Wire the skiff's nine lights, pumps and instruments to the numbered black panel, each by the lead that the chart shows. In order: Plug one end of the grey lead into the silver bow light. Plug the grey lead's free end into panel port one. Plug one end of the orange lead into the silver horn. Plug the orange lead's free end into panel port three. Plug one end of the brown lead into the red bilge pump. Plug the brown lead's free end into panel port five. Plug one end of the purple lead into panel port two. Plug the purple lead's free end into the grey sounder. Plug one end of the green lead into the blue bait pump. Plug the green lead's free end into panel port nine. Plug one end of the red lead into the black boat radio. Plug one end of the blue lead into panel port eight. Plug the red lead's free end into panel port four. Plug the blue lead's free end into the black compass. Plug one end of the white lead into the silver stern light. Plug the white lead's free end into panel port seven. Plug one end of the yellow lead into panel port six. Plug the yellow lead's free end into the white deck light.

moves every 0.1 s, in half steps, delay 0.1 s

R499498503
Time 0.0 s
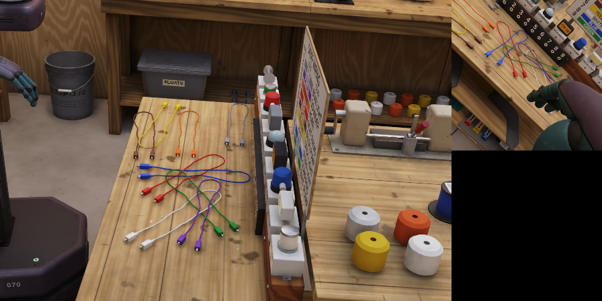C530 R366677608500600500599500515096t515488623i521606624m504606625r487607622l472604602e337570668

Rm500498500
Ri498500500m500481499r500489501l500498501
Ri496500500m500456485r500458494l502476507
R501500502i495500500m502445462r502437467l506446496
Rm502460457r503450448l507439468
Ri498500500m502483470l505462455
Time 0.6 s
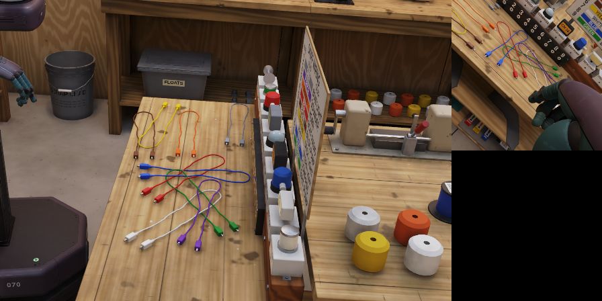C530 R366677608500600500599500515080t515488623i517606624m504560609r488561613l474576609e337570668

Rl501489465
Rm500499494l500500486
Rm500500495r500500498l501500496
R502498504r500501496l501501497
R512498505500504500500l500501497
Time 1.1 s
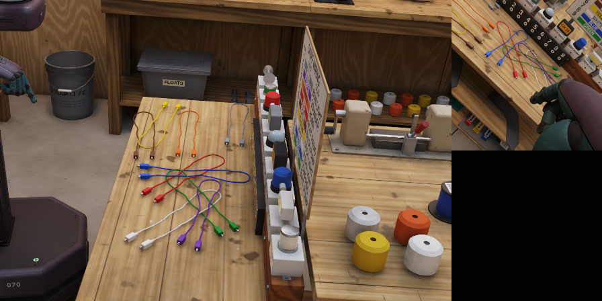C530 R366677608500600500599500515072t515488623i515605624m506543576r490539570l479538562e337570668

R531498509503508501500l500501498
R557496516506514499500r500500499
R586496524509520500500
R612494535512528501500
R634494548516536501500
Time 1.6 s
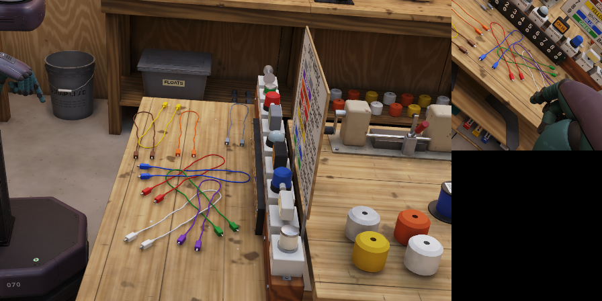C530 R373677609500600503600500508072t515488623i515605624m506544574r490540567l479539560e340569669

R655492563520544499500
R671492581521550498500
R685492599526556498500
R690494619529560499500
R690496637530566498500
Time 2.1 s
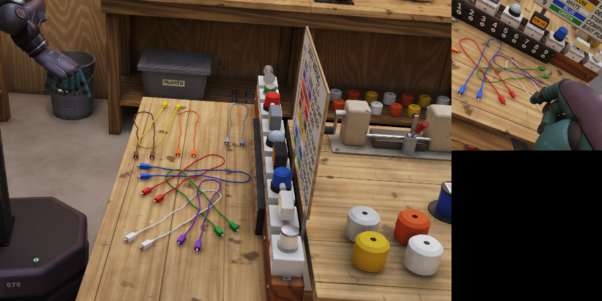C530 R404676622503599516598500478072t515488623i515606624m506544574r490540567l479539560e354564676

R684498656530572498500e578470575
R672502671529576499500e573472582
R652506681527578500500e570474585
R626510687523578502500e565478588
R596512689519578502500
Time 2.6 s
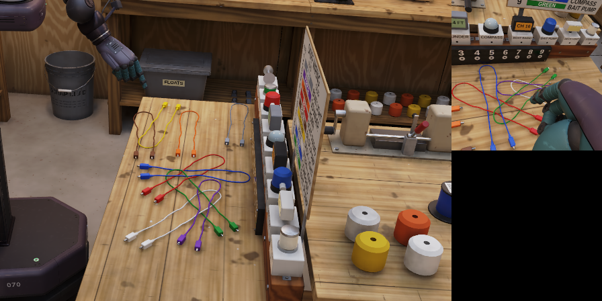C530 R441676653516593532576509436072t515488623i515606624m506544574r490540567l479539560e370558691

R565512687514576502500
R535510680509574500500
R505508670502570499500
R481504658497566499500
R462496642494560496500
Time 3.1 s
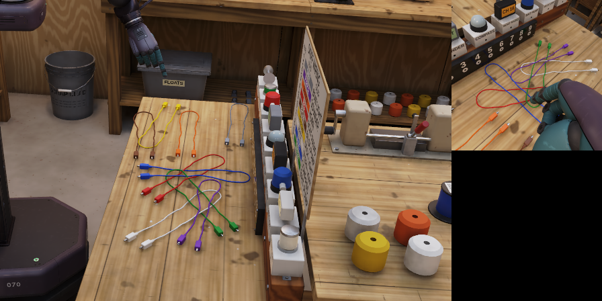C530 R456678690532590529534517408072t515488623i515606624m506544574r490540567l479539560e380554708

R447492626490556494500
R438486608487550493500
R433482590485542492500
R434478574482536491500
R439476558482530491500
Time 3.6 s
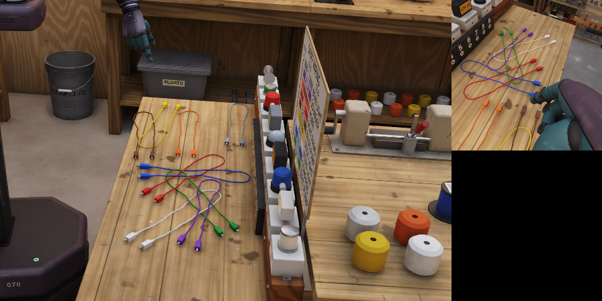C530 R447677714543590509498511401072t515488623i515606624m506544574r490540567l479539560e383552724

R446478543484524490500
R455480532487518491500
R468486521490512494500
R479490511
hold
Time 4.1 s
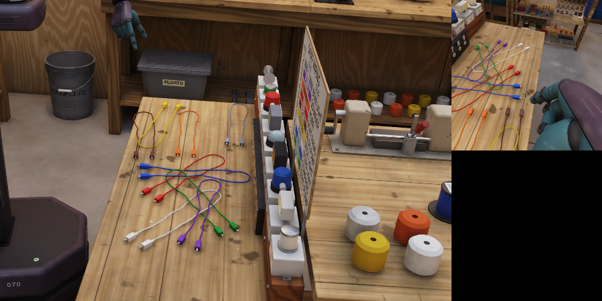C530 R437673723548587492482501402072t515488623i515606624m506544574r490540567l479539560e383550733

hold
hold
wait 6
R496508497e500510496
R496520497e500522496
R497536499e501538497
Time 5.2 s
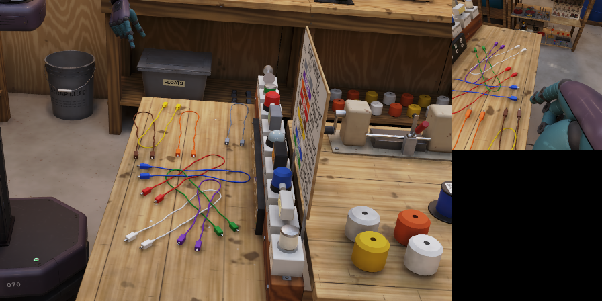C530 R436672723549587490481500402072t515488623i515606624m506544574r490540567l479539560e382550734

R497550499e504550498
R499562498e510560502
R499566498e512562501
R499558498e505558502
R497554499e502556499
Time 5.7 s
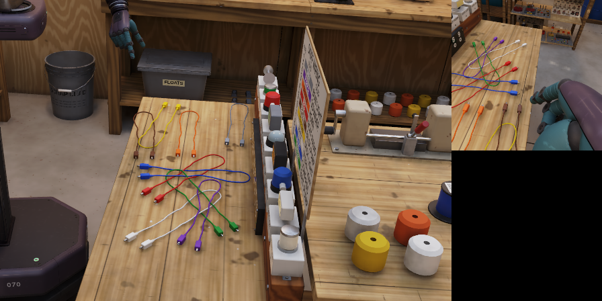C530 R436682723549587490480500402072t515488623i515606624m506544574r490540567l479539560e384560733

R497552499e500554500
R497552499e500554500
R497554499e500554500
R499554498e500556500
R497554499e500556500
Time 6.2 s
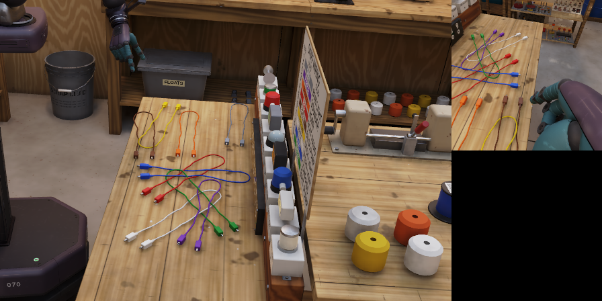C530 R436693723549587490481500402072t515488623i515606624m506544574r490540567l479539560e384571733

R499554498e500556500
R497554499e500556500
R497554499e500556500
R497554499e500556500
R499552498e500556500
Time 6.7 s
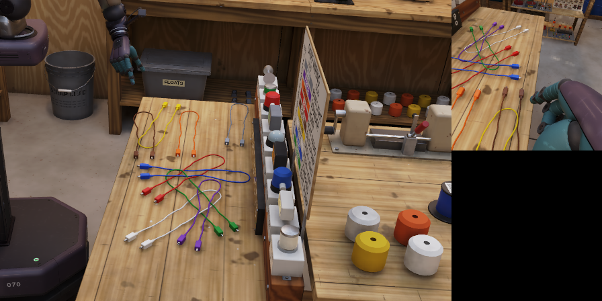C530 R436705723549587490481500402072t515488623i515606624m506544574r490540567l479539560e384582733

R499548498e496552500
R499538498e488544499
R497524499e488530499
hold
hold
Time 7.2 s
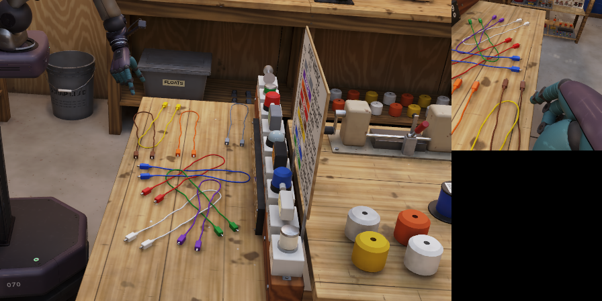C530 R436714723549587490481500402072t515488623i515606624m506544574r490540567l479539560e383592733

hold
hold
B502500498
B511499491
B526497480
B540495469
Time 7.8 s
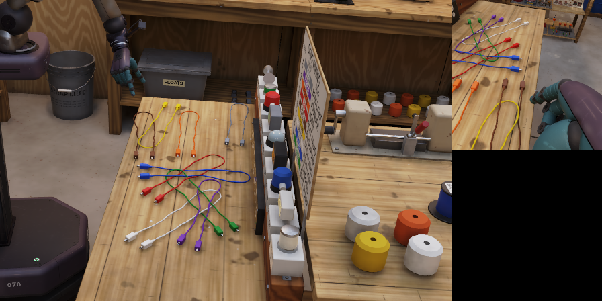C530 R437714722549587490479500402072t515488623i515606624m506544574r490540567l479539560e384592733

R508504498 B550494461
B553493458
B549493461
B539495468
B526497478
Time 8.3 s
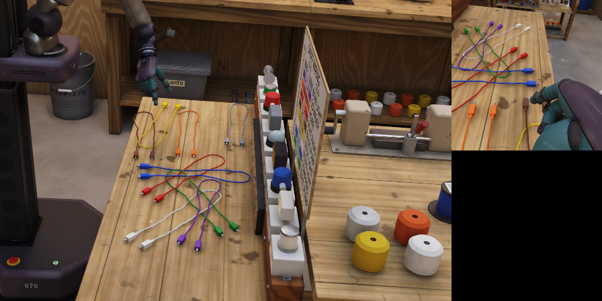C530 R461714705546587483466500406072t515488623i515606624m506544574r490540567l479539560e409592723

B511499491
hold
hold
hold
hold
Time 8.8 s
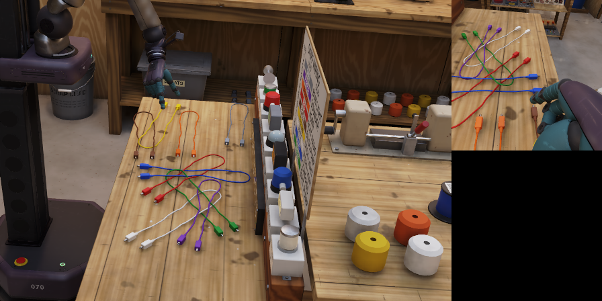C530 R465714700546587481463500407072t515488623i515606624m506544574r490540567l479539560e414592720

hold
hold
hold
R528510506503508498500t500505501i500495501
R561522514504518495500t500512501i500489501
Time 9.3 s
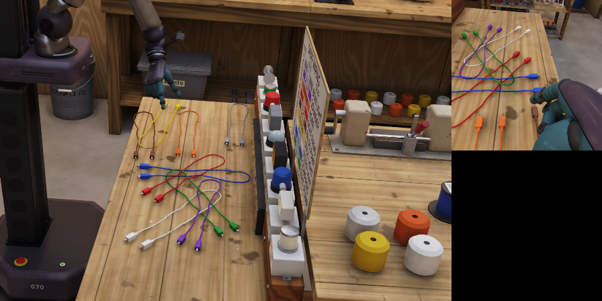C530 R466714700546587481463500407072t515488623i515606624m506544574r490540567l479539560e415592720

R597538524507526492500t500513501i500486501
R619546530505530491500t500513500i500486500
R628552532507534490500t500512500i500487500
R632554534506534488500t500513500i500487500
R632554534506534488500t500513500i500487500
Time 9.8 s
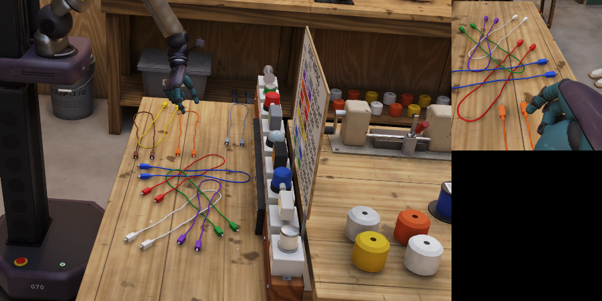C530 R484721704547585476448505415044t515506624i515586625m506544574r490540567l479539560e429604720

R635554535506534488500t500511500i500488500
R636554532505534486500t500509500i500494500
R632552527505534486500t500508500i500496500
R609546520505532486500t500501500i500496500
R580536512503528488500t501512497i501484496m500500498r500500498l500501498
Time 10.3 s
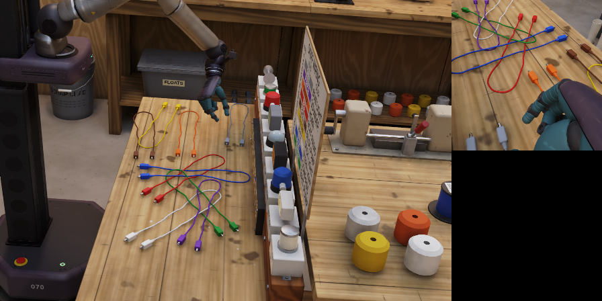C530 R511732711546583468430512430020t515522624i516571625m506543574r490540567l479539560e446628725

R546522505t500504499i500496499m501500500r500500499l500501500
Rt501515497i501489497m500500498r500501498l500500499
Rt499496501i499508502m500500501r500500501l500499501
Ri499507502
Rt499492502l500500501
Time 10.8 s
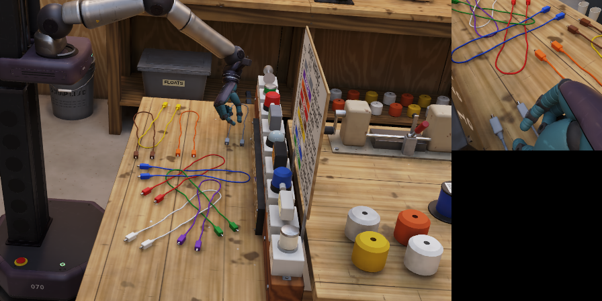C530 R522737712546581463422517439003t516534622i516560623m506543573r490540565l479539559e451640728

hold
R501500494500502500500t500494500i499505500
R513510467500506500500i500505500
R525524440500512500500
R529538427500512500500
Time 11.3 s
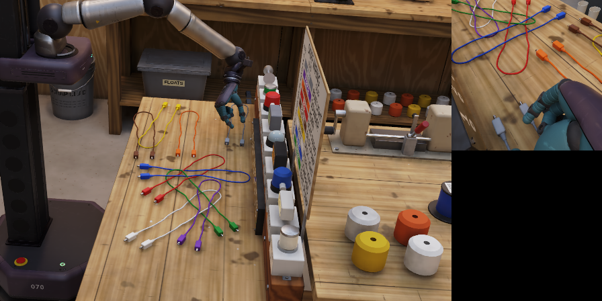C530 R523738710546581462421517441021t515521624i515572625m506543574r490540566l479539560e451642728

R526548435502510499500
R516550455
R506548475
R501540492t501505500i500495499m500500499r500500499l500500499
R499530498t501500500i500499500m500500501r499500500l501500500
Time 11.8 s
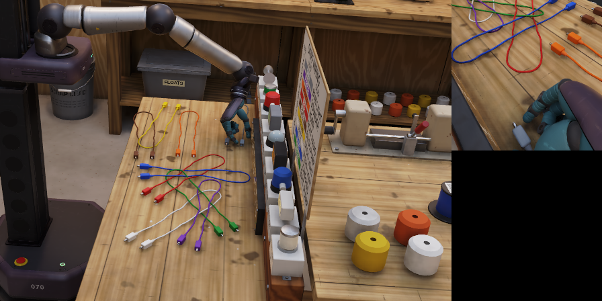C530 R527747700544581461418517445022t515521624i515573625m506543574r490540566l479539560e453654725

R497518500t501507499i501493499m500500499r500500499l500500499
R500514500500500500500t501512498i501489498m500500497r500500497l500500497
Rt502521495i502481495l501500497
R500510500t502529489i503473489m500500497r500500497
Rt502526489i503476489m500500497r500500497l501501498
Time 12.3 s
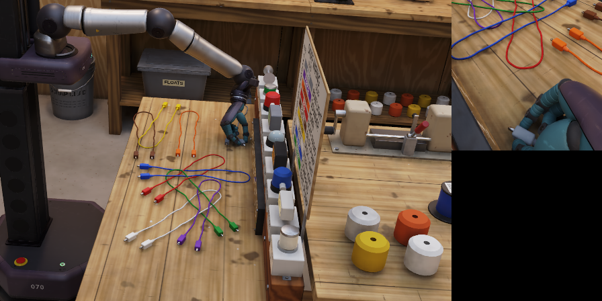C530 R527750699543581460418517445003t516533622i518559623m506543571r490540563l479539557e454658725

Rt503526488i501475488m500500497l500500498
R495504504t506524490m500500497r500500497l500500498
R492504509t506520492i500478490m500500497l500500498
R490504513t507516495i500482493m500500497r500501497l500501498
Rt506510497i499488496m500500497l500501498
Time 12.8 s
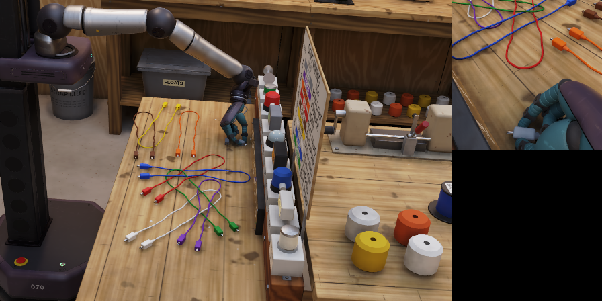C530 R527750700544580460418517445000t514536622i520559623m506544566r490540559l479540553e454658725

Rt505506499i498492498
Rt506517494i502485494m500501499r499502499l500501499
Rt506528487i504477488
Rt505529487i504476488m500501499
Rt504532485i504474487r500501499
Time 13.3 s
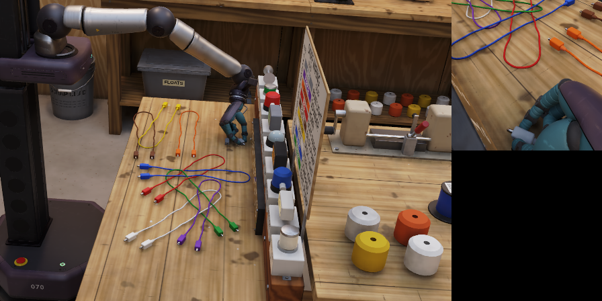C530 R527749700544580460418517445002t517533623i516557623m506544564r490542557l478541551e454657726

hold
Rr500501499
hold
hold
R499498498500500500500
hold
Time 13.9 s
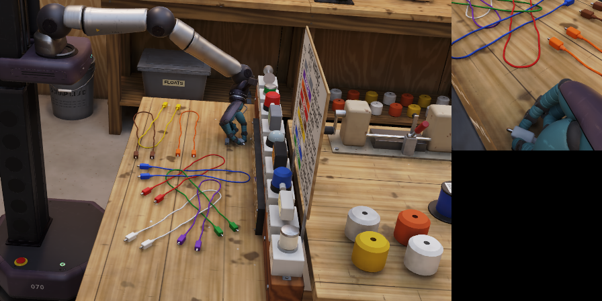C530 R527749701544580460418517445002t517534623i517558623m506545563r490543556l478541551e454657726

hold
Ri504472486
hold
hold
hold
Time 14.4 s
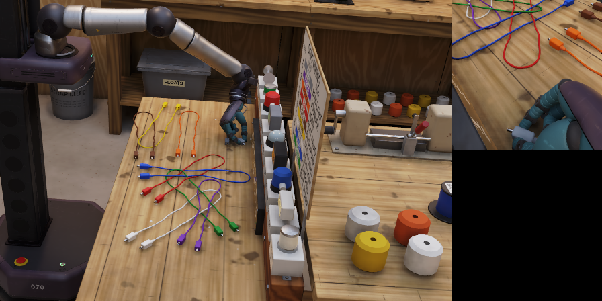C530 R527749701544580460418517445002t516535623i517558624m506545563r490543556l478541551e454657726

hold
Rt503522492i503479491
Rt501507498i501494498
Rt500499500i501501500
Rt500498499i501503500
hold
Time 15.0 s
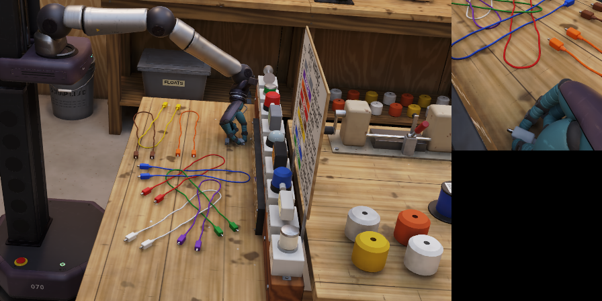C530 R527749701544580460418517445004t516533623i517559624m506545563r490543556l478541551e454657726

hold
R496500501500502500500i500502501
R495502509500506500500t499497502i498506502m500499512r500497510l501498508
R491506517502510499500t500504500i499499500m500499510r500497509l501498507
R492508516503510500500t501517495i501487495m500500505r500499505l500499504
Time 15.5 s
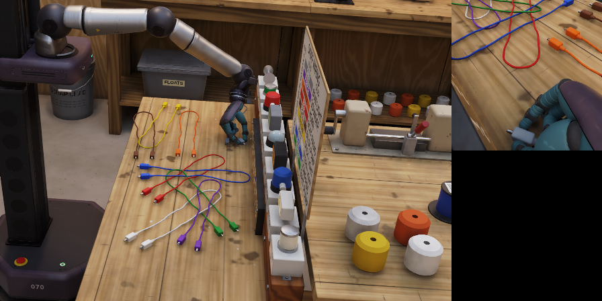C530 R527749701543580459417517446007t516530623i517560624m506544565r490542558l479541553e454657726

Rt503530488i504474488m500500497r500501498l500501498
Rt503531486i504473487r500500497
R496506505m500500497r500500497l501501498
Rt504531486m500500497r500500497l501501498
Rm500500497l500501498
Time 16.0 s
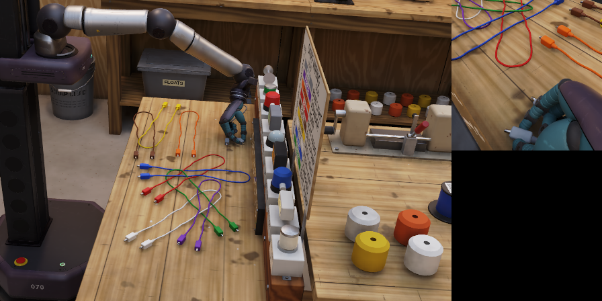C530 R526750702541581458415517450002t516534623i517557623m507543568r490540561l479540555e454659727

Rm500500497r500501497l500500498
hold
Rm500501498r500501498l500501498
hold
R499498498500500500500
Rm500501499r500501499l500500499
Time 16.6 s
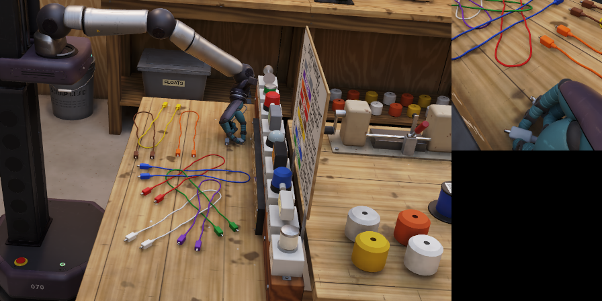C530 R526749703541581458415517450002t516534623i518558623m507544564r490542557l478542552e454659727

hold
R497500500
R497498500
hold
hold
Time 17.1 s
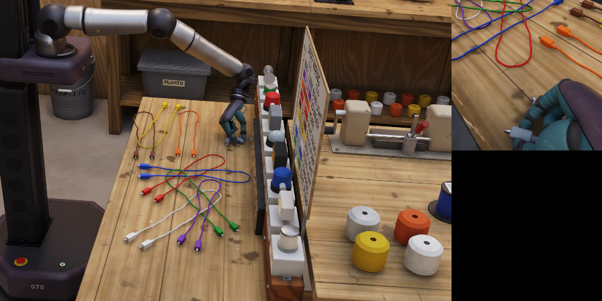C530 R526749703541581458415517450002t516535623i517558624m507545563r490543556l478542551e454659727

Ri504473486
Rt503526489i503475487
Rt501513496i501488496
Rt500499500i500501500
Rt500498500i500503500
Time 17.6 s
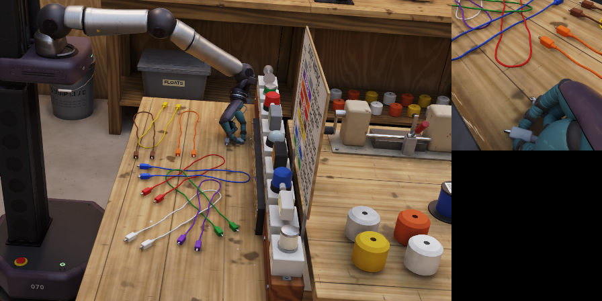C530 R526749703541581458415517450003t515534623i517559624m507545563r490543556l478542551e454658727

R499500498t500498500
hold
hold
R495502504
R493506510500496500500i497505502m500499506r500498505l501498504
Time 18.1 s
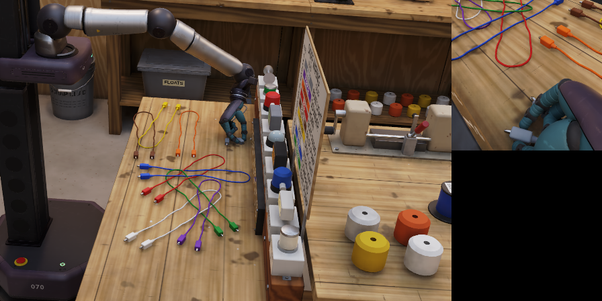C530 R526749703541581458415517450007t515531623i518561624m507545563r490543556l478542551e454659727

R491506512t500503501i497503502m500498511r500498510l501497509
Ri498502502
Ri499500501
R496510505t501508497i500495498r500500501l500500501
R496510505503500500500t502522492i502483493m500500498r500500497l500501498
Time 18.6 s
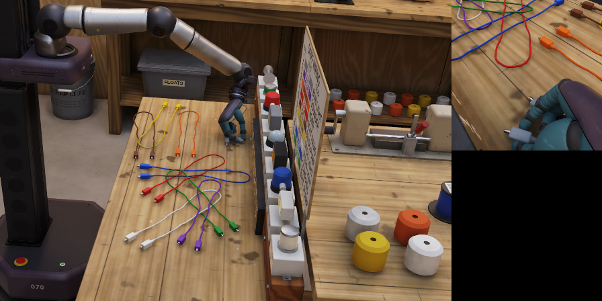C530 R525749703542580457416517449005t515532625i517560625m507543574r490541566l479539560e454657727

Rt504533484i505472485m500500497l501500497
Rt504533484i505472485m500500497r500500497l501500497
Rt504533484i505471485m500500497r500500497l501501498
Rm500500497r500500497l501500498
Ri505471485m500500497r500500497l500500498
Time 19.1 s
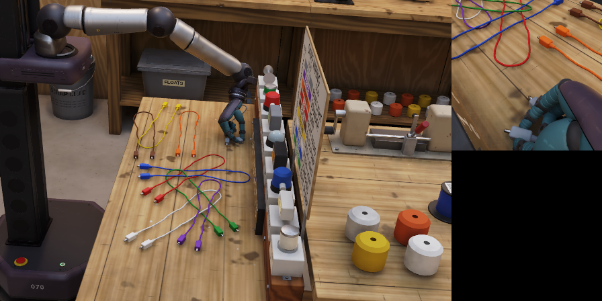C530 R525749704542580458416517449001t515535624i517558624m507543570r490540562l479540556e454658727

Rm500500497r500500497l500500498
hold
Rm500500497r500501497l500501498
R498494501
R497474500500500500500
R493452500498490501500m500501498r499501499l500501499
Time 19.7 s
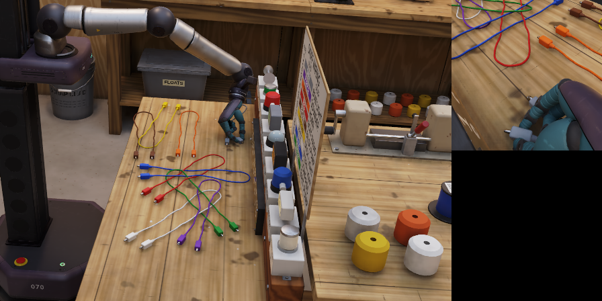C530 R525749704542580458416517449001t515535623i517558624m507544565r491541557l479540552e454657727

R485432504497474502500t505527488i505474488l500501499
R472422516496458505500t503519493i503481493m500501498r499501499l500501499
R458420535495446506500t502513496i502487496m500501498r500501499l500501499
R457426556493440508500t503516495i503484494m500501499
R461432573492438509500t503520493i504481492
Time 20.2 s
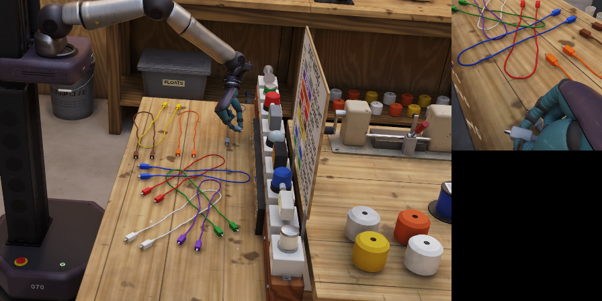C530 R522737707547581465427514433002t515535624i516559625m507545562r490542556l478542551e450640725

R477440585490436507500t503524490i504477489m500500501r500501500
R497444591490436507500t503527488i504474487
R524456587489436506500t504528487i502473486
R548468579491436505500t505520492i501480491
R557486557490440503500t505513495i501487495m500500499r500500499
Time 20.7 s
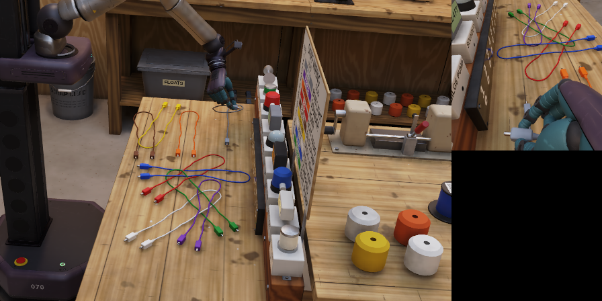C530 R520725724555582482462506408002t513536623i517559624m507545563r490543556l478542551e444623730

R553500533491446502500
R535506513493460500500t505518494i500483493
R518506504t505522491i504480491m500500501r499500500
Rt503518493i503483493
Rt502513496i499487495
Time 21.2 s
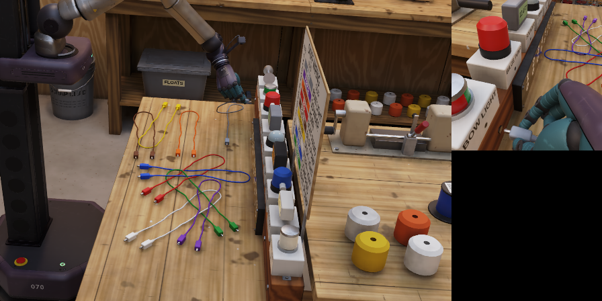C530 R529725732557582497494500400002t516535624i519559625m507545562r490543555l478542550e444622732

Ri497486495
Rt504513496i501487495
hold
hold
R508500494501500502500
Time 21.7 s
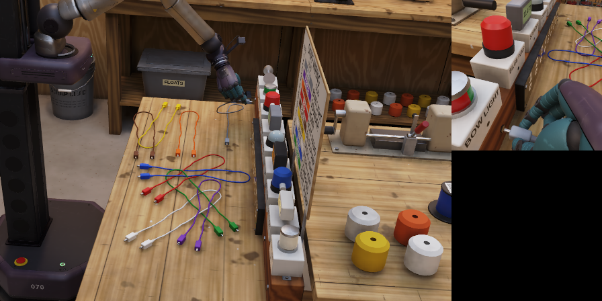C530 R529725732557582497496500400003t516535624i517559625m507545563r489543555l478542550e444622732

R521500491501502504500
R528500491
R528500494t501514495
R525500496
R523498497
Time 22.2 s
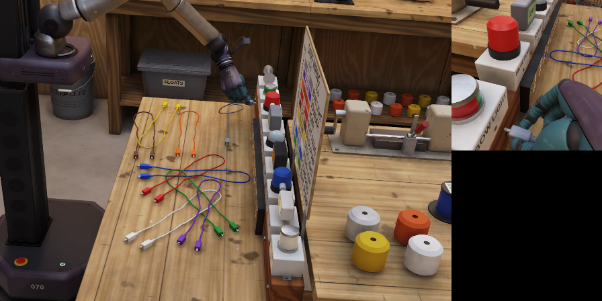C530 R533725731556583497495500400003t517535624i517559625m507545563r489543555l478542550e445625731

R517498499
Rt501514495i502486494
Rt503517494i503482493
Rt504520492i503478491
Rt505524490i504475489
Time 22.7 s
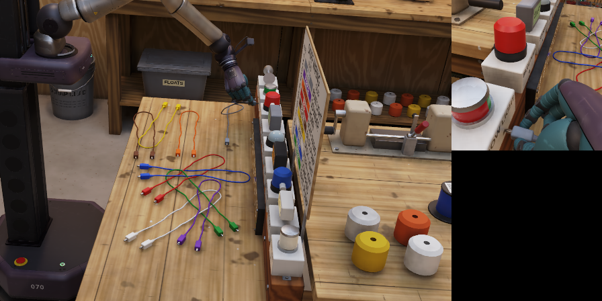C530 R536725730555583497494500400002t514536623i517560624m507545563r489543555l478542550e446627731

Rt506527488i506472486
R504498499t507530485i507469483
R493498500
R476498501
R463498501t506530486
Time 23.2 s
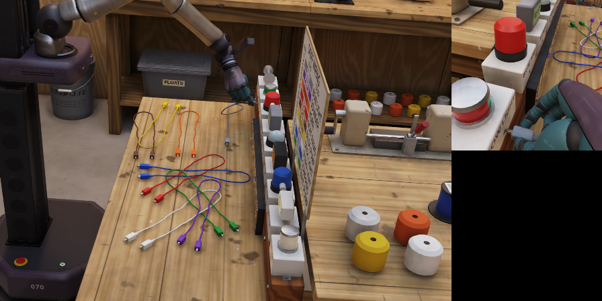C530 R536725730555583497494500400001t514536623i516560624m507545563r489543555l478542550e446627731

R456498499t504525489i505473487
R464498500t503518493i504480492m500500499r500501500
R479498499t502512496i502486495
hold
hold
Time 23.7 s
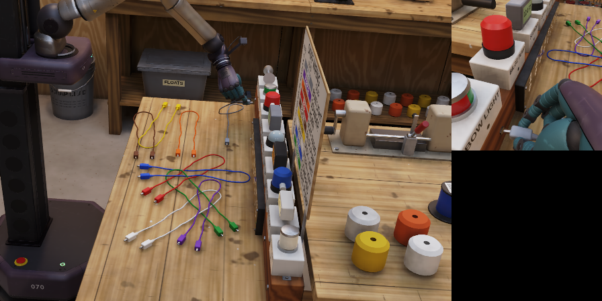C530 R530725731556583497495500400002t515536623i518560625m507545562r490543555l478542551e444623731

hold
R510494500500496500500
R524492502500492500500
R528494501
R527496499500494497500
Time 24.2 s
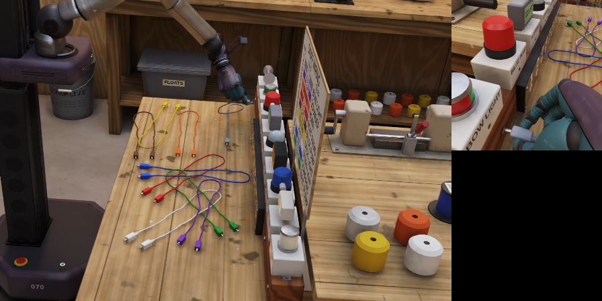C530 R531725731556583498496500400003t515535624i516560624m507545562r490544555l478542551e444623731

R524498499
R522498499
R516498498500500500500
hold
Rt503514495i503484494m500500501
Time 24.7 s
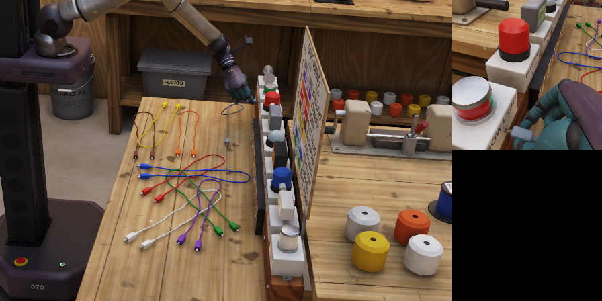C530 R536725731556583499499500400002t515535624i516559624m507545562r490544555l478542551e445625731

Rt503518493i503481492
Rt504521491i504478490
R500498500t504525490i505475488
Rt505527488i505472486
Rt505530486i504469483
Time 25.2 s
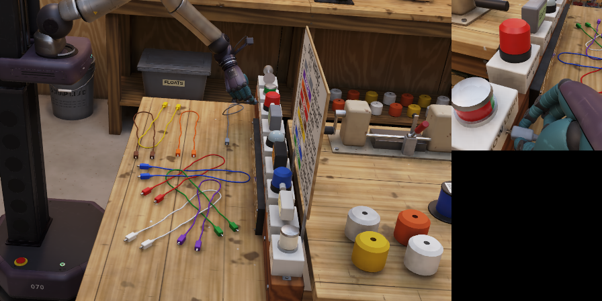C530 R536725731556583499498500400001t514536623i518559624m507545563r490544555l478542551e445626731

Rt506530486
R502498503
R506498505
R508498507
R510498507
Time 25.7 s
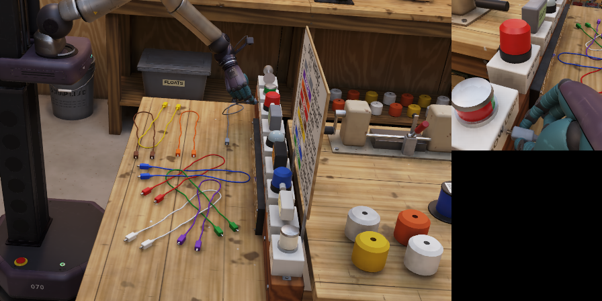C530 R536725731556583499498500400001t514536623i516559624m507545563r490544555l478542551e445626731

R513498507
R516498508
hold
hold
R510498507
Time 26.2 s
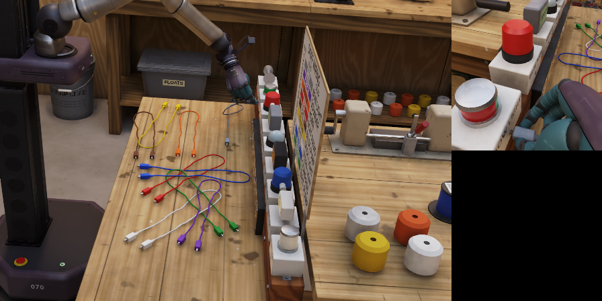C530 R537725731556583498498500400001t512536623i516559624m507545563r490544555l478542551e446627731

Rt509529486i506469484
hold
hold
hold
R512500506
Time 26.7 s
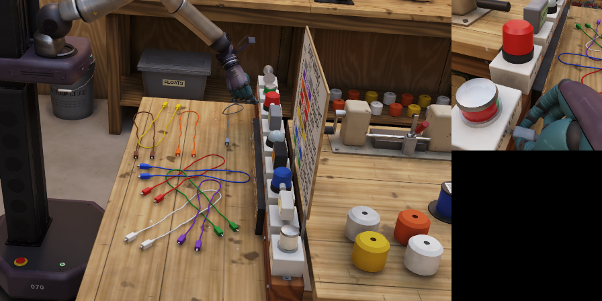C530 R538724731556583498498499400001t513537623i516560624m507545563r490544555l478542551e446627731

R513500507
R515500506t506530485i506469484
hold
R509498505
hold
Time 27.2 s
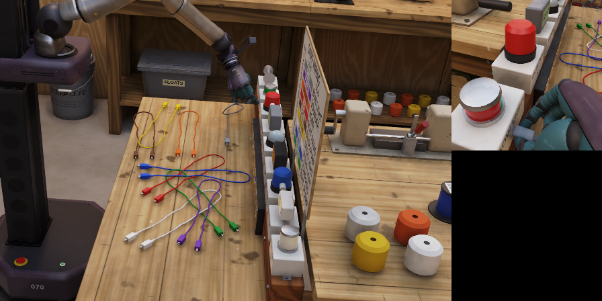C530 R538725732556583498498500400001t514537623i516560624m507545563r490544555l478542551e446628731

hold
R501498502t504524490i505475489
R494498499500500500500t502516494i503483494
R493498500t501506498i501494498
Rt500499500i500501500
Rt499498500i500502500
hold
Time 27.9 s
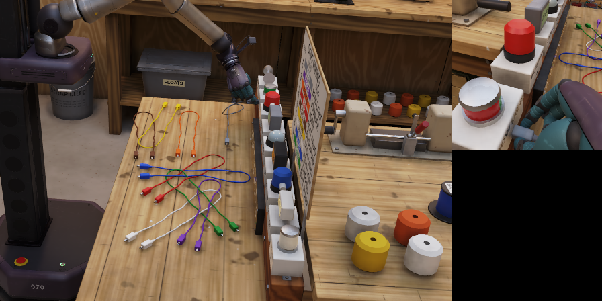C530 R538724732556583498497499400003t514536623i515562625m507545563r490544555l478542551e446627731

hold
R496496498t500493500i500504500m500500501r500499501l500499501
R490486497t501492501i500506500m500498504r500498504l500498503
R480474497500504500500i499507500m500498508r501497504l501497504
R458468497500520500500t501496501i500501501m499498508r500499504l501499503
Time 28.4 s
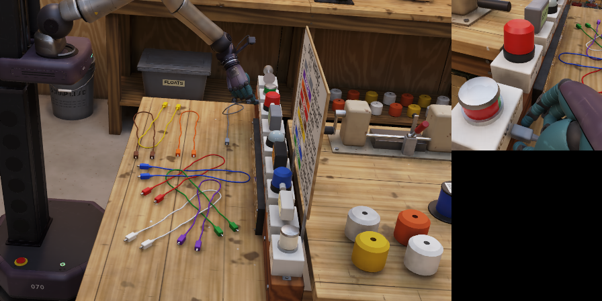C530 R538724732556583498498499400012t514529623i515567625m507545564r490542557l478541552e446627731

R434472496500538500500m499500506l501498503
R409486484500556500500i500498500m500500502r500500502l501500505
R394502468500566500500m500500502r500500502e495490516
R394520445499572498500m500501502r500500502
R404534428499574498500r500500502l500500501
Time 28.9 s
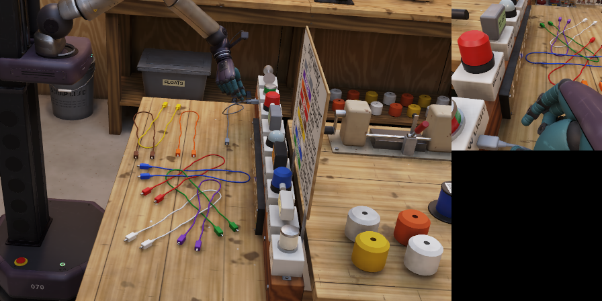C530 R525720729554583485472500404015t515525624i515568625m506543572r490541562l479539558e443622733

R422556421499576498500r500500502
R441574427499576498500r500500502
R464576450499570498500
R481566472500560500500r500499501
R491544489500542500500r500499501
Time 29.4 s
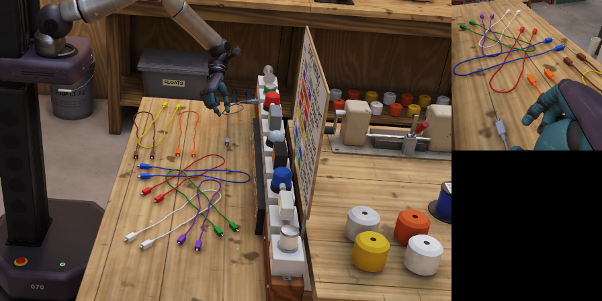C530 R510731715540582460429500429016t515525624i515568625m506544574r490541565l479539559e448631731

hold
hold
hold
hold
hold
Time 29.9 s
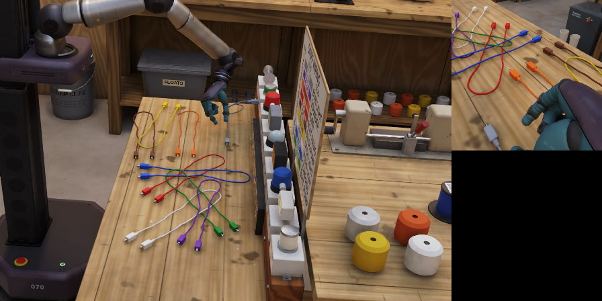C530 R509737714532582453417500444016t515525624i515568625m506544574r490540566l479539559e451640731

R516510468500512500500t500499500i500501500
R529522440500522500500
R534538426500526500500
R530548434499522498500
R518550458
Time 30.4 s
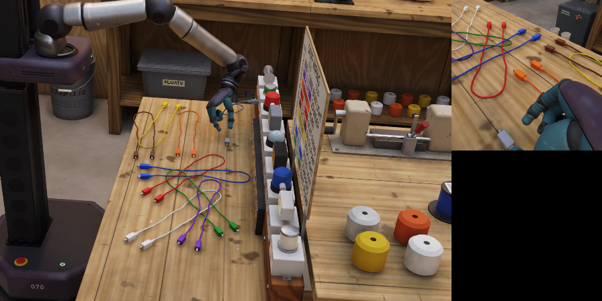C530 R513741705527582450412500453017t515524624i515569625m506544574r490540566l479539559e453647729

R507548477t501502500
R503540490t501506499i500495499m500500499r500500499
R499532496t501501500i499500500m500499500r500500501
R499520498t500499500i500499500
Rm500500501r500500501
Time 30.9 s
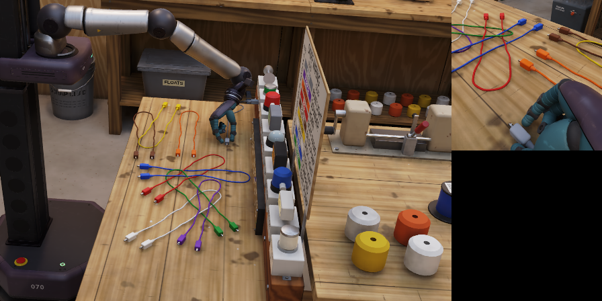C530 R515749701525582448410500456013t516528624i515568625m506543574r490540566l479539559e454659729

hold
Rt499503500i500497500
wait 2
Rt499504500i500496500
hold
Ri500495500
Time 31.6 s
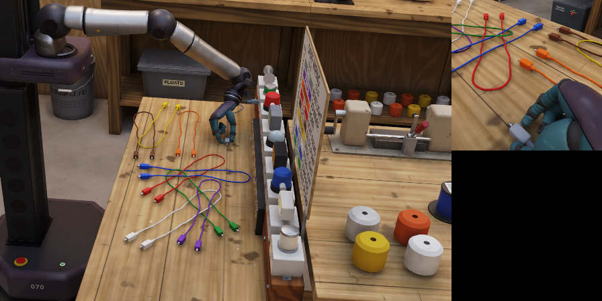C530 R515749701525581448410500456010t517530624i516567625m506543575r490540566l479539559e454660729

Ri500495500
Rt499505498i500493498r500500499
Rt500518494i502481493m500500497r500500497l500500498
Rt502524491i504475490l501500497
Rt501517494i503483494l501500498
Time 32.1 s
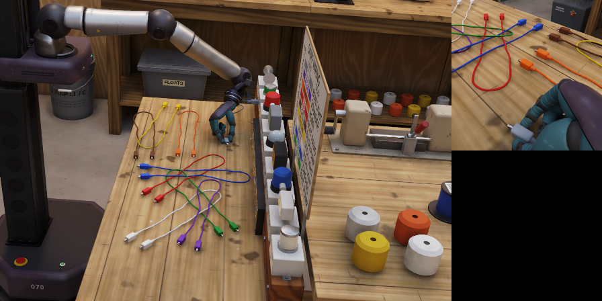C530 R515749701525581448410500456002t516535623i516561625m506544574r490540565l479539559e454661729

R495504504t500504499i501496499m500500501r500500501l500500501
R494504505t499497500i499503500m500500503r500500502
Rm500500502
Rt499498500i499502500m500500501l500500501
hold
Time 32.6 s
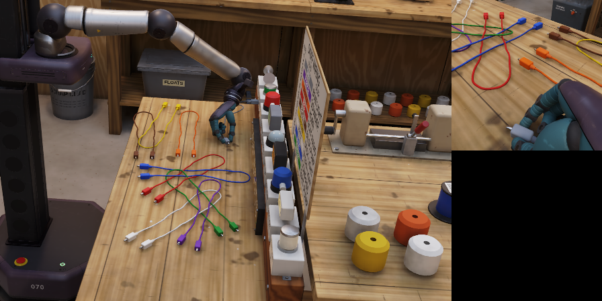C530 R515750702525581448410500456004t517534623i517562624m506544574r490540565l478539558e454660729

Rt499509498i500493498m500500499r500501499
Rt500522492i502480492m500500497r500500497l501501498
Rt502531485i505470485
Ri505471486m500500497r500500497l501501497
Rt503529486i506471486m500500497r500500497
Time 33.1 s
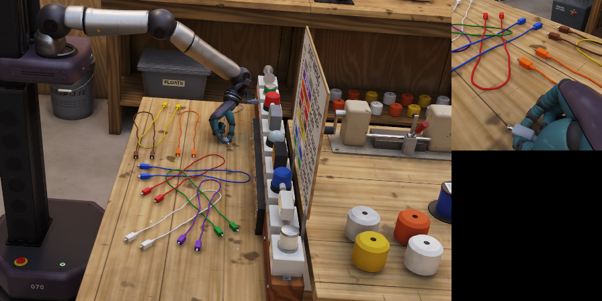C530 R514750702525581448410500456000t517537623i516561624m507544572r490540563l479540557e454660729

Rm500500497r500500497l500500498
Rm500500497r500500497l500500498
hold
Rm500500497r500501497l500501498
hold
Rm500500497l500501498
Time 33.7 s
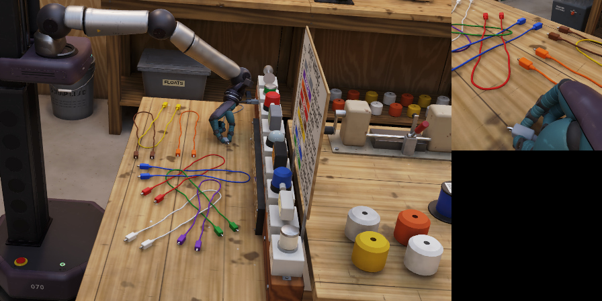C530 R514750702525581448410500456000t517537623i516561624m507544566r490541558l479541553e454660729

R499498498500500500500
Rm500501498r499501499l500501498
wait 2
Rt501518493i503481493
Rt500503499i500497499l500500501
R497500500t500498500i500502500
Rt500498500i500502500
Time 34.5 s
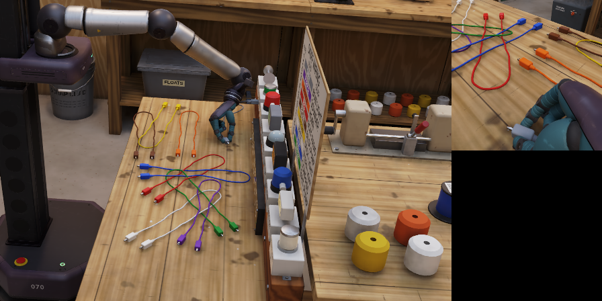C530 R514749702525581448410500456002t516536623i515562624m507545563r490542556l478542551e454660729

hold
Rr501500500
R496500501500502500500
R492502509501508502500
R490504513503512500500t499503500i500497500m499499510r500498509l501497508
R491504512t500514496i502488497m500499508r499499507l501497505
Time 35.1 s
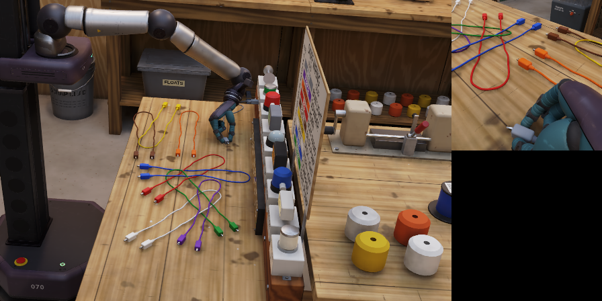C530 R514749702524581447409500457005t517534623i516563624m507545563r491542556l478542552e454660729

Rt501524490i504478491m500500503r499500502l501499502
Rt502530485i505472486m500500497l501501498
R496502501500502500500r500500497l501501498
R497502500i503471486m500500497r500501497l500500498
Rm500500497l500500498
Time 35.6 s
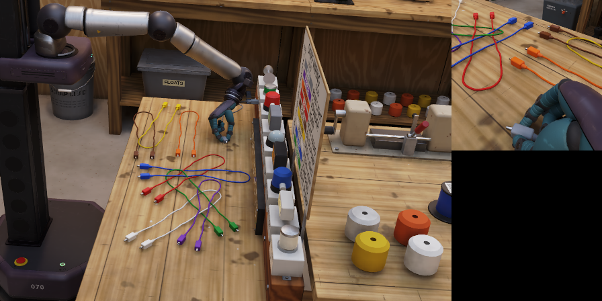C530 R513750703522582447408500461000t517538623i516561624m506544568r490541561l479540555e454662730

Rm500500497r500501497l500500498
hold
Rt502528486i504471486m500501498r500501498l500501498
hold
R499498498
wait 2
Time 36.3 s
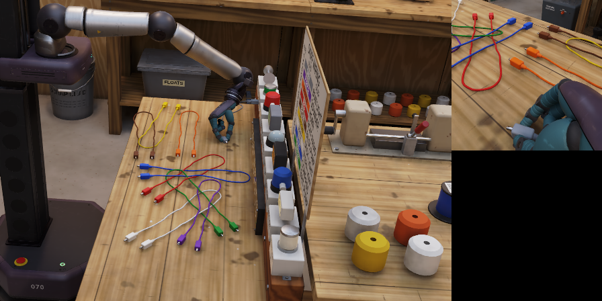C530 R513750704522582447408500462000t517538622i516561624m506545563r490542556l478541551e454662730

R497500500
R497498500
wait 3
Rt503522490i504476489
Rt501509497i501490497
Rt500499500i501501500
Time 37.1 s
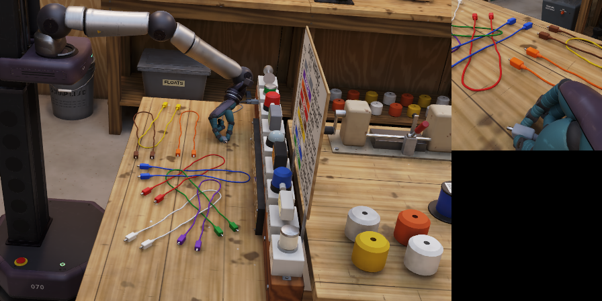C530 R513749704522582447408500462000t517538622i516561624m506545563r490542556l478541551e454662730

Rt500498500i501503500
hold
hold
hold
R494500505
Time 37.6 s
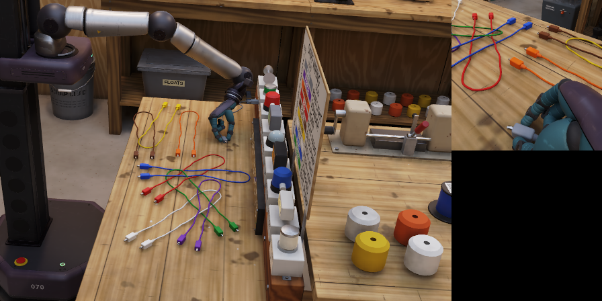C530 R513750704522582447408500462004t517535623i516565624m506545563r490542556l478541551e454662730

R487504510t498499501i498500501m500499511r500498510l501498508
R489504511
R490504507t498500501i499499501
Rt499502501i500498501
Ri500497501
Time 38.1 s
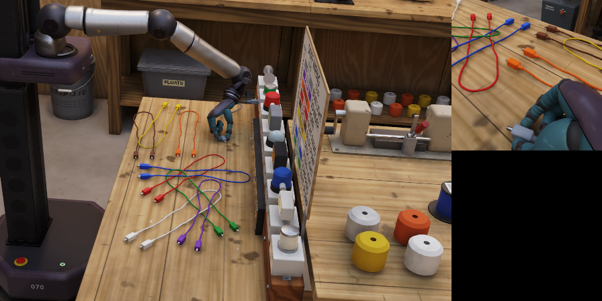C530 R512749705522582446408500462004t517534624i516563625m507543574r490540566l479539559e454661730

Rt499503499i500497499
Rt500517493i502484493m500500498r500500498l500500499
Rt502529486i505472486m500500497r500500497l500500497
Rt502533483i506469484m500500497
Rm500500497r500500497l501500497
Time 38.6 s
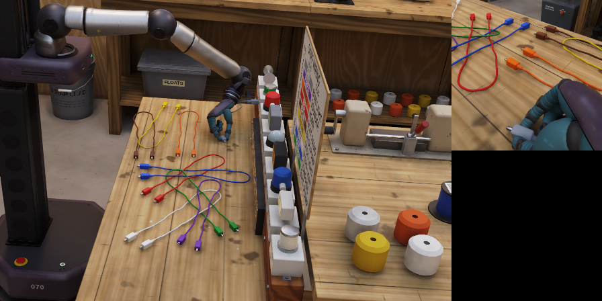C530 R512749705522582446408500462000t517537623i516560624m507544572r490540564l479539557e454660730

Rm500500497r500500497
Rm500500497l501501498
Rm500500497r500500497l500500498
hold
Rt502531484m500500497r500501497l500500498
R497502500
R497488500m500500497r500501498l500501498
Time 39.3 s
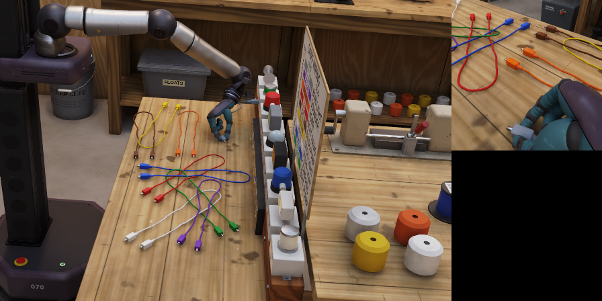C530 R512749705522582446408500462000t517537623i516561624m507544566r490541558l479540553e454661730

R497468500500498500500
R498446497500482500500t502529486i506471486m500501498r499501499l500501499
R496430495500464500500t501521491i504478491r499501499l500501499
R495416494500446500500t500514495i503485495m500501498r500501498
R494404492500436500500t500518493i503481493m500500499r500501499
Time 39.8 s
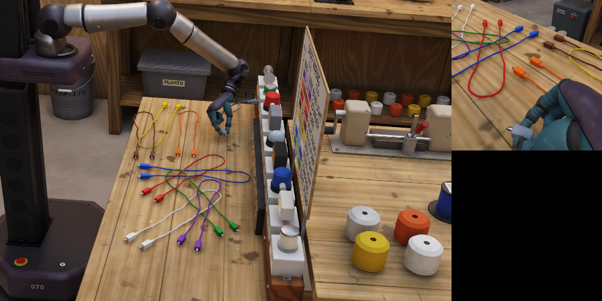C530 R512742705528582449413500451001t517537623i516561625m507545563r490542556l478541551e453652729

R500402480500430500500t501521491i504477491r500501499
R512412466500428500500t502525488i505474488m500500501
R525454453500426500500t503528486i506471486r500501500
R537504449500426500500t503527487i506472487
R540550457500426500500t502521491i504477490
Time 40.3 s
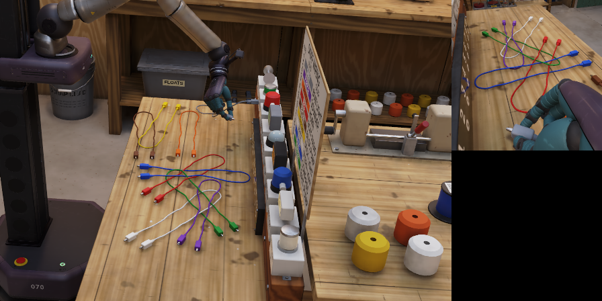C530 R515726700549581468446500416000t516538623i515561625m507545562r490543555l478542550e445625723

R538576471501426502500t502524489i505474488
R528578484501432502500t503528487i506471486
R518564491501440502500t503531485i506468484
R509540495500458500500
hold
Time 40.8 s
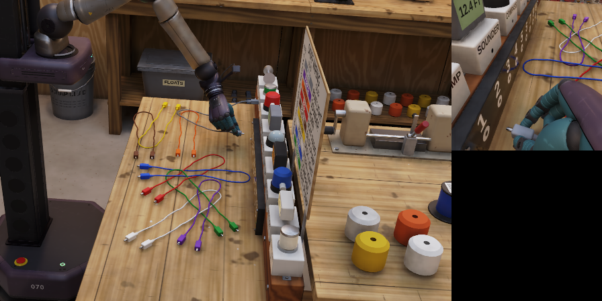C530 R523739696557582494489500401000t516538623i516561625m507545562r490543556l478542550e444626717

Rt503528486i505470485
R500502500502496499500t502521491i503477490m500500499
Rt501513496i501485495r499500499l500501500
Rt501512496i502486495
hold
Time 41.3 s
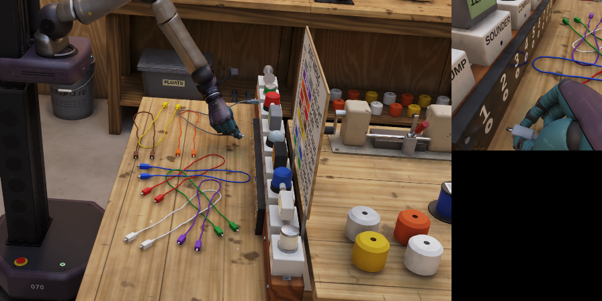C530 R523741696557582498496500400002t516537624i515561625m507545562r490543555l478542550e444627716

Rt502514495m500500501
hold
hold
R510500500
R523502500499500498500
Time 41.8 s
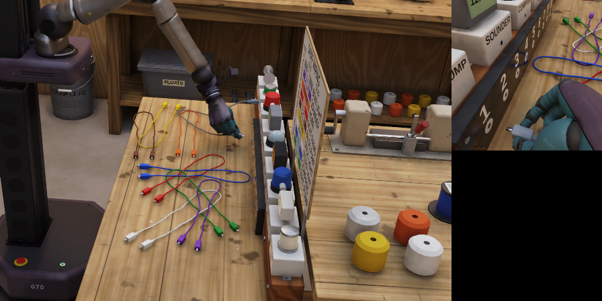C530 R523741696557582498496500400002t516536624i516561625m507545562r489543555l478543550e444627716

R528502501
R526502500
R520500500
R517498499
R517496502
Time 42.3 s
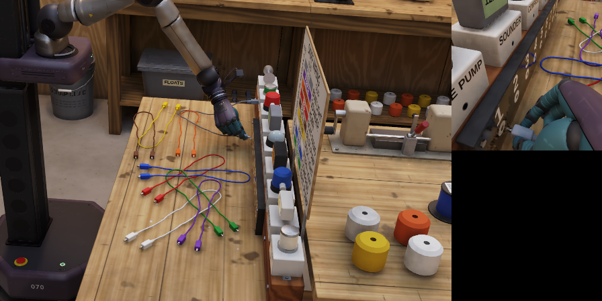C530 R528741696558582498496500400002t516536624i516561625m507545562r489543555l478543550e446630716

R515498503
R514498505t502516494i503484494r500500501l501499501
R515498506t503519492i503481492
R515498506t504522491i504477491
R518498507t505525489i505474488
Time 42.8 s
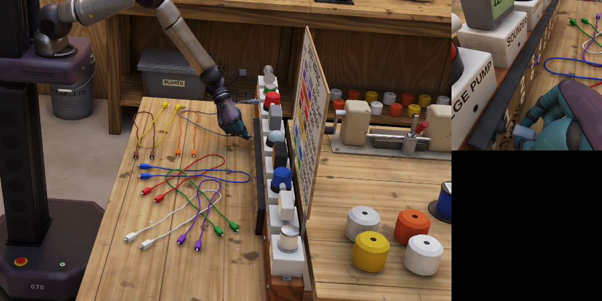C530 R530741697558582497496500400001t515537623i515562625m507545563r489543556l478542551e446631717

Rt505527487i506471486
Rt506530485i506468484
Ri507468484
Rt507529485
hold
hold
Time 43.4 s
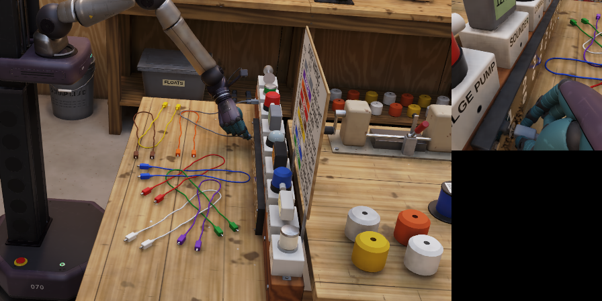C530 R531741697557582497495499400000t514539623i515562625m507545563r490543556l478542551e447632717

R511498504
R514498505
R515498503
R514498505
hold
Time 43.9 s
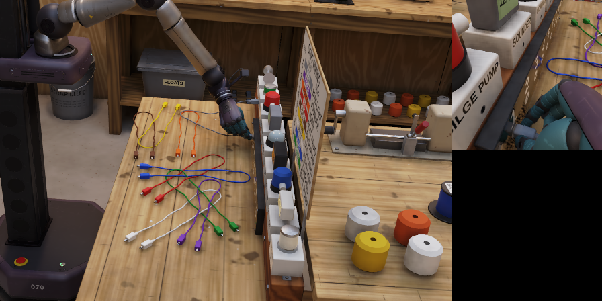C530 R532741697557582497496499400000t515539623i515562625m507545563r490543556l478542551e447633717

hold
R511498504t508528486
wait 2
R501498502499500498500t507522490i505474489r500500499
R494500499t505514495i503483494
R493500500500500500500t502505498i501494498r500500499
Rt499499500i500501500r500500501
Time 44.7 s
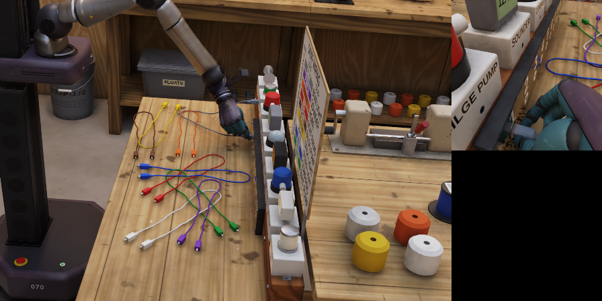C530 R532741697558582496495499400001t516538623i515562625m507545563r490543556l478542551e447633717

Rt499498500i500503500
hold
hold
R497496500t500492500i500504500m500499502r500500501l500499501
R492486499t500491501i500505500m500499505r500500503l500499504
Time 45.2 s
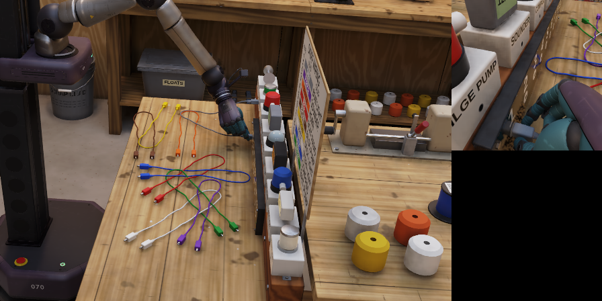C530 R531741697557582497496499400005t515536623i515566625m507545563r490543557l478541551e447632717

R484472499500504500500t500492501i500503500m499500506r500498506l500499503
R477458500500518500500i500499500m499500506r500499504l501499505
R470450503500536500500m500500506r500500503l501499504
R459442506500552500500t501498500i500499500m500499504r500500502l501499504
R449440509500564500500m500499503r500500502l500500502
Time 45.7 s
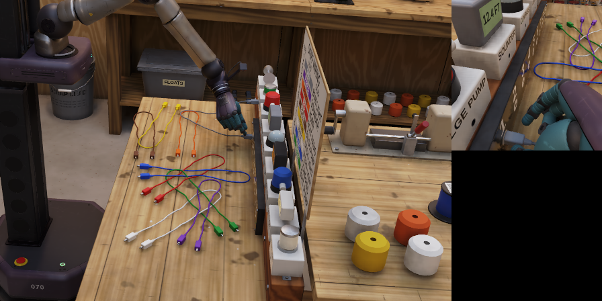C530 R528735697557582490484499401015t515527624i515568625m506544572r490542563l479539558e445628717

R436446506500570500500t500499500m500500502
R427456503500572500500r500499501l500500501
R419470499501572502500r500499501
R415480495501574502500
R414492490500574500500r500499501
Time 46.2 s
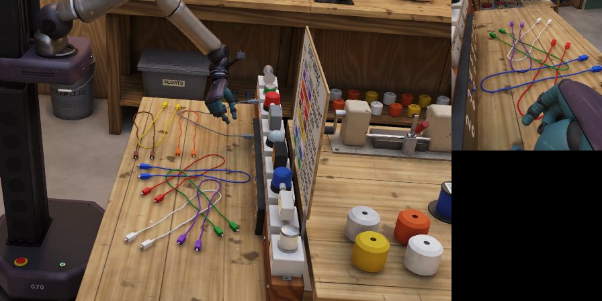C530 R514726696546582466441500419016t515525624i515569625m507544574r490541565l478539560e444625721

R415502488500574500500
R416514486500574500500r500500501
R419524484500574500500
R426538486500574503500
R436548486501572502500
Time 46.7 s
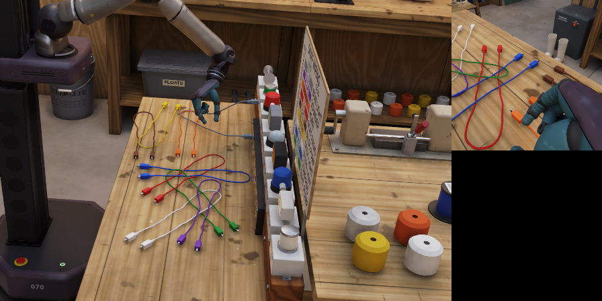C530 R497728693524582448409500458016t515525624i515569625m507544574r490540566l478539560e445628719

R454550490501566502500
R472542494500556500500
R485528497500538500500
R493514498500522500500
hold
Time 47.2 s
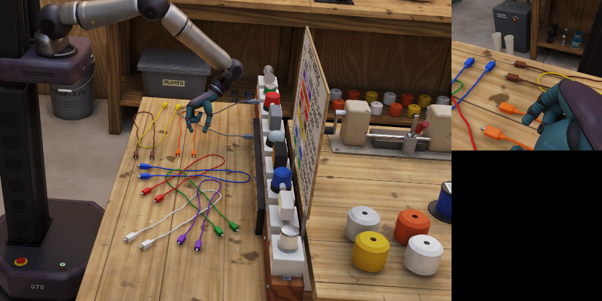C530 R489736692502582443400500496016t515525624i515569625m507544574r490540566l478539560e449640715

R497500500
hold
hold
R493508468e500504493
R486520440
R484536427
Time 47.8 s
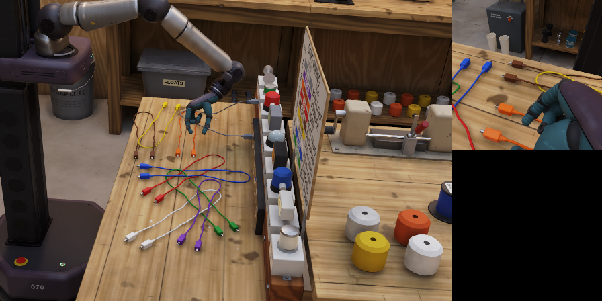C530 R489737690501582443400500499016t515525624i515569625m507544574r490540566l478539560e449641714

R487546437500498500500
R491550459
R496548478
R497540492t500506499i500495499m500500499r500500499l501500499
R498532497t500502500i500498500m499500500r500500499l501500500
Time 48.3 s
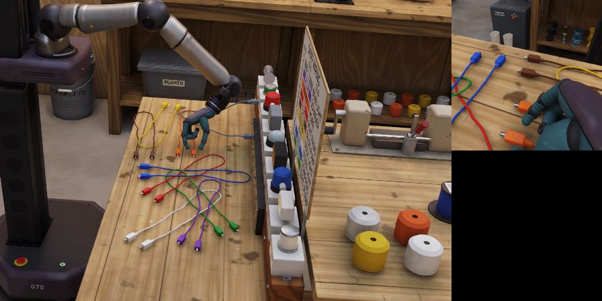C530 R487746680501582443400499498016t515525624i515568625m507544574r490540566l478539560e449647710

Rt501508498i501493498m500500499r500500499l500500499
Rt500498501i500502501m500500501r500500501l500500501
Rt500506499i500495499m500500499r500500499l500500499
Rt501512497i501488497m500500497r500500497l500500497
R497502500t502523492i504476491l501500497
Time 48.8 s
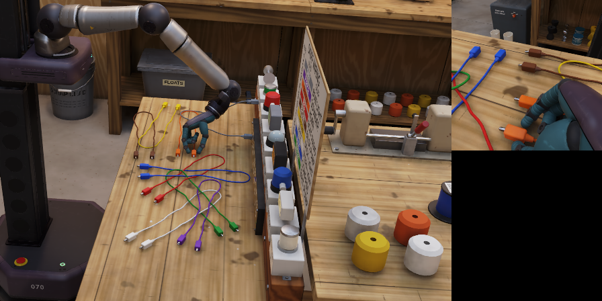C530 R487749680501582442400500498006t516532623i516563624m506543573r490540565l479539559e450650710

Rt502525490i504476490m500500497r500500497l501501497
R497500500t502519493i503482493m500500497r500500497l501501498
Rt502521491i501480491m500500497l500500498
Rt503525489i501476489m500500497r500500497l500500498
Rt503528487i503473487m500500497l500500498
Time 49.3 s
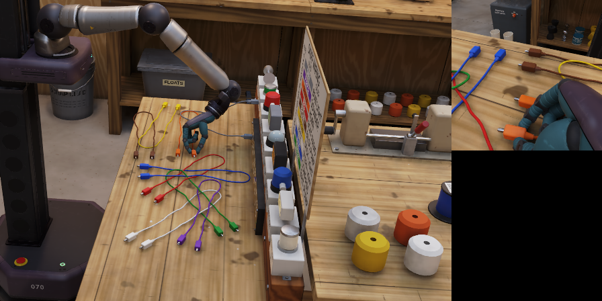C530 R487749679501582442400500498001t516535623i516559624m506544568r490540560l479540555e450650710

Rt504529486i505472486m500500497r500501497l500501498
Rt504530486i504470485m500500497l500501498
Rm500501498
Rr500501499l500501499
R497498500
R497484500
R498466501500498500500m500501499r499501499
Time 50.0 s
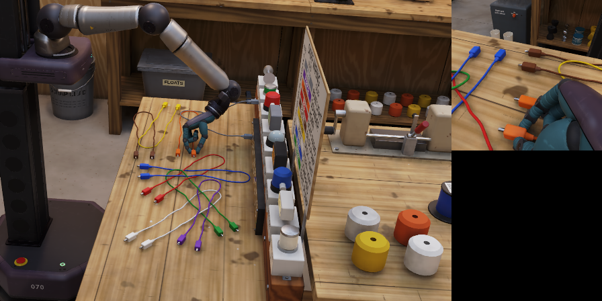C530 R487749680501582443400500498001t516536623i517559624m506545563r490541557l478542551e450650710

R501440512500484500500
R508420530500468500500
R521410560500452500500
R531412590500444500500
R542424614500438500500
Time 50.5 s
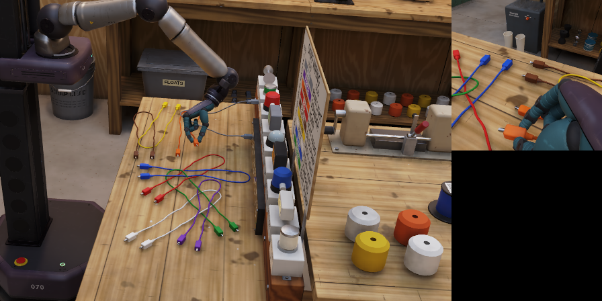C530 R489738683509582443401500484002t516536623i517559624m506545562r490542556l478542551e448638712

R548440627499438498500
R549454636500436500500
R552466639500436500500
R551474642500436500500
R551480642500436500500e494484578
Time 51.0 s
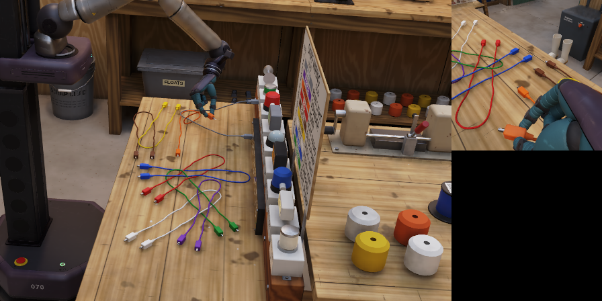C530 R499727708532582452417500444002t516536623i517559624m506545562r490542556l478542551e445626726

R551484642500436500500
R554486643499436498500
R557488640500436497500
R562490636502436499500
R570494630502436499500
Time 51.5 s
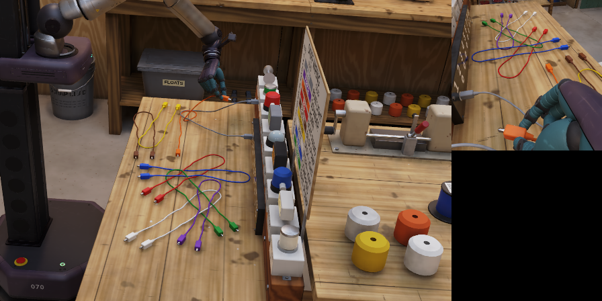C530 R511724738549582470449499414002t515536623i517559624m506545562r490542556l478542551e444624741

R578498621500438500500
R574506592500442500500t505530485i505470484r500501500
R562512558500450500500
R541510527502464499500
hold
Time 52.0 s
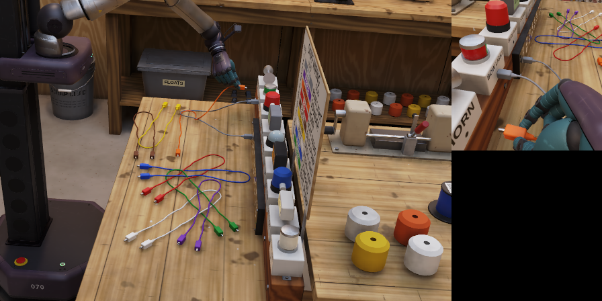C530 R526724761556582493488499401002t516536623i516559624m506545562r490543556l478542551e445628748

hold
hold
hold
hold
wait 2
R498498497
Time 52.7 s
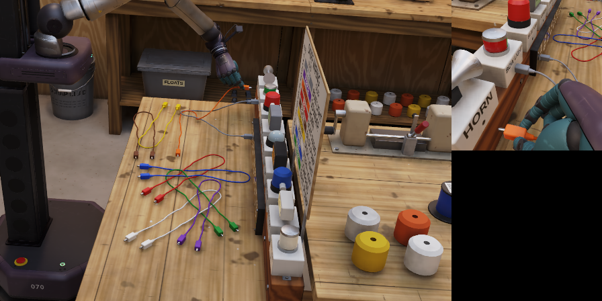C530 R529725762557582498497500400001t516536623i516559624m506545562r490543556l478542551e445628748

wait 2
R510498497499506498500
R520498497499510498500
R526498498499510498500
R525498496
R519498495t506530485
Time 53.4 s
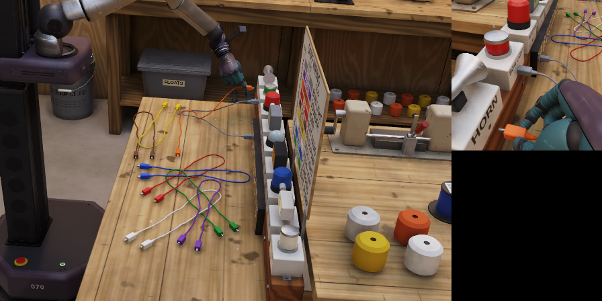C530 R532725762558582495492499400001t516536623i516559624m506545562r490543556l478542551e446631749

R518498497
R514496499
R514496502
R514496502
R516498501
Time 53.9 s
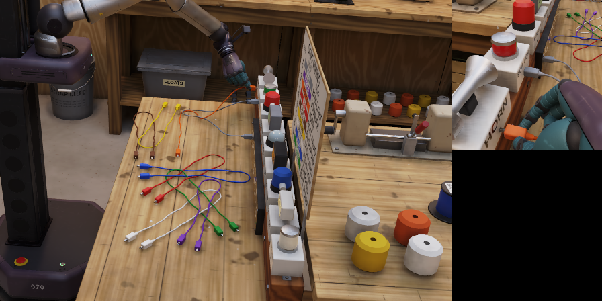C530 R535725762558582495492499400001t516536623i516559624m506545562r490543556l478542551e447634750

R516498501
R516498501
R516498501
hold
hold
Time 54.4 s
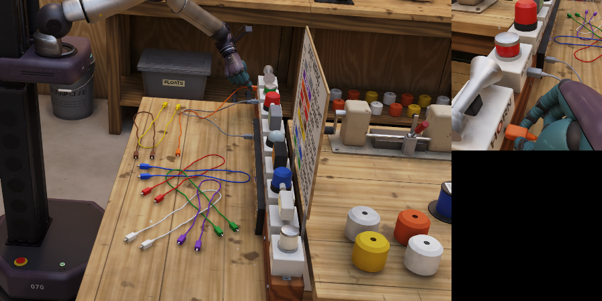C530 R537724762557582494491499400001t515537622i516560624m506545562r490543556l478542551e448636750

hold
Rt507529486
hold
R504498499t507526488i506472486
R499498498t506521492i504477490r500500499
R495498496500500500500t505515495i503484494
R493498498t501505498i500494498r500500499
Rt498499500i498501500r500500501
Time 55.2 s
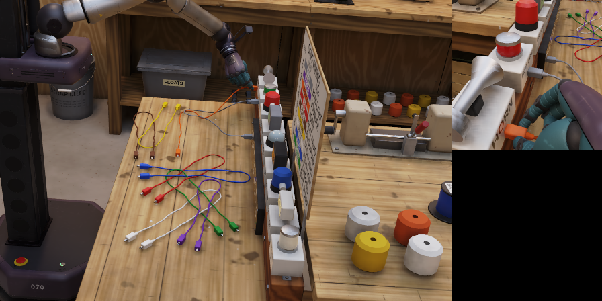C530 R537725762557582494491499400002t516536623i518560625m506545562r490543556l478542551e448636750

Rt499499500i499502500
R496496498i500501500
R490486497t500498500i500502500
R480474497500504500500t500493500i500505500m500500502r500499502l500499501
R456468489500516500500t500492500i499506500m500497504r500500503l500500503
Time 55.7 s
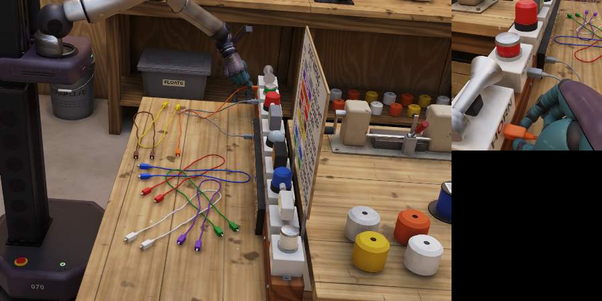C530 R536724762557582494491499400006t515534623i516563625m506545562r490543557l478542551e448635750

R433470476500532500500t500494501i499503500m500499506r500500504l501498505
R412480452500546500500m500500506r500499503l500499503
R401490430500554500500m500500506r500499503l501498504
R399502408500560500500m500500505
R402508396500562500500i500500501m500499503r500500502l501499503
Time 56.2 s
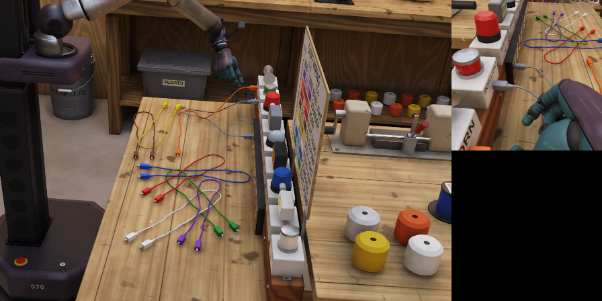C530 R524720756555582483471499404015t515526624i515568625m507544570r490541562l478540556e445628748

R408512387500562500500m500500502r500500502
R411516382500562500500r500500502e500490454
R414518379500564500500
R417518379500564500500r500499501
R417518379501564502500r500499501
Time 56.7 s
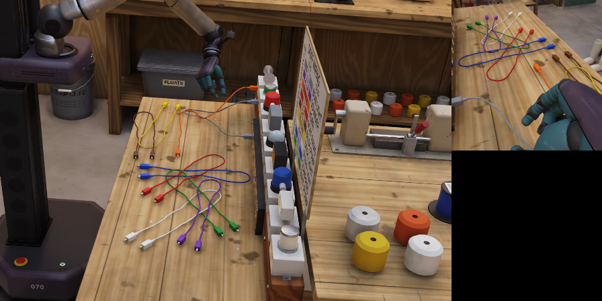C530 R505722733544581462434500425015t515526624i515568626m507543574r490541565l479539559e445624739

R417520379501562502500
R417524379501562502500
R418528381500562500500
R420536383500562500500
R423544390500560500500
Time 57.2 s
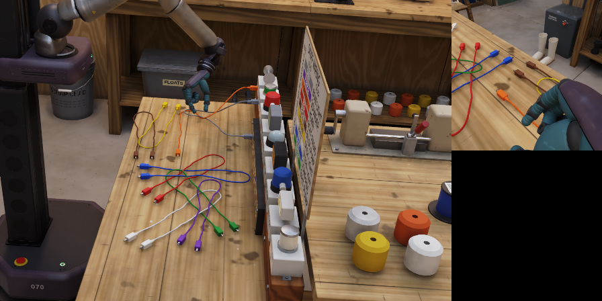C530 R489727709524582447409500459015t515526624i515568626m507543574r490540566l479539559e444624725

R437546412501556502500
R456544440501548502500
R476530466500534500500
hold
hold
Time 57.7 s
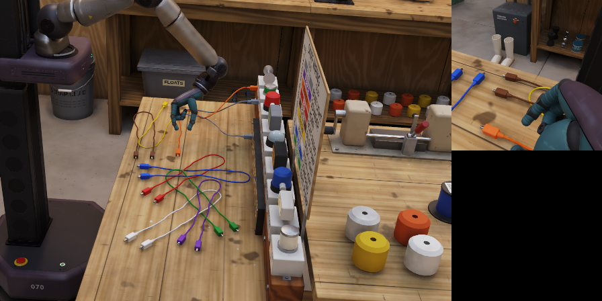C530 R477735693503582443400500494015t515526624i515568626m507543574r490540566l479539559e445631713

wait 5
R498498501
hold
hold
R494510469
R488524439500502500500
R485538425
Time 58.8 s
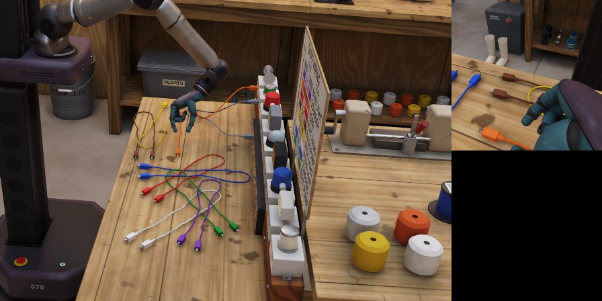C530 R476736691501582442400500498015t515526624i515568626m507543574r490540566l479539559e445632712

R487548434
R490550457
R493548478i500498499
R495540491t500501500
R498532497i500499500
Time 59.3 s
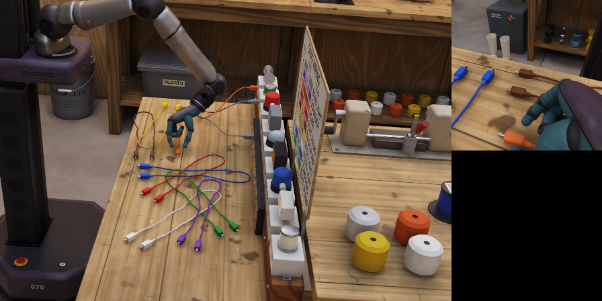C530 R474745680500582442400500499015t515526624i515568626m507543574r490540566l479539559e446638707

R497520500
hold
hold
Rt499504501i500494500
Rt499504500
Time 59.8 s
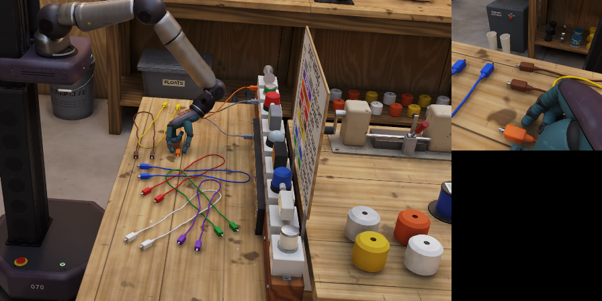C530 R474749680501582442400500499013t516527624i515567626m507543574r490540566l479539559e447641707

Rt499505500i500493500
Rt499507500i500493500
Ri501493500
Rt499506499i501492499
Rt500508497i502490497
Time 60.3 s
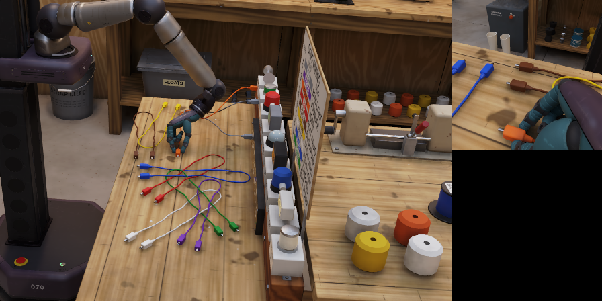C530 R474749680501582442400500499004t516532625i516559627m507543574r490540566l479539559e447641707

Rt501522491i504478490m500500498r500500498l500501498
Rt503534484i507467482m500500497r500500497l501500497
Rt504537482i507465480m500500497r500500497l501500497
Rm500500497r500500497l501501497
Rm500500497r500500497l501500497
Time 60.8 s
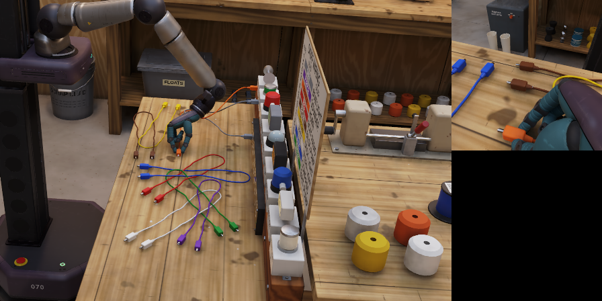C530 R474749680501582442400500499002t516533624i516556626m507544571r490540563l479539556e447641707

Rm500500497r500500497l500500498
Rm500500497r500500497l500500498
hold
Rm500500497r500501498l500501498
hold
R497500500
R498486501m500501498r500501499l500501499
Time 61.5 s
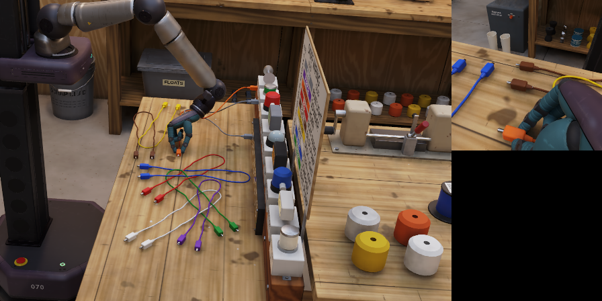C530 R474749680501582442400500499002t516534624i516557626m507544565r490541558l479540552e447641707

R498468501500496500500
R500446500500482500500t503533485i507468483m500501498r499501499l500501499
R503430498500464500500t502525490i505475488m500501498r499501499l500501499
R515418493500446500500t501517494i503483493r500501498
R529412488500436500500r500501499
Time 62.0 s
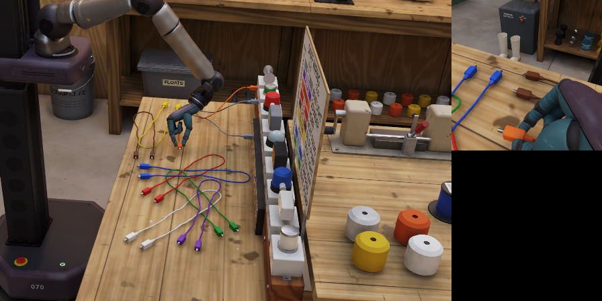C530 R475741679507582443401500487003t516534624i516557626m507546562r490542556l478542550e445634708

R548416481500430500500
R562428475500430500500m500499501
R576454467500428500500
R585480462498428501500
R590508463500426500500t502521493i504478491l500500501
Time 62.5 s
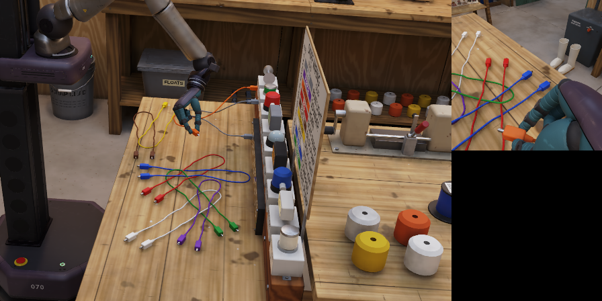C530 R487727675533582453418500443003t516533624i516558626m507545563r490543555l478542550e438619710

R591526468500426500500t502524491i505475489e506514495
R592540472500426500500t503528488i506472486
R591546478499426498500t503531486i506469484
R593550479499426498500t504534484i507466482
R588552483500428500500t504535483i508465480
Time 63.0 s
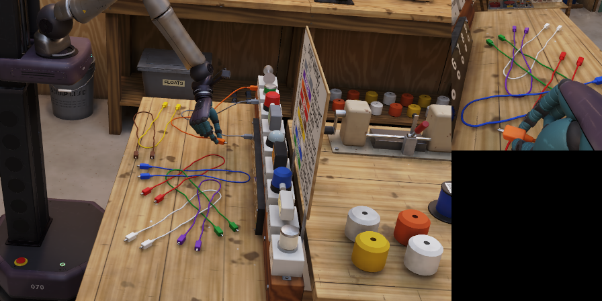C530 R507733670551582475456500410002t516534624i516557626m507545563r490543556l478542551e439621708

R572546485500434500500
R553536490500442500500
R531520494502460499500
hold
R503504498
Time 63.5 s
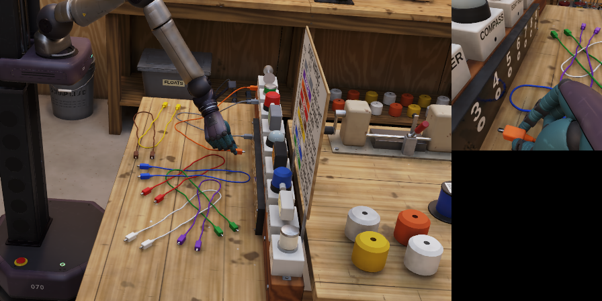C530 R520741669557582497494500400002t516534624i516557626m507545563r490543556l478542551e440627705

Rt503528488i506471486
Rt502521493i504478491m500501499r500501499l500500499
Rt501517494i503482493
R500498500
R510498497499502498500l501500500
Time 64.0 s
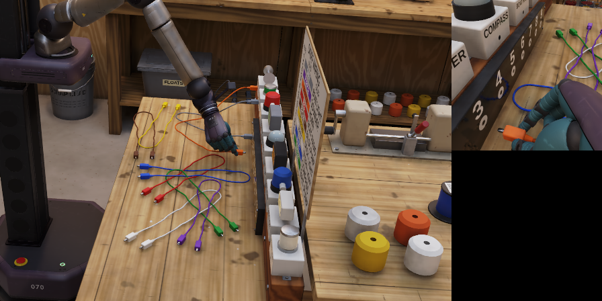C530 R520741668557582498496500400003t516534624i516558626m507546562r490544555l477542550e440628704

R522498496499504496500
R525500496
R523500497
R519498498
R517498499
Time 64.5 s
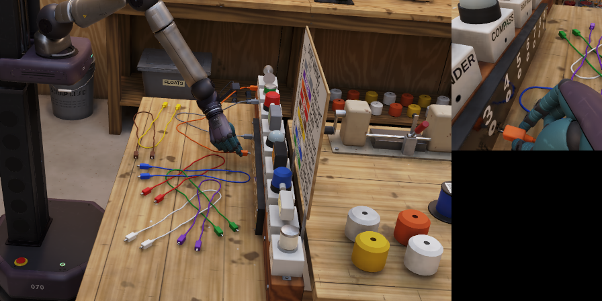C530 R524741668558581497495500400003t516534624i516558626m507546562r490544555l478542550e442630704

R517498502
R516498505
R515498506t503519494i504480492m500499501r500500501l500500501
R516498508500500500500t504522492i505476490
R517498509t504526490i505473487
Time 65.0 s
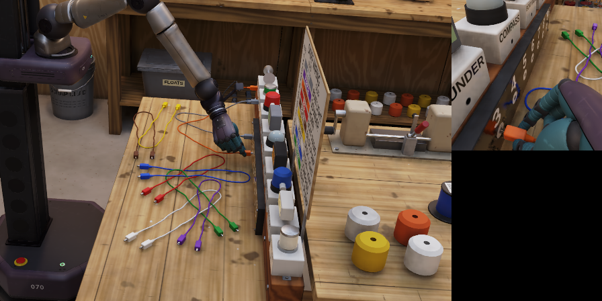C530 R527741668558581496494500400003t515534624i518558626m507545562r490544555l478542550e442632704

R517498509t505529488i504469485
R516496508t506532485i507467482
R515496506t508534483i508464479
hold
hold
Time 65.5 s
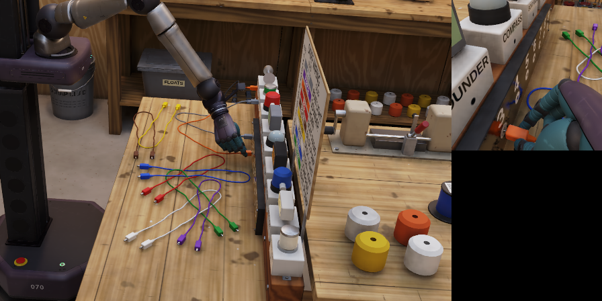C530 R528741668558582496494500400001t514535624i516558626m507545563r490544556l478542551e443633705

R512496506t508533484
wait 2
R515496506
R516496505
R516498505
hold
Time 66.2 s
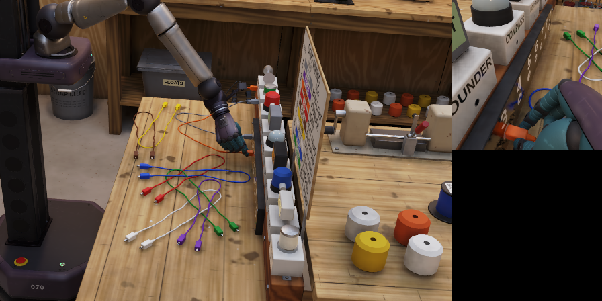C530 R529741668558581496494500400001t514535624i516558626m507545563r490544556l478542551e443633705

hold
R512498506
Rt509533484i508464480
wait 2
R502498503t505518494i504480492
R496500501500500500500t499500500i500499500
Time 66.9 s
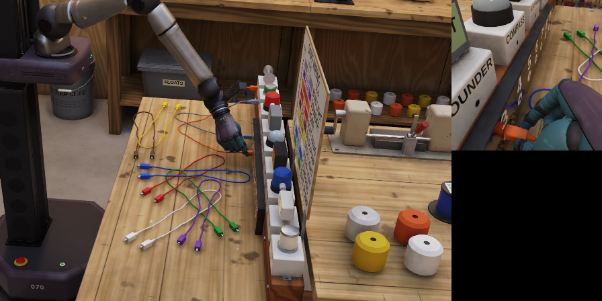C530 R529741668558582496494500400001t514535624i516558626m507545563r490544556l478542551e443633704

R496500501t499498500i499502500
Rt499496500i498504500
R496500501t501494500i499506499m500500502r500499502l500499501
Rm500497504r500497506l501498505
Rt501498500i500502499m500499507r500499504l501499503
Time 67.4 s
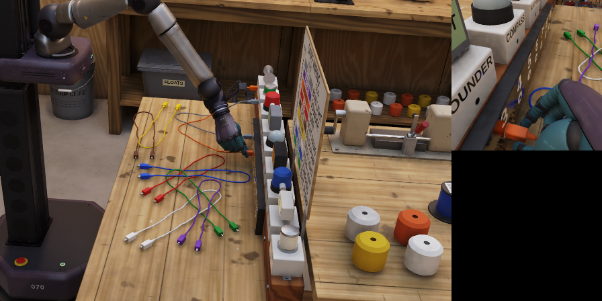C530 R528741668558582496494500400010t514530624i515564626m507545564r490543557l478541552e443632705

R496494501t501496500i500503499m499500504r500497504l501499505
R490484500m499500503r500498504l501499504
R481472502499504498500i500502500m500500502
R460464503500518500500m500500502l500500502
R436460509500536500500m500500502r500500502l500500501
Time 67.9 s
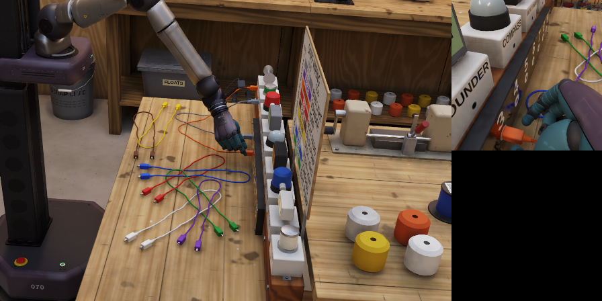C530 R527739668558581495493499400015t515525624i515568625m506543570r490539564l479539558e442630705

R411456516500550500500m500500502r500501501l500500501
R390454521500562500500m500500502r500501501
R377456527500566500500m500500502
R370458532501570502500
R368464536501570502500m500501502
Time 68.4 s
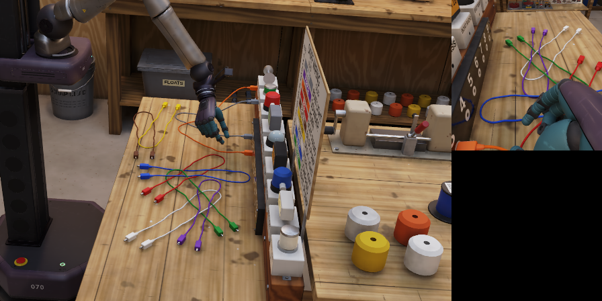C530 R508730671553581475458500409016t515525624i515569625m506543573r490540566l479539559e438620709

R369470540500572503500m500501501
R371480542500572503500
R370492545500572503500
R370504545501572502500
R372518543500572500500
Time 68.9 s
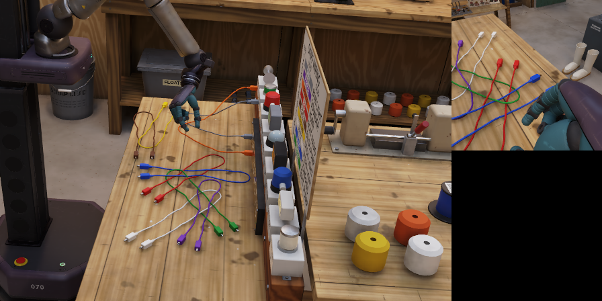C530 R481726678535581454420500440016t515525624i515569625m506544574r490540566l479539559e435614713

R376534542500572500500
R385546538501570502500
R409550530501564502500
R436546519501556502500
R465532510500538500500
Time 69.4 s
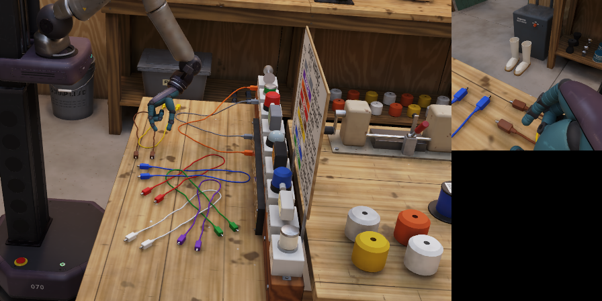C530 R459733685511582443402500482016t515525624i515569625m506544574r490540566l479539559e437616712

R482518503500522500500
hold
hold
hold
hold
R493512468501502502500
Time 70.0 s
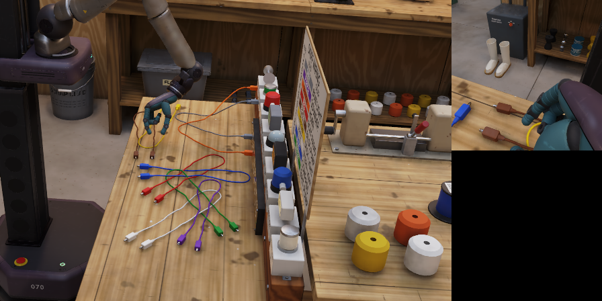C530 R455736686503582442400500495016t515525624i515569625m506544574r490540566l479539559e439620709

R490524437
R487538424500504500500
R490548435
R493550458
R494548479
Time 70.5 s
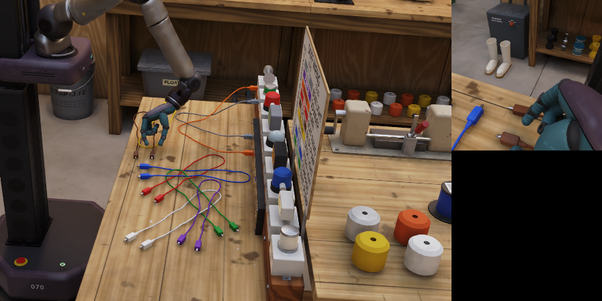C530 R454742675501582442400499497016t515525624i515569625m506544574r490540566l479539559e439624705

R497540492t500506499i500494499m500500499
R498530497t500502500i500498500m499500500
R497520500t501507499i501493499m500500499r500500499l500500499
Rt500498501i500502501m500500501r500500501l500499500
Rr500500501
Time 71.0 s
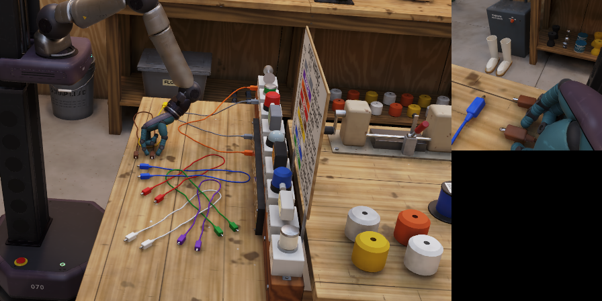C530 R454749673501582442400500497009t516530624i516564625m506544573r490540565l479539559e442631703

Rt498502501i499498501l500500501
Ri499496500
Rt499504500i500495500
Rt499506500i501493500
Rt499506500i501494500
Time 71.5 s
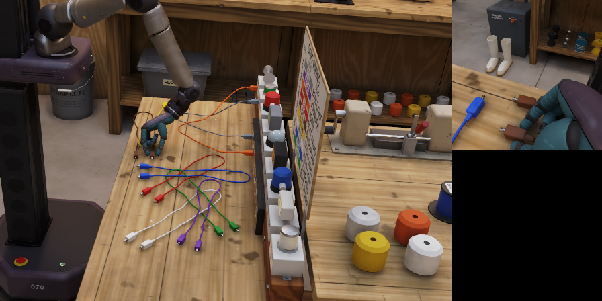C530 R454749673502582442400500497006t517531625i516561626m506543574r490540566l478539560e442631703

Rt498504500
Rt500514495i502486494m500500498r500500498l501500499
Rt501527488i504473487m500500497r500500497l501500497
Rt503537481i507466480m500500497
Ri506467482m500500497r500500497l501500497
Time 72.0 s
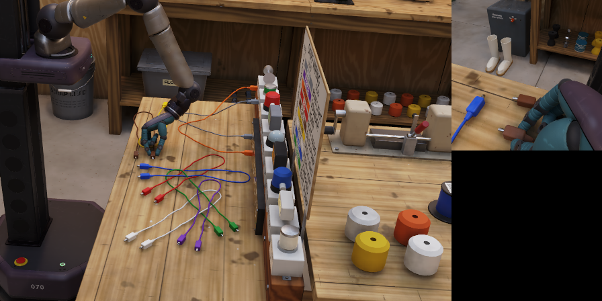C530 R454749673502582442400500497002t517533625i517557625m506544572r490540564l479539558e442631703

Ri506466481m500500497r500500497l501500497
R497502500m500500497r500500497
Rm500500497r500500497l500500498
Rm500500497r500500497l500500498
hold
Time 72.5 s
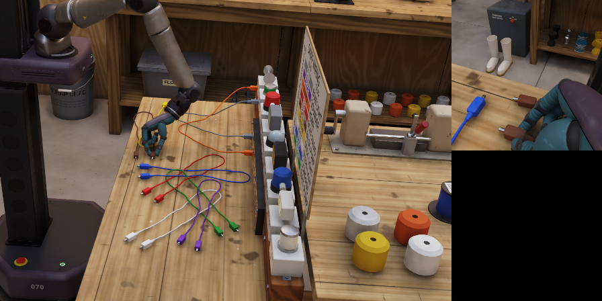C530 R454749673502582442400500497001t517534624i516557625m506544568r491540560l479539554e442631703

R497500500m500500497r499501498l500501498
R497486500
R500466500500498500500
R508440504500482500500t503532485i507468483m500501498r500501499l500501499
R521420511500464500500t502524490i505475489m500501498r500501498
R547410525500448500500t500516494i503483493m500501498l500501499
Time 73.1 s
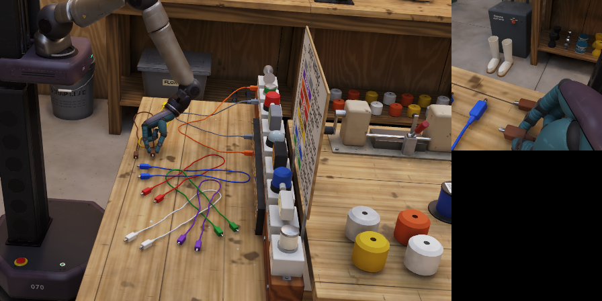C530 R454745673503582442400500495002t517535624i516558626m507544564r490541557l479540552e440627703

R574408534500436500500r500501499l500501499
R600422544500432500500r500502499
R616436549500428500500t501517494
R626454555500428500500
R631464555500428500500t502519494i504481493
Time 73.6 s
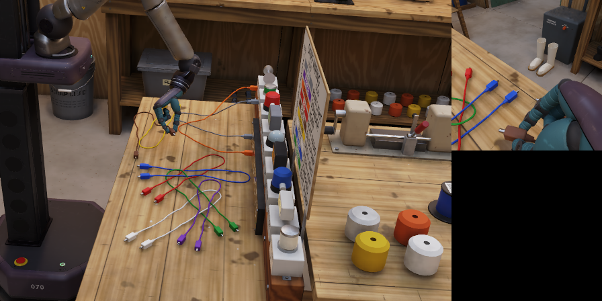C530 R470729680526582449411500455003t516534624i516558625m507545562r490543555l478542550e435614712

R634474556499428498500t502523492i504478491
R636480555499428498500t503526490i504474488
R634484553499428498500t504529487i503471485
R636488552500426500500t505532485i505468483
R639492549500426500500t506535483i508465481
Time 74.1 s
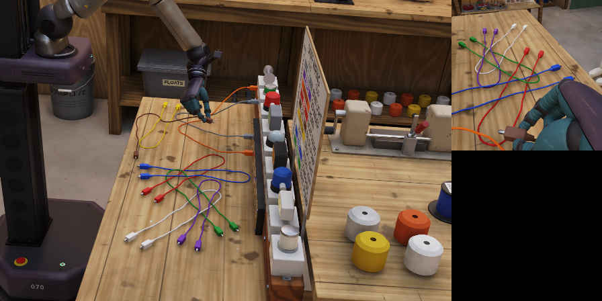C530 R498724692547582467443500418002t515534624i516558626m507545562r490543555l478542550e436613719

R635498545500428500500
R614506533500434500500
R585512518500444497500
R549510505500460497500
R523506500
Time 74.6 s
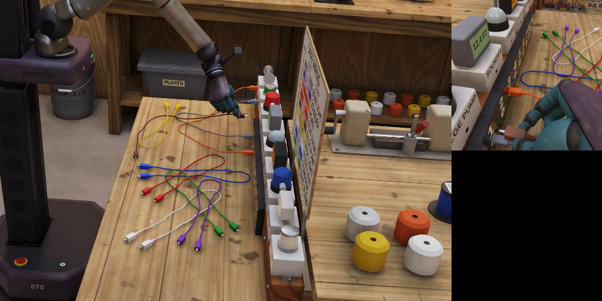C530 R523724701556582492487499401002t516535624i516558626m507545562r490543555l478542550e439617719

hold
Rt505528488i506472486
Rt504520492i504479491
Rt503516494i503483493
Rt501517494
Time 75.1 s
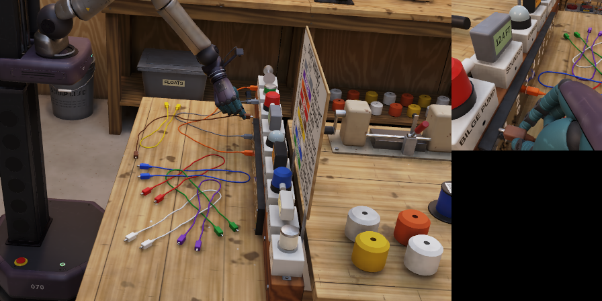C530 R527725701557582498497499400002t517534624i516558626m507545562r490543555l478542550e439618718

hold
R503500498501498502500
R516498495501494504500
R524498494501494504500
R526498495
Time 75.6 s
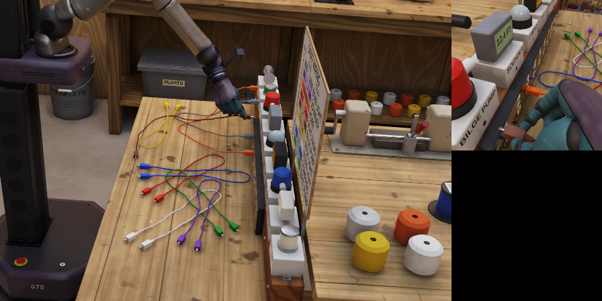C530 R527725701557582498497500400003t517534624i516558626m507545562r490543555l478542550e439618717

R522500499
R519498498
R516498501
R514496502
R514498505
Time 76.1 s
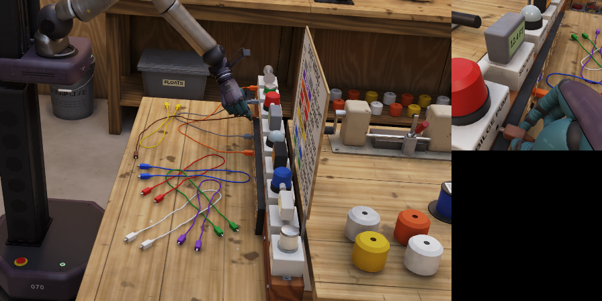C530 R532725700556583500499500400003t517534624i516558626m507545562r490543555l478542550e441621716

R515498506
R515498506t502521493i504479492
R516498505t503524491i505476489
R514498505t504527489i504472486
R512498506t505529487i503467483
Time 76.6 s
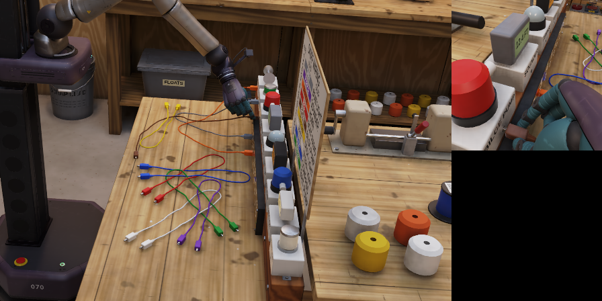C530 R534725701555583499499500400002t515535624i519559626m507545562r490543555l478542550e442622717

Rt506532485i507466482
Rt507534483i508465480
hold
R505498504
hold
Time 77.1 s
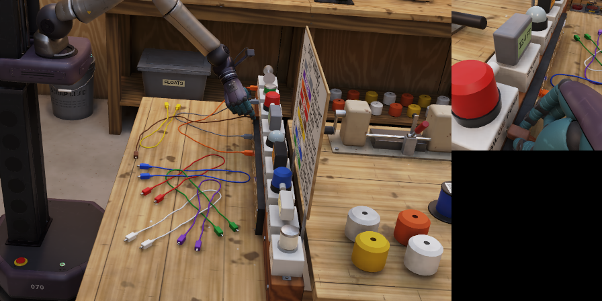C530 R535725701555583499499500400002t515535624i516559626m507545562r490543555l478542550e442623717

R504498502
R504496499
hold
R506496498
R507496500
R508496501
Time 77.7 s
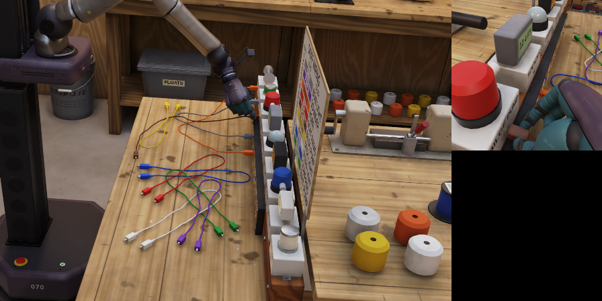C530 R535725701555583499499500400002t515535624i516559626m507545562r490543555l478542550e442623717

R508498501
hold
hold
hold
hold
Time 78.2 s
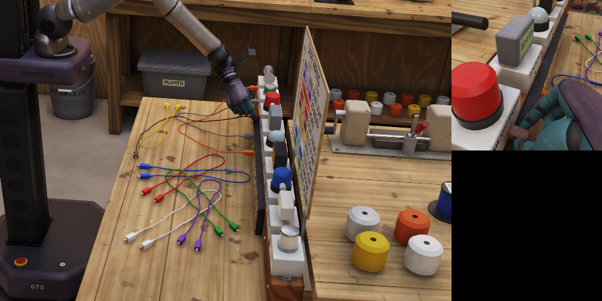C530 R536725701555583499499500400002t514535624i516559626m507545562r490543555l478542550e442623716

R500500500500500500500t504518494i503481493
R494500499t501500500i500499500
Rt500498500i500502500
Rt500496500i500504500
R494500499t500495500i499505499m500500502r500499502l500499501
Ri499504499m500499507r500498506l501498505
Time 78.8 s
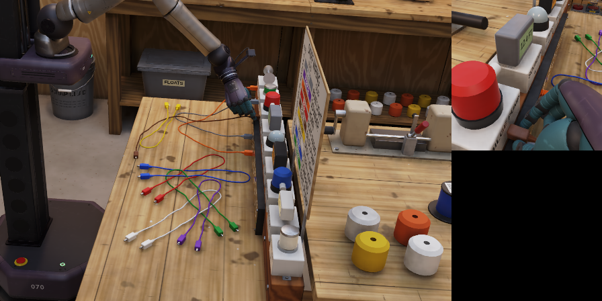C530 R535725701555583499499500400007t514532624i516562626m507545562r490543555l478542550e442623716

Ri500502499m500499505r500499504l500499504
R497496500t501496500i500504500m500499507r500497504l501498504
R492486499m500501504r500499505l500499504
R480474500500504500500m499501504l501499504
R454468500500516500500t500499500m499500502r500501503
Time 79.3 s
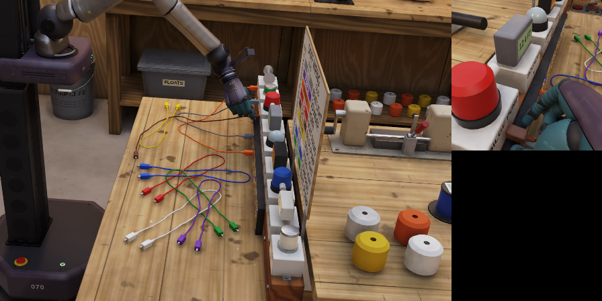C530 R535724701555583499499500400015t515526624i515568625m507544571r490540563l478539557e442622716

R428470498500532500500m500500502r500500502l500500502
R397480494500548500500l500500501
R374492491500558500500m500500502
R361504483500562500500
R356510480499564498500m500499501
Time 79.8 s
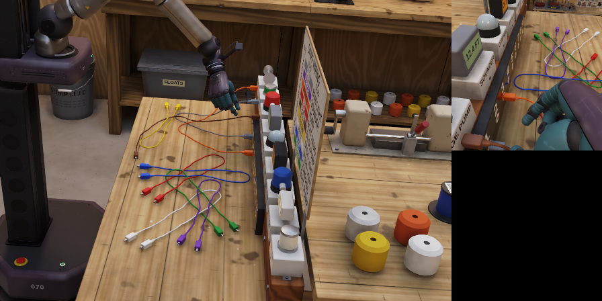C530 R518720699553583485473500404016t515526624i515569625m506544574r490540566l479539560e437615719

R353514477500566500500
R353516477500566500500
R355518475500566500500
R355518475498566501500
R355518473498566501500
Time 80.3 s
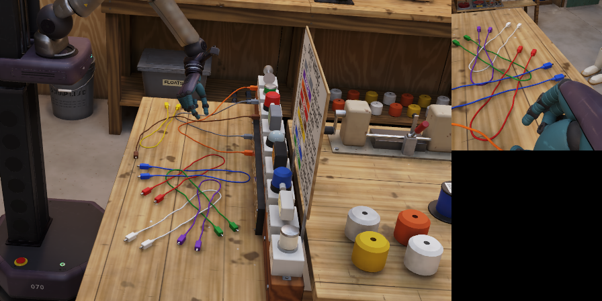C530 R489723694543583464435501424016t515526624i515569625m506543574r490540566l479539560e434611719

R357520471498566501500
R357526471498566501500
R358530473498566501500e499504478
R361540473500566500500
R370546476500564500500
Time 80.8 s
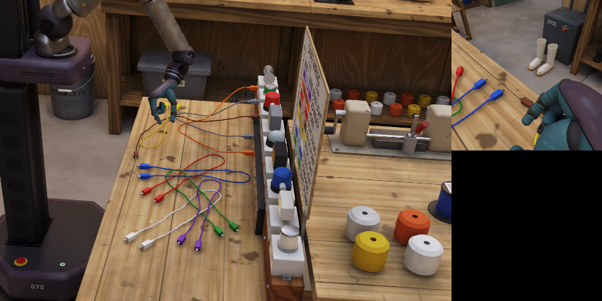C530 R460728688523582448408500460016t515526624i515569625m506543574r490540566l479539560e433610716

R396548479500560500500
R426542486498552501500
R458530492498536501500
hold
R492506499500508500500
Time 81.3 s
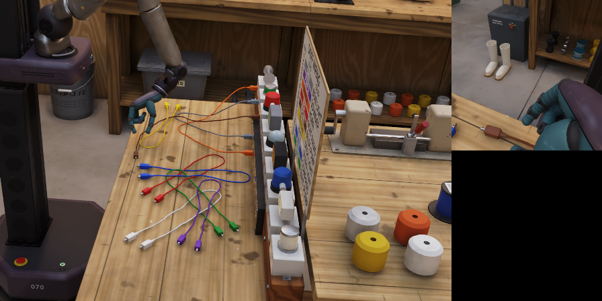C530 R443736685503582443400500494016t515526624i515569625m506543574r490540566l479539560e435615710

hold
hold
hold
R500500493t500505500i500495500
R501498484500498500500
R502498473500496500500i500495500
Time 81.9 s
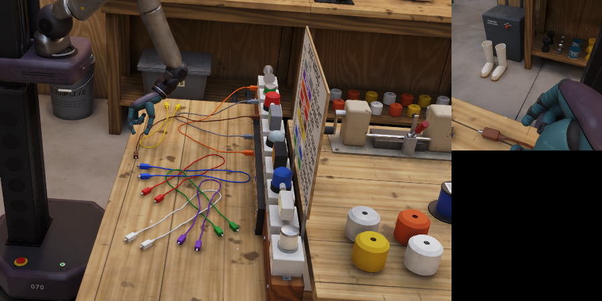C530 R442736684502582443400500496012t515528624i515567626m506543574r490540566l479539560e435616709

R506500465500492500500t500504500i500495500
R507504460500492500500i501495500
R505510461500492500500t500504500i501494500
R496522465t500504500
R488536471t500504500i500497500
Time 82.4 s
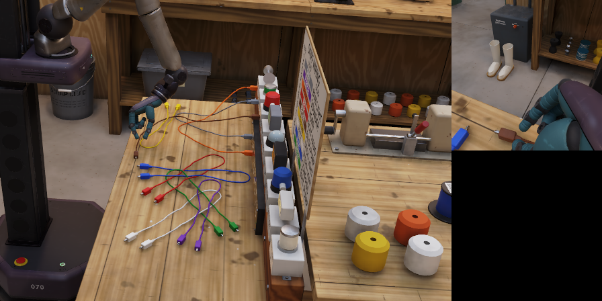C530 R444737677504582443400500492002t515534624i516559626m506543574r490540566l479539560e435616707

R482548476t500503499i500496499
R483550481t500506498i501493498m500500499r500500499l500500499
R485536487t500501499i500498499
Rt499492501i499508501r499500500
Rt499487501i498515501m500500501r500500501l500500501
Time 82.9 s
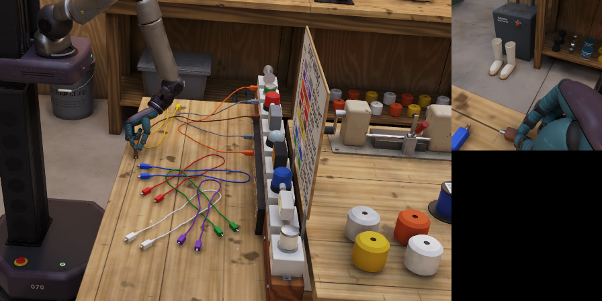C530 R441746673505582443400499491000t515538623i517553624m506543573r490540565l478539559e438622704

R497502500t500489501i499515501
Ri498514501
Ri499505500
Rt500499500i500501500
R497500500i500498500
R496508498
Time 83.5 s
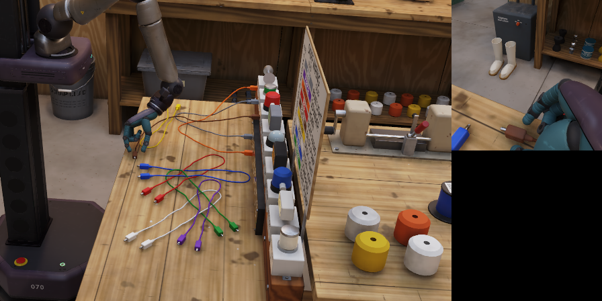C530 R441746673505582443400500491016t515526624i515570625m507543574r490540566l478539560e438623704

R495516496i500499500
R495518496t500505499i500495499m500500499r500500499l501500499
R496516498t500501500i500499500m499500500r499500500l501500500
R497510500t501505499i501495499m500500499r500500499l500500499
Rt500499500i500501500m500500501r500500501l500500501
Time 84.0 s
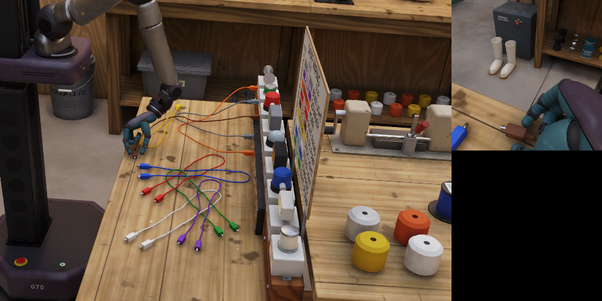C530 R440749672505582443400500491012t515528624i515566625m506543574r490540566l479539559e439625703

hold
Rt499502501i500498501
hold
Rt499503500i500496500l500500499
Rt499505500i500494500
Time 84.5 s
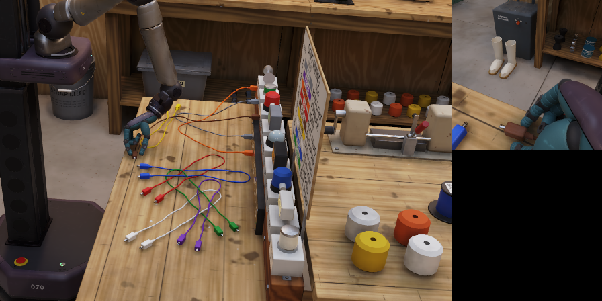C530 R440749673505582443400500491009t516530625i516564626m506543575r490540567l479539560e439625703

Rt499505500i500494500
Ri500494500
Rt499501500
Rt500514495i502486495m500500498r500500498
Rt502527489i505474488m500500497r500500497l501500497
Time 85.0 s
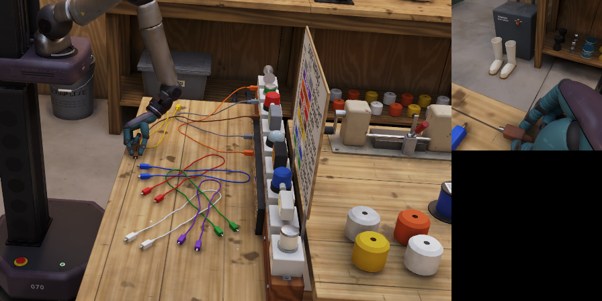C530 R440749672505582443400499491004t516532625i515560626m506543575r490540567l478539559e439625703

Rt503536482i507466481m500500497r500500497
Rm500500497r500500497
Rt503535483i507466481m500500497r500500497l501501497
Rm500500497r500500497
Rm500500497r500500497
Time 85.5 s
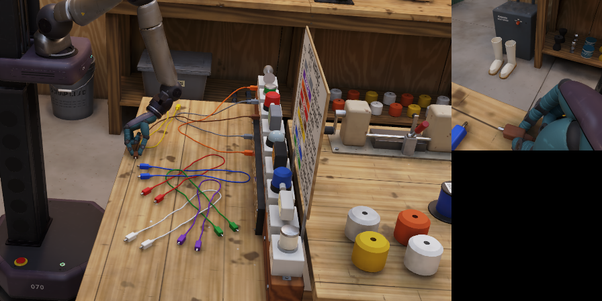C530 R440749672505582443400499491001t516535624i516558626m506543570r490540562l479540555e439626703

Rm500500497r500500497l500500498
hold
Rm500500497r500501498l500501498
R499500498
R499486498
R500466497500498500500m500501498r499501499l500501499
R506440495500486500500t503532485i506468483
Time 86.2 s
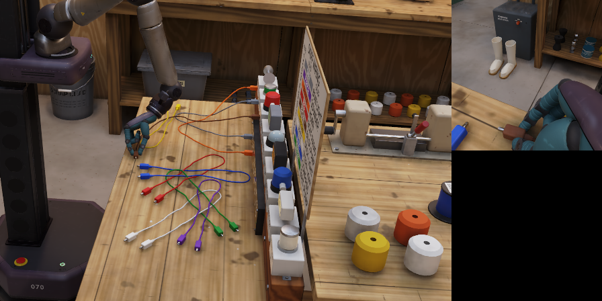C530 R440748672505582443400499491001t516535624i516558626m507544565r490541558l479541552e439625703

R520422490500470500500t502524490i505475489m500501498r500501498
R546414477500456500500t501516494i503483493m500501498r500501498l500501499
R573414464500446500500
R597424453500442500500r500502499
R611438445500440500500
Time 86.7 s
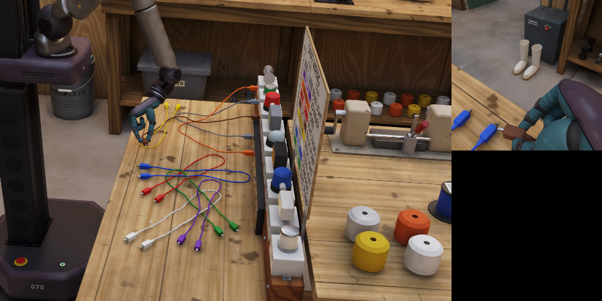C530 R449733668518582446406500467003t516534624i516559626m507546562r490542555l478542550e432613706

R620456440499438498500t502520493i503479492m500500501r500501500
R625470436499438498500t502524491i504476489
R628484434499438498500t503527489i504472487
R629496431499438498500t503530486i505469484
R627510432499438498500t504533484i507467482
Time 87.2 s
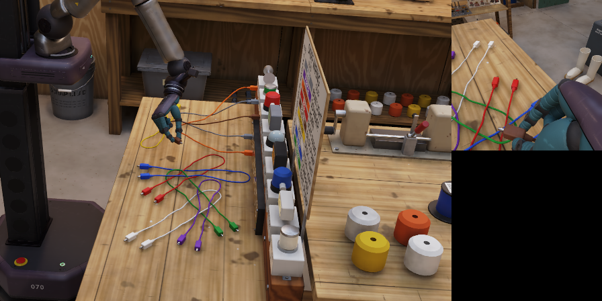C530 R474726657539582459427500431002t516535624i516558626m507545563r490543555l478543550e429609706

R627522435500438500500t504535483i507465481
R628534440500438500500
R627544442499438498500
R627554448499438498500
R623558456500438497500
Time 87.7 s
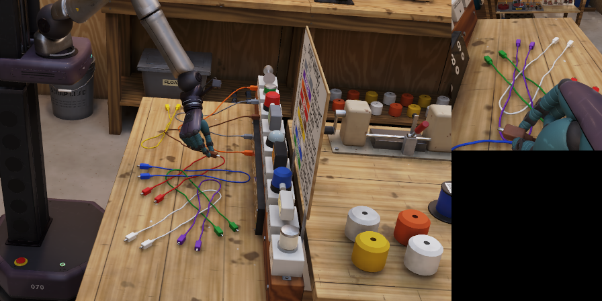C530 R501732645552582478462500408002t516535624i516558626m507546563r490543555l478543550e433618699

R602554469502444499500
R574544478502452499500
R541528488500466500500
R519514495
hold
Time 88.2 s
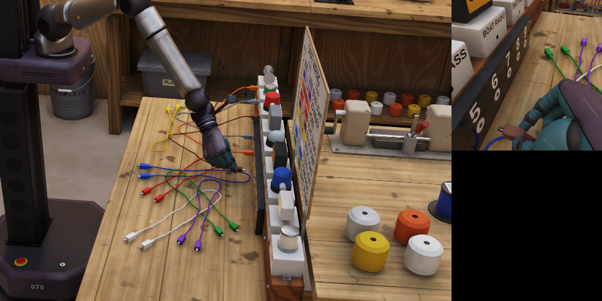C530 R518741640556583497494500400002t516535624i516558626m507546563r490543555l478543550e437631692

R502500499500498497500t503528488i505471486
R500500500t502520492i503479491m500500499r499500499
Rt502516494i503483493
hold
Rr500500501
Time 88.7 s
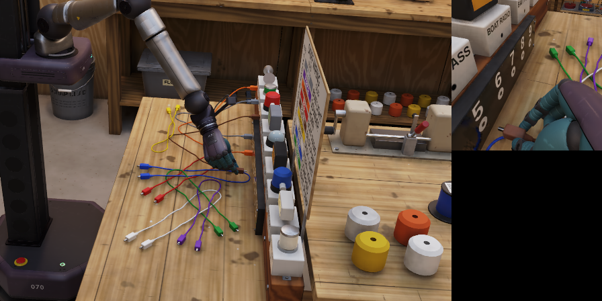C530 R519741640557582498496500400003t517534624i516559626m507546562r490543555l478543550e437633692

hold
hold
R506498501
R516498501498502501500
R522498503
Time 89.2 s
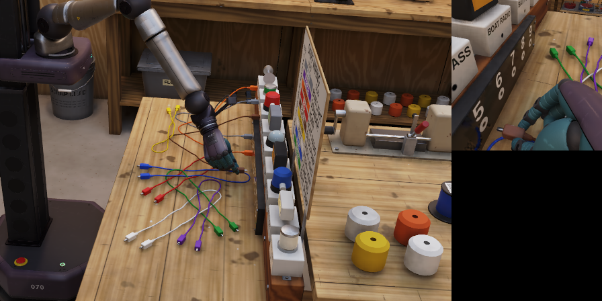C530 R520741640557582498496500400003t517534624i517559626m507545562r490543556l478543550e437633692

R524498502
R523498500
R523498500
R518498501
hold
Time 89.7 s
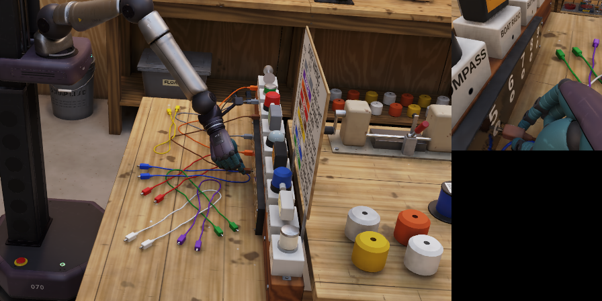C530 R524741640557582497495500400003t517534624i517559626m507545562r490543556l478543550e439636693

Rt503519494i502480492m500500501
Rt504522492i503476490
Rt505526489i504473487
Rt506530487i506470485
Rt506534484i507466482
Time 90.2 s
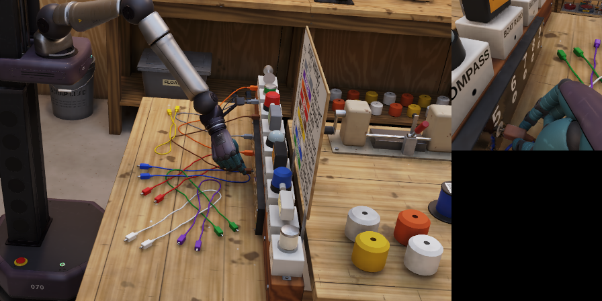C530 R525741640557582497495500400002t516535624i516558626m507545562r490543556l478543550e439637693

R504498502t506535483i507466481
R506498505
R509498508
R513496510t507534483
R516496511
R517496509
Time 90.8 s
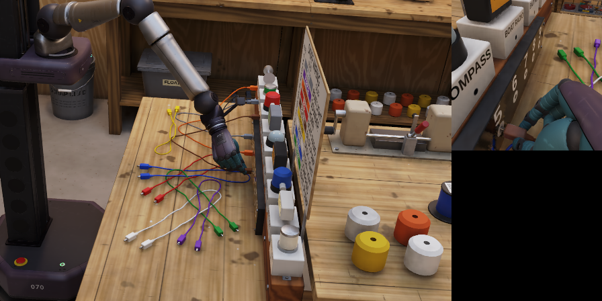C530 R526741640556582497495500400002t516535624i516558626m507545562r490543556l478543550e439637693

R517496509
hold
hold
hold
hold
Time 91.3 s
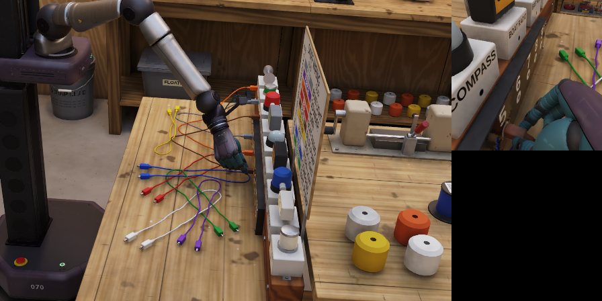C530 R527741641556583496495499400002t517536624i516559626m507545562r490543556l478543550e440638693

hold
R501498504t503523491i504476490
R494500502500500500500t501506498i501494498
R494500502t500498500i499501500
R494498502t500496500i499503500
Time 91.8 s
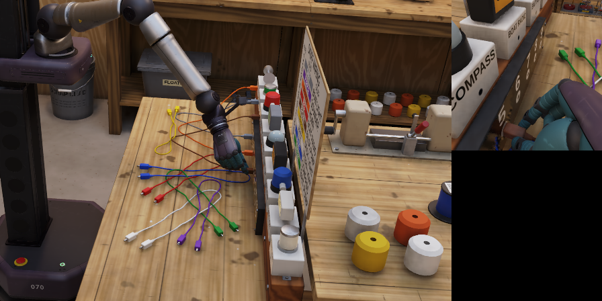C530 R527741641556583496495499400003t517535624i517560626m507546563r490543556l478543550e439637693

Rt499494500i499504499m500500501r500499501l500499501
Rm500498504r500498503l500500503
Rt499497500i499502499m500498507r500498506l500498503
R496496501t499495500i500505500m500499504r500500505l501498506
R491486502i500504500m500498504r500500503l500499503
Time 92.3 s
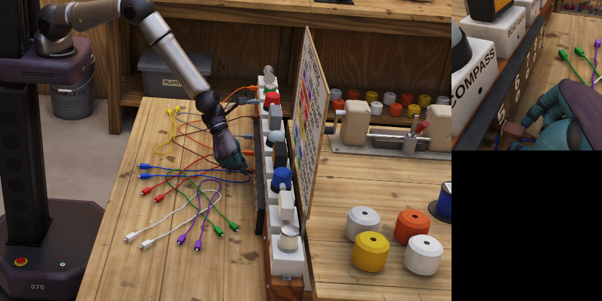C530 R526741641556583497495499400011t516529624i515565625m507543568r490541560l478541553e439637693

R481472502i500502500m500499504r500500502l500500502
R461452502r500500502l500500502
R441436502r500500502
R421414503m499501502r500500502
R411402503l501500501
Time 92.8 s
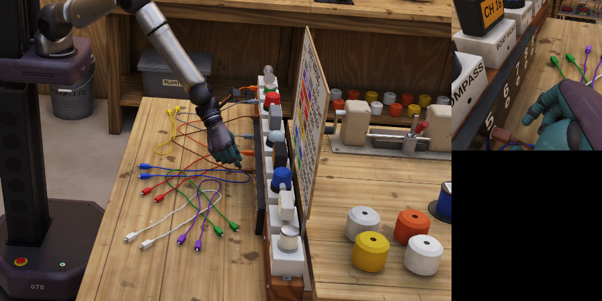C530 R520734641556583496495499400016t516525624i515568625m507542572r490541564l478540558e436629694

R420408504r500499501
R435428504m500501501r500499501
R461456505l500499501
hold
hold
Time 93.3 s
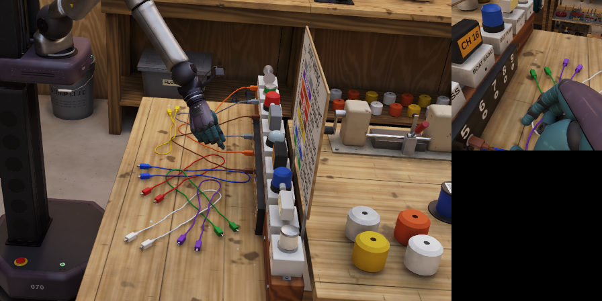C530 R507719642556583496495499400016t516525624i515569625m506543574r490540566l479539559e426612696

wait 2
R497498500
hold
B500498500
B500491500
B500481500
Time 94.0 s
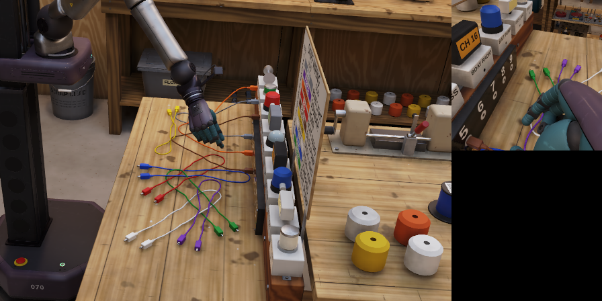C530 R507718641556583496495499400016t516525624i515569625m506544574r490540566l478539559e425611696

B500472500
B500463500
B501455500
B501447500
B501442500
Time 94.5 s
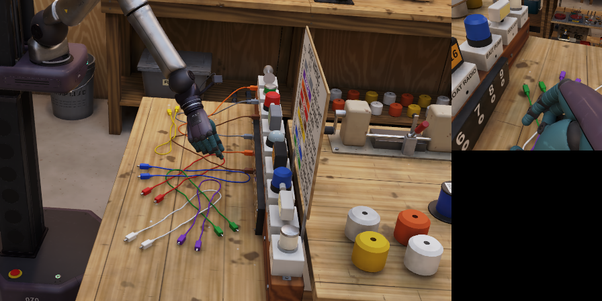C530 R506718622556583496495499400016t516525624i515569625m506544574r490540566l478539559e425611680

B500438500
B500434500
B501432500
B501432500
B501434500
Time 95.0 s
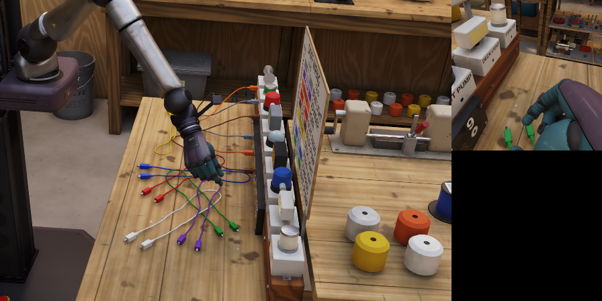C530 R505719586556583496495499400016t516525624i515569625m506544574r490540566l478539559e424611645

B500436500
B500439500
B501444500
B501451499
B500459499
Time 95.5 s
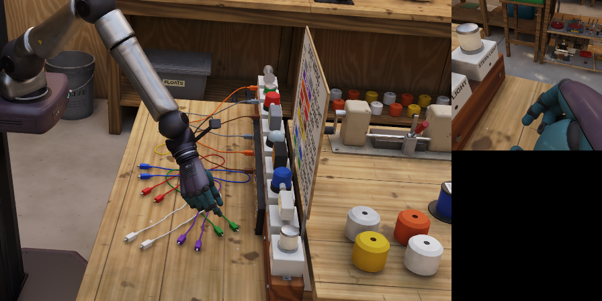C530 R504719552556583497495500400016t516525624i515569625m506544574r490540566l478539559e423611611

B500467500
B500476501
B500486500
B500495500
hold
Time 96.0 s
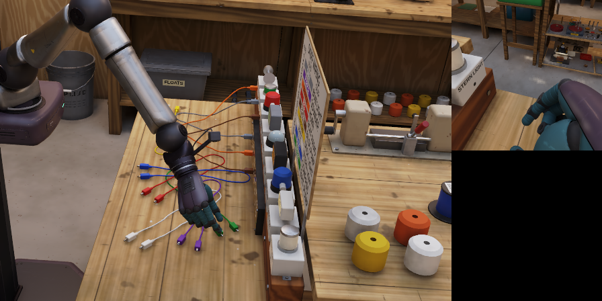C530 R504719539556583497495500400016t516525624i515569625m506544574r490540566l478539559e422611594

hold
hold
hold
hold
hold
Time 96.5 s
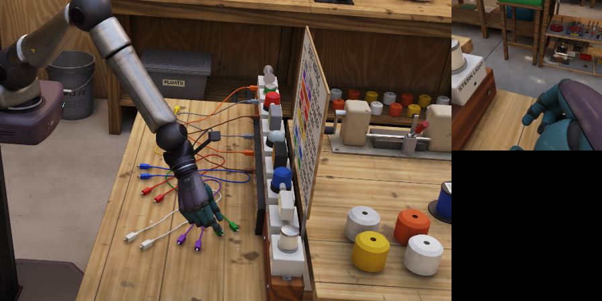C530 R504719539556583497495499400016t516525624i515569625m506544574r490540566l478539559e422611594

R497498502500502500500
R492502516500518500500
R486506531500534500500
R479510551500550500500
R473512564500562500500
R470514569500568500500
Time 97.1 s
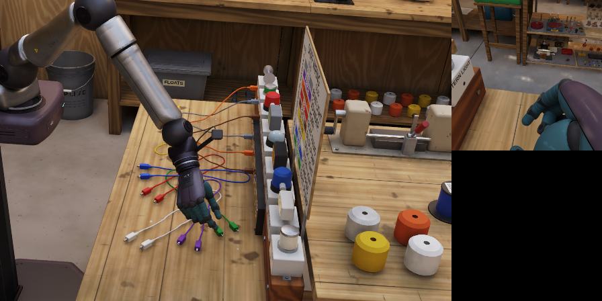C530 R502720544555582486476500403016t516525624i515569625m506544574r490540566l478539559e424611598

R468516570500570500500
R469518572500570500500
R471518570500570500500
R471518570500570500500
R473520569500570500500
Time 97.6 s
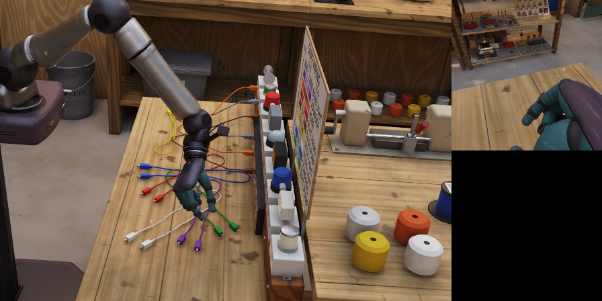C530 R496723556543582462434500425016t516525624i515569625m506544574r490540566l478539559e432615605

R473522569500570500500
R474524568500570500500
R476528564500572500500
R478532560500572500500
R479538554500570500500
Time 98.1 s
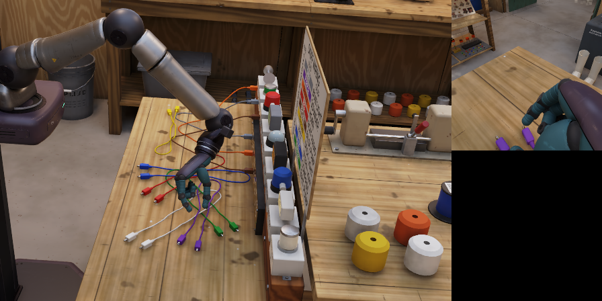C530 R490727569521582446407500464016t516525624i515569625m506544574r490540566l478539559e439626610

R482542549500568500500
R487540535500562500500
R494534522500554500500
R496522511501538502500
hold
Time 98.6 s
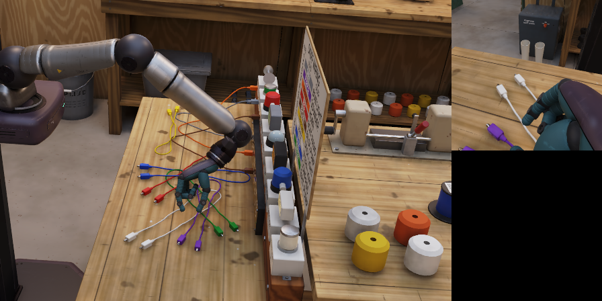C530 R487735577496582442400500507016t516525624i515569625m506544574r490540566l478539559e446642610

hold
hold
hold
hold
R498500491499506498500t500504500i500496500
R498502481499512498500
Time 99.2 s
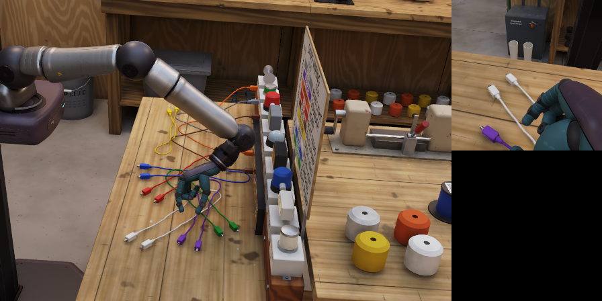C530 R486736577492582443401499513016t516525624i515568625m506544574r490540566l478539559e446646609

R497504467499520498500t499503500i500496500
R497506457500528500500t499503500i500496500
R498508451500532500500i500496500
R497512450500532500500t500503500i500495500
R492522460499524498500t500503500i500495500
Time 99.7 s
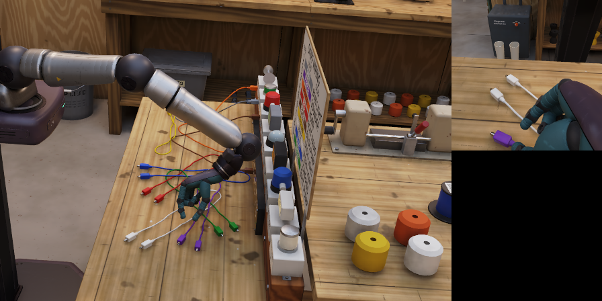C530 R486737570483582445404500529008t515530624i515562625m506544574r490540566l478539559e447653605

R486534473t500503500i500495500
R485544484t500503500
R484544489500502500500t500494501i499509500
R487532493t500492501i499511500
R492518496t500493500
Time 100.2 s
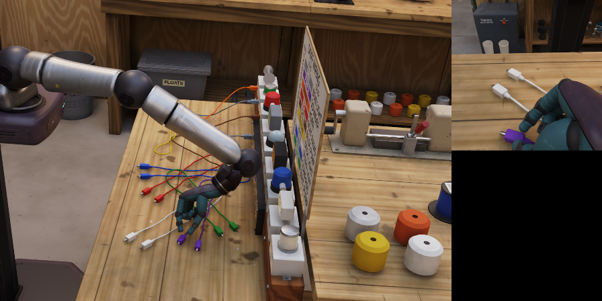C530 R484745565479582446407500537007t515531624i515561626m506544574r490540566l478539559e446663602

hold
hold
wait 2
R496506498
R493514498t500501500i500498500
R493518498i500499500
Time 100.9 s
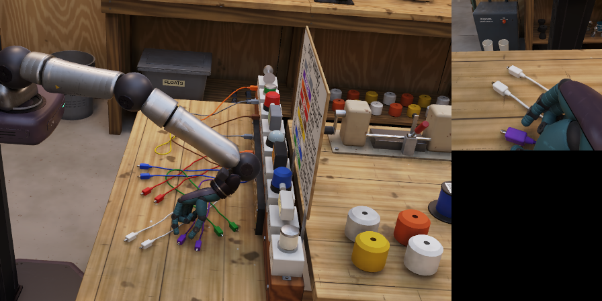C530 R483746565479582446407500537015t515526624i515568626m506544574r490540566l478539559e446664601

R496516498
R497510500
R498506501
hold
Rt500504500i500494500
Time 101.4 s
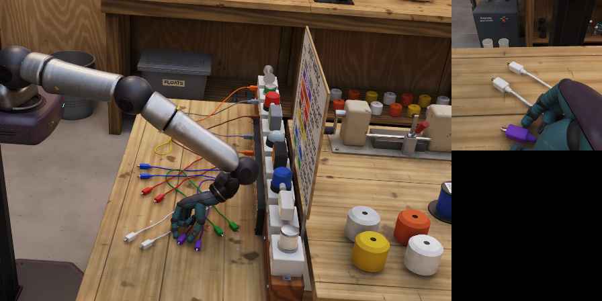C530 R483749564479582446407500537014t515527624i515567626m506544574r490540566l478539559e446667601

hold
Rt499504500i500494500
Rt499504500i500492499
Ri501492499
Rt500504500i501493499
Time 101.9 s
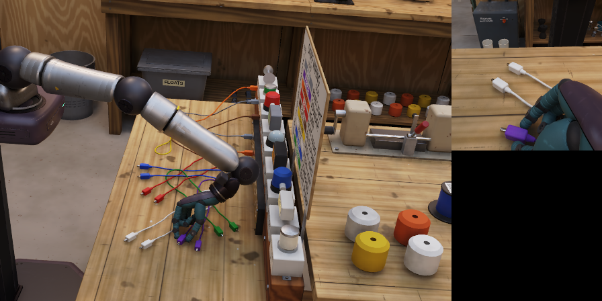C530 R483749564478582446407500537007t515531624i516562626m506544574r490540566l478539559e446667602

Rt500506499i501493498
Rt501519493i503480492m500500497r500500498l501500498
Rt503531485i506469483r500500497
Rt503534483i507467481m500500497l501501497
Rt503534484i507466481m500500497r500500497
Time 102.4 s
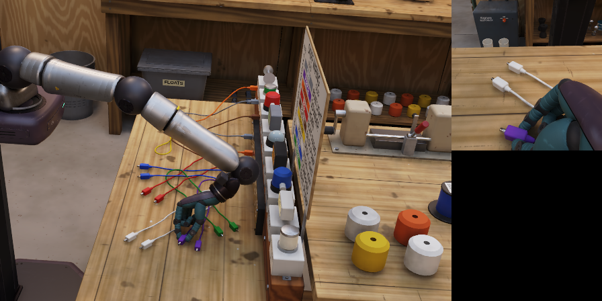C530 R483749565479582446407500537002t516534624i516557625m506544572r490540564l479539558e446667602

Rt503534484m500500497r500500497l501500498
Rm500500497l500500498
Rm500500497r500500497l500500498
hold
Rm500500497r500501497l500501498
hold
R497492500m500500497l500501498
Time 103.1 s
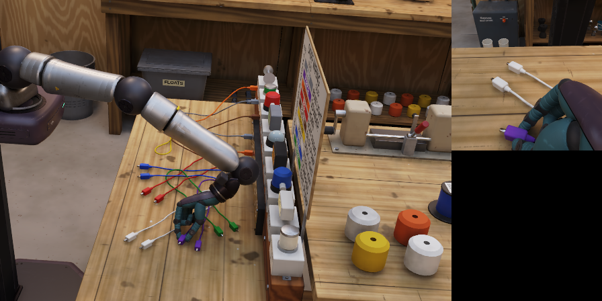C530 R483749565479582446407500537002t516534624i516557625m506544566r490540558l479540553e446667602

R499476498
R502452506499492498500t503531486i506469484m500501498r500501499
R503428520499480498500t502524491i504476489m500501498r500501498l500501499e499404516
R507414545500466500500t501516495i503484494e498380534
R512406574500456500500r499501499e497370555
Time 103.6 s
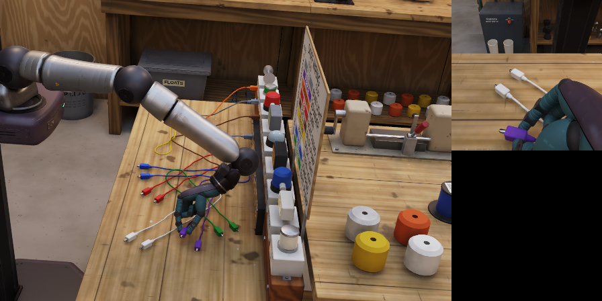C530 R484742566483581445405501531003t515534624i517557626m506545562r490542556l478542551e446659602

R517410601500450500500r499502500
R522418620500446500500i501483493
R526432632500446500500t503516494m500500501
R528444638500446500500
R529454642500446500500
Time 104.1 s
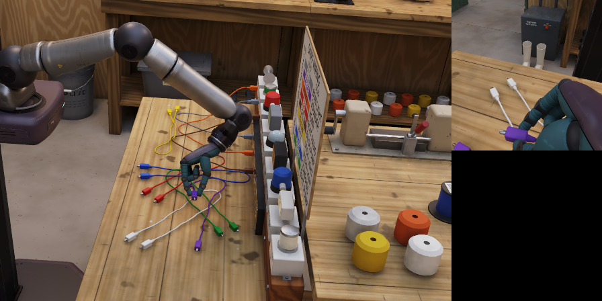C530 R489726587503582442400501497003t515533624i516558625m506545562r490543556l478542551e445635614

R530462644500446500500
R531470645500446500500
R531474645500446500500
R531480645501444502500
R533484644500444500500
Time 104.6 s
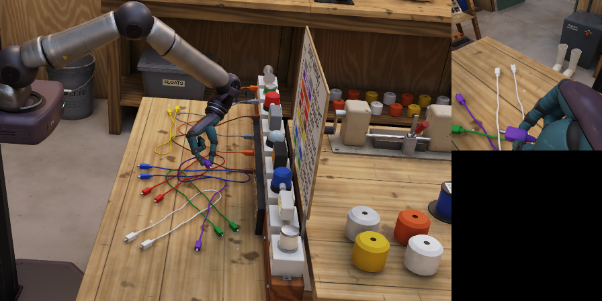C530 R496719616524582447408501460003t515533624i516557625m507545563r490543556l478542551e443627631

R533490644500444500500
R533494644500446500500e489504584
R534496643500446500500
R534500643500444500500
R536506642500444500500
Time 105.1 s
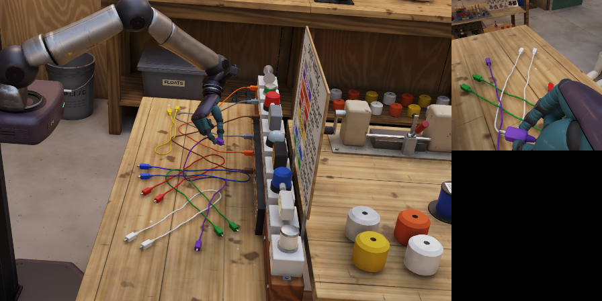C530 R504718646541582460430500429003t515533624i516557625m507545563r490543556l478542551e441627647

R537512640502444499500
R541524635502444499500
R545540630502444499500
R545566607500444500500t504520493i504480492
R544596577500446500500t504524491i504477490
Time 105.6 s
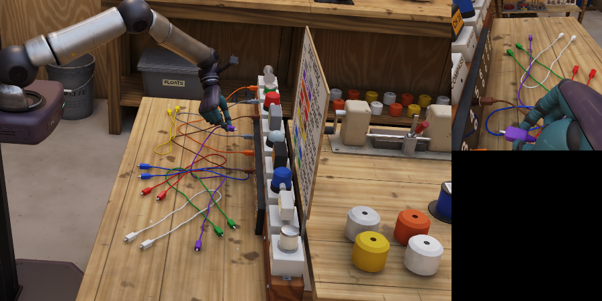C530 R513722674553582478462500408003t515533624i516557625m507545563r490543556l478542551e440633660

R539606543500448500500t505527489i504473487
R529594518502452499500t506530487i501470484
R518566504502462499500t508532485i504467482
R508536497t508534483i506466481
hold
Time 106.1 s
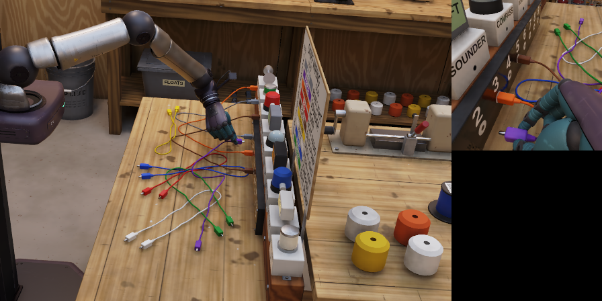C530 R520740682557582496493500400002t515534624i516557625m506545563r490543556l478542551e442643665

Rt506528488i505473487
Rt504519493i503480492m500500499r500500499l500500499
R499500498t503515495i502484494
hold
Rl501500500
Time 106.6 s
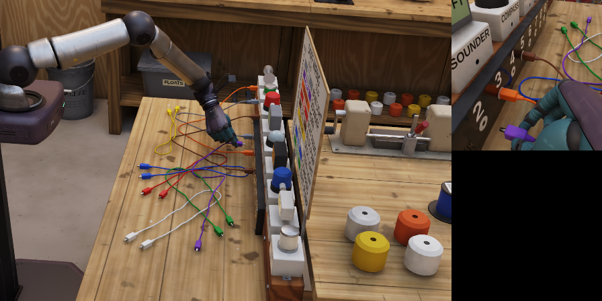C530 R521741682557582498496500400003t517534624i516558626m507545562r490543555l478542550e442643664

hold
R500498497
R512498496
R525498493498498501500
R528498494
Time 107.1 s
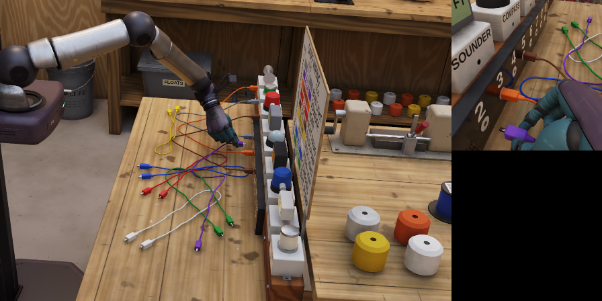C530 R522741682557582498496500400003t517534624i516558626m507545562r490543555l478542550e442644664

R526498495
R520498497
R516498498
R514498499
R514496502
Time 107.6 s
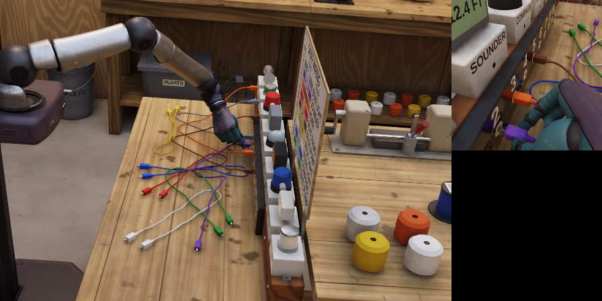C530 R527742682557582498497500400003t517534624i516558626m507545562r490543555l478542550e443647664

R514496502
R517496502t502519493i504479491m500500501r500500501l500500501
R518496501t503523491i505475489
R518496501502500499500t504526490i506472487
Rt505529487i506469484
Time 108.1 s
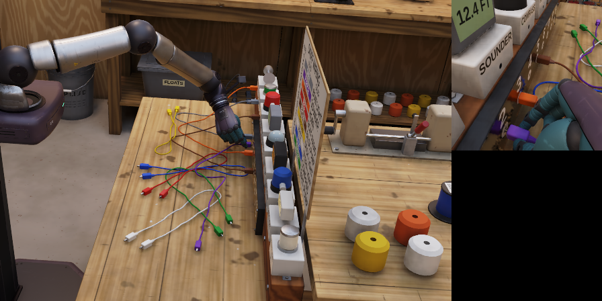C530 R529741682556583498496499400002t514534624i516558626m507545563r490543556l478542551e443650664

Rt506531485i507466481
Rt506532484i508465480
Rt506531485
hold
hold
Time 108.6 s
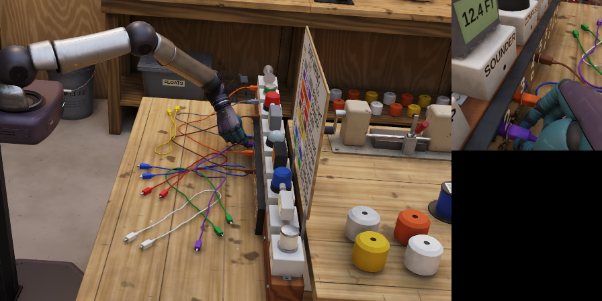C530 R530741682556583498496500400001t515536623i516558626m507545563r490543556l478542551e444651664

R498498501t504523490i505474488
R494500499t501507498i501492498
Rt500499500i500501500
R494500499t500497500i500502500
R494500499500500500500t500495500i500505499
Rt500494500m500501503r500500503l500500503
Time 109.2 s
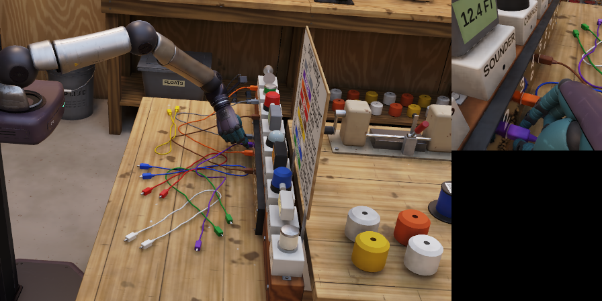C530 R530741682557582498497500400005t515533624i515561626m507545563r490543556l478542551e444650664

Rt500497501i499503499m500498507r500498506l501498505
R496496498t500495501i499505500m500498508r500499504l501497506
R492486499m500499504r500498505l501499503
R484470499500502500500i500502500m500501503l500500502
R476444498500512500500m500500502r500498503l500500502
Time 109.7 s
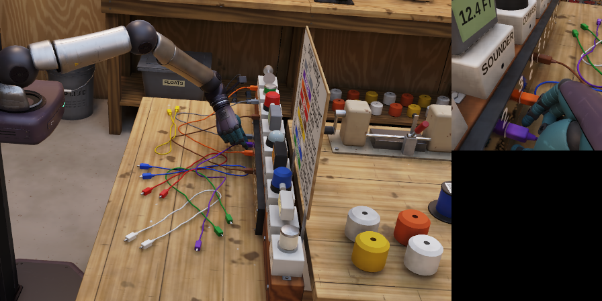C530 R529741682557582498497500400015t515526625i515568625m507544570r490541562l478540557e443650664

R466422496500522500500r500500502e486452505
R456404479500532500500m499500502r500500502
R444398457500538500500l501500501
R441412424500542500500m500500502
R442434396500544500500
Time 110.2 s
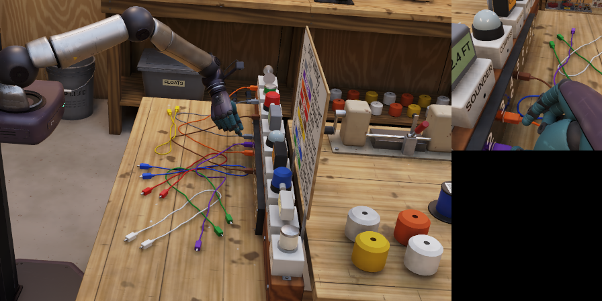C530 R522727680556582490482500402016t515525625i515569625m506544573r490540566l478540559e441638663

R447458372500546500500m500500501
R452474363500546500500
R456484357500546500500
R459490355498546501500
R462496355498546501500e502480440
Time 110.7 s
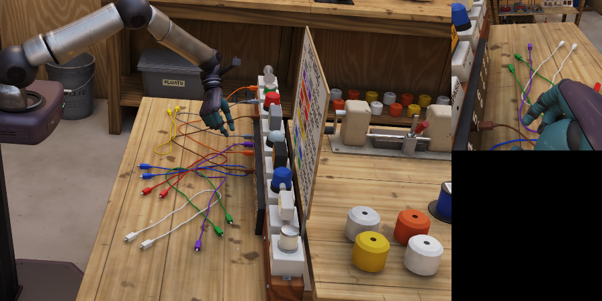C530 R512718656551582474453500412016t515525625i515569625m506543574r490540566l479540559e440626651

R463500354498546501500
R466504354500546500500
R468508353500546500500
R468512353500544500500
R470516354500544500500
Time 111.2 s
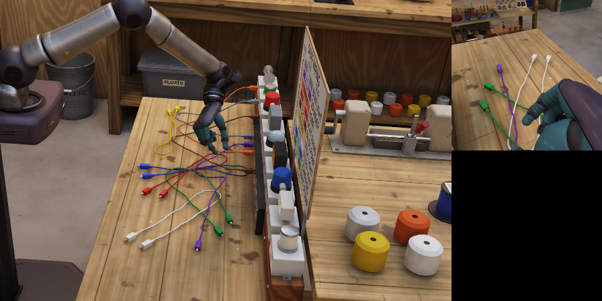C530 R505718626540582459428500430016t515525625i515569625m506543574r490540566l479540559e441623638

R470522354500544500500
R472526355500544500500
R471534358500544500500
R471540358499544498500
R471552364499544498500
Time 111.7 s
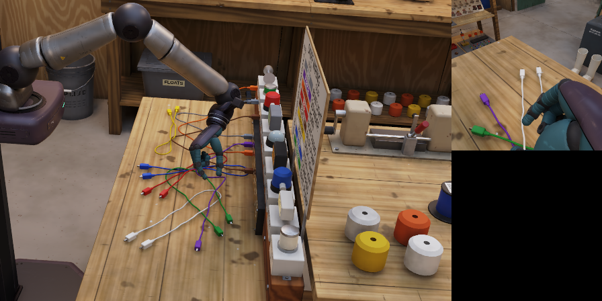C530 R499723597526582449411500455016t515525625i515569625m506543574r490540566l479540559e443627624

R472562372500544500500
R479562400500540500500
R485554431500534500500
R489536463500524500500
hold
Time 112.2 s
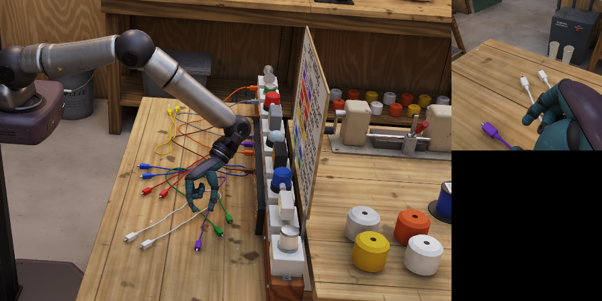C530 R494734574510582443401500483016t515525625i515569625m506543574r490540566l479540559e446641612

hold
hold
hold
hold
R499504483499510496500
R500508467500522490500
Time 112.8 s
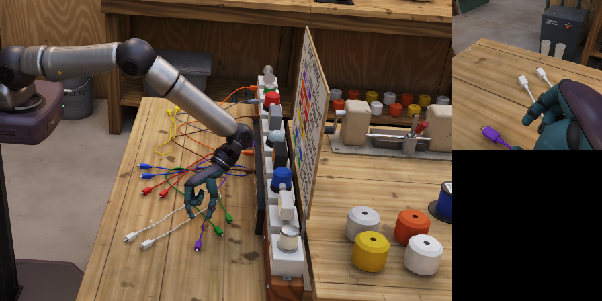C530 R493736572506582443401500489016t515525625i515569625m506543574r490540566l479540559e446645610

R497514454500530487500
R497518450500534487500
R497530450500532487500
R498540451499526488500
R498546464498518491500
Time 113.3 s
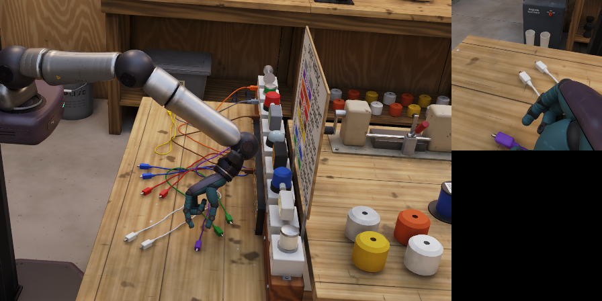C530 R493739564502581442400507507016t515525625i515569625m506543574r490540566l479540559e446652605

R497546480t500502500
R498540494t501506499i501495499m500500499r500500499
R499532498t500501500i500499500m500500501r501500500
Ri500499500m500500501r500500501
R498510501t500498500r500500501
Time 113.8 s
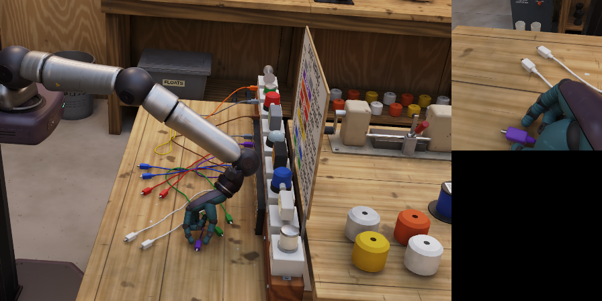C530 R493748559500581441402511515011t515529624i516566625m506543574r490540566l479540559e446662603

hold
Rt500505500i499497500
Rr500500499
Rt500505500i499497500
Rt500505500i500496500
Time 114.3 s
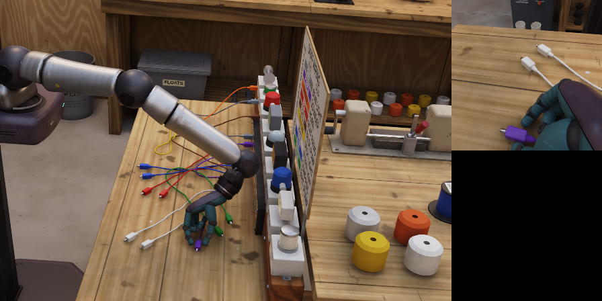C530 R493749559500581441402510515009t515530624i516566625m506543575r490540566l479540559e447663603

Rt500504500i500496500
Rt500504500i500495500
Rt500505500i500495500
Rt500501499i500498499m500500499
Rt501514495i502486495m500500498r500500499l500500499
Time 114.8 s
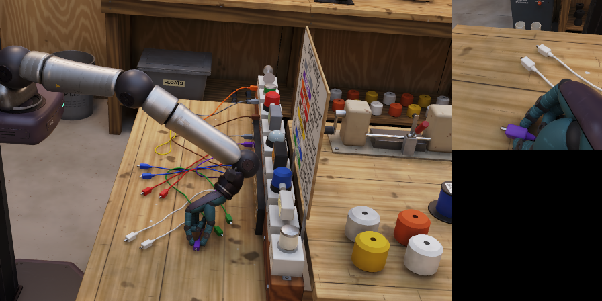C530 R493749559499581441402510515003t515535625i516563626m506543575r490540566l479540559e447663603

Rt503526488i504473488m500500497r500500497l500500497
Rt504534482i506467483m500500497
R497502500t504533483m500500497r500500497l501500497
Ri504467483m500500497r500500497
Rm500500497r500500497l501501498
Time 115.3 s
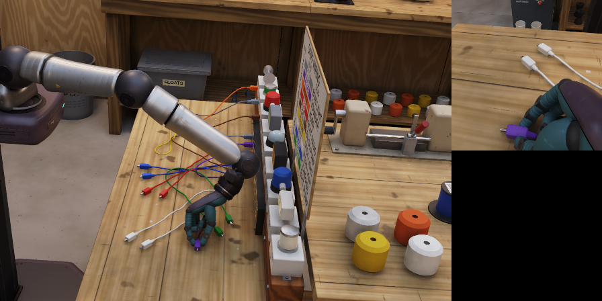C530 R493749559500581441402511515000t514538623i517561625m506544571r490540562l479540556e447663603

Rt506532483i506468483m500500497r500500497l500500498
hold
Rm500500497r500501497l500500498
R498500501
R497486500t506532484m500500497l500501498
R498466501500498500500r499501499e500468507
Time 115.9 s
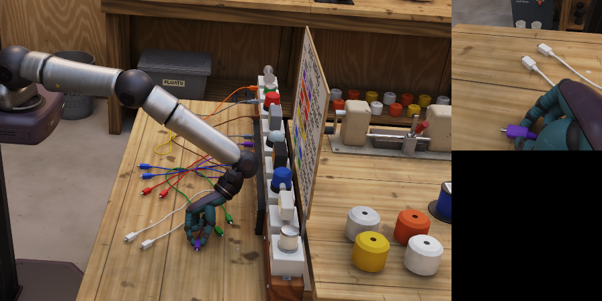C530 R493749559500581441402511515000t514538623i516561625m506544566r491541558l479540553e447663603

R501440514498486501500t506529486i506470486m500501498l500501499
R504420535498472501500t505522491i504477491m500501498r499501499l500501499
R510416568500458503500t504514495i503485495m500501498r500501498
R516418599500450503500t503516495i503483494
R520432624501446504500t502514495i503484494r500502499
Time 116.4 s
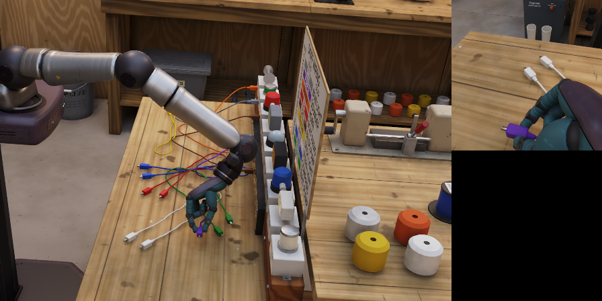C530 R494738564507581441401510502001t516537624i515561625m507545562r490542556l478542551e446648606

R522444637500444503500t502518493i503481492
R523458644501442504500t502521491i504477491m500500501r500501500
R522466647500442503500t502525489i504474489
R524472649498442504500t503528487i503471486
R524478648498444504500t505530485i501468483e488464583
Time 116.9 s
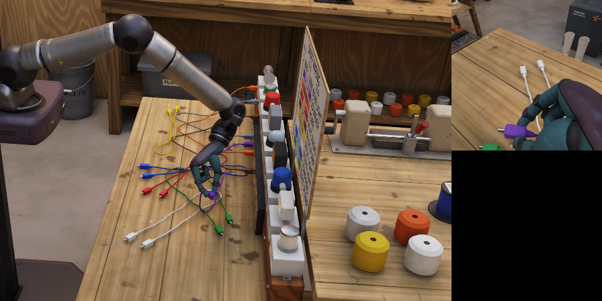C530 R500728590527581448407508464000t515538624i521561626m507545563r490543555l478542551e444631620

R524482648498444504500t507524490i502475489m500500499
R524486648500442503500t507516494i502483493
R524488648500442503500t506514495i502485495
R525490647500442503500
R527490646497442502500
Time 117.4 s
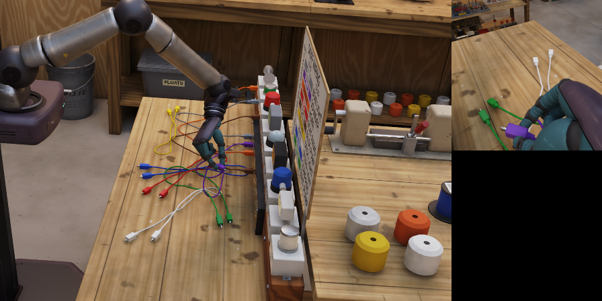C530 R506724621543581461428505431001t516537624i516561625m507545562r490543555l478542551e442625635

R531490645497442502500
R536492644497442502500
R542494642498442501500t501514495i503484494m500500501
R551496638497442500500
R561500628497444500500
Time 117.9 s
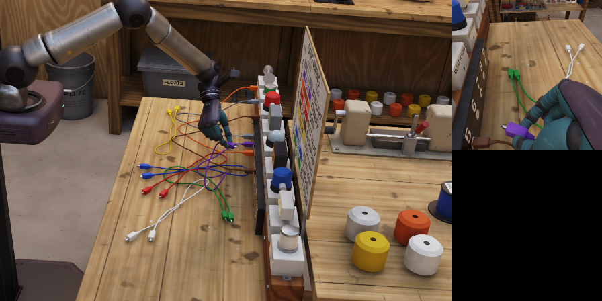C530 R513723651553582479461502408001t517537624i515562625m507545562r490543555l478542551e440625648

R560506598497448500500t501518493i503481492
R554510564497454500500t501521491i503477490
R534510532t502525489i505474489
R517504512500482500500t503528487i506472487
Rt502526488i505473488
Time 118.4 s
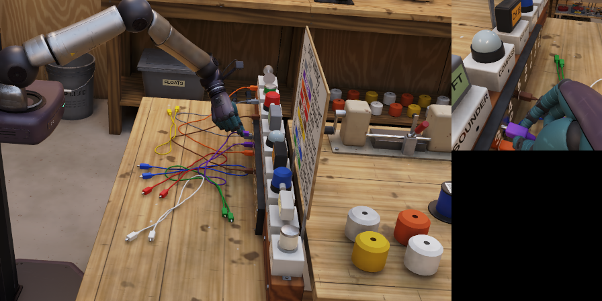C530 R525724670557582496493500400001t516537624i515561625m507545563r490543555l478542551e441630655

Rt501518493i504480492m500500499
Rt501513495i503484494
hold
Rt501514495
hold
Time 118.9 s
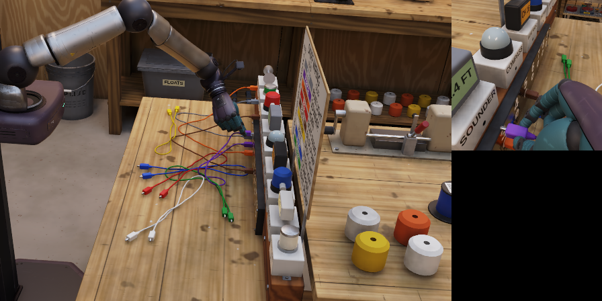C530 R525725671557582498497500400001t516537624i516561625m507545562r490543555l478542551e441630655

R498498497
R499498496
hold
hold
R498498497
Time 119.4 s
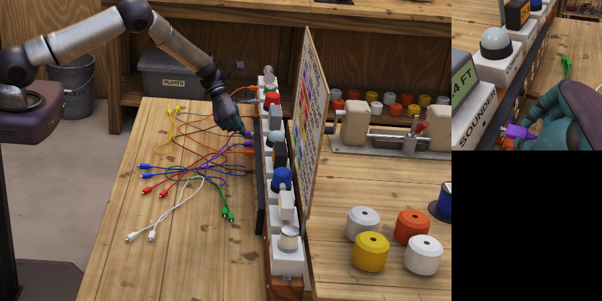C530 R525724670557582498497500400002t515536624i516561625m507545562r490543555l478542551e441630655

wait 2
R509500498500500497500
R520500500499500496500
R527502499
R526500500
R524498499
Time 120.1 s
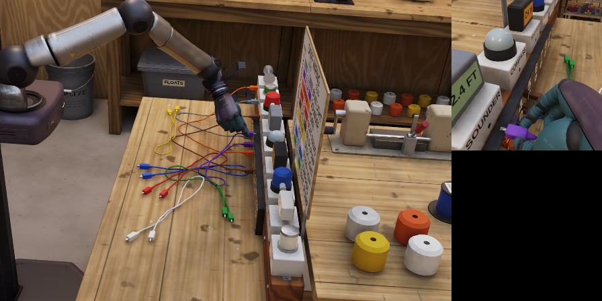C530 R528725670558581498497500400002t515536624i516561625m507545562r490543555l478542551e441632655

R522496499
R516498498
hold
Rt503517494i502483494m500500501
Rt504520492i503480492
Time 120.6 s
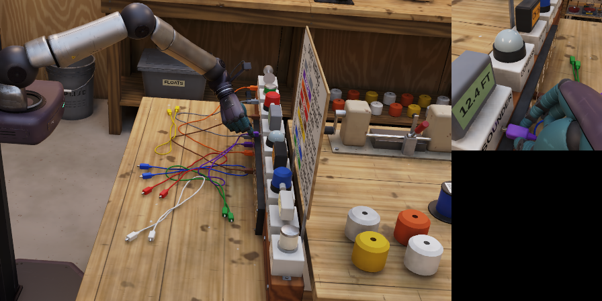C530 R532725670559581498496500400002t514536624i516561625m507545562r490543555l478542551e443635655

Rt505524490i504477490
Rt505527488i505473488
Rt506530486i506470486
Rt506532483i506467483
R503498500
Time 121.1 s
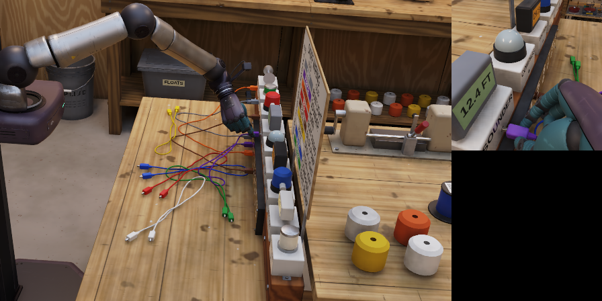C530 R532725670559581498496500400001t514537624i516561625m507545562r490543555l478542551e443635655

R506496501
R508496501t506531484
R511496501
R514496502
R515498503
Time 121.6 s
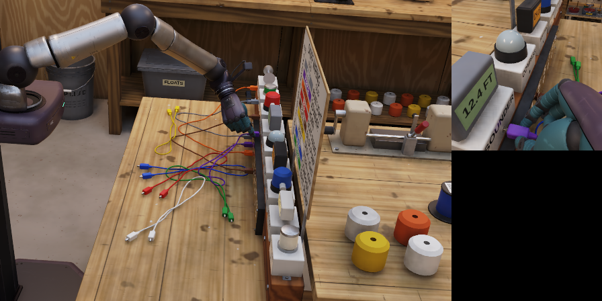C530 R533725670558581497496500400000t514538623i516561625m507545562r490543555l478542551e443636656

hold
R512498503
Rt509531485
hold
hold
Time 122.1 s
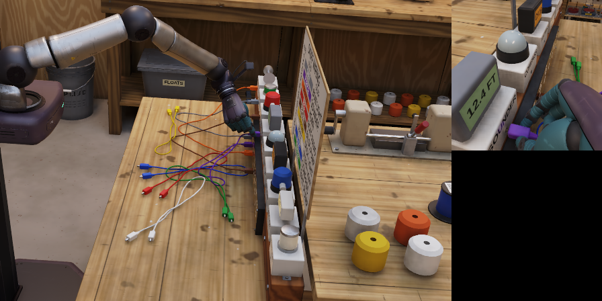C530 R534725671558581497496499400000t513538623i516561625m507545562r490543555l478542551e443637656

hold
hold
hold
R499498498t505527487i505471486
R494498499500500500500t502512496i502487496
R493498498t500499500i500501500
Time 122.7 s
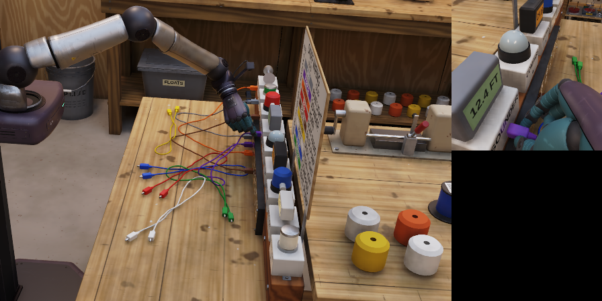C530 R534725671558581497496499400000t515538623i516561625m507545562r490543555l478542551e443637656

Rt499497500i499503500
Rt500497500i500503500
hold
hold
R496496498t500492500i500503500m500499505r500498504l500498504
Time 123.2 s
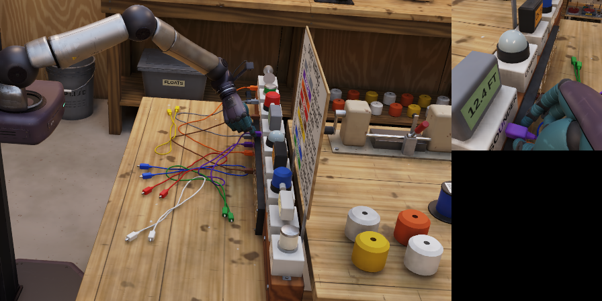C530 R534725671558581497496499400006t515534624i516565625m507545563r490543555l478542551e443637656

R492486499i499503500m500499506r500499503l500499503
R480474497500502500500m500500506r500498506l501498505e491476505
R457468490500512500500m500500503
R434470477500522500500t500499501m500500502l500500502
R416480454500532500500m500500502r500500502l500500502
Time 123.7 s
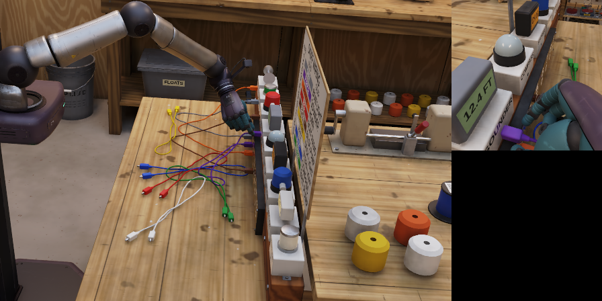C530 R531722671558581496494499400015t515526624i515568625m507544569r490541561l479539556e442633656

R408492427500540500500r500500502l500499502
R414502402500544500500m499500502r500500502l501499503
R424510385500544500500m499500502r500500502
R441516374500544500500m500500502r500500502
R453518367500544500500m500500502
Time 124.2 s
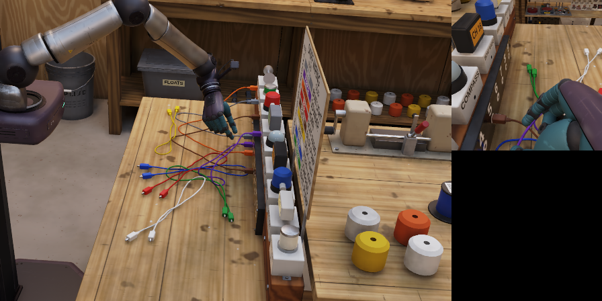C530 R515720656556581482470500405015t515526625i515568625m506544572r490541565l479539559e439624651

R466520364501546502500m500500502
R477522362501546502500
R485526360501544502500
R491532361501544502500
R496540364500544500500e527548449
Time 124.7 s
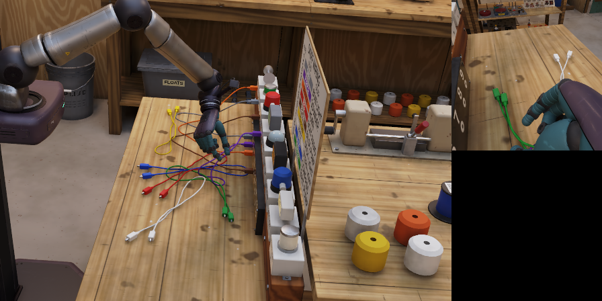C530 R508725629547581466442500418015t515526625i515568625m506543574r490541566l479539560e441625639

R501548373500544500500e529562455
R503550399500540500500
R503546429500534500500
R501530462500522500500
R498516481500512500500
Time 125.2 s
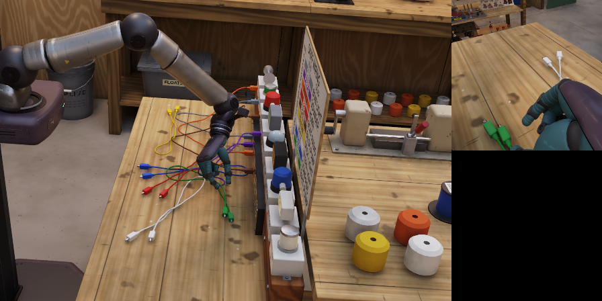C530 R508734606536582454421500438015t515526625i515568625m506543574r490541566l479539560e446636631

hold
hold
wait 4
R498500501
hold
hold
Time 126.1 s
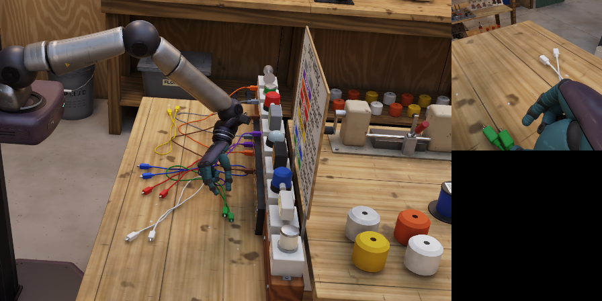C530 R508736603533582453418500443015t515526625i515568625m506543574r490541566l479539560e447639630

R516510465500502500500t500498500i500501500
R530522434
R536536416500504500500
R531546428
R519548453
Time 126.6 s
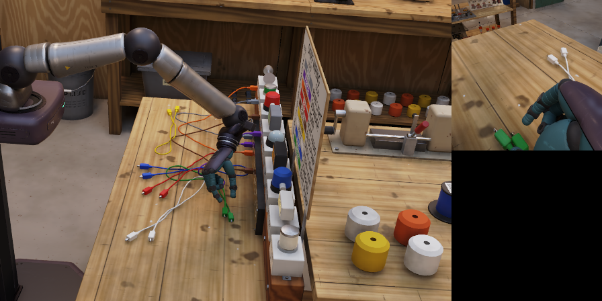C530 R512739596532582452417499444017t515524625i515569625m506544574r490541566l479539560e449644627

R509548475t500503500i500499500
R503540490502500499500t500502500
R500532497
Ri500499500
R497508500
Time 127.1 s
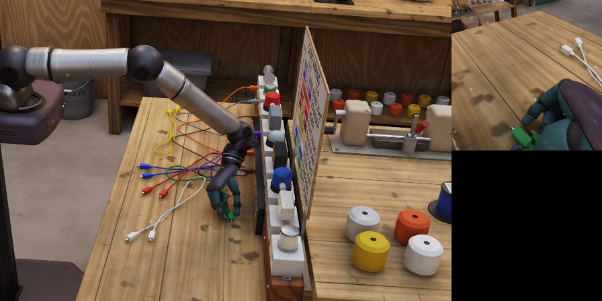C530 R514748590532582452417500444015t515526625i515569625m506544574r490541566l479539560e450654625

hold
Rt500506500i500495500
hold
Ri500495500
Rt499503499i500498500
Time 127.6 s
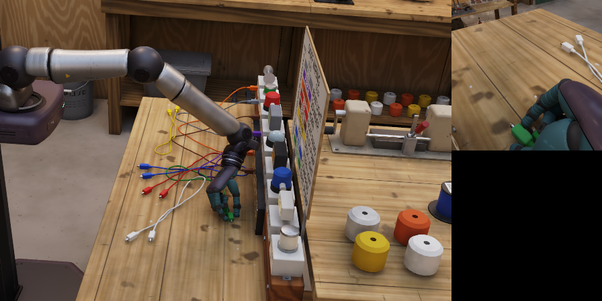C530 R515749590532582453417500444010t516529625i515565626m506544574r490541566l479539560e451655624

Rt500515495i502486496m500500498r500500499l500501499
Rt501522492i503479492m500500497r500500497l500500497
Rt501520493r500500498l501500498
R492500506t500513496i502487496m500500499
R489500511t500502499i501497499m500500502r500500501l500500501
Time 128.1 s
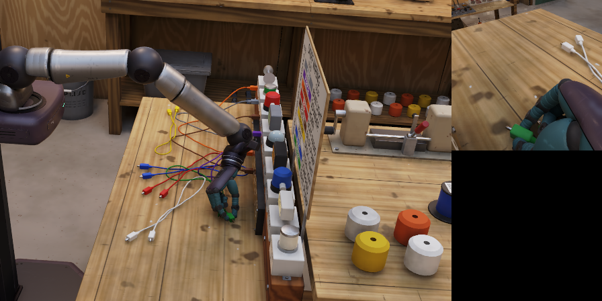C530 R514749590532582452417500444002t516535623i516560625m506544572r490541564l479539557e451655624

R489500511t499495501i499504501r500500502l500500502
Rt499494501i499505501m500500502
Rt498494501i499505501m500500501r500500502
Ri499505500
R498502501t498504500i500497500
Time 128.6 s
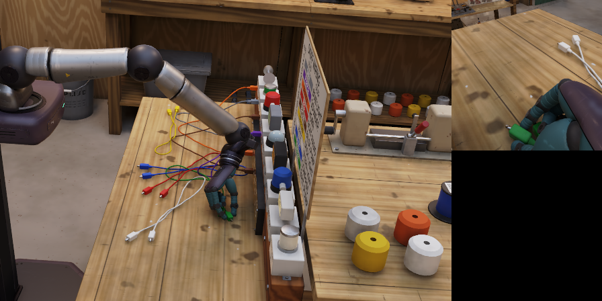C530 R513749592532582452417500444008t516531624i515562625m506544574r490540566l479539559e450654625

Rt499505500
hold
Rt499501500i500499500
Rt500513495i502486495m500500499r500500498l500500499
Rt502526489i505474488m500500497r500500497l500500498
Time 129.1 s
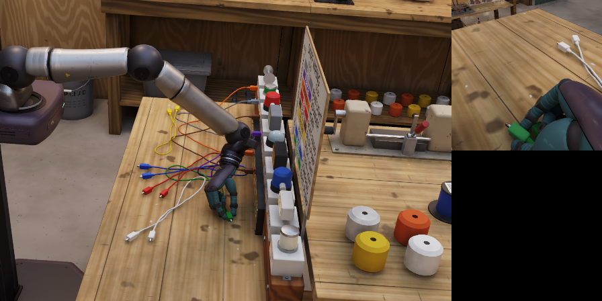C530 R513749592532582452417500444006t516532625i515562626m506544574r490540566l479539559e450654625

Rt503535483i507466482l501500497
Rt503533484m500500497r500500497
Rm500500497r500500497l501500497
Rm500500497
Rm500500497r500500497l500500498
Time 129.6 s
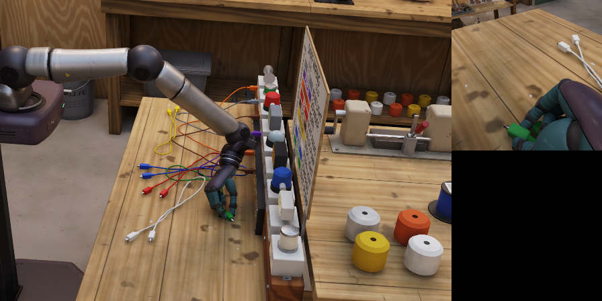C530 R513749592532582452417500444001t516536624i516559625m506544570r491540562l480539556e450654625

Rm500500497l500500498
Rm500500497r499500497
R497498500
R498484501m500500497r500501498l500501499
R500468500500498500500
R500448497500482500500t502525489i505474488m500501498r500501498l500501499
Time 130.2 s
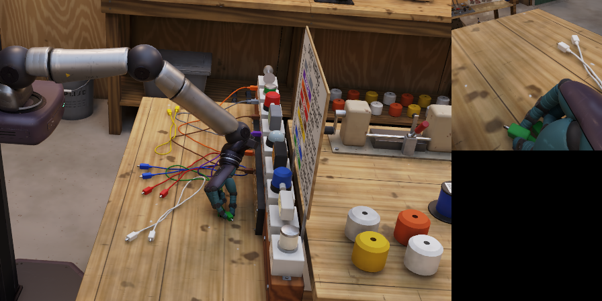C530 R513749592532582453417500444001t516536623i516559625m507544564r490541558l479540552e450654625

R498434491500464500500t502517494i503481493m500501498l500501499
R498422484500444500500t502513496i502485495r499501499l500501499
R498412474500434500500t503517494i504481493l500501499e453364485
R502410460500428500500t503516494i503483493r500502499l500501499
R508416448500426500500t503520492i503480491
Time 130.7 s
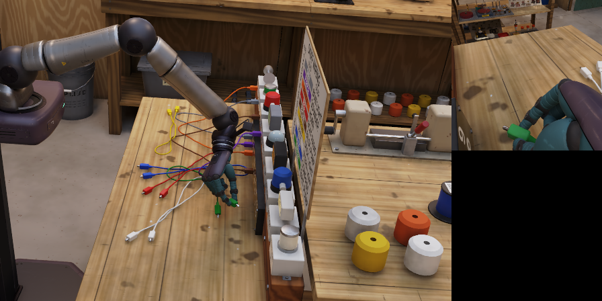C530 R514735590545582464438500422003t515535624i517559625m507545562r490542556l478541551e446635623

R522432440500426500500t503516494i501483493
R534450439500426500500t503515495i503486495
R539476452500432500500t503517494i503484494
R534496469500440500500t503521492i504481492m500500501
R523504484500460500500t503524491i504477490
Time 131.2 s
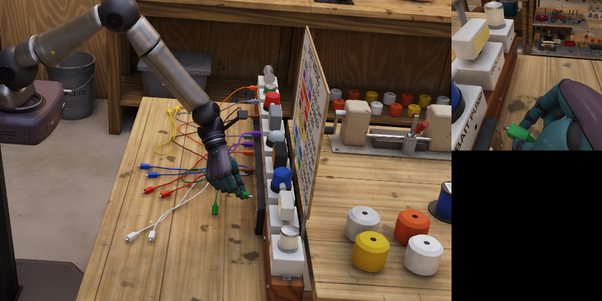C530 R520724580556582490482500402003t516534624i516559625m507545562r490543555l478542550e436618616

R511504494500478500500t504527488i504474487
Rt503525489i503475488
Rt503517494i503483494m500500499
Rt502514496i502486495
R499498498t502514495
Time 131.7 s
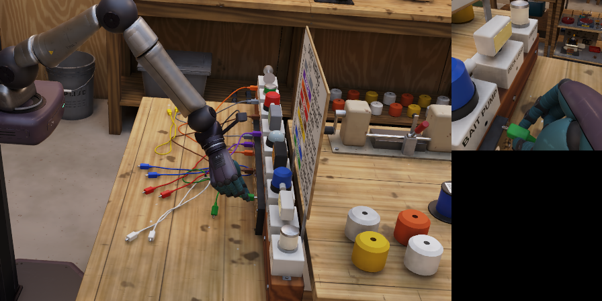C530 R523725579557582497496500400003t516535624i516560625m507545562r490543555l478542550e435617613

hold
hold
R505498496500488500500
R512498496500478500500
R517498492500470500500
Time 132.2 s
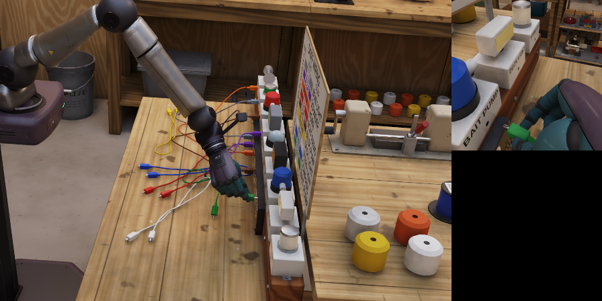C530 R523725579557582499499500400003t516535624i516560625m507545562r490543555l478542550e435617613

R518498494502468499500
R512498496502476499500
hold
R500500500500494500500
hold
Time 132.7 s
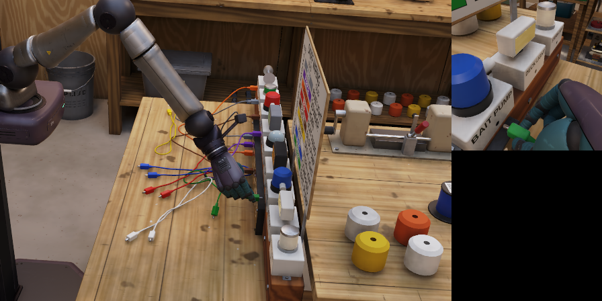C530 R526725579557582509515500401003t517535624i516560625m507545562r490543555l478542550e434617610

hold
hold
hold
R504496499500500503500
R510496500499502506500
R511496501499502506500
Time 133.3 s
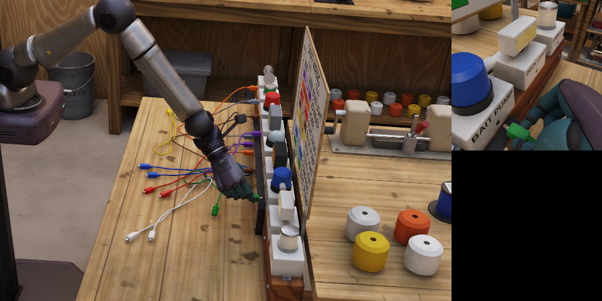C530 R526725579556582509516500401003t517535624i516560625m507545562r490543555l478542550e434617610

hold
hold
hold
hold
hold
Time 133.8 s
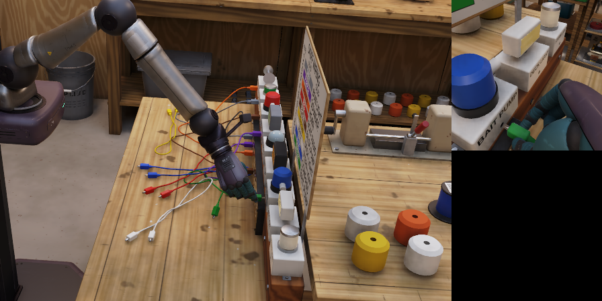C530 R528725579554584508515500401003t517535624i516560625m507545562r490543555l478542550e435618610

hold
hold
R499500498
hold
R506500498
R509500498
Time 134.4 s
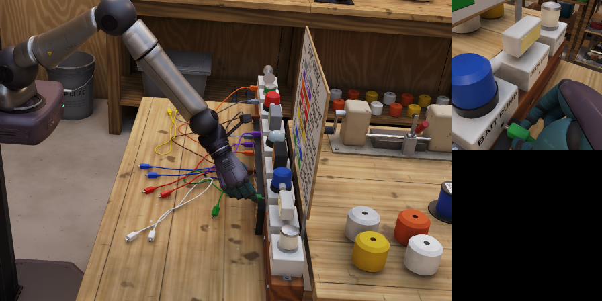C530 R528725579554584508515500401003t517535624i516560625m507545562r490543555l478542550e435618610

R509500498
hold
R503498500t502518494i503481493m500500501
Rt503522492i504478491
Rt504525490i505475489
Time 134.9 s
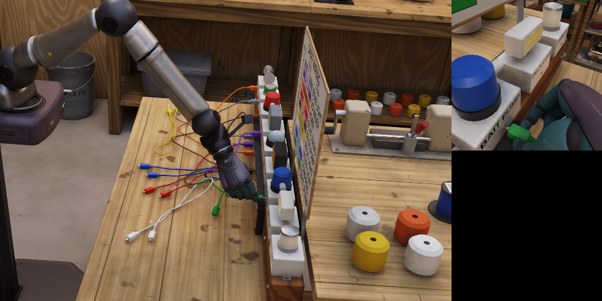C530 R529725578554584508515500401003t515535624i516559625m507545562r490543555l478542550e435619610

Rt505528487i506472486
Rt505531485i506469483
Rt506532484i507468482
hold
R504498505
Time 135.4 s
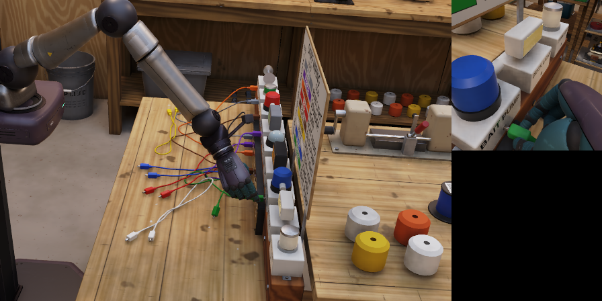C530 R529725578554584508514500401002t516535624i516559625m507545563r490543555l478542550e435619610

R508498507
R509498508
R512498509
R515498509
R517498509
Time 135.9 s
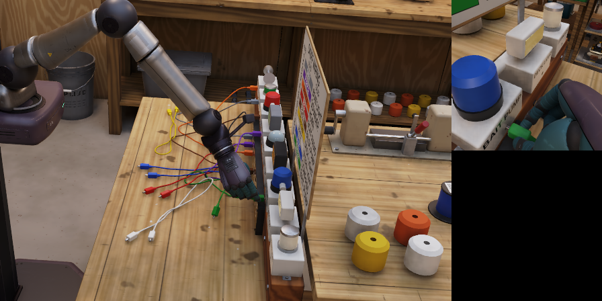C530 R530725579554584508514500401001t516536623i516559625m507545563r490543555l478542550e435619610

hold
hold
hold
hold
hold
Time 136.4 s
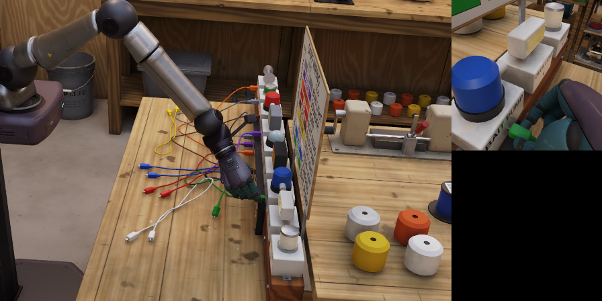C530 R531725579554584507514500401001t516536623i516560625m507545563r490543555l478542550e436620610

R507498509
R506496511
R509496511
hold
R510496510
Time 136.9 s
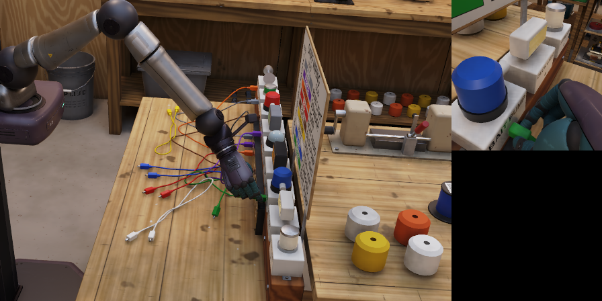C530 R531725579554584507514500401001t516536623i516560625m507545563r490543555l478542550e436620610

R512496509
hold
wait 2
R502498506500498500500t504523490i505474488
R496500501500500500500t501508497i501491497
R494500499t500499500i500501500
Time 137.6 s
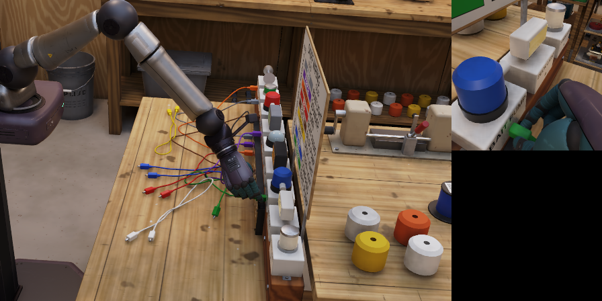C530 R531725579554584507514500401001t516536623i516560625m507545563r490543555l478542550e436620610

R494500499t500497500i500503500
Rt500497500
hold
hold
R496496501t500494500i500505500m500500502r500499502l500499501
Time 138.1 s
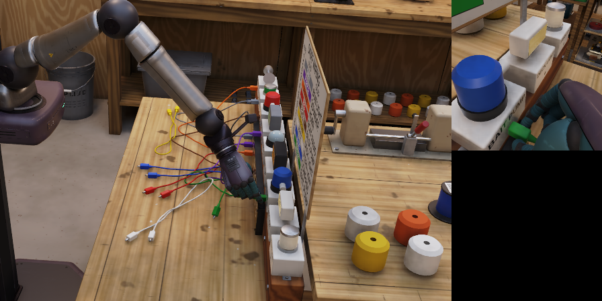C530 R531725579554584507514500401007t516533623i515564625m507545563r490543555l478542550e436620610

R490486500t499494501m500498504r500498504l501498505
R481474502500502500500t499494501i499503500m500499508l500499504
R466468506500518500500m499499507r500499506l501499506
R451470512499534498500m499500503
R434478523499550498500m500500502r500500504l501499504
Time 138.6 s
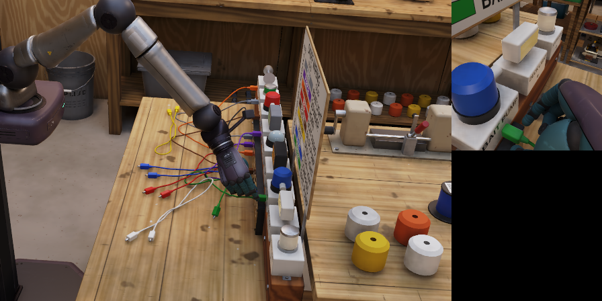C530 R528721579554584505509500400015t515526624i515568625m506543571r490541562l479540556e434617610

R422486533499562498500m500500502l500500502
R418496548499568498500r500500502
R420504559499570498500m500500502l500500501e513502556
R429512572499570498500m500500502r500499501e522518559
R438520580500570500500r500499501e528532556
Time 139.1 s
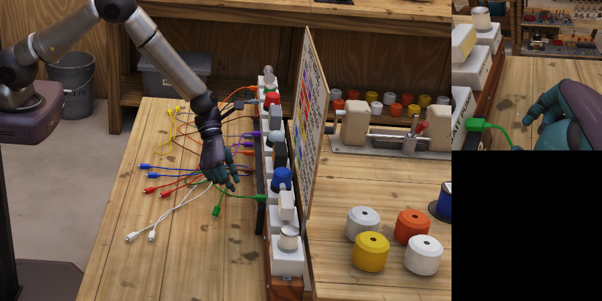C530 R513720586553583481467500406015t515525624i515568625m506543573r490541565l479539559e434613619

R449524585500570500500
R456528590500570500500
R458532590499570498500
R460538586499570498500
R467538566499564498500
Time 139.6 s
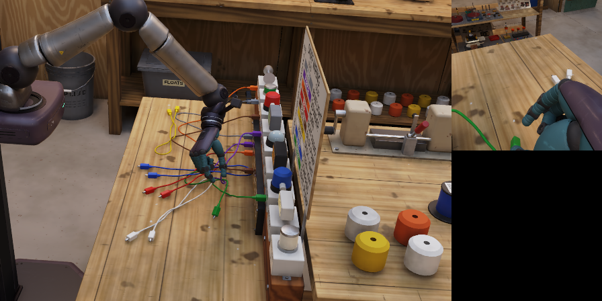C530 R503725602539582459427500431015t515525624i515568625m506543574r490540566l479539560e440621629

R477534546500556500500
R487524523500538500500
hold
hold
R497500500
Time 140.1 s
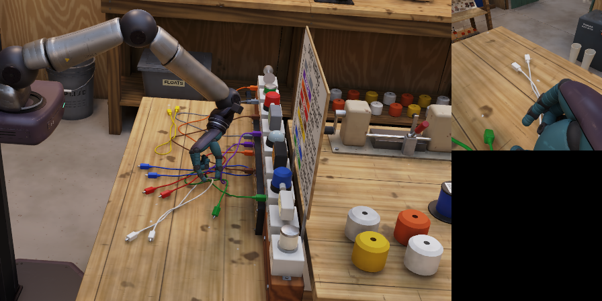C530 R499730609525582448410500456015t515525624i515568625m506543574r490540566l479539560e445633633

hold
hold
R502508483513512500500t500498500i500502500
R507518467526524498500
R512526453536532495500
R511530449541536494500
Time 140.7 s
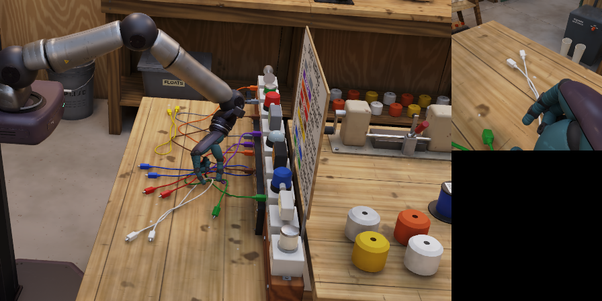C530 R500732607522586453407503463018t515524624i515570625m506543574r490540566l479539560e446634630

R511530449541536491500
R509530450543536490500
R511530449540534487500e491532403
R511530451537532486500e486538400
R508536461527522489500e489544417
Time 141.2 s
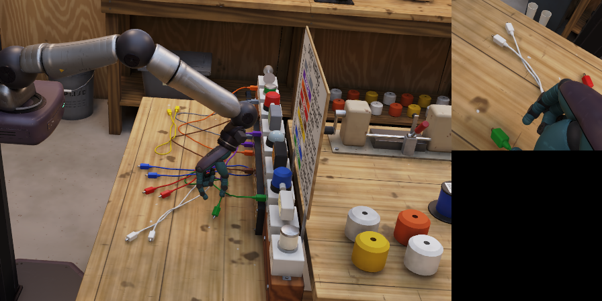C530 R502739598518595474402516490018t515523624i515570625m506543574r490540566l479539560e446640614

R508540474t500501500i500499500
R506538485t501506499i501495499m500500499r500500499l500500499
R507534492t500505500i500496500m500501500r499500500l501500500
Ri500496500
R500510497t500502501i500497501m500500501r500500501
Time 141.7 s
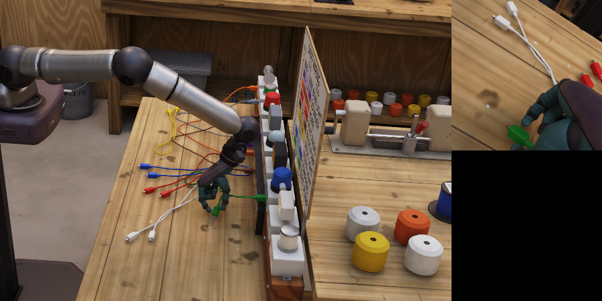C530 R504746594520596481402520499012t515528624i515566625m506544574r490540566l479539559e445648603

Rt500503500i500496500
Rt500504500i500495500
Rt499505500i500494500
hold
Rt500507498i501493498m500500499r500500499
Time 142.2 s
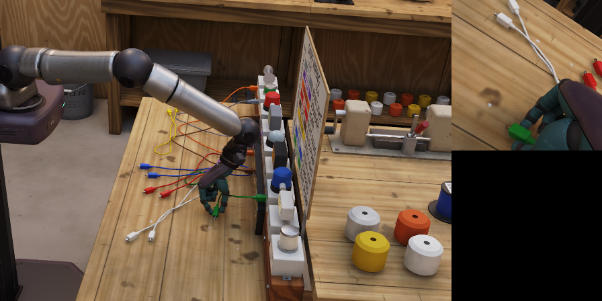C530 R504747593520596481402520499006t515531625i515561626m507543575r490540566l479539560e445649603

Rt503520492i504481491m500500497r500500497l500500498
Rt505532485i506470484l500500497
R498500501497500500500t505534484i506469483m500500497r500500497
R498502501485494507500i505468483m500500497r500500497l501500497
R497506502470486513500t506533484m500500497r500500497
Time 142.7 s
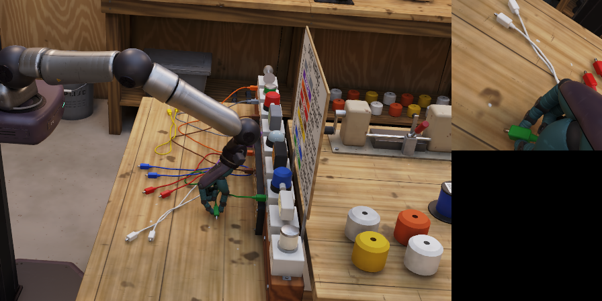C530 R504747593520596480402520499001t512535623i516558625m507544571r490540563l479539557e445649603

R496508505457478516500i506468483m500500497r500500497l501501498
R495510504449474516500t508534484i506467482m500500497r500500497l500500498
R495510504447472516500
R495510504448472515500m500500497r500501498l500500498
R497508502462478509500
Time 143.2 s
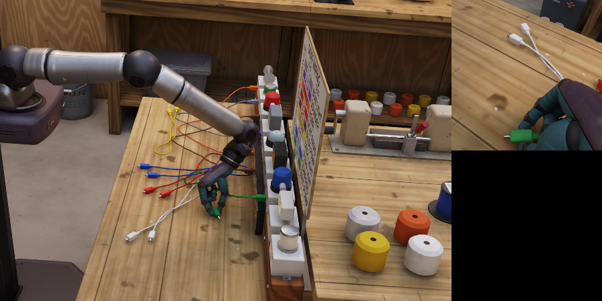C530 R504749593515588455402506479000t507535623i517556625m507544567r491539559l479539553e449654616

Rt512534484i506468482m500500497r499501498
Rm500501498r499501499l500501499
hold
hold
Rt512535484r500501499l500501499
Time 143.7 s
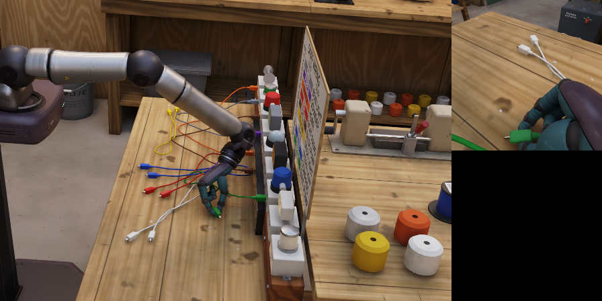C530 R504748593517582445404501471000t507535623i517556625m507545563r490541557l478540552e451657623

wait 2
Ri506467482r500502499
hold
R494508495
R478508491
R456506486i507466481
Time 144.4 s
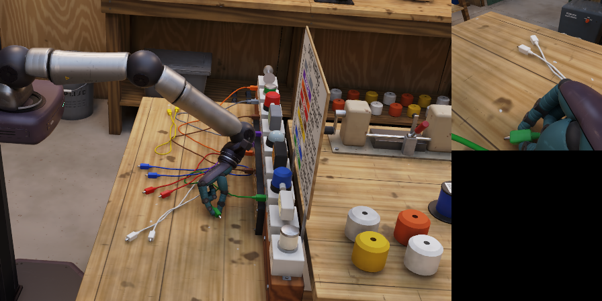C530 R504748593517582445404501471000t507535623i517556625m507545563r490543556l478541551e451657623

R435506482
R423506479i506467481
R434508483t510532487i505472485m500500501r500499501l500500501
R456508489t509515495i502489494m500500504r500498504l501499503
R475506494t507498500i498507499m500499509r500499506l501498507
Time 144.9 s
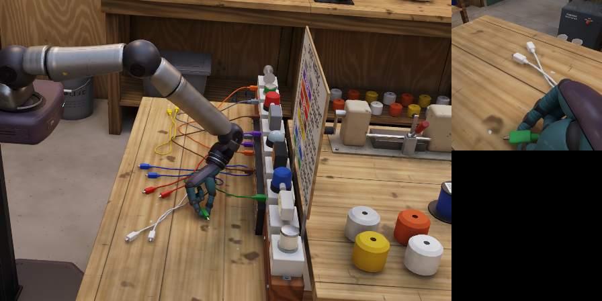C530 R494748591517582445404501471001t508534624i517555625m507545563r490543556l478541551e449648618

Rt506494500i498511500m500499505r500499506l500499505
Rt504493501i498510501r500499503l500499503
Rt502494501i499507501m499500502r500500502l500500502
R497500500t501496500i500502500r500500502
Rt500499500m500500502l500500502
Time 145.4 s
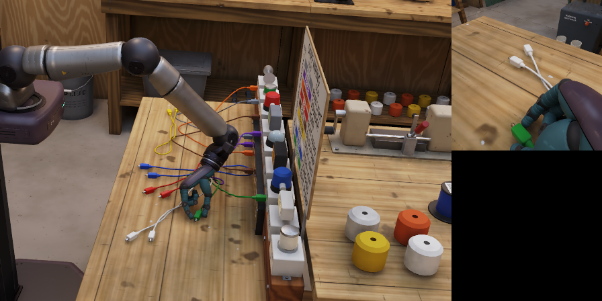C530 R492749590516582445404500471013t516527624i515567625m507544570r490541563l478539557e448646617

Rt499501500m500500502r500500502
Rt499503500i500499500r500499502l501500501
Rt499507499i500494499m499500500r500499500l501500499
Rm500500497r500500497l501500497
Rt499499500i500501500m500500499r500500499l500499500
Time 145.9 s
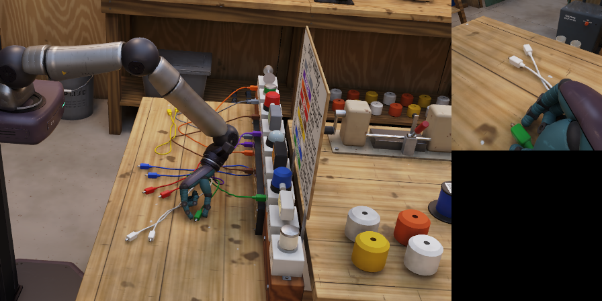C530 R492749590516582445404500472012t516528624i515566625m506543573r490540566l479539559e448646617

Rm500500502r500500502l500500501
Rt498496501m500500502r500500502l500500502
Rt498496501m500500502
hold
R500500500502508499500
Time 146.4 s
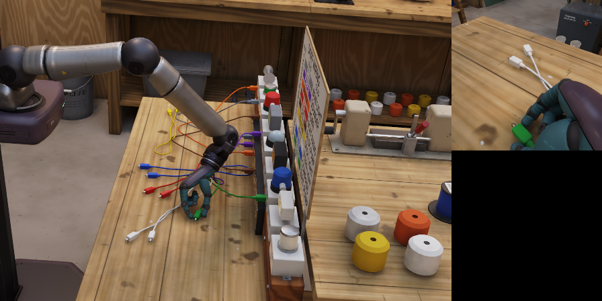C530 R491749590516582445404500472012t516529624i516567625m506543574r490540566l479539559e448646617

R501500502506528498500t498497500
R502500503509548495500t498497500
R505498504511562494500
R504498502512568493500
R504498502513568490500
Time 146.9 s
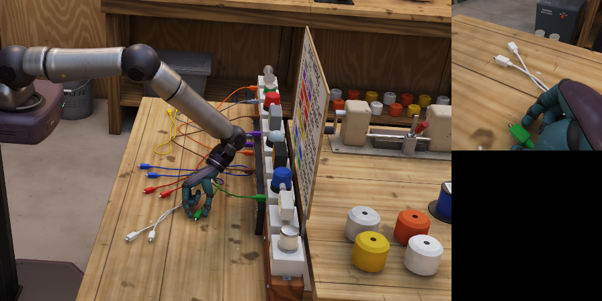C530 R492749591507584446400503492014t515527624i516567625m506543574r490540566l479539559e449651615

R503498500511558491500
R500498500508540494500t500501500i499500501
Rt501502500
R498500501
hold
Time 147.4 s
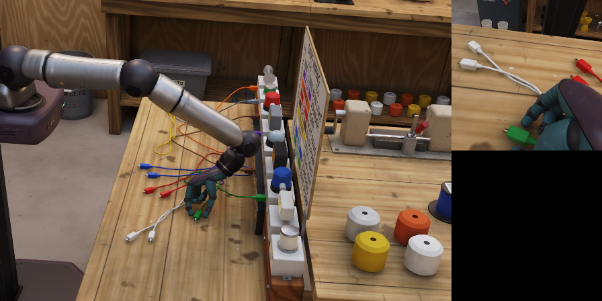C530 R492749591492587452404506527014t514526625i516566626m506543574r490540566l479539559e448659610

Ri498501500
hold
hold
Ri499502500
hold
hold
hold
Ri499502500
Ri499503500
hold
hold
hold
Ri499503501
hold
hold
hold
hold
Ri499504501
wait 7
Ri499505500
hold
hold
hold
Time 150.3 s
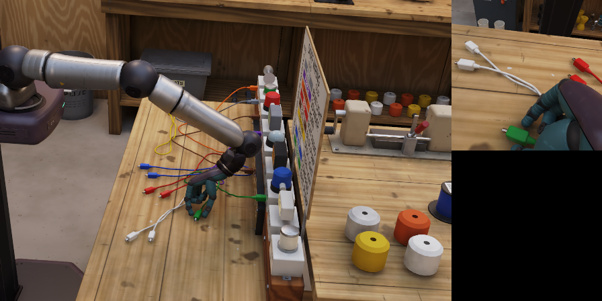C530 R492749591492587452404507528013t515527625i515566625m506543574r490540566l479539559e448659610

hold
hold
Ri499504501
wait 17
Ri498504502
Rt500502500i499501501
R500502503i500499500
Rt500505500i501492500
R502502503499498498500t500505500i501493500
Rt500505500i500492500
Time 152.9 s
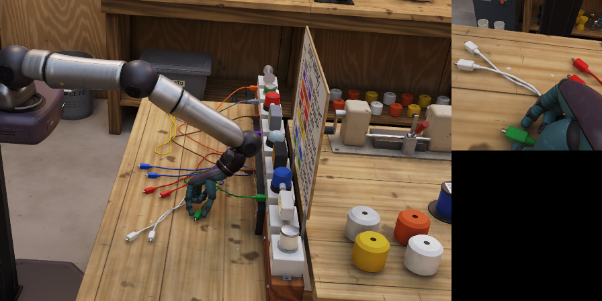C530 R492749592491587452404506528010t515529625i515565626m506543574r490540566l479539559e448659610

Rt500505500i501492499
Rt501509497i502488496m500500499
Rt502522491i504476489m500500497r500500498l500500498
Rt504534484i506466481r500500497l501500497
Rt504531486i505470484m500500497
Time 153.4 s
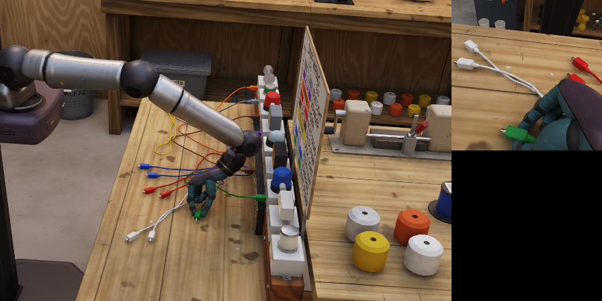C530 R492749592492587452404507528003t515533624i517557626m506543573r490541565l479539559e449659610

Rt504522491i502478490m500500497r500500497l501501497
Rt505516495i502484494m500500497r500500497
Rt505519493i503482492m500500497l500500498
Rt504518494i503484494m500500497r500500497l500500498
Rm500500497l500500498
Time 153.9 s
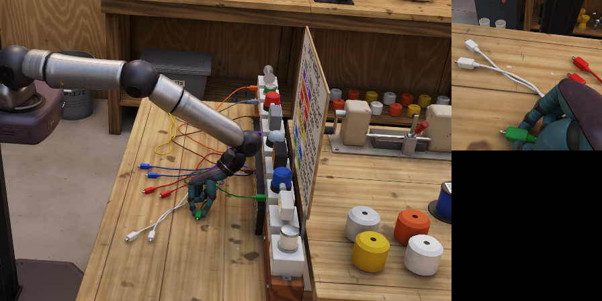C530 R492749592492587451404507527003t514533624i516557626m506544568r490540560l479540555e449659610

Rm500500497r500501497l500501498
Rt503517495m500500497l500501498
Rm500501498
R496494498m500501498r499501499l500501499
R497482500
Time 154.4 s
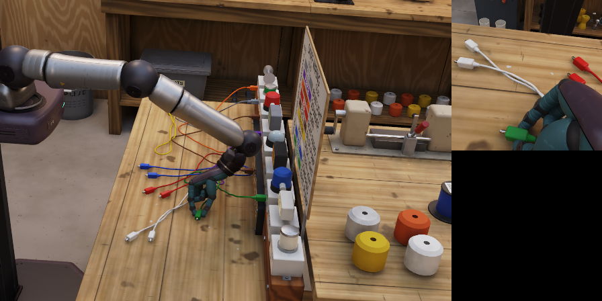C530 R492749592493587452404507527003t515533624i517557626m506544564r491541557l479541552e449659610

R497464500500494500500e499466508
R497444500498476501500t504517494r500501499e494436512
R496426501497458502500
R496406501497442502500
R497392500495432504500
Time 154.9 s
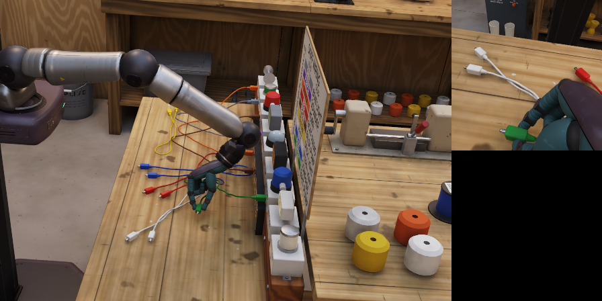C530 R492742592497587450402507518003t515533624i517558626m506545563r490542556l478542551e448650611

R502384496494426502500
R511384491494424502500
R525390486494424502500
R543404480494424502500
R565432473493424500500
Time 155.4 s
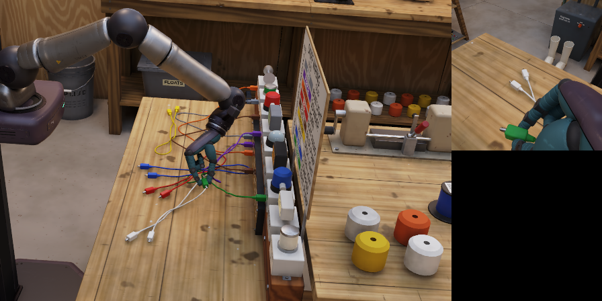C530 R495720591521585452405505468003t516534624i517558626m506545563r490543556l478542551e440625614

R578468470493424500500
R576518471494424499500t502519493i502481492
R564560476493424498500t502522491i503477489
R547590479495424496500t503526489i505474488
R533606484495422496500t504529487i506471485
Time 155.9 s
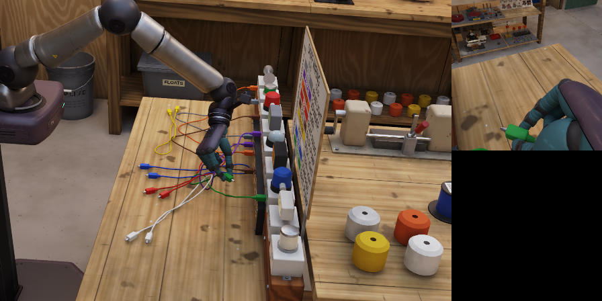C530 R510716586543584465434503425003t516534624i516558626m506545563r490543556l478542551e436619614

R524614489495422496500t504532485i505468483
R517612492496424495500t505534483i507466481
R511594494498432497500
R506570495500444497500
R502542499500464497500t504533483
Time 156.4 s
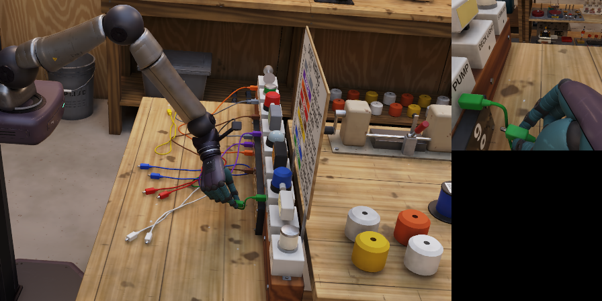C530 R517736584557581488480500402002t516534624i516557626m506545563r490543556l478542551e439625611

hold
Rt503529487i506470485
R497502500500498500500t502522492i504478490m500501499r500501499l500501499
Rt502515495i503484494
hold
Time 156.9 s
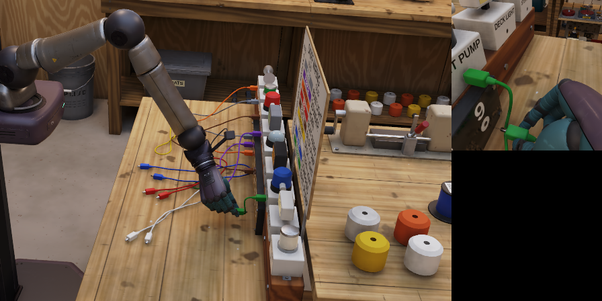C530 R517741585559581498496500400002t516534624i516558626m506545562r490543556l478542551e440626610

hold
R510502497500504497500m500500501
R522504493500508497500
R528504494
R528500496
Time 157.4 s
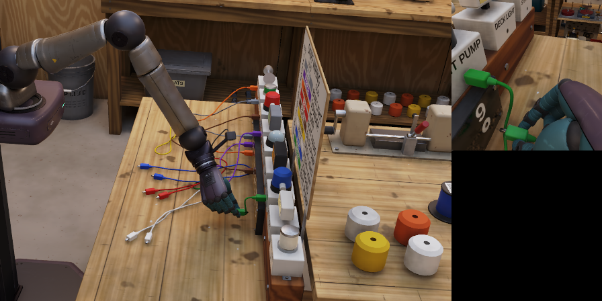C530 R519742584559580497495500400003t515533624i517558626m506546562r490543555l478543550e440628610

R524500499
R522498499
R516498498
hold
Rt504520493i503480492r500500501l500499501
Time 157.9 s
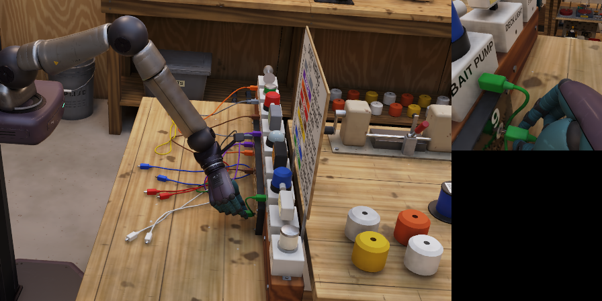C530 R524742583559580496493500400003t514533624i517558626m506546563r490543555l478543550e442631610

Rt506523491i504477489
Rt506526489i504473487
Rt506529487i504470484
Rt508533485i507468483l501500500
R501498502t508534483i507467481
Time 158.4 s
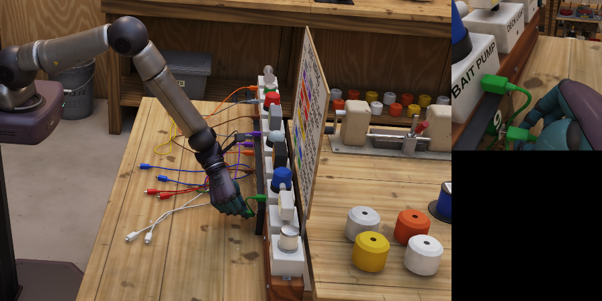C530 R524742583559580496493500400003t514534624i516557625m506546563r490543556l478542551e442631610

R504498505
R506498505
R510498507
R512498509
R515498509
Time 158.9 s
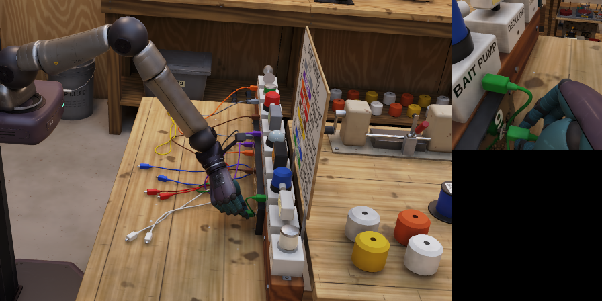C530 R524742584559580496492500400002t514535623i516558626m506546563r490543556l478542551e442631611

R516496508
R515496506t508532485
R515496506
hold
hold
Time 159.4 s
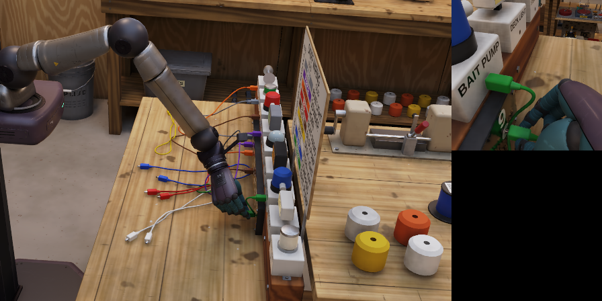C530 R525742584559581495492500400002t513536623i516559626m506546563r490543556l478542551e442632611

hold
R512494506
R512492506
R513492507t510531485
R515494506
R518494507
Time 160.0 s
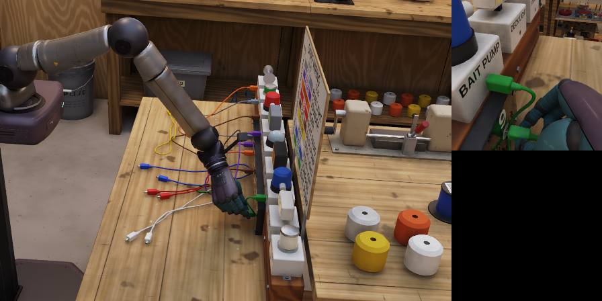C530 R525742584559581495492500400002t513536623i516559626m506546563r490543556l478542551e442632611

Rt506532485i508464480
R516496505
hold
hold
R515496506500498497500
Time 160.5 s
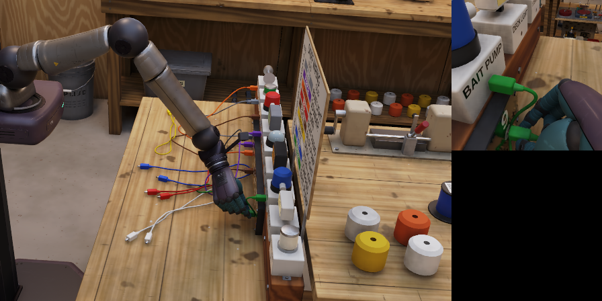C530 R526741584559581495492500400001t512536623i516559626m506546563r490543556l478542551e442632611

hold
hold
R508500507
R503502508
R506502508
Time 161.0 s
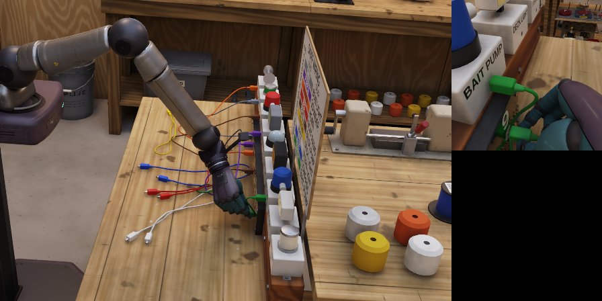C530 R526741584559581495492500400001t511536623i516559626m506546563r490543556l478542551e442632611

R510500507
R513500507
R515500506
hold
R515498506
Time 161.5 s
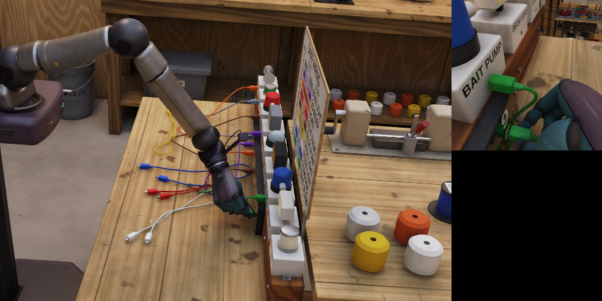C530 R526742584559580495492500400001t511536623i516559626m506546563r490543556l478542551e443632611

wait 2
R504500502t506524490i506472487
R496500498500500500500t502509498i502490497
R494500499t500499500i500501500
R496500498t500497500i500503500
Rt500496500i499504500
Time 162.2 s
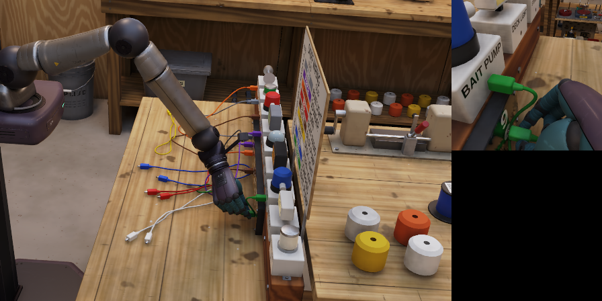C530 R526742584559581495492500400004t511534623i516560626m506546563r490543556l478542551e442632611

R496498498
hold
R494496499500498500500
R480500500500494500500
R466502498501490502500
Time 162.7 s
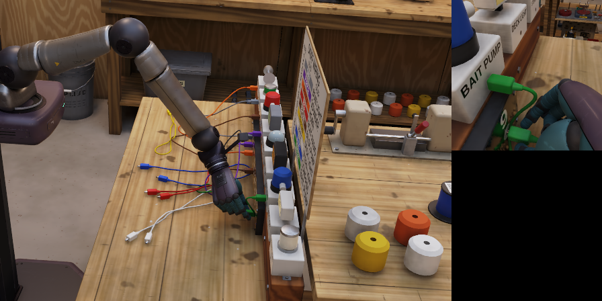C530 R526742584559581495492500400009t511530623i515564626m506546563r490543556l478542551e442632611

R467502500
R477500500
Rt501500500i500501499m500498503r500498503l500498502
Rt504503501i501492500m500498512r500497510l501497509
R497500500i501493500
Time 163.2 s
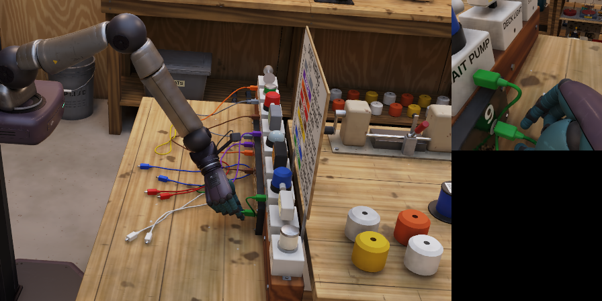C530 R521742584559581498496500400009t511530623i515564626m506545563r490543557l478541551e441629610

Rt503504501i501493500
Rt501504500i501492499
Rt500505500
Rt500503500
Rt500507498i501493497m500500499r500500499l500500499
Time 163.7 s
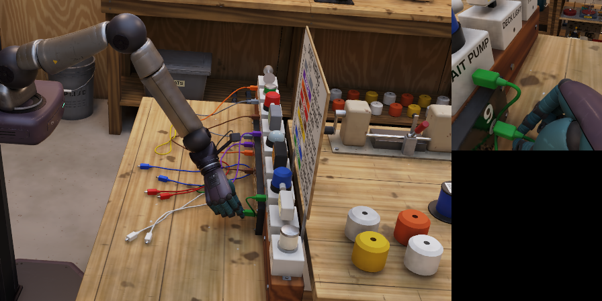C530 R521742584558581498496500400000t515535625i516554626m506544575r490540566l479539560e441629610

Rt501511496i502489495m500500497r500500497l500500497
Rt501513496i502488496l501500497
Ri502488496m500500497r500500497
Rt501512496m500500497r500500497l501501497
Rt502514495i503486494m500500497
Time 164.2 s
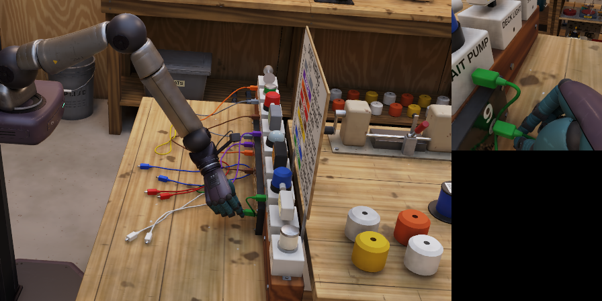C530 R521742584558581498496500400000t515538624i517551625m506544571r490540563l479539557e441629610

Ri503486494m500500497r500500497l500500498
Rt502515494i502484493m500500497r500500497l500500498
Rt501517493i499483492m500500497l500500498
Rt502519492i500481491m500500497r500501498l500501498
hold
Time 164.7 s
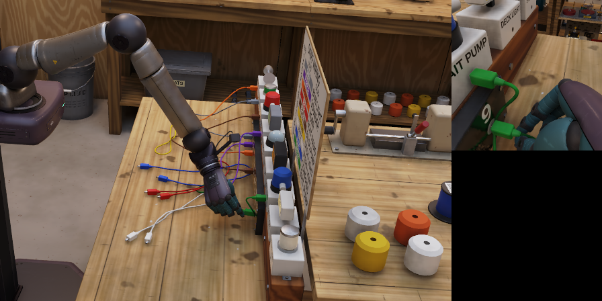C530 R521743584558581498496500400000t514540623i518549625m506544567r490540559l479539553e441629610

Rt502512495i501488494m500500501r500500501l500500501
Rt502498500i499506500m500500506r500499504l500500503
Rt501489501i497516501m500500509l500499507
Rt501487502i497517501m500500506r499500507
Rt501488501i498516500r499501504
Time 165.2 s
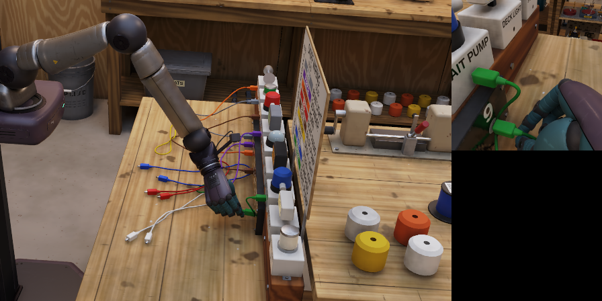C530 R521743584558581498496500400000t515537623i517554625m506544571r491540561l479540556e441629610

Rt500496501i499506500m500500501r500501503
Ri500501500r500500501
R497498500t500501500i500498500
R501494502i500498500
R507490502498498501500
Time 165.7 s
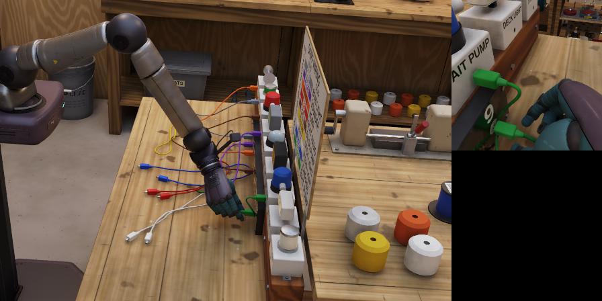C530 R521742584559581498496500400013t515528625i515567625m507544574r490540566l479539559e441629610

R517490502
R526492500
R523496500
hold
hold
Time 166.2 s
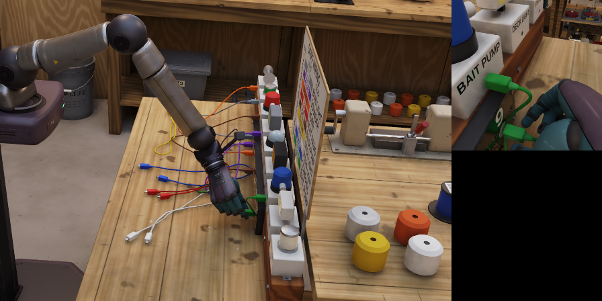C530 R524741584558581498497500400012t515528624i515566625m507544574r490540566l479539559e441630610

Rt500505500i501495500
hold
Ri500495500
Rt500504500i500495500
Rt500505500i500495500
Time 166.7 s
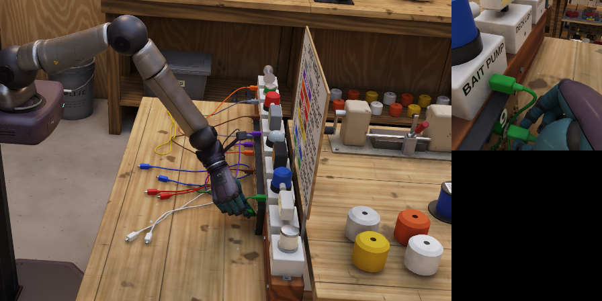C530 R525741584558581498497500400005t515532624i516561625m507544574r490540566l479539559e441630610

Rt500507498i501494498
Rt502520492i503481492m500500498r500500498l500500498
Rt504532485i506470484m500500497r500500497l501500497
Rt504534483i507468482m500500497r500500497
Rt504534483i507467482m500500497r500500497l501501497
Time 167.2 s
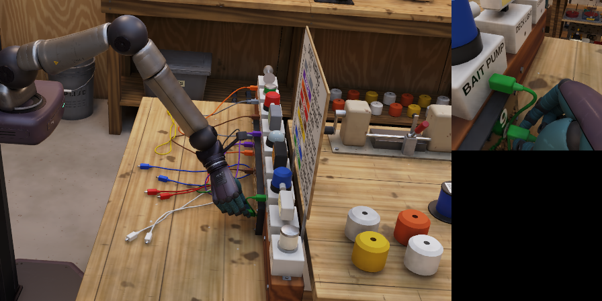C530 R525741584558581498497500400002t515535624i516559625m507544572r490540564l479539558e441630610

Rm500500497r500500497
Rm500500497r500500497l500500498
Rm500500497r500501497l500500498
hold
Rm500500497r500501497l500501498
R497498500
R493498500m500500497r500501498l500501498
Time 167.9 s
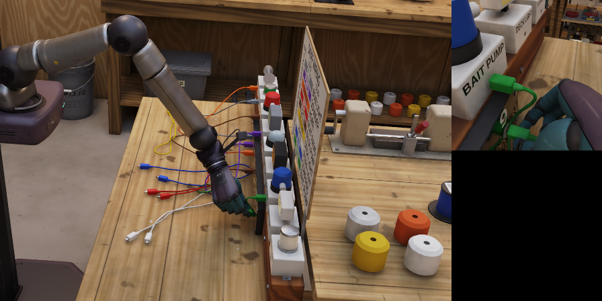C530 R525741584558581498497499400001t515535624i516559625m507544566r490541558l478540553e441630610

R486498501
R477498500
R466498501m500501499r499502499l500501500
R450496501
R440498501
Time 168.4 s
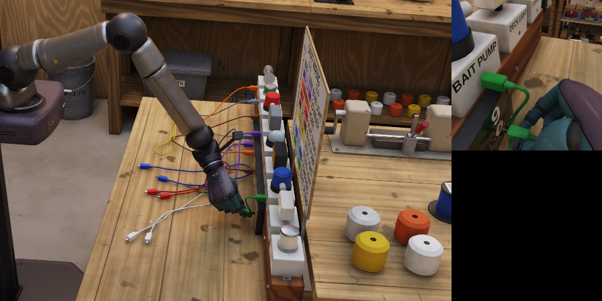C530 R522741584558581498497500400001t515535624i516559625m507545563r490543556l478542551e441629611

R430500501
R426500502
R444500503
R466498501
hold
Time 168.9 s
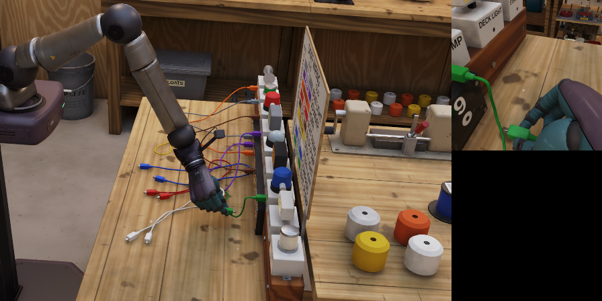C530 R510741585558581498497499400002t515535624i516559625m507545563r489543556l478542551e438623610

hold
hold
hold
R497500477
R497502454
R506504432
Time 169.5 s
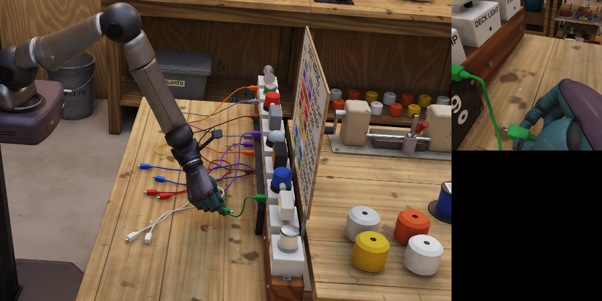C530 R509741584558581498497500400002t515535624i516559625m507545563r489543556l478542551e438622610

R518506428
R538506441
R550504464
R551500494
R540498519
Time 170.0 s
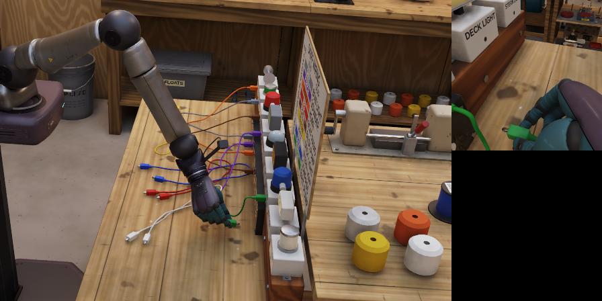C530 R514742572558581498497500400002t515535624i516559625m507545563r489543556l478542551e438626605

R526494540
R513492553
R504492558
R497492555t504535483i507466482
R496494541
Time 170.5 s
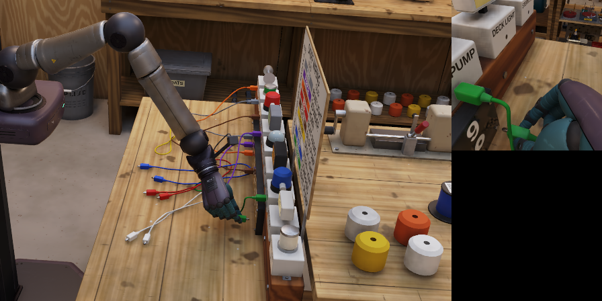C530 R519742579558581498497500400002t515535624i516559625m507545563r489543556l478542551e440628609

hold
hold
hold
hold
hold
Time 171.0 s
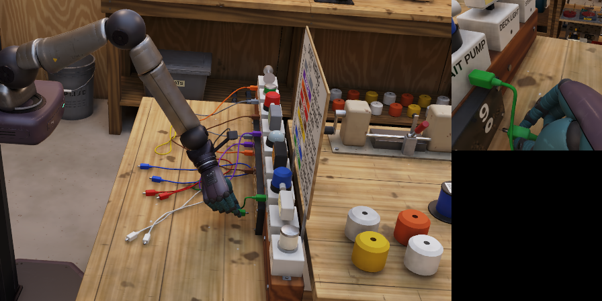C530 R519741584558581498497499400001t515536624i516559626m507545563r489543556l478542551e440627611

hold
R508498501502504499500
R518498501500506497500
R524498502500506497500
R524498499i507464481
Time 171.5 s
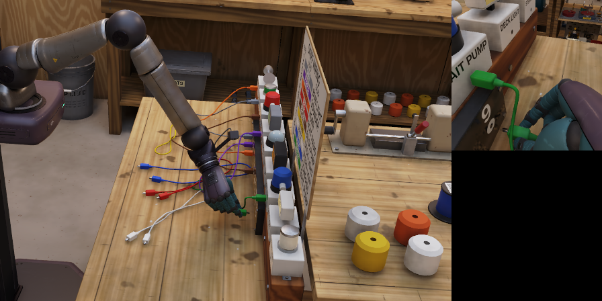C530 R520741584558581497496500400001t515536624i516559626m507545563r489543556l478542551e441627612

R522498499
R522498499
R517498499
R510498500
hold
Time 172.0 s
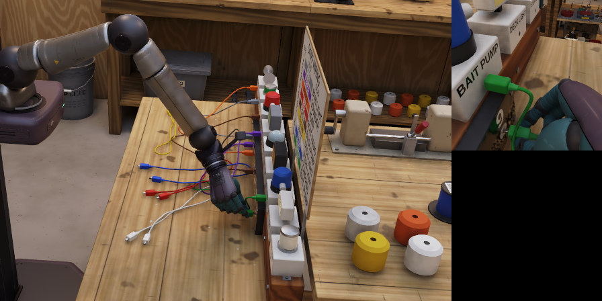C530 R524741584559581496494500400001t513537624i516560626m507545563r489543556l478542551e442630612

hold
hold
hold
R506498505
R509496508
R513496510
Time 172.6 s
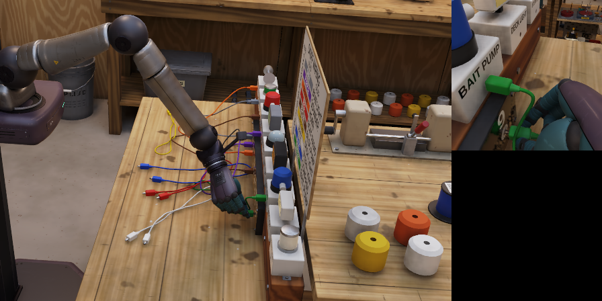C530 R525741584559581496493500400000t512537623i516560626m507545563r489543556l478542551e442630612

R515496513
R517498512
R520498513t508534483i508462479
R519498511
hold
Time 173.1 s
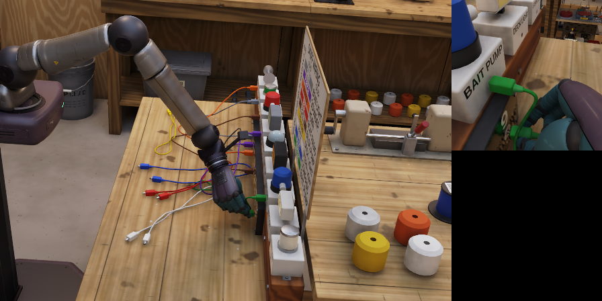C530 R526741584558581495493499400000t511538623i515561626m507545563r489543556l478542551e442631612

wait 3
R514500512
hold
R517500512
R519500511
R521500511
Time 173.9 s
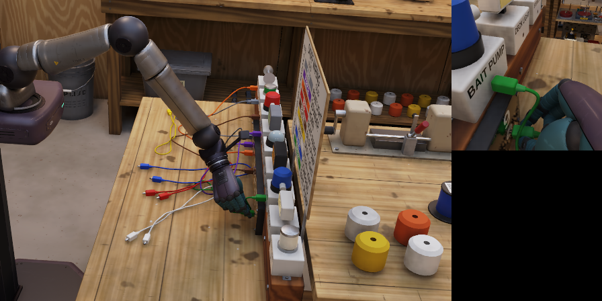C530 R526741585558581495492499400000t509540622i515562626m507545563r489543556l478542551e442631612

hold
hold
hold
hold
R508498507t511527487i508462481m500500501r500500501
R501496502499498498500t509513495i504476491m499500503r501498503l501498502
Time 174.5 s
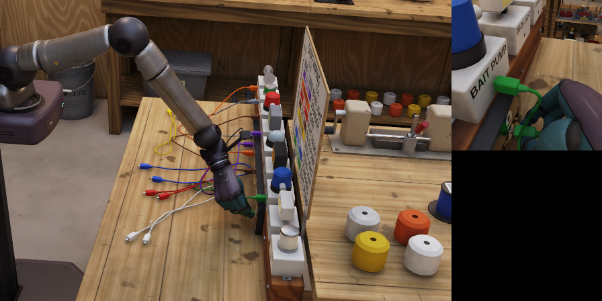C530 R527741585558581495492499400000t508541622i515563627m507545563r489543556l478542551e443632612

R498496501t508495501i501494497m500497507r500499505l501498506
Rt507490502i500501499m500497508r500498505l501498507
Rt507490502m500499507
Rt504492502i500502500m499501504r500500502l500499503
Rt502494501m500501502r500500502
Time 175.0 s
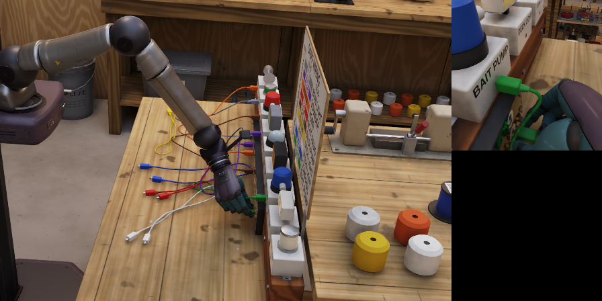C530 R527740585559581495493499400008t515531624i515564626m507543572r490541562l479539558e443631613

R494500499m500501502r500500502
R478504497501496502500i500499500r500500502
R459510496502492503500t500499500r500500502
R461510495
Rt499502500r500499501
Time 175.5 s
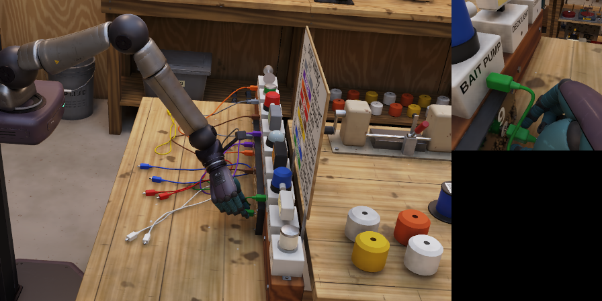C530 R523741585558581497496499400012t517527625i515564626m506544574r490541565l478539559e442630612

R489502499
R494500499t498506500i500495500
Rt499506500
Rt500506500i501494500
R497498500t500506500i501494500
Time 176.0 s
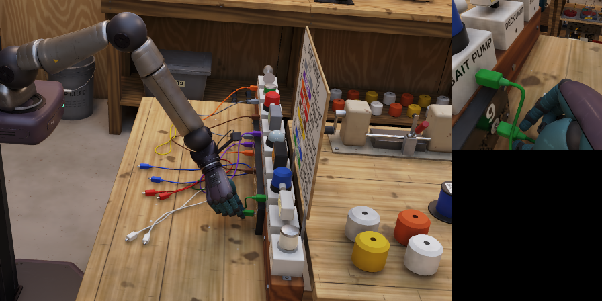C530 R521742584558582498497500400004t515533625i516560626m506544575r490540566l478539559e441628611

Rt500501500
Rt501509497i501491497m500500499
Rt502517494i503484494m500500497r500500497l501501498
Rt503522492i504480492
Rt503522492i504480491m500500497r500500497l501501497
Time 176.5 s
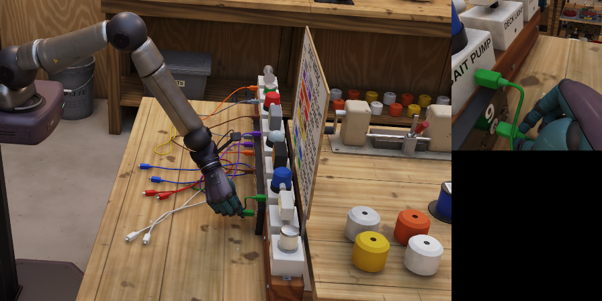C530 R521742584558582498496500400000t515536624i517556626m506544573r490540564l479539558e441628611

Rt502523491i500476489m500500497r500500497
Rt503524490i497475488m500500497l500500498
Rm500500497r500500497l500500498
Rm500500497l500500498
Rm500500497r500501497l500501498
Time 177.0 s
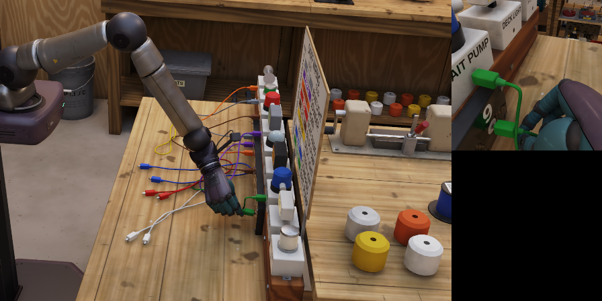C530 R520742584557582498496500400000t514543622i517551624m506544568r490540560l479540555e441628611

Rm500500497l500501498
Rm500500497r500501498l500501498
R498498501500500500500r500501498l500501498
Rm500501498
Rr500501499
R500498500r499502499
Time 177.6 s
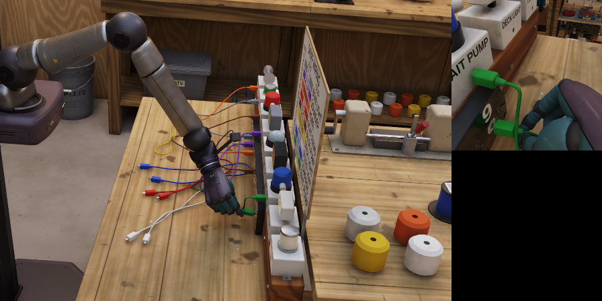C530 R520742584557582497496500400000t513543622i518551624m507545563r490542556l478542551e441628611

R497498500
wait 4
Rt504516493i502483492m500500501r500500501
Rt503505498i500494497m500499504r501498503l501498502
Rt503490501i499509500m500499506r500499505l501498506
Rt503484502i498515501m500498508r500498505l501498507
Ri498514502m500500504r500499504
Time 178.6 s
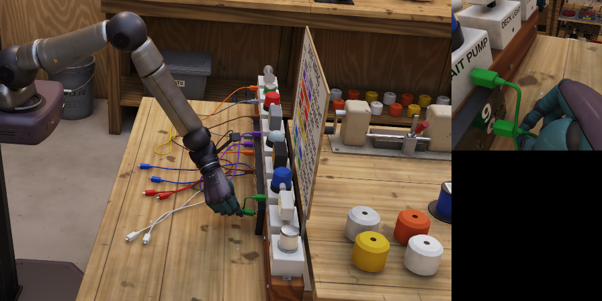C530 R520742584557582498496500400000t514539623i517555624m507544568r490542560l479540555e441628611

Rm500500502r500500502l500500503
Ri499503500m500500502r500500502l500500502
Rt499499500m500500502r500500502
Rm500500502r500500502
Rm500500502r500500502
R501498502
R507494502r500499501
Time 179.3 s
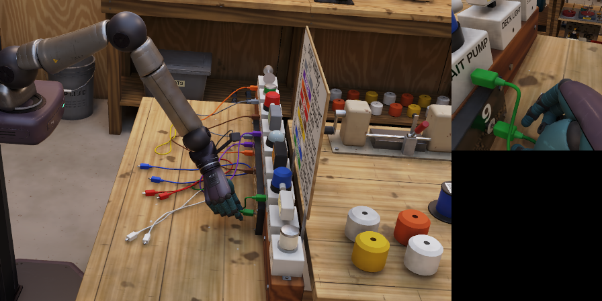C530 R520742584557582498496500400013t515528624i515567625m507543574r490541565l478539560e441628611

R517492502502498499500
R524492502
R526496500
hold
hold
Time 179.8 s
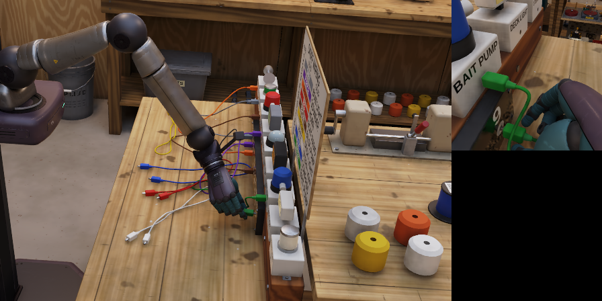C530 R524741584558582499497500400013t515527624i515567625m507543574r490540566l479539560e441629611

hold
R500498500t501505500i500496500
hold
Ri500496500
R499498498t500504500i500496500
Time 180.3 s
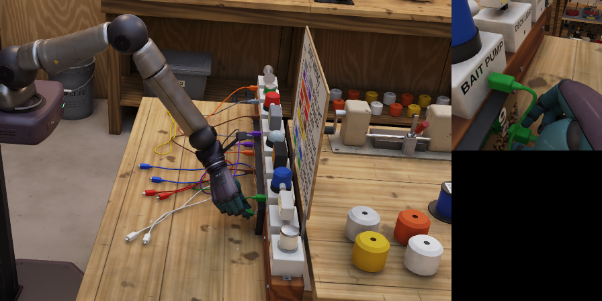C530 R525741584558582499497500400008t515531624i515564625m507543574r490540566l479539560e442630611

Rt500504500i500496500
Rt500502500i501495500
Rt501506498i501493498
Rt502521492i503480492m500500497r500501498l500500498
Rt504533485i506469484r500500497l501500497
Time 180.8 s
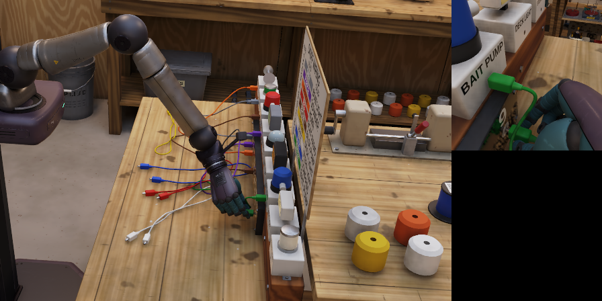C530 R525741584558582499497500400004t515533625i516560626m507543574r490540566l479539560e442630611

Rt505536483i507466482m500500497r500500497
Rm500500497r500500497l501501497
Rm500500497r500500497
Rm500500497r500500497l500500498
R498498501t505536483m500500497r500500497l500500498
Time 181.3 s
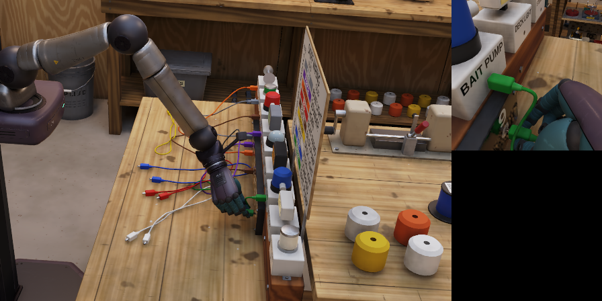C530 R525741584558582498497500400001t515535624i516558625m507544570r490540561l479540556e442630611

hold
Rt505536482m500500497r500501497l500501498
hold
R502498503500502500500i507465481m500500497l500501498
R510496507499504498500
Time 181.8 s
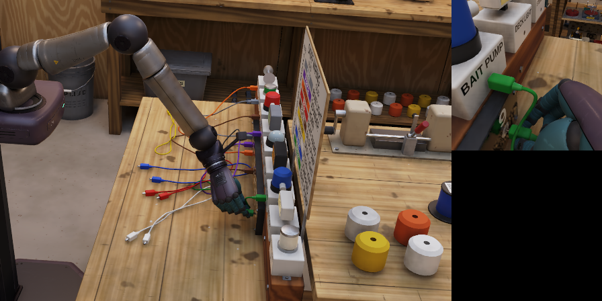C530 R525741584558582498497500400001t514535624i516559625m507544565r490541557l478541552e442630611

R516496511m500501498r500501499l500501499
R517496512
R518496514
R520496513r499502499
R521498511502498499500
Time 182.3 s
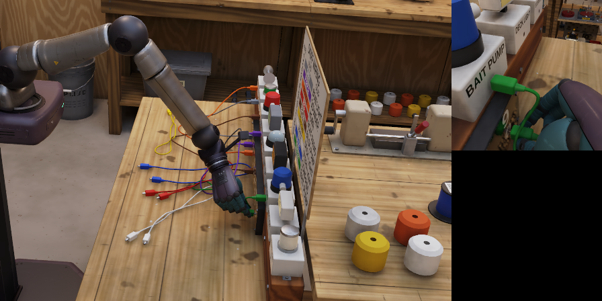C530 R526741584558582496494499400001t512537624i516560626m507545563r490542556l478542551e442631612

R520498513
hold
hold
hold
R517498512
hold
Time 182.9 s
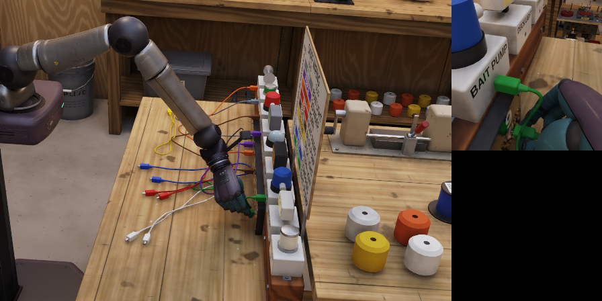C530 R527741585557582496493500400000t509538623i515561626m507545563r490543556l478542551e442631612

R520498513
R520498513
R520498513
hold
hold
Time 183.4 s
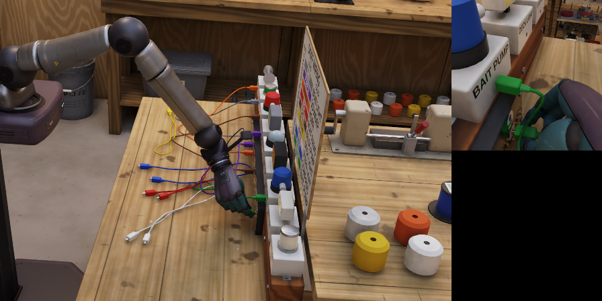C530 R527741585557582496493500400000t507539622i515562626m507545563r490543556l478542551e443632612

R518498514
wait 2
R511502514
R507504515
R509504515
R514504515
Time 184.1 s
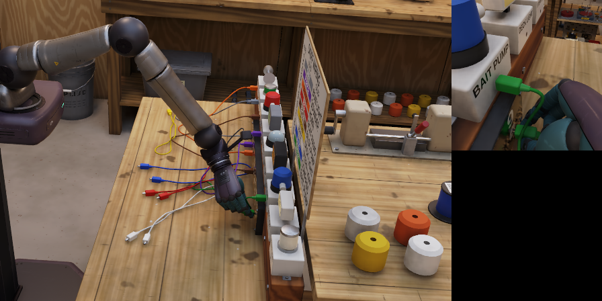C530 R527741585558582496493500400000t508540622i515562626m507545563r490543556l478542551e443632612

R517502515
R518502514
R518500514
hold
hold
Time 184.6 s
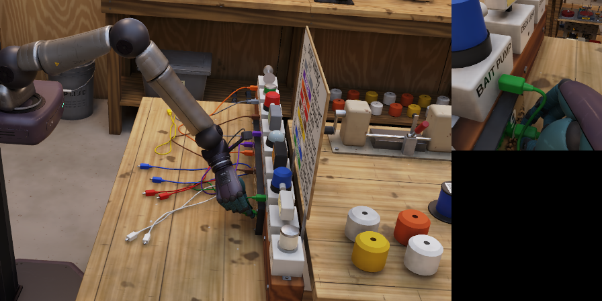C530 R528741585558582496493500400000t508540622i515562626m507545563r490543556l478542551e443632612

hold
R506498508502498499500t510528487i507464482m500500501r500500501
R502496503t508514495i504478492m500498503r500498503l500500502
Rt507497501i501495498m499500506r500497508l501497505
R502496503499498498500t506490502i499502499m499499506r500498505l501497507
Rt506490502i499502499m500500505
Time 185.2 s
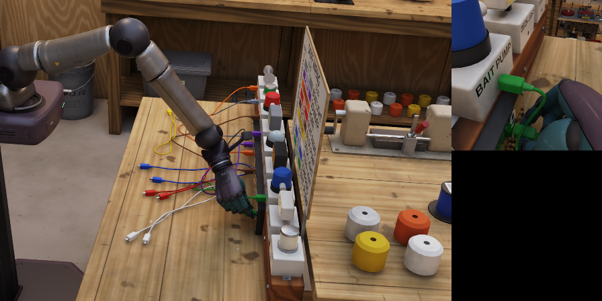C530 R528741585558582496493500400002t512537623i516563626m506544567r490541561l478540555e443632612

Rt503490501m500500502r500500502l500500504
Rm500500502l500500502
R498496501t502491500i500502499m500500503r500500502
R493486500i500503499m500500502r500500502
R486472501500504500500t502494500m500500502
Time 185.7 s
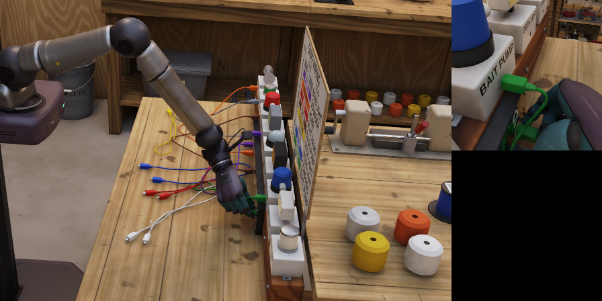C530 R528741585558581496494499400016t515525624i515567625m506543572r490540564l478539560e443632612

R481456502500518500500i500501500
R480444503501536502500t500501500i500500501m500500501r500500501
R482430506501554502500t499504500
R479420509502564503500t498505500
R473414511502570503500
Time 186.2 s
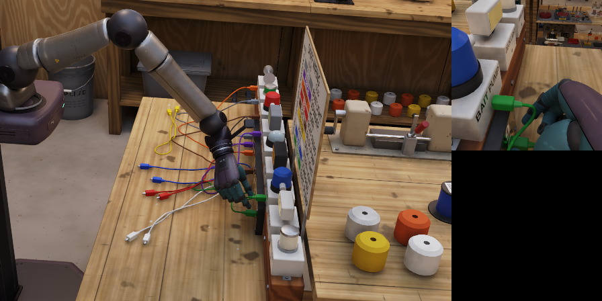C530 R525731585556581485474500403019t516523624i515569626m507543574r490540566l478539560e441627614

R467410513502572503500t500504499i500494499
R462412519502574503500t501509498i501489497m500500498r500500497l501501498
R456418524502574503500t501500500i500499499m500500501r501500500l501500500
R449428532502574503500t500497501i500504501r500500501
R441440538502574503500
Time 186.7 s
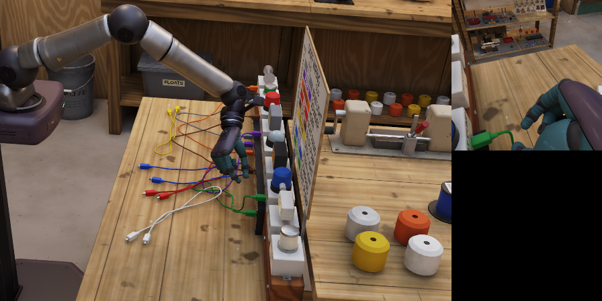C530 R518714588542582462432500427010t515528624i516564624m507543574r490540565l479539559e441625618

R435454547502576503500
R432468553502576503500
R433484557502574503500
R432496560502574503500
R432510560501574502500
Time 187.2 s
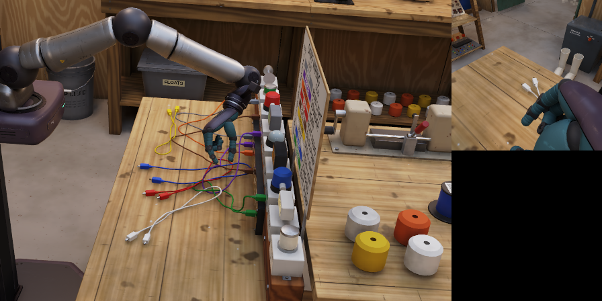C530 R505707597517584448405500469016t515525624i516568626m507543575r490540566l479539560e443628621

R435520560503576500500
R440532556503576500500
R443542551503576500500
R447554546503574500500
R452562542503574500500
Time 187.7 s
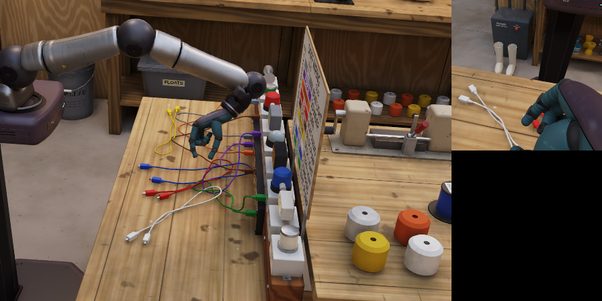C530 R492712609490585448402501520016t515525624i516568626m507543575r490540566l479539560e445635620

R457572536503574500500e505554448
R462576529503574500500e502562430
R467582523504574499500e495568415
R473582518503574498500e490572409
R481570512503568498500e483566412
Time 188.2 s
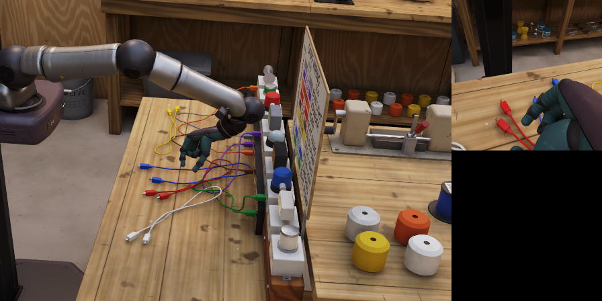C530 R484727616467585460424500565016t515525624i516568626m507543575r490540566l479539560e446645610

R488554507502558499500e477558421
R492532503502540499500e483540445
R496516501
hold
hold
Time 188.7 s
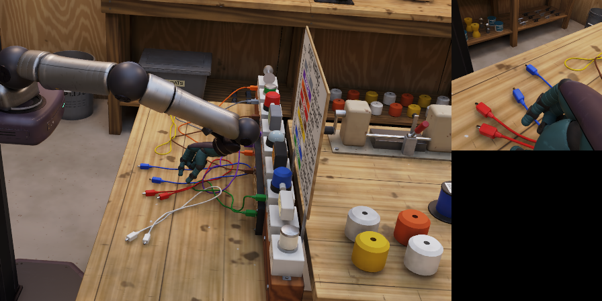C530 R482736618457586473448500585016t515525624i516568626m507543575r490540566l479539560e443655596

hold
hold
R466508488t500504499i500497499m500500499e481498462
R436518479502500499500t501510498i501491498m500500498r500500498l500500498e462490431
R422532474t500505499i500496499m500500499r500500499l500500499e461488429
R432542477t501510498i501491498m500500498r500500498l500501498e467494447
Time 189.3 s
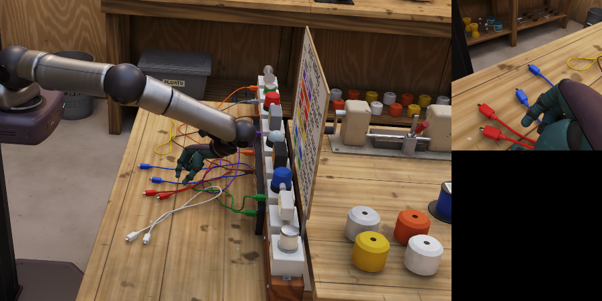C530 R478737616457586474448500585010t515529624i516564625m507543574r490540566l479539559e441655591

R455548487t499497501i499503501m500500501r500500501l500500501e482512471
R477548493t500502500i500498500m499500500r500501500l501500500
R490540497t499495502i499505502m500500502r500500501l500500501
R496532501i499502501m500500501r500500501l500500501
R498520501
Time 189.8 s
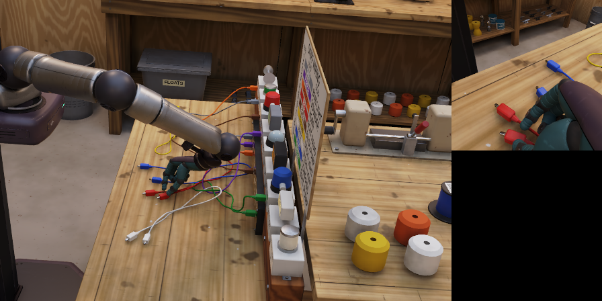C530 R469746613457586474448500586005t515533624i516561625m506543573r490541565l479539559e437657584

Rt500499500
hold
Rt500506500i500495500
R497498500
Ri501494500
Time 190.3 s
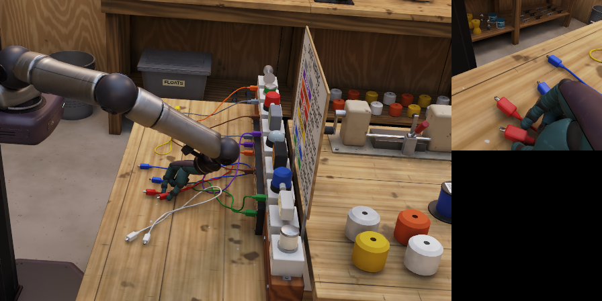C530 R469749613457586474448500585007t515531625i515563626m506543574r490540566l479539560e438658585

Rt501507498i501493498
Rt502521492i504479492m500500497r500500498l500500498
Rt504534485i506467484r500500497l501500497
Rt505537482i507464480m500500497r500500497
Rm500500497r500500497l501501497
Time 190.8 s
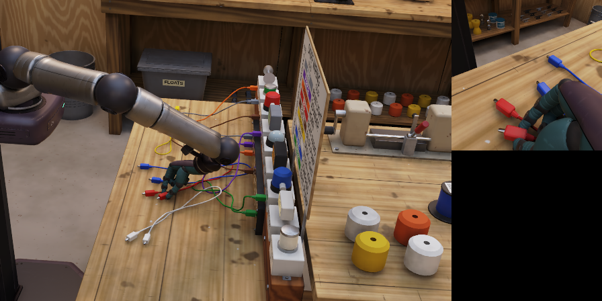C530 R469749613457586474448500585001t515535624i517559626m507543572r490540564l479539558e437658584

Rm500500497r500500497
Rm500500497r500500497l500500498
Rm500500497r500500497l500500498
hold
Rm500500497r500501497l500501498
R498496501
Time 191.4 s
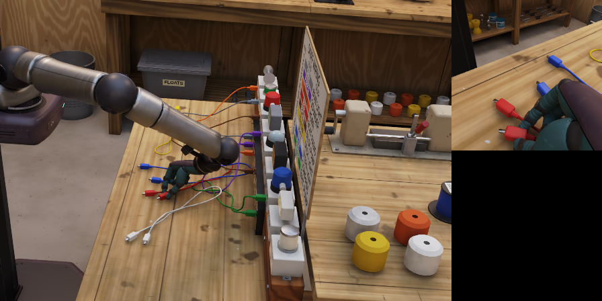C530 R469749613457586474448500585000t514536624i516559626m507544567r490540559l479540554e437658584

R497484500m500500497l500501498
R497468500500498500500
R500456500500482500500m500501498r499501499l500501499
R501452502500464500500
R506446505500446500500
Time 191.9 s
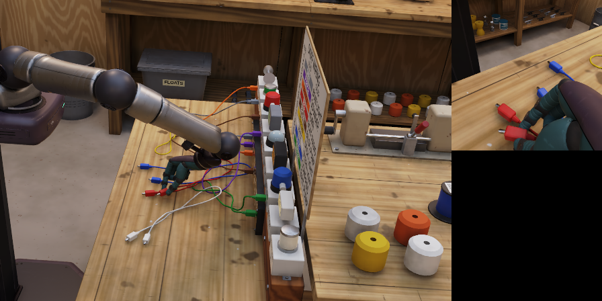C530 R469744613458587472444500583001t514536624i516559626m507544563r490542557l478542551e437656584

R514444505500436500500r500502499
R524442504500430500500
R530444502500428500500
R538448501500426500500
R543456500500426500500
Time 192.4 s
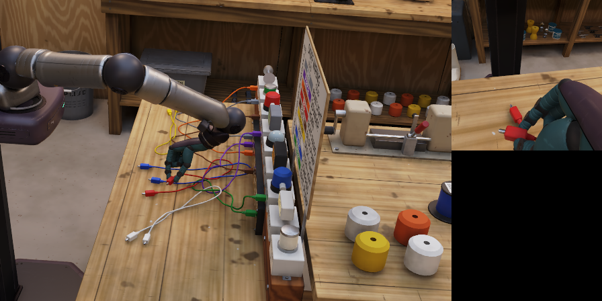C530 R474733613475587457414500550001t514536624i516559626m507545563r490543556l478542551e441649593

R549462498498426501500
R552468498498426501500e515466569
R554472498499426498500e513462566
R556476497499426498500
R558478496500426500500
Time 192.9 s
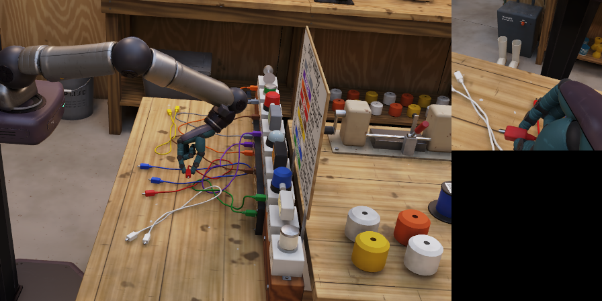C530 R485727613499587451400500502001t514536624i516559626m507545563r490543556l478542551e444642605

R559482495500426500500
R558484493500426500500
R558486493499426498500
R558486493499426498500
R559488492499426498500
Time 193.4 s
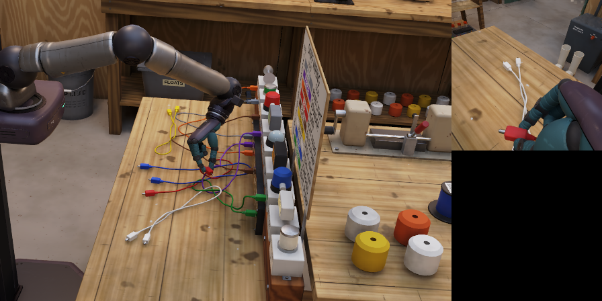C530 R498724612524587456412500452001t514536624i516559626m507545563r490543556l478542551e444637611

R561488491500426500500
R561490491500426500500
R560492489500426500500
R563494490500426500500
R563500490500426500500
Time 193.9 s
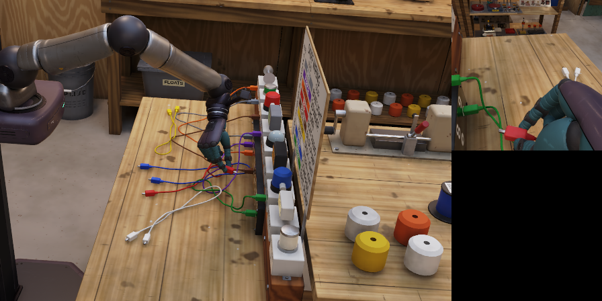C530 R512722611542587474447500415001t514536624i516559626m507545563r490543556l478542551e442630610

R560504489500428500500
R548510491502434499500
R534510492502442499500
R519508495500460497500
hold
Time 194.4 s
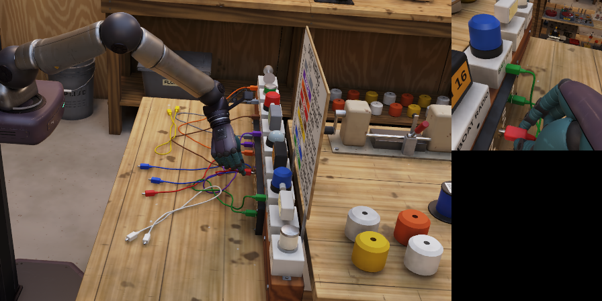C530 R522724610549587495490500401001t514536624i516559626m507545563r490543556l478542551e438627605

hold
hold
hold
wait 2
R509502498501510494500
R520504497500520490500
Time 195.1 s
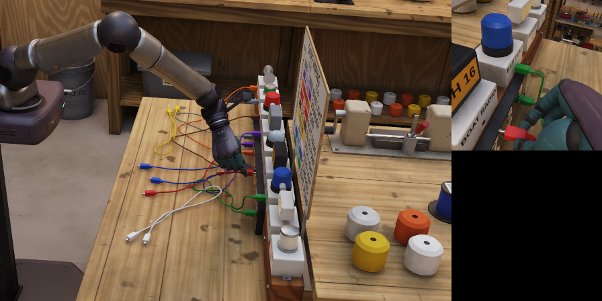C530 R523724610550587498496500400001t514536624i516559626m507545563r490543556l478542551e437626603

R526504498500520490500
R524502499
R522500499
R522498499
R516498498
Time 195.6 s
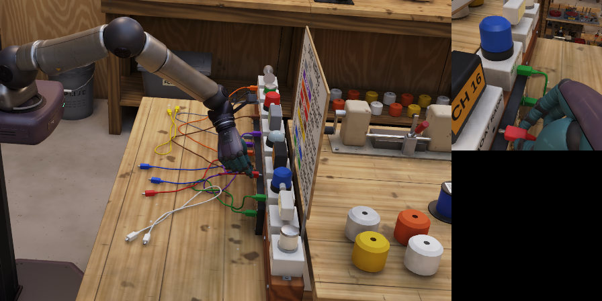C530 R528725609553584493486500401001t514536624i516559626m507545563r490543556l478542551e440630606

R509498498
hold
hold
hold
R504498502
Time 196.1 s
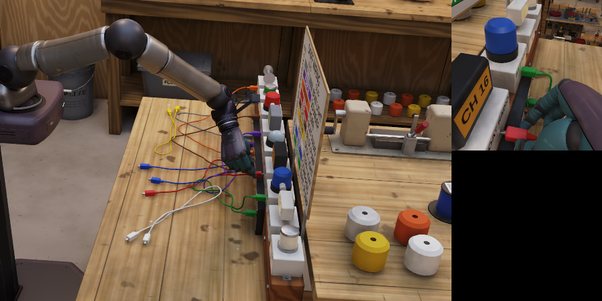C530 R530725609553584493486500401001t512536624i516559626m507545563r490543556l478542551e441631606

R508498504
R510498507
R512498509
R513498507
R515498506
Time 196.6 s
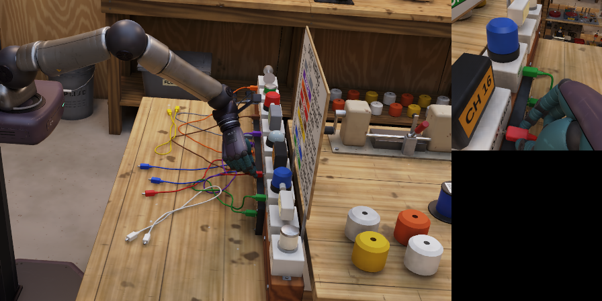C530 R531725609553584492486500401001t512536624i516559626m507545563r490543556l478542551e441632607

R515498506
hold
Rt510534482
hold
hold
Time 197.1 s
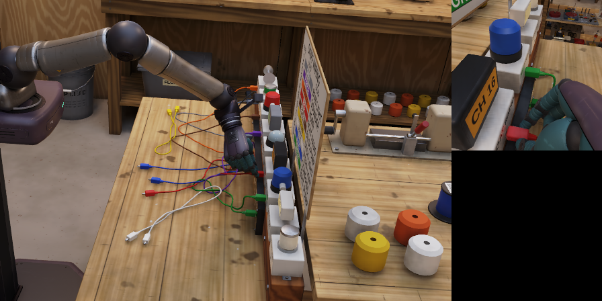C530 R532724610553584492485500401000t512537624i516559626m507545563r490543556l478542551e442633608

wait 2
R500500503500500500500t507526489i506472487
R494500499t502509497i501490497
Rt500499500i500501500
R494500499t500497500i500503500
Rt500496500i500504500
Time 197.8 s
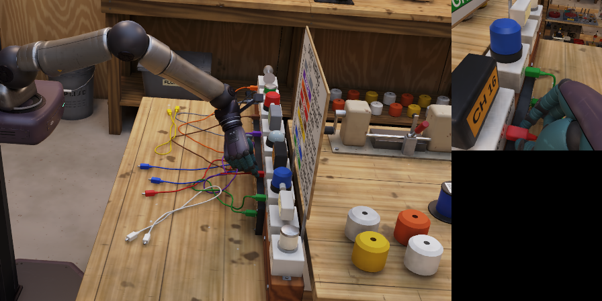C530 R532724610553584492485500401003t512535624i515561626m507545563r490543556l478542551e442633608

Rt501494500i499504499m500499505r500498503l501498502
Rt502495500m500499504r500499503l500499503
Rt502498500i500500499m500499508r500498506l501498506
Ri500499500r500499503
R497496500t501496500i500503500m499501504l500500503
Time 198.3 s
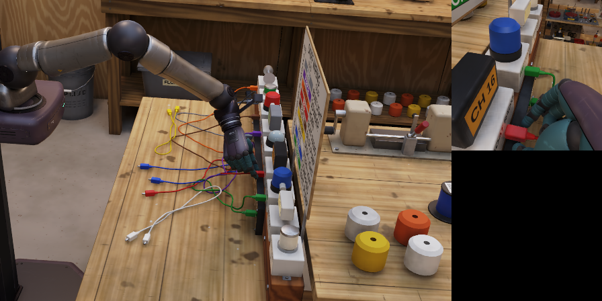C530 R531725610553584492485500401011t514529624i515566625m507543568r490542560l478540554e442632608

R490486500m499500502r500500502l500500502
R484474499500498500500m500500502
R476470498500482500500m500500502r500500502
R468474497500462500500m500500502r500500502l500500501
R458480495500444500500r500500502e446440443
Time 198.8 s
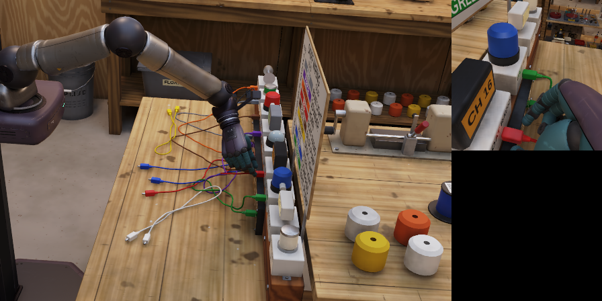C530 R530722610553584493488500401016t515525624i515568625m506543573r490541563l478539558e440629606

R450486498502434499500e436438436
R444492500502428499500r500499501e432444434
R442496504502424499500r500499501e431450437
R442500507500424500500e433462436
R442504510500424500500
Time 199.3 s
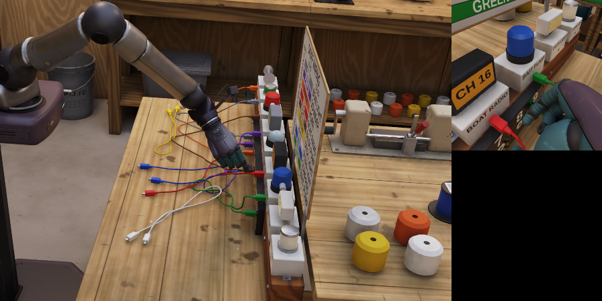C530 R521719610552584516531500405016t515525624i515569625m506543574r490540566l478539559e428617595

R443506511500424500500
R446508512503422500500
R446508512503422500500
R449510512503422500500
R450510513502424499500
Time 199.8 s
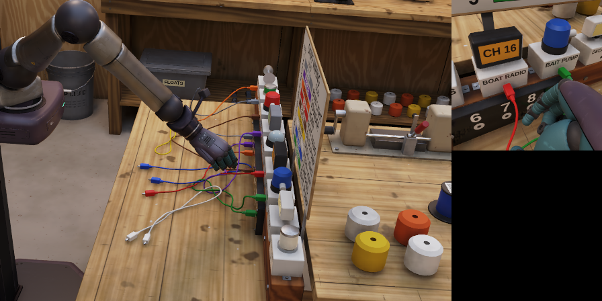C530 R510720614536584541575500433016t515525624i515569625m506543574r490540566l478539559e415615581

R451510515502424499500
R453510514502424499500
R454510515502424499500
R455510517502424499500
R455512517502422499500
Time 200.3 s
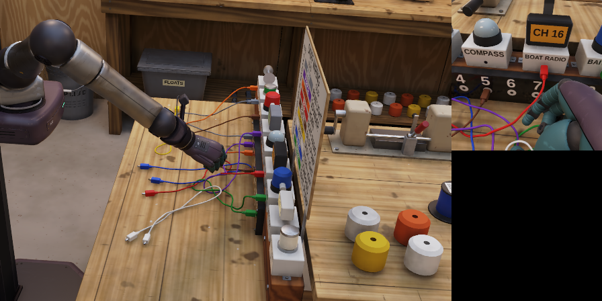C530 R499723617511584554598500480016t515525624i515569625m506543574r490540566l478539559e405623566

R456512519503422500500e503552475
R456514519503424500500e515546486
R456514521503424500500
R454516523503424500500
R454518523503424500500
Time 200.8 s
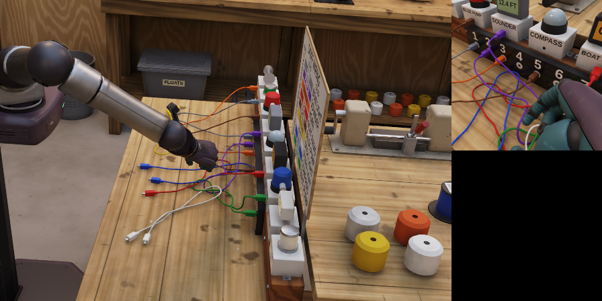C530 R489726621482583553595500533016t515525624i515569625m506543574r490540566l478539559e405633561

R454520523501424502500
R454522523501424502500
R457526523501424502500
R459532522501424502500
R461534522501424502500
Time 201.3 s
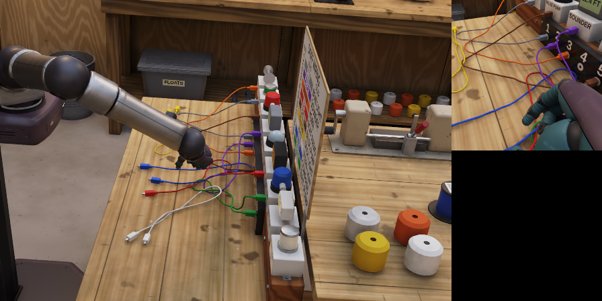C530 R480730625457582537565500576016t515525624i515569625m506543574r490540566l478539559e414641564

R471532518500430500500
R480526513500440500500
R489516509498460501500
hold
hold
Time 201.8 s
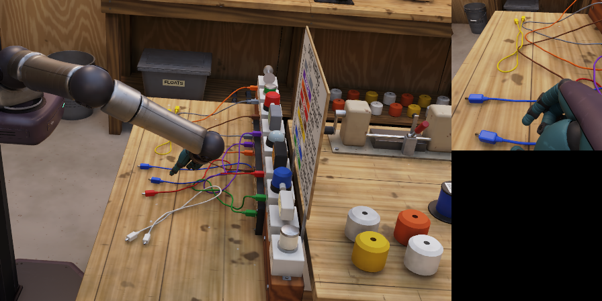C530 R474736627445582515526500597016t515525624i515569625m506543574r490540566l478539559e426649572

R498500501500496500500
hold
hold
R468510514500496500500
R440522526500492500500
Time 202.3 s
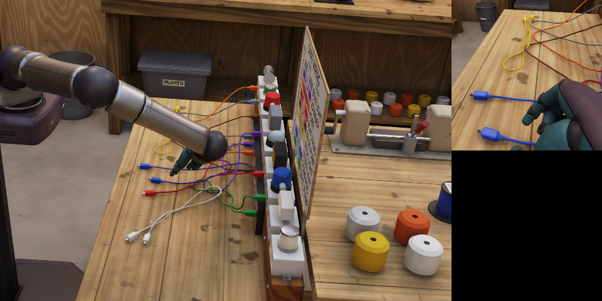C530 R474736627444582512522500598016t515525624i515569625m506543574r490540566l478539559e427650573

R428536531500490500500
R437546526
R459550519
R479548511t500499500
R491540505500498500500t501506499i501494499m500500499r500500499l501500500
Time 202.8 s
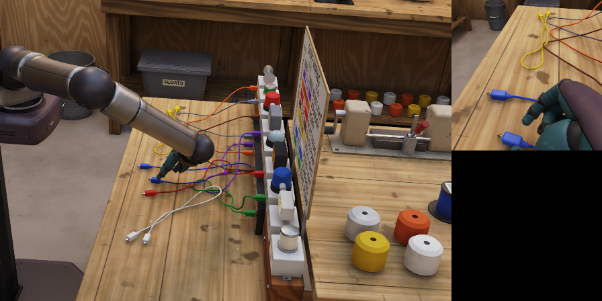C530 R463743632443582510517500599016t515525624i515569625m506543574r490540566l478539559e426650571

R496530501t500502500i500498500m500501500r500501500
R497520500t501508498i501491498m500500499r500500499l501500499
Rt500497501i500502501m500500501r500500501l500500501
Rt500506499i500493498m500500499r500500499l500500499
Rt499500501i499500501m500500501r500500501l500500501
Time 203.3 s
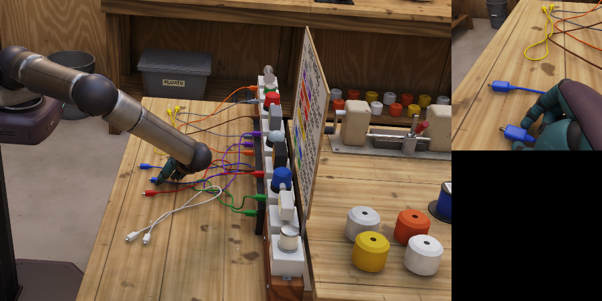C530 R462749632443582509516500599008t516530623i516563624m506543574r490540565l479539559e427654572

Rt499501501i500498501
Rt499501501i500500501
Rt499502501i500498501
Rt499503500i500496500
Rt499500500i500499500
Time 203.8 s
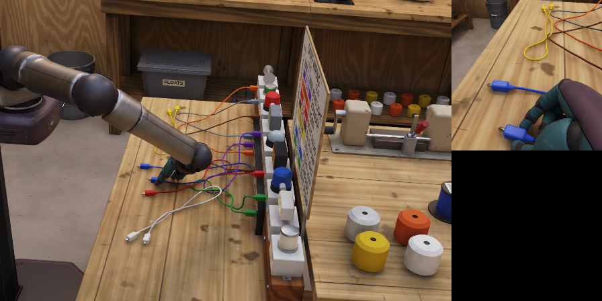C530 R462749632443582509516500599005t516532624i516560625m506543574r490540566l479539560e427654572

Rt500514495i502487495m500500498r500500498l500500499
Rt502527489i505475488m500500497r500500497l500500497
Rt503535483i506468482m500500497r500500497
Rm500500497r500500497l501500497
Rm500500497r500500497
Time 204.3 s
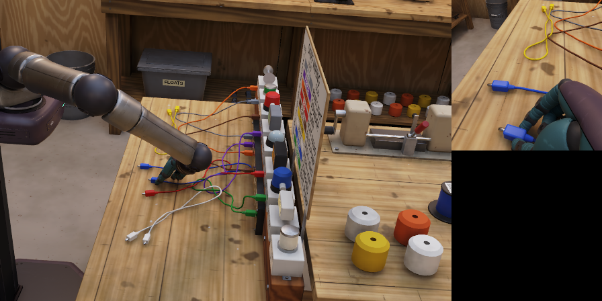C530 R462749632443582509516500599002t517534624i516558625m506543572r490540564l479539557e427654572

Rm500500497r500500497l501501498
Rm500500497r500500497l500500498
hold
Rm500500497r500501497l500500498
R498496501
R498484501m500500497l500501498
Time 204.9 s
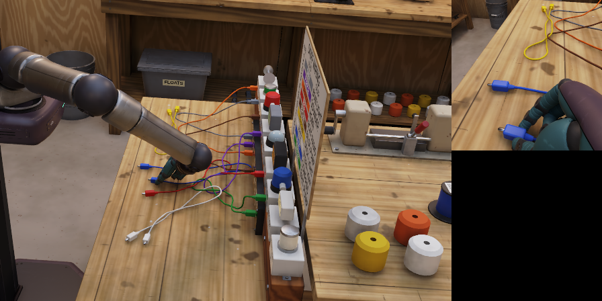C530 R462749632443582509516500599001t517535623i517558625m507544566r490540558l479540553e427654572

R500468500500504500500t502530487i505471485r499501498
R502450496500518500500t502522491i503478490m500501497l500501498
R504438492500536500500t501514495i502486494e452456464
R507426487500554500500r500501499l500501499
R513416480500566500500i500485494m500501500r500502499
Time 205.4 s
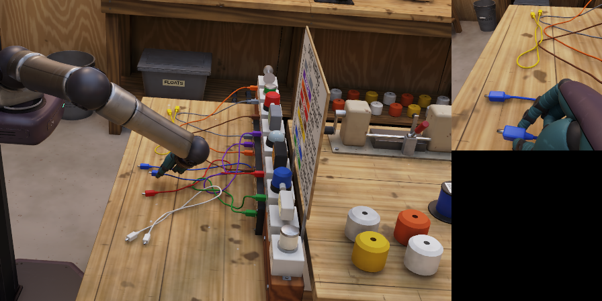C530 R463742632445582515527500596002t515535623i518559625m507545562r490541556l478541551e424649569

R519410475500572500500t502514495
R524410472500574500500
R531414468502576499500
R536418465502576499500
R543424461502576499500
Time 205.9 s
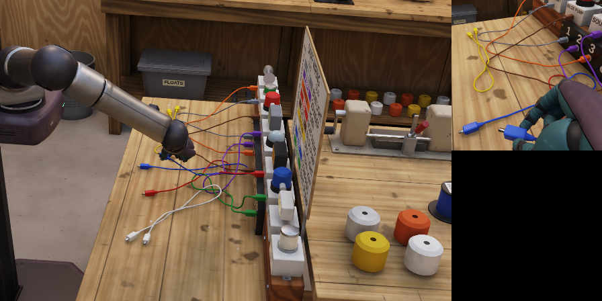C530 R468725628459582540570500571003t515534623i516559625m507545562r490543555l478542550e407634561

R548432458500574500500
R553440454500574500500
R557446453500574500500
R561454451500576500500t503516495i503483494
R565462450500576500500
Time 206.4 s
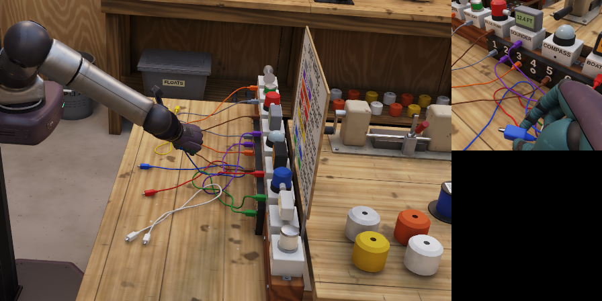C530 R480712620484582555596500527003t516534623i516559625m507545562r490543555l478542550e394621561

R567472449500576500500t504520493i504480492
R569480449499574498500t503516494i503483493
R569488449499574498500t502520493i502479491
R571498451499576498500t503523491i502476489
R569508452499576498500t503526489i505474488
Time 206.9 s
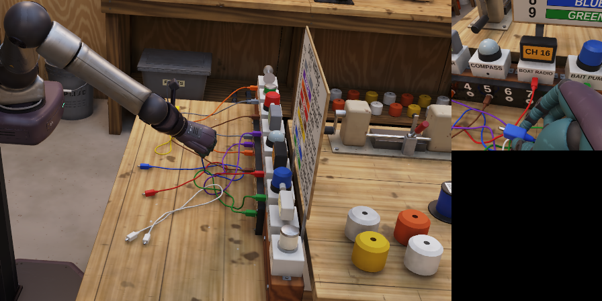C530 R495707609513582556597501476003t517535624i516559625m507545562r490543555l478542550e393613567

R569520455499576498500t504530486i506471485
R564536458499576498500t504533484i507468482
R557552466499576498500t504532484
R547568476499576498500
R535580486498574501500
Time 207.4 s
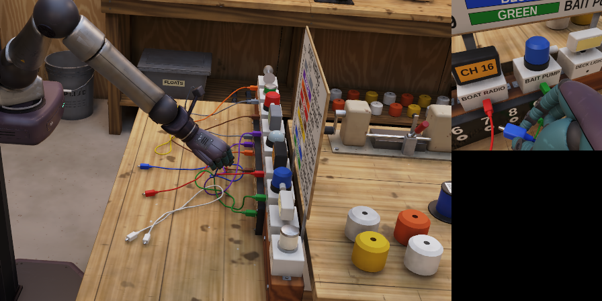C530 R510714600540581542572500431002t517535623i516558625m507545562r490543555l478542550e406610578

R525590496498574501500e603564545
R518594501498576501500e603578545
R514598505498576501500e602592547
R513596507498574501500e597598554
R510582510497568502500e584592554
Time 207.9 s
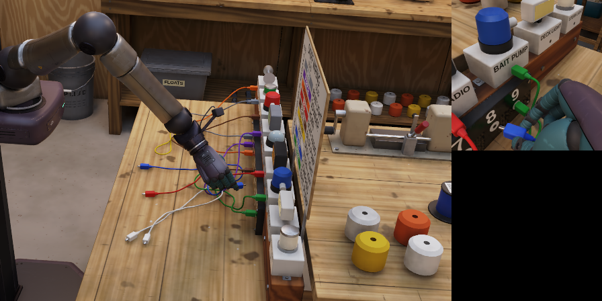C530 R516731598556581517528501404002t517535623i516559625m507545562r490543555l478542550e426622586

R506562511498558501500
R502538509498540501500
Rt502529487i506470484
Rt501521492i504477490m500500499
R498500501500504500500t500513496i503485494
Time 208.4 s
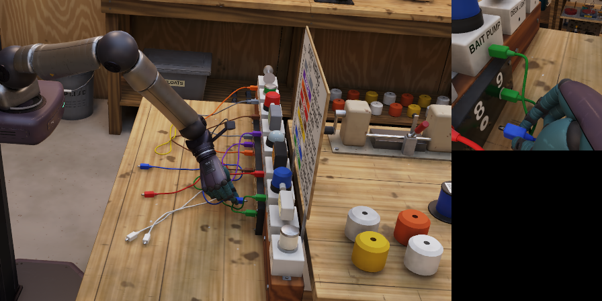C530 R518741598557582498497500400002t517535624i516559625m507545562r490543555l478542550e437635594

hold
hold
Rt501515495m500500501
R500500500
R508500497499502498500
R519502495500504497500
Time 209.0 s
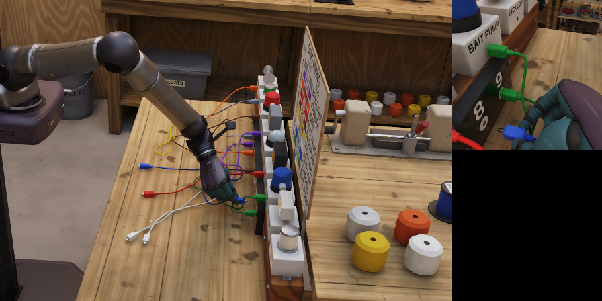C530 R518741599557582498496500400003t516534624i517558625m507545562r490543555l478542550e438635595

R524500494
R523500497
R522498499
R522498499
R517498499t502515495
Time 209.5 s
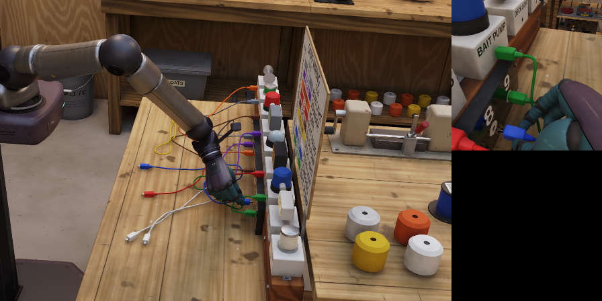C530 R522742598558581497494500400003t516534624i517558625m507545562r490543555l478542550e439638596

R509498498499500498500
Rt504517494i502484494
Rt504521493i503480492
Rt505524491i504477490
Rt505527488i504473487
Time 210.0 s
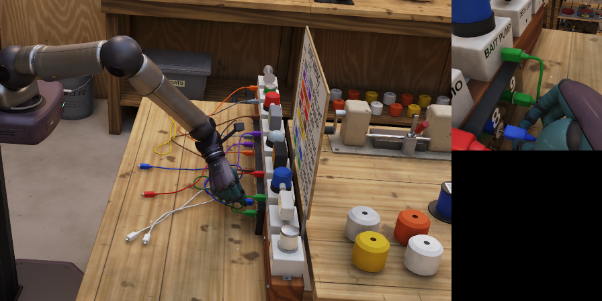C530 R524741598558581496494500400003t516534624i517559625m507545562r490543555l478542550e440639596

Rt506529486i505470484
Rt506532484i507468482
R504498502
R506498505
R509498505
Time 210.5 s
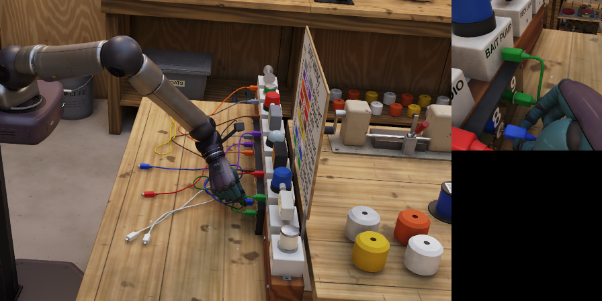C530 R524741598558581496494500400002t515535624i516559625m507545563r490543555l478542550e440639596

R512498506
R515498506
R516496505
R515496506
hold
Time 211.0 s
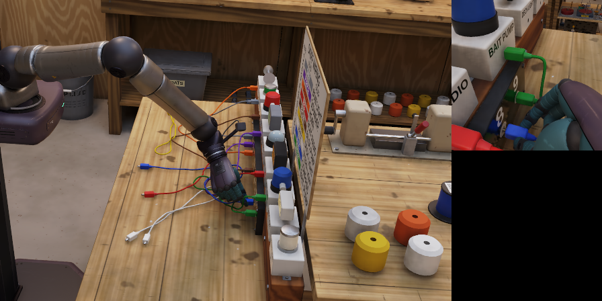C530 R525742598558581496494500400001t515536623i516559625m507545563r490543555l478542550e440640597

hold
hold
hold
R501500502t503517493i503480492
R496500501500500500500t500502500i500498500
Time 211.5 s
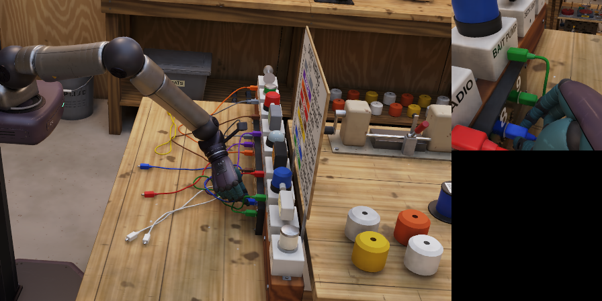C530 R526741599558581496494499400001t516536623i516560625m507545563r490543555l478542550e441640598

R494500499t500498500i500502500
Rt500496500i500503500
hold
Rt500498500
hold
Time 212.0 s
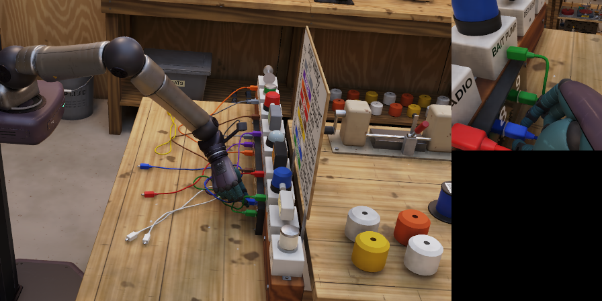C530 R525742599558581496494499400007t516532623i515564625m507545563r490543555l478542550e441640598

R497496500t500495500i500505500m500500502r500499502l500499501
R490486500t500494501m500499503r500499504l500499503
R486474501500502500500i500503500m500498507r500498507l501498506
R481458502500518500500t499497501m500500506r500500505l501499504
R482446503500538500500m499500506r500500502
R483434508500556500500m499501503r500500502l500500502
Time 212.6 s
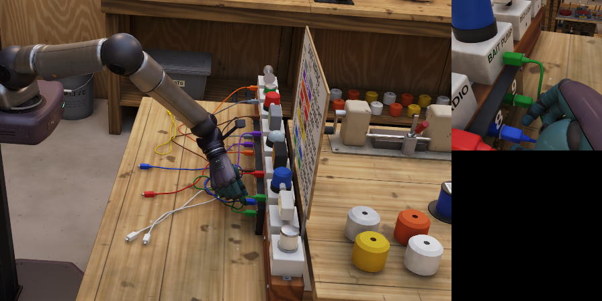C530 R524738598558581494491499400015t515526624i515568625m507544569r490541562l478540556e440637597

R483426511500566500500m500500502
R480420510500572500500i499500500m500500502r500500502
R477416513500574500500r500500502l500500502
R473416514501576502500
R467420516501576502500m500499501l501500501
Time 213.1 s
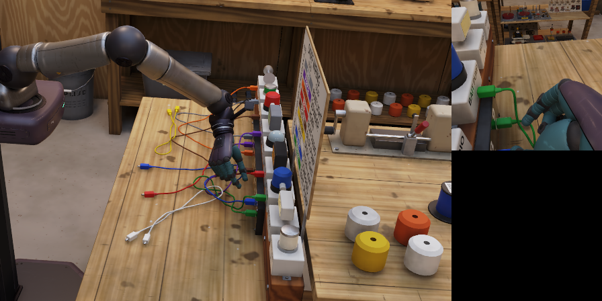C530 R520724599551581471451500413016t515525625i515568625m506544573r490541564l478540558e442635605

R458426517501576502500r500499501
R449436522501576502500m500500501l501499501
R440448524500576500500e513506543
R432460527498576501500e510500545
R428474528498576501500e507496545
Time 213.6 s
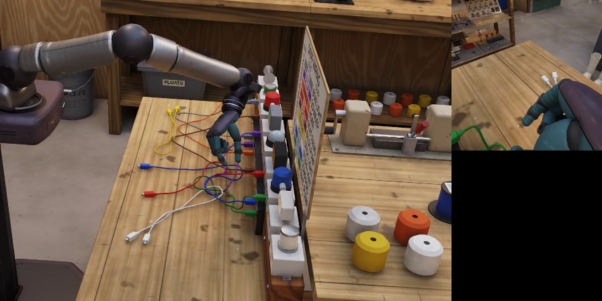C530 R511710602529582450414500449015t515525625i515568625m506543574r490540566l479539560e444636612

R426484529500576500500e505496536
R426496529500576500500e506502524
R426506529500576500500e503502518
R428518528500578500500e503504510
R430528527500578500500e501508494
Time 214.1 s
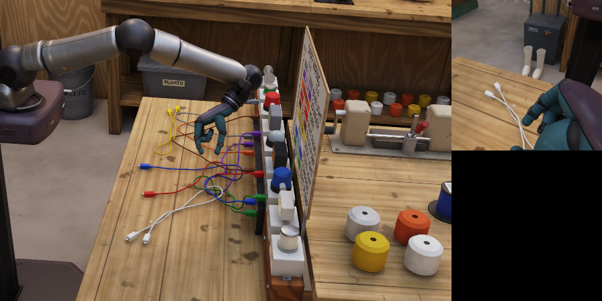C530 R496707608501581442400500498016t515525625i515568625m506544574r490540566l479539560e445634619

R433536524500578500500
R437546520501576502500
R442554517503576500500
R448562515503576500500e493534425
R454568513502578499500e489544407
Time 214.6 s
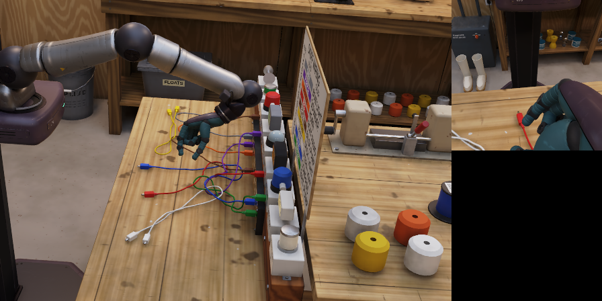C530 R482715613472581449413500548016t515525625i515568625m506544574r490540566l479539560e445636614

R459572509500578500500e482554395
R465576507500578500500e476562390
R471576505500576500500e466564390
R478566501502568499500e461562397
R486548498502560499500e460554409
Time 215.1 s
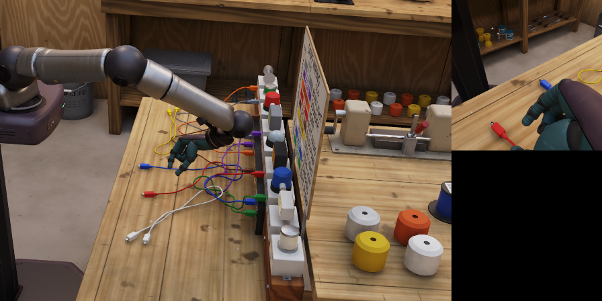C530 R474730616450581470449500586016t515525625i515568625m506544574r490540566l479539560e441646594

R493528498502540499500e467536437
Re482522466
hold
hold
hold
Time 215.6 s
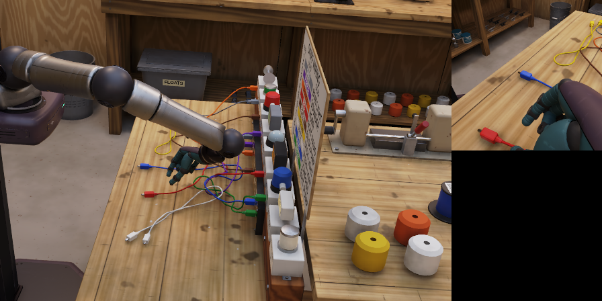C530 R472736616444582485474500596016t515525625i515568625m506544574r490540566l479539560e436653583

hold
R464510495500508500500e469502460
R433522488500516500500e443510426
R421536485499518498500e432530411
R430544488499514498500e435548422
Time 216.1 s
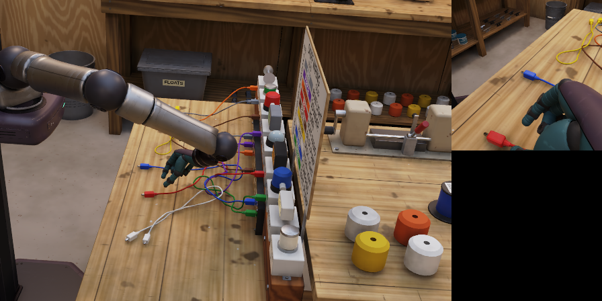C530 R466739615444582488479500598016t515525625i515568625m506544574r490540566l479539560e432654578

R455550494
R476548498t500502500i500498500
R490540500500502500500t500501500i500499500
R496532501i500499500
hold
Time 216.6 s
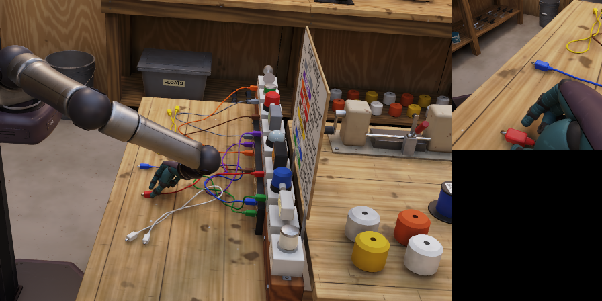C530 R459748614443582490483500599014t515527625i515567626m506544574r490540566l479539560e424662568

R498510501
hold
Rt499505500i500494500
hold
Rt499506500i500494500
Rt499506500i500493500
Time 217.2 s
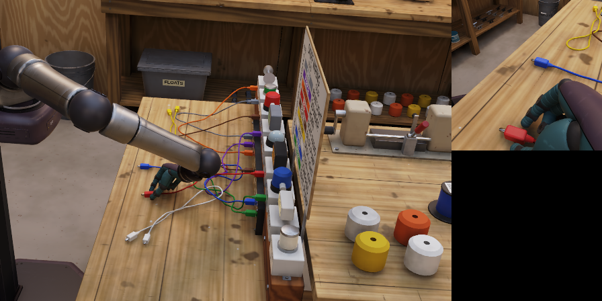C530 R459749614443582490484500599010t516529625i515565626m506544574r490540566l479539560e425663568

Rt499506500i501493500
Rt499506499i501492499
Rt500503499
Rt501515495i503482494m500500498r500500499l500501498
Rt502528488i505470486m500500497r500500497l500500497
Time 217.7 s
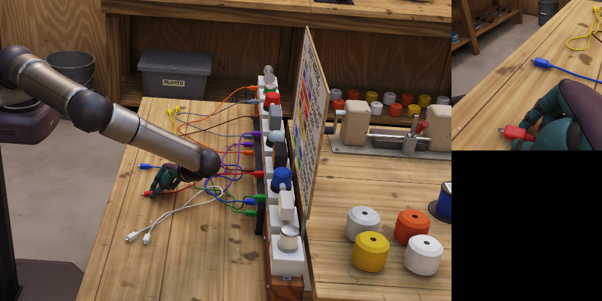C530 R459749614443582491484500599004t516534625i516560627m506544574r490540566l479539560e425663568

Rt504537481i507463479m500500497
Rm500500497r500500497l501500497
Ri507463479m500500497r500500497
R497502500m500500497l501501498
Rt504536482m500500497r500500497l500500498
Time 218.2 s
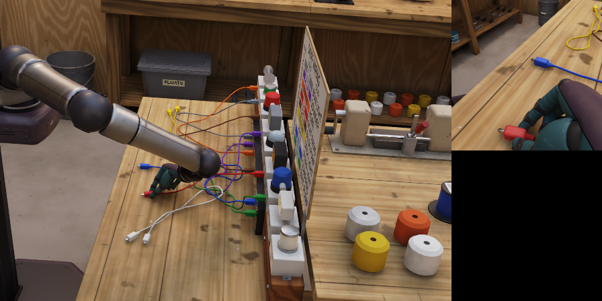C530 R459749614443582490484500599001t516535624i516558626m506544569r490540561l479539555e425663568

hold
Rm500500497r500501497l500500498
hold
R497500500m500500497r500501498l500501498
R497486500
R498470501500498500500
R499456506500482500500t504533484i507466482m500501498r499501499l500501499
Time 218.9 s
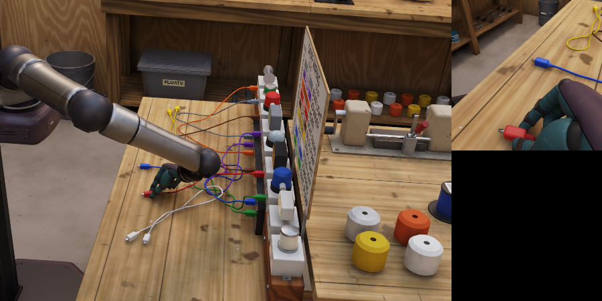C530 R459748614443582490483500599001t516535624i516558626m506544564r490541557l478540552e424663568

R500452510500462500500t502526490i505473488
R507450520500442500500t501518494i503481493m500501498r500501498l500501499
R515450529500430500500t502520493i504479492r500501499
R524454537500424500500t502524490i504476489
R529460544500422500500t503528488i505472487m500500501
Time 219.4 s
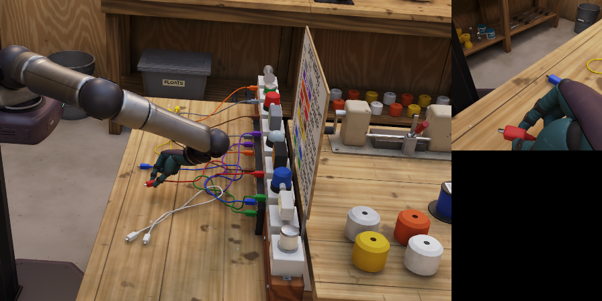C530 R461739616449582474454500589002t516535625i518559627m506545562r490542555l478542550e430658574

R531468547500422500500t504530486i502469484
R533474550500422500500t506529487i503470485
R533480550498422501500t506526489i504474488r500501500
R535486552498422501500t505519494i503482493m500500499e545480611
R533488550498422501500e541464622
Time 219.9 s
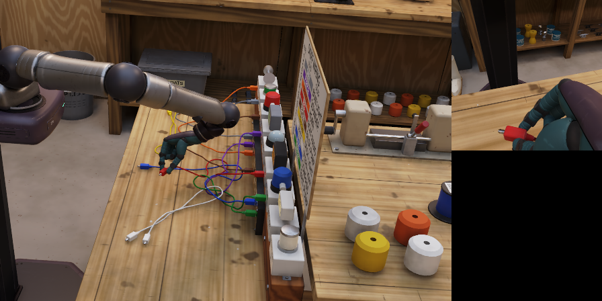C530 R468734625470582451415500552002t516535625i516558626m506545563r490543556l478542550e442655593

R536490550500422500500e530450624
R535490549500422500500t501519493e522454617
R535492546500422500500e513454611
R535494546500422500500e505458602
R536496543500422500500
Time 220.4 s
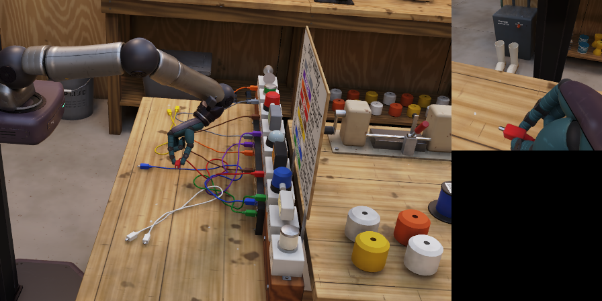C530 R477732634499582443400500501003t517534625i516558626m506545562r490543556l478542550e448647616

R536496543500422500500t501521492i504480492m500500501
R535498542500422500500t500519493i503481493
R537498542502420499500t501521492i503479492
R536498540502420499500t501519493i502481492
R538498539502422499500
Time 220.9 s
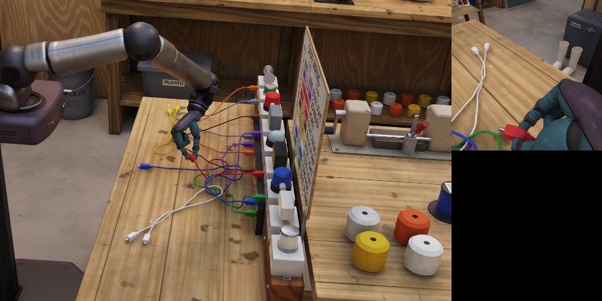C530 R486732643529582451414500449002t517535625i517559627m507545563r490543556l478542550e448640630

R539500538499422498500t502522491i503477490
R541502537499422498500t502521492i503478491
R541504534500422500500t501518493i503481493
R543506530500422500500i503481493
R544510524500422500500t503522492i501477490
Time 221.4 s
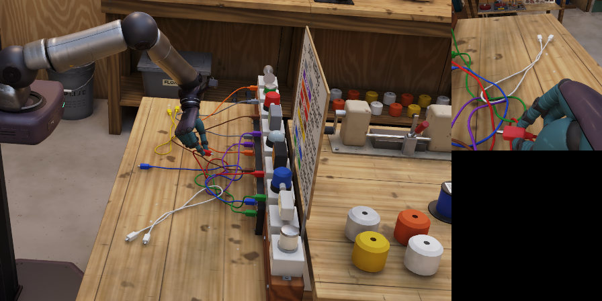C530 R495733652550582473453500412002t515535624i517559626m507545563r490543556l478542550e446635635

R538512516500428500500t504525490i505474489
R532514506500438500500t504529487i506471486
R538516501502458499500t505532486i507468484
R550520497t503525490i505474489m500500499
R562524495t502518494i503481493
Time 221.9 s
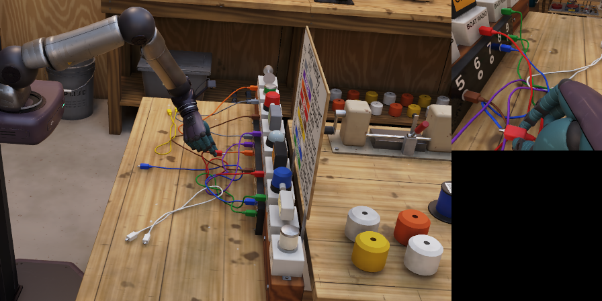C530 R504736655557582496494500400002t516535624i516559626m507545563r490543556l478542550e445631633

R569526495
R570524496
R566520494t503520493i504479492m500500501
R548512496t502519494i503481493
Rt503522492i504477491
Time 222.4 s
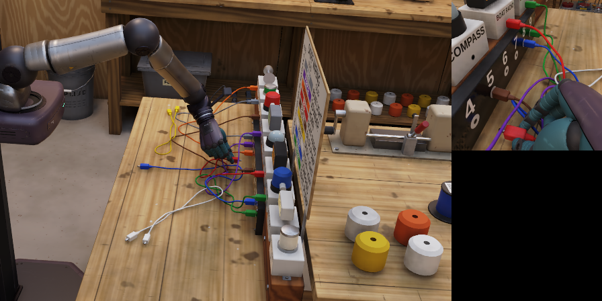C530 R517741655557582498496500400003t516535625i516559626m507545562r490543556l478542550e447639634

Rt502519493i503481492
hold
hold
Ri502481493
hold
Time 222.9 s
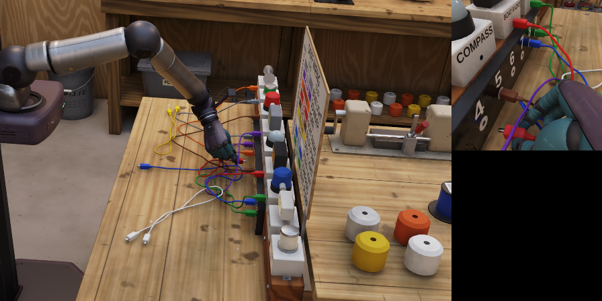C530 R520741655557582498496500400002t516535625i517559626m507546563r490543556l478542550e448641634

R500500497
R510500497499506498500
R520500497500512497500
R523500497500512497500
R523500497t501518493i504479492
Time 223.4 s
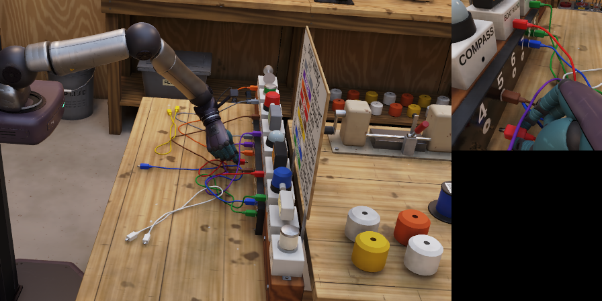C530 R522741654558581495492500400002t516535625i515559626m507546563r490543556l478542550e448642635

R522498499
R522498499
R516498498
R509498498
Rt503521492i502476490
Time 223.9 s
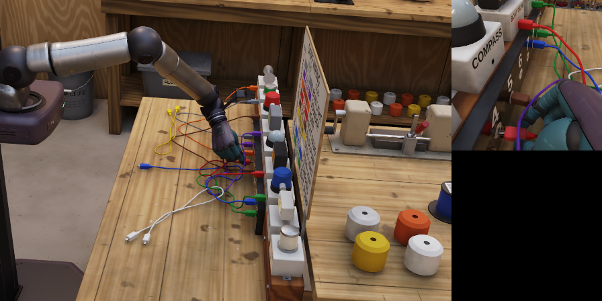C530 R525742654558581494490500401002t514536624i518559626m507546563r490543556l478542550e449645636

Rt504524491i502473488
Rt505528488i504469485
Rt506531486i506467483
Rt507534484i506464480
Rt508535483i506462479
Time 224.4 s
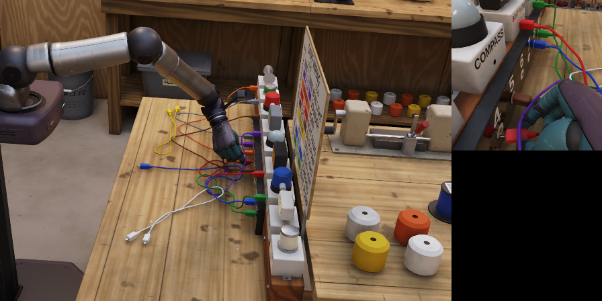C530 R526742654558581494490500401001t510536624i517559626m507546563r490543556l478542550e449646636

Rt508530487i505467484m500500499
R486498498t508523491i504475489m500500498r499501499l500501499
R469498499t508518494i502480492
R459498499i503480492m499500500
R456498499m500500501r500499500l501500501
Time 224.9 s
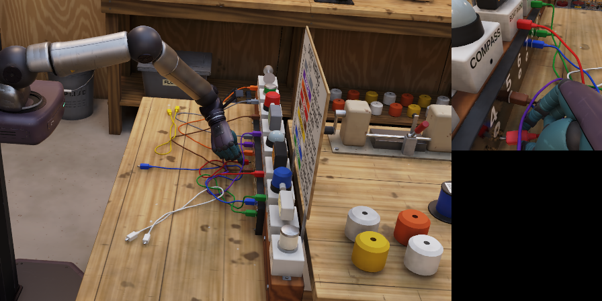C530 R524742654558581494490500401002t509534624i516558626m507546561r489544555l478543550e449645636

R466498498
R479498499
hold
hold
hold
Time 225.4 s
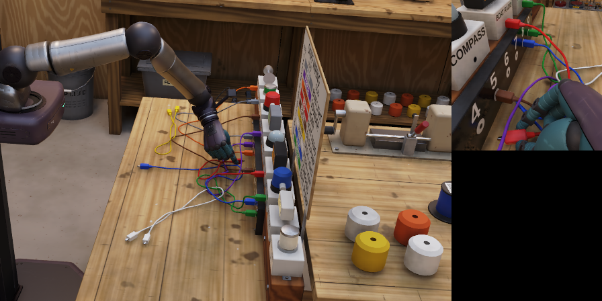C530 R519741654558581494490500401002t511535624i519557626m507546562r490543555l478542550e448642635

hold
R499498498500502500500
R504496499500512500500
R511496501500522500500
R515494503500532500500
R517492502500536500500
R516492501500538500500
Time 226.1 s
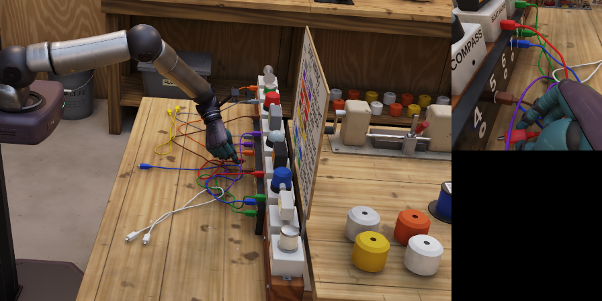C530 R521741654557581489480500402002t511535624i519557626m507546562r490543555l478542550e449645638

R516492501500536500500
R510494500500526500500
hold
hold
hold
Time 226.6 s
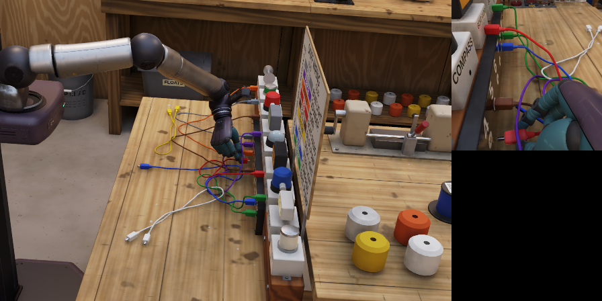C530 R523740654553581477460500408002t511535624i519557626m507546562r490543555l478542550e450652643

hold
hold
R505504496501508502500
R512508496502516506500
hold
hold
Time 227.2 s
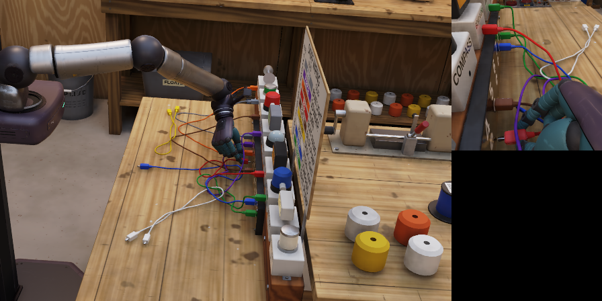C530 R524741654551582475456500410002t511535624i519557626m507546562r490543555l478542550e450655645

hold
hold
hold
R498496501502500499500
R500492503
hold
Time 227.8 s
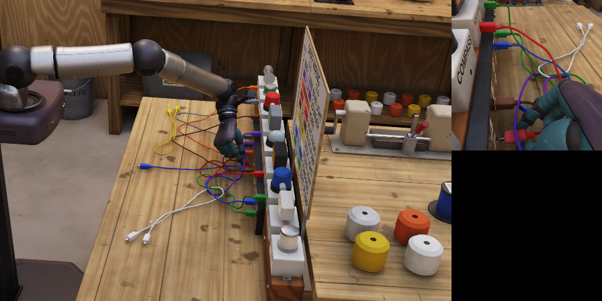C530 R525741654549583473453499412002t511535624i519557626m507546562r490543555l478542550e450658646

hold
hold
R497496500
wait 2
R499498498
hold
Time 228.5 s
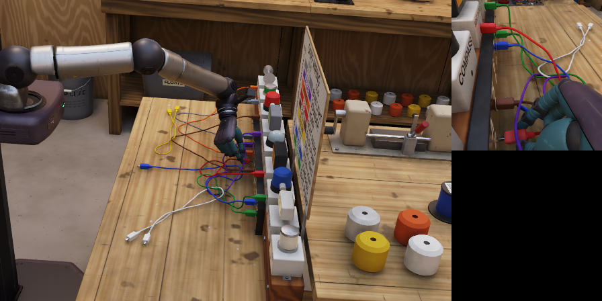C530 R525740654549583474453500412002t511535624i519557626m507546562r490543555l478542550e450657646

hold
R497496500
R497494500
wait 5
R500496500
hold
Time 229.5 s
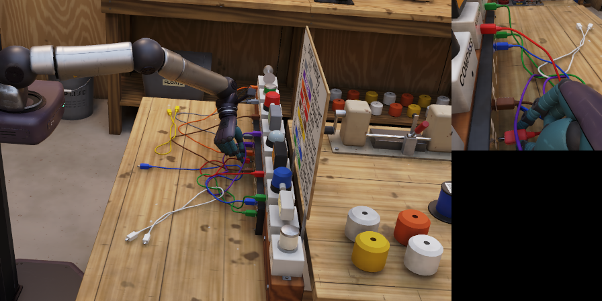C530 R525740655549583474453500412002t511535624i519557626m507546562r490543555l478542550e450657646

R506496501
R510496500
R509496498
hold
R503498498t507522492i501476490
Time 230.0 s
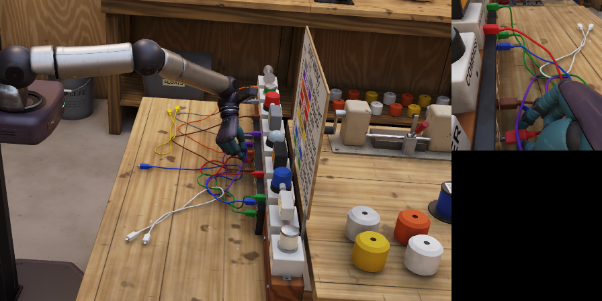C530 R526739655549583474453500412001t510535624i519558626m507546562r490543555l478542550e450658647

Rt507526490i501473487
Rt508529488i503470485
Rt509532486i506466483
Rt510535484i506464480
R499498498500502500500t511536482i507462478
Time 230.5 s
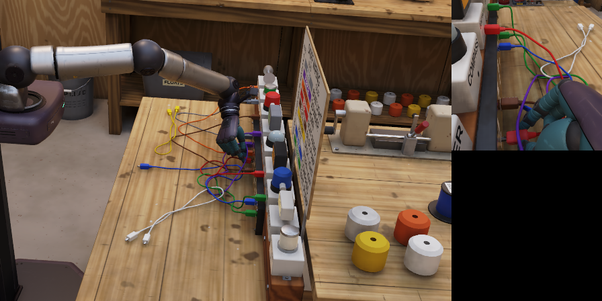C530 R527739655549583474453500412001t508536624i517558626m507546562r490543555l478542550e450658647

R500498500500504500500l500499500
R501498502500506500500
hold
hold
hold
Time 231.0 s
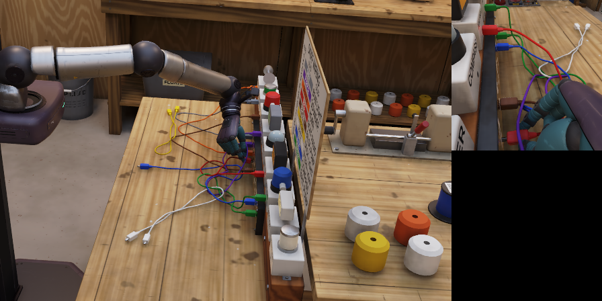C530 R527739655548583472451500413000t508537624i516558626m507546562r490543555l478542550e449660649

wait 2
R501498502
R504498502
R507498502
R510498503
R512498503
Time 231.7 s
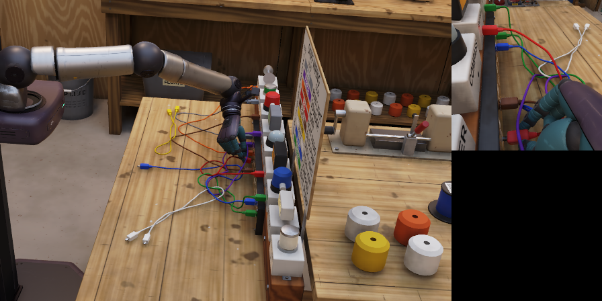C530 R527739655548583472450499413000t508537623i516558626m507546562r490543555l478542550e449661649

R514498502
hold
hold
hold
hold
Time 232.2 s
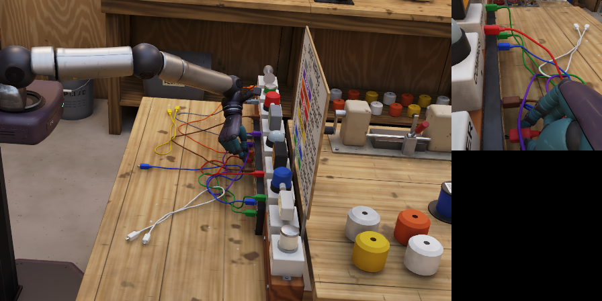C530 R528739656548583472450499413000t507539623i515560627m507546562r490543555l478542550e449662651

R508500497
R508500494
hold
R509500495
R512500496
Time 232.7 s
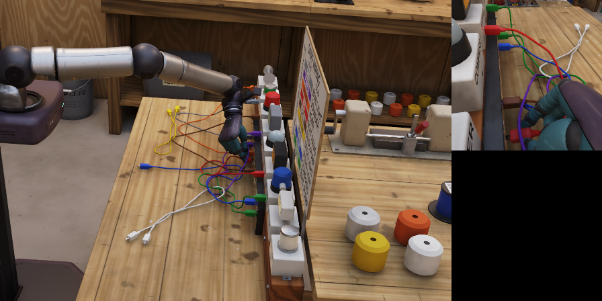C530 R528739655548583472450499413000t506540622i515560627m507546562r490543555l478542550e449662651

hold
hold
R510502497
hold
hold
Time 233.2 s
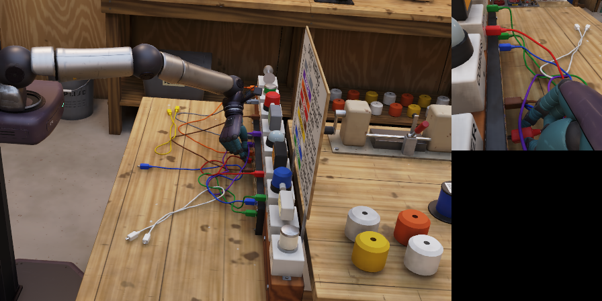C530 R529739655548583472450499413000t505541622i516561627m507546562r490543555l478542550e449663651

hold
R503506498
R498508497t514531485
R500508497
R503506498
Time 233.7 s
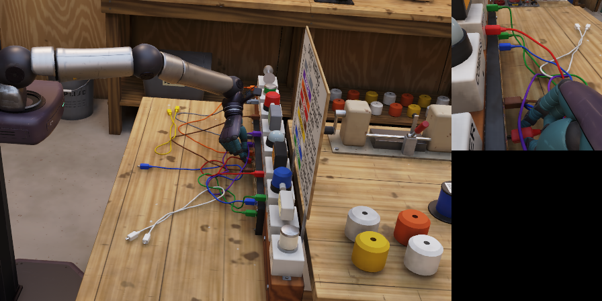C530 R528739655548583472450499413000t505541622i516561627m507546562r490543555l478542550e449663651

R509504498
R512504499
hold
hold
hold
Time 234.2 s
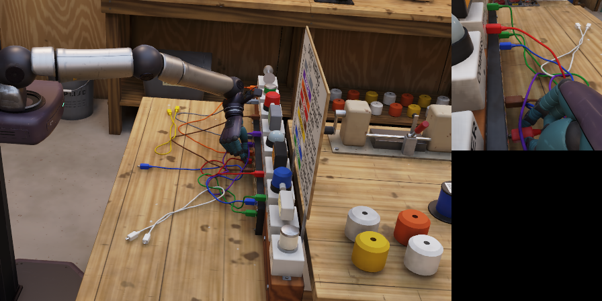C530 R529740655548583472450499413000t505542622i516561627m507546562r490543555l478542550e449664651

R506502498
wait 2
R502500499502500499500t514530486i507461480r500500501
R494498499500500500500t513521491i506467485m500499503r500499502l501500501
Rt510502500i501488495m500499504r500499503l501498505
R496498498500500500500t508489502i499503498m500499510r501497507l501497506
Rt509488502i499505498m500499505r500498508l501498507
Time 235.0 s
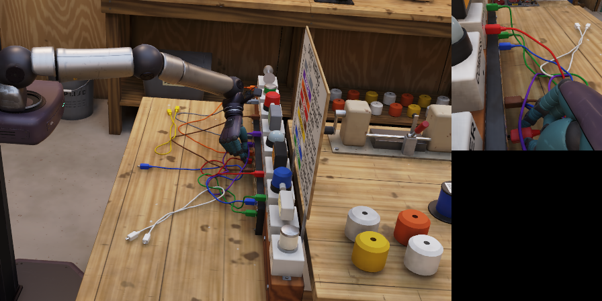C530 R529740655548583472450499413000t506539622i516561627m507545565r490542557l478541552e449663651

Rt509489501i499506499r500499506
Rt506491501m499500502
R496498498500498500500t505494500i500501500r500500502l500500501
R490500497500482500500t502496500r500500501
R485502494500466497500t502497500m500500502
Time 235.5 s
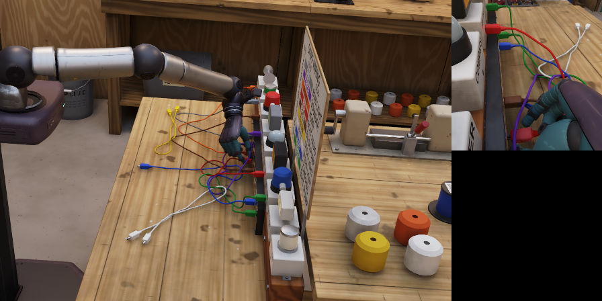C530 R529740655548583472450499413014t517526624i515567625m506544572r490540565l479539559e449662650

R478504491500452497500t500498501
R473504488500446497500t498502501i500497501m500500502
R471506489502442499500t497504500
R471506489502444499500t497506500i500496500
R478504491500460500500t499506500i501493500
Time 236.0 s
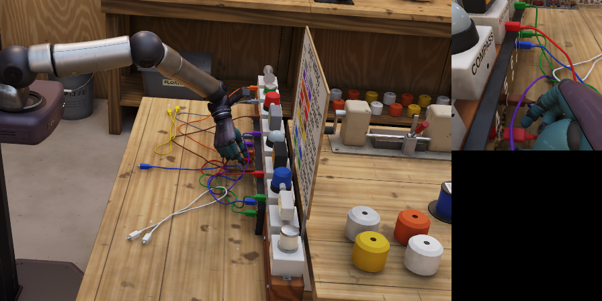C530 R526741655556582487478500402014t516526625i515565626m506544574r490540566l479539559e449648640

R486502495500478500500t500505500
Rt500506500i501494500
Rt500506500i501493500
Rt499505500i500494500
Rt500502499i500496499
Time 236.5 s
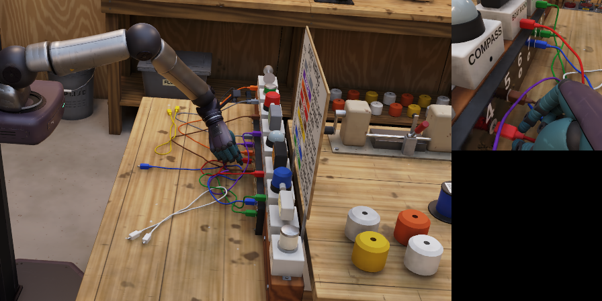C530 R523742654557582497496500400002t515534625i516557627m506544574r490540566l479539559e448642635

Rt501511496i502488495m500500498r500500499l500501499
R499498498t503520492i504481491m500500497r500500497l501501498
Rt503528489i505475488m500500497l501501497
Ri505475488m500500497r500500497
Rm500500497r500500497l500500498
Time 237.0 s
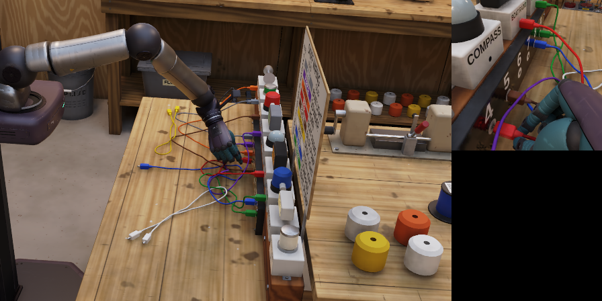C530 R523742654557582497495500400000t515539623i517549624m506544572r490540564l479540557e448642635

Rm500500497r500500497l500500498
Rm500500497r500500497l500500498
Ri504479489m500500497r500501497l500501498
Rm500500497l500501498
Rt506521491m500500497r500501498l500501498
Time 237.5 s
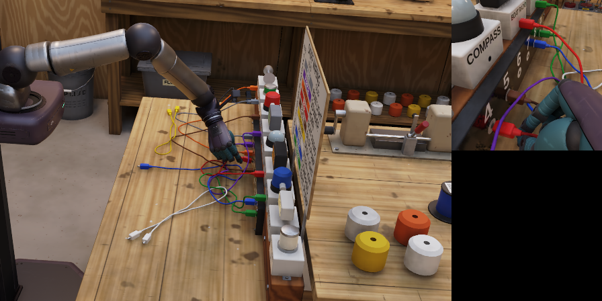C530 R523742654557582497496500400000t512542623i517548625m506544567r490540559l479540554e448642635

hold
R500496500t505514495i502487494m500500501r500500501l500500501
Rt504502499i500500498m500500506r500498503l500500503
R499496498t504487502i498517501m500501508r500500505l500499503
Rt503484502i497518501m500500506r500500504l501498506
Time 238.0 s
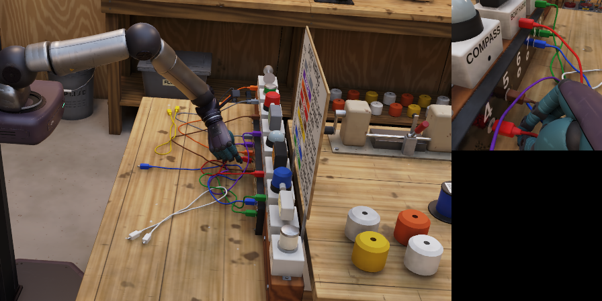C530 R523742654557582497496500400000t512541623i518551625m506544568r490540560l478541554e448642635

Rt502487501i497515501m500500505r500499503
R499498498t500495500i498508500m500500502r500500502l501499503
Ri499502500m500500501r500500502l500500501
R500498500i500499500
R512498499r500500502
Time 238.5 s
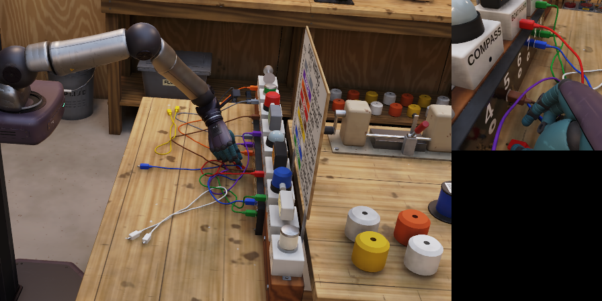C530 R523741654557582497496500400014t515527624i515568625m506544574r490540565l479539559e448642635

R525498496i500499500
R525498496
hold
hold
hold
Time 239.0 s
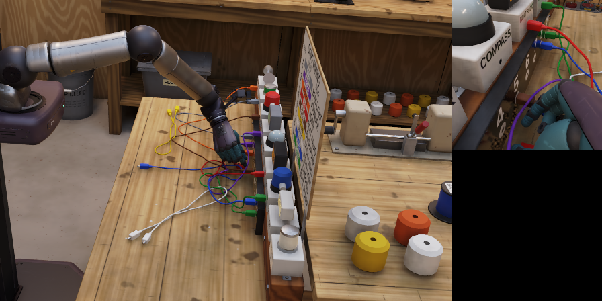C530 R527741654557582497496500400013t515527624i515567626m506544574r490540566l479539560e449644635

hold
R472492506t500498500i500502500
R445486514
R423482521
R420482521
R440488514
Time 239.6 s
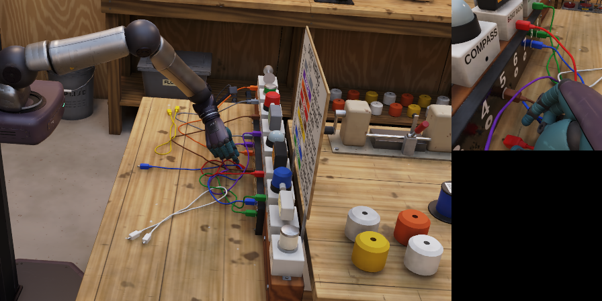C530 R519740656557582497496500400016t515526624i515568626m506544574r490540566l479539560e448640635

R465492507
hold
hold
hold
hold
R514508495501506512500t500501500i500498500
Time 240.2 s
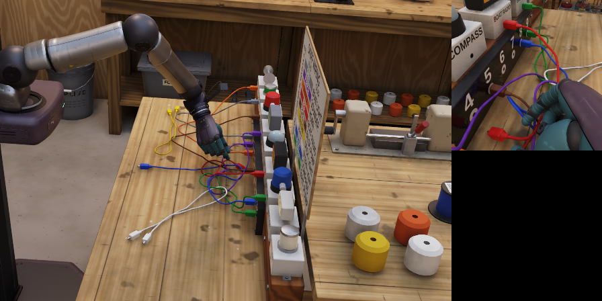C530 R513738658557582497496500400016t515525624i515568626m506544574r490540566l479539560e447636636

R530516492502510526500i500499500
R543522490504516535500
R547526489504516538500
R538528491504512532500
R530530492504506525500
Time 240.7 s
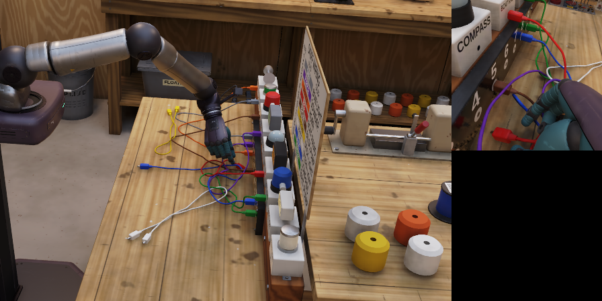C530 R518742657543590495488500401014t515526624i515567626m506544574r490540566l479539560e449644636

R518526494504502515500
R512520496502500509500
R505512496
hold
hold
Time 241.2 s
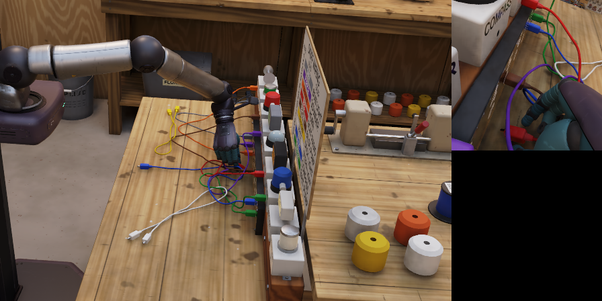C530 R522747656532595495486500401014t515526624i515567626m506544574r490540566l479539560e450652638

Rt500504500i500495500
hold
Rt500504500i500494500
Rt500504500i500494500
Ri501494500
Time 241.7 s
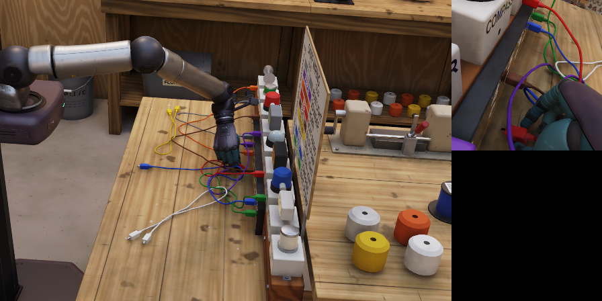C530 R522748656532595495486500401008t515530624i515563626m506544574r490540566l479539560e450653638

Rt500504500i501494500
Rt500506498i501492497
Rt502521493i504478491m500500498r500501498l500501498
Rt504534485i507467482m500500497r500500497l501500497
Rt505537483i505464480m500500497l501500497
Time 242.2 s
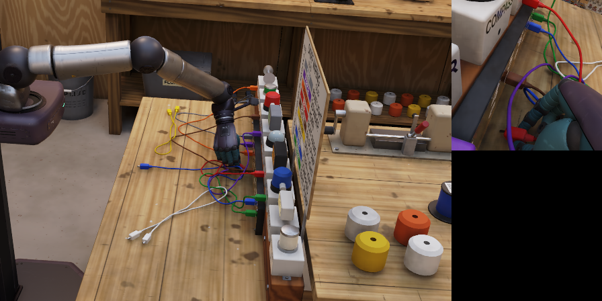C530 R522748656532595495486500401003t515532624i519557626m506544574r490540566l479539559e450653638

R499500498500500497500t507535483i501466480m500500497r500500497l501500497
R496502498499498486500m500500497r500500497
R492506499496496472500t510536483i506465480m500500497r500500497l500500498
R489510499495492461500m500500497r500500497l500500498
R487510500494492456500
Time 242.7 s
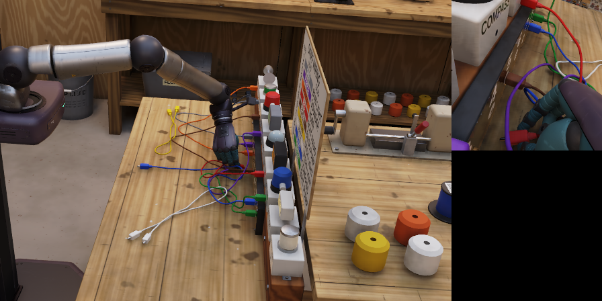C530 R522748656538592495487500401000t508534623i517556626m506544568r491540561l479539555e450651638

R487512500496492455500t511536483i507464479m500500497r499501497l500501498
R487512500497492457500
R490512500498494468500m500500497l500501498
hold
R497510500500498493500m500501498r500501499l500501499
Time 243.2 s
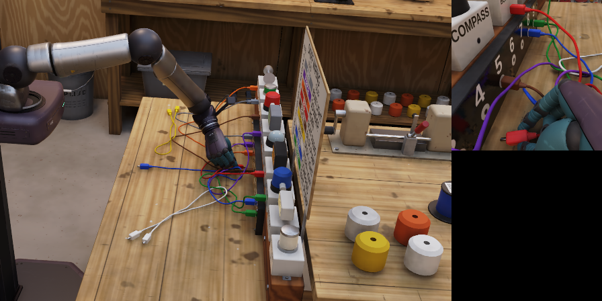C530 R521748656563577495492500400001t509534623i517556626m506544564r490541557l479541552e449647640

hold
hold
Rr500502499
hold
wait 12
R499508498499490506500
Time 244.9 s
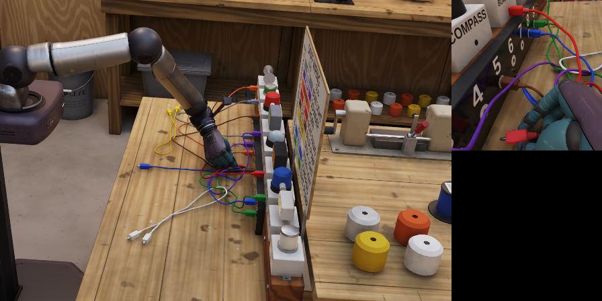C530 R521748656566575495493500400001t509535623i516556626m506545563r490543556l478542551e449647640

R498508497500480510500t509529488i506469485
R498506497500472513500t508524491i504474488
R496506495499472516500t507520494i504477491
R498504497499478511500t505518495i503479492
Rt504516496i503481493
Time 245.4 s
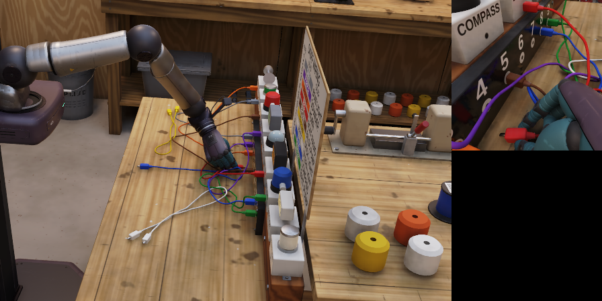C530 R521749656560580504506500400002t513534624i516558627m506545563r490543556l478542551e449644637

Rt503515496i503482494
Rt502514496i503483494
Rt502513496
Rt501512496i502484494
Ri501484495
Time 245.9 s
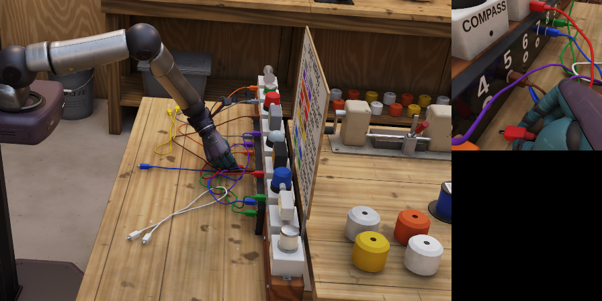C530 R521749656559581506510500401003t515534625i517558627m506545563r490543556l478542551e448643636

Rt501512497
Ri502485495
hold
Rt501512497
hold
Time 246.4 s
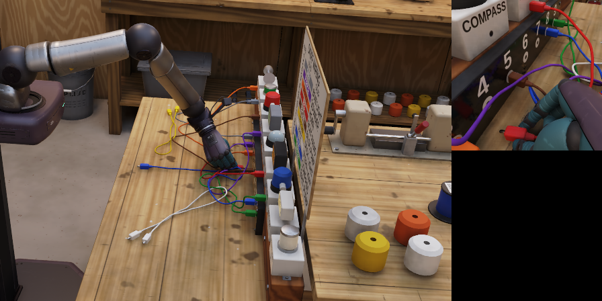C530 R521749656559581506510500401003t515534625i516558627m506545563r490543556l478542551e448643636

hold
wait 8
R499506498500496497500
R499508498501494494500t501510497i502486496
R499508498501494494500m500500501
Rt501509497i502487496r500500501l500500501
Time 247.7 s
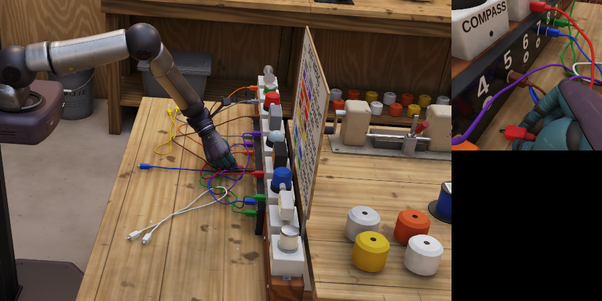C530 R521749656560580507511500401003t515534625i515559627m506545563r490543556l478542551e448643635

Rm500499502
Rr500499502
hold
Rm500500501l501499501
Ri502488497
hold
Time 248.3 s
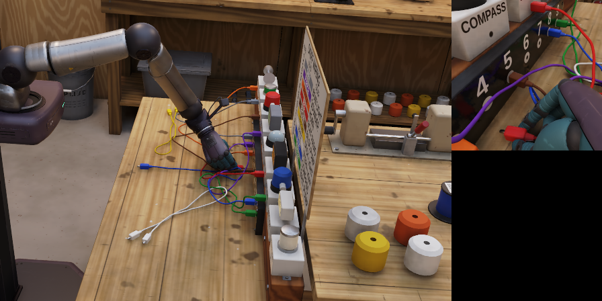C530 R521749656561579508513500401003t515533625i516558627m506544565r490542558l478541552e448642635

hold
hold
hold
hold
R500506500500500500500
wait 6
R499502498t500512497i502485495m500500501r500500501l500500501
R499500498t502523492i505474489
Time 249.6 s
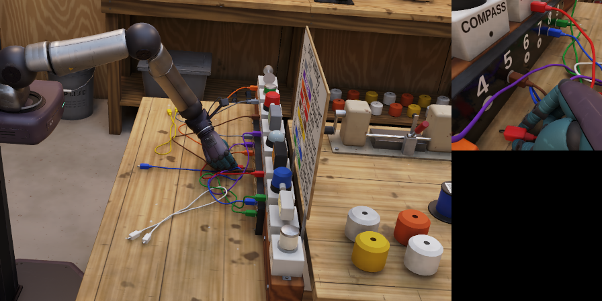C530 R521749656561579508513500401003t515534625i516558627m506544565r490542558l479541553e448643636

R499498498t504535484i508463480
R497496500500502500500t505539481i509460477m500500499r500501499l500501499
R494484495500510497500m500500498r500501498l500501498
R490470493501518492500m500500497
R490458493501524489500t505539481m500501498
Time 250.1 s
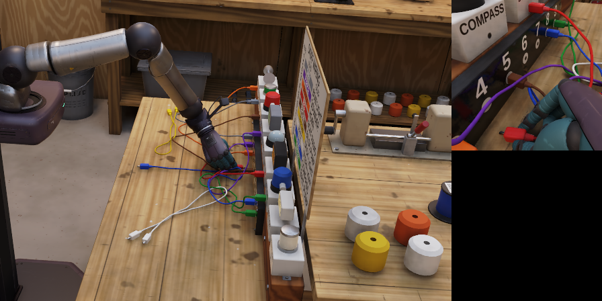C530 R520748655562579506510500401002t514533625i516556627m506544565r490543557l478541552e448642636

R491456495500526487500
R494468495500520490500
R498480497
hold
R499496498500502500500
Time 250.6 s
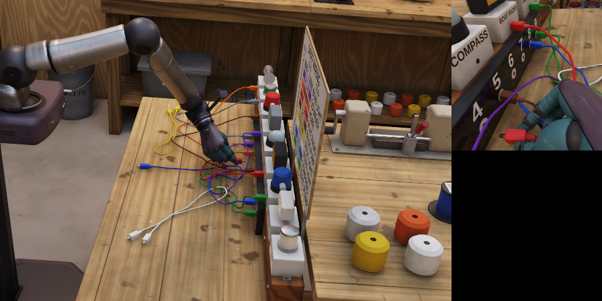C530 R519742654567574498497500400002t511534625i516556627m506545563r490543557l478542551e447640637

hold
hold
hold
hold
hold
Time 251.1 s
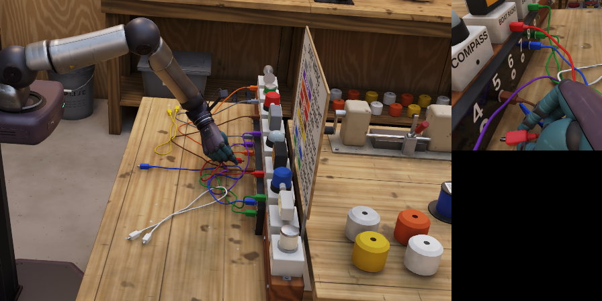C530 R519741654567574498496500400002t508534624i516556626m506545563r490543557l478542551e447640637

R496518501501510494500
R494536505500520490500
R492548509499528486500
R490546510498528484500t512538483i508462479r499501499
R492532506499522488500t511530488i505472485m500500502r500500501l501499501
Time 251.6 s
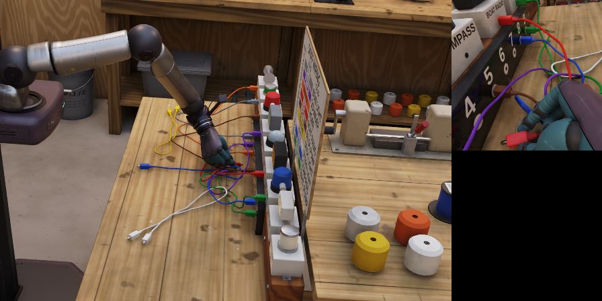C530 R519747655570571490486500401001t506534624i516555626m506545563r490543557l478542551e449645641

Rt510512496i501491495m500500504r500500504l501499504
Rt509499500i499505499m500497509r500496506l501498507
R500512500t507497501i498505499m500497506r500498507
Rt504497501m500499504r500499506l500500503
Rt502493501i499505499m500500502r500501505l500500503
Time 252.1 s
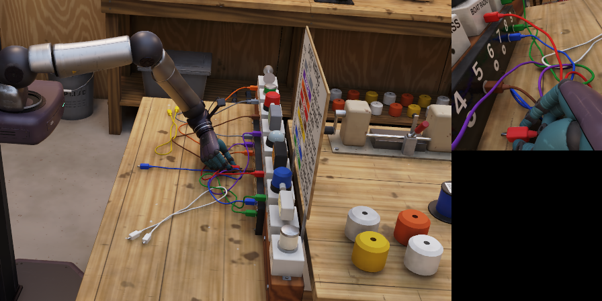C530 R518749656571568484478500402005t515533624i515562626m506543571r490540563l479539558e449651645

Rt501492500i499508499r500500504
Rt500494499m500501502r500501504l500499502
Rt499498499i500502500l500500502
R498504494500498500500t499500500l500500501
R498500494502492509500
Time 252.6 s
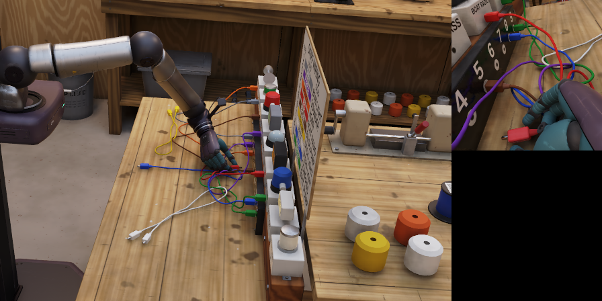C530 R518749656571569484478500402016t516525624i515569625m507544574r490540567l479539561e449651645

R498498491503484520500r500501501
R498494491506480531500
R500492493506478534500r500501500
R499492496504484525500t498501500l500500499
R499494498503490513500r500500499
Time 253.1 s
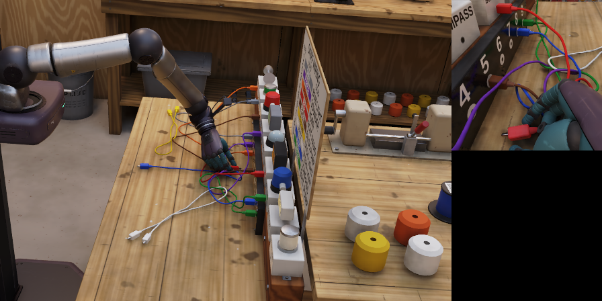C530 R518749655560579492488500401016t516525625i515568625m507544574r490541568l479539561e449648640

Rr500500499
Rr500500498
hold
hold
hold
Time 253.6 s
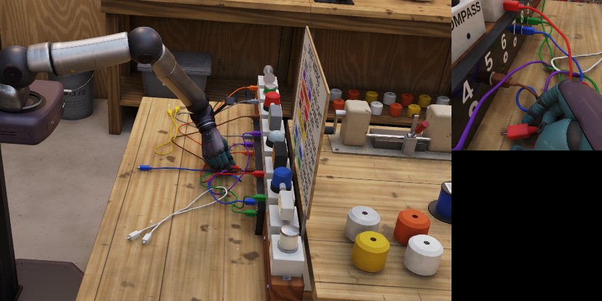C530 R518749655557582495491500400015t515526625i515568625m507544574r490541566l479539560e449646638

hold
hold
R499498496500488510500
R500496493501476517500
R501494489500466526500
R500494487499462528500
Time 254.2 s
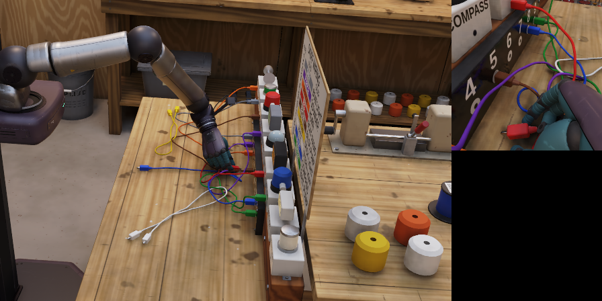C530 R518749655553585499498500400015t515526625i515568625m507544574r490541566l479539560e449645637

R501496489498460530500
R503496490498462527500
R502496493497472520500
hold
hold
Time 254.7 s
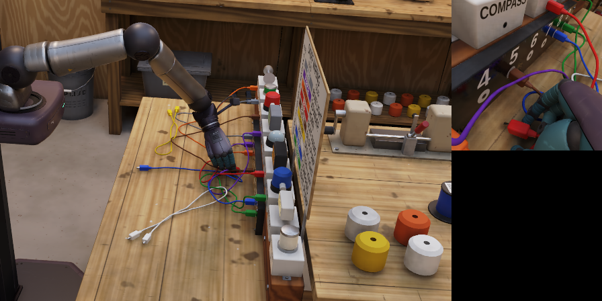C530 R518749654536593508522500402015t515526625i515568625m507544574r490541566l479539560e448640630

hold
hold
hold
R499498496500508503500t500503499i500499500
R501496494499518508500t501508498i501494499m500500498r500500499l500500498
R501496494499526511500t500503500i500499500m499500500r500499500l500500499
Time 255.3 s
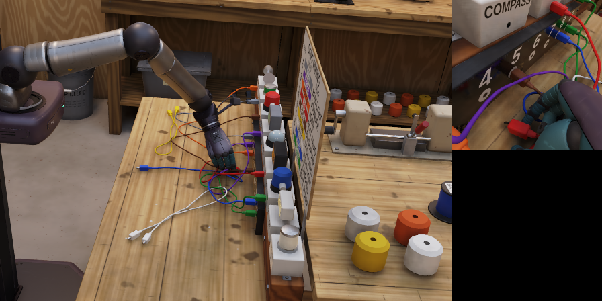C530 R518748654535593508523500403014t515527624i515568625m507544574r490541566l479539560e448640629

R501496494499528511500t501507499i501494499m500500499r500500499l500500499
R499496496499520508500t500496501i500502501m500500501r500500501l500500501
Rm500500501
Ri499503501
hold
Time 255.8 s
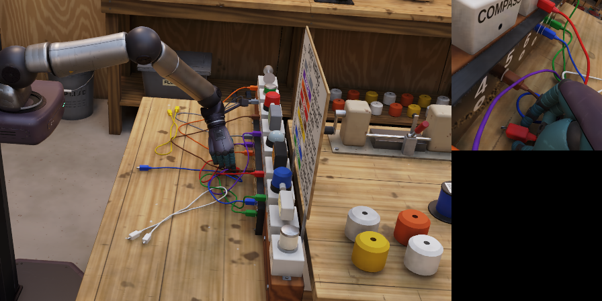C530 R518748653530596502508500400010t515530624i516565625m506544574r490540566l479539559e449644631

hold
Rt500502500i500498500
R498498497t500506500i500494500
hold
Rt500505500i501494500
Rt500504500i501494500
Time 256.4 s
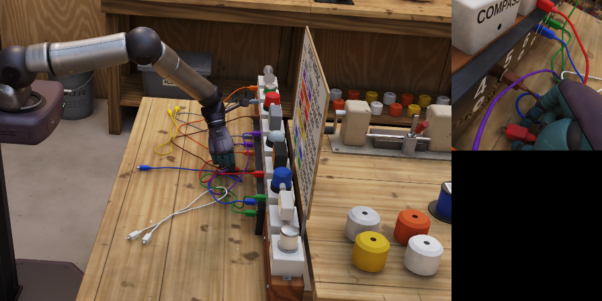C530 R518748652529596502508500400006t515532624i515562626m506544574r490540566l479539560e449644631

Rt500505498i501493498
Rt502520493i504479492m500500498r500500497l500501498
Rt504533485i506467483m500500497l501500497
Rt505537482i506464480m500500497r500500497l501501497
Rt505536483i504465480m500500497r500500497l501501498
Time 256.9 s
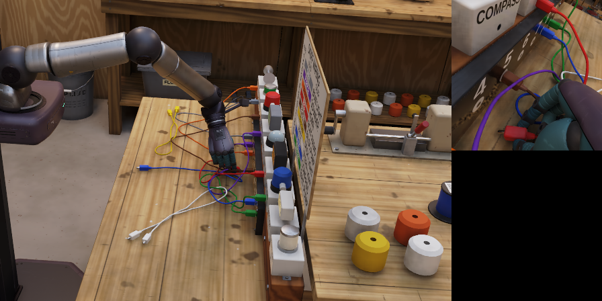C530 R518748652529596502508500400001t514535624i519558626m506544572r490540564l479539558e449644631

Rm500500497r500500497l500500498
Rm500500497r500500497l500500498
Rm500500497r500500497l500500498
hold
Rm500500497r500501497l500501498
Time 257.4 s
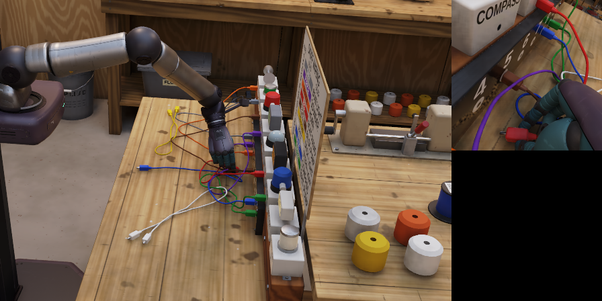C530 R518748652529596502508500400001t512535624i516558625m506544567r490540559l479540554e449644631

hold
R497496500500502497500t508536482m500500497l500501498
R498490501500504487500r499501499
R497482502500508474500
R498476504503512465500m500501499r499501499
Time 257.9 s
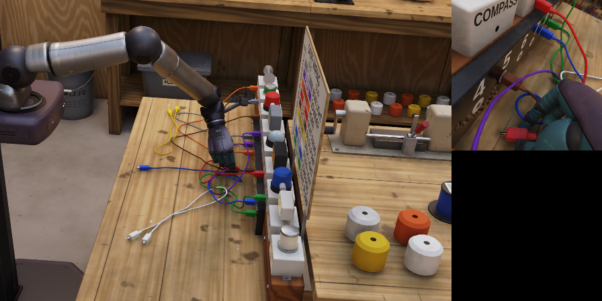C530 R518747653532595502506500400001t512535624i516558626m506544564r490542557l478541551e449643631

R498474504502512460500
R499474506501512459500
R499476506499512460500
R501482504500510470500
hold
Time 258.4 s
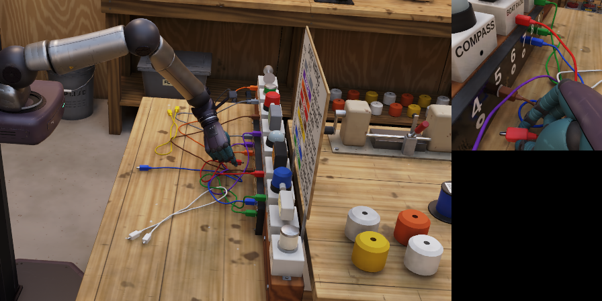C530 R519742654556583499498500400001t512535624i516558626m506545563r490542556l478541551e448639635

hold
hold
R496498498
hold
hold
hold
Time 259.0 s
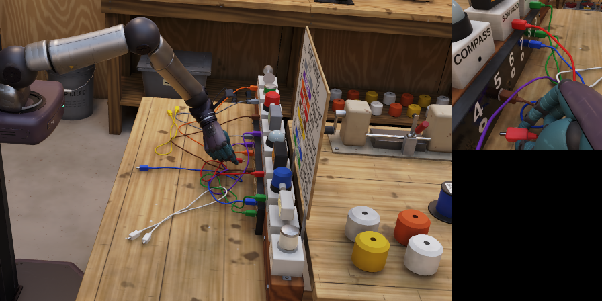C530 R519741654560580498496500400001t512535624i516558626m506545563r490542556l478541551e447639636

R499498498
R504498499500506497500
R513498500499516496500
R522500503501524494500
R530500502500530493500
R524500502500526493500
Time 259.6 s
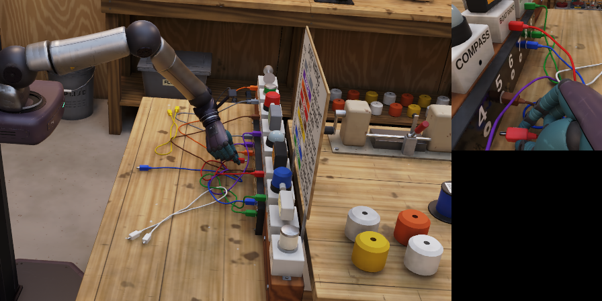C530 R522741654561579492488500401001t512535624i516558626m506545563r490542556l478541551e448642638

R516498501499518496500
hold
hold
hold
hold
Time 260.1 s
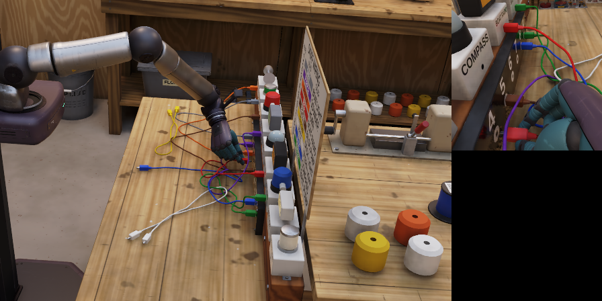C530 R525741654562577486478500403001t512535624i516558626m506545563r490542556l478541551e449647642

R500498500500504500500
R503498500500508500500
R510498500
R514498499
hold
hold
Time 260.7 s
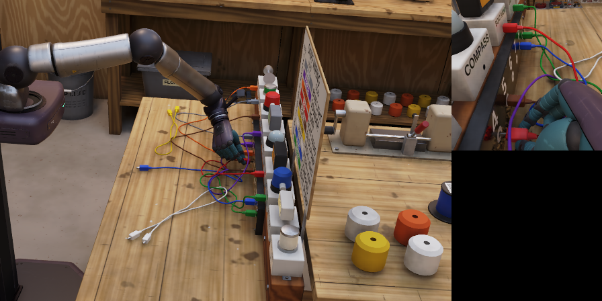C530 R526741654561577484474500403001t511535624i516558626m506545563r490542556l478541551e449649643

hold
hold
R506498501
R507498502
R511498504t510535483r500501499
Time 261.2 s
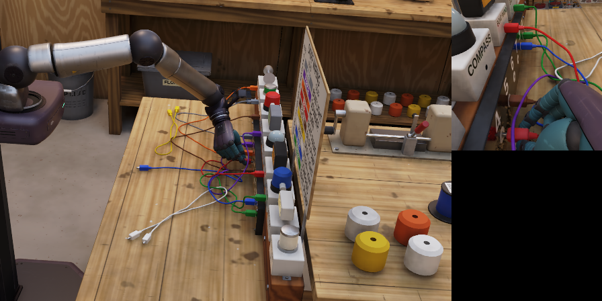C530 R527741654561577483474500403001t511536624i516558626m506545563r490542556l478541551e449650643

R512496506
R515496503
R515496503
hold
R514496502
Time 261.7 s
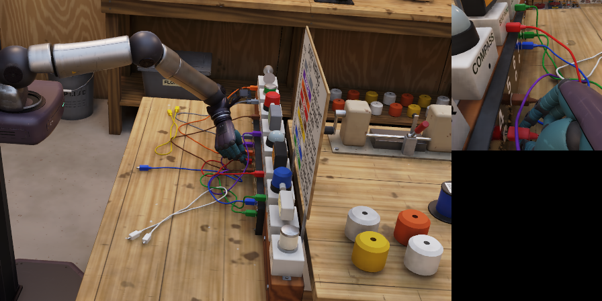C530 R528741655561578483474499404001t511536624i516559626m506545563r490543556l478541551e449651644

hold
hold
hold
Rt511533483
R504496502t508526489i505472487
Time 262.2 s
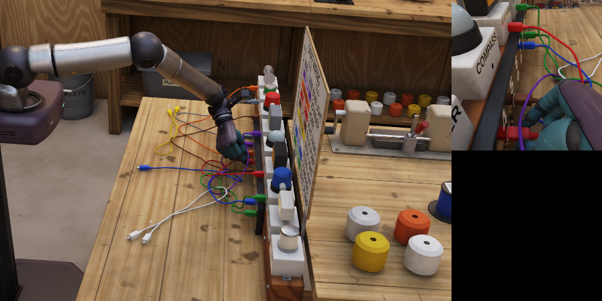C530 R529742655561578483474499404000t511537624i516559626m506545563r490543556l478541551e449652644

R500498500t503509497i502490497
R496498498500500500500t500499500i500501500
Rt500496500i499502500
Rt500494500i499504499m500500501r500500501
Rt502493500i499504499m500501503r500499502l500499504
Rt503496501i499503499m500499506r500498506l500499503
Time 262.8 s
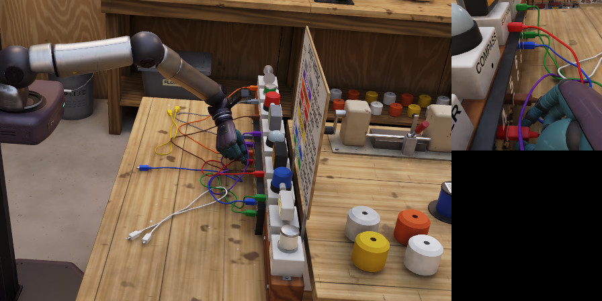C530 R529742655561578483474499404006t511533623i515563626m506545563r490543556l478541551e449651644

R498498497i499500500m500497506r500499504l501498506
R496496498t502496501i500503500m500499506r500497504l501499504
R490486497i500502500m500500505r500498503l501499504
R486474498500498500500t501497500r500499503
R482460496500482500500m500500502
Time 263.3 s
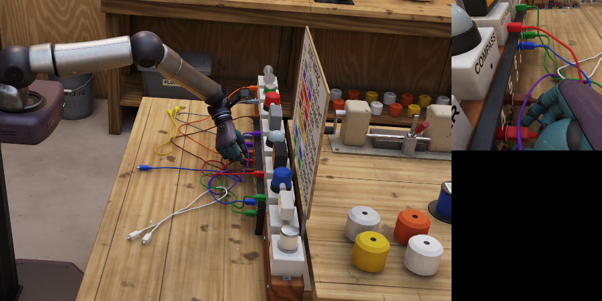C530 R528741655561578483474499404014t514527625i515568625m507543572r490539563l479539558e449651644

R482452493500462500500r500500502l500500501
R483440491501444502500m500500501r500501502
R481432489501432502500e468390426
R479428489501428502500e458388419
R474426490501424502500e449392418
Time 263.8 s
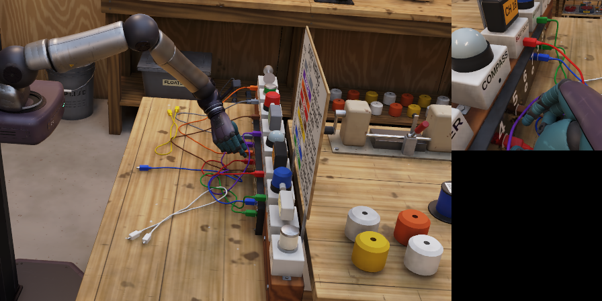C530 R526732654563578499499499400015t515526624i515568625m507543574r490540566l478539560e446635635

R473428491500424503500e441398420
R470428490500422503500
R464432490500424503500
R459436489498424501500
R450444488498424501500
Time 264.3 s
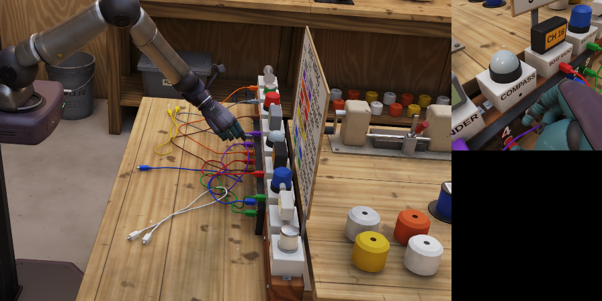C530 R521717654554579530549500413015t515526624i515568625m507543574r490540566l479539560e434614619

R443452488498422501500
R437462488500422503500
R435472487500422503500
R432480487500422500500
R432486487500422500500
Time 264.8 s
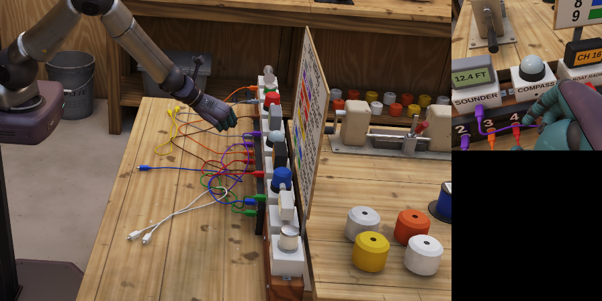C530 R509708653530580552587500450015t515525624i515568625m507543574r490540566l479539560e420604603

R432494487500424500500
R432498487500424500500
R435504487500424500500
R436508489502424499500
R437516490502422499500e485576425
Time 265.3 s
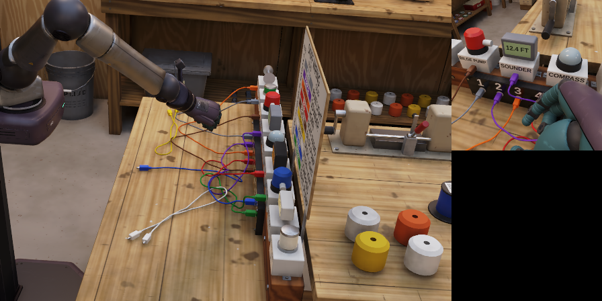C530 R494708652499580559600501501015t515525624i515568625m507543574r490540566l479539560e410613578

R438522492502422499500e500574444
R441528495502422499500e513572462
R442532497500424500500e523570474
R443538498500424500500
R447544500499424498500
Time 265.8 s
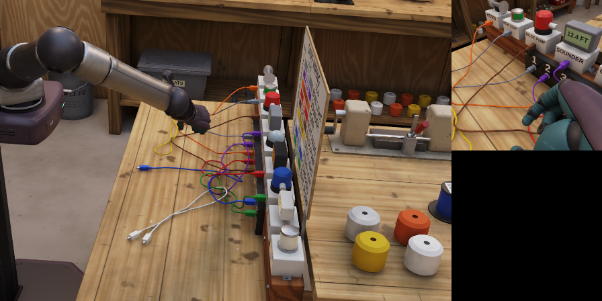C530 R480712650469581551586500552015t515526624i515568625m507543574r490540566l479539560e410627567

R450550501499424498500
R453556501499424498500
R457560503500424500500
R461562505500422500500
R465566504500422500500
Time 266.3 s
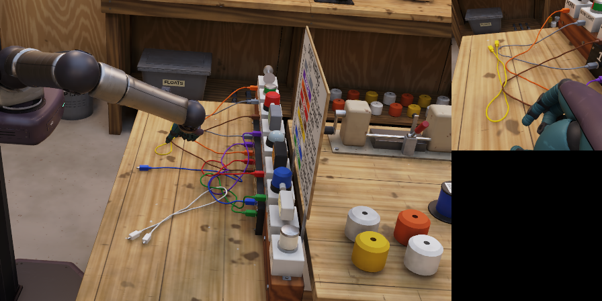C530 R470723649449581528548500588015t515526624i515568625m507543574r490540566l479539560e420640568

R469566506499424498500
R476556506499430498500
R484542505499440498500
R490524503499460498500
R494512502500478500500
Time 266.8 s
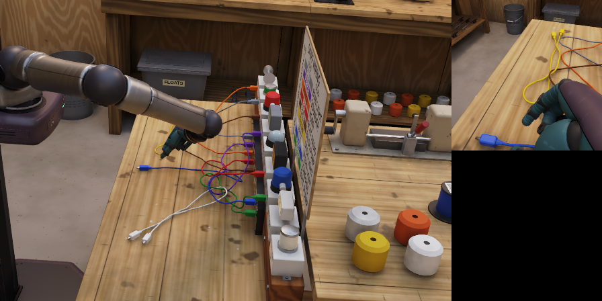C530 R464735649442582500500500600015t515526624i515568625m507543574r490540566l479539560e433651579

hold
hold
hold
hold
R468508504
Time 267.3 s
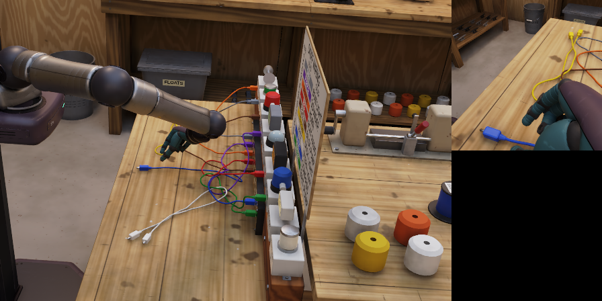C530 R464736649443582494490500599015t515526624i515568625m507543574r490540566l479539560e435653582

R438520508
R425536507499500498500e481506472
R432546507
R455550504
R477548503t500502500i500498500
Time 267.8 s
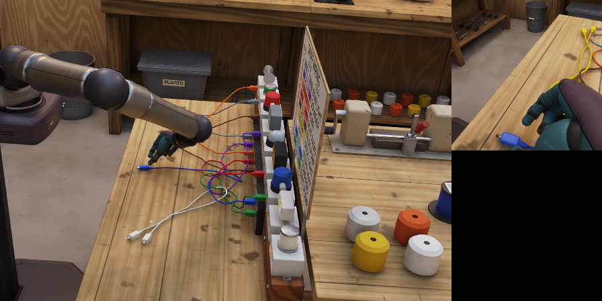C530 R453742650443582494490500599015t515526624i515568625m507543574r490540566l479539560e433653579

R491540502t501506499i501494499m500500499r500500499l500500499
R496530501t500501500i500499500m499500500r500500501l501500500
R497518500r500500501
Rm500500501
hold
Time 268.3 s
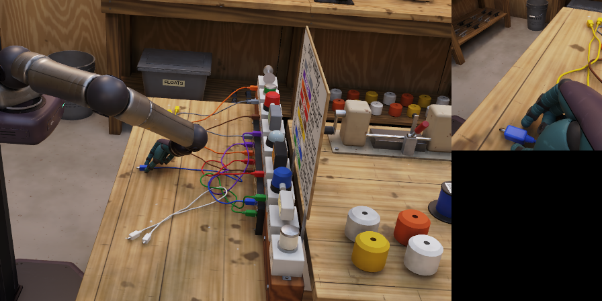C530 R452749650443582494490500600012t515528624i515567625m506543574r490540567l479539560e433657578

Rt500505500i500495500r500500499
hold
Ri500494500
Rt499505500i500494500
R499502498i500494500
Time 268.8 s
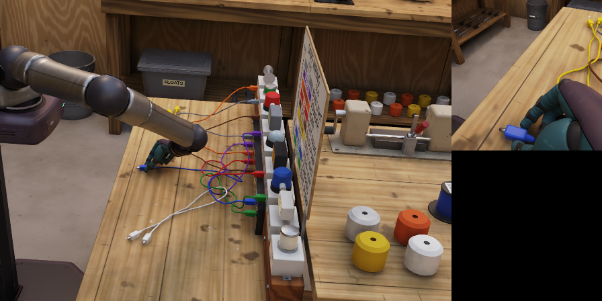C530 R452749651443582494490500600006t516532624i515562626m506543574r490540566l479539560e433658578

Rt500504500i501493500
Rt500507498i501491497
Rt502520492i504478490m500500497r500500498l500500498
Rt504532484i507467482r500500497l500500497
R497502500t504535482i507466481m500500497r500500497
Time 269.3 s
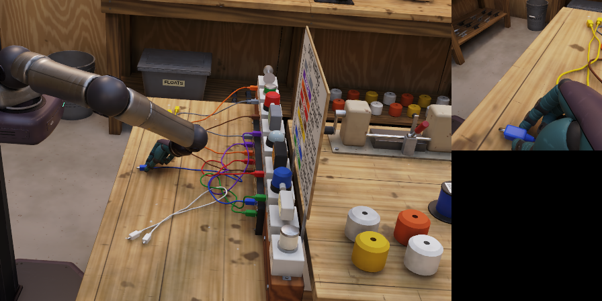C530 R452749650443582494490500600002t516534624i516558625m506543573r490540565l479539559e433658578

Rm500500497r500500497l501500497
Rm500500497r500500497
Rt503534483i507466481m500500497r500500497l501501498
Rm500500497r500500497l500500498
hold
Rm500500497r500501497l500500498
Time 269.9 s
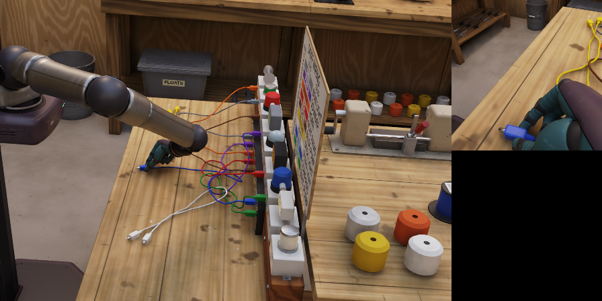C530 R452749650443582494490500600001t516535624i516558625m507544567r490540559l479539554e433658578

hold
R497498500m500500497l500501499
R497484500
R498468501500504500500m500501498r499501499l500501499
R502456499500518500500t503528488i506472487l500501499
R506450495500538500500t502520493i504480492m500501498r500501499
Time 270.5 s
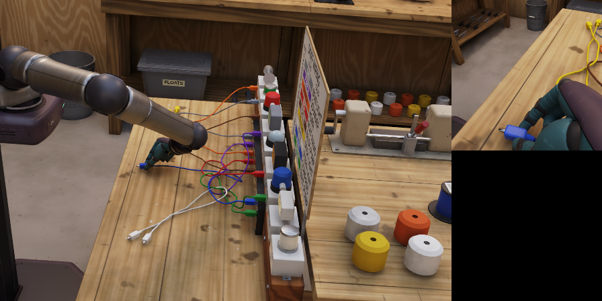C530 R452747651443582495491500600001t516535624i516558625m507544563r490541557l478541552e433656578

R515446491500556500500t501516495i503483494r500501499l500501499
R523442487500568500500r500502499
R532444486500572500500t502516494i499482493
R539448485500574500500
R546456485500576500500
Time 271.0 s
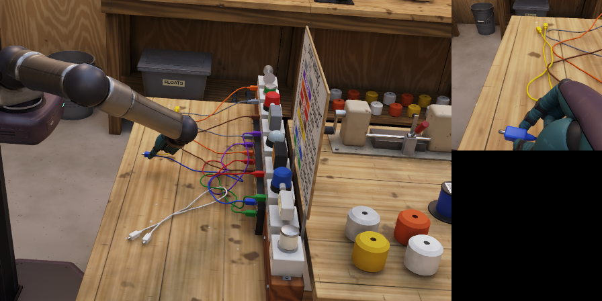C530 R456736650446582517531501595002t514534624i516559626m507545561r490543555l478542550e423647569

R551460484500576500500
R553466484500578500500
R556470484502576499500t504517494i503483493m500500501
R556474484502576499500
R556478484502576499500
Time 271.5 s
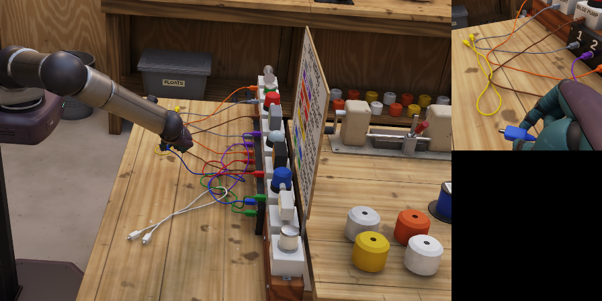C530 R468729648461582542574501567003t516534624i516559626m507545562r490543555l478542550e411638563

R558482483500576500500t502521492i503480492
R557484486500576500500t501519493i503482493
R557486486499578498500t501517494i503483494
R557488489499578498500t502520492i504480492
R557488489499576498500t502524491i504476490
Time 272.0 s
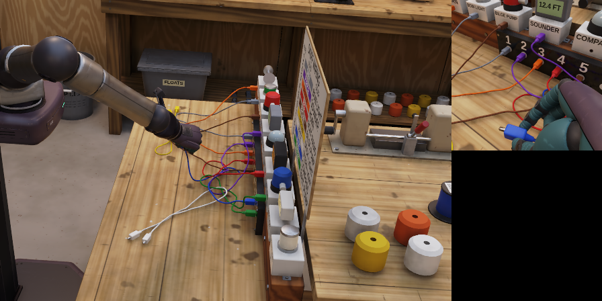C530 R481725645488582556598501520002t516535624i516559626m507545562r490543555l478542550e408630564

R558490490500576500500t503527488i505473487
R558490490499576498500t503530486i503469484
R558490490499576498500t505533484i505466482
R558492493499576498500t505534483i507465481
R558492493499576498500
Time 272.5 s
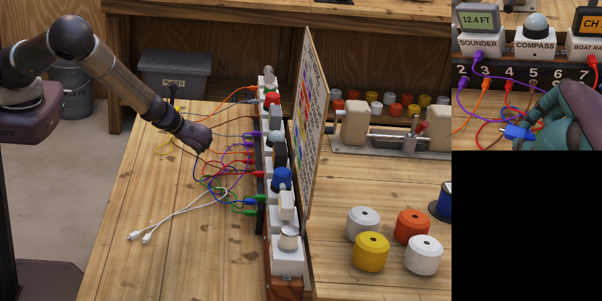C530 R494724643518582555595501468001t516535624i516559626m507545562r490543555l478542550e414621575

R559492495497576500500
R560494496498576501500
R562494498498576501500
R563494500500578500500e561516589
R561496501499578498500e562532584
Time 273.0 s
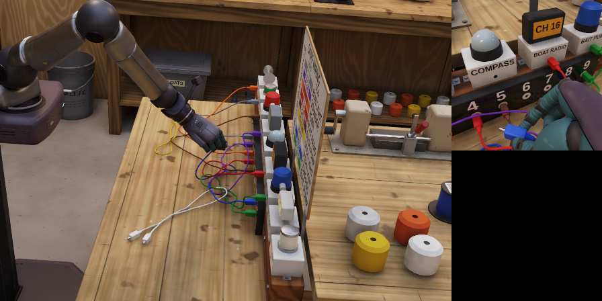C530 R507722641543582538566501425001t516536624i516559626m507545562r490543555l478542550e426616593

R562498502498576501500
R561504504498576501500
R559510505500576500500
R548514506500570500500t504531485i507468483
R533514507500560500500t504532484i507467482
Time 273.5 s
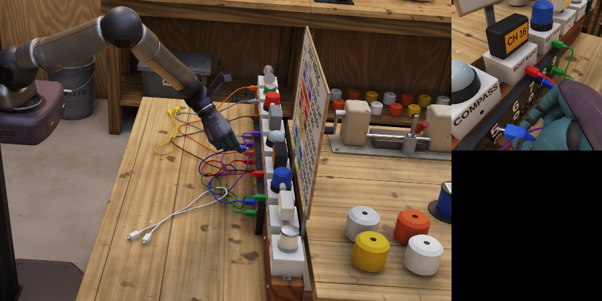C530 R521723640557582511519500402001t516536624i516559626m507545562r490543555l478542550e438624609

R518510507498540501500t504531485i507468483
Rt503523491i505475489m500500499
Rt501515495i503483494
hold
Rm500500501
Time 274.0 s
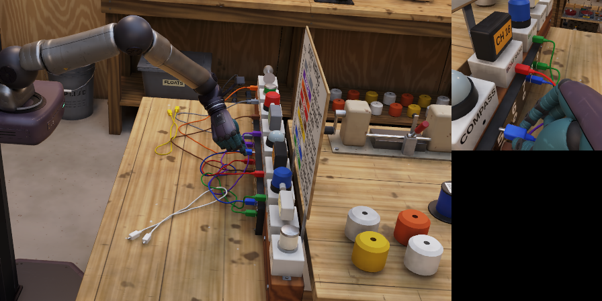C530 R524725640557582498496500400002t516535624i516559626m507545562r490543555l478542550e444632618

hold
R500498497
R512498496501504502500
R522498493502508503500
R526498495502508503500
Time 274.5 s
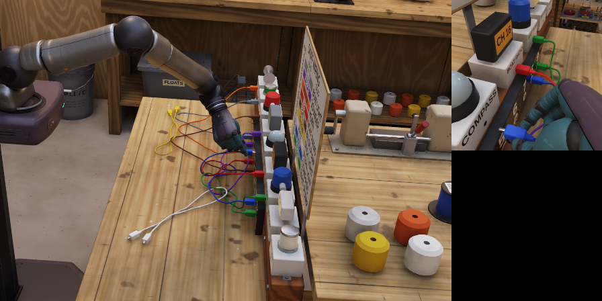C530 R525725640557582497495500400002t516535624i516559626m507545562r490543555l478542550e444633618

R525498496
R519498498
R517498499
R516498501
R514498502
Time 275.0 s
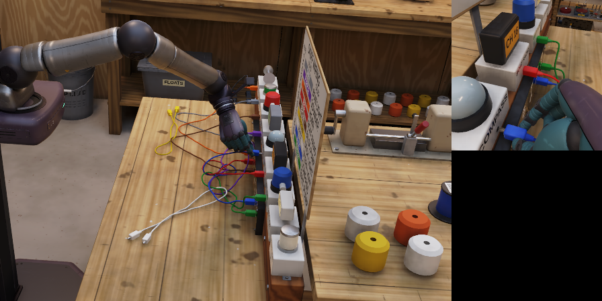C530 R530725640555583496492501400002t516535624i516559626m507545563r490543555l478542550e446636620

R514498502
R515498503t503520493i504479491
R517498502t504523491i505475489
R517498502t505526489i504472486
Rt507529487i504469484
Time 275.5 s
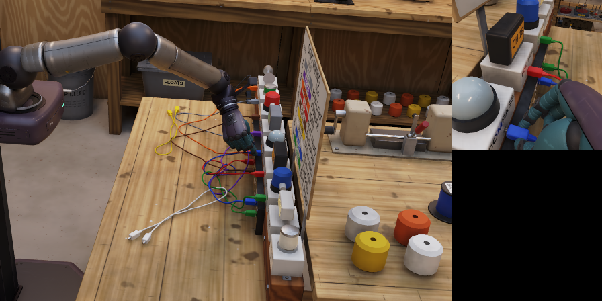C530 R532725640555583496492501400002t513536624i516559626m507545563r490543555l478542550e446638621

Rt509532485i507466482
Rt509533484i507465481
R504498502
hold
hold
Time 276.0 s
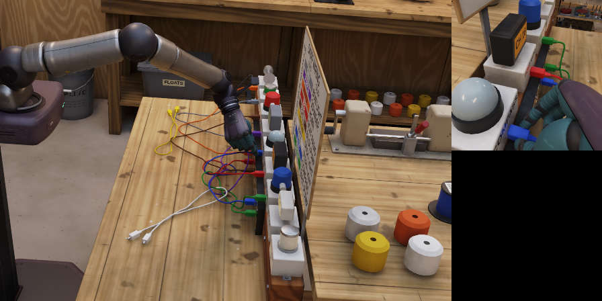C530 R533725640555583496492500400001t513536624i516559626m507545563r490543555l478542550e447638622

R500498500t504518494i503481493
R498498497t499500500i500499500
Rt500498500i500502500
Rt501496500i500503500
Rt502495500i500504499m500500502r500499502l500499501
R496498498m500497504r500496503l501498505
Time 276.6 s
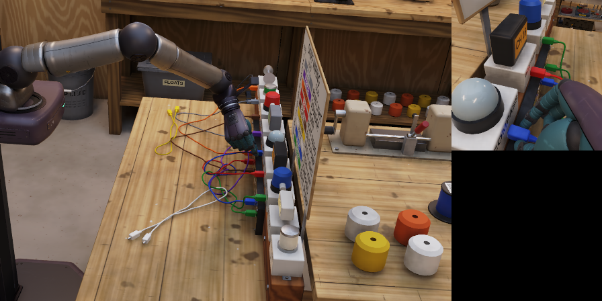C530 R533725640555583496492501400006t513533624i515562626m507545563r490543555l478542550e447638621

Rm500500505r500499505l500499504
R496496498t501495500i500504500m500498505r500499504l501498504
R490486497m499500507r500500506l501499504
R480474497500504500500l501499504
R461468492500518500500m499501504r500500504
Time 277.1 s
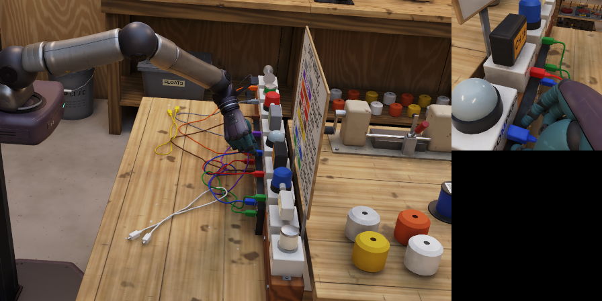C530 R533724640555583496492501400014t515526624i515567625m507543570r490540562l479539556e446637621

R439470484500536500500m500501502
R418480465500552500500l500500501
R404490448500562500500
R399502429500568500500
R401506417499570498500e498506464
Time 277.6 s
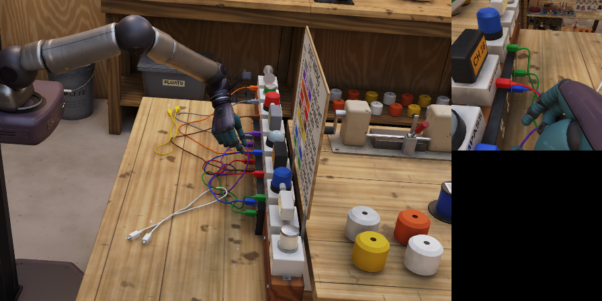C530 R521719635553583484469501405016t515525624i516569625m506544574r490540566l479539559e444633620

R406510411499572498500
R410514406498572501500
R414516402498572501500
R416516401498572501500
R417516399498572501500
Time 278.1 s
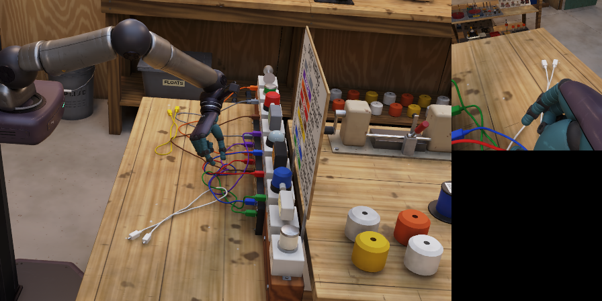C530 R502722617540582460428501430016t515525624i516569625m506544574r490540566l479539560e443633612

R417516399500572500500
R419518398500572500500
R419520398498572501500
R420524400498570501500
R420528403498570501500
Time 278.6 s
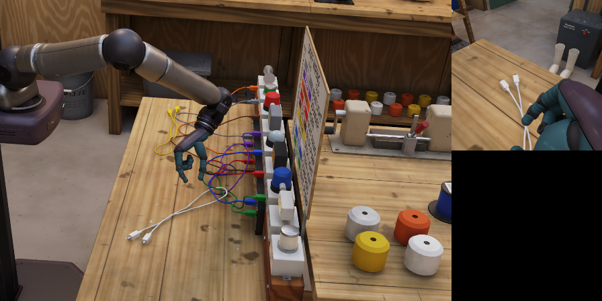C530 R485725597516582445404501473016t515525624i516569625m506544574r490540566l479539560e440636599

R421536404500570500500
R425542409500570500500
R440544425500564500500
R457540447498556501500
R477528470498538501500
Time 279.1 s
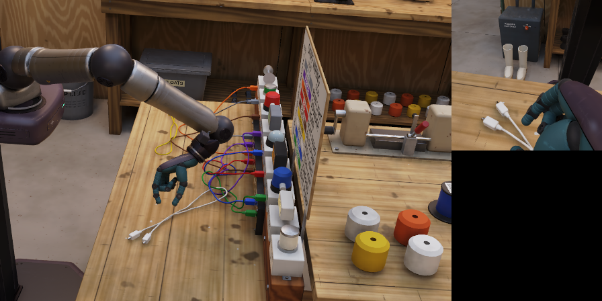C530 R470733578489582444402501520016t515525624i516569625m506544574r490540566l479539560e434642585

hold
hold
hold
hold
R479510476502498499500t500503500i500497500
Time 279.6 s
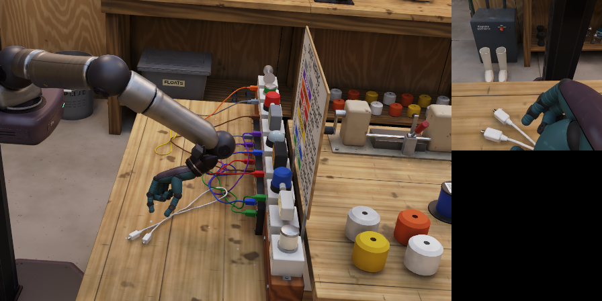C530 R466736574479581446407500536016t515525624i516569625m506544574r490540566l479539560e434646582

R465522454502496499500t501507499i501492498m500500499r500500499l500500499
R458536442502494499500t500503500i500497500m500500501r500500501l500501500
R464546450t500508498i500492498m500500499r500500499l500500499
R474550467t499498501i499503501m500500501r500500501l500500501
R485548484t500506499i500495499m500500498r500500499l501500499
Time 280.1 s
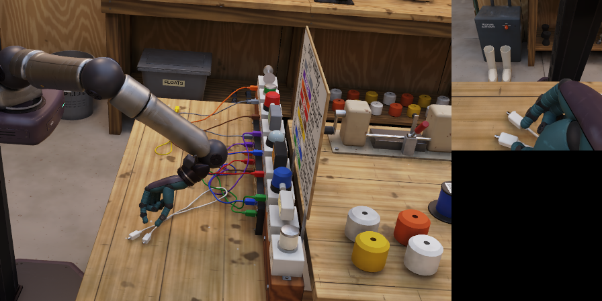C530 R461741567481582446406500534008t515531623i516563625m506544574r490540566l478539559e430646578

R494540495t500496501i500504501m500500501r500500501l501500501
R497530500t501504499i501495499m500500499r500500499l500500499
R498520501t500497501i500503501m500500501r500500501l500500501
Ri499502501
Ri498504501
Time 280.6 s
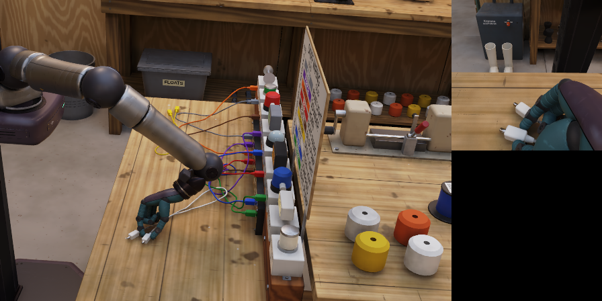C530 R460749565481582446406500534005t516532624i516561625m506544573r490540566l479539559e431651577

Rt499503500i499497500
Ri500496500
Rt499504500i500495500
Rt500504500i501494500
Rt500505499i501492498r500500499l500500499
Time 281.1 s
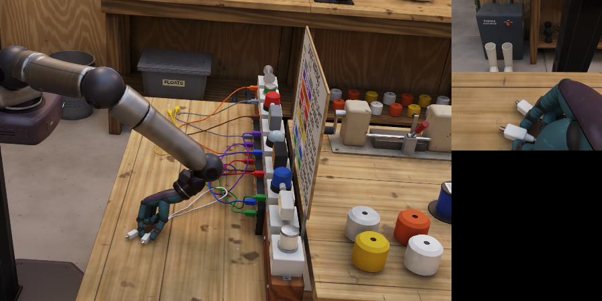C530 R460749565481582446406500534005t515533624i515561626m506543574r490540566l479539560e431652577

Rt502519493i504480492m500500497r500500497l500500498
Rt503531485i506469483l501500497
Rt503534483i506467482m500500497r500500497
Rt504535483i506467482m500500497r500500497l501501497
Rt503534483i506467482m500500497r500500497
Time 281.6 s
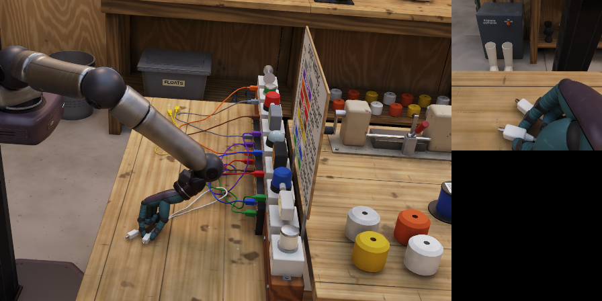C530 R460749565481582446406500534001t516535624i517558625m506544571r490540563l479539557e431652577

Rm500500497r500500497l500500498
Rt504534483m500500497r500500497l500500498
hold
Rm500500497r500501497l500501498
hold
R497498500m500500497l500501498
R497484500m500501498r499501499
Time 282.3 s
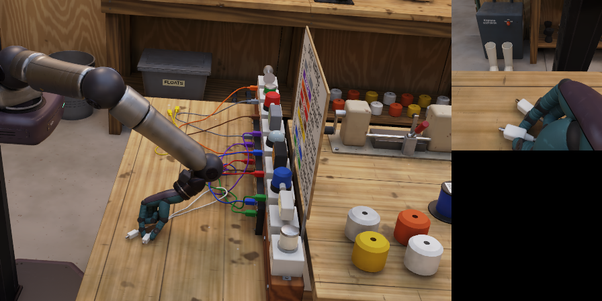C530 R460749565481582446406500534001t516535624i516558625m507544565r490541557l479541552e431652577

R499468498500496500500
R504456492500478500500t503527488i505473487m500501499r499501499l500501499
R511452481500454500500t501520493i503480492m500501498r500501498e487452500
R520456464500432500500t501516495i502484494e484442502
R531460448500418500500i503484494m500500499r500501499
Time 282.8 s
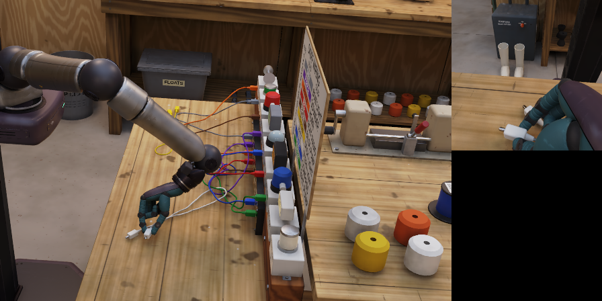C530 R461743563489582444402500520003t515535624i516559625m507546562r490542555l478542551e430646577

R538462438500412500500t502517494m500500501r500501500
R543466431500408500500
R547468426500408500500t502520492i503480492
R549468422498410501500t503524490i504477490
R553468418498422501500t503527488i505474488
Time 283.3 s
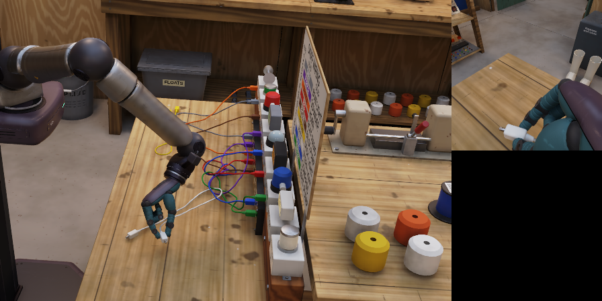C530 R471736549523582448408501460003t516535624i516559625m507546562r490543555l478542550e425634576

R556468416498440501500t504530486i506471485
R561468412499462498500t504533484i507468483
R566468409499480498500t504534483i507466482
R572468404
R576466399
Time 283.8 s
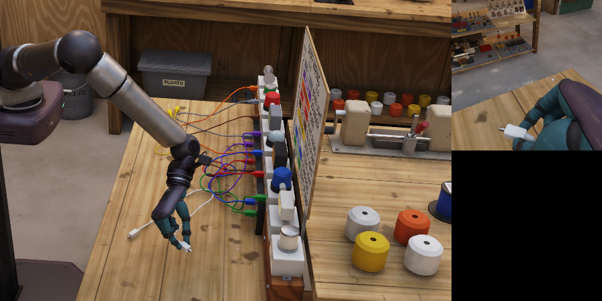C530 R484730533539582458427500432002t516535624i516559625m507546562r490543555l478542550e419629573

R586460388
R590458380
R589458383
R579464399499498498500
R556476442499484498500
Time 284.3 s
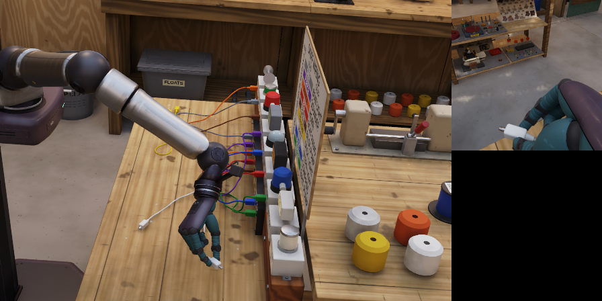C530 R502723510539582459427500432002t516536624i516559625m507546562r490543555l478542550e424640572

R536488488499468498500
R524496524499454498500
R521500544499446498500t504531485i506469484
R524506554500440500500t503523490i505476489m500500499
R529508554500438500500t502515495i503484494
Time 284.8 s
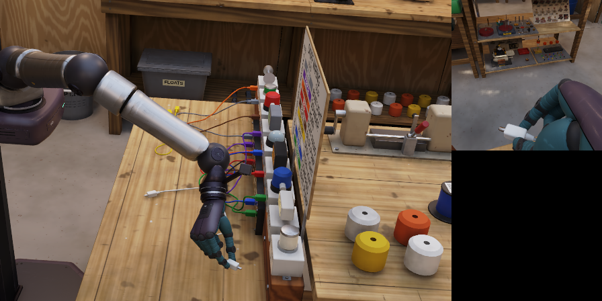C530 R510722509548582469446500416002t516536624i516559626m507546562r490543555l478542550e423641571

R535510546500438500500
R541510537502438499500t502519493i504480492e473496478
R540510525502442499500t503524491i504477490m500500501
R530508512502450499500t503527488i504473487
R518504507499466498500t504530486i505470485
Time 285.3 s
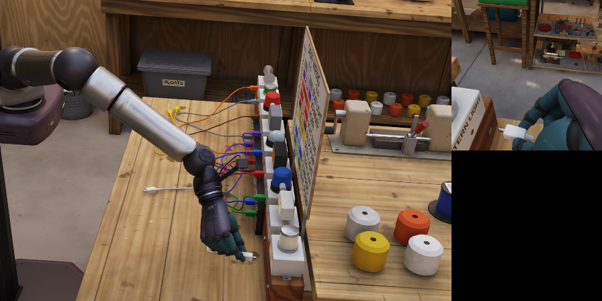C530 R518724518556582492485500401002t516535624i515559625m507546562r490543555l478542550e417637568

R508500501499482498500t504533484i507468483
Rt504531485i507469484
Rt503523490i505476489m500500499
Rt502515495i503484494
hold
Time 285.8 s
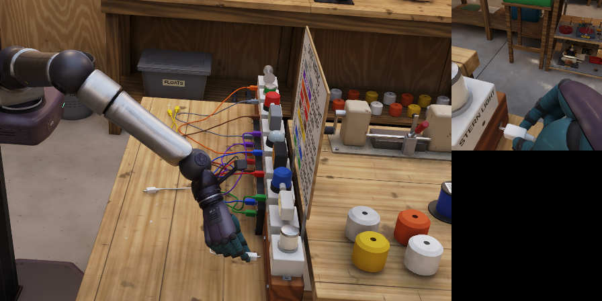C530 R520725518557582498496500400002t516535624i516559626m507546562r490543555l478542550e415638566

Rm500500501
hold
R497498502
R498498504
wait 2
R510498503
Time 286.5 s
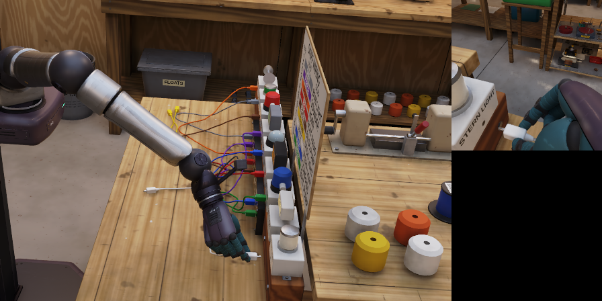C530 R520725518557582498496500400003t516535624i516559626m507546563r490543555l478542550e415638566

R520498500500498503500
R526498500
R526498500
R520498500500500500500
R516496501
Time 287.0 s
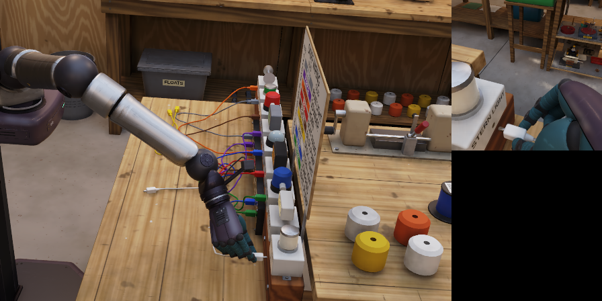C530 R524725518556583498497500400003t516535624i516559626m507546563r490543555l478542550e418641567

R514498505
R515498509
R514498512
R515498513t502520492i503480492
R517498512t502524490i504477490
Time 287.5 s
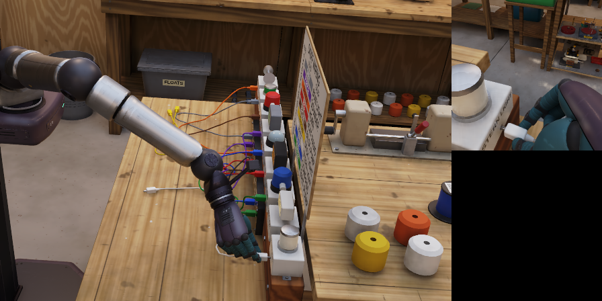C530 R526725519556583498496500400003t516535624i516559626m507546563r490543555l478542550e420643568

R517498512t503527489i505473488
R516498511t504529486i506470485
R514498512t505532484i507467482
Rt505533483i507465481
Rt505532484
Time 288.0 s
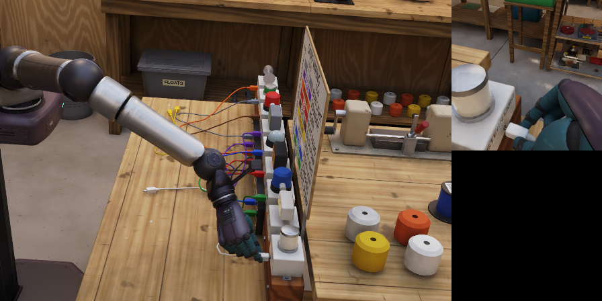C530 R527725519556583497496500400001t515537623i516560626m507546563r490543555l478542550e421644568

hold
R511498511
hold
R512498509
R512496506
hold
R516498508
R519498508
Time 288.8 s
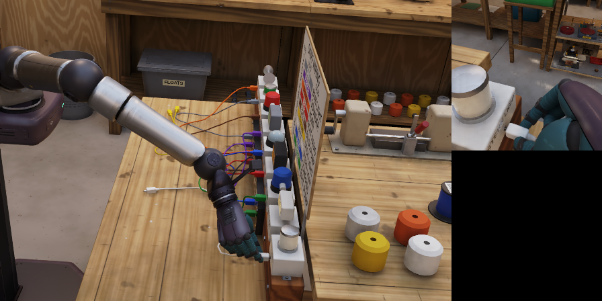C530 R527725519556583497496500400001t515537623i516560626m507546563r490543555l478542550e421644568

hold
hold
hold
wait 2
R503498508t503517494i503481493
R495498506500500500500t501500500i500499500
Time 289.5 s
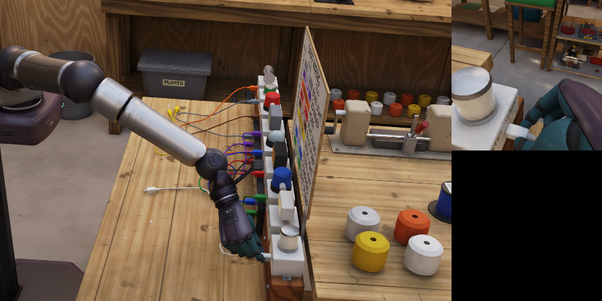C530 R528725518556583497496500400001t514537623i516560626m507546563r490543555l478542550e422645569

R494498505t500498500i500502500
Rt500496500i500503500
Rt500495500i500503499
hold
R496498501t500498500
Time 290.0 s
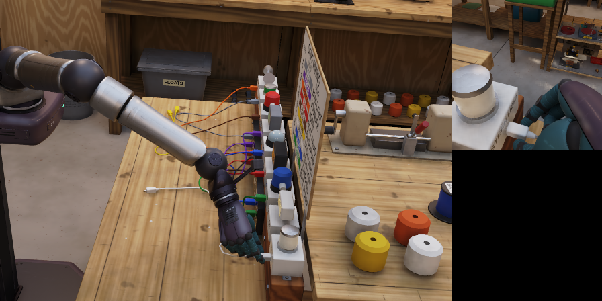C530 R528725519556583498496500400008t514533624i515565626m507546563r490543555l478542550e421644569

R496496501t500495500i500504500m500500502r500499502l500499501
R491484502i500503500m500498506r500498506l501498505
R482474503500504500500t501495501i500502500m500500506r500499504l500499504
R467468516500518500500m499500506r500497504l500500504
R450470531500536500500r500499505l500499504
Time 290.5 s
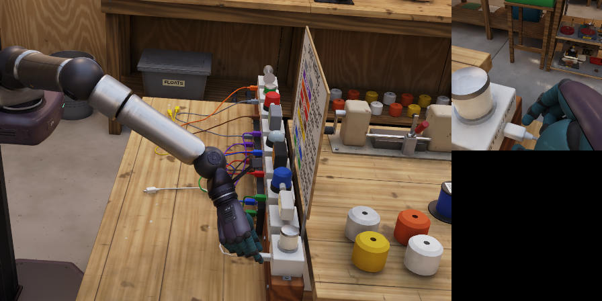C530 R527723519556583497495500400015t515527624i515569625m507544568r490541560l478540554e420642568

R438478553500554500500
R431488574500566500500m500500502r500501503l501499503
R431494591500572500500i500499500r500500502
R434500601498574501500m500500502
R439502605498576501500
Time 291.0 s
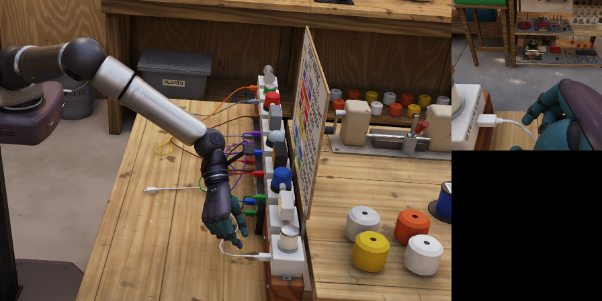C530 R516720528552583479462501407017t515525625i515569626m506545572r490540565l479539559e422632575

R443506610498576501500
R449508610498576501500m500499501
R453510612498576501500
R456510613498576501500m500499501
R457510614500576500500
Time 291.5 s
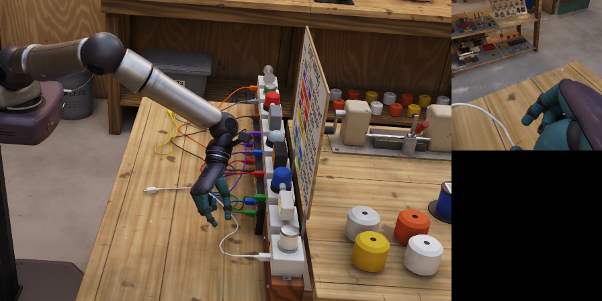C530 R504721548535582456421500438016t515525625i515568626m506544574r490540566l479539559e432634585

R458510613500576500500
R458510613501576502500
R459512610501576502500
R460512609501576502500e535550546
R460514609501576502500e529550538
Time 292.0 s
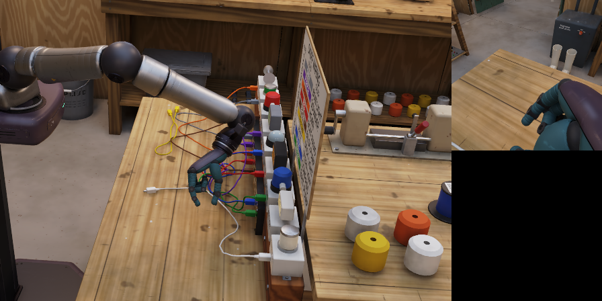C530 R495723569509582444401500485016t515525625i515568626m506543574r490540566l479539559e440642595

R459512607500576500500
R459514607500576500500e517536522
R458514603500574500500e512524516
R458516603501574502500e509516511
R457518601501576502500e501516492
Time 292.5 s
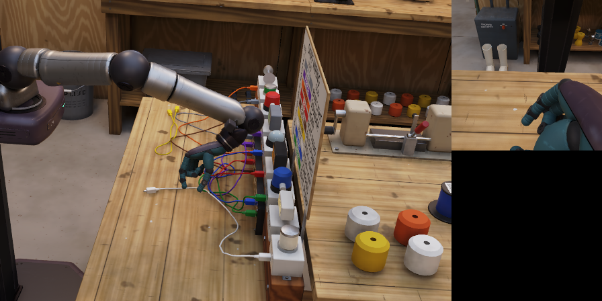C530 R486725591480582447407501536016t515525625i515568626m506543574r490540566l479539559e444649600

R456522600501576502500e493510478
R456526597501576502500e483508462
R456532594501576502500e476514446
R458536590501576502500e468526429
R465534572503570500500e463536420
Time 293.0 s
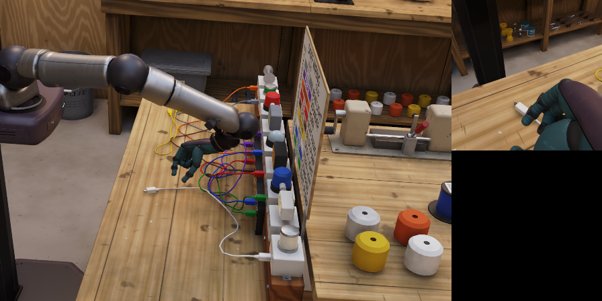C530 R477730611456582463436501577016t515525625i515568626m506543574r490540566l479539559e443651596

R476530551503562500500e460542422
R485520529502544499500e470534442
hold
hold
hold
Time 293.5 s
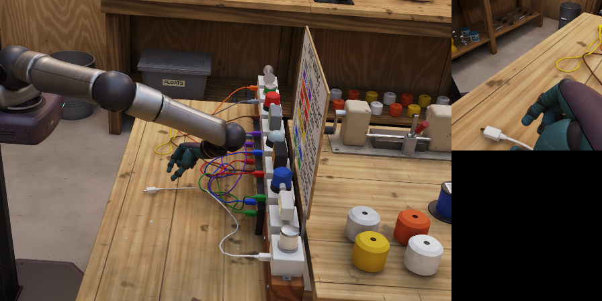C530 R472736621446582481468500595016t515525625i515568626m506543574r490540566l479539559e436657583

R498500501
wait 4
R499500498
hold
hold
hold
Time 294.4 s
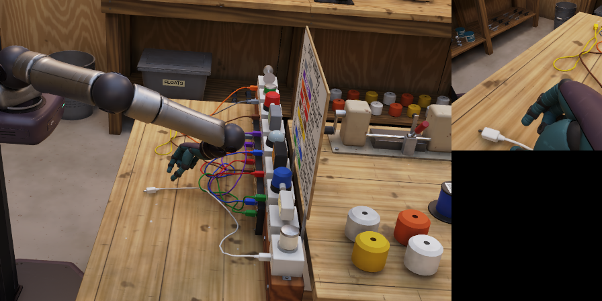C530 R472736621446582483470500595016t515525625i515568626m506543574r490540566l479539559e436657582

R465510497e482514471
R435522494500498500500e464512450
R423536491e461516447
R434544493
R456550496
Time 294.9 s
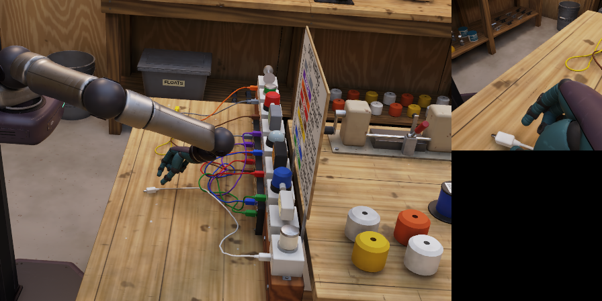C530 R463740620446582482469500595016t515525625i515568626m506543574r490540566l479539559e432658576

R476548498t500502500i500498500
R490540500t500506499i500494499m500500499r500500499l500500499
R494532499t500501500i500499500m500501500r499500500l500500501
R497520500500500500500m500500501r500500501l500500501
Rm500500501r500500501
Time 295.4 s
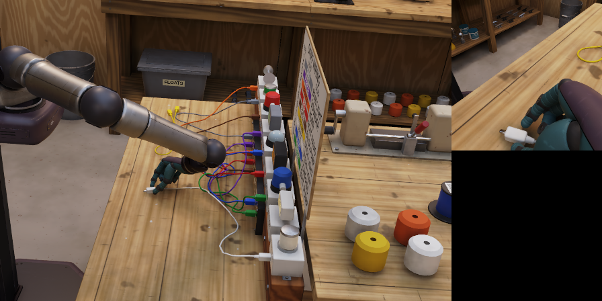C530 R460749620445582482469500595012t515528624i515566625m506544574r490540566l479539559e430663574

hold
Rt499504500i500495500
Rt499505500
Ri500494500
Rt499505500i500494500
Rt499505500i500493500
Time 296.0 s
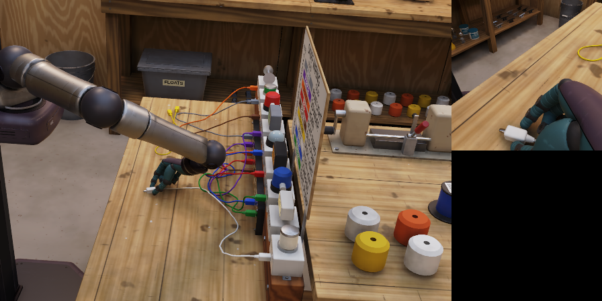C530 R460749620445582482469500595008t516531625i516563626m506543574r490540566l479539560e430663574

Rt499505500i501492500
Rt499501500i500495499
Rt500514495i502483493m500500498r500500498l500500498
Rt502527488i505471486m500500497r500500497
Rt504536482i508464480m500500497r500500497l501500497
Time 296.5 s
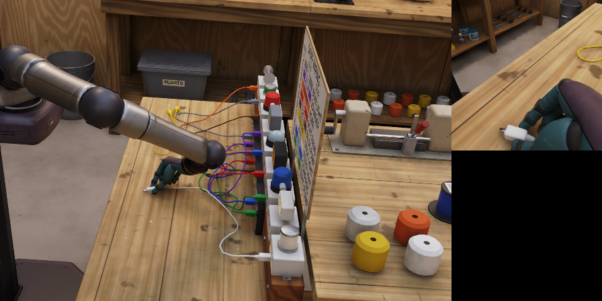C530 R460749620445582482469500595003t516533625i515559626m506543574r490540566l478539560e430664574

Ri507466481m500500497r500500497
Rt503536482i507465480m500500497r500500497l501501497
Rm500500497r500500497
Rt503535482m500500497r500500497l500500498
Rm500500497r500500497l500500498
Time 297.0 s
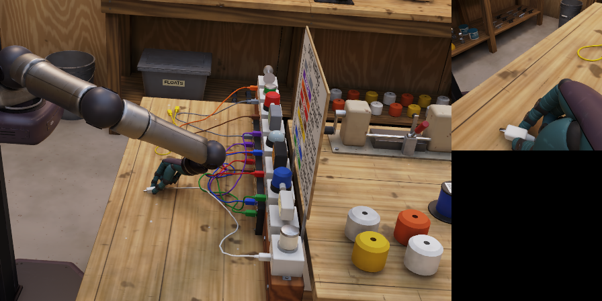C530 R460749620445582482469500595001t516535624i516558626m506544569r490540561l479540555e430664574

hold
Rm500500497r500501498l500501498
R497498500
R497484500
R497468500500496500500m500501498r500501499l500501499
R500460503500482500500t503528488i505470486
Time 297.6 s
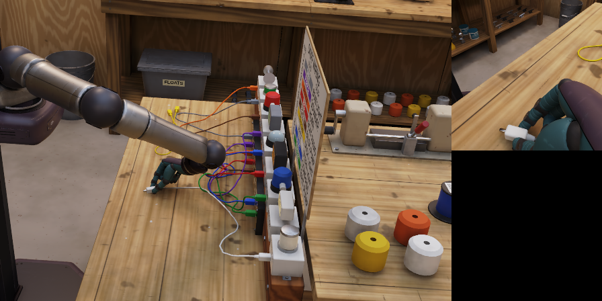C530 R460748620445582482469500595001t516535624i516558626m506544564r490541558l478541552e430663574

R498460504500464500500t502520493i504478491m500501498r500501498l500501498
R502460506500446500500t501517494i503482493
R505458506500434500500t502518493i504479492r499501499
R514458505500428500500t502523491i504476490r499502500
R520460503498426501500t502526489i504473487l500500501
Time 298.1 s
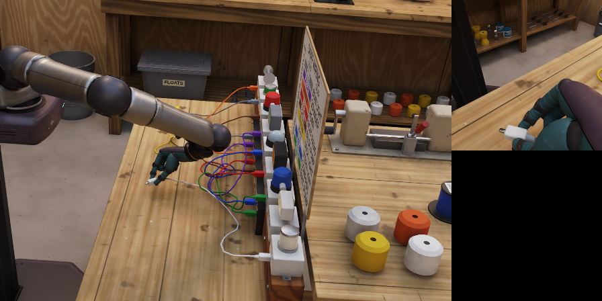C530 R460740620453582467442500582002t516535624i517559626m506545562r490542555l478542550e434658579

R524466499498426501500t503529487i503469484
R529470498498426501500t505532485i503466482
R532478496500426500500t507535483i506464480e533458578
R534484494500426500500t506532485i505467483e530448585
R537488492498426501500t506531486i505469484e525448584
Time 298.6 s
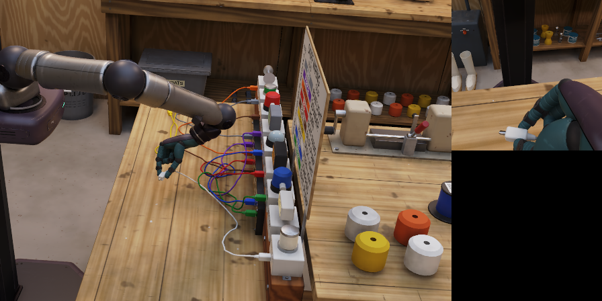C530 R467735619476582448410500543002t514535624i516558626m506545562r490543556l478542551e441653593

R537490492498424501500t505523491i504476490r500500499l500500499e518450579
R535492490500424500500t505517494i503482493e512456564
R535494490500426500500t505521492i503479491
R537496489500426500500t504519493i503480492l501500500
R537498489500426500500t502517494i502481493
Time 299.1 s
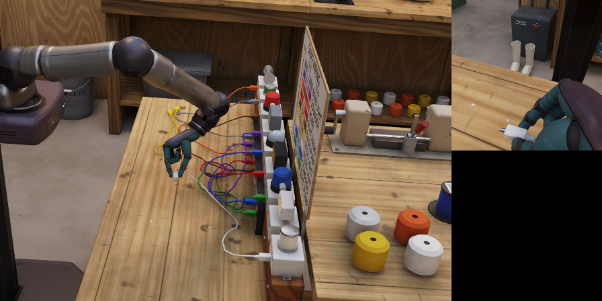C530 R476733617504582443400500492002t517535624i516559626m506545562r490543555l477542550e445643607

R537498489500426500500
R537498489500426500500t501520492i503478490
R538500491500426500500t501524490i505474488l500500501
R538502491500426500500t502527488i506471486
R540502489500424500500t502531486i506469484m500500501
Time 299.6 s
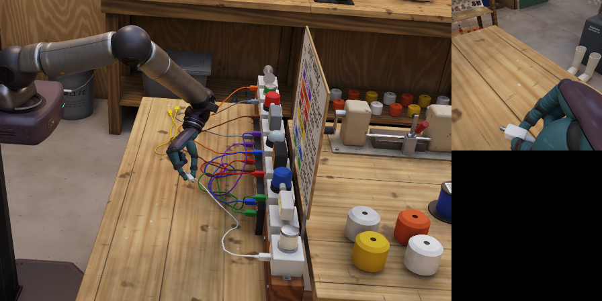C530 R485733615532582452417500444002t518535624i516558626m506545562r490543555l478542550e444636610

R539504488500424500500t502529487i506470485
R539506488500426500500t502530486i506469484
R539508488499426498500t503534484i507466482
R539512488502426499500t503535482i508464480
R534516489502426499500
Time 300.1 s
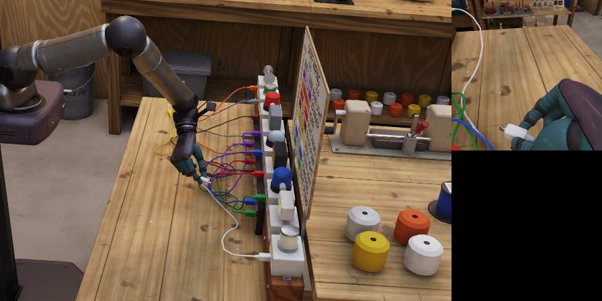C530 R494735614551582474456499410002t518535624i516558626m507545563r490543555l478542551e441630609

R527518492500432500500e483486468
R522516493500442500500
R535514496500460500500
R552512495
R566514497t502531485i507467482
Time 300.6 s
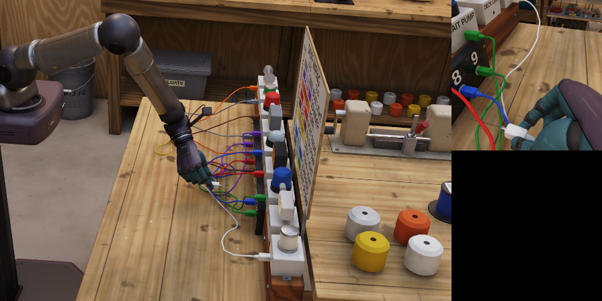C530 R501738613557582496494500400001t518535624i516558626m507545563r490543555l478542551e438627603

R573514497t500524490i505474488m500500499l501500499
R573512497t499516495i504481493
R570508496
R550504497t500518494
R529500498i500481492l500500501
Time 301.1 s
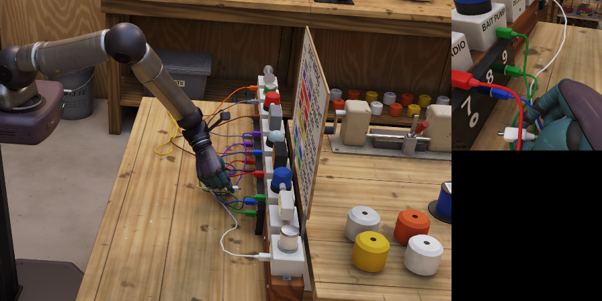C530 R515741613557582498496500400002t514534624i520558626m507545562r490543555l478542550e441633605

hold
hold
hold
hold
hold
R504498499500508497500
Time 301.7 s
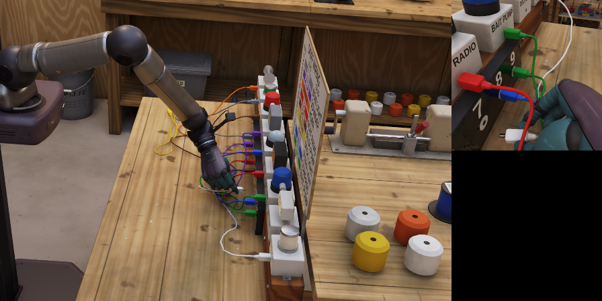C530 R518741613557582498496500400002t512534624i517558626m507545562r490543555l478542551e442635605

R512498499501516494500
R517500499500524493500
R519500498500526493500
R519500498500526493500
R519498498500526493500
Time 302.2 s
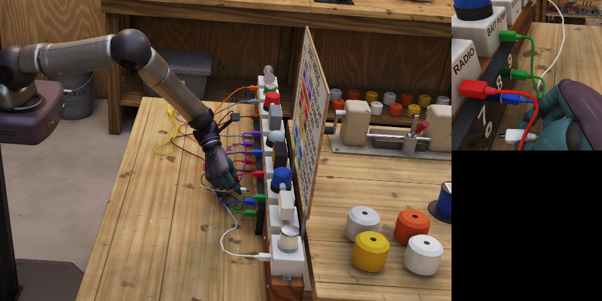C530 R521741612559580490484500401002t512534624i517558626m507545562r490543555l478542551e444638608

hold
hold
hold
R499498498500502500500
hold
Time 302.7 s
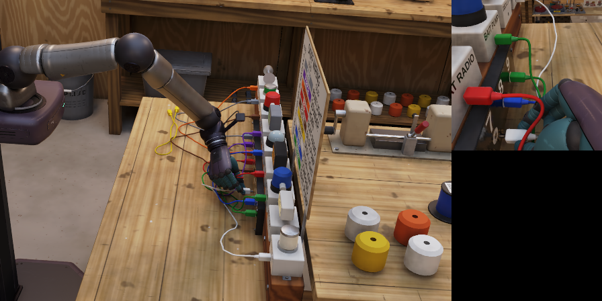C530 R523741612560578484475500403002t512534624i517558626m507545562r490543555l478542551e446641611

hold
hold
R501498502500504500500
R504498502500508500500
R510498503
R513498500
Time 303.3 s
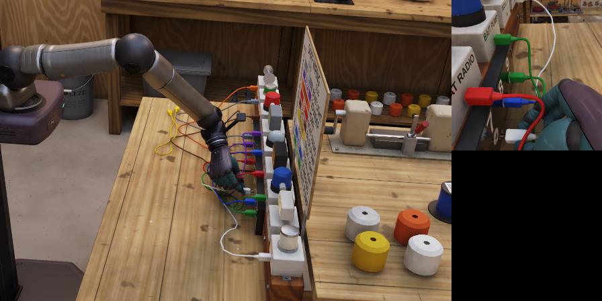C530 R523741612560578483473500404002t512534624i517558626m507545562r490543555l478542551e446642611

R512498499
Rt505520493i502479492m500500501
Rt506524491i503476489
Rt507527489i505472487
Rt507530487i506469484
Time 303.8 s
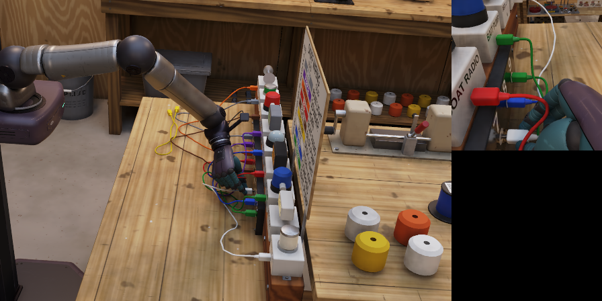C530 R525741612559578482471500404002t511535624i516558626m507545562r490543555l478542551e447643612

Rt508533485i506466482
Rt509536482i507463479
R504498502
R506498505
R510498507
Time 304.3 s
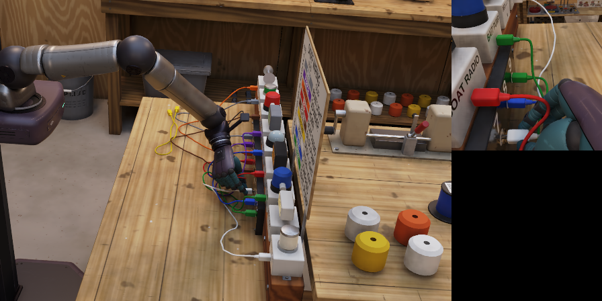C530 R525741612559578482471500404001t510536624i516558626m507545563r490543555l478542551e447644612

R510498507
R515500506
R515500506
R515498506
R514498505
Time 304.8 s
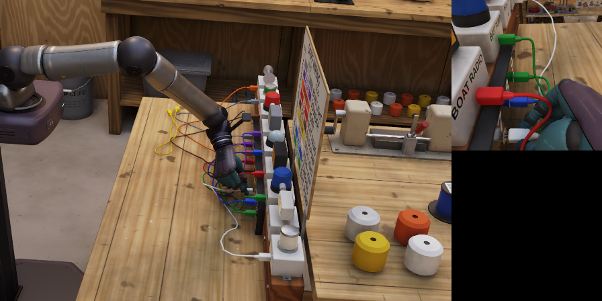C530 R526741612559579481470500405000t509537623i516559626m507545563r490543555l478542551e447645613

hold
hold
hold
hold
hold
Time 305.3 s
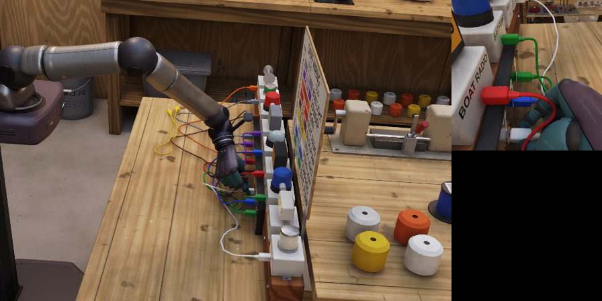C530 R527741612559578481470500405000t508538623i516559626m507545563r490543555l478542551e447645614

R504498505
R504496505
hold
R506496505
R508498504
hold
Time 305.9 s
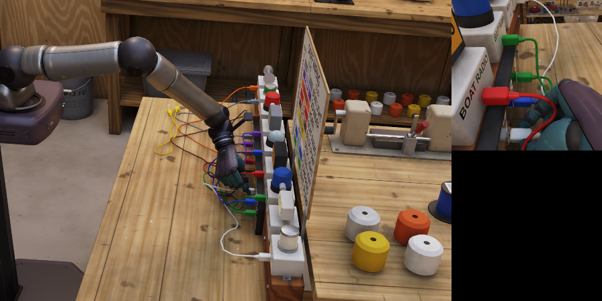C530 R527741612559578481470500405000t508538623i516559626m507545563r490543555l478542551e447645614

R508498504
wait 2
R501498502t511532485i507462479r500500501
R497498500500500500500t510524491i505470486m500500502r500499502l501499502
Rt508506498i501489495m500499504r500499504
R497498500t507493502i499503499m500497508r500498508l501498507
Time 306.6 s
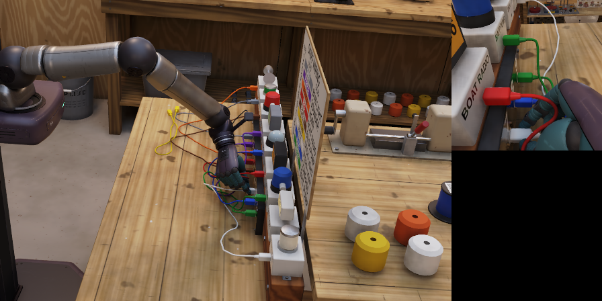C530 R528741612559579481470500405000t508538623i516559626m507545563r490543556l478542551e447645614

Rt507492501i499505499m500499508r500499505l500498504
R497498500t507492501i499505499
Ri499504499m499501503r500500502l500500502
R496496498t503493500i500505500m499500502
R492486499t501494500r500500502
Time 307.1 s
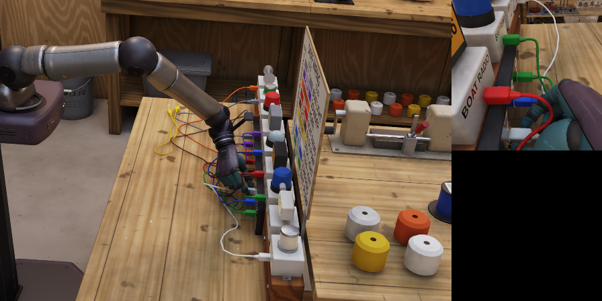C530 R528741613559579481470499405011t516528624i515565625m506544573r490541563l478539557e447645614

R482474499t500494500m500500501l501500501
R458470502t499498500r500499501
R436468502t498502500
R416458502r500499501e471438469
R405446505500498500500t499503500e464426470
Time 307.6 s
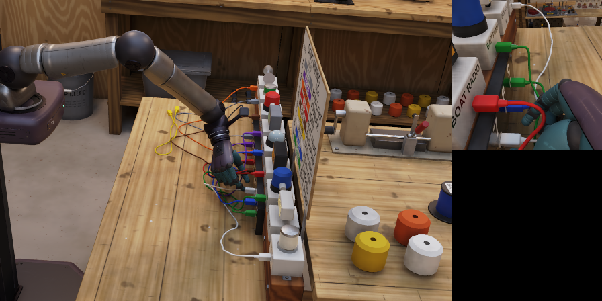C530 R523737613559579481470499405019t516522624i515568625m506544575r490540566l479540559e445639612

R408444518500484500500
R415448538500468500500
R424460569501452502500
R432472598501442502500
R438482619500436503500
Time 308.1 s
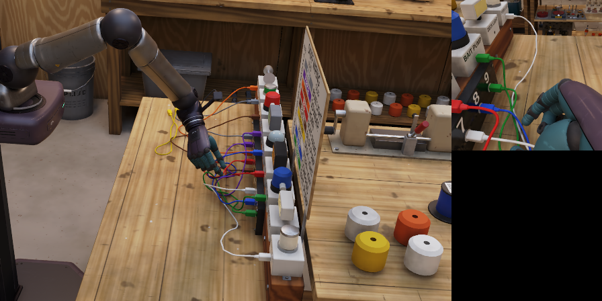C530 R506727618561578490484500401016t515525624i515568625m506544575r490540566l479540559e437623607

R443490630500434503500
R446494633500434503500e492478526
R448496636501434502500e497486525
R448498636501434502500e500490526
R449500637501434502500e503494530
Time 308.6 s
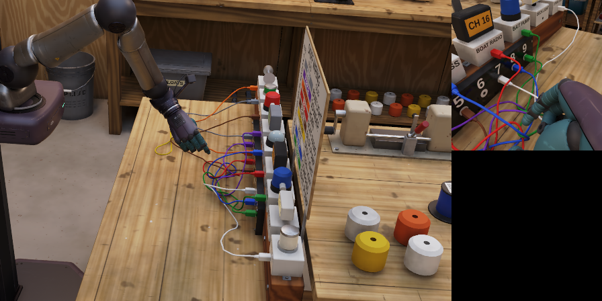C530 R494725645558580517528499404016t515525624i515568625m506544575r490540566l479540559e434616612

R449500637500434503500e506498531
R452500638498434501500
R454502637498434501500
R455504638500432500500
R453506639501432502500
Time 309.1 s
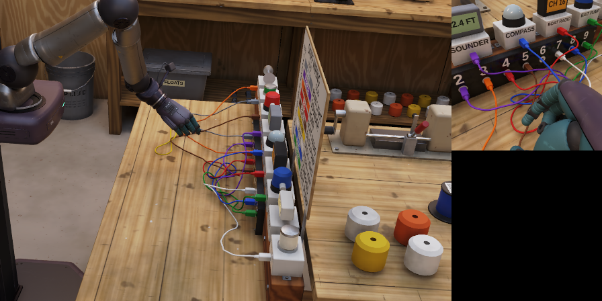C530 R485725673544580540567499426016t515525624i515568625m506544575r490540566l479540559e436616619

R453508639501434502500
R453510639498434501500e517522532
R455512638498434501500e518528537
R456516640500434500500
R458520639500434500500
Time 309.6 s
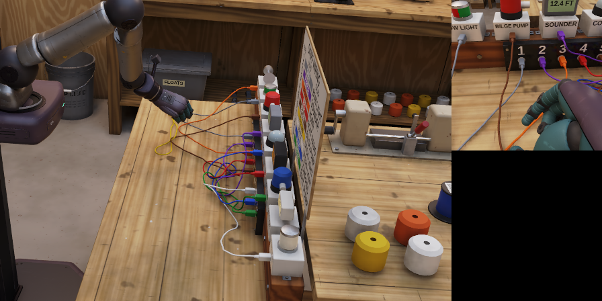C530 R475727702521581554593500464016t515525624i515568625m506544575r490540566l479540559e438619627

R458528639500434500500
R460534632500434500500
R466536607500440500500
R477534576500448500500
R487524543500464500500
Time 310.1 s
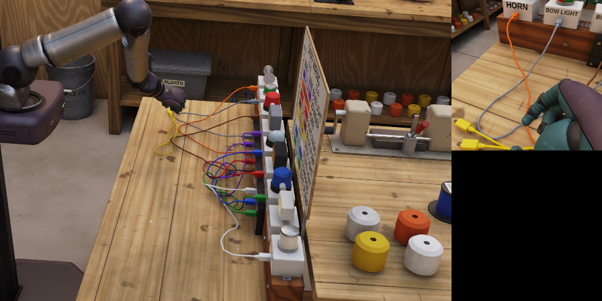C530 R466733730495582557600500508016t515525624i515568625m506544575r490540566l479540559e443627636

hold
hold
hold
hold
hold
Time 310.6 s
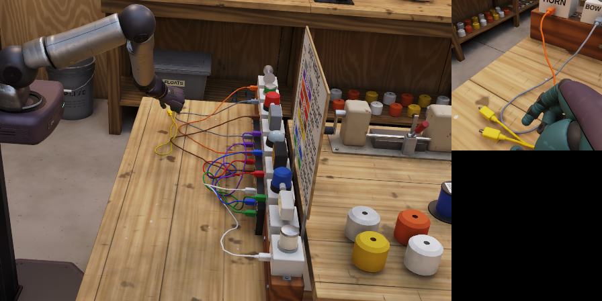C530 R464736735486582556597500524016t515525624i515568625m506544575r490540566l479540559e444631637

hold
hold
R499498496
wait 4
R496508531499498498500t500503500i500498500
R494518560499496498500t501514497i502487497m500500498r500501498l500500499
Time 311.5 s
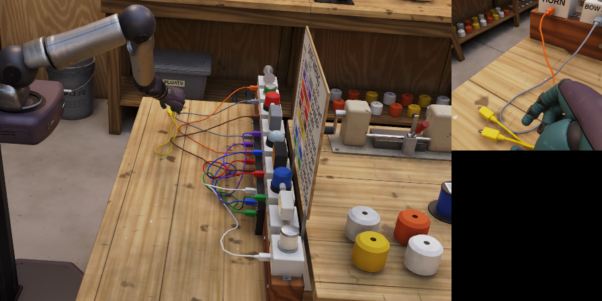C530 R464736735486582556597500524016t515525624i515568625m506544575r490540566l479540559e444631637

R492534575499494498500t500505499i500496499m500500499r500501500l500499500
R494544565t501515496i502486496m500500498r500500498l500500499e510554555
R496548541t499500500i499501500m500500501r500500501l500500501e512558536
R496546521t500507498i500494498m500500498r500500498l500501498e513556517
R498538507t499494502i498506502m500500501r500500501l500500501e510542510
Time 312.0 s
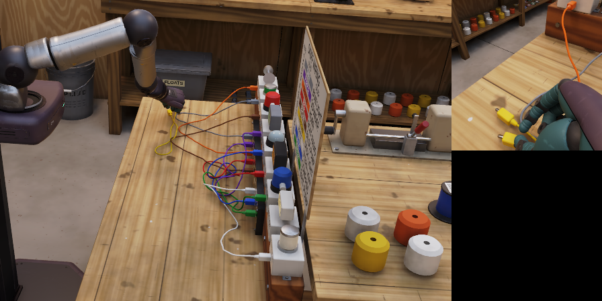C530 R464743746485582555596500527000t516539622i517556622m506544573r490540565l479539558e446638648

R498532501t500501500i500499500m500500499r500500499l501500499
R499520498t500491503i499507503m500500502r500500502l500500501
Rt498497503i499507502l500500501
hold
Rt496499502
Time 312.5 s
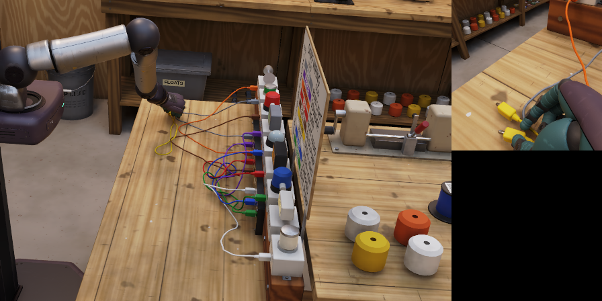C530 R464747747485582555596499526001t519537623i516563625m506544574r490540566l478540559e447643648

Rt496501501
R495514504
Rt496501501
R495514504500500500500t495501501
R497514502
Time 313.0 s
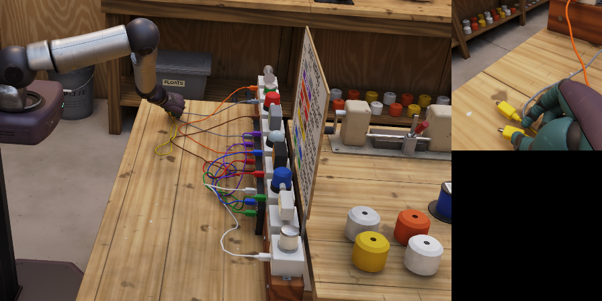C530 R464747747485582555596500527000t520541623i515565625m506544574r490541566l478539559e447643648

R497514502t495501501
Rt495501501
Rt494503500
Rt494504500
hold
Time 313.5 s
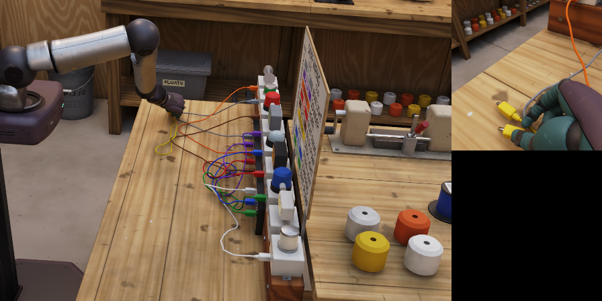C530 R464747747485582556596499527000t521544624i515565625m506544574r490541566l478539559e447644648

Rt494503498i501494499
Rt496516492i503481494m500500497r500500497l501500498
Rt498528484i505470487
Rt499532481i506468484m500500497r500500497l501500497
Rt499533481m500500497r500500497
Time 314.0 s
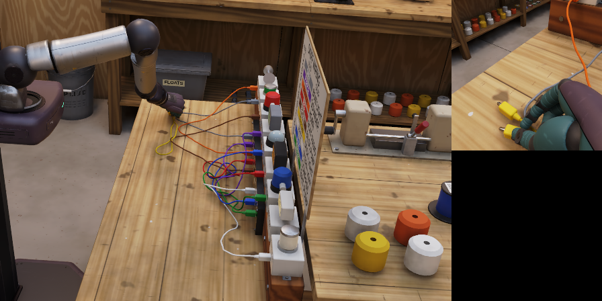C530 R464747747485582556596499527000t522545624i516561625m506544572r490541564l479539558e447644648

Rm500500497r500500497l501500498
Rm500500497r500500497l500500498
Rm500500497r500500497l500500498
hold
Rm500500497r500501497l500501498
R498512497t500532481i505474486r500500498l500500498
R498498497t498523488i503480491m500500501r500500501l501500500
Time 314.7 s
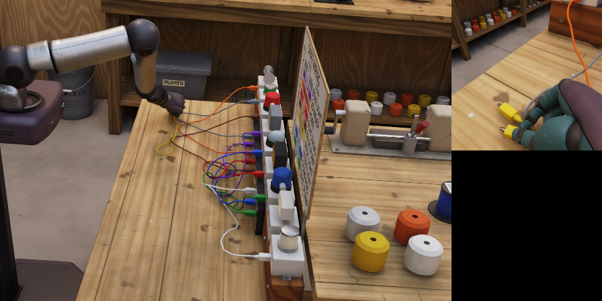C530 R464747748485582556596499527000t521545624i517557623m506544566r490541558l479540553e447644648

R498482497t495502497i500494499m500501504r500498503l500500503
R497478500t493484500i497507501m500500506r500500505l500499504
Rt495480501i494509501m500500506r500500504l500499506
R496488498t498481501i497511501m500499505
Rt499492501i498504501r500500502l500500502
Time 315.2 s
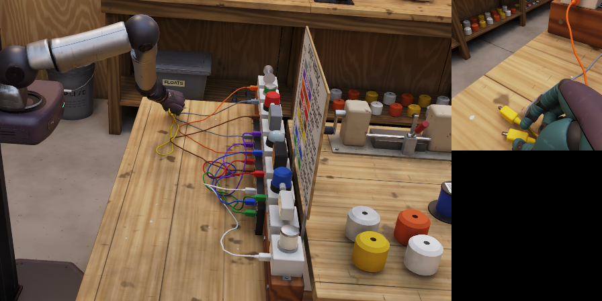C530 R464745747485582555596500527009t515531624i516564625m506544572r491540563l479539558e446641648

Rt500499500i499501500r500500502l500500501
Ri500499500
Rr500500502
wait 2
R504500502500492500500
R510504503500486500500
R510510503500486500500
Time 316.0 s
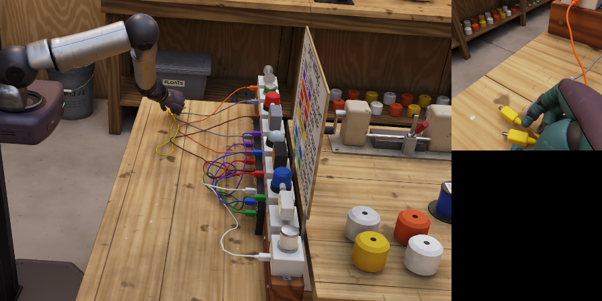C530 R464745748484582555596500528013t515527624i515566625m507543574r491540566l479539560e446640648

R506516501t500499500
R502520499t500504499i500495499r499501499l500500499
R499520498t500502500i500499500r499500500l500501500
Rt500505499i501494499m500500499r500500499l500500499
Rt500498501i500501501m499500500r500500501l501500500
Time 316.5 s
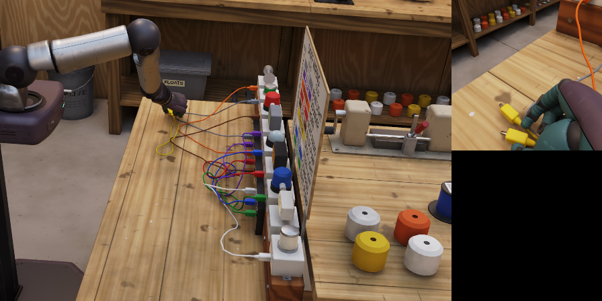C530 R465748748481582554594500533010t515529624i515564625m507543574r490540566l478539559e447644647

Rt500499501i500502501
Rt500502501i500497501m500500501
Rt500505500i500496500
Rt500506500i500494500
Rt500505500i501493500
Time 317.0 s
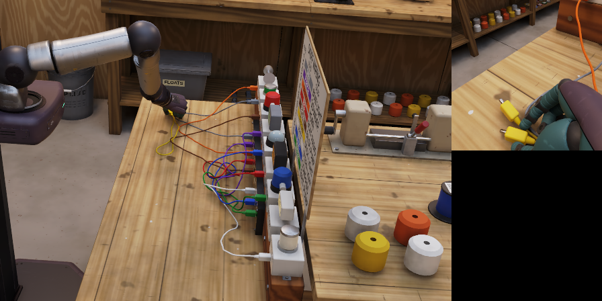C530 R465749748481582554594500533006t515531625i516561626m506543574r490540566l479539559e448645647

Rt500506499i501492498
Rt502521493i504478491m500500497r500500497l500500498
Rt504535485i507466482
Rt505538481i506463479m500500497r500500497l501500497
R499500498t504535484i503466482m500500497r500500497
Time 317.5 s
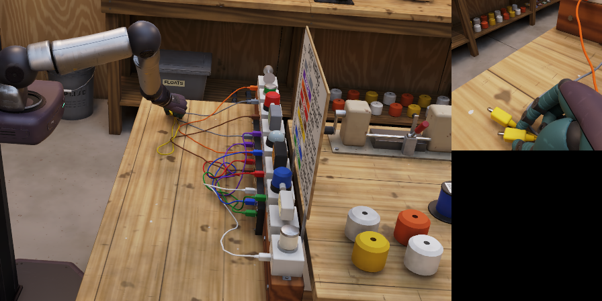C530 R465749748481582554594500533001t515534625i520557626m506543572r490540564l479539558e448645647

Rt506537481i507464479m500500497r500500497l501501497
Rm500500497r500500497
Ri507463479m500500497r500500497l500500498
Rm500500497r500501497l500500498
hold
Rt506537482m500500497r500501498l500501498
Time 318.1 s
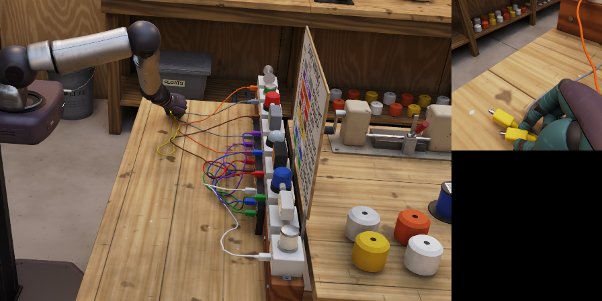C530 R465749748481582554594500534001t514535624i516558626m506544566r490540559l479540553e448645647

R500498497
R499484498
R498464494500502500500m500501499r499501499l500501499
R499438476500516500500t506534484i507465481m500501499
R498422458500528500500t505527489i505472487m500501498r500501499l500501499
R499436460500526500500t504519494i503480492m500501498r500501499l500501499
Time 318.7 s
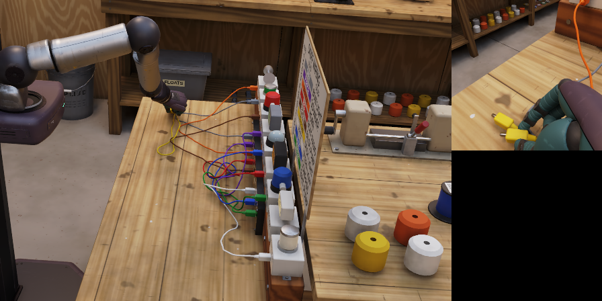C530 R465744747482582554595500531001t513535624i516558626m507544563r490542557l478541551e446640647

R498462474t504521493i504478491m500501499
R499484488t505525490i505475489r500501499
Rt504520493i504480492
hold
Rl500500501
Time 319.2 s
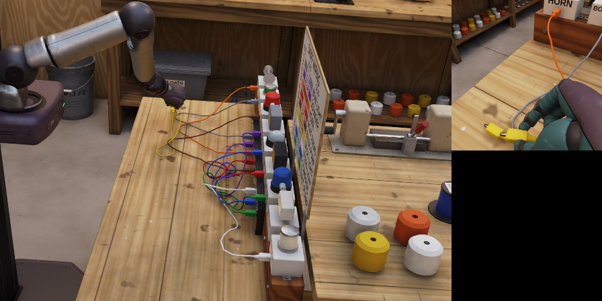C530 R465737743488582556598500520003t513534625i517558626m507546562r490543555l478542550e443631646

Rm500500501
hold
Rt507519494i498480492
hold
R494502495500506500500t509519494
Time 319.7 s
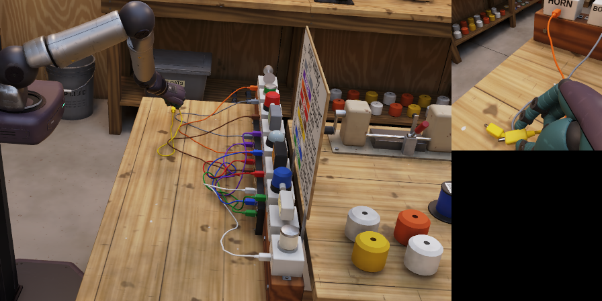C530 R465736743488582556598500521001t511535624i523557626m507546563r490543555l478542551e443631646

R483514488500518500500i495480491
R473526481500530500500
R466532476502536499500t510518493i493479490e508534524
R464534472500540497500t511518494e510538525
R462536471499542498500t513518493
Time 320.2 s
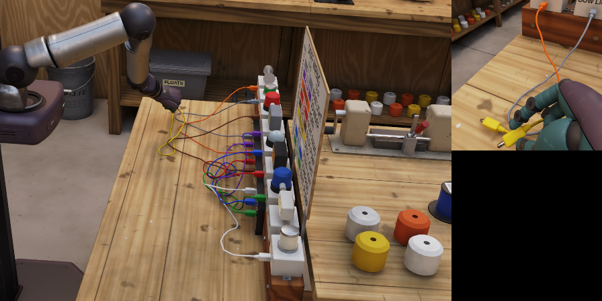C530 R462740740495582557600500508000t511537624i527555626m507546563r490543555l478542551e444633648

R465536474499538498500t513524491r500500501
R475538481t506524491i502482493
R487532490t499515495i501489496r499500500
R495522494t495501500i501498500r500500499
R498510497500502500500t495497501i501501500
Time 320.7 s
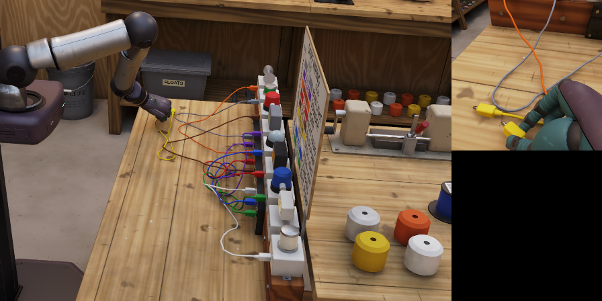C530 R457747736508582557599500486002t524534625i516558626m507546563r490543556l478542551e445641653

Rt497495500i501502499
Rt498494499i500505499m500499502r500499501l500499501
Rt497497499i499505499m500498506r500497503l501497503
Rt497501499i499503499m500499504r500498506l501499503
Rt497503500i499500500m500498505l501499505
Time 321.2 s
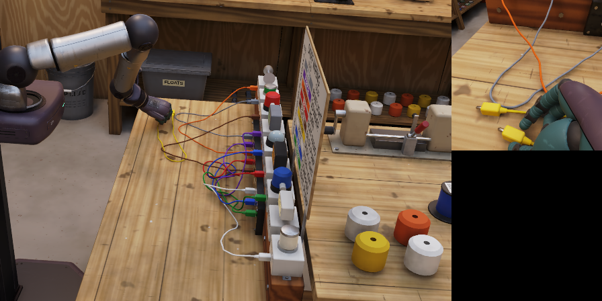C530 R457749736509582557599500485011t518528625i516563626m507544565r490541557l478541552e445642654

Rt498497500i499505500m500498504r500500503l501499504
Rt499496500m500499504r500501504l500500503
Rl500500502
Rm500501502r500500503l500500502
R499494498500494500500
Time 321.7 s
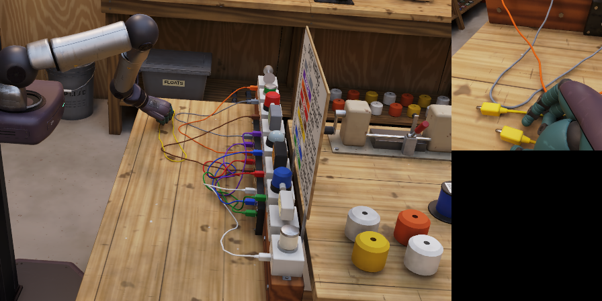C530 R457749736509582557599500485015t515526625i515568625m507542572r490541564l478540558e445642654

R500482500500480500500m499501502r500499501
R503474498500464500500r500500501
R507472492500450500500
R507478490500450500500m500500501
R504486489500464500500
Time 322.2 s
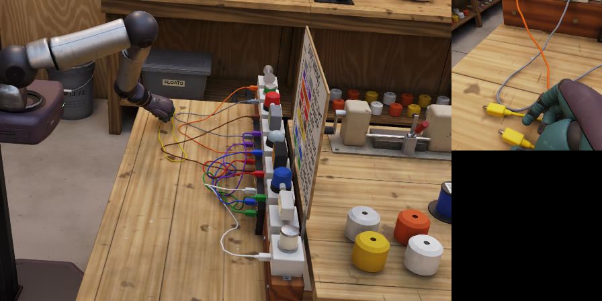C530 R458746736500582557600500501016t515525625i515569625m506543574r490540566l478540559e445638649

hold
hold
hold
hold
R495500504502514499500t500501500i500498500
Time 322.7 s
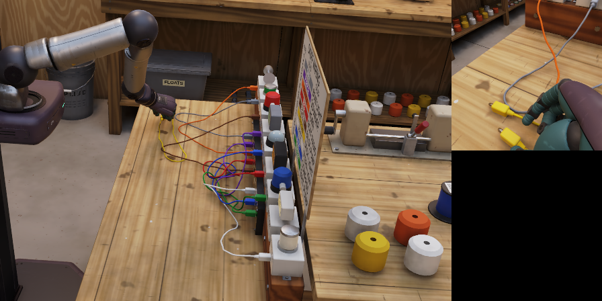C530 R458744735491582556599500517016t515525625i515569625m506543574r490540566l478540559e446636643

R493502508502530499500t500505499i500496499m500500499r500500499
R490504513501542502500t500501500i500499500m500501500r499500500
R490506513500546500500
R492512509500534500500m500500501r500500501
R494520502t500501500
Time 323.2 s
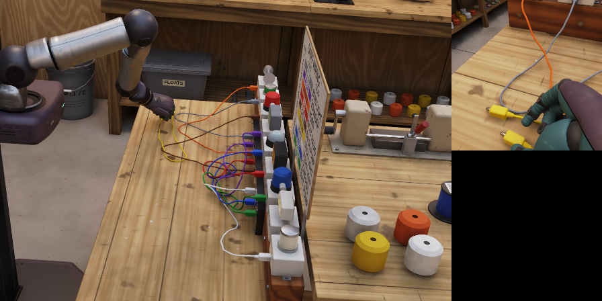C530 R458745737501582558600500498013t515527624i515568625m506544574r490540566l478540559e445638650

R497524500t501505499i501495499m500500499r500500499
R499522498t500501500i500499500m500501500r500500499
Rt500505499i500495499m500500499
Rt501508498i501492498m500500497r500500497l501500498
Rt500498500i499500500m500500501r500500501l501500501
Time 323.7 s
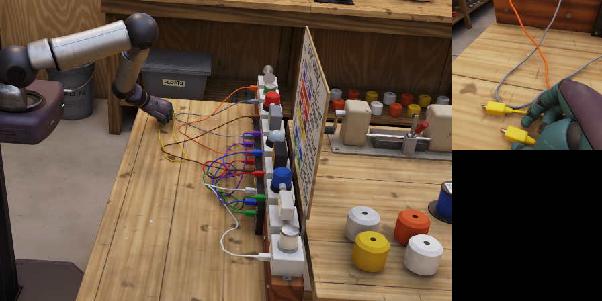C530 R457749738506582557599500490010t515530624i516565625m506544574r490540565l478540559e445642654

R499500498t499501501i499499501
Rt500508498i501493498m500500501r500500501l500500501
Rt502521492i504479492m500500497r500500497l500500497
Rt503533484i506469484l500500497
Rt502525490i504476490m500500497r500500497
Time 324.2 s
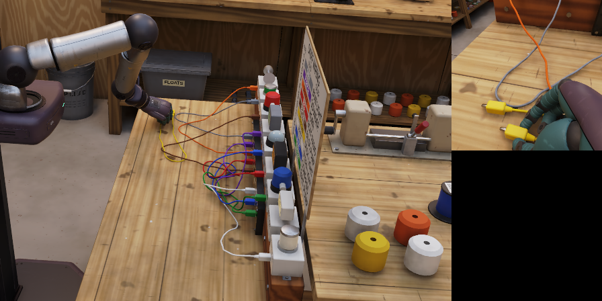C530 R457749738506582557599500490002t516535623i516560624m506544573r490540565l479539559e445642655

Rt502520492i503479491m500500497r500500497l501501498
Rm500500497l501501498
Rm500500497r500500497l501501498
Rm500500497r500500497l500500498
hold
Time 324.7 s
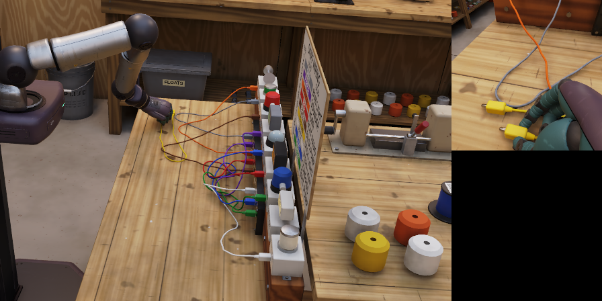C530 R457749738506582557599500490001t516536623i517560624m506544568r490540561l479540555e445642655

Rm500500497r500501497l500500498
R499496498
R499482498
R499466496502502499500m500501498r499501499l500501499
R502444483502512499500
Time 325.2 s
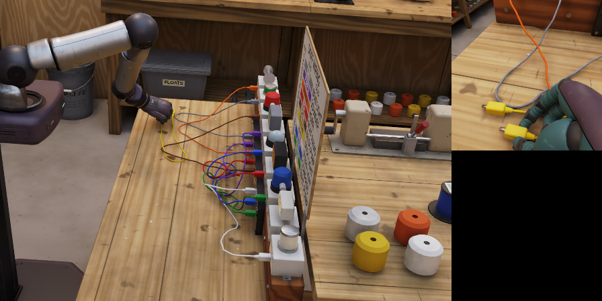C530 R457748738506582557599500490001t516536623i517560624m507544564r490541557l479541552e445642654

R507430467500522500500e487448480
R517424437500534500500t503520492r500502499
R525430408500542500500
R533440386500546500500t503524490i503476489l500500499
R538452375500546500500t503527488i504473487
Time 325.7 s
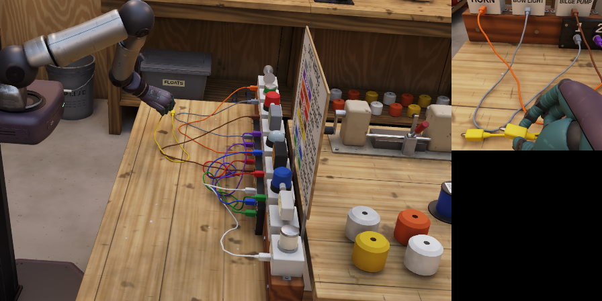C530 R461735727517581556596500471001t516536623i517560624m507545563r490543556l478542551e443631649

R541462370500546500500t504530485i505470484
R541470367500546500500e490466435
R542478364500548500500e490472437
R542482364499548498500e490476437
R542484364497548500500e488478441
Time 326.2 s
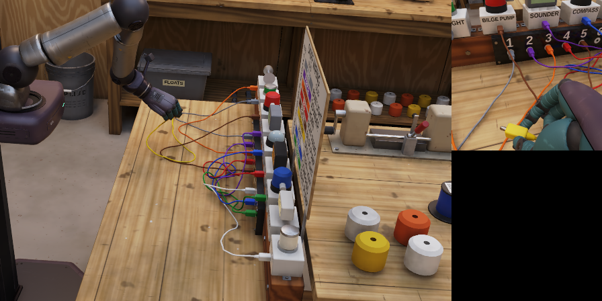C530 R470729701534581548582500442001t516537623i516560624m507545563r490543556l478542551e440622636

R543486366498548501500
R543488366500548500500
R543490366500548500500
R543492366500546500500
R543492366500546500500
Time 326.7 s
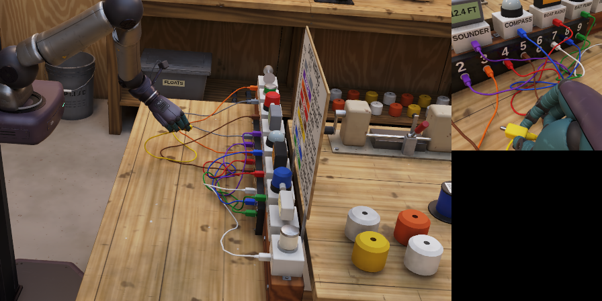C530 R480726674547582534558500419001t516537623i516560624m507545563r490543556l478542551e437618624

R545492365500548500500e486492445
R546492366500548500500e487496447
R549492367499548498500e487498450
R547492368499546498500e487498454
R550490368500548500500e488502459
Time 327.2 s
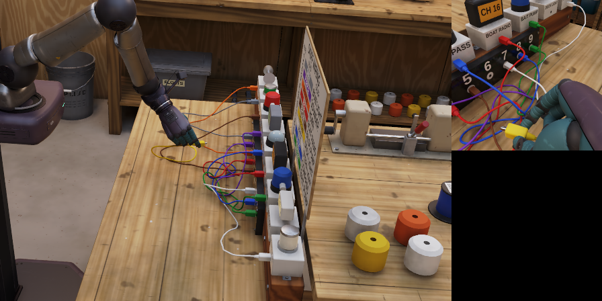C530 R490725647555582517529500404001t516537623i516560624m507545563r490543556l478542551e434616614

R552488374500546500500e492504463
R549490399500544500500e500512474
R541492428500538500500
R528496461
hold
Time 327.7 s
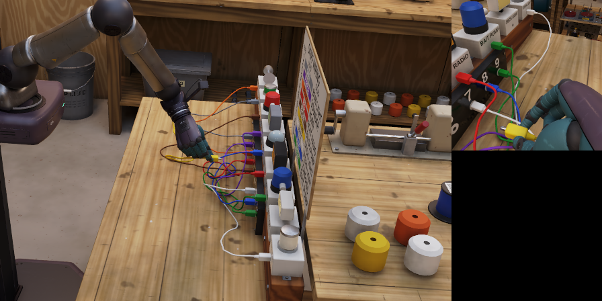C530 R500724625558582500500500400001t516537623i516560624m507545563r490543556l478542551e433617607

R504498492
hold
R499498498500502500500
hold
hold
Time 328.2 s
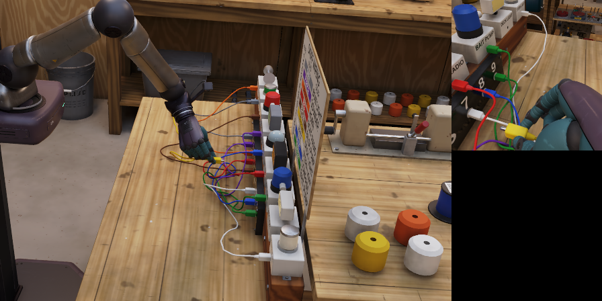C530 R501724624558582498496500400001t516537623i516560624m507545563r490543556l478542551e434618607

R536498505
R574498511498500501500
R605504515
R609516517
R587532511
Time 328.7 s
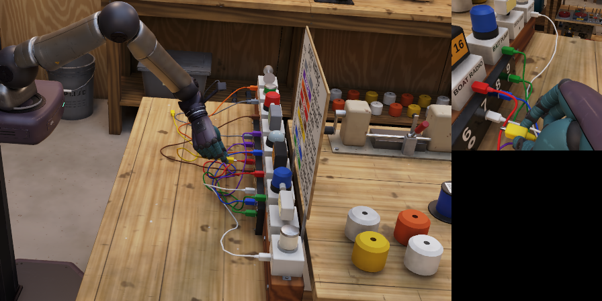C530 R512724625557582497496500400001t517537623i516560624m507545563r490543556l478542551e437621609

R559548505500500500500
R531560501
R514564499t503529486
R504558499
R502550499
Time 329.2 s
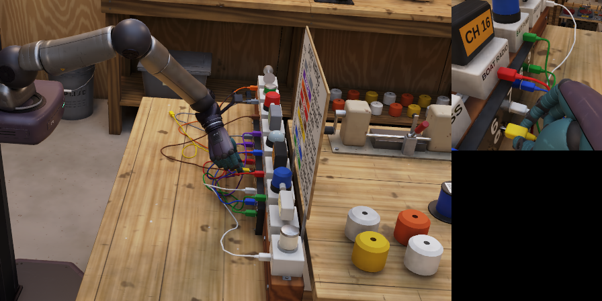C530 R523734627557582497496499400001t516537623i516560624m507545563r490543556l478542551e443633613

R499538498t503532485i506468484
R499528498
hold
hold
R497502500t503532484i506467483
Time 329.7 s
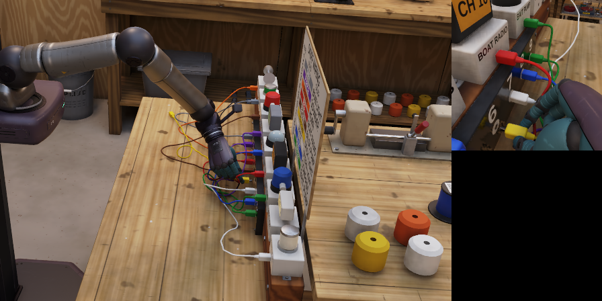C530 R523741626557582497496499400000t516537623i516560625m507545563r490543556l478542551e446639614

hold
hold
hold
hold
R497500500
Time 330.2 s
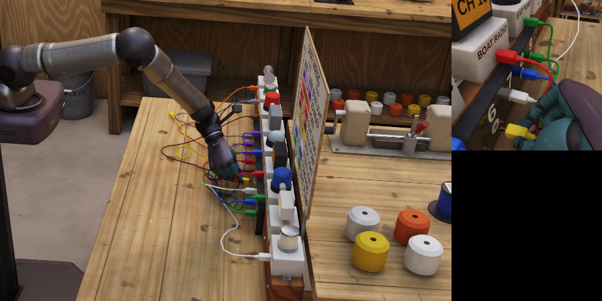C530 R523741627557582497496499400000t516537623i516560625m507545563r490543556l478542551e446639614

hold
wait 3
R503498498500502500500
R509496498500504500500
R513496497
R516496498
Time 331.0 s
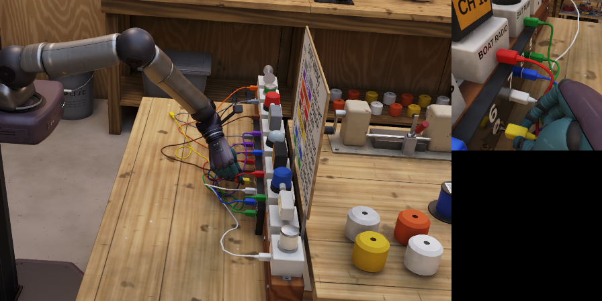C530 R524741627557582497495499400000t516537623i516560625m507545563r490543556l478542551e446639615

hold
hold
hold
hold
R506498501
R508498504
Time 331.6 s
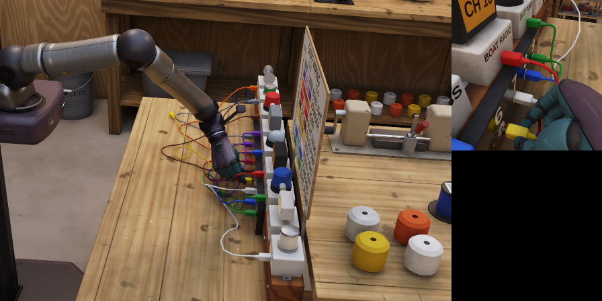C530 R525741626556582496494499400000t515537623i516560625m507545563r490543556l478542551e446640615

R511498504
R512498506502500499500
R516498505
R516498505
hold
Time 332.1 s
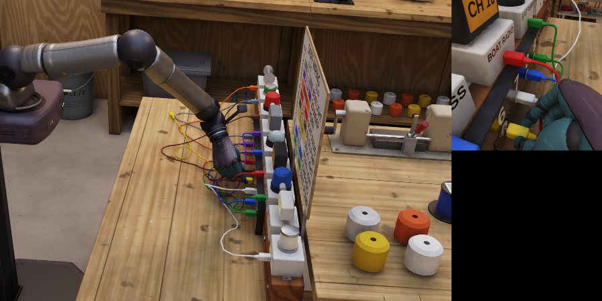C530 R526741627556583496493500400000t515538623i515561625m507545563r490543556l478542551e447641616

hold
R511500504
hold
hold
R501498502500500500500t504524489i505473488
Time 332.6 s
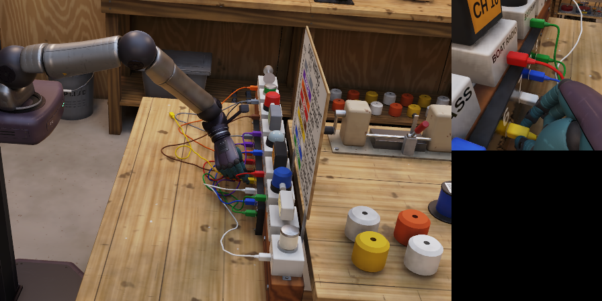C530 R527741627556583496493500400000t514538623i515561625m507545563r490543556l478542551e447642616

R497498500t501508497i501490497
R496498498t500499500i500501500
Rt500497500i500503500
Rt500497500
Ri500501500
R497498500
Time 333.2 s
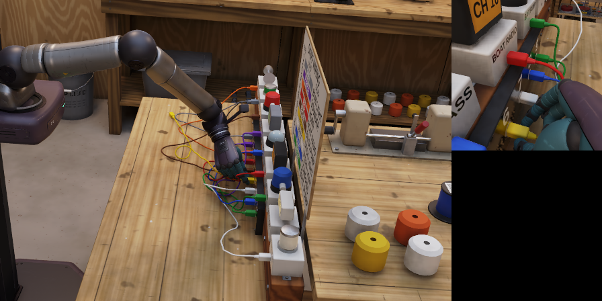C530 R527741627556583496493500400005t514535623i515565625m507545563r490543556l478542551e447641616

R496496501t500493501i500505500m500500502r500499502l500499501
R490486500t500492501i500503500m500499505r500498504l500499503
R484470499500498500500m500500506r500497505l501498506
R475446497500486500500t501496500m500500506r500499506e475446471
R466422501500470500500m500500502l501500502e459420456
R447408516500454500500m500500502r500501503l500500502
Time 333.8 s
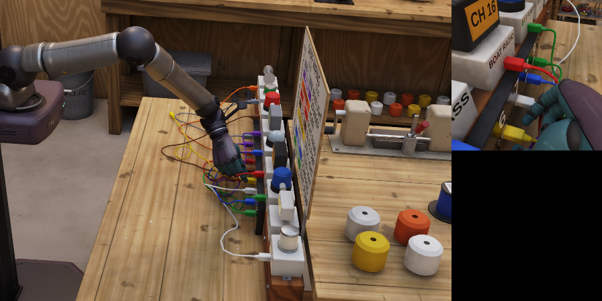C530 R525737627556583497495500400015t514527624i515568625m507544569r490540561l478539556e445637615

R430402534500446500500m500500502r500500502
R418416564500440500500r500500502
R413436587500438500500m500500502l501500502
R415460606500438500500t500500501m500500502r500499501
R419474618500438500500r500499501
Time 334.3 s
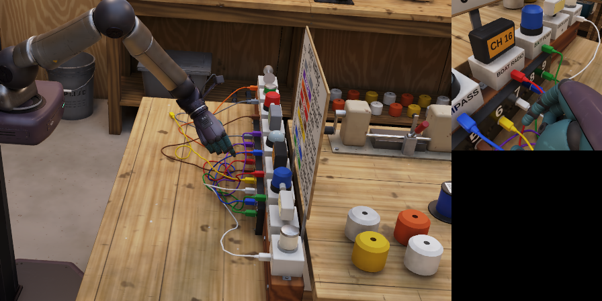C530 R512720636554582517530499405016t515526624i515568626m507544572r490541565l478539558e433617608

R426486623500438500500m499500502e482472506
R429490628503438500500
R433496630503438500500m500500501
R436500633503438500500
R440504635500436500500
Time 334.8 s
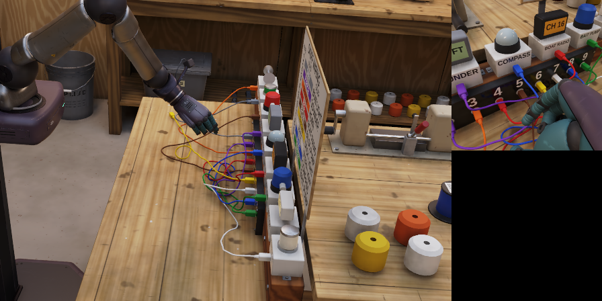C530 R497717662542582538567500426016t515526625i515568626m506544574r490540566l479539559e429610610

R443508635500436500500e519516518
R443512635500438500500e525524519
R444516634502438499500
R445520636503438500500
R447524634503438500500
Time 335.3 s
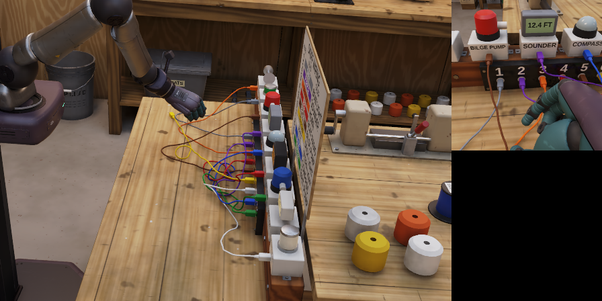C530 R485719689522583552592500461016t515526625i515568626m507544574r490540566l479539559e433613614

R447532634502438499500
R447540632502438499500
R446554627500438500500
R449562617501438502500e546582543
R460562592500444500500
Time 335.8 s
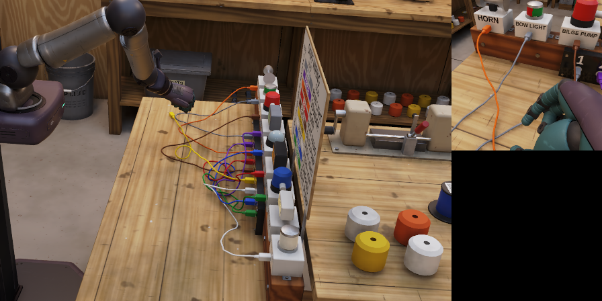C530 R474726717498582557600500503016t515526625i515568626m507544574r490540566l479539559e440623623

R473554564502452499500
R486536534502468499500
hold
hold
hold
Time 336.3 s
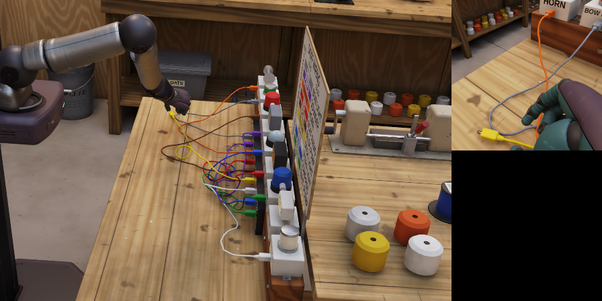C530 R468736730482582554595500532016t515526625i515568626m507544574r490540566l479539559e446635627

hold
hold
R499498498
R497504515500498500500
R493512546500494500500
R490526569501492502500
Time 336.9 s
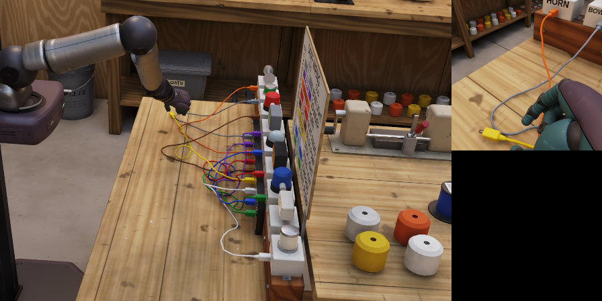C530 R468737731481582554594500534016t515526625i515568626m507544574r490540566l479539559e446635627

R488540570
R490548553
R494550528500498500500
R497544512t500501500i500498500
R498536501
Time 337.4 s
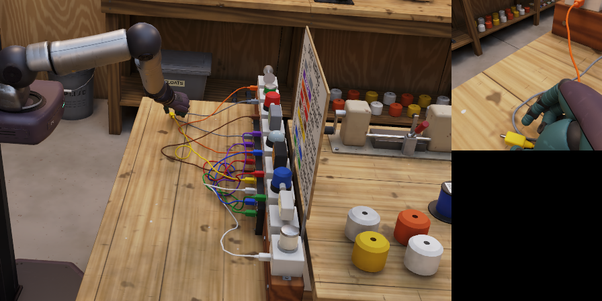C530 R467745742478582553593501537016t515526625i515568626m507544574r490540566l479539559e448643637

R497524500
hold
R499504498
hold
Rt500506500i500495500
hold
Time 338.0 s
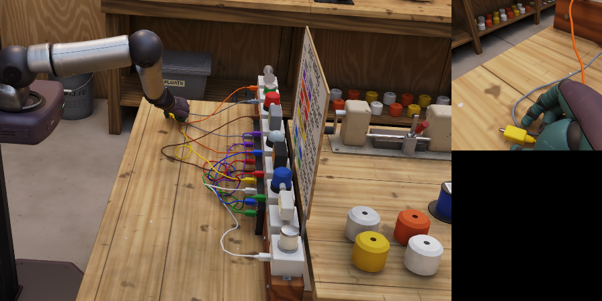C530 R467749742478582553593500537014t516526625i515567626m507544574r490540566l479539559e450648638

Rt499506500i500494500
Rt499506500i501494500
R497500500t499506500i501494500
Rt499503499i501493500
Rt499510497i501491497
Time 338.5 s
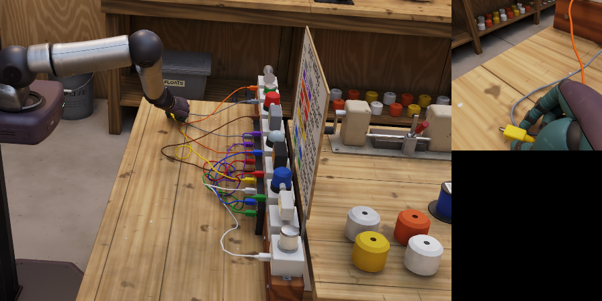C530 R467749742478582553593501537005t516532626i516560626m506544574r490540566l479539559e450648638

Rt501525491i504477490m500500497r500501498l500500498
Rt503537483i507466481r500500497
Rt504540480i508463479m500500497r500500497l501500497
Rm500500497r500500497
Rm500500497r500500497l501500498
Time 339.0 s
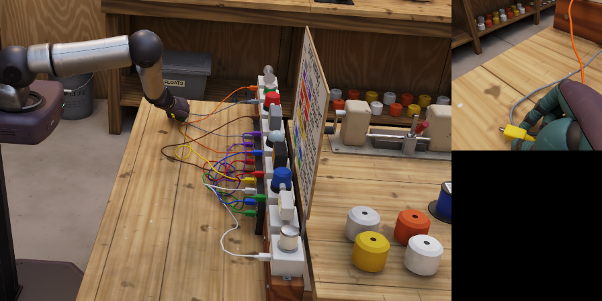C530 R467749743478582553593500537001t516535625i516558626m507544571r490540563l479539557e450648638

Rm500500497r500500497l500500498
Rm500500497r500500497l500500498
hold
Rm500500497r500501497l500501498
hold
R499492498m500500497l500501498
R499476498
R496450485500508500500t503535483i507466482m500501498r499501499l500501499
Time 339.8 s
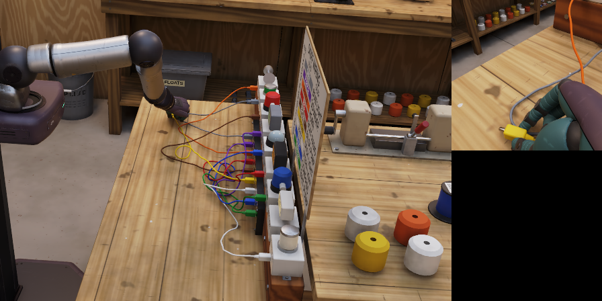C530 R467749743478582553593500537001t517535625i516558626m507544565r490541557l479541552e450648638

R495424464500526500500t502528489i505473488m500501498l500501499e483426481
R492424453500532500500t501520493i504481493r500501499l500501499e480424477
R493446462t501522492i504479491r500501499
R496474478500512500500t502525490i503474489r500502499
Rt504528488i500471486m500500501
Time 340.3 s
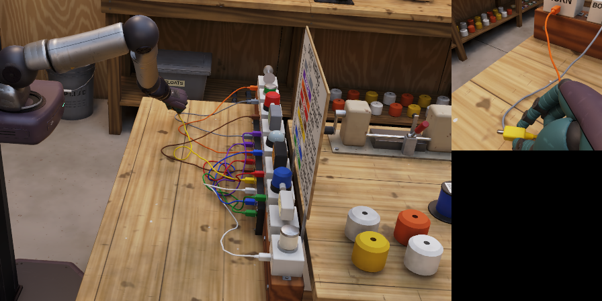C530 R466738737486582556597500524002t515536625i521559627m507545562r490542556l478542551e447637635

R498496497t507520493i498478491
Rt509519494i501480492
Rt509519494
hold
hold
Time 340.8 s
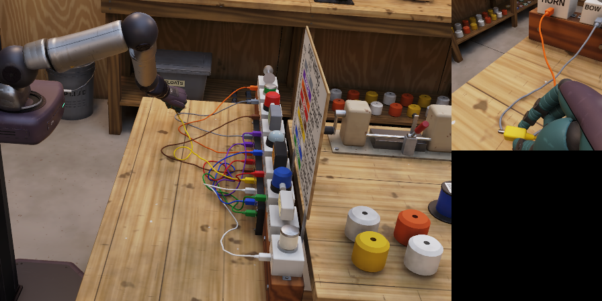C530 R466737736487582556597500523002t516535625i518559627m507545563r490543555l478542551e446635635

hold
R498486471500516500500
R498476438500532500500
R500468404499548498500
R501470380499556498500
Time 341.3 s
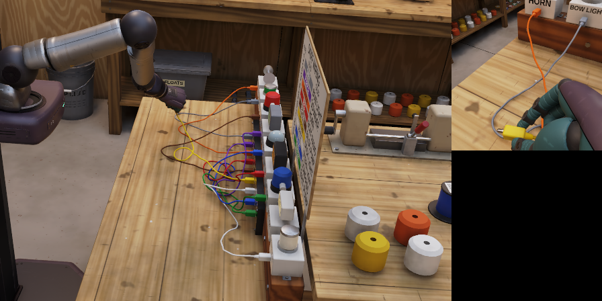C530 R467734731492582557599501513002t517535625i519559627m507545563r490543555l478542551e446634633

R503476366499560498500t504523491i502476490e484470447
R504480361500562500500t504527489i502472487e484474444
R505484360500564500500t505530487i506470486e487480447
R505486360500564500500t504534484i507467483
R507488358499564498500t504536482i508464481
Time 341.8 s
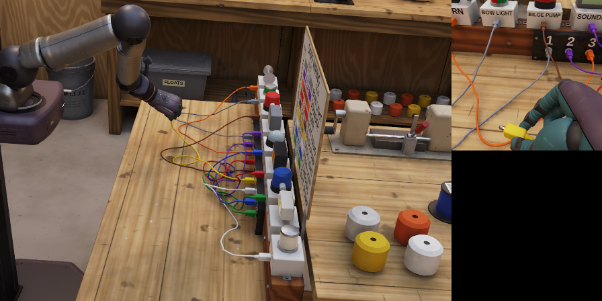C530 R469730705516582555596500472002t518535625i516559626m507545563r490543555l478542551e442627623

R507490358499564498500t504538480i508463479
R508492360499564498500e485486458
R508492360500564500500t503537481i508462479e483490455
R508492360500564500500e483492455
R509492361500564500500e483492455
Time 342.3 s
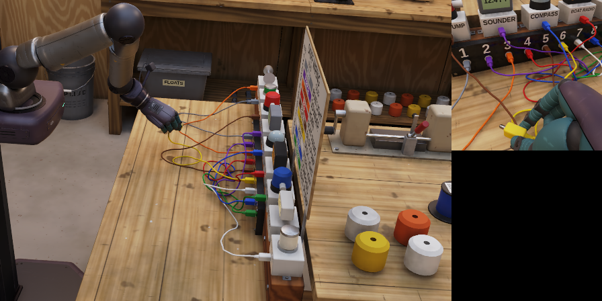C530 R471728677538582543575500434001t518536625i516559626m507545563r490543555l478542551e439624614

R509494361498564501500e483492455
R511494363498564501500e481492456
R511494363497564500500e480492455
R511494363499564498500t501534483i507465481
R512496365499564498500t501531486i507468484
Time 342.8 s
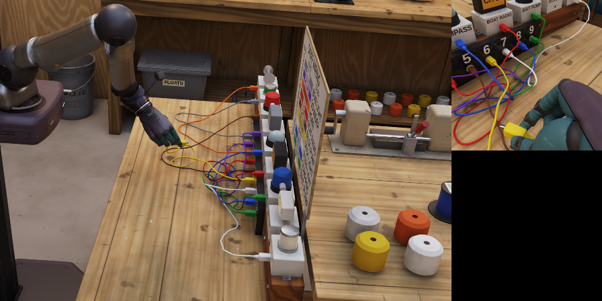C530 R474727649553582523540500408001t518536625i516559626m507545563r490543555l478542551e435622604

R512496365500564500500t499523491i504475489m500500499
R512494365500562500500t499518493i504479492
R513494366500562500500e475498454
R513494366500564500500e476504453
R515496365498564501500e479508456
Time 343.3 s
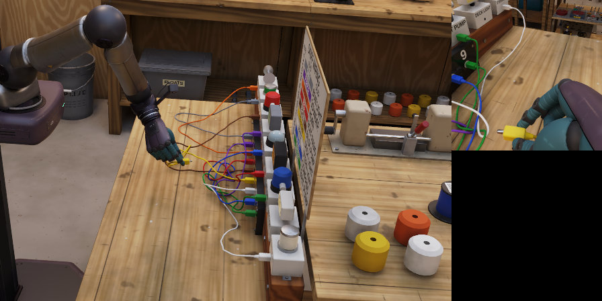C530 R478726621558582499497500400002t515535625i519559627m507545562r490543555l478542551e430620596

R515496365498564501500e480510457
R515496365498562501500t504519493m500500501
R515494365500562500500
R515494369500562500500
R511494390500558500500
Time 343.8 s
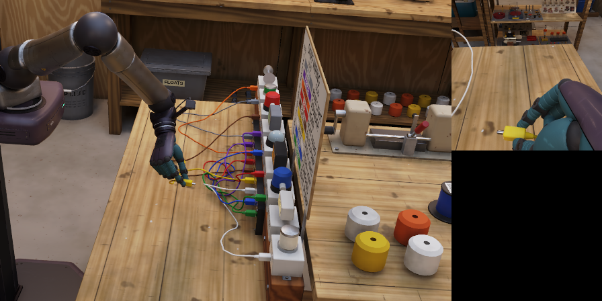C530 R481726593551582474455500411002t515535625i519559627m507545563r490543555l478542551e426622587

R508496418500550500500
R502498453500534500500
R500498477
R498498491t505519493
hold
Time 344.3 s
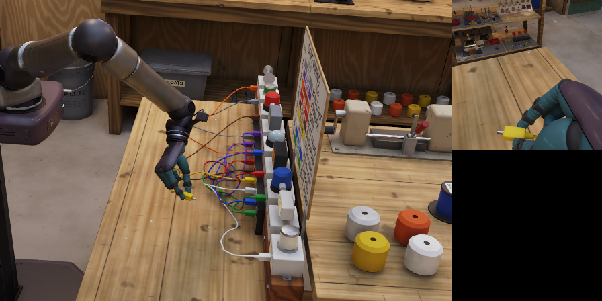C530 R482725580542582462433500426002t516535625i519559627m507545563r490543555l478542551e426625584

hold
hold
hold
hold
R511498479500496500500
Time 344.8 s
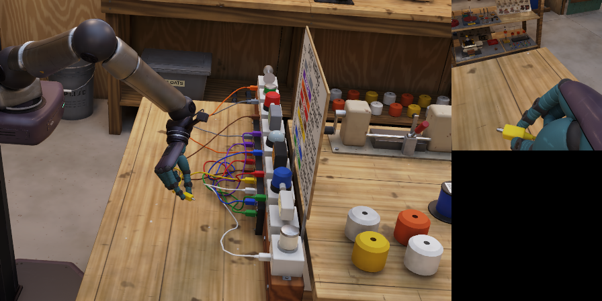C530 R482725579542582461432500426002t518535625i519559627m507545563r490543555l478542551e426625584

R525496453500494500500e491508482
R538494428500490500500
R544492413500488500500
R548490405500486500500
R551488403499486498500
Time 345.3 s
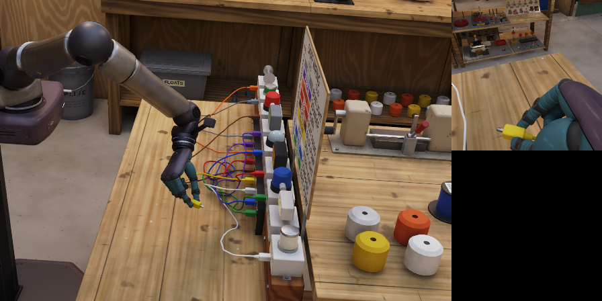C530 R488725568544582464436500423002t518535625i519559627m507545563r490543555l478542551e424626581

R551486403499486498500t503523491i501475489
R551486403499486498500t504527489i502472487
R554486403499486498500t504530487i503469485
R556488409499486498500t505533484i505466482
R552490430500486500500t504536482i507464480
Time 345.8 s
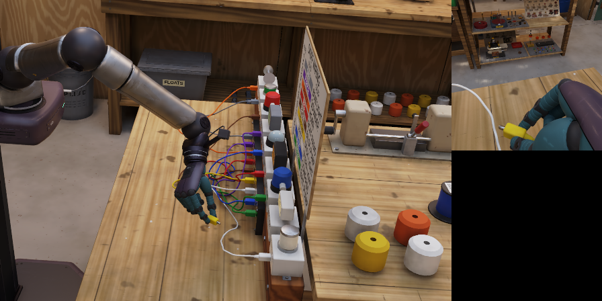C530 R499723549547582468444500417002t519535625i516559626m507545563r490543555l478542551e421628576

R546492455500486500500t503537481i508463479
R547496482500474500500t500536482
R552500503499460498500t499533485i507466482e496512488
R560506525499446498500t498530487i507468484
R563510540499438498500t498533484i507465481
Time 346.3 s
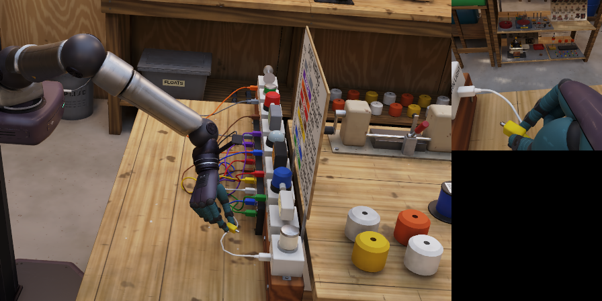C530 R510722543552582476459499409001t522536625i516559626m507545563r490543555l478542551e421631574

R559512538500438500500t498536482i508462479
R548510523500446500500
R530506510502462499500
Rt498536482i508462478
Rt497533484i507464481
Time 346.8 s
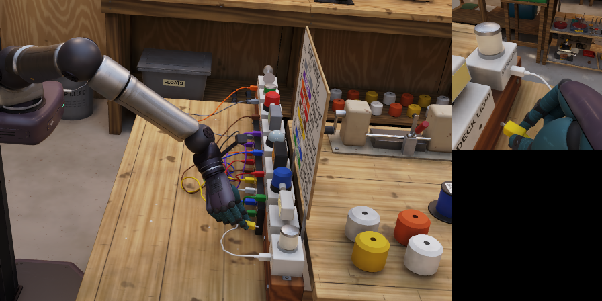C530 R520724548557582496494500400001t521536625i516559626m507545563r490543555l478542551e419632572

Rt495526489i505472487m500500499
Rt494518494i504479492
R498498501499500498500
Rt498519493
Rt503520493
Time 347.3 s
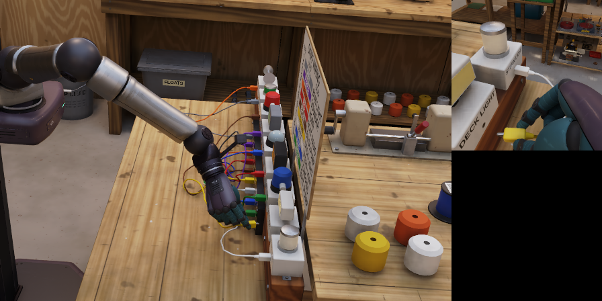C530 R521724548557582497496500400002t512535625i520558627m507545562r490543555l478542551e419633571

Rt506520493m500500501
hold
Rt508520493
hold
hold
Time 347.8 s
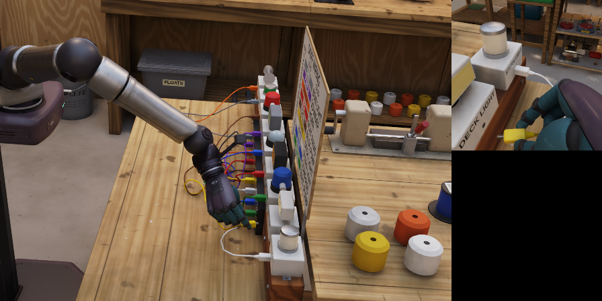C530 R521724548558582497496499400002t513535625i520558627m507545563r490543555l478542551e419633571

hold
hold
hold
Rt506521493
hold
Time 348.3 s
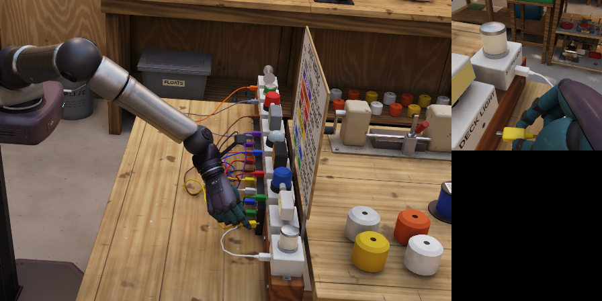C530 R521724548558582497496499400002t515535625i520558627m507545563r490543555l478542551e419633571

hold
hold
hold
hold
hold
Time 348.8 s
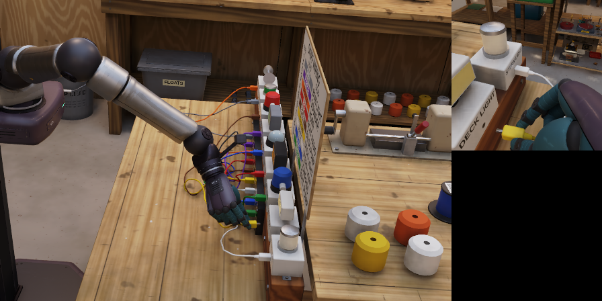C530 R521724548558582497496499400003t518534625i520558627m507545563r490543555l478542551e419633571

hold
Rt505521492
hold
hold
hold
hold
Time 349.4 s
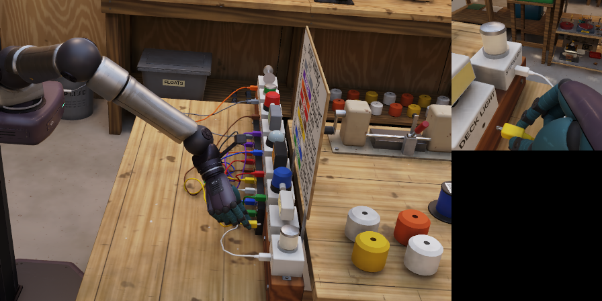C530 R521724548558582497496499400003t520534625i520558627m507545563r490543555l478542551e419633571

hold
hold
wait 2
Rt501521493
Rt500519493i499481492
Rt501518494i499482493
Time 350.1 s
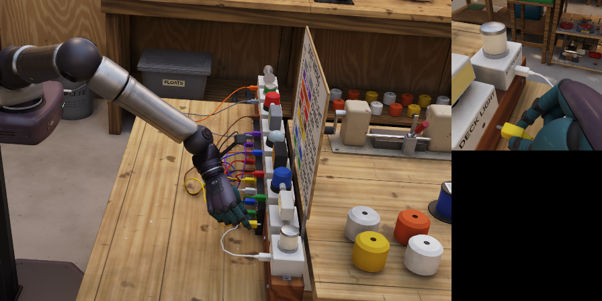C530 R521724548558582497496499400003t520534625i520558627m507545563r490543555l478542551e419633571

Rt501517494i500484494
Rt500516495i502485495
Rt499516495i502486495
hold
Rt498515495
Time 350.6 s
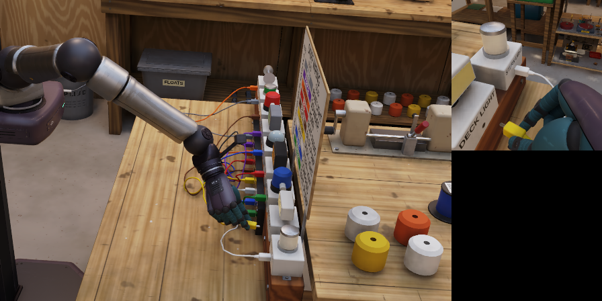C530 R521724548558582497496499400003t521534625i516559626m507545563r490543555l478542551e419633571

hold
hold
Rt498514496
hold
hold
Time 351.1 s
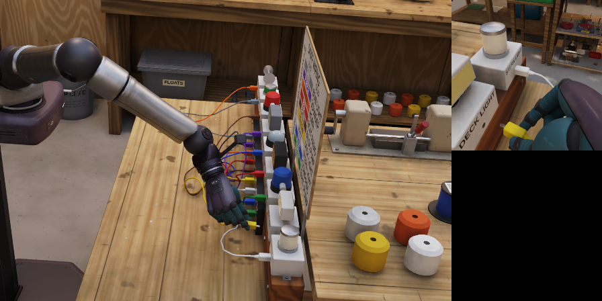C530 R521724548558582497496499400003t519535625i515559626m507545563r490543555l478542551e419633571

R500498503
hold
hold
hold
R506498501501496504500t498515495
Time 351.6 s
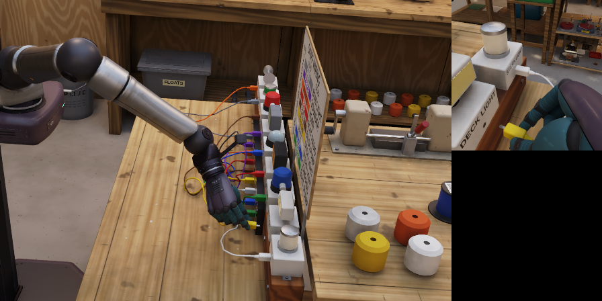C530 R521724548558582497496499400003t518534625i516559626m507545563r490543555l478542551e419633571

R514498499502492509500
R523498500501488512500
R523498500500486513500
R516498501
hold
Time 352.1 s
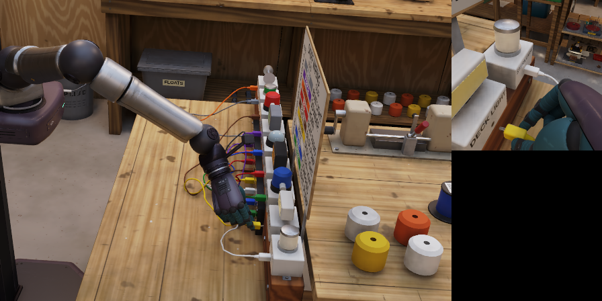C530 R524725548552585501502500400003t516534625i516559626m507545563r490543555l478542551e420634572

hold
hold
hold
hold
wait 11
Rt499515495i503485495
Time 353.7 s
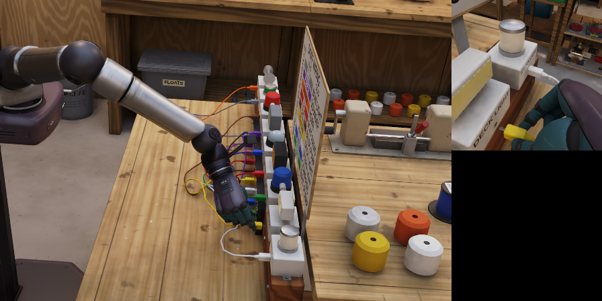C530 R525725548551586502504500400003t516534625i516559626m507545563r490543555l478542551e421634572

hold
hold
hold
hold
hold
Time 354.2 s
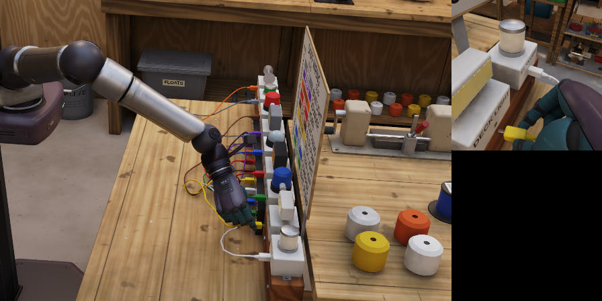C530 R525725548551586502504500400003t515535625i517559627m507545563r490543555l478542551e421634572

hold
hold
hold
Rt502515496
hold
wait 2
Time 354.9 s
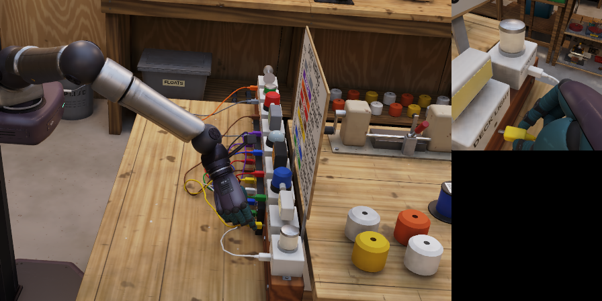C530 R525725548551586502504500400003t515534625i517559627m507545563r490543555l478542551e421634572

hold
Rt503513496i501487496
Rt503511497i501489497r500500501
Rt502510497i501490497m500499501r500499501l501499501
Rt501509497i501491497m500499502r500499502l501499502
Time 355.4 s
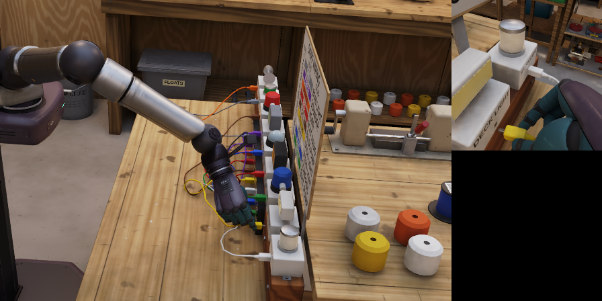C530 R525725548551586502504500400003t516534625i516559627m507545563r490543556l478542551e421634572

Rt500508497m500499503r500499502
Rr500499502l500499502
Rt500508498i501492498m500500502r500499502l500499502
Rm499500502
hold
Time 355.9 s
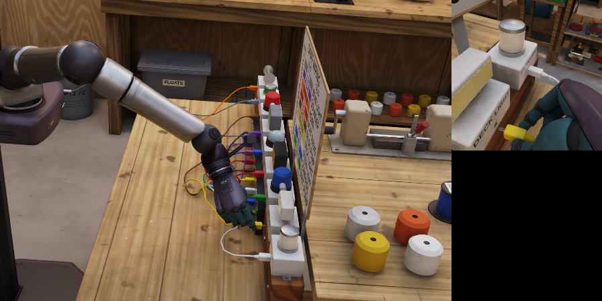C530 R525725548551586502504500400003t516534625i516559627m507544566r490541559l478540554e421634572

hold
hold
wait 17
Rt499508498i501491497r500500501
hold
hold
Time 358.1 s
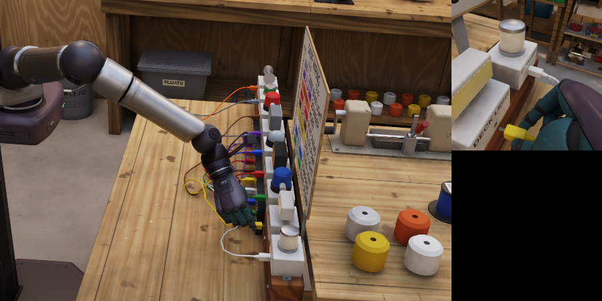C530 R525725548551586502504500400003t516534625i516559627m506544567r490541560l478540554e421634572

hold
hold
hold
hold
hold
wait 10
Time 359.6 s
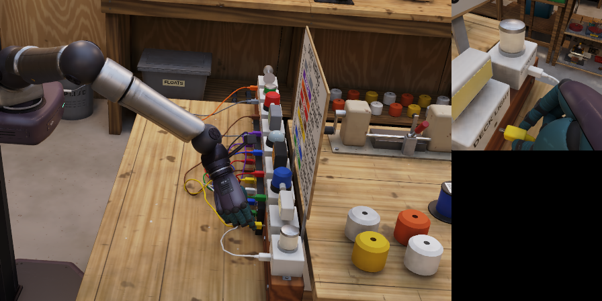C530 R525725548551586502504500400003t515534625i516559626m506544568r490541560l478540554e421634572

hold
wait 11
Ri501493498
hold
hold
hold
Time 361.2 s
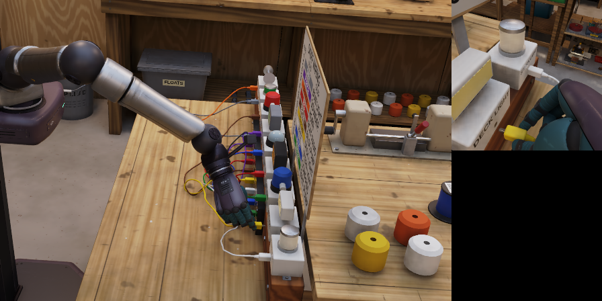C530 R525725548551586502504500400003t515534625i516559626m506544568r490541560l478540554e421634572

hold
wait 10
R498500501501510492500t501510497
R498500501501518484500
R501500502500518487500
R506500501i502491498r500500499
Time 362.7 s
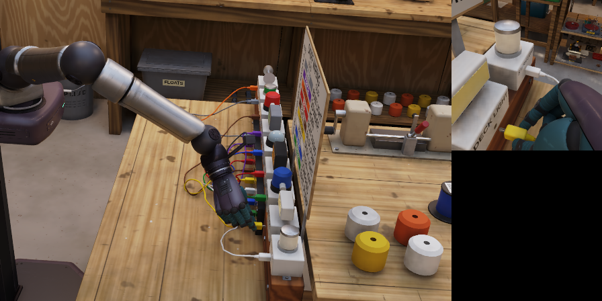C530 R525725548555583499498500400003t515534625i515560626m506544568r490541560l478540554e421635572

R508498501
R510498500
hold
hold
Ri501489497m500500499
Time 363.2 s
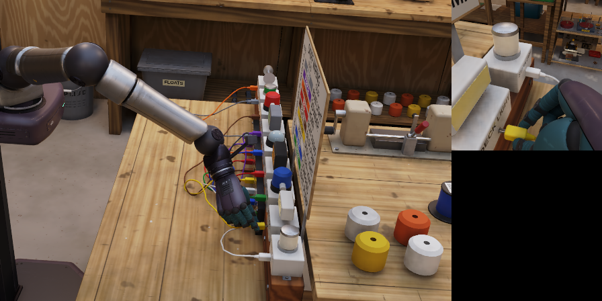C530 R527725548557582497495500400002t515535625i516560627m506544568r490541560l478540554e423636573

hold
R501500502t502510497i501488496r500501499l500501499
Rt502511497i502487496m500500498r500501498
Rt502513496m500500497l500501498
Rt502514496i502486496r499501498
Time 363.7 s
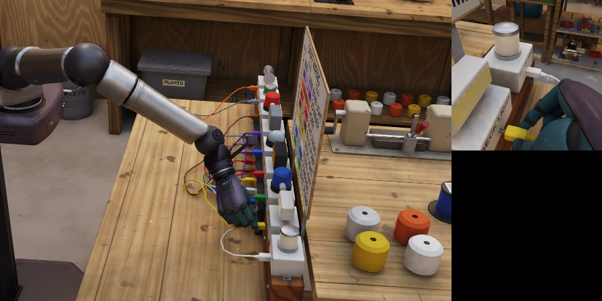C530 R527725548556582497495500400002t515535625i516559627m506544566r490542558l478541553e423636573

Rt502515495i502485495m500501498l500501498
Rr500501498
Rt502517494i503482493r500500499
Rt504527489i506472487m500499501r500499500l501499501
R502498503t505537481i508463479
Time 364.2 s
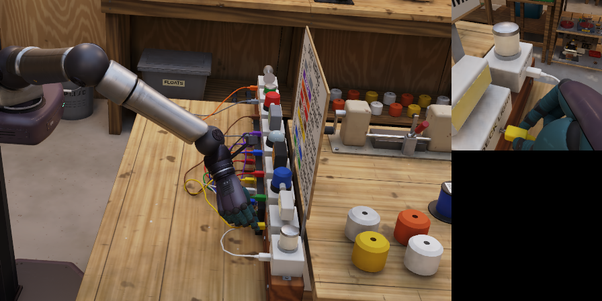C530 R527725548556582497495500400001t515536625i516558626m506545563r490543556l478542551e423636573

R502498506m501500500l501500500
R505498509r500501499l500501499
R506498511m500501499
R507498510
R510496510
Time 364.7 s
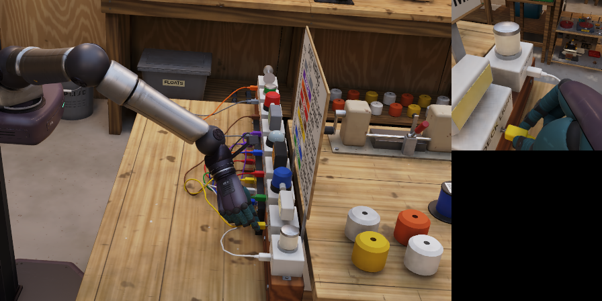C530 R528725548556583497494500400000t516538624i516558626m507545564r490543556l478542551e423636574

R511496511
R514498512
R517498512
R516498511500498497500
hold
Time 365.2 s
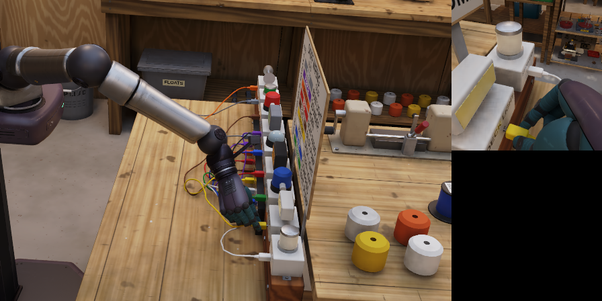C530 R528725549556583496494500400000t516538624i516559626m506545563r490543556l478542551e424637574

hold
hold
R512496509
hold
Rt505534483i508461479m500500499
R515496509
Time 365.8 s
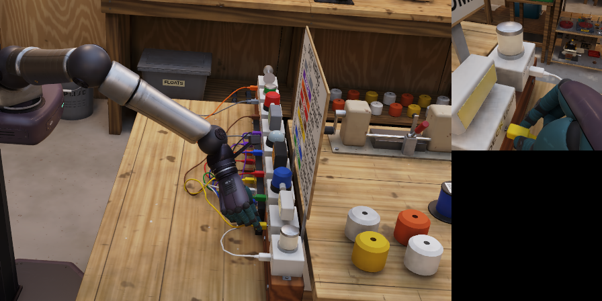C530 R529725549556582496494500400000t515538624i515560626m506545563r490543556l478542551e425637574

hold
R516496508
R512498509
hold
hold
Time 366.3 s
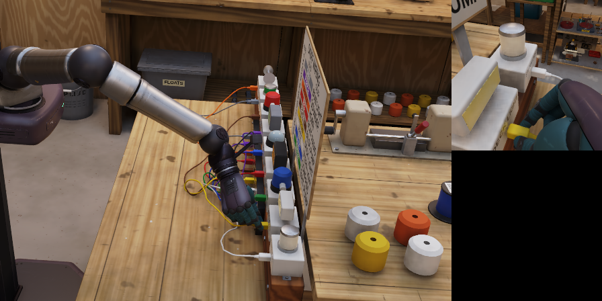C530 R530724549557582496494500400000t515538624i515561627m506546563r490543556l478542551e425638575

R504500505500498500500t504526489i506469486
R497500502500500500500t501509497i502489497
R496500501t500499500i500501500
Rt500497500i500503500
Rt500495500i500504500
Rt500492500i499504499m500498504r500498503l500498504
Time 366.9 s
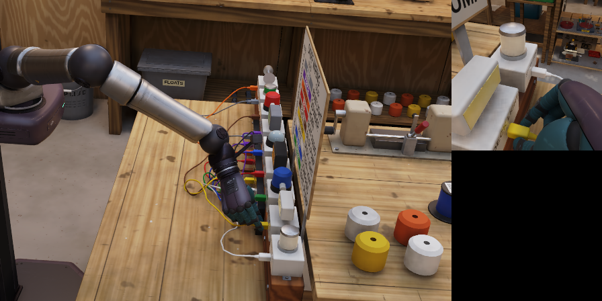C530 R530725549556582496494500400005t515535624i515564627m506545563r490543556l478542551e425637575

Rt500494500i499502498m500497505r500497504l500499503
Rt500497500i500500499m500499505r500499505l501498505
Ri500498500m500500503r500499503l501500503
R496496501t500496500i500502500m500500502l500500503
R491484502m500500502r500500502l500500502
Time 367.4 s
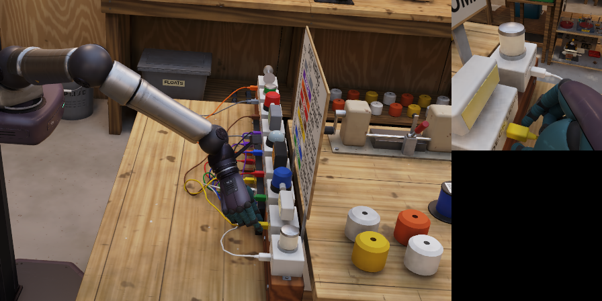C530 R529725549556582496494500400011t515529624i515566626m507543568r490540562l478540556e425637575

R481472502t500497500m500500502r500500502
R456466501m500500502r500500502l501500501
R428468505m500500502r500500502l501500501e450448481
R397474504m500500502r500500502
R378480506m500500502r500500502l500499501
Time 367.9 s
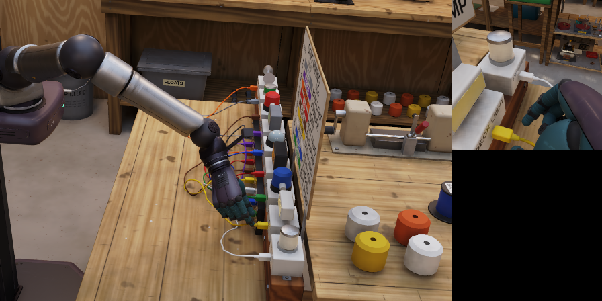C530 R522720549557582496494500400015t515525624i515568625m507543571r490540564l479540558e420631573

R387486504m500500502
R411490506501500502500
R445496504m499501502
hold
hold
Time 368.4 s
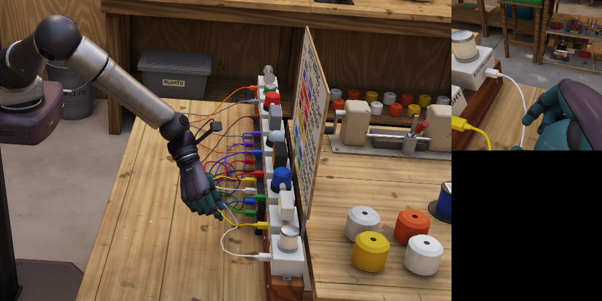C530 R504718550556582496494500400016t515525624i515569625m506543574r490540566l478539559e408620570

hold
hold
hold
hold
hold
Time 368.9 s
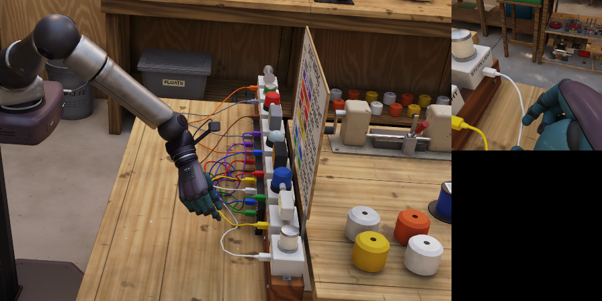C530 R503718550556583497494500400016t515525624i515569626m506544574r490540566l478539559e407619570

hold
hold
hold
hold
hold
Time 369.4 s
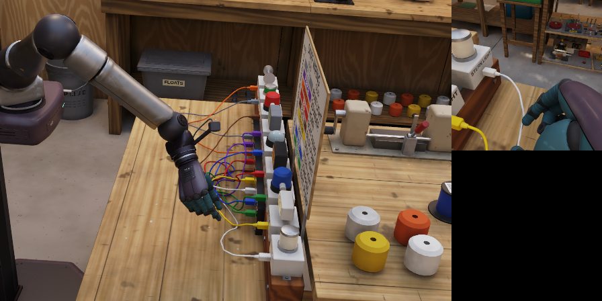C530 R503718550556583497494500400016t515525624i515569626m506544574r490540566l478539559e407619570

done
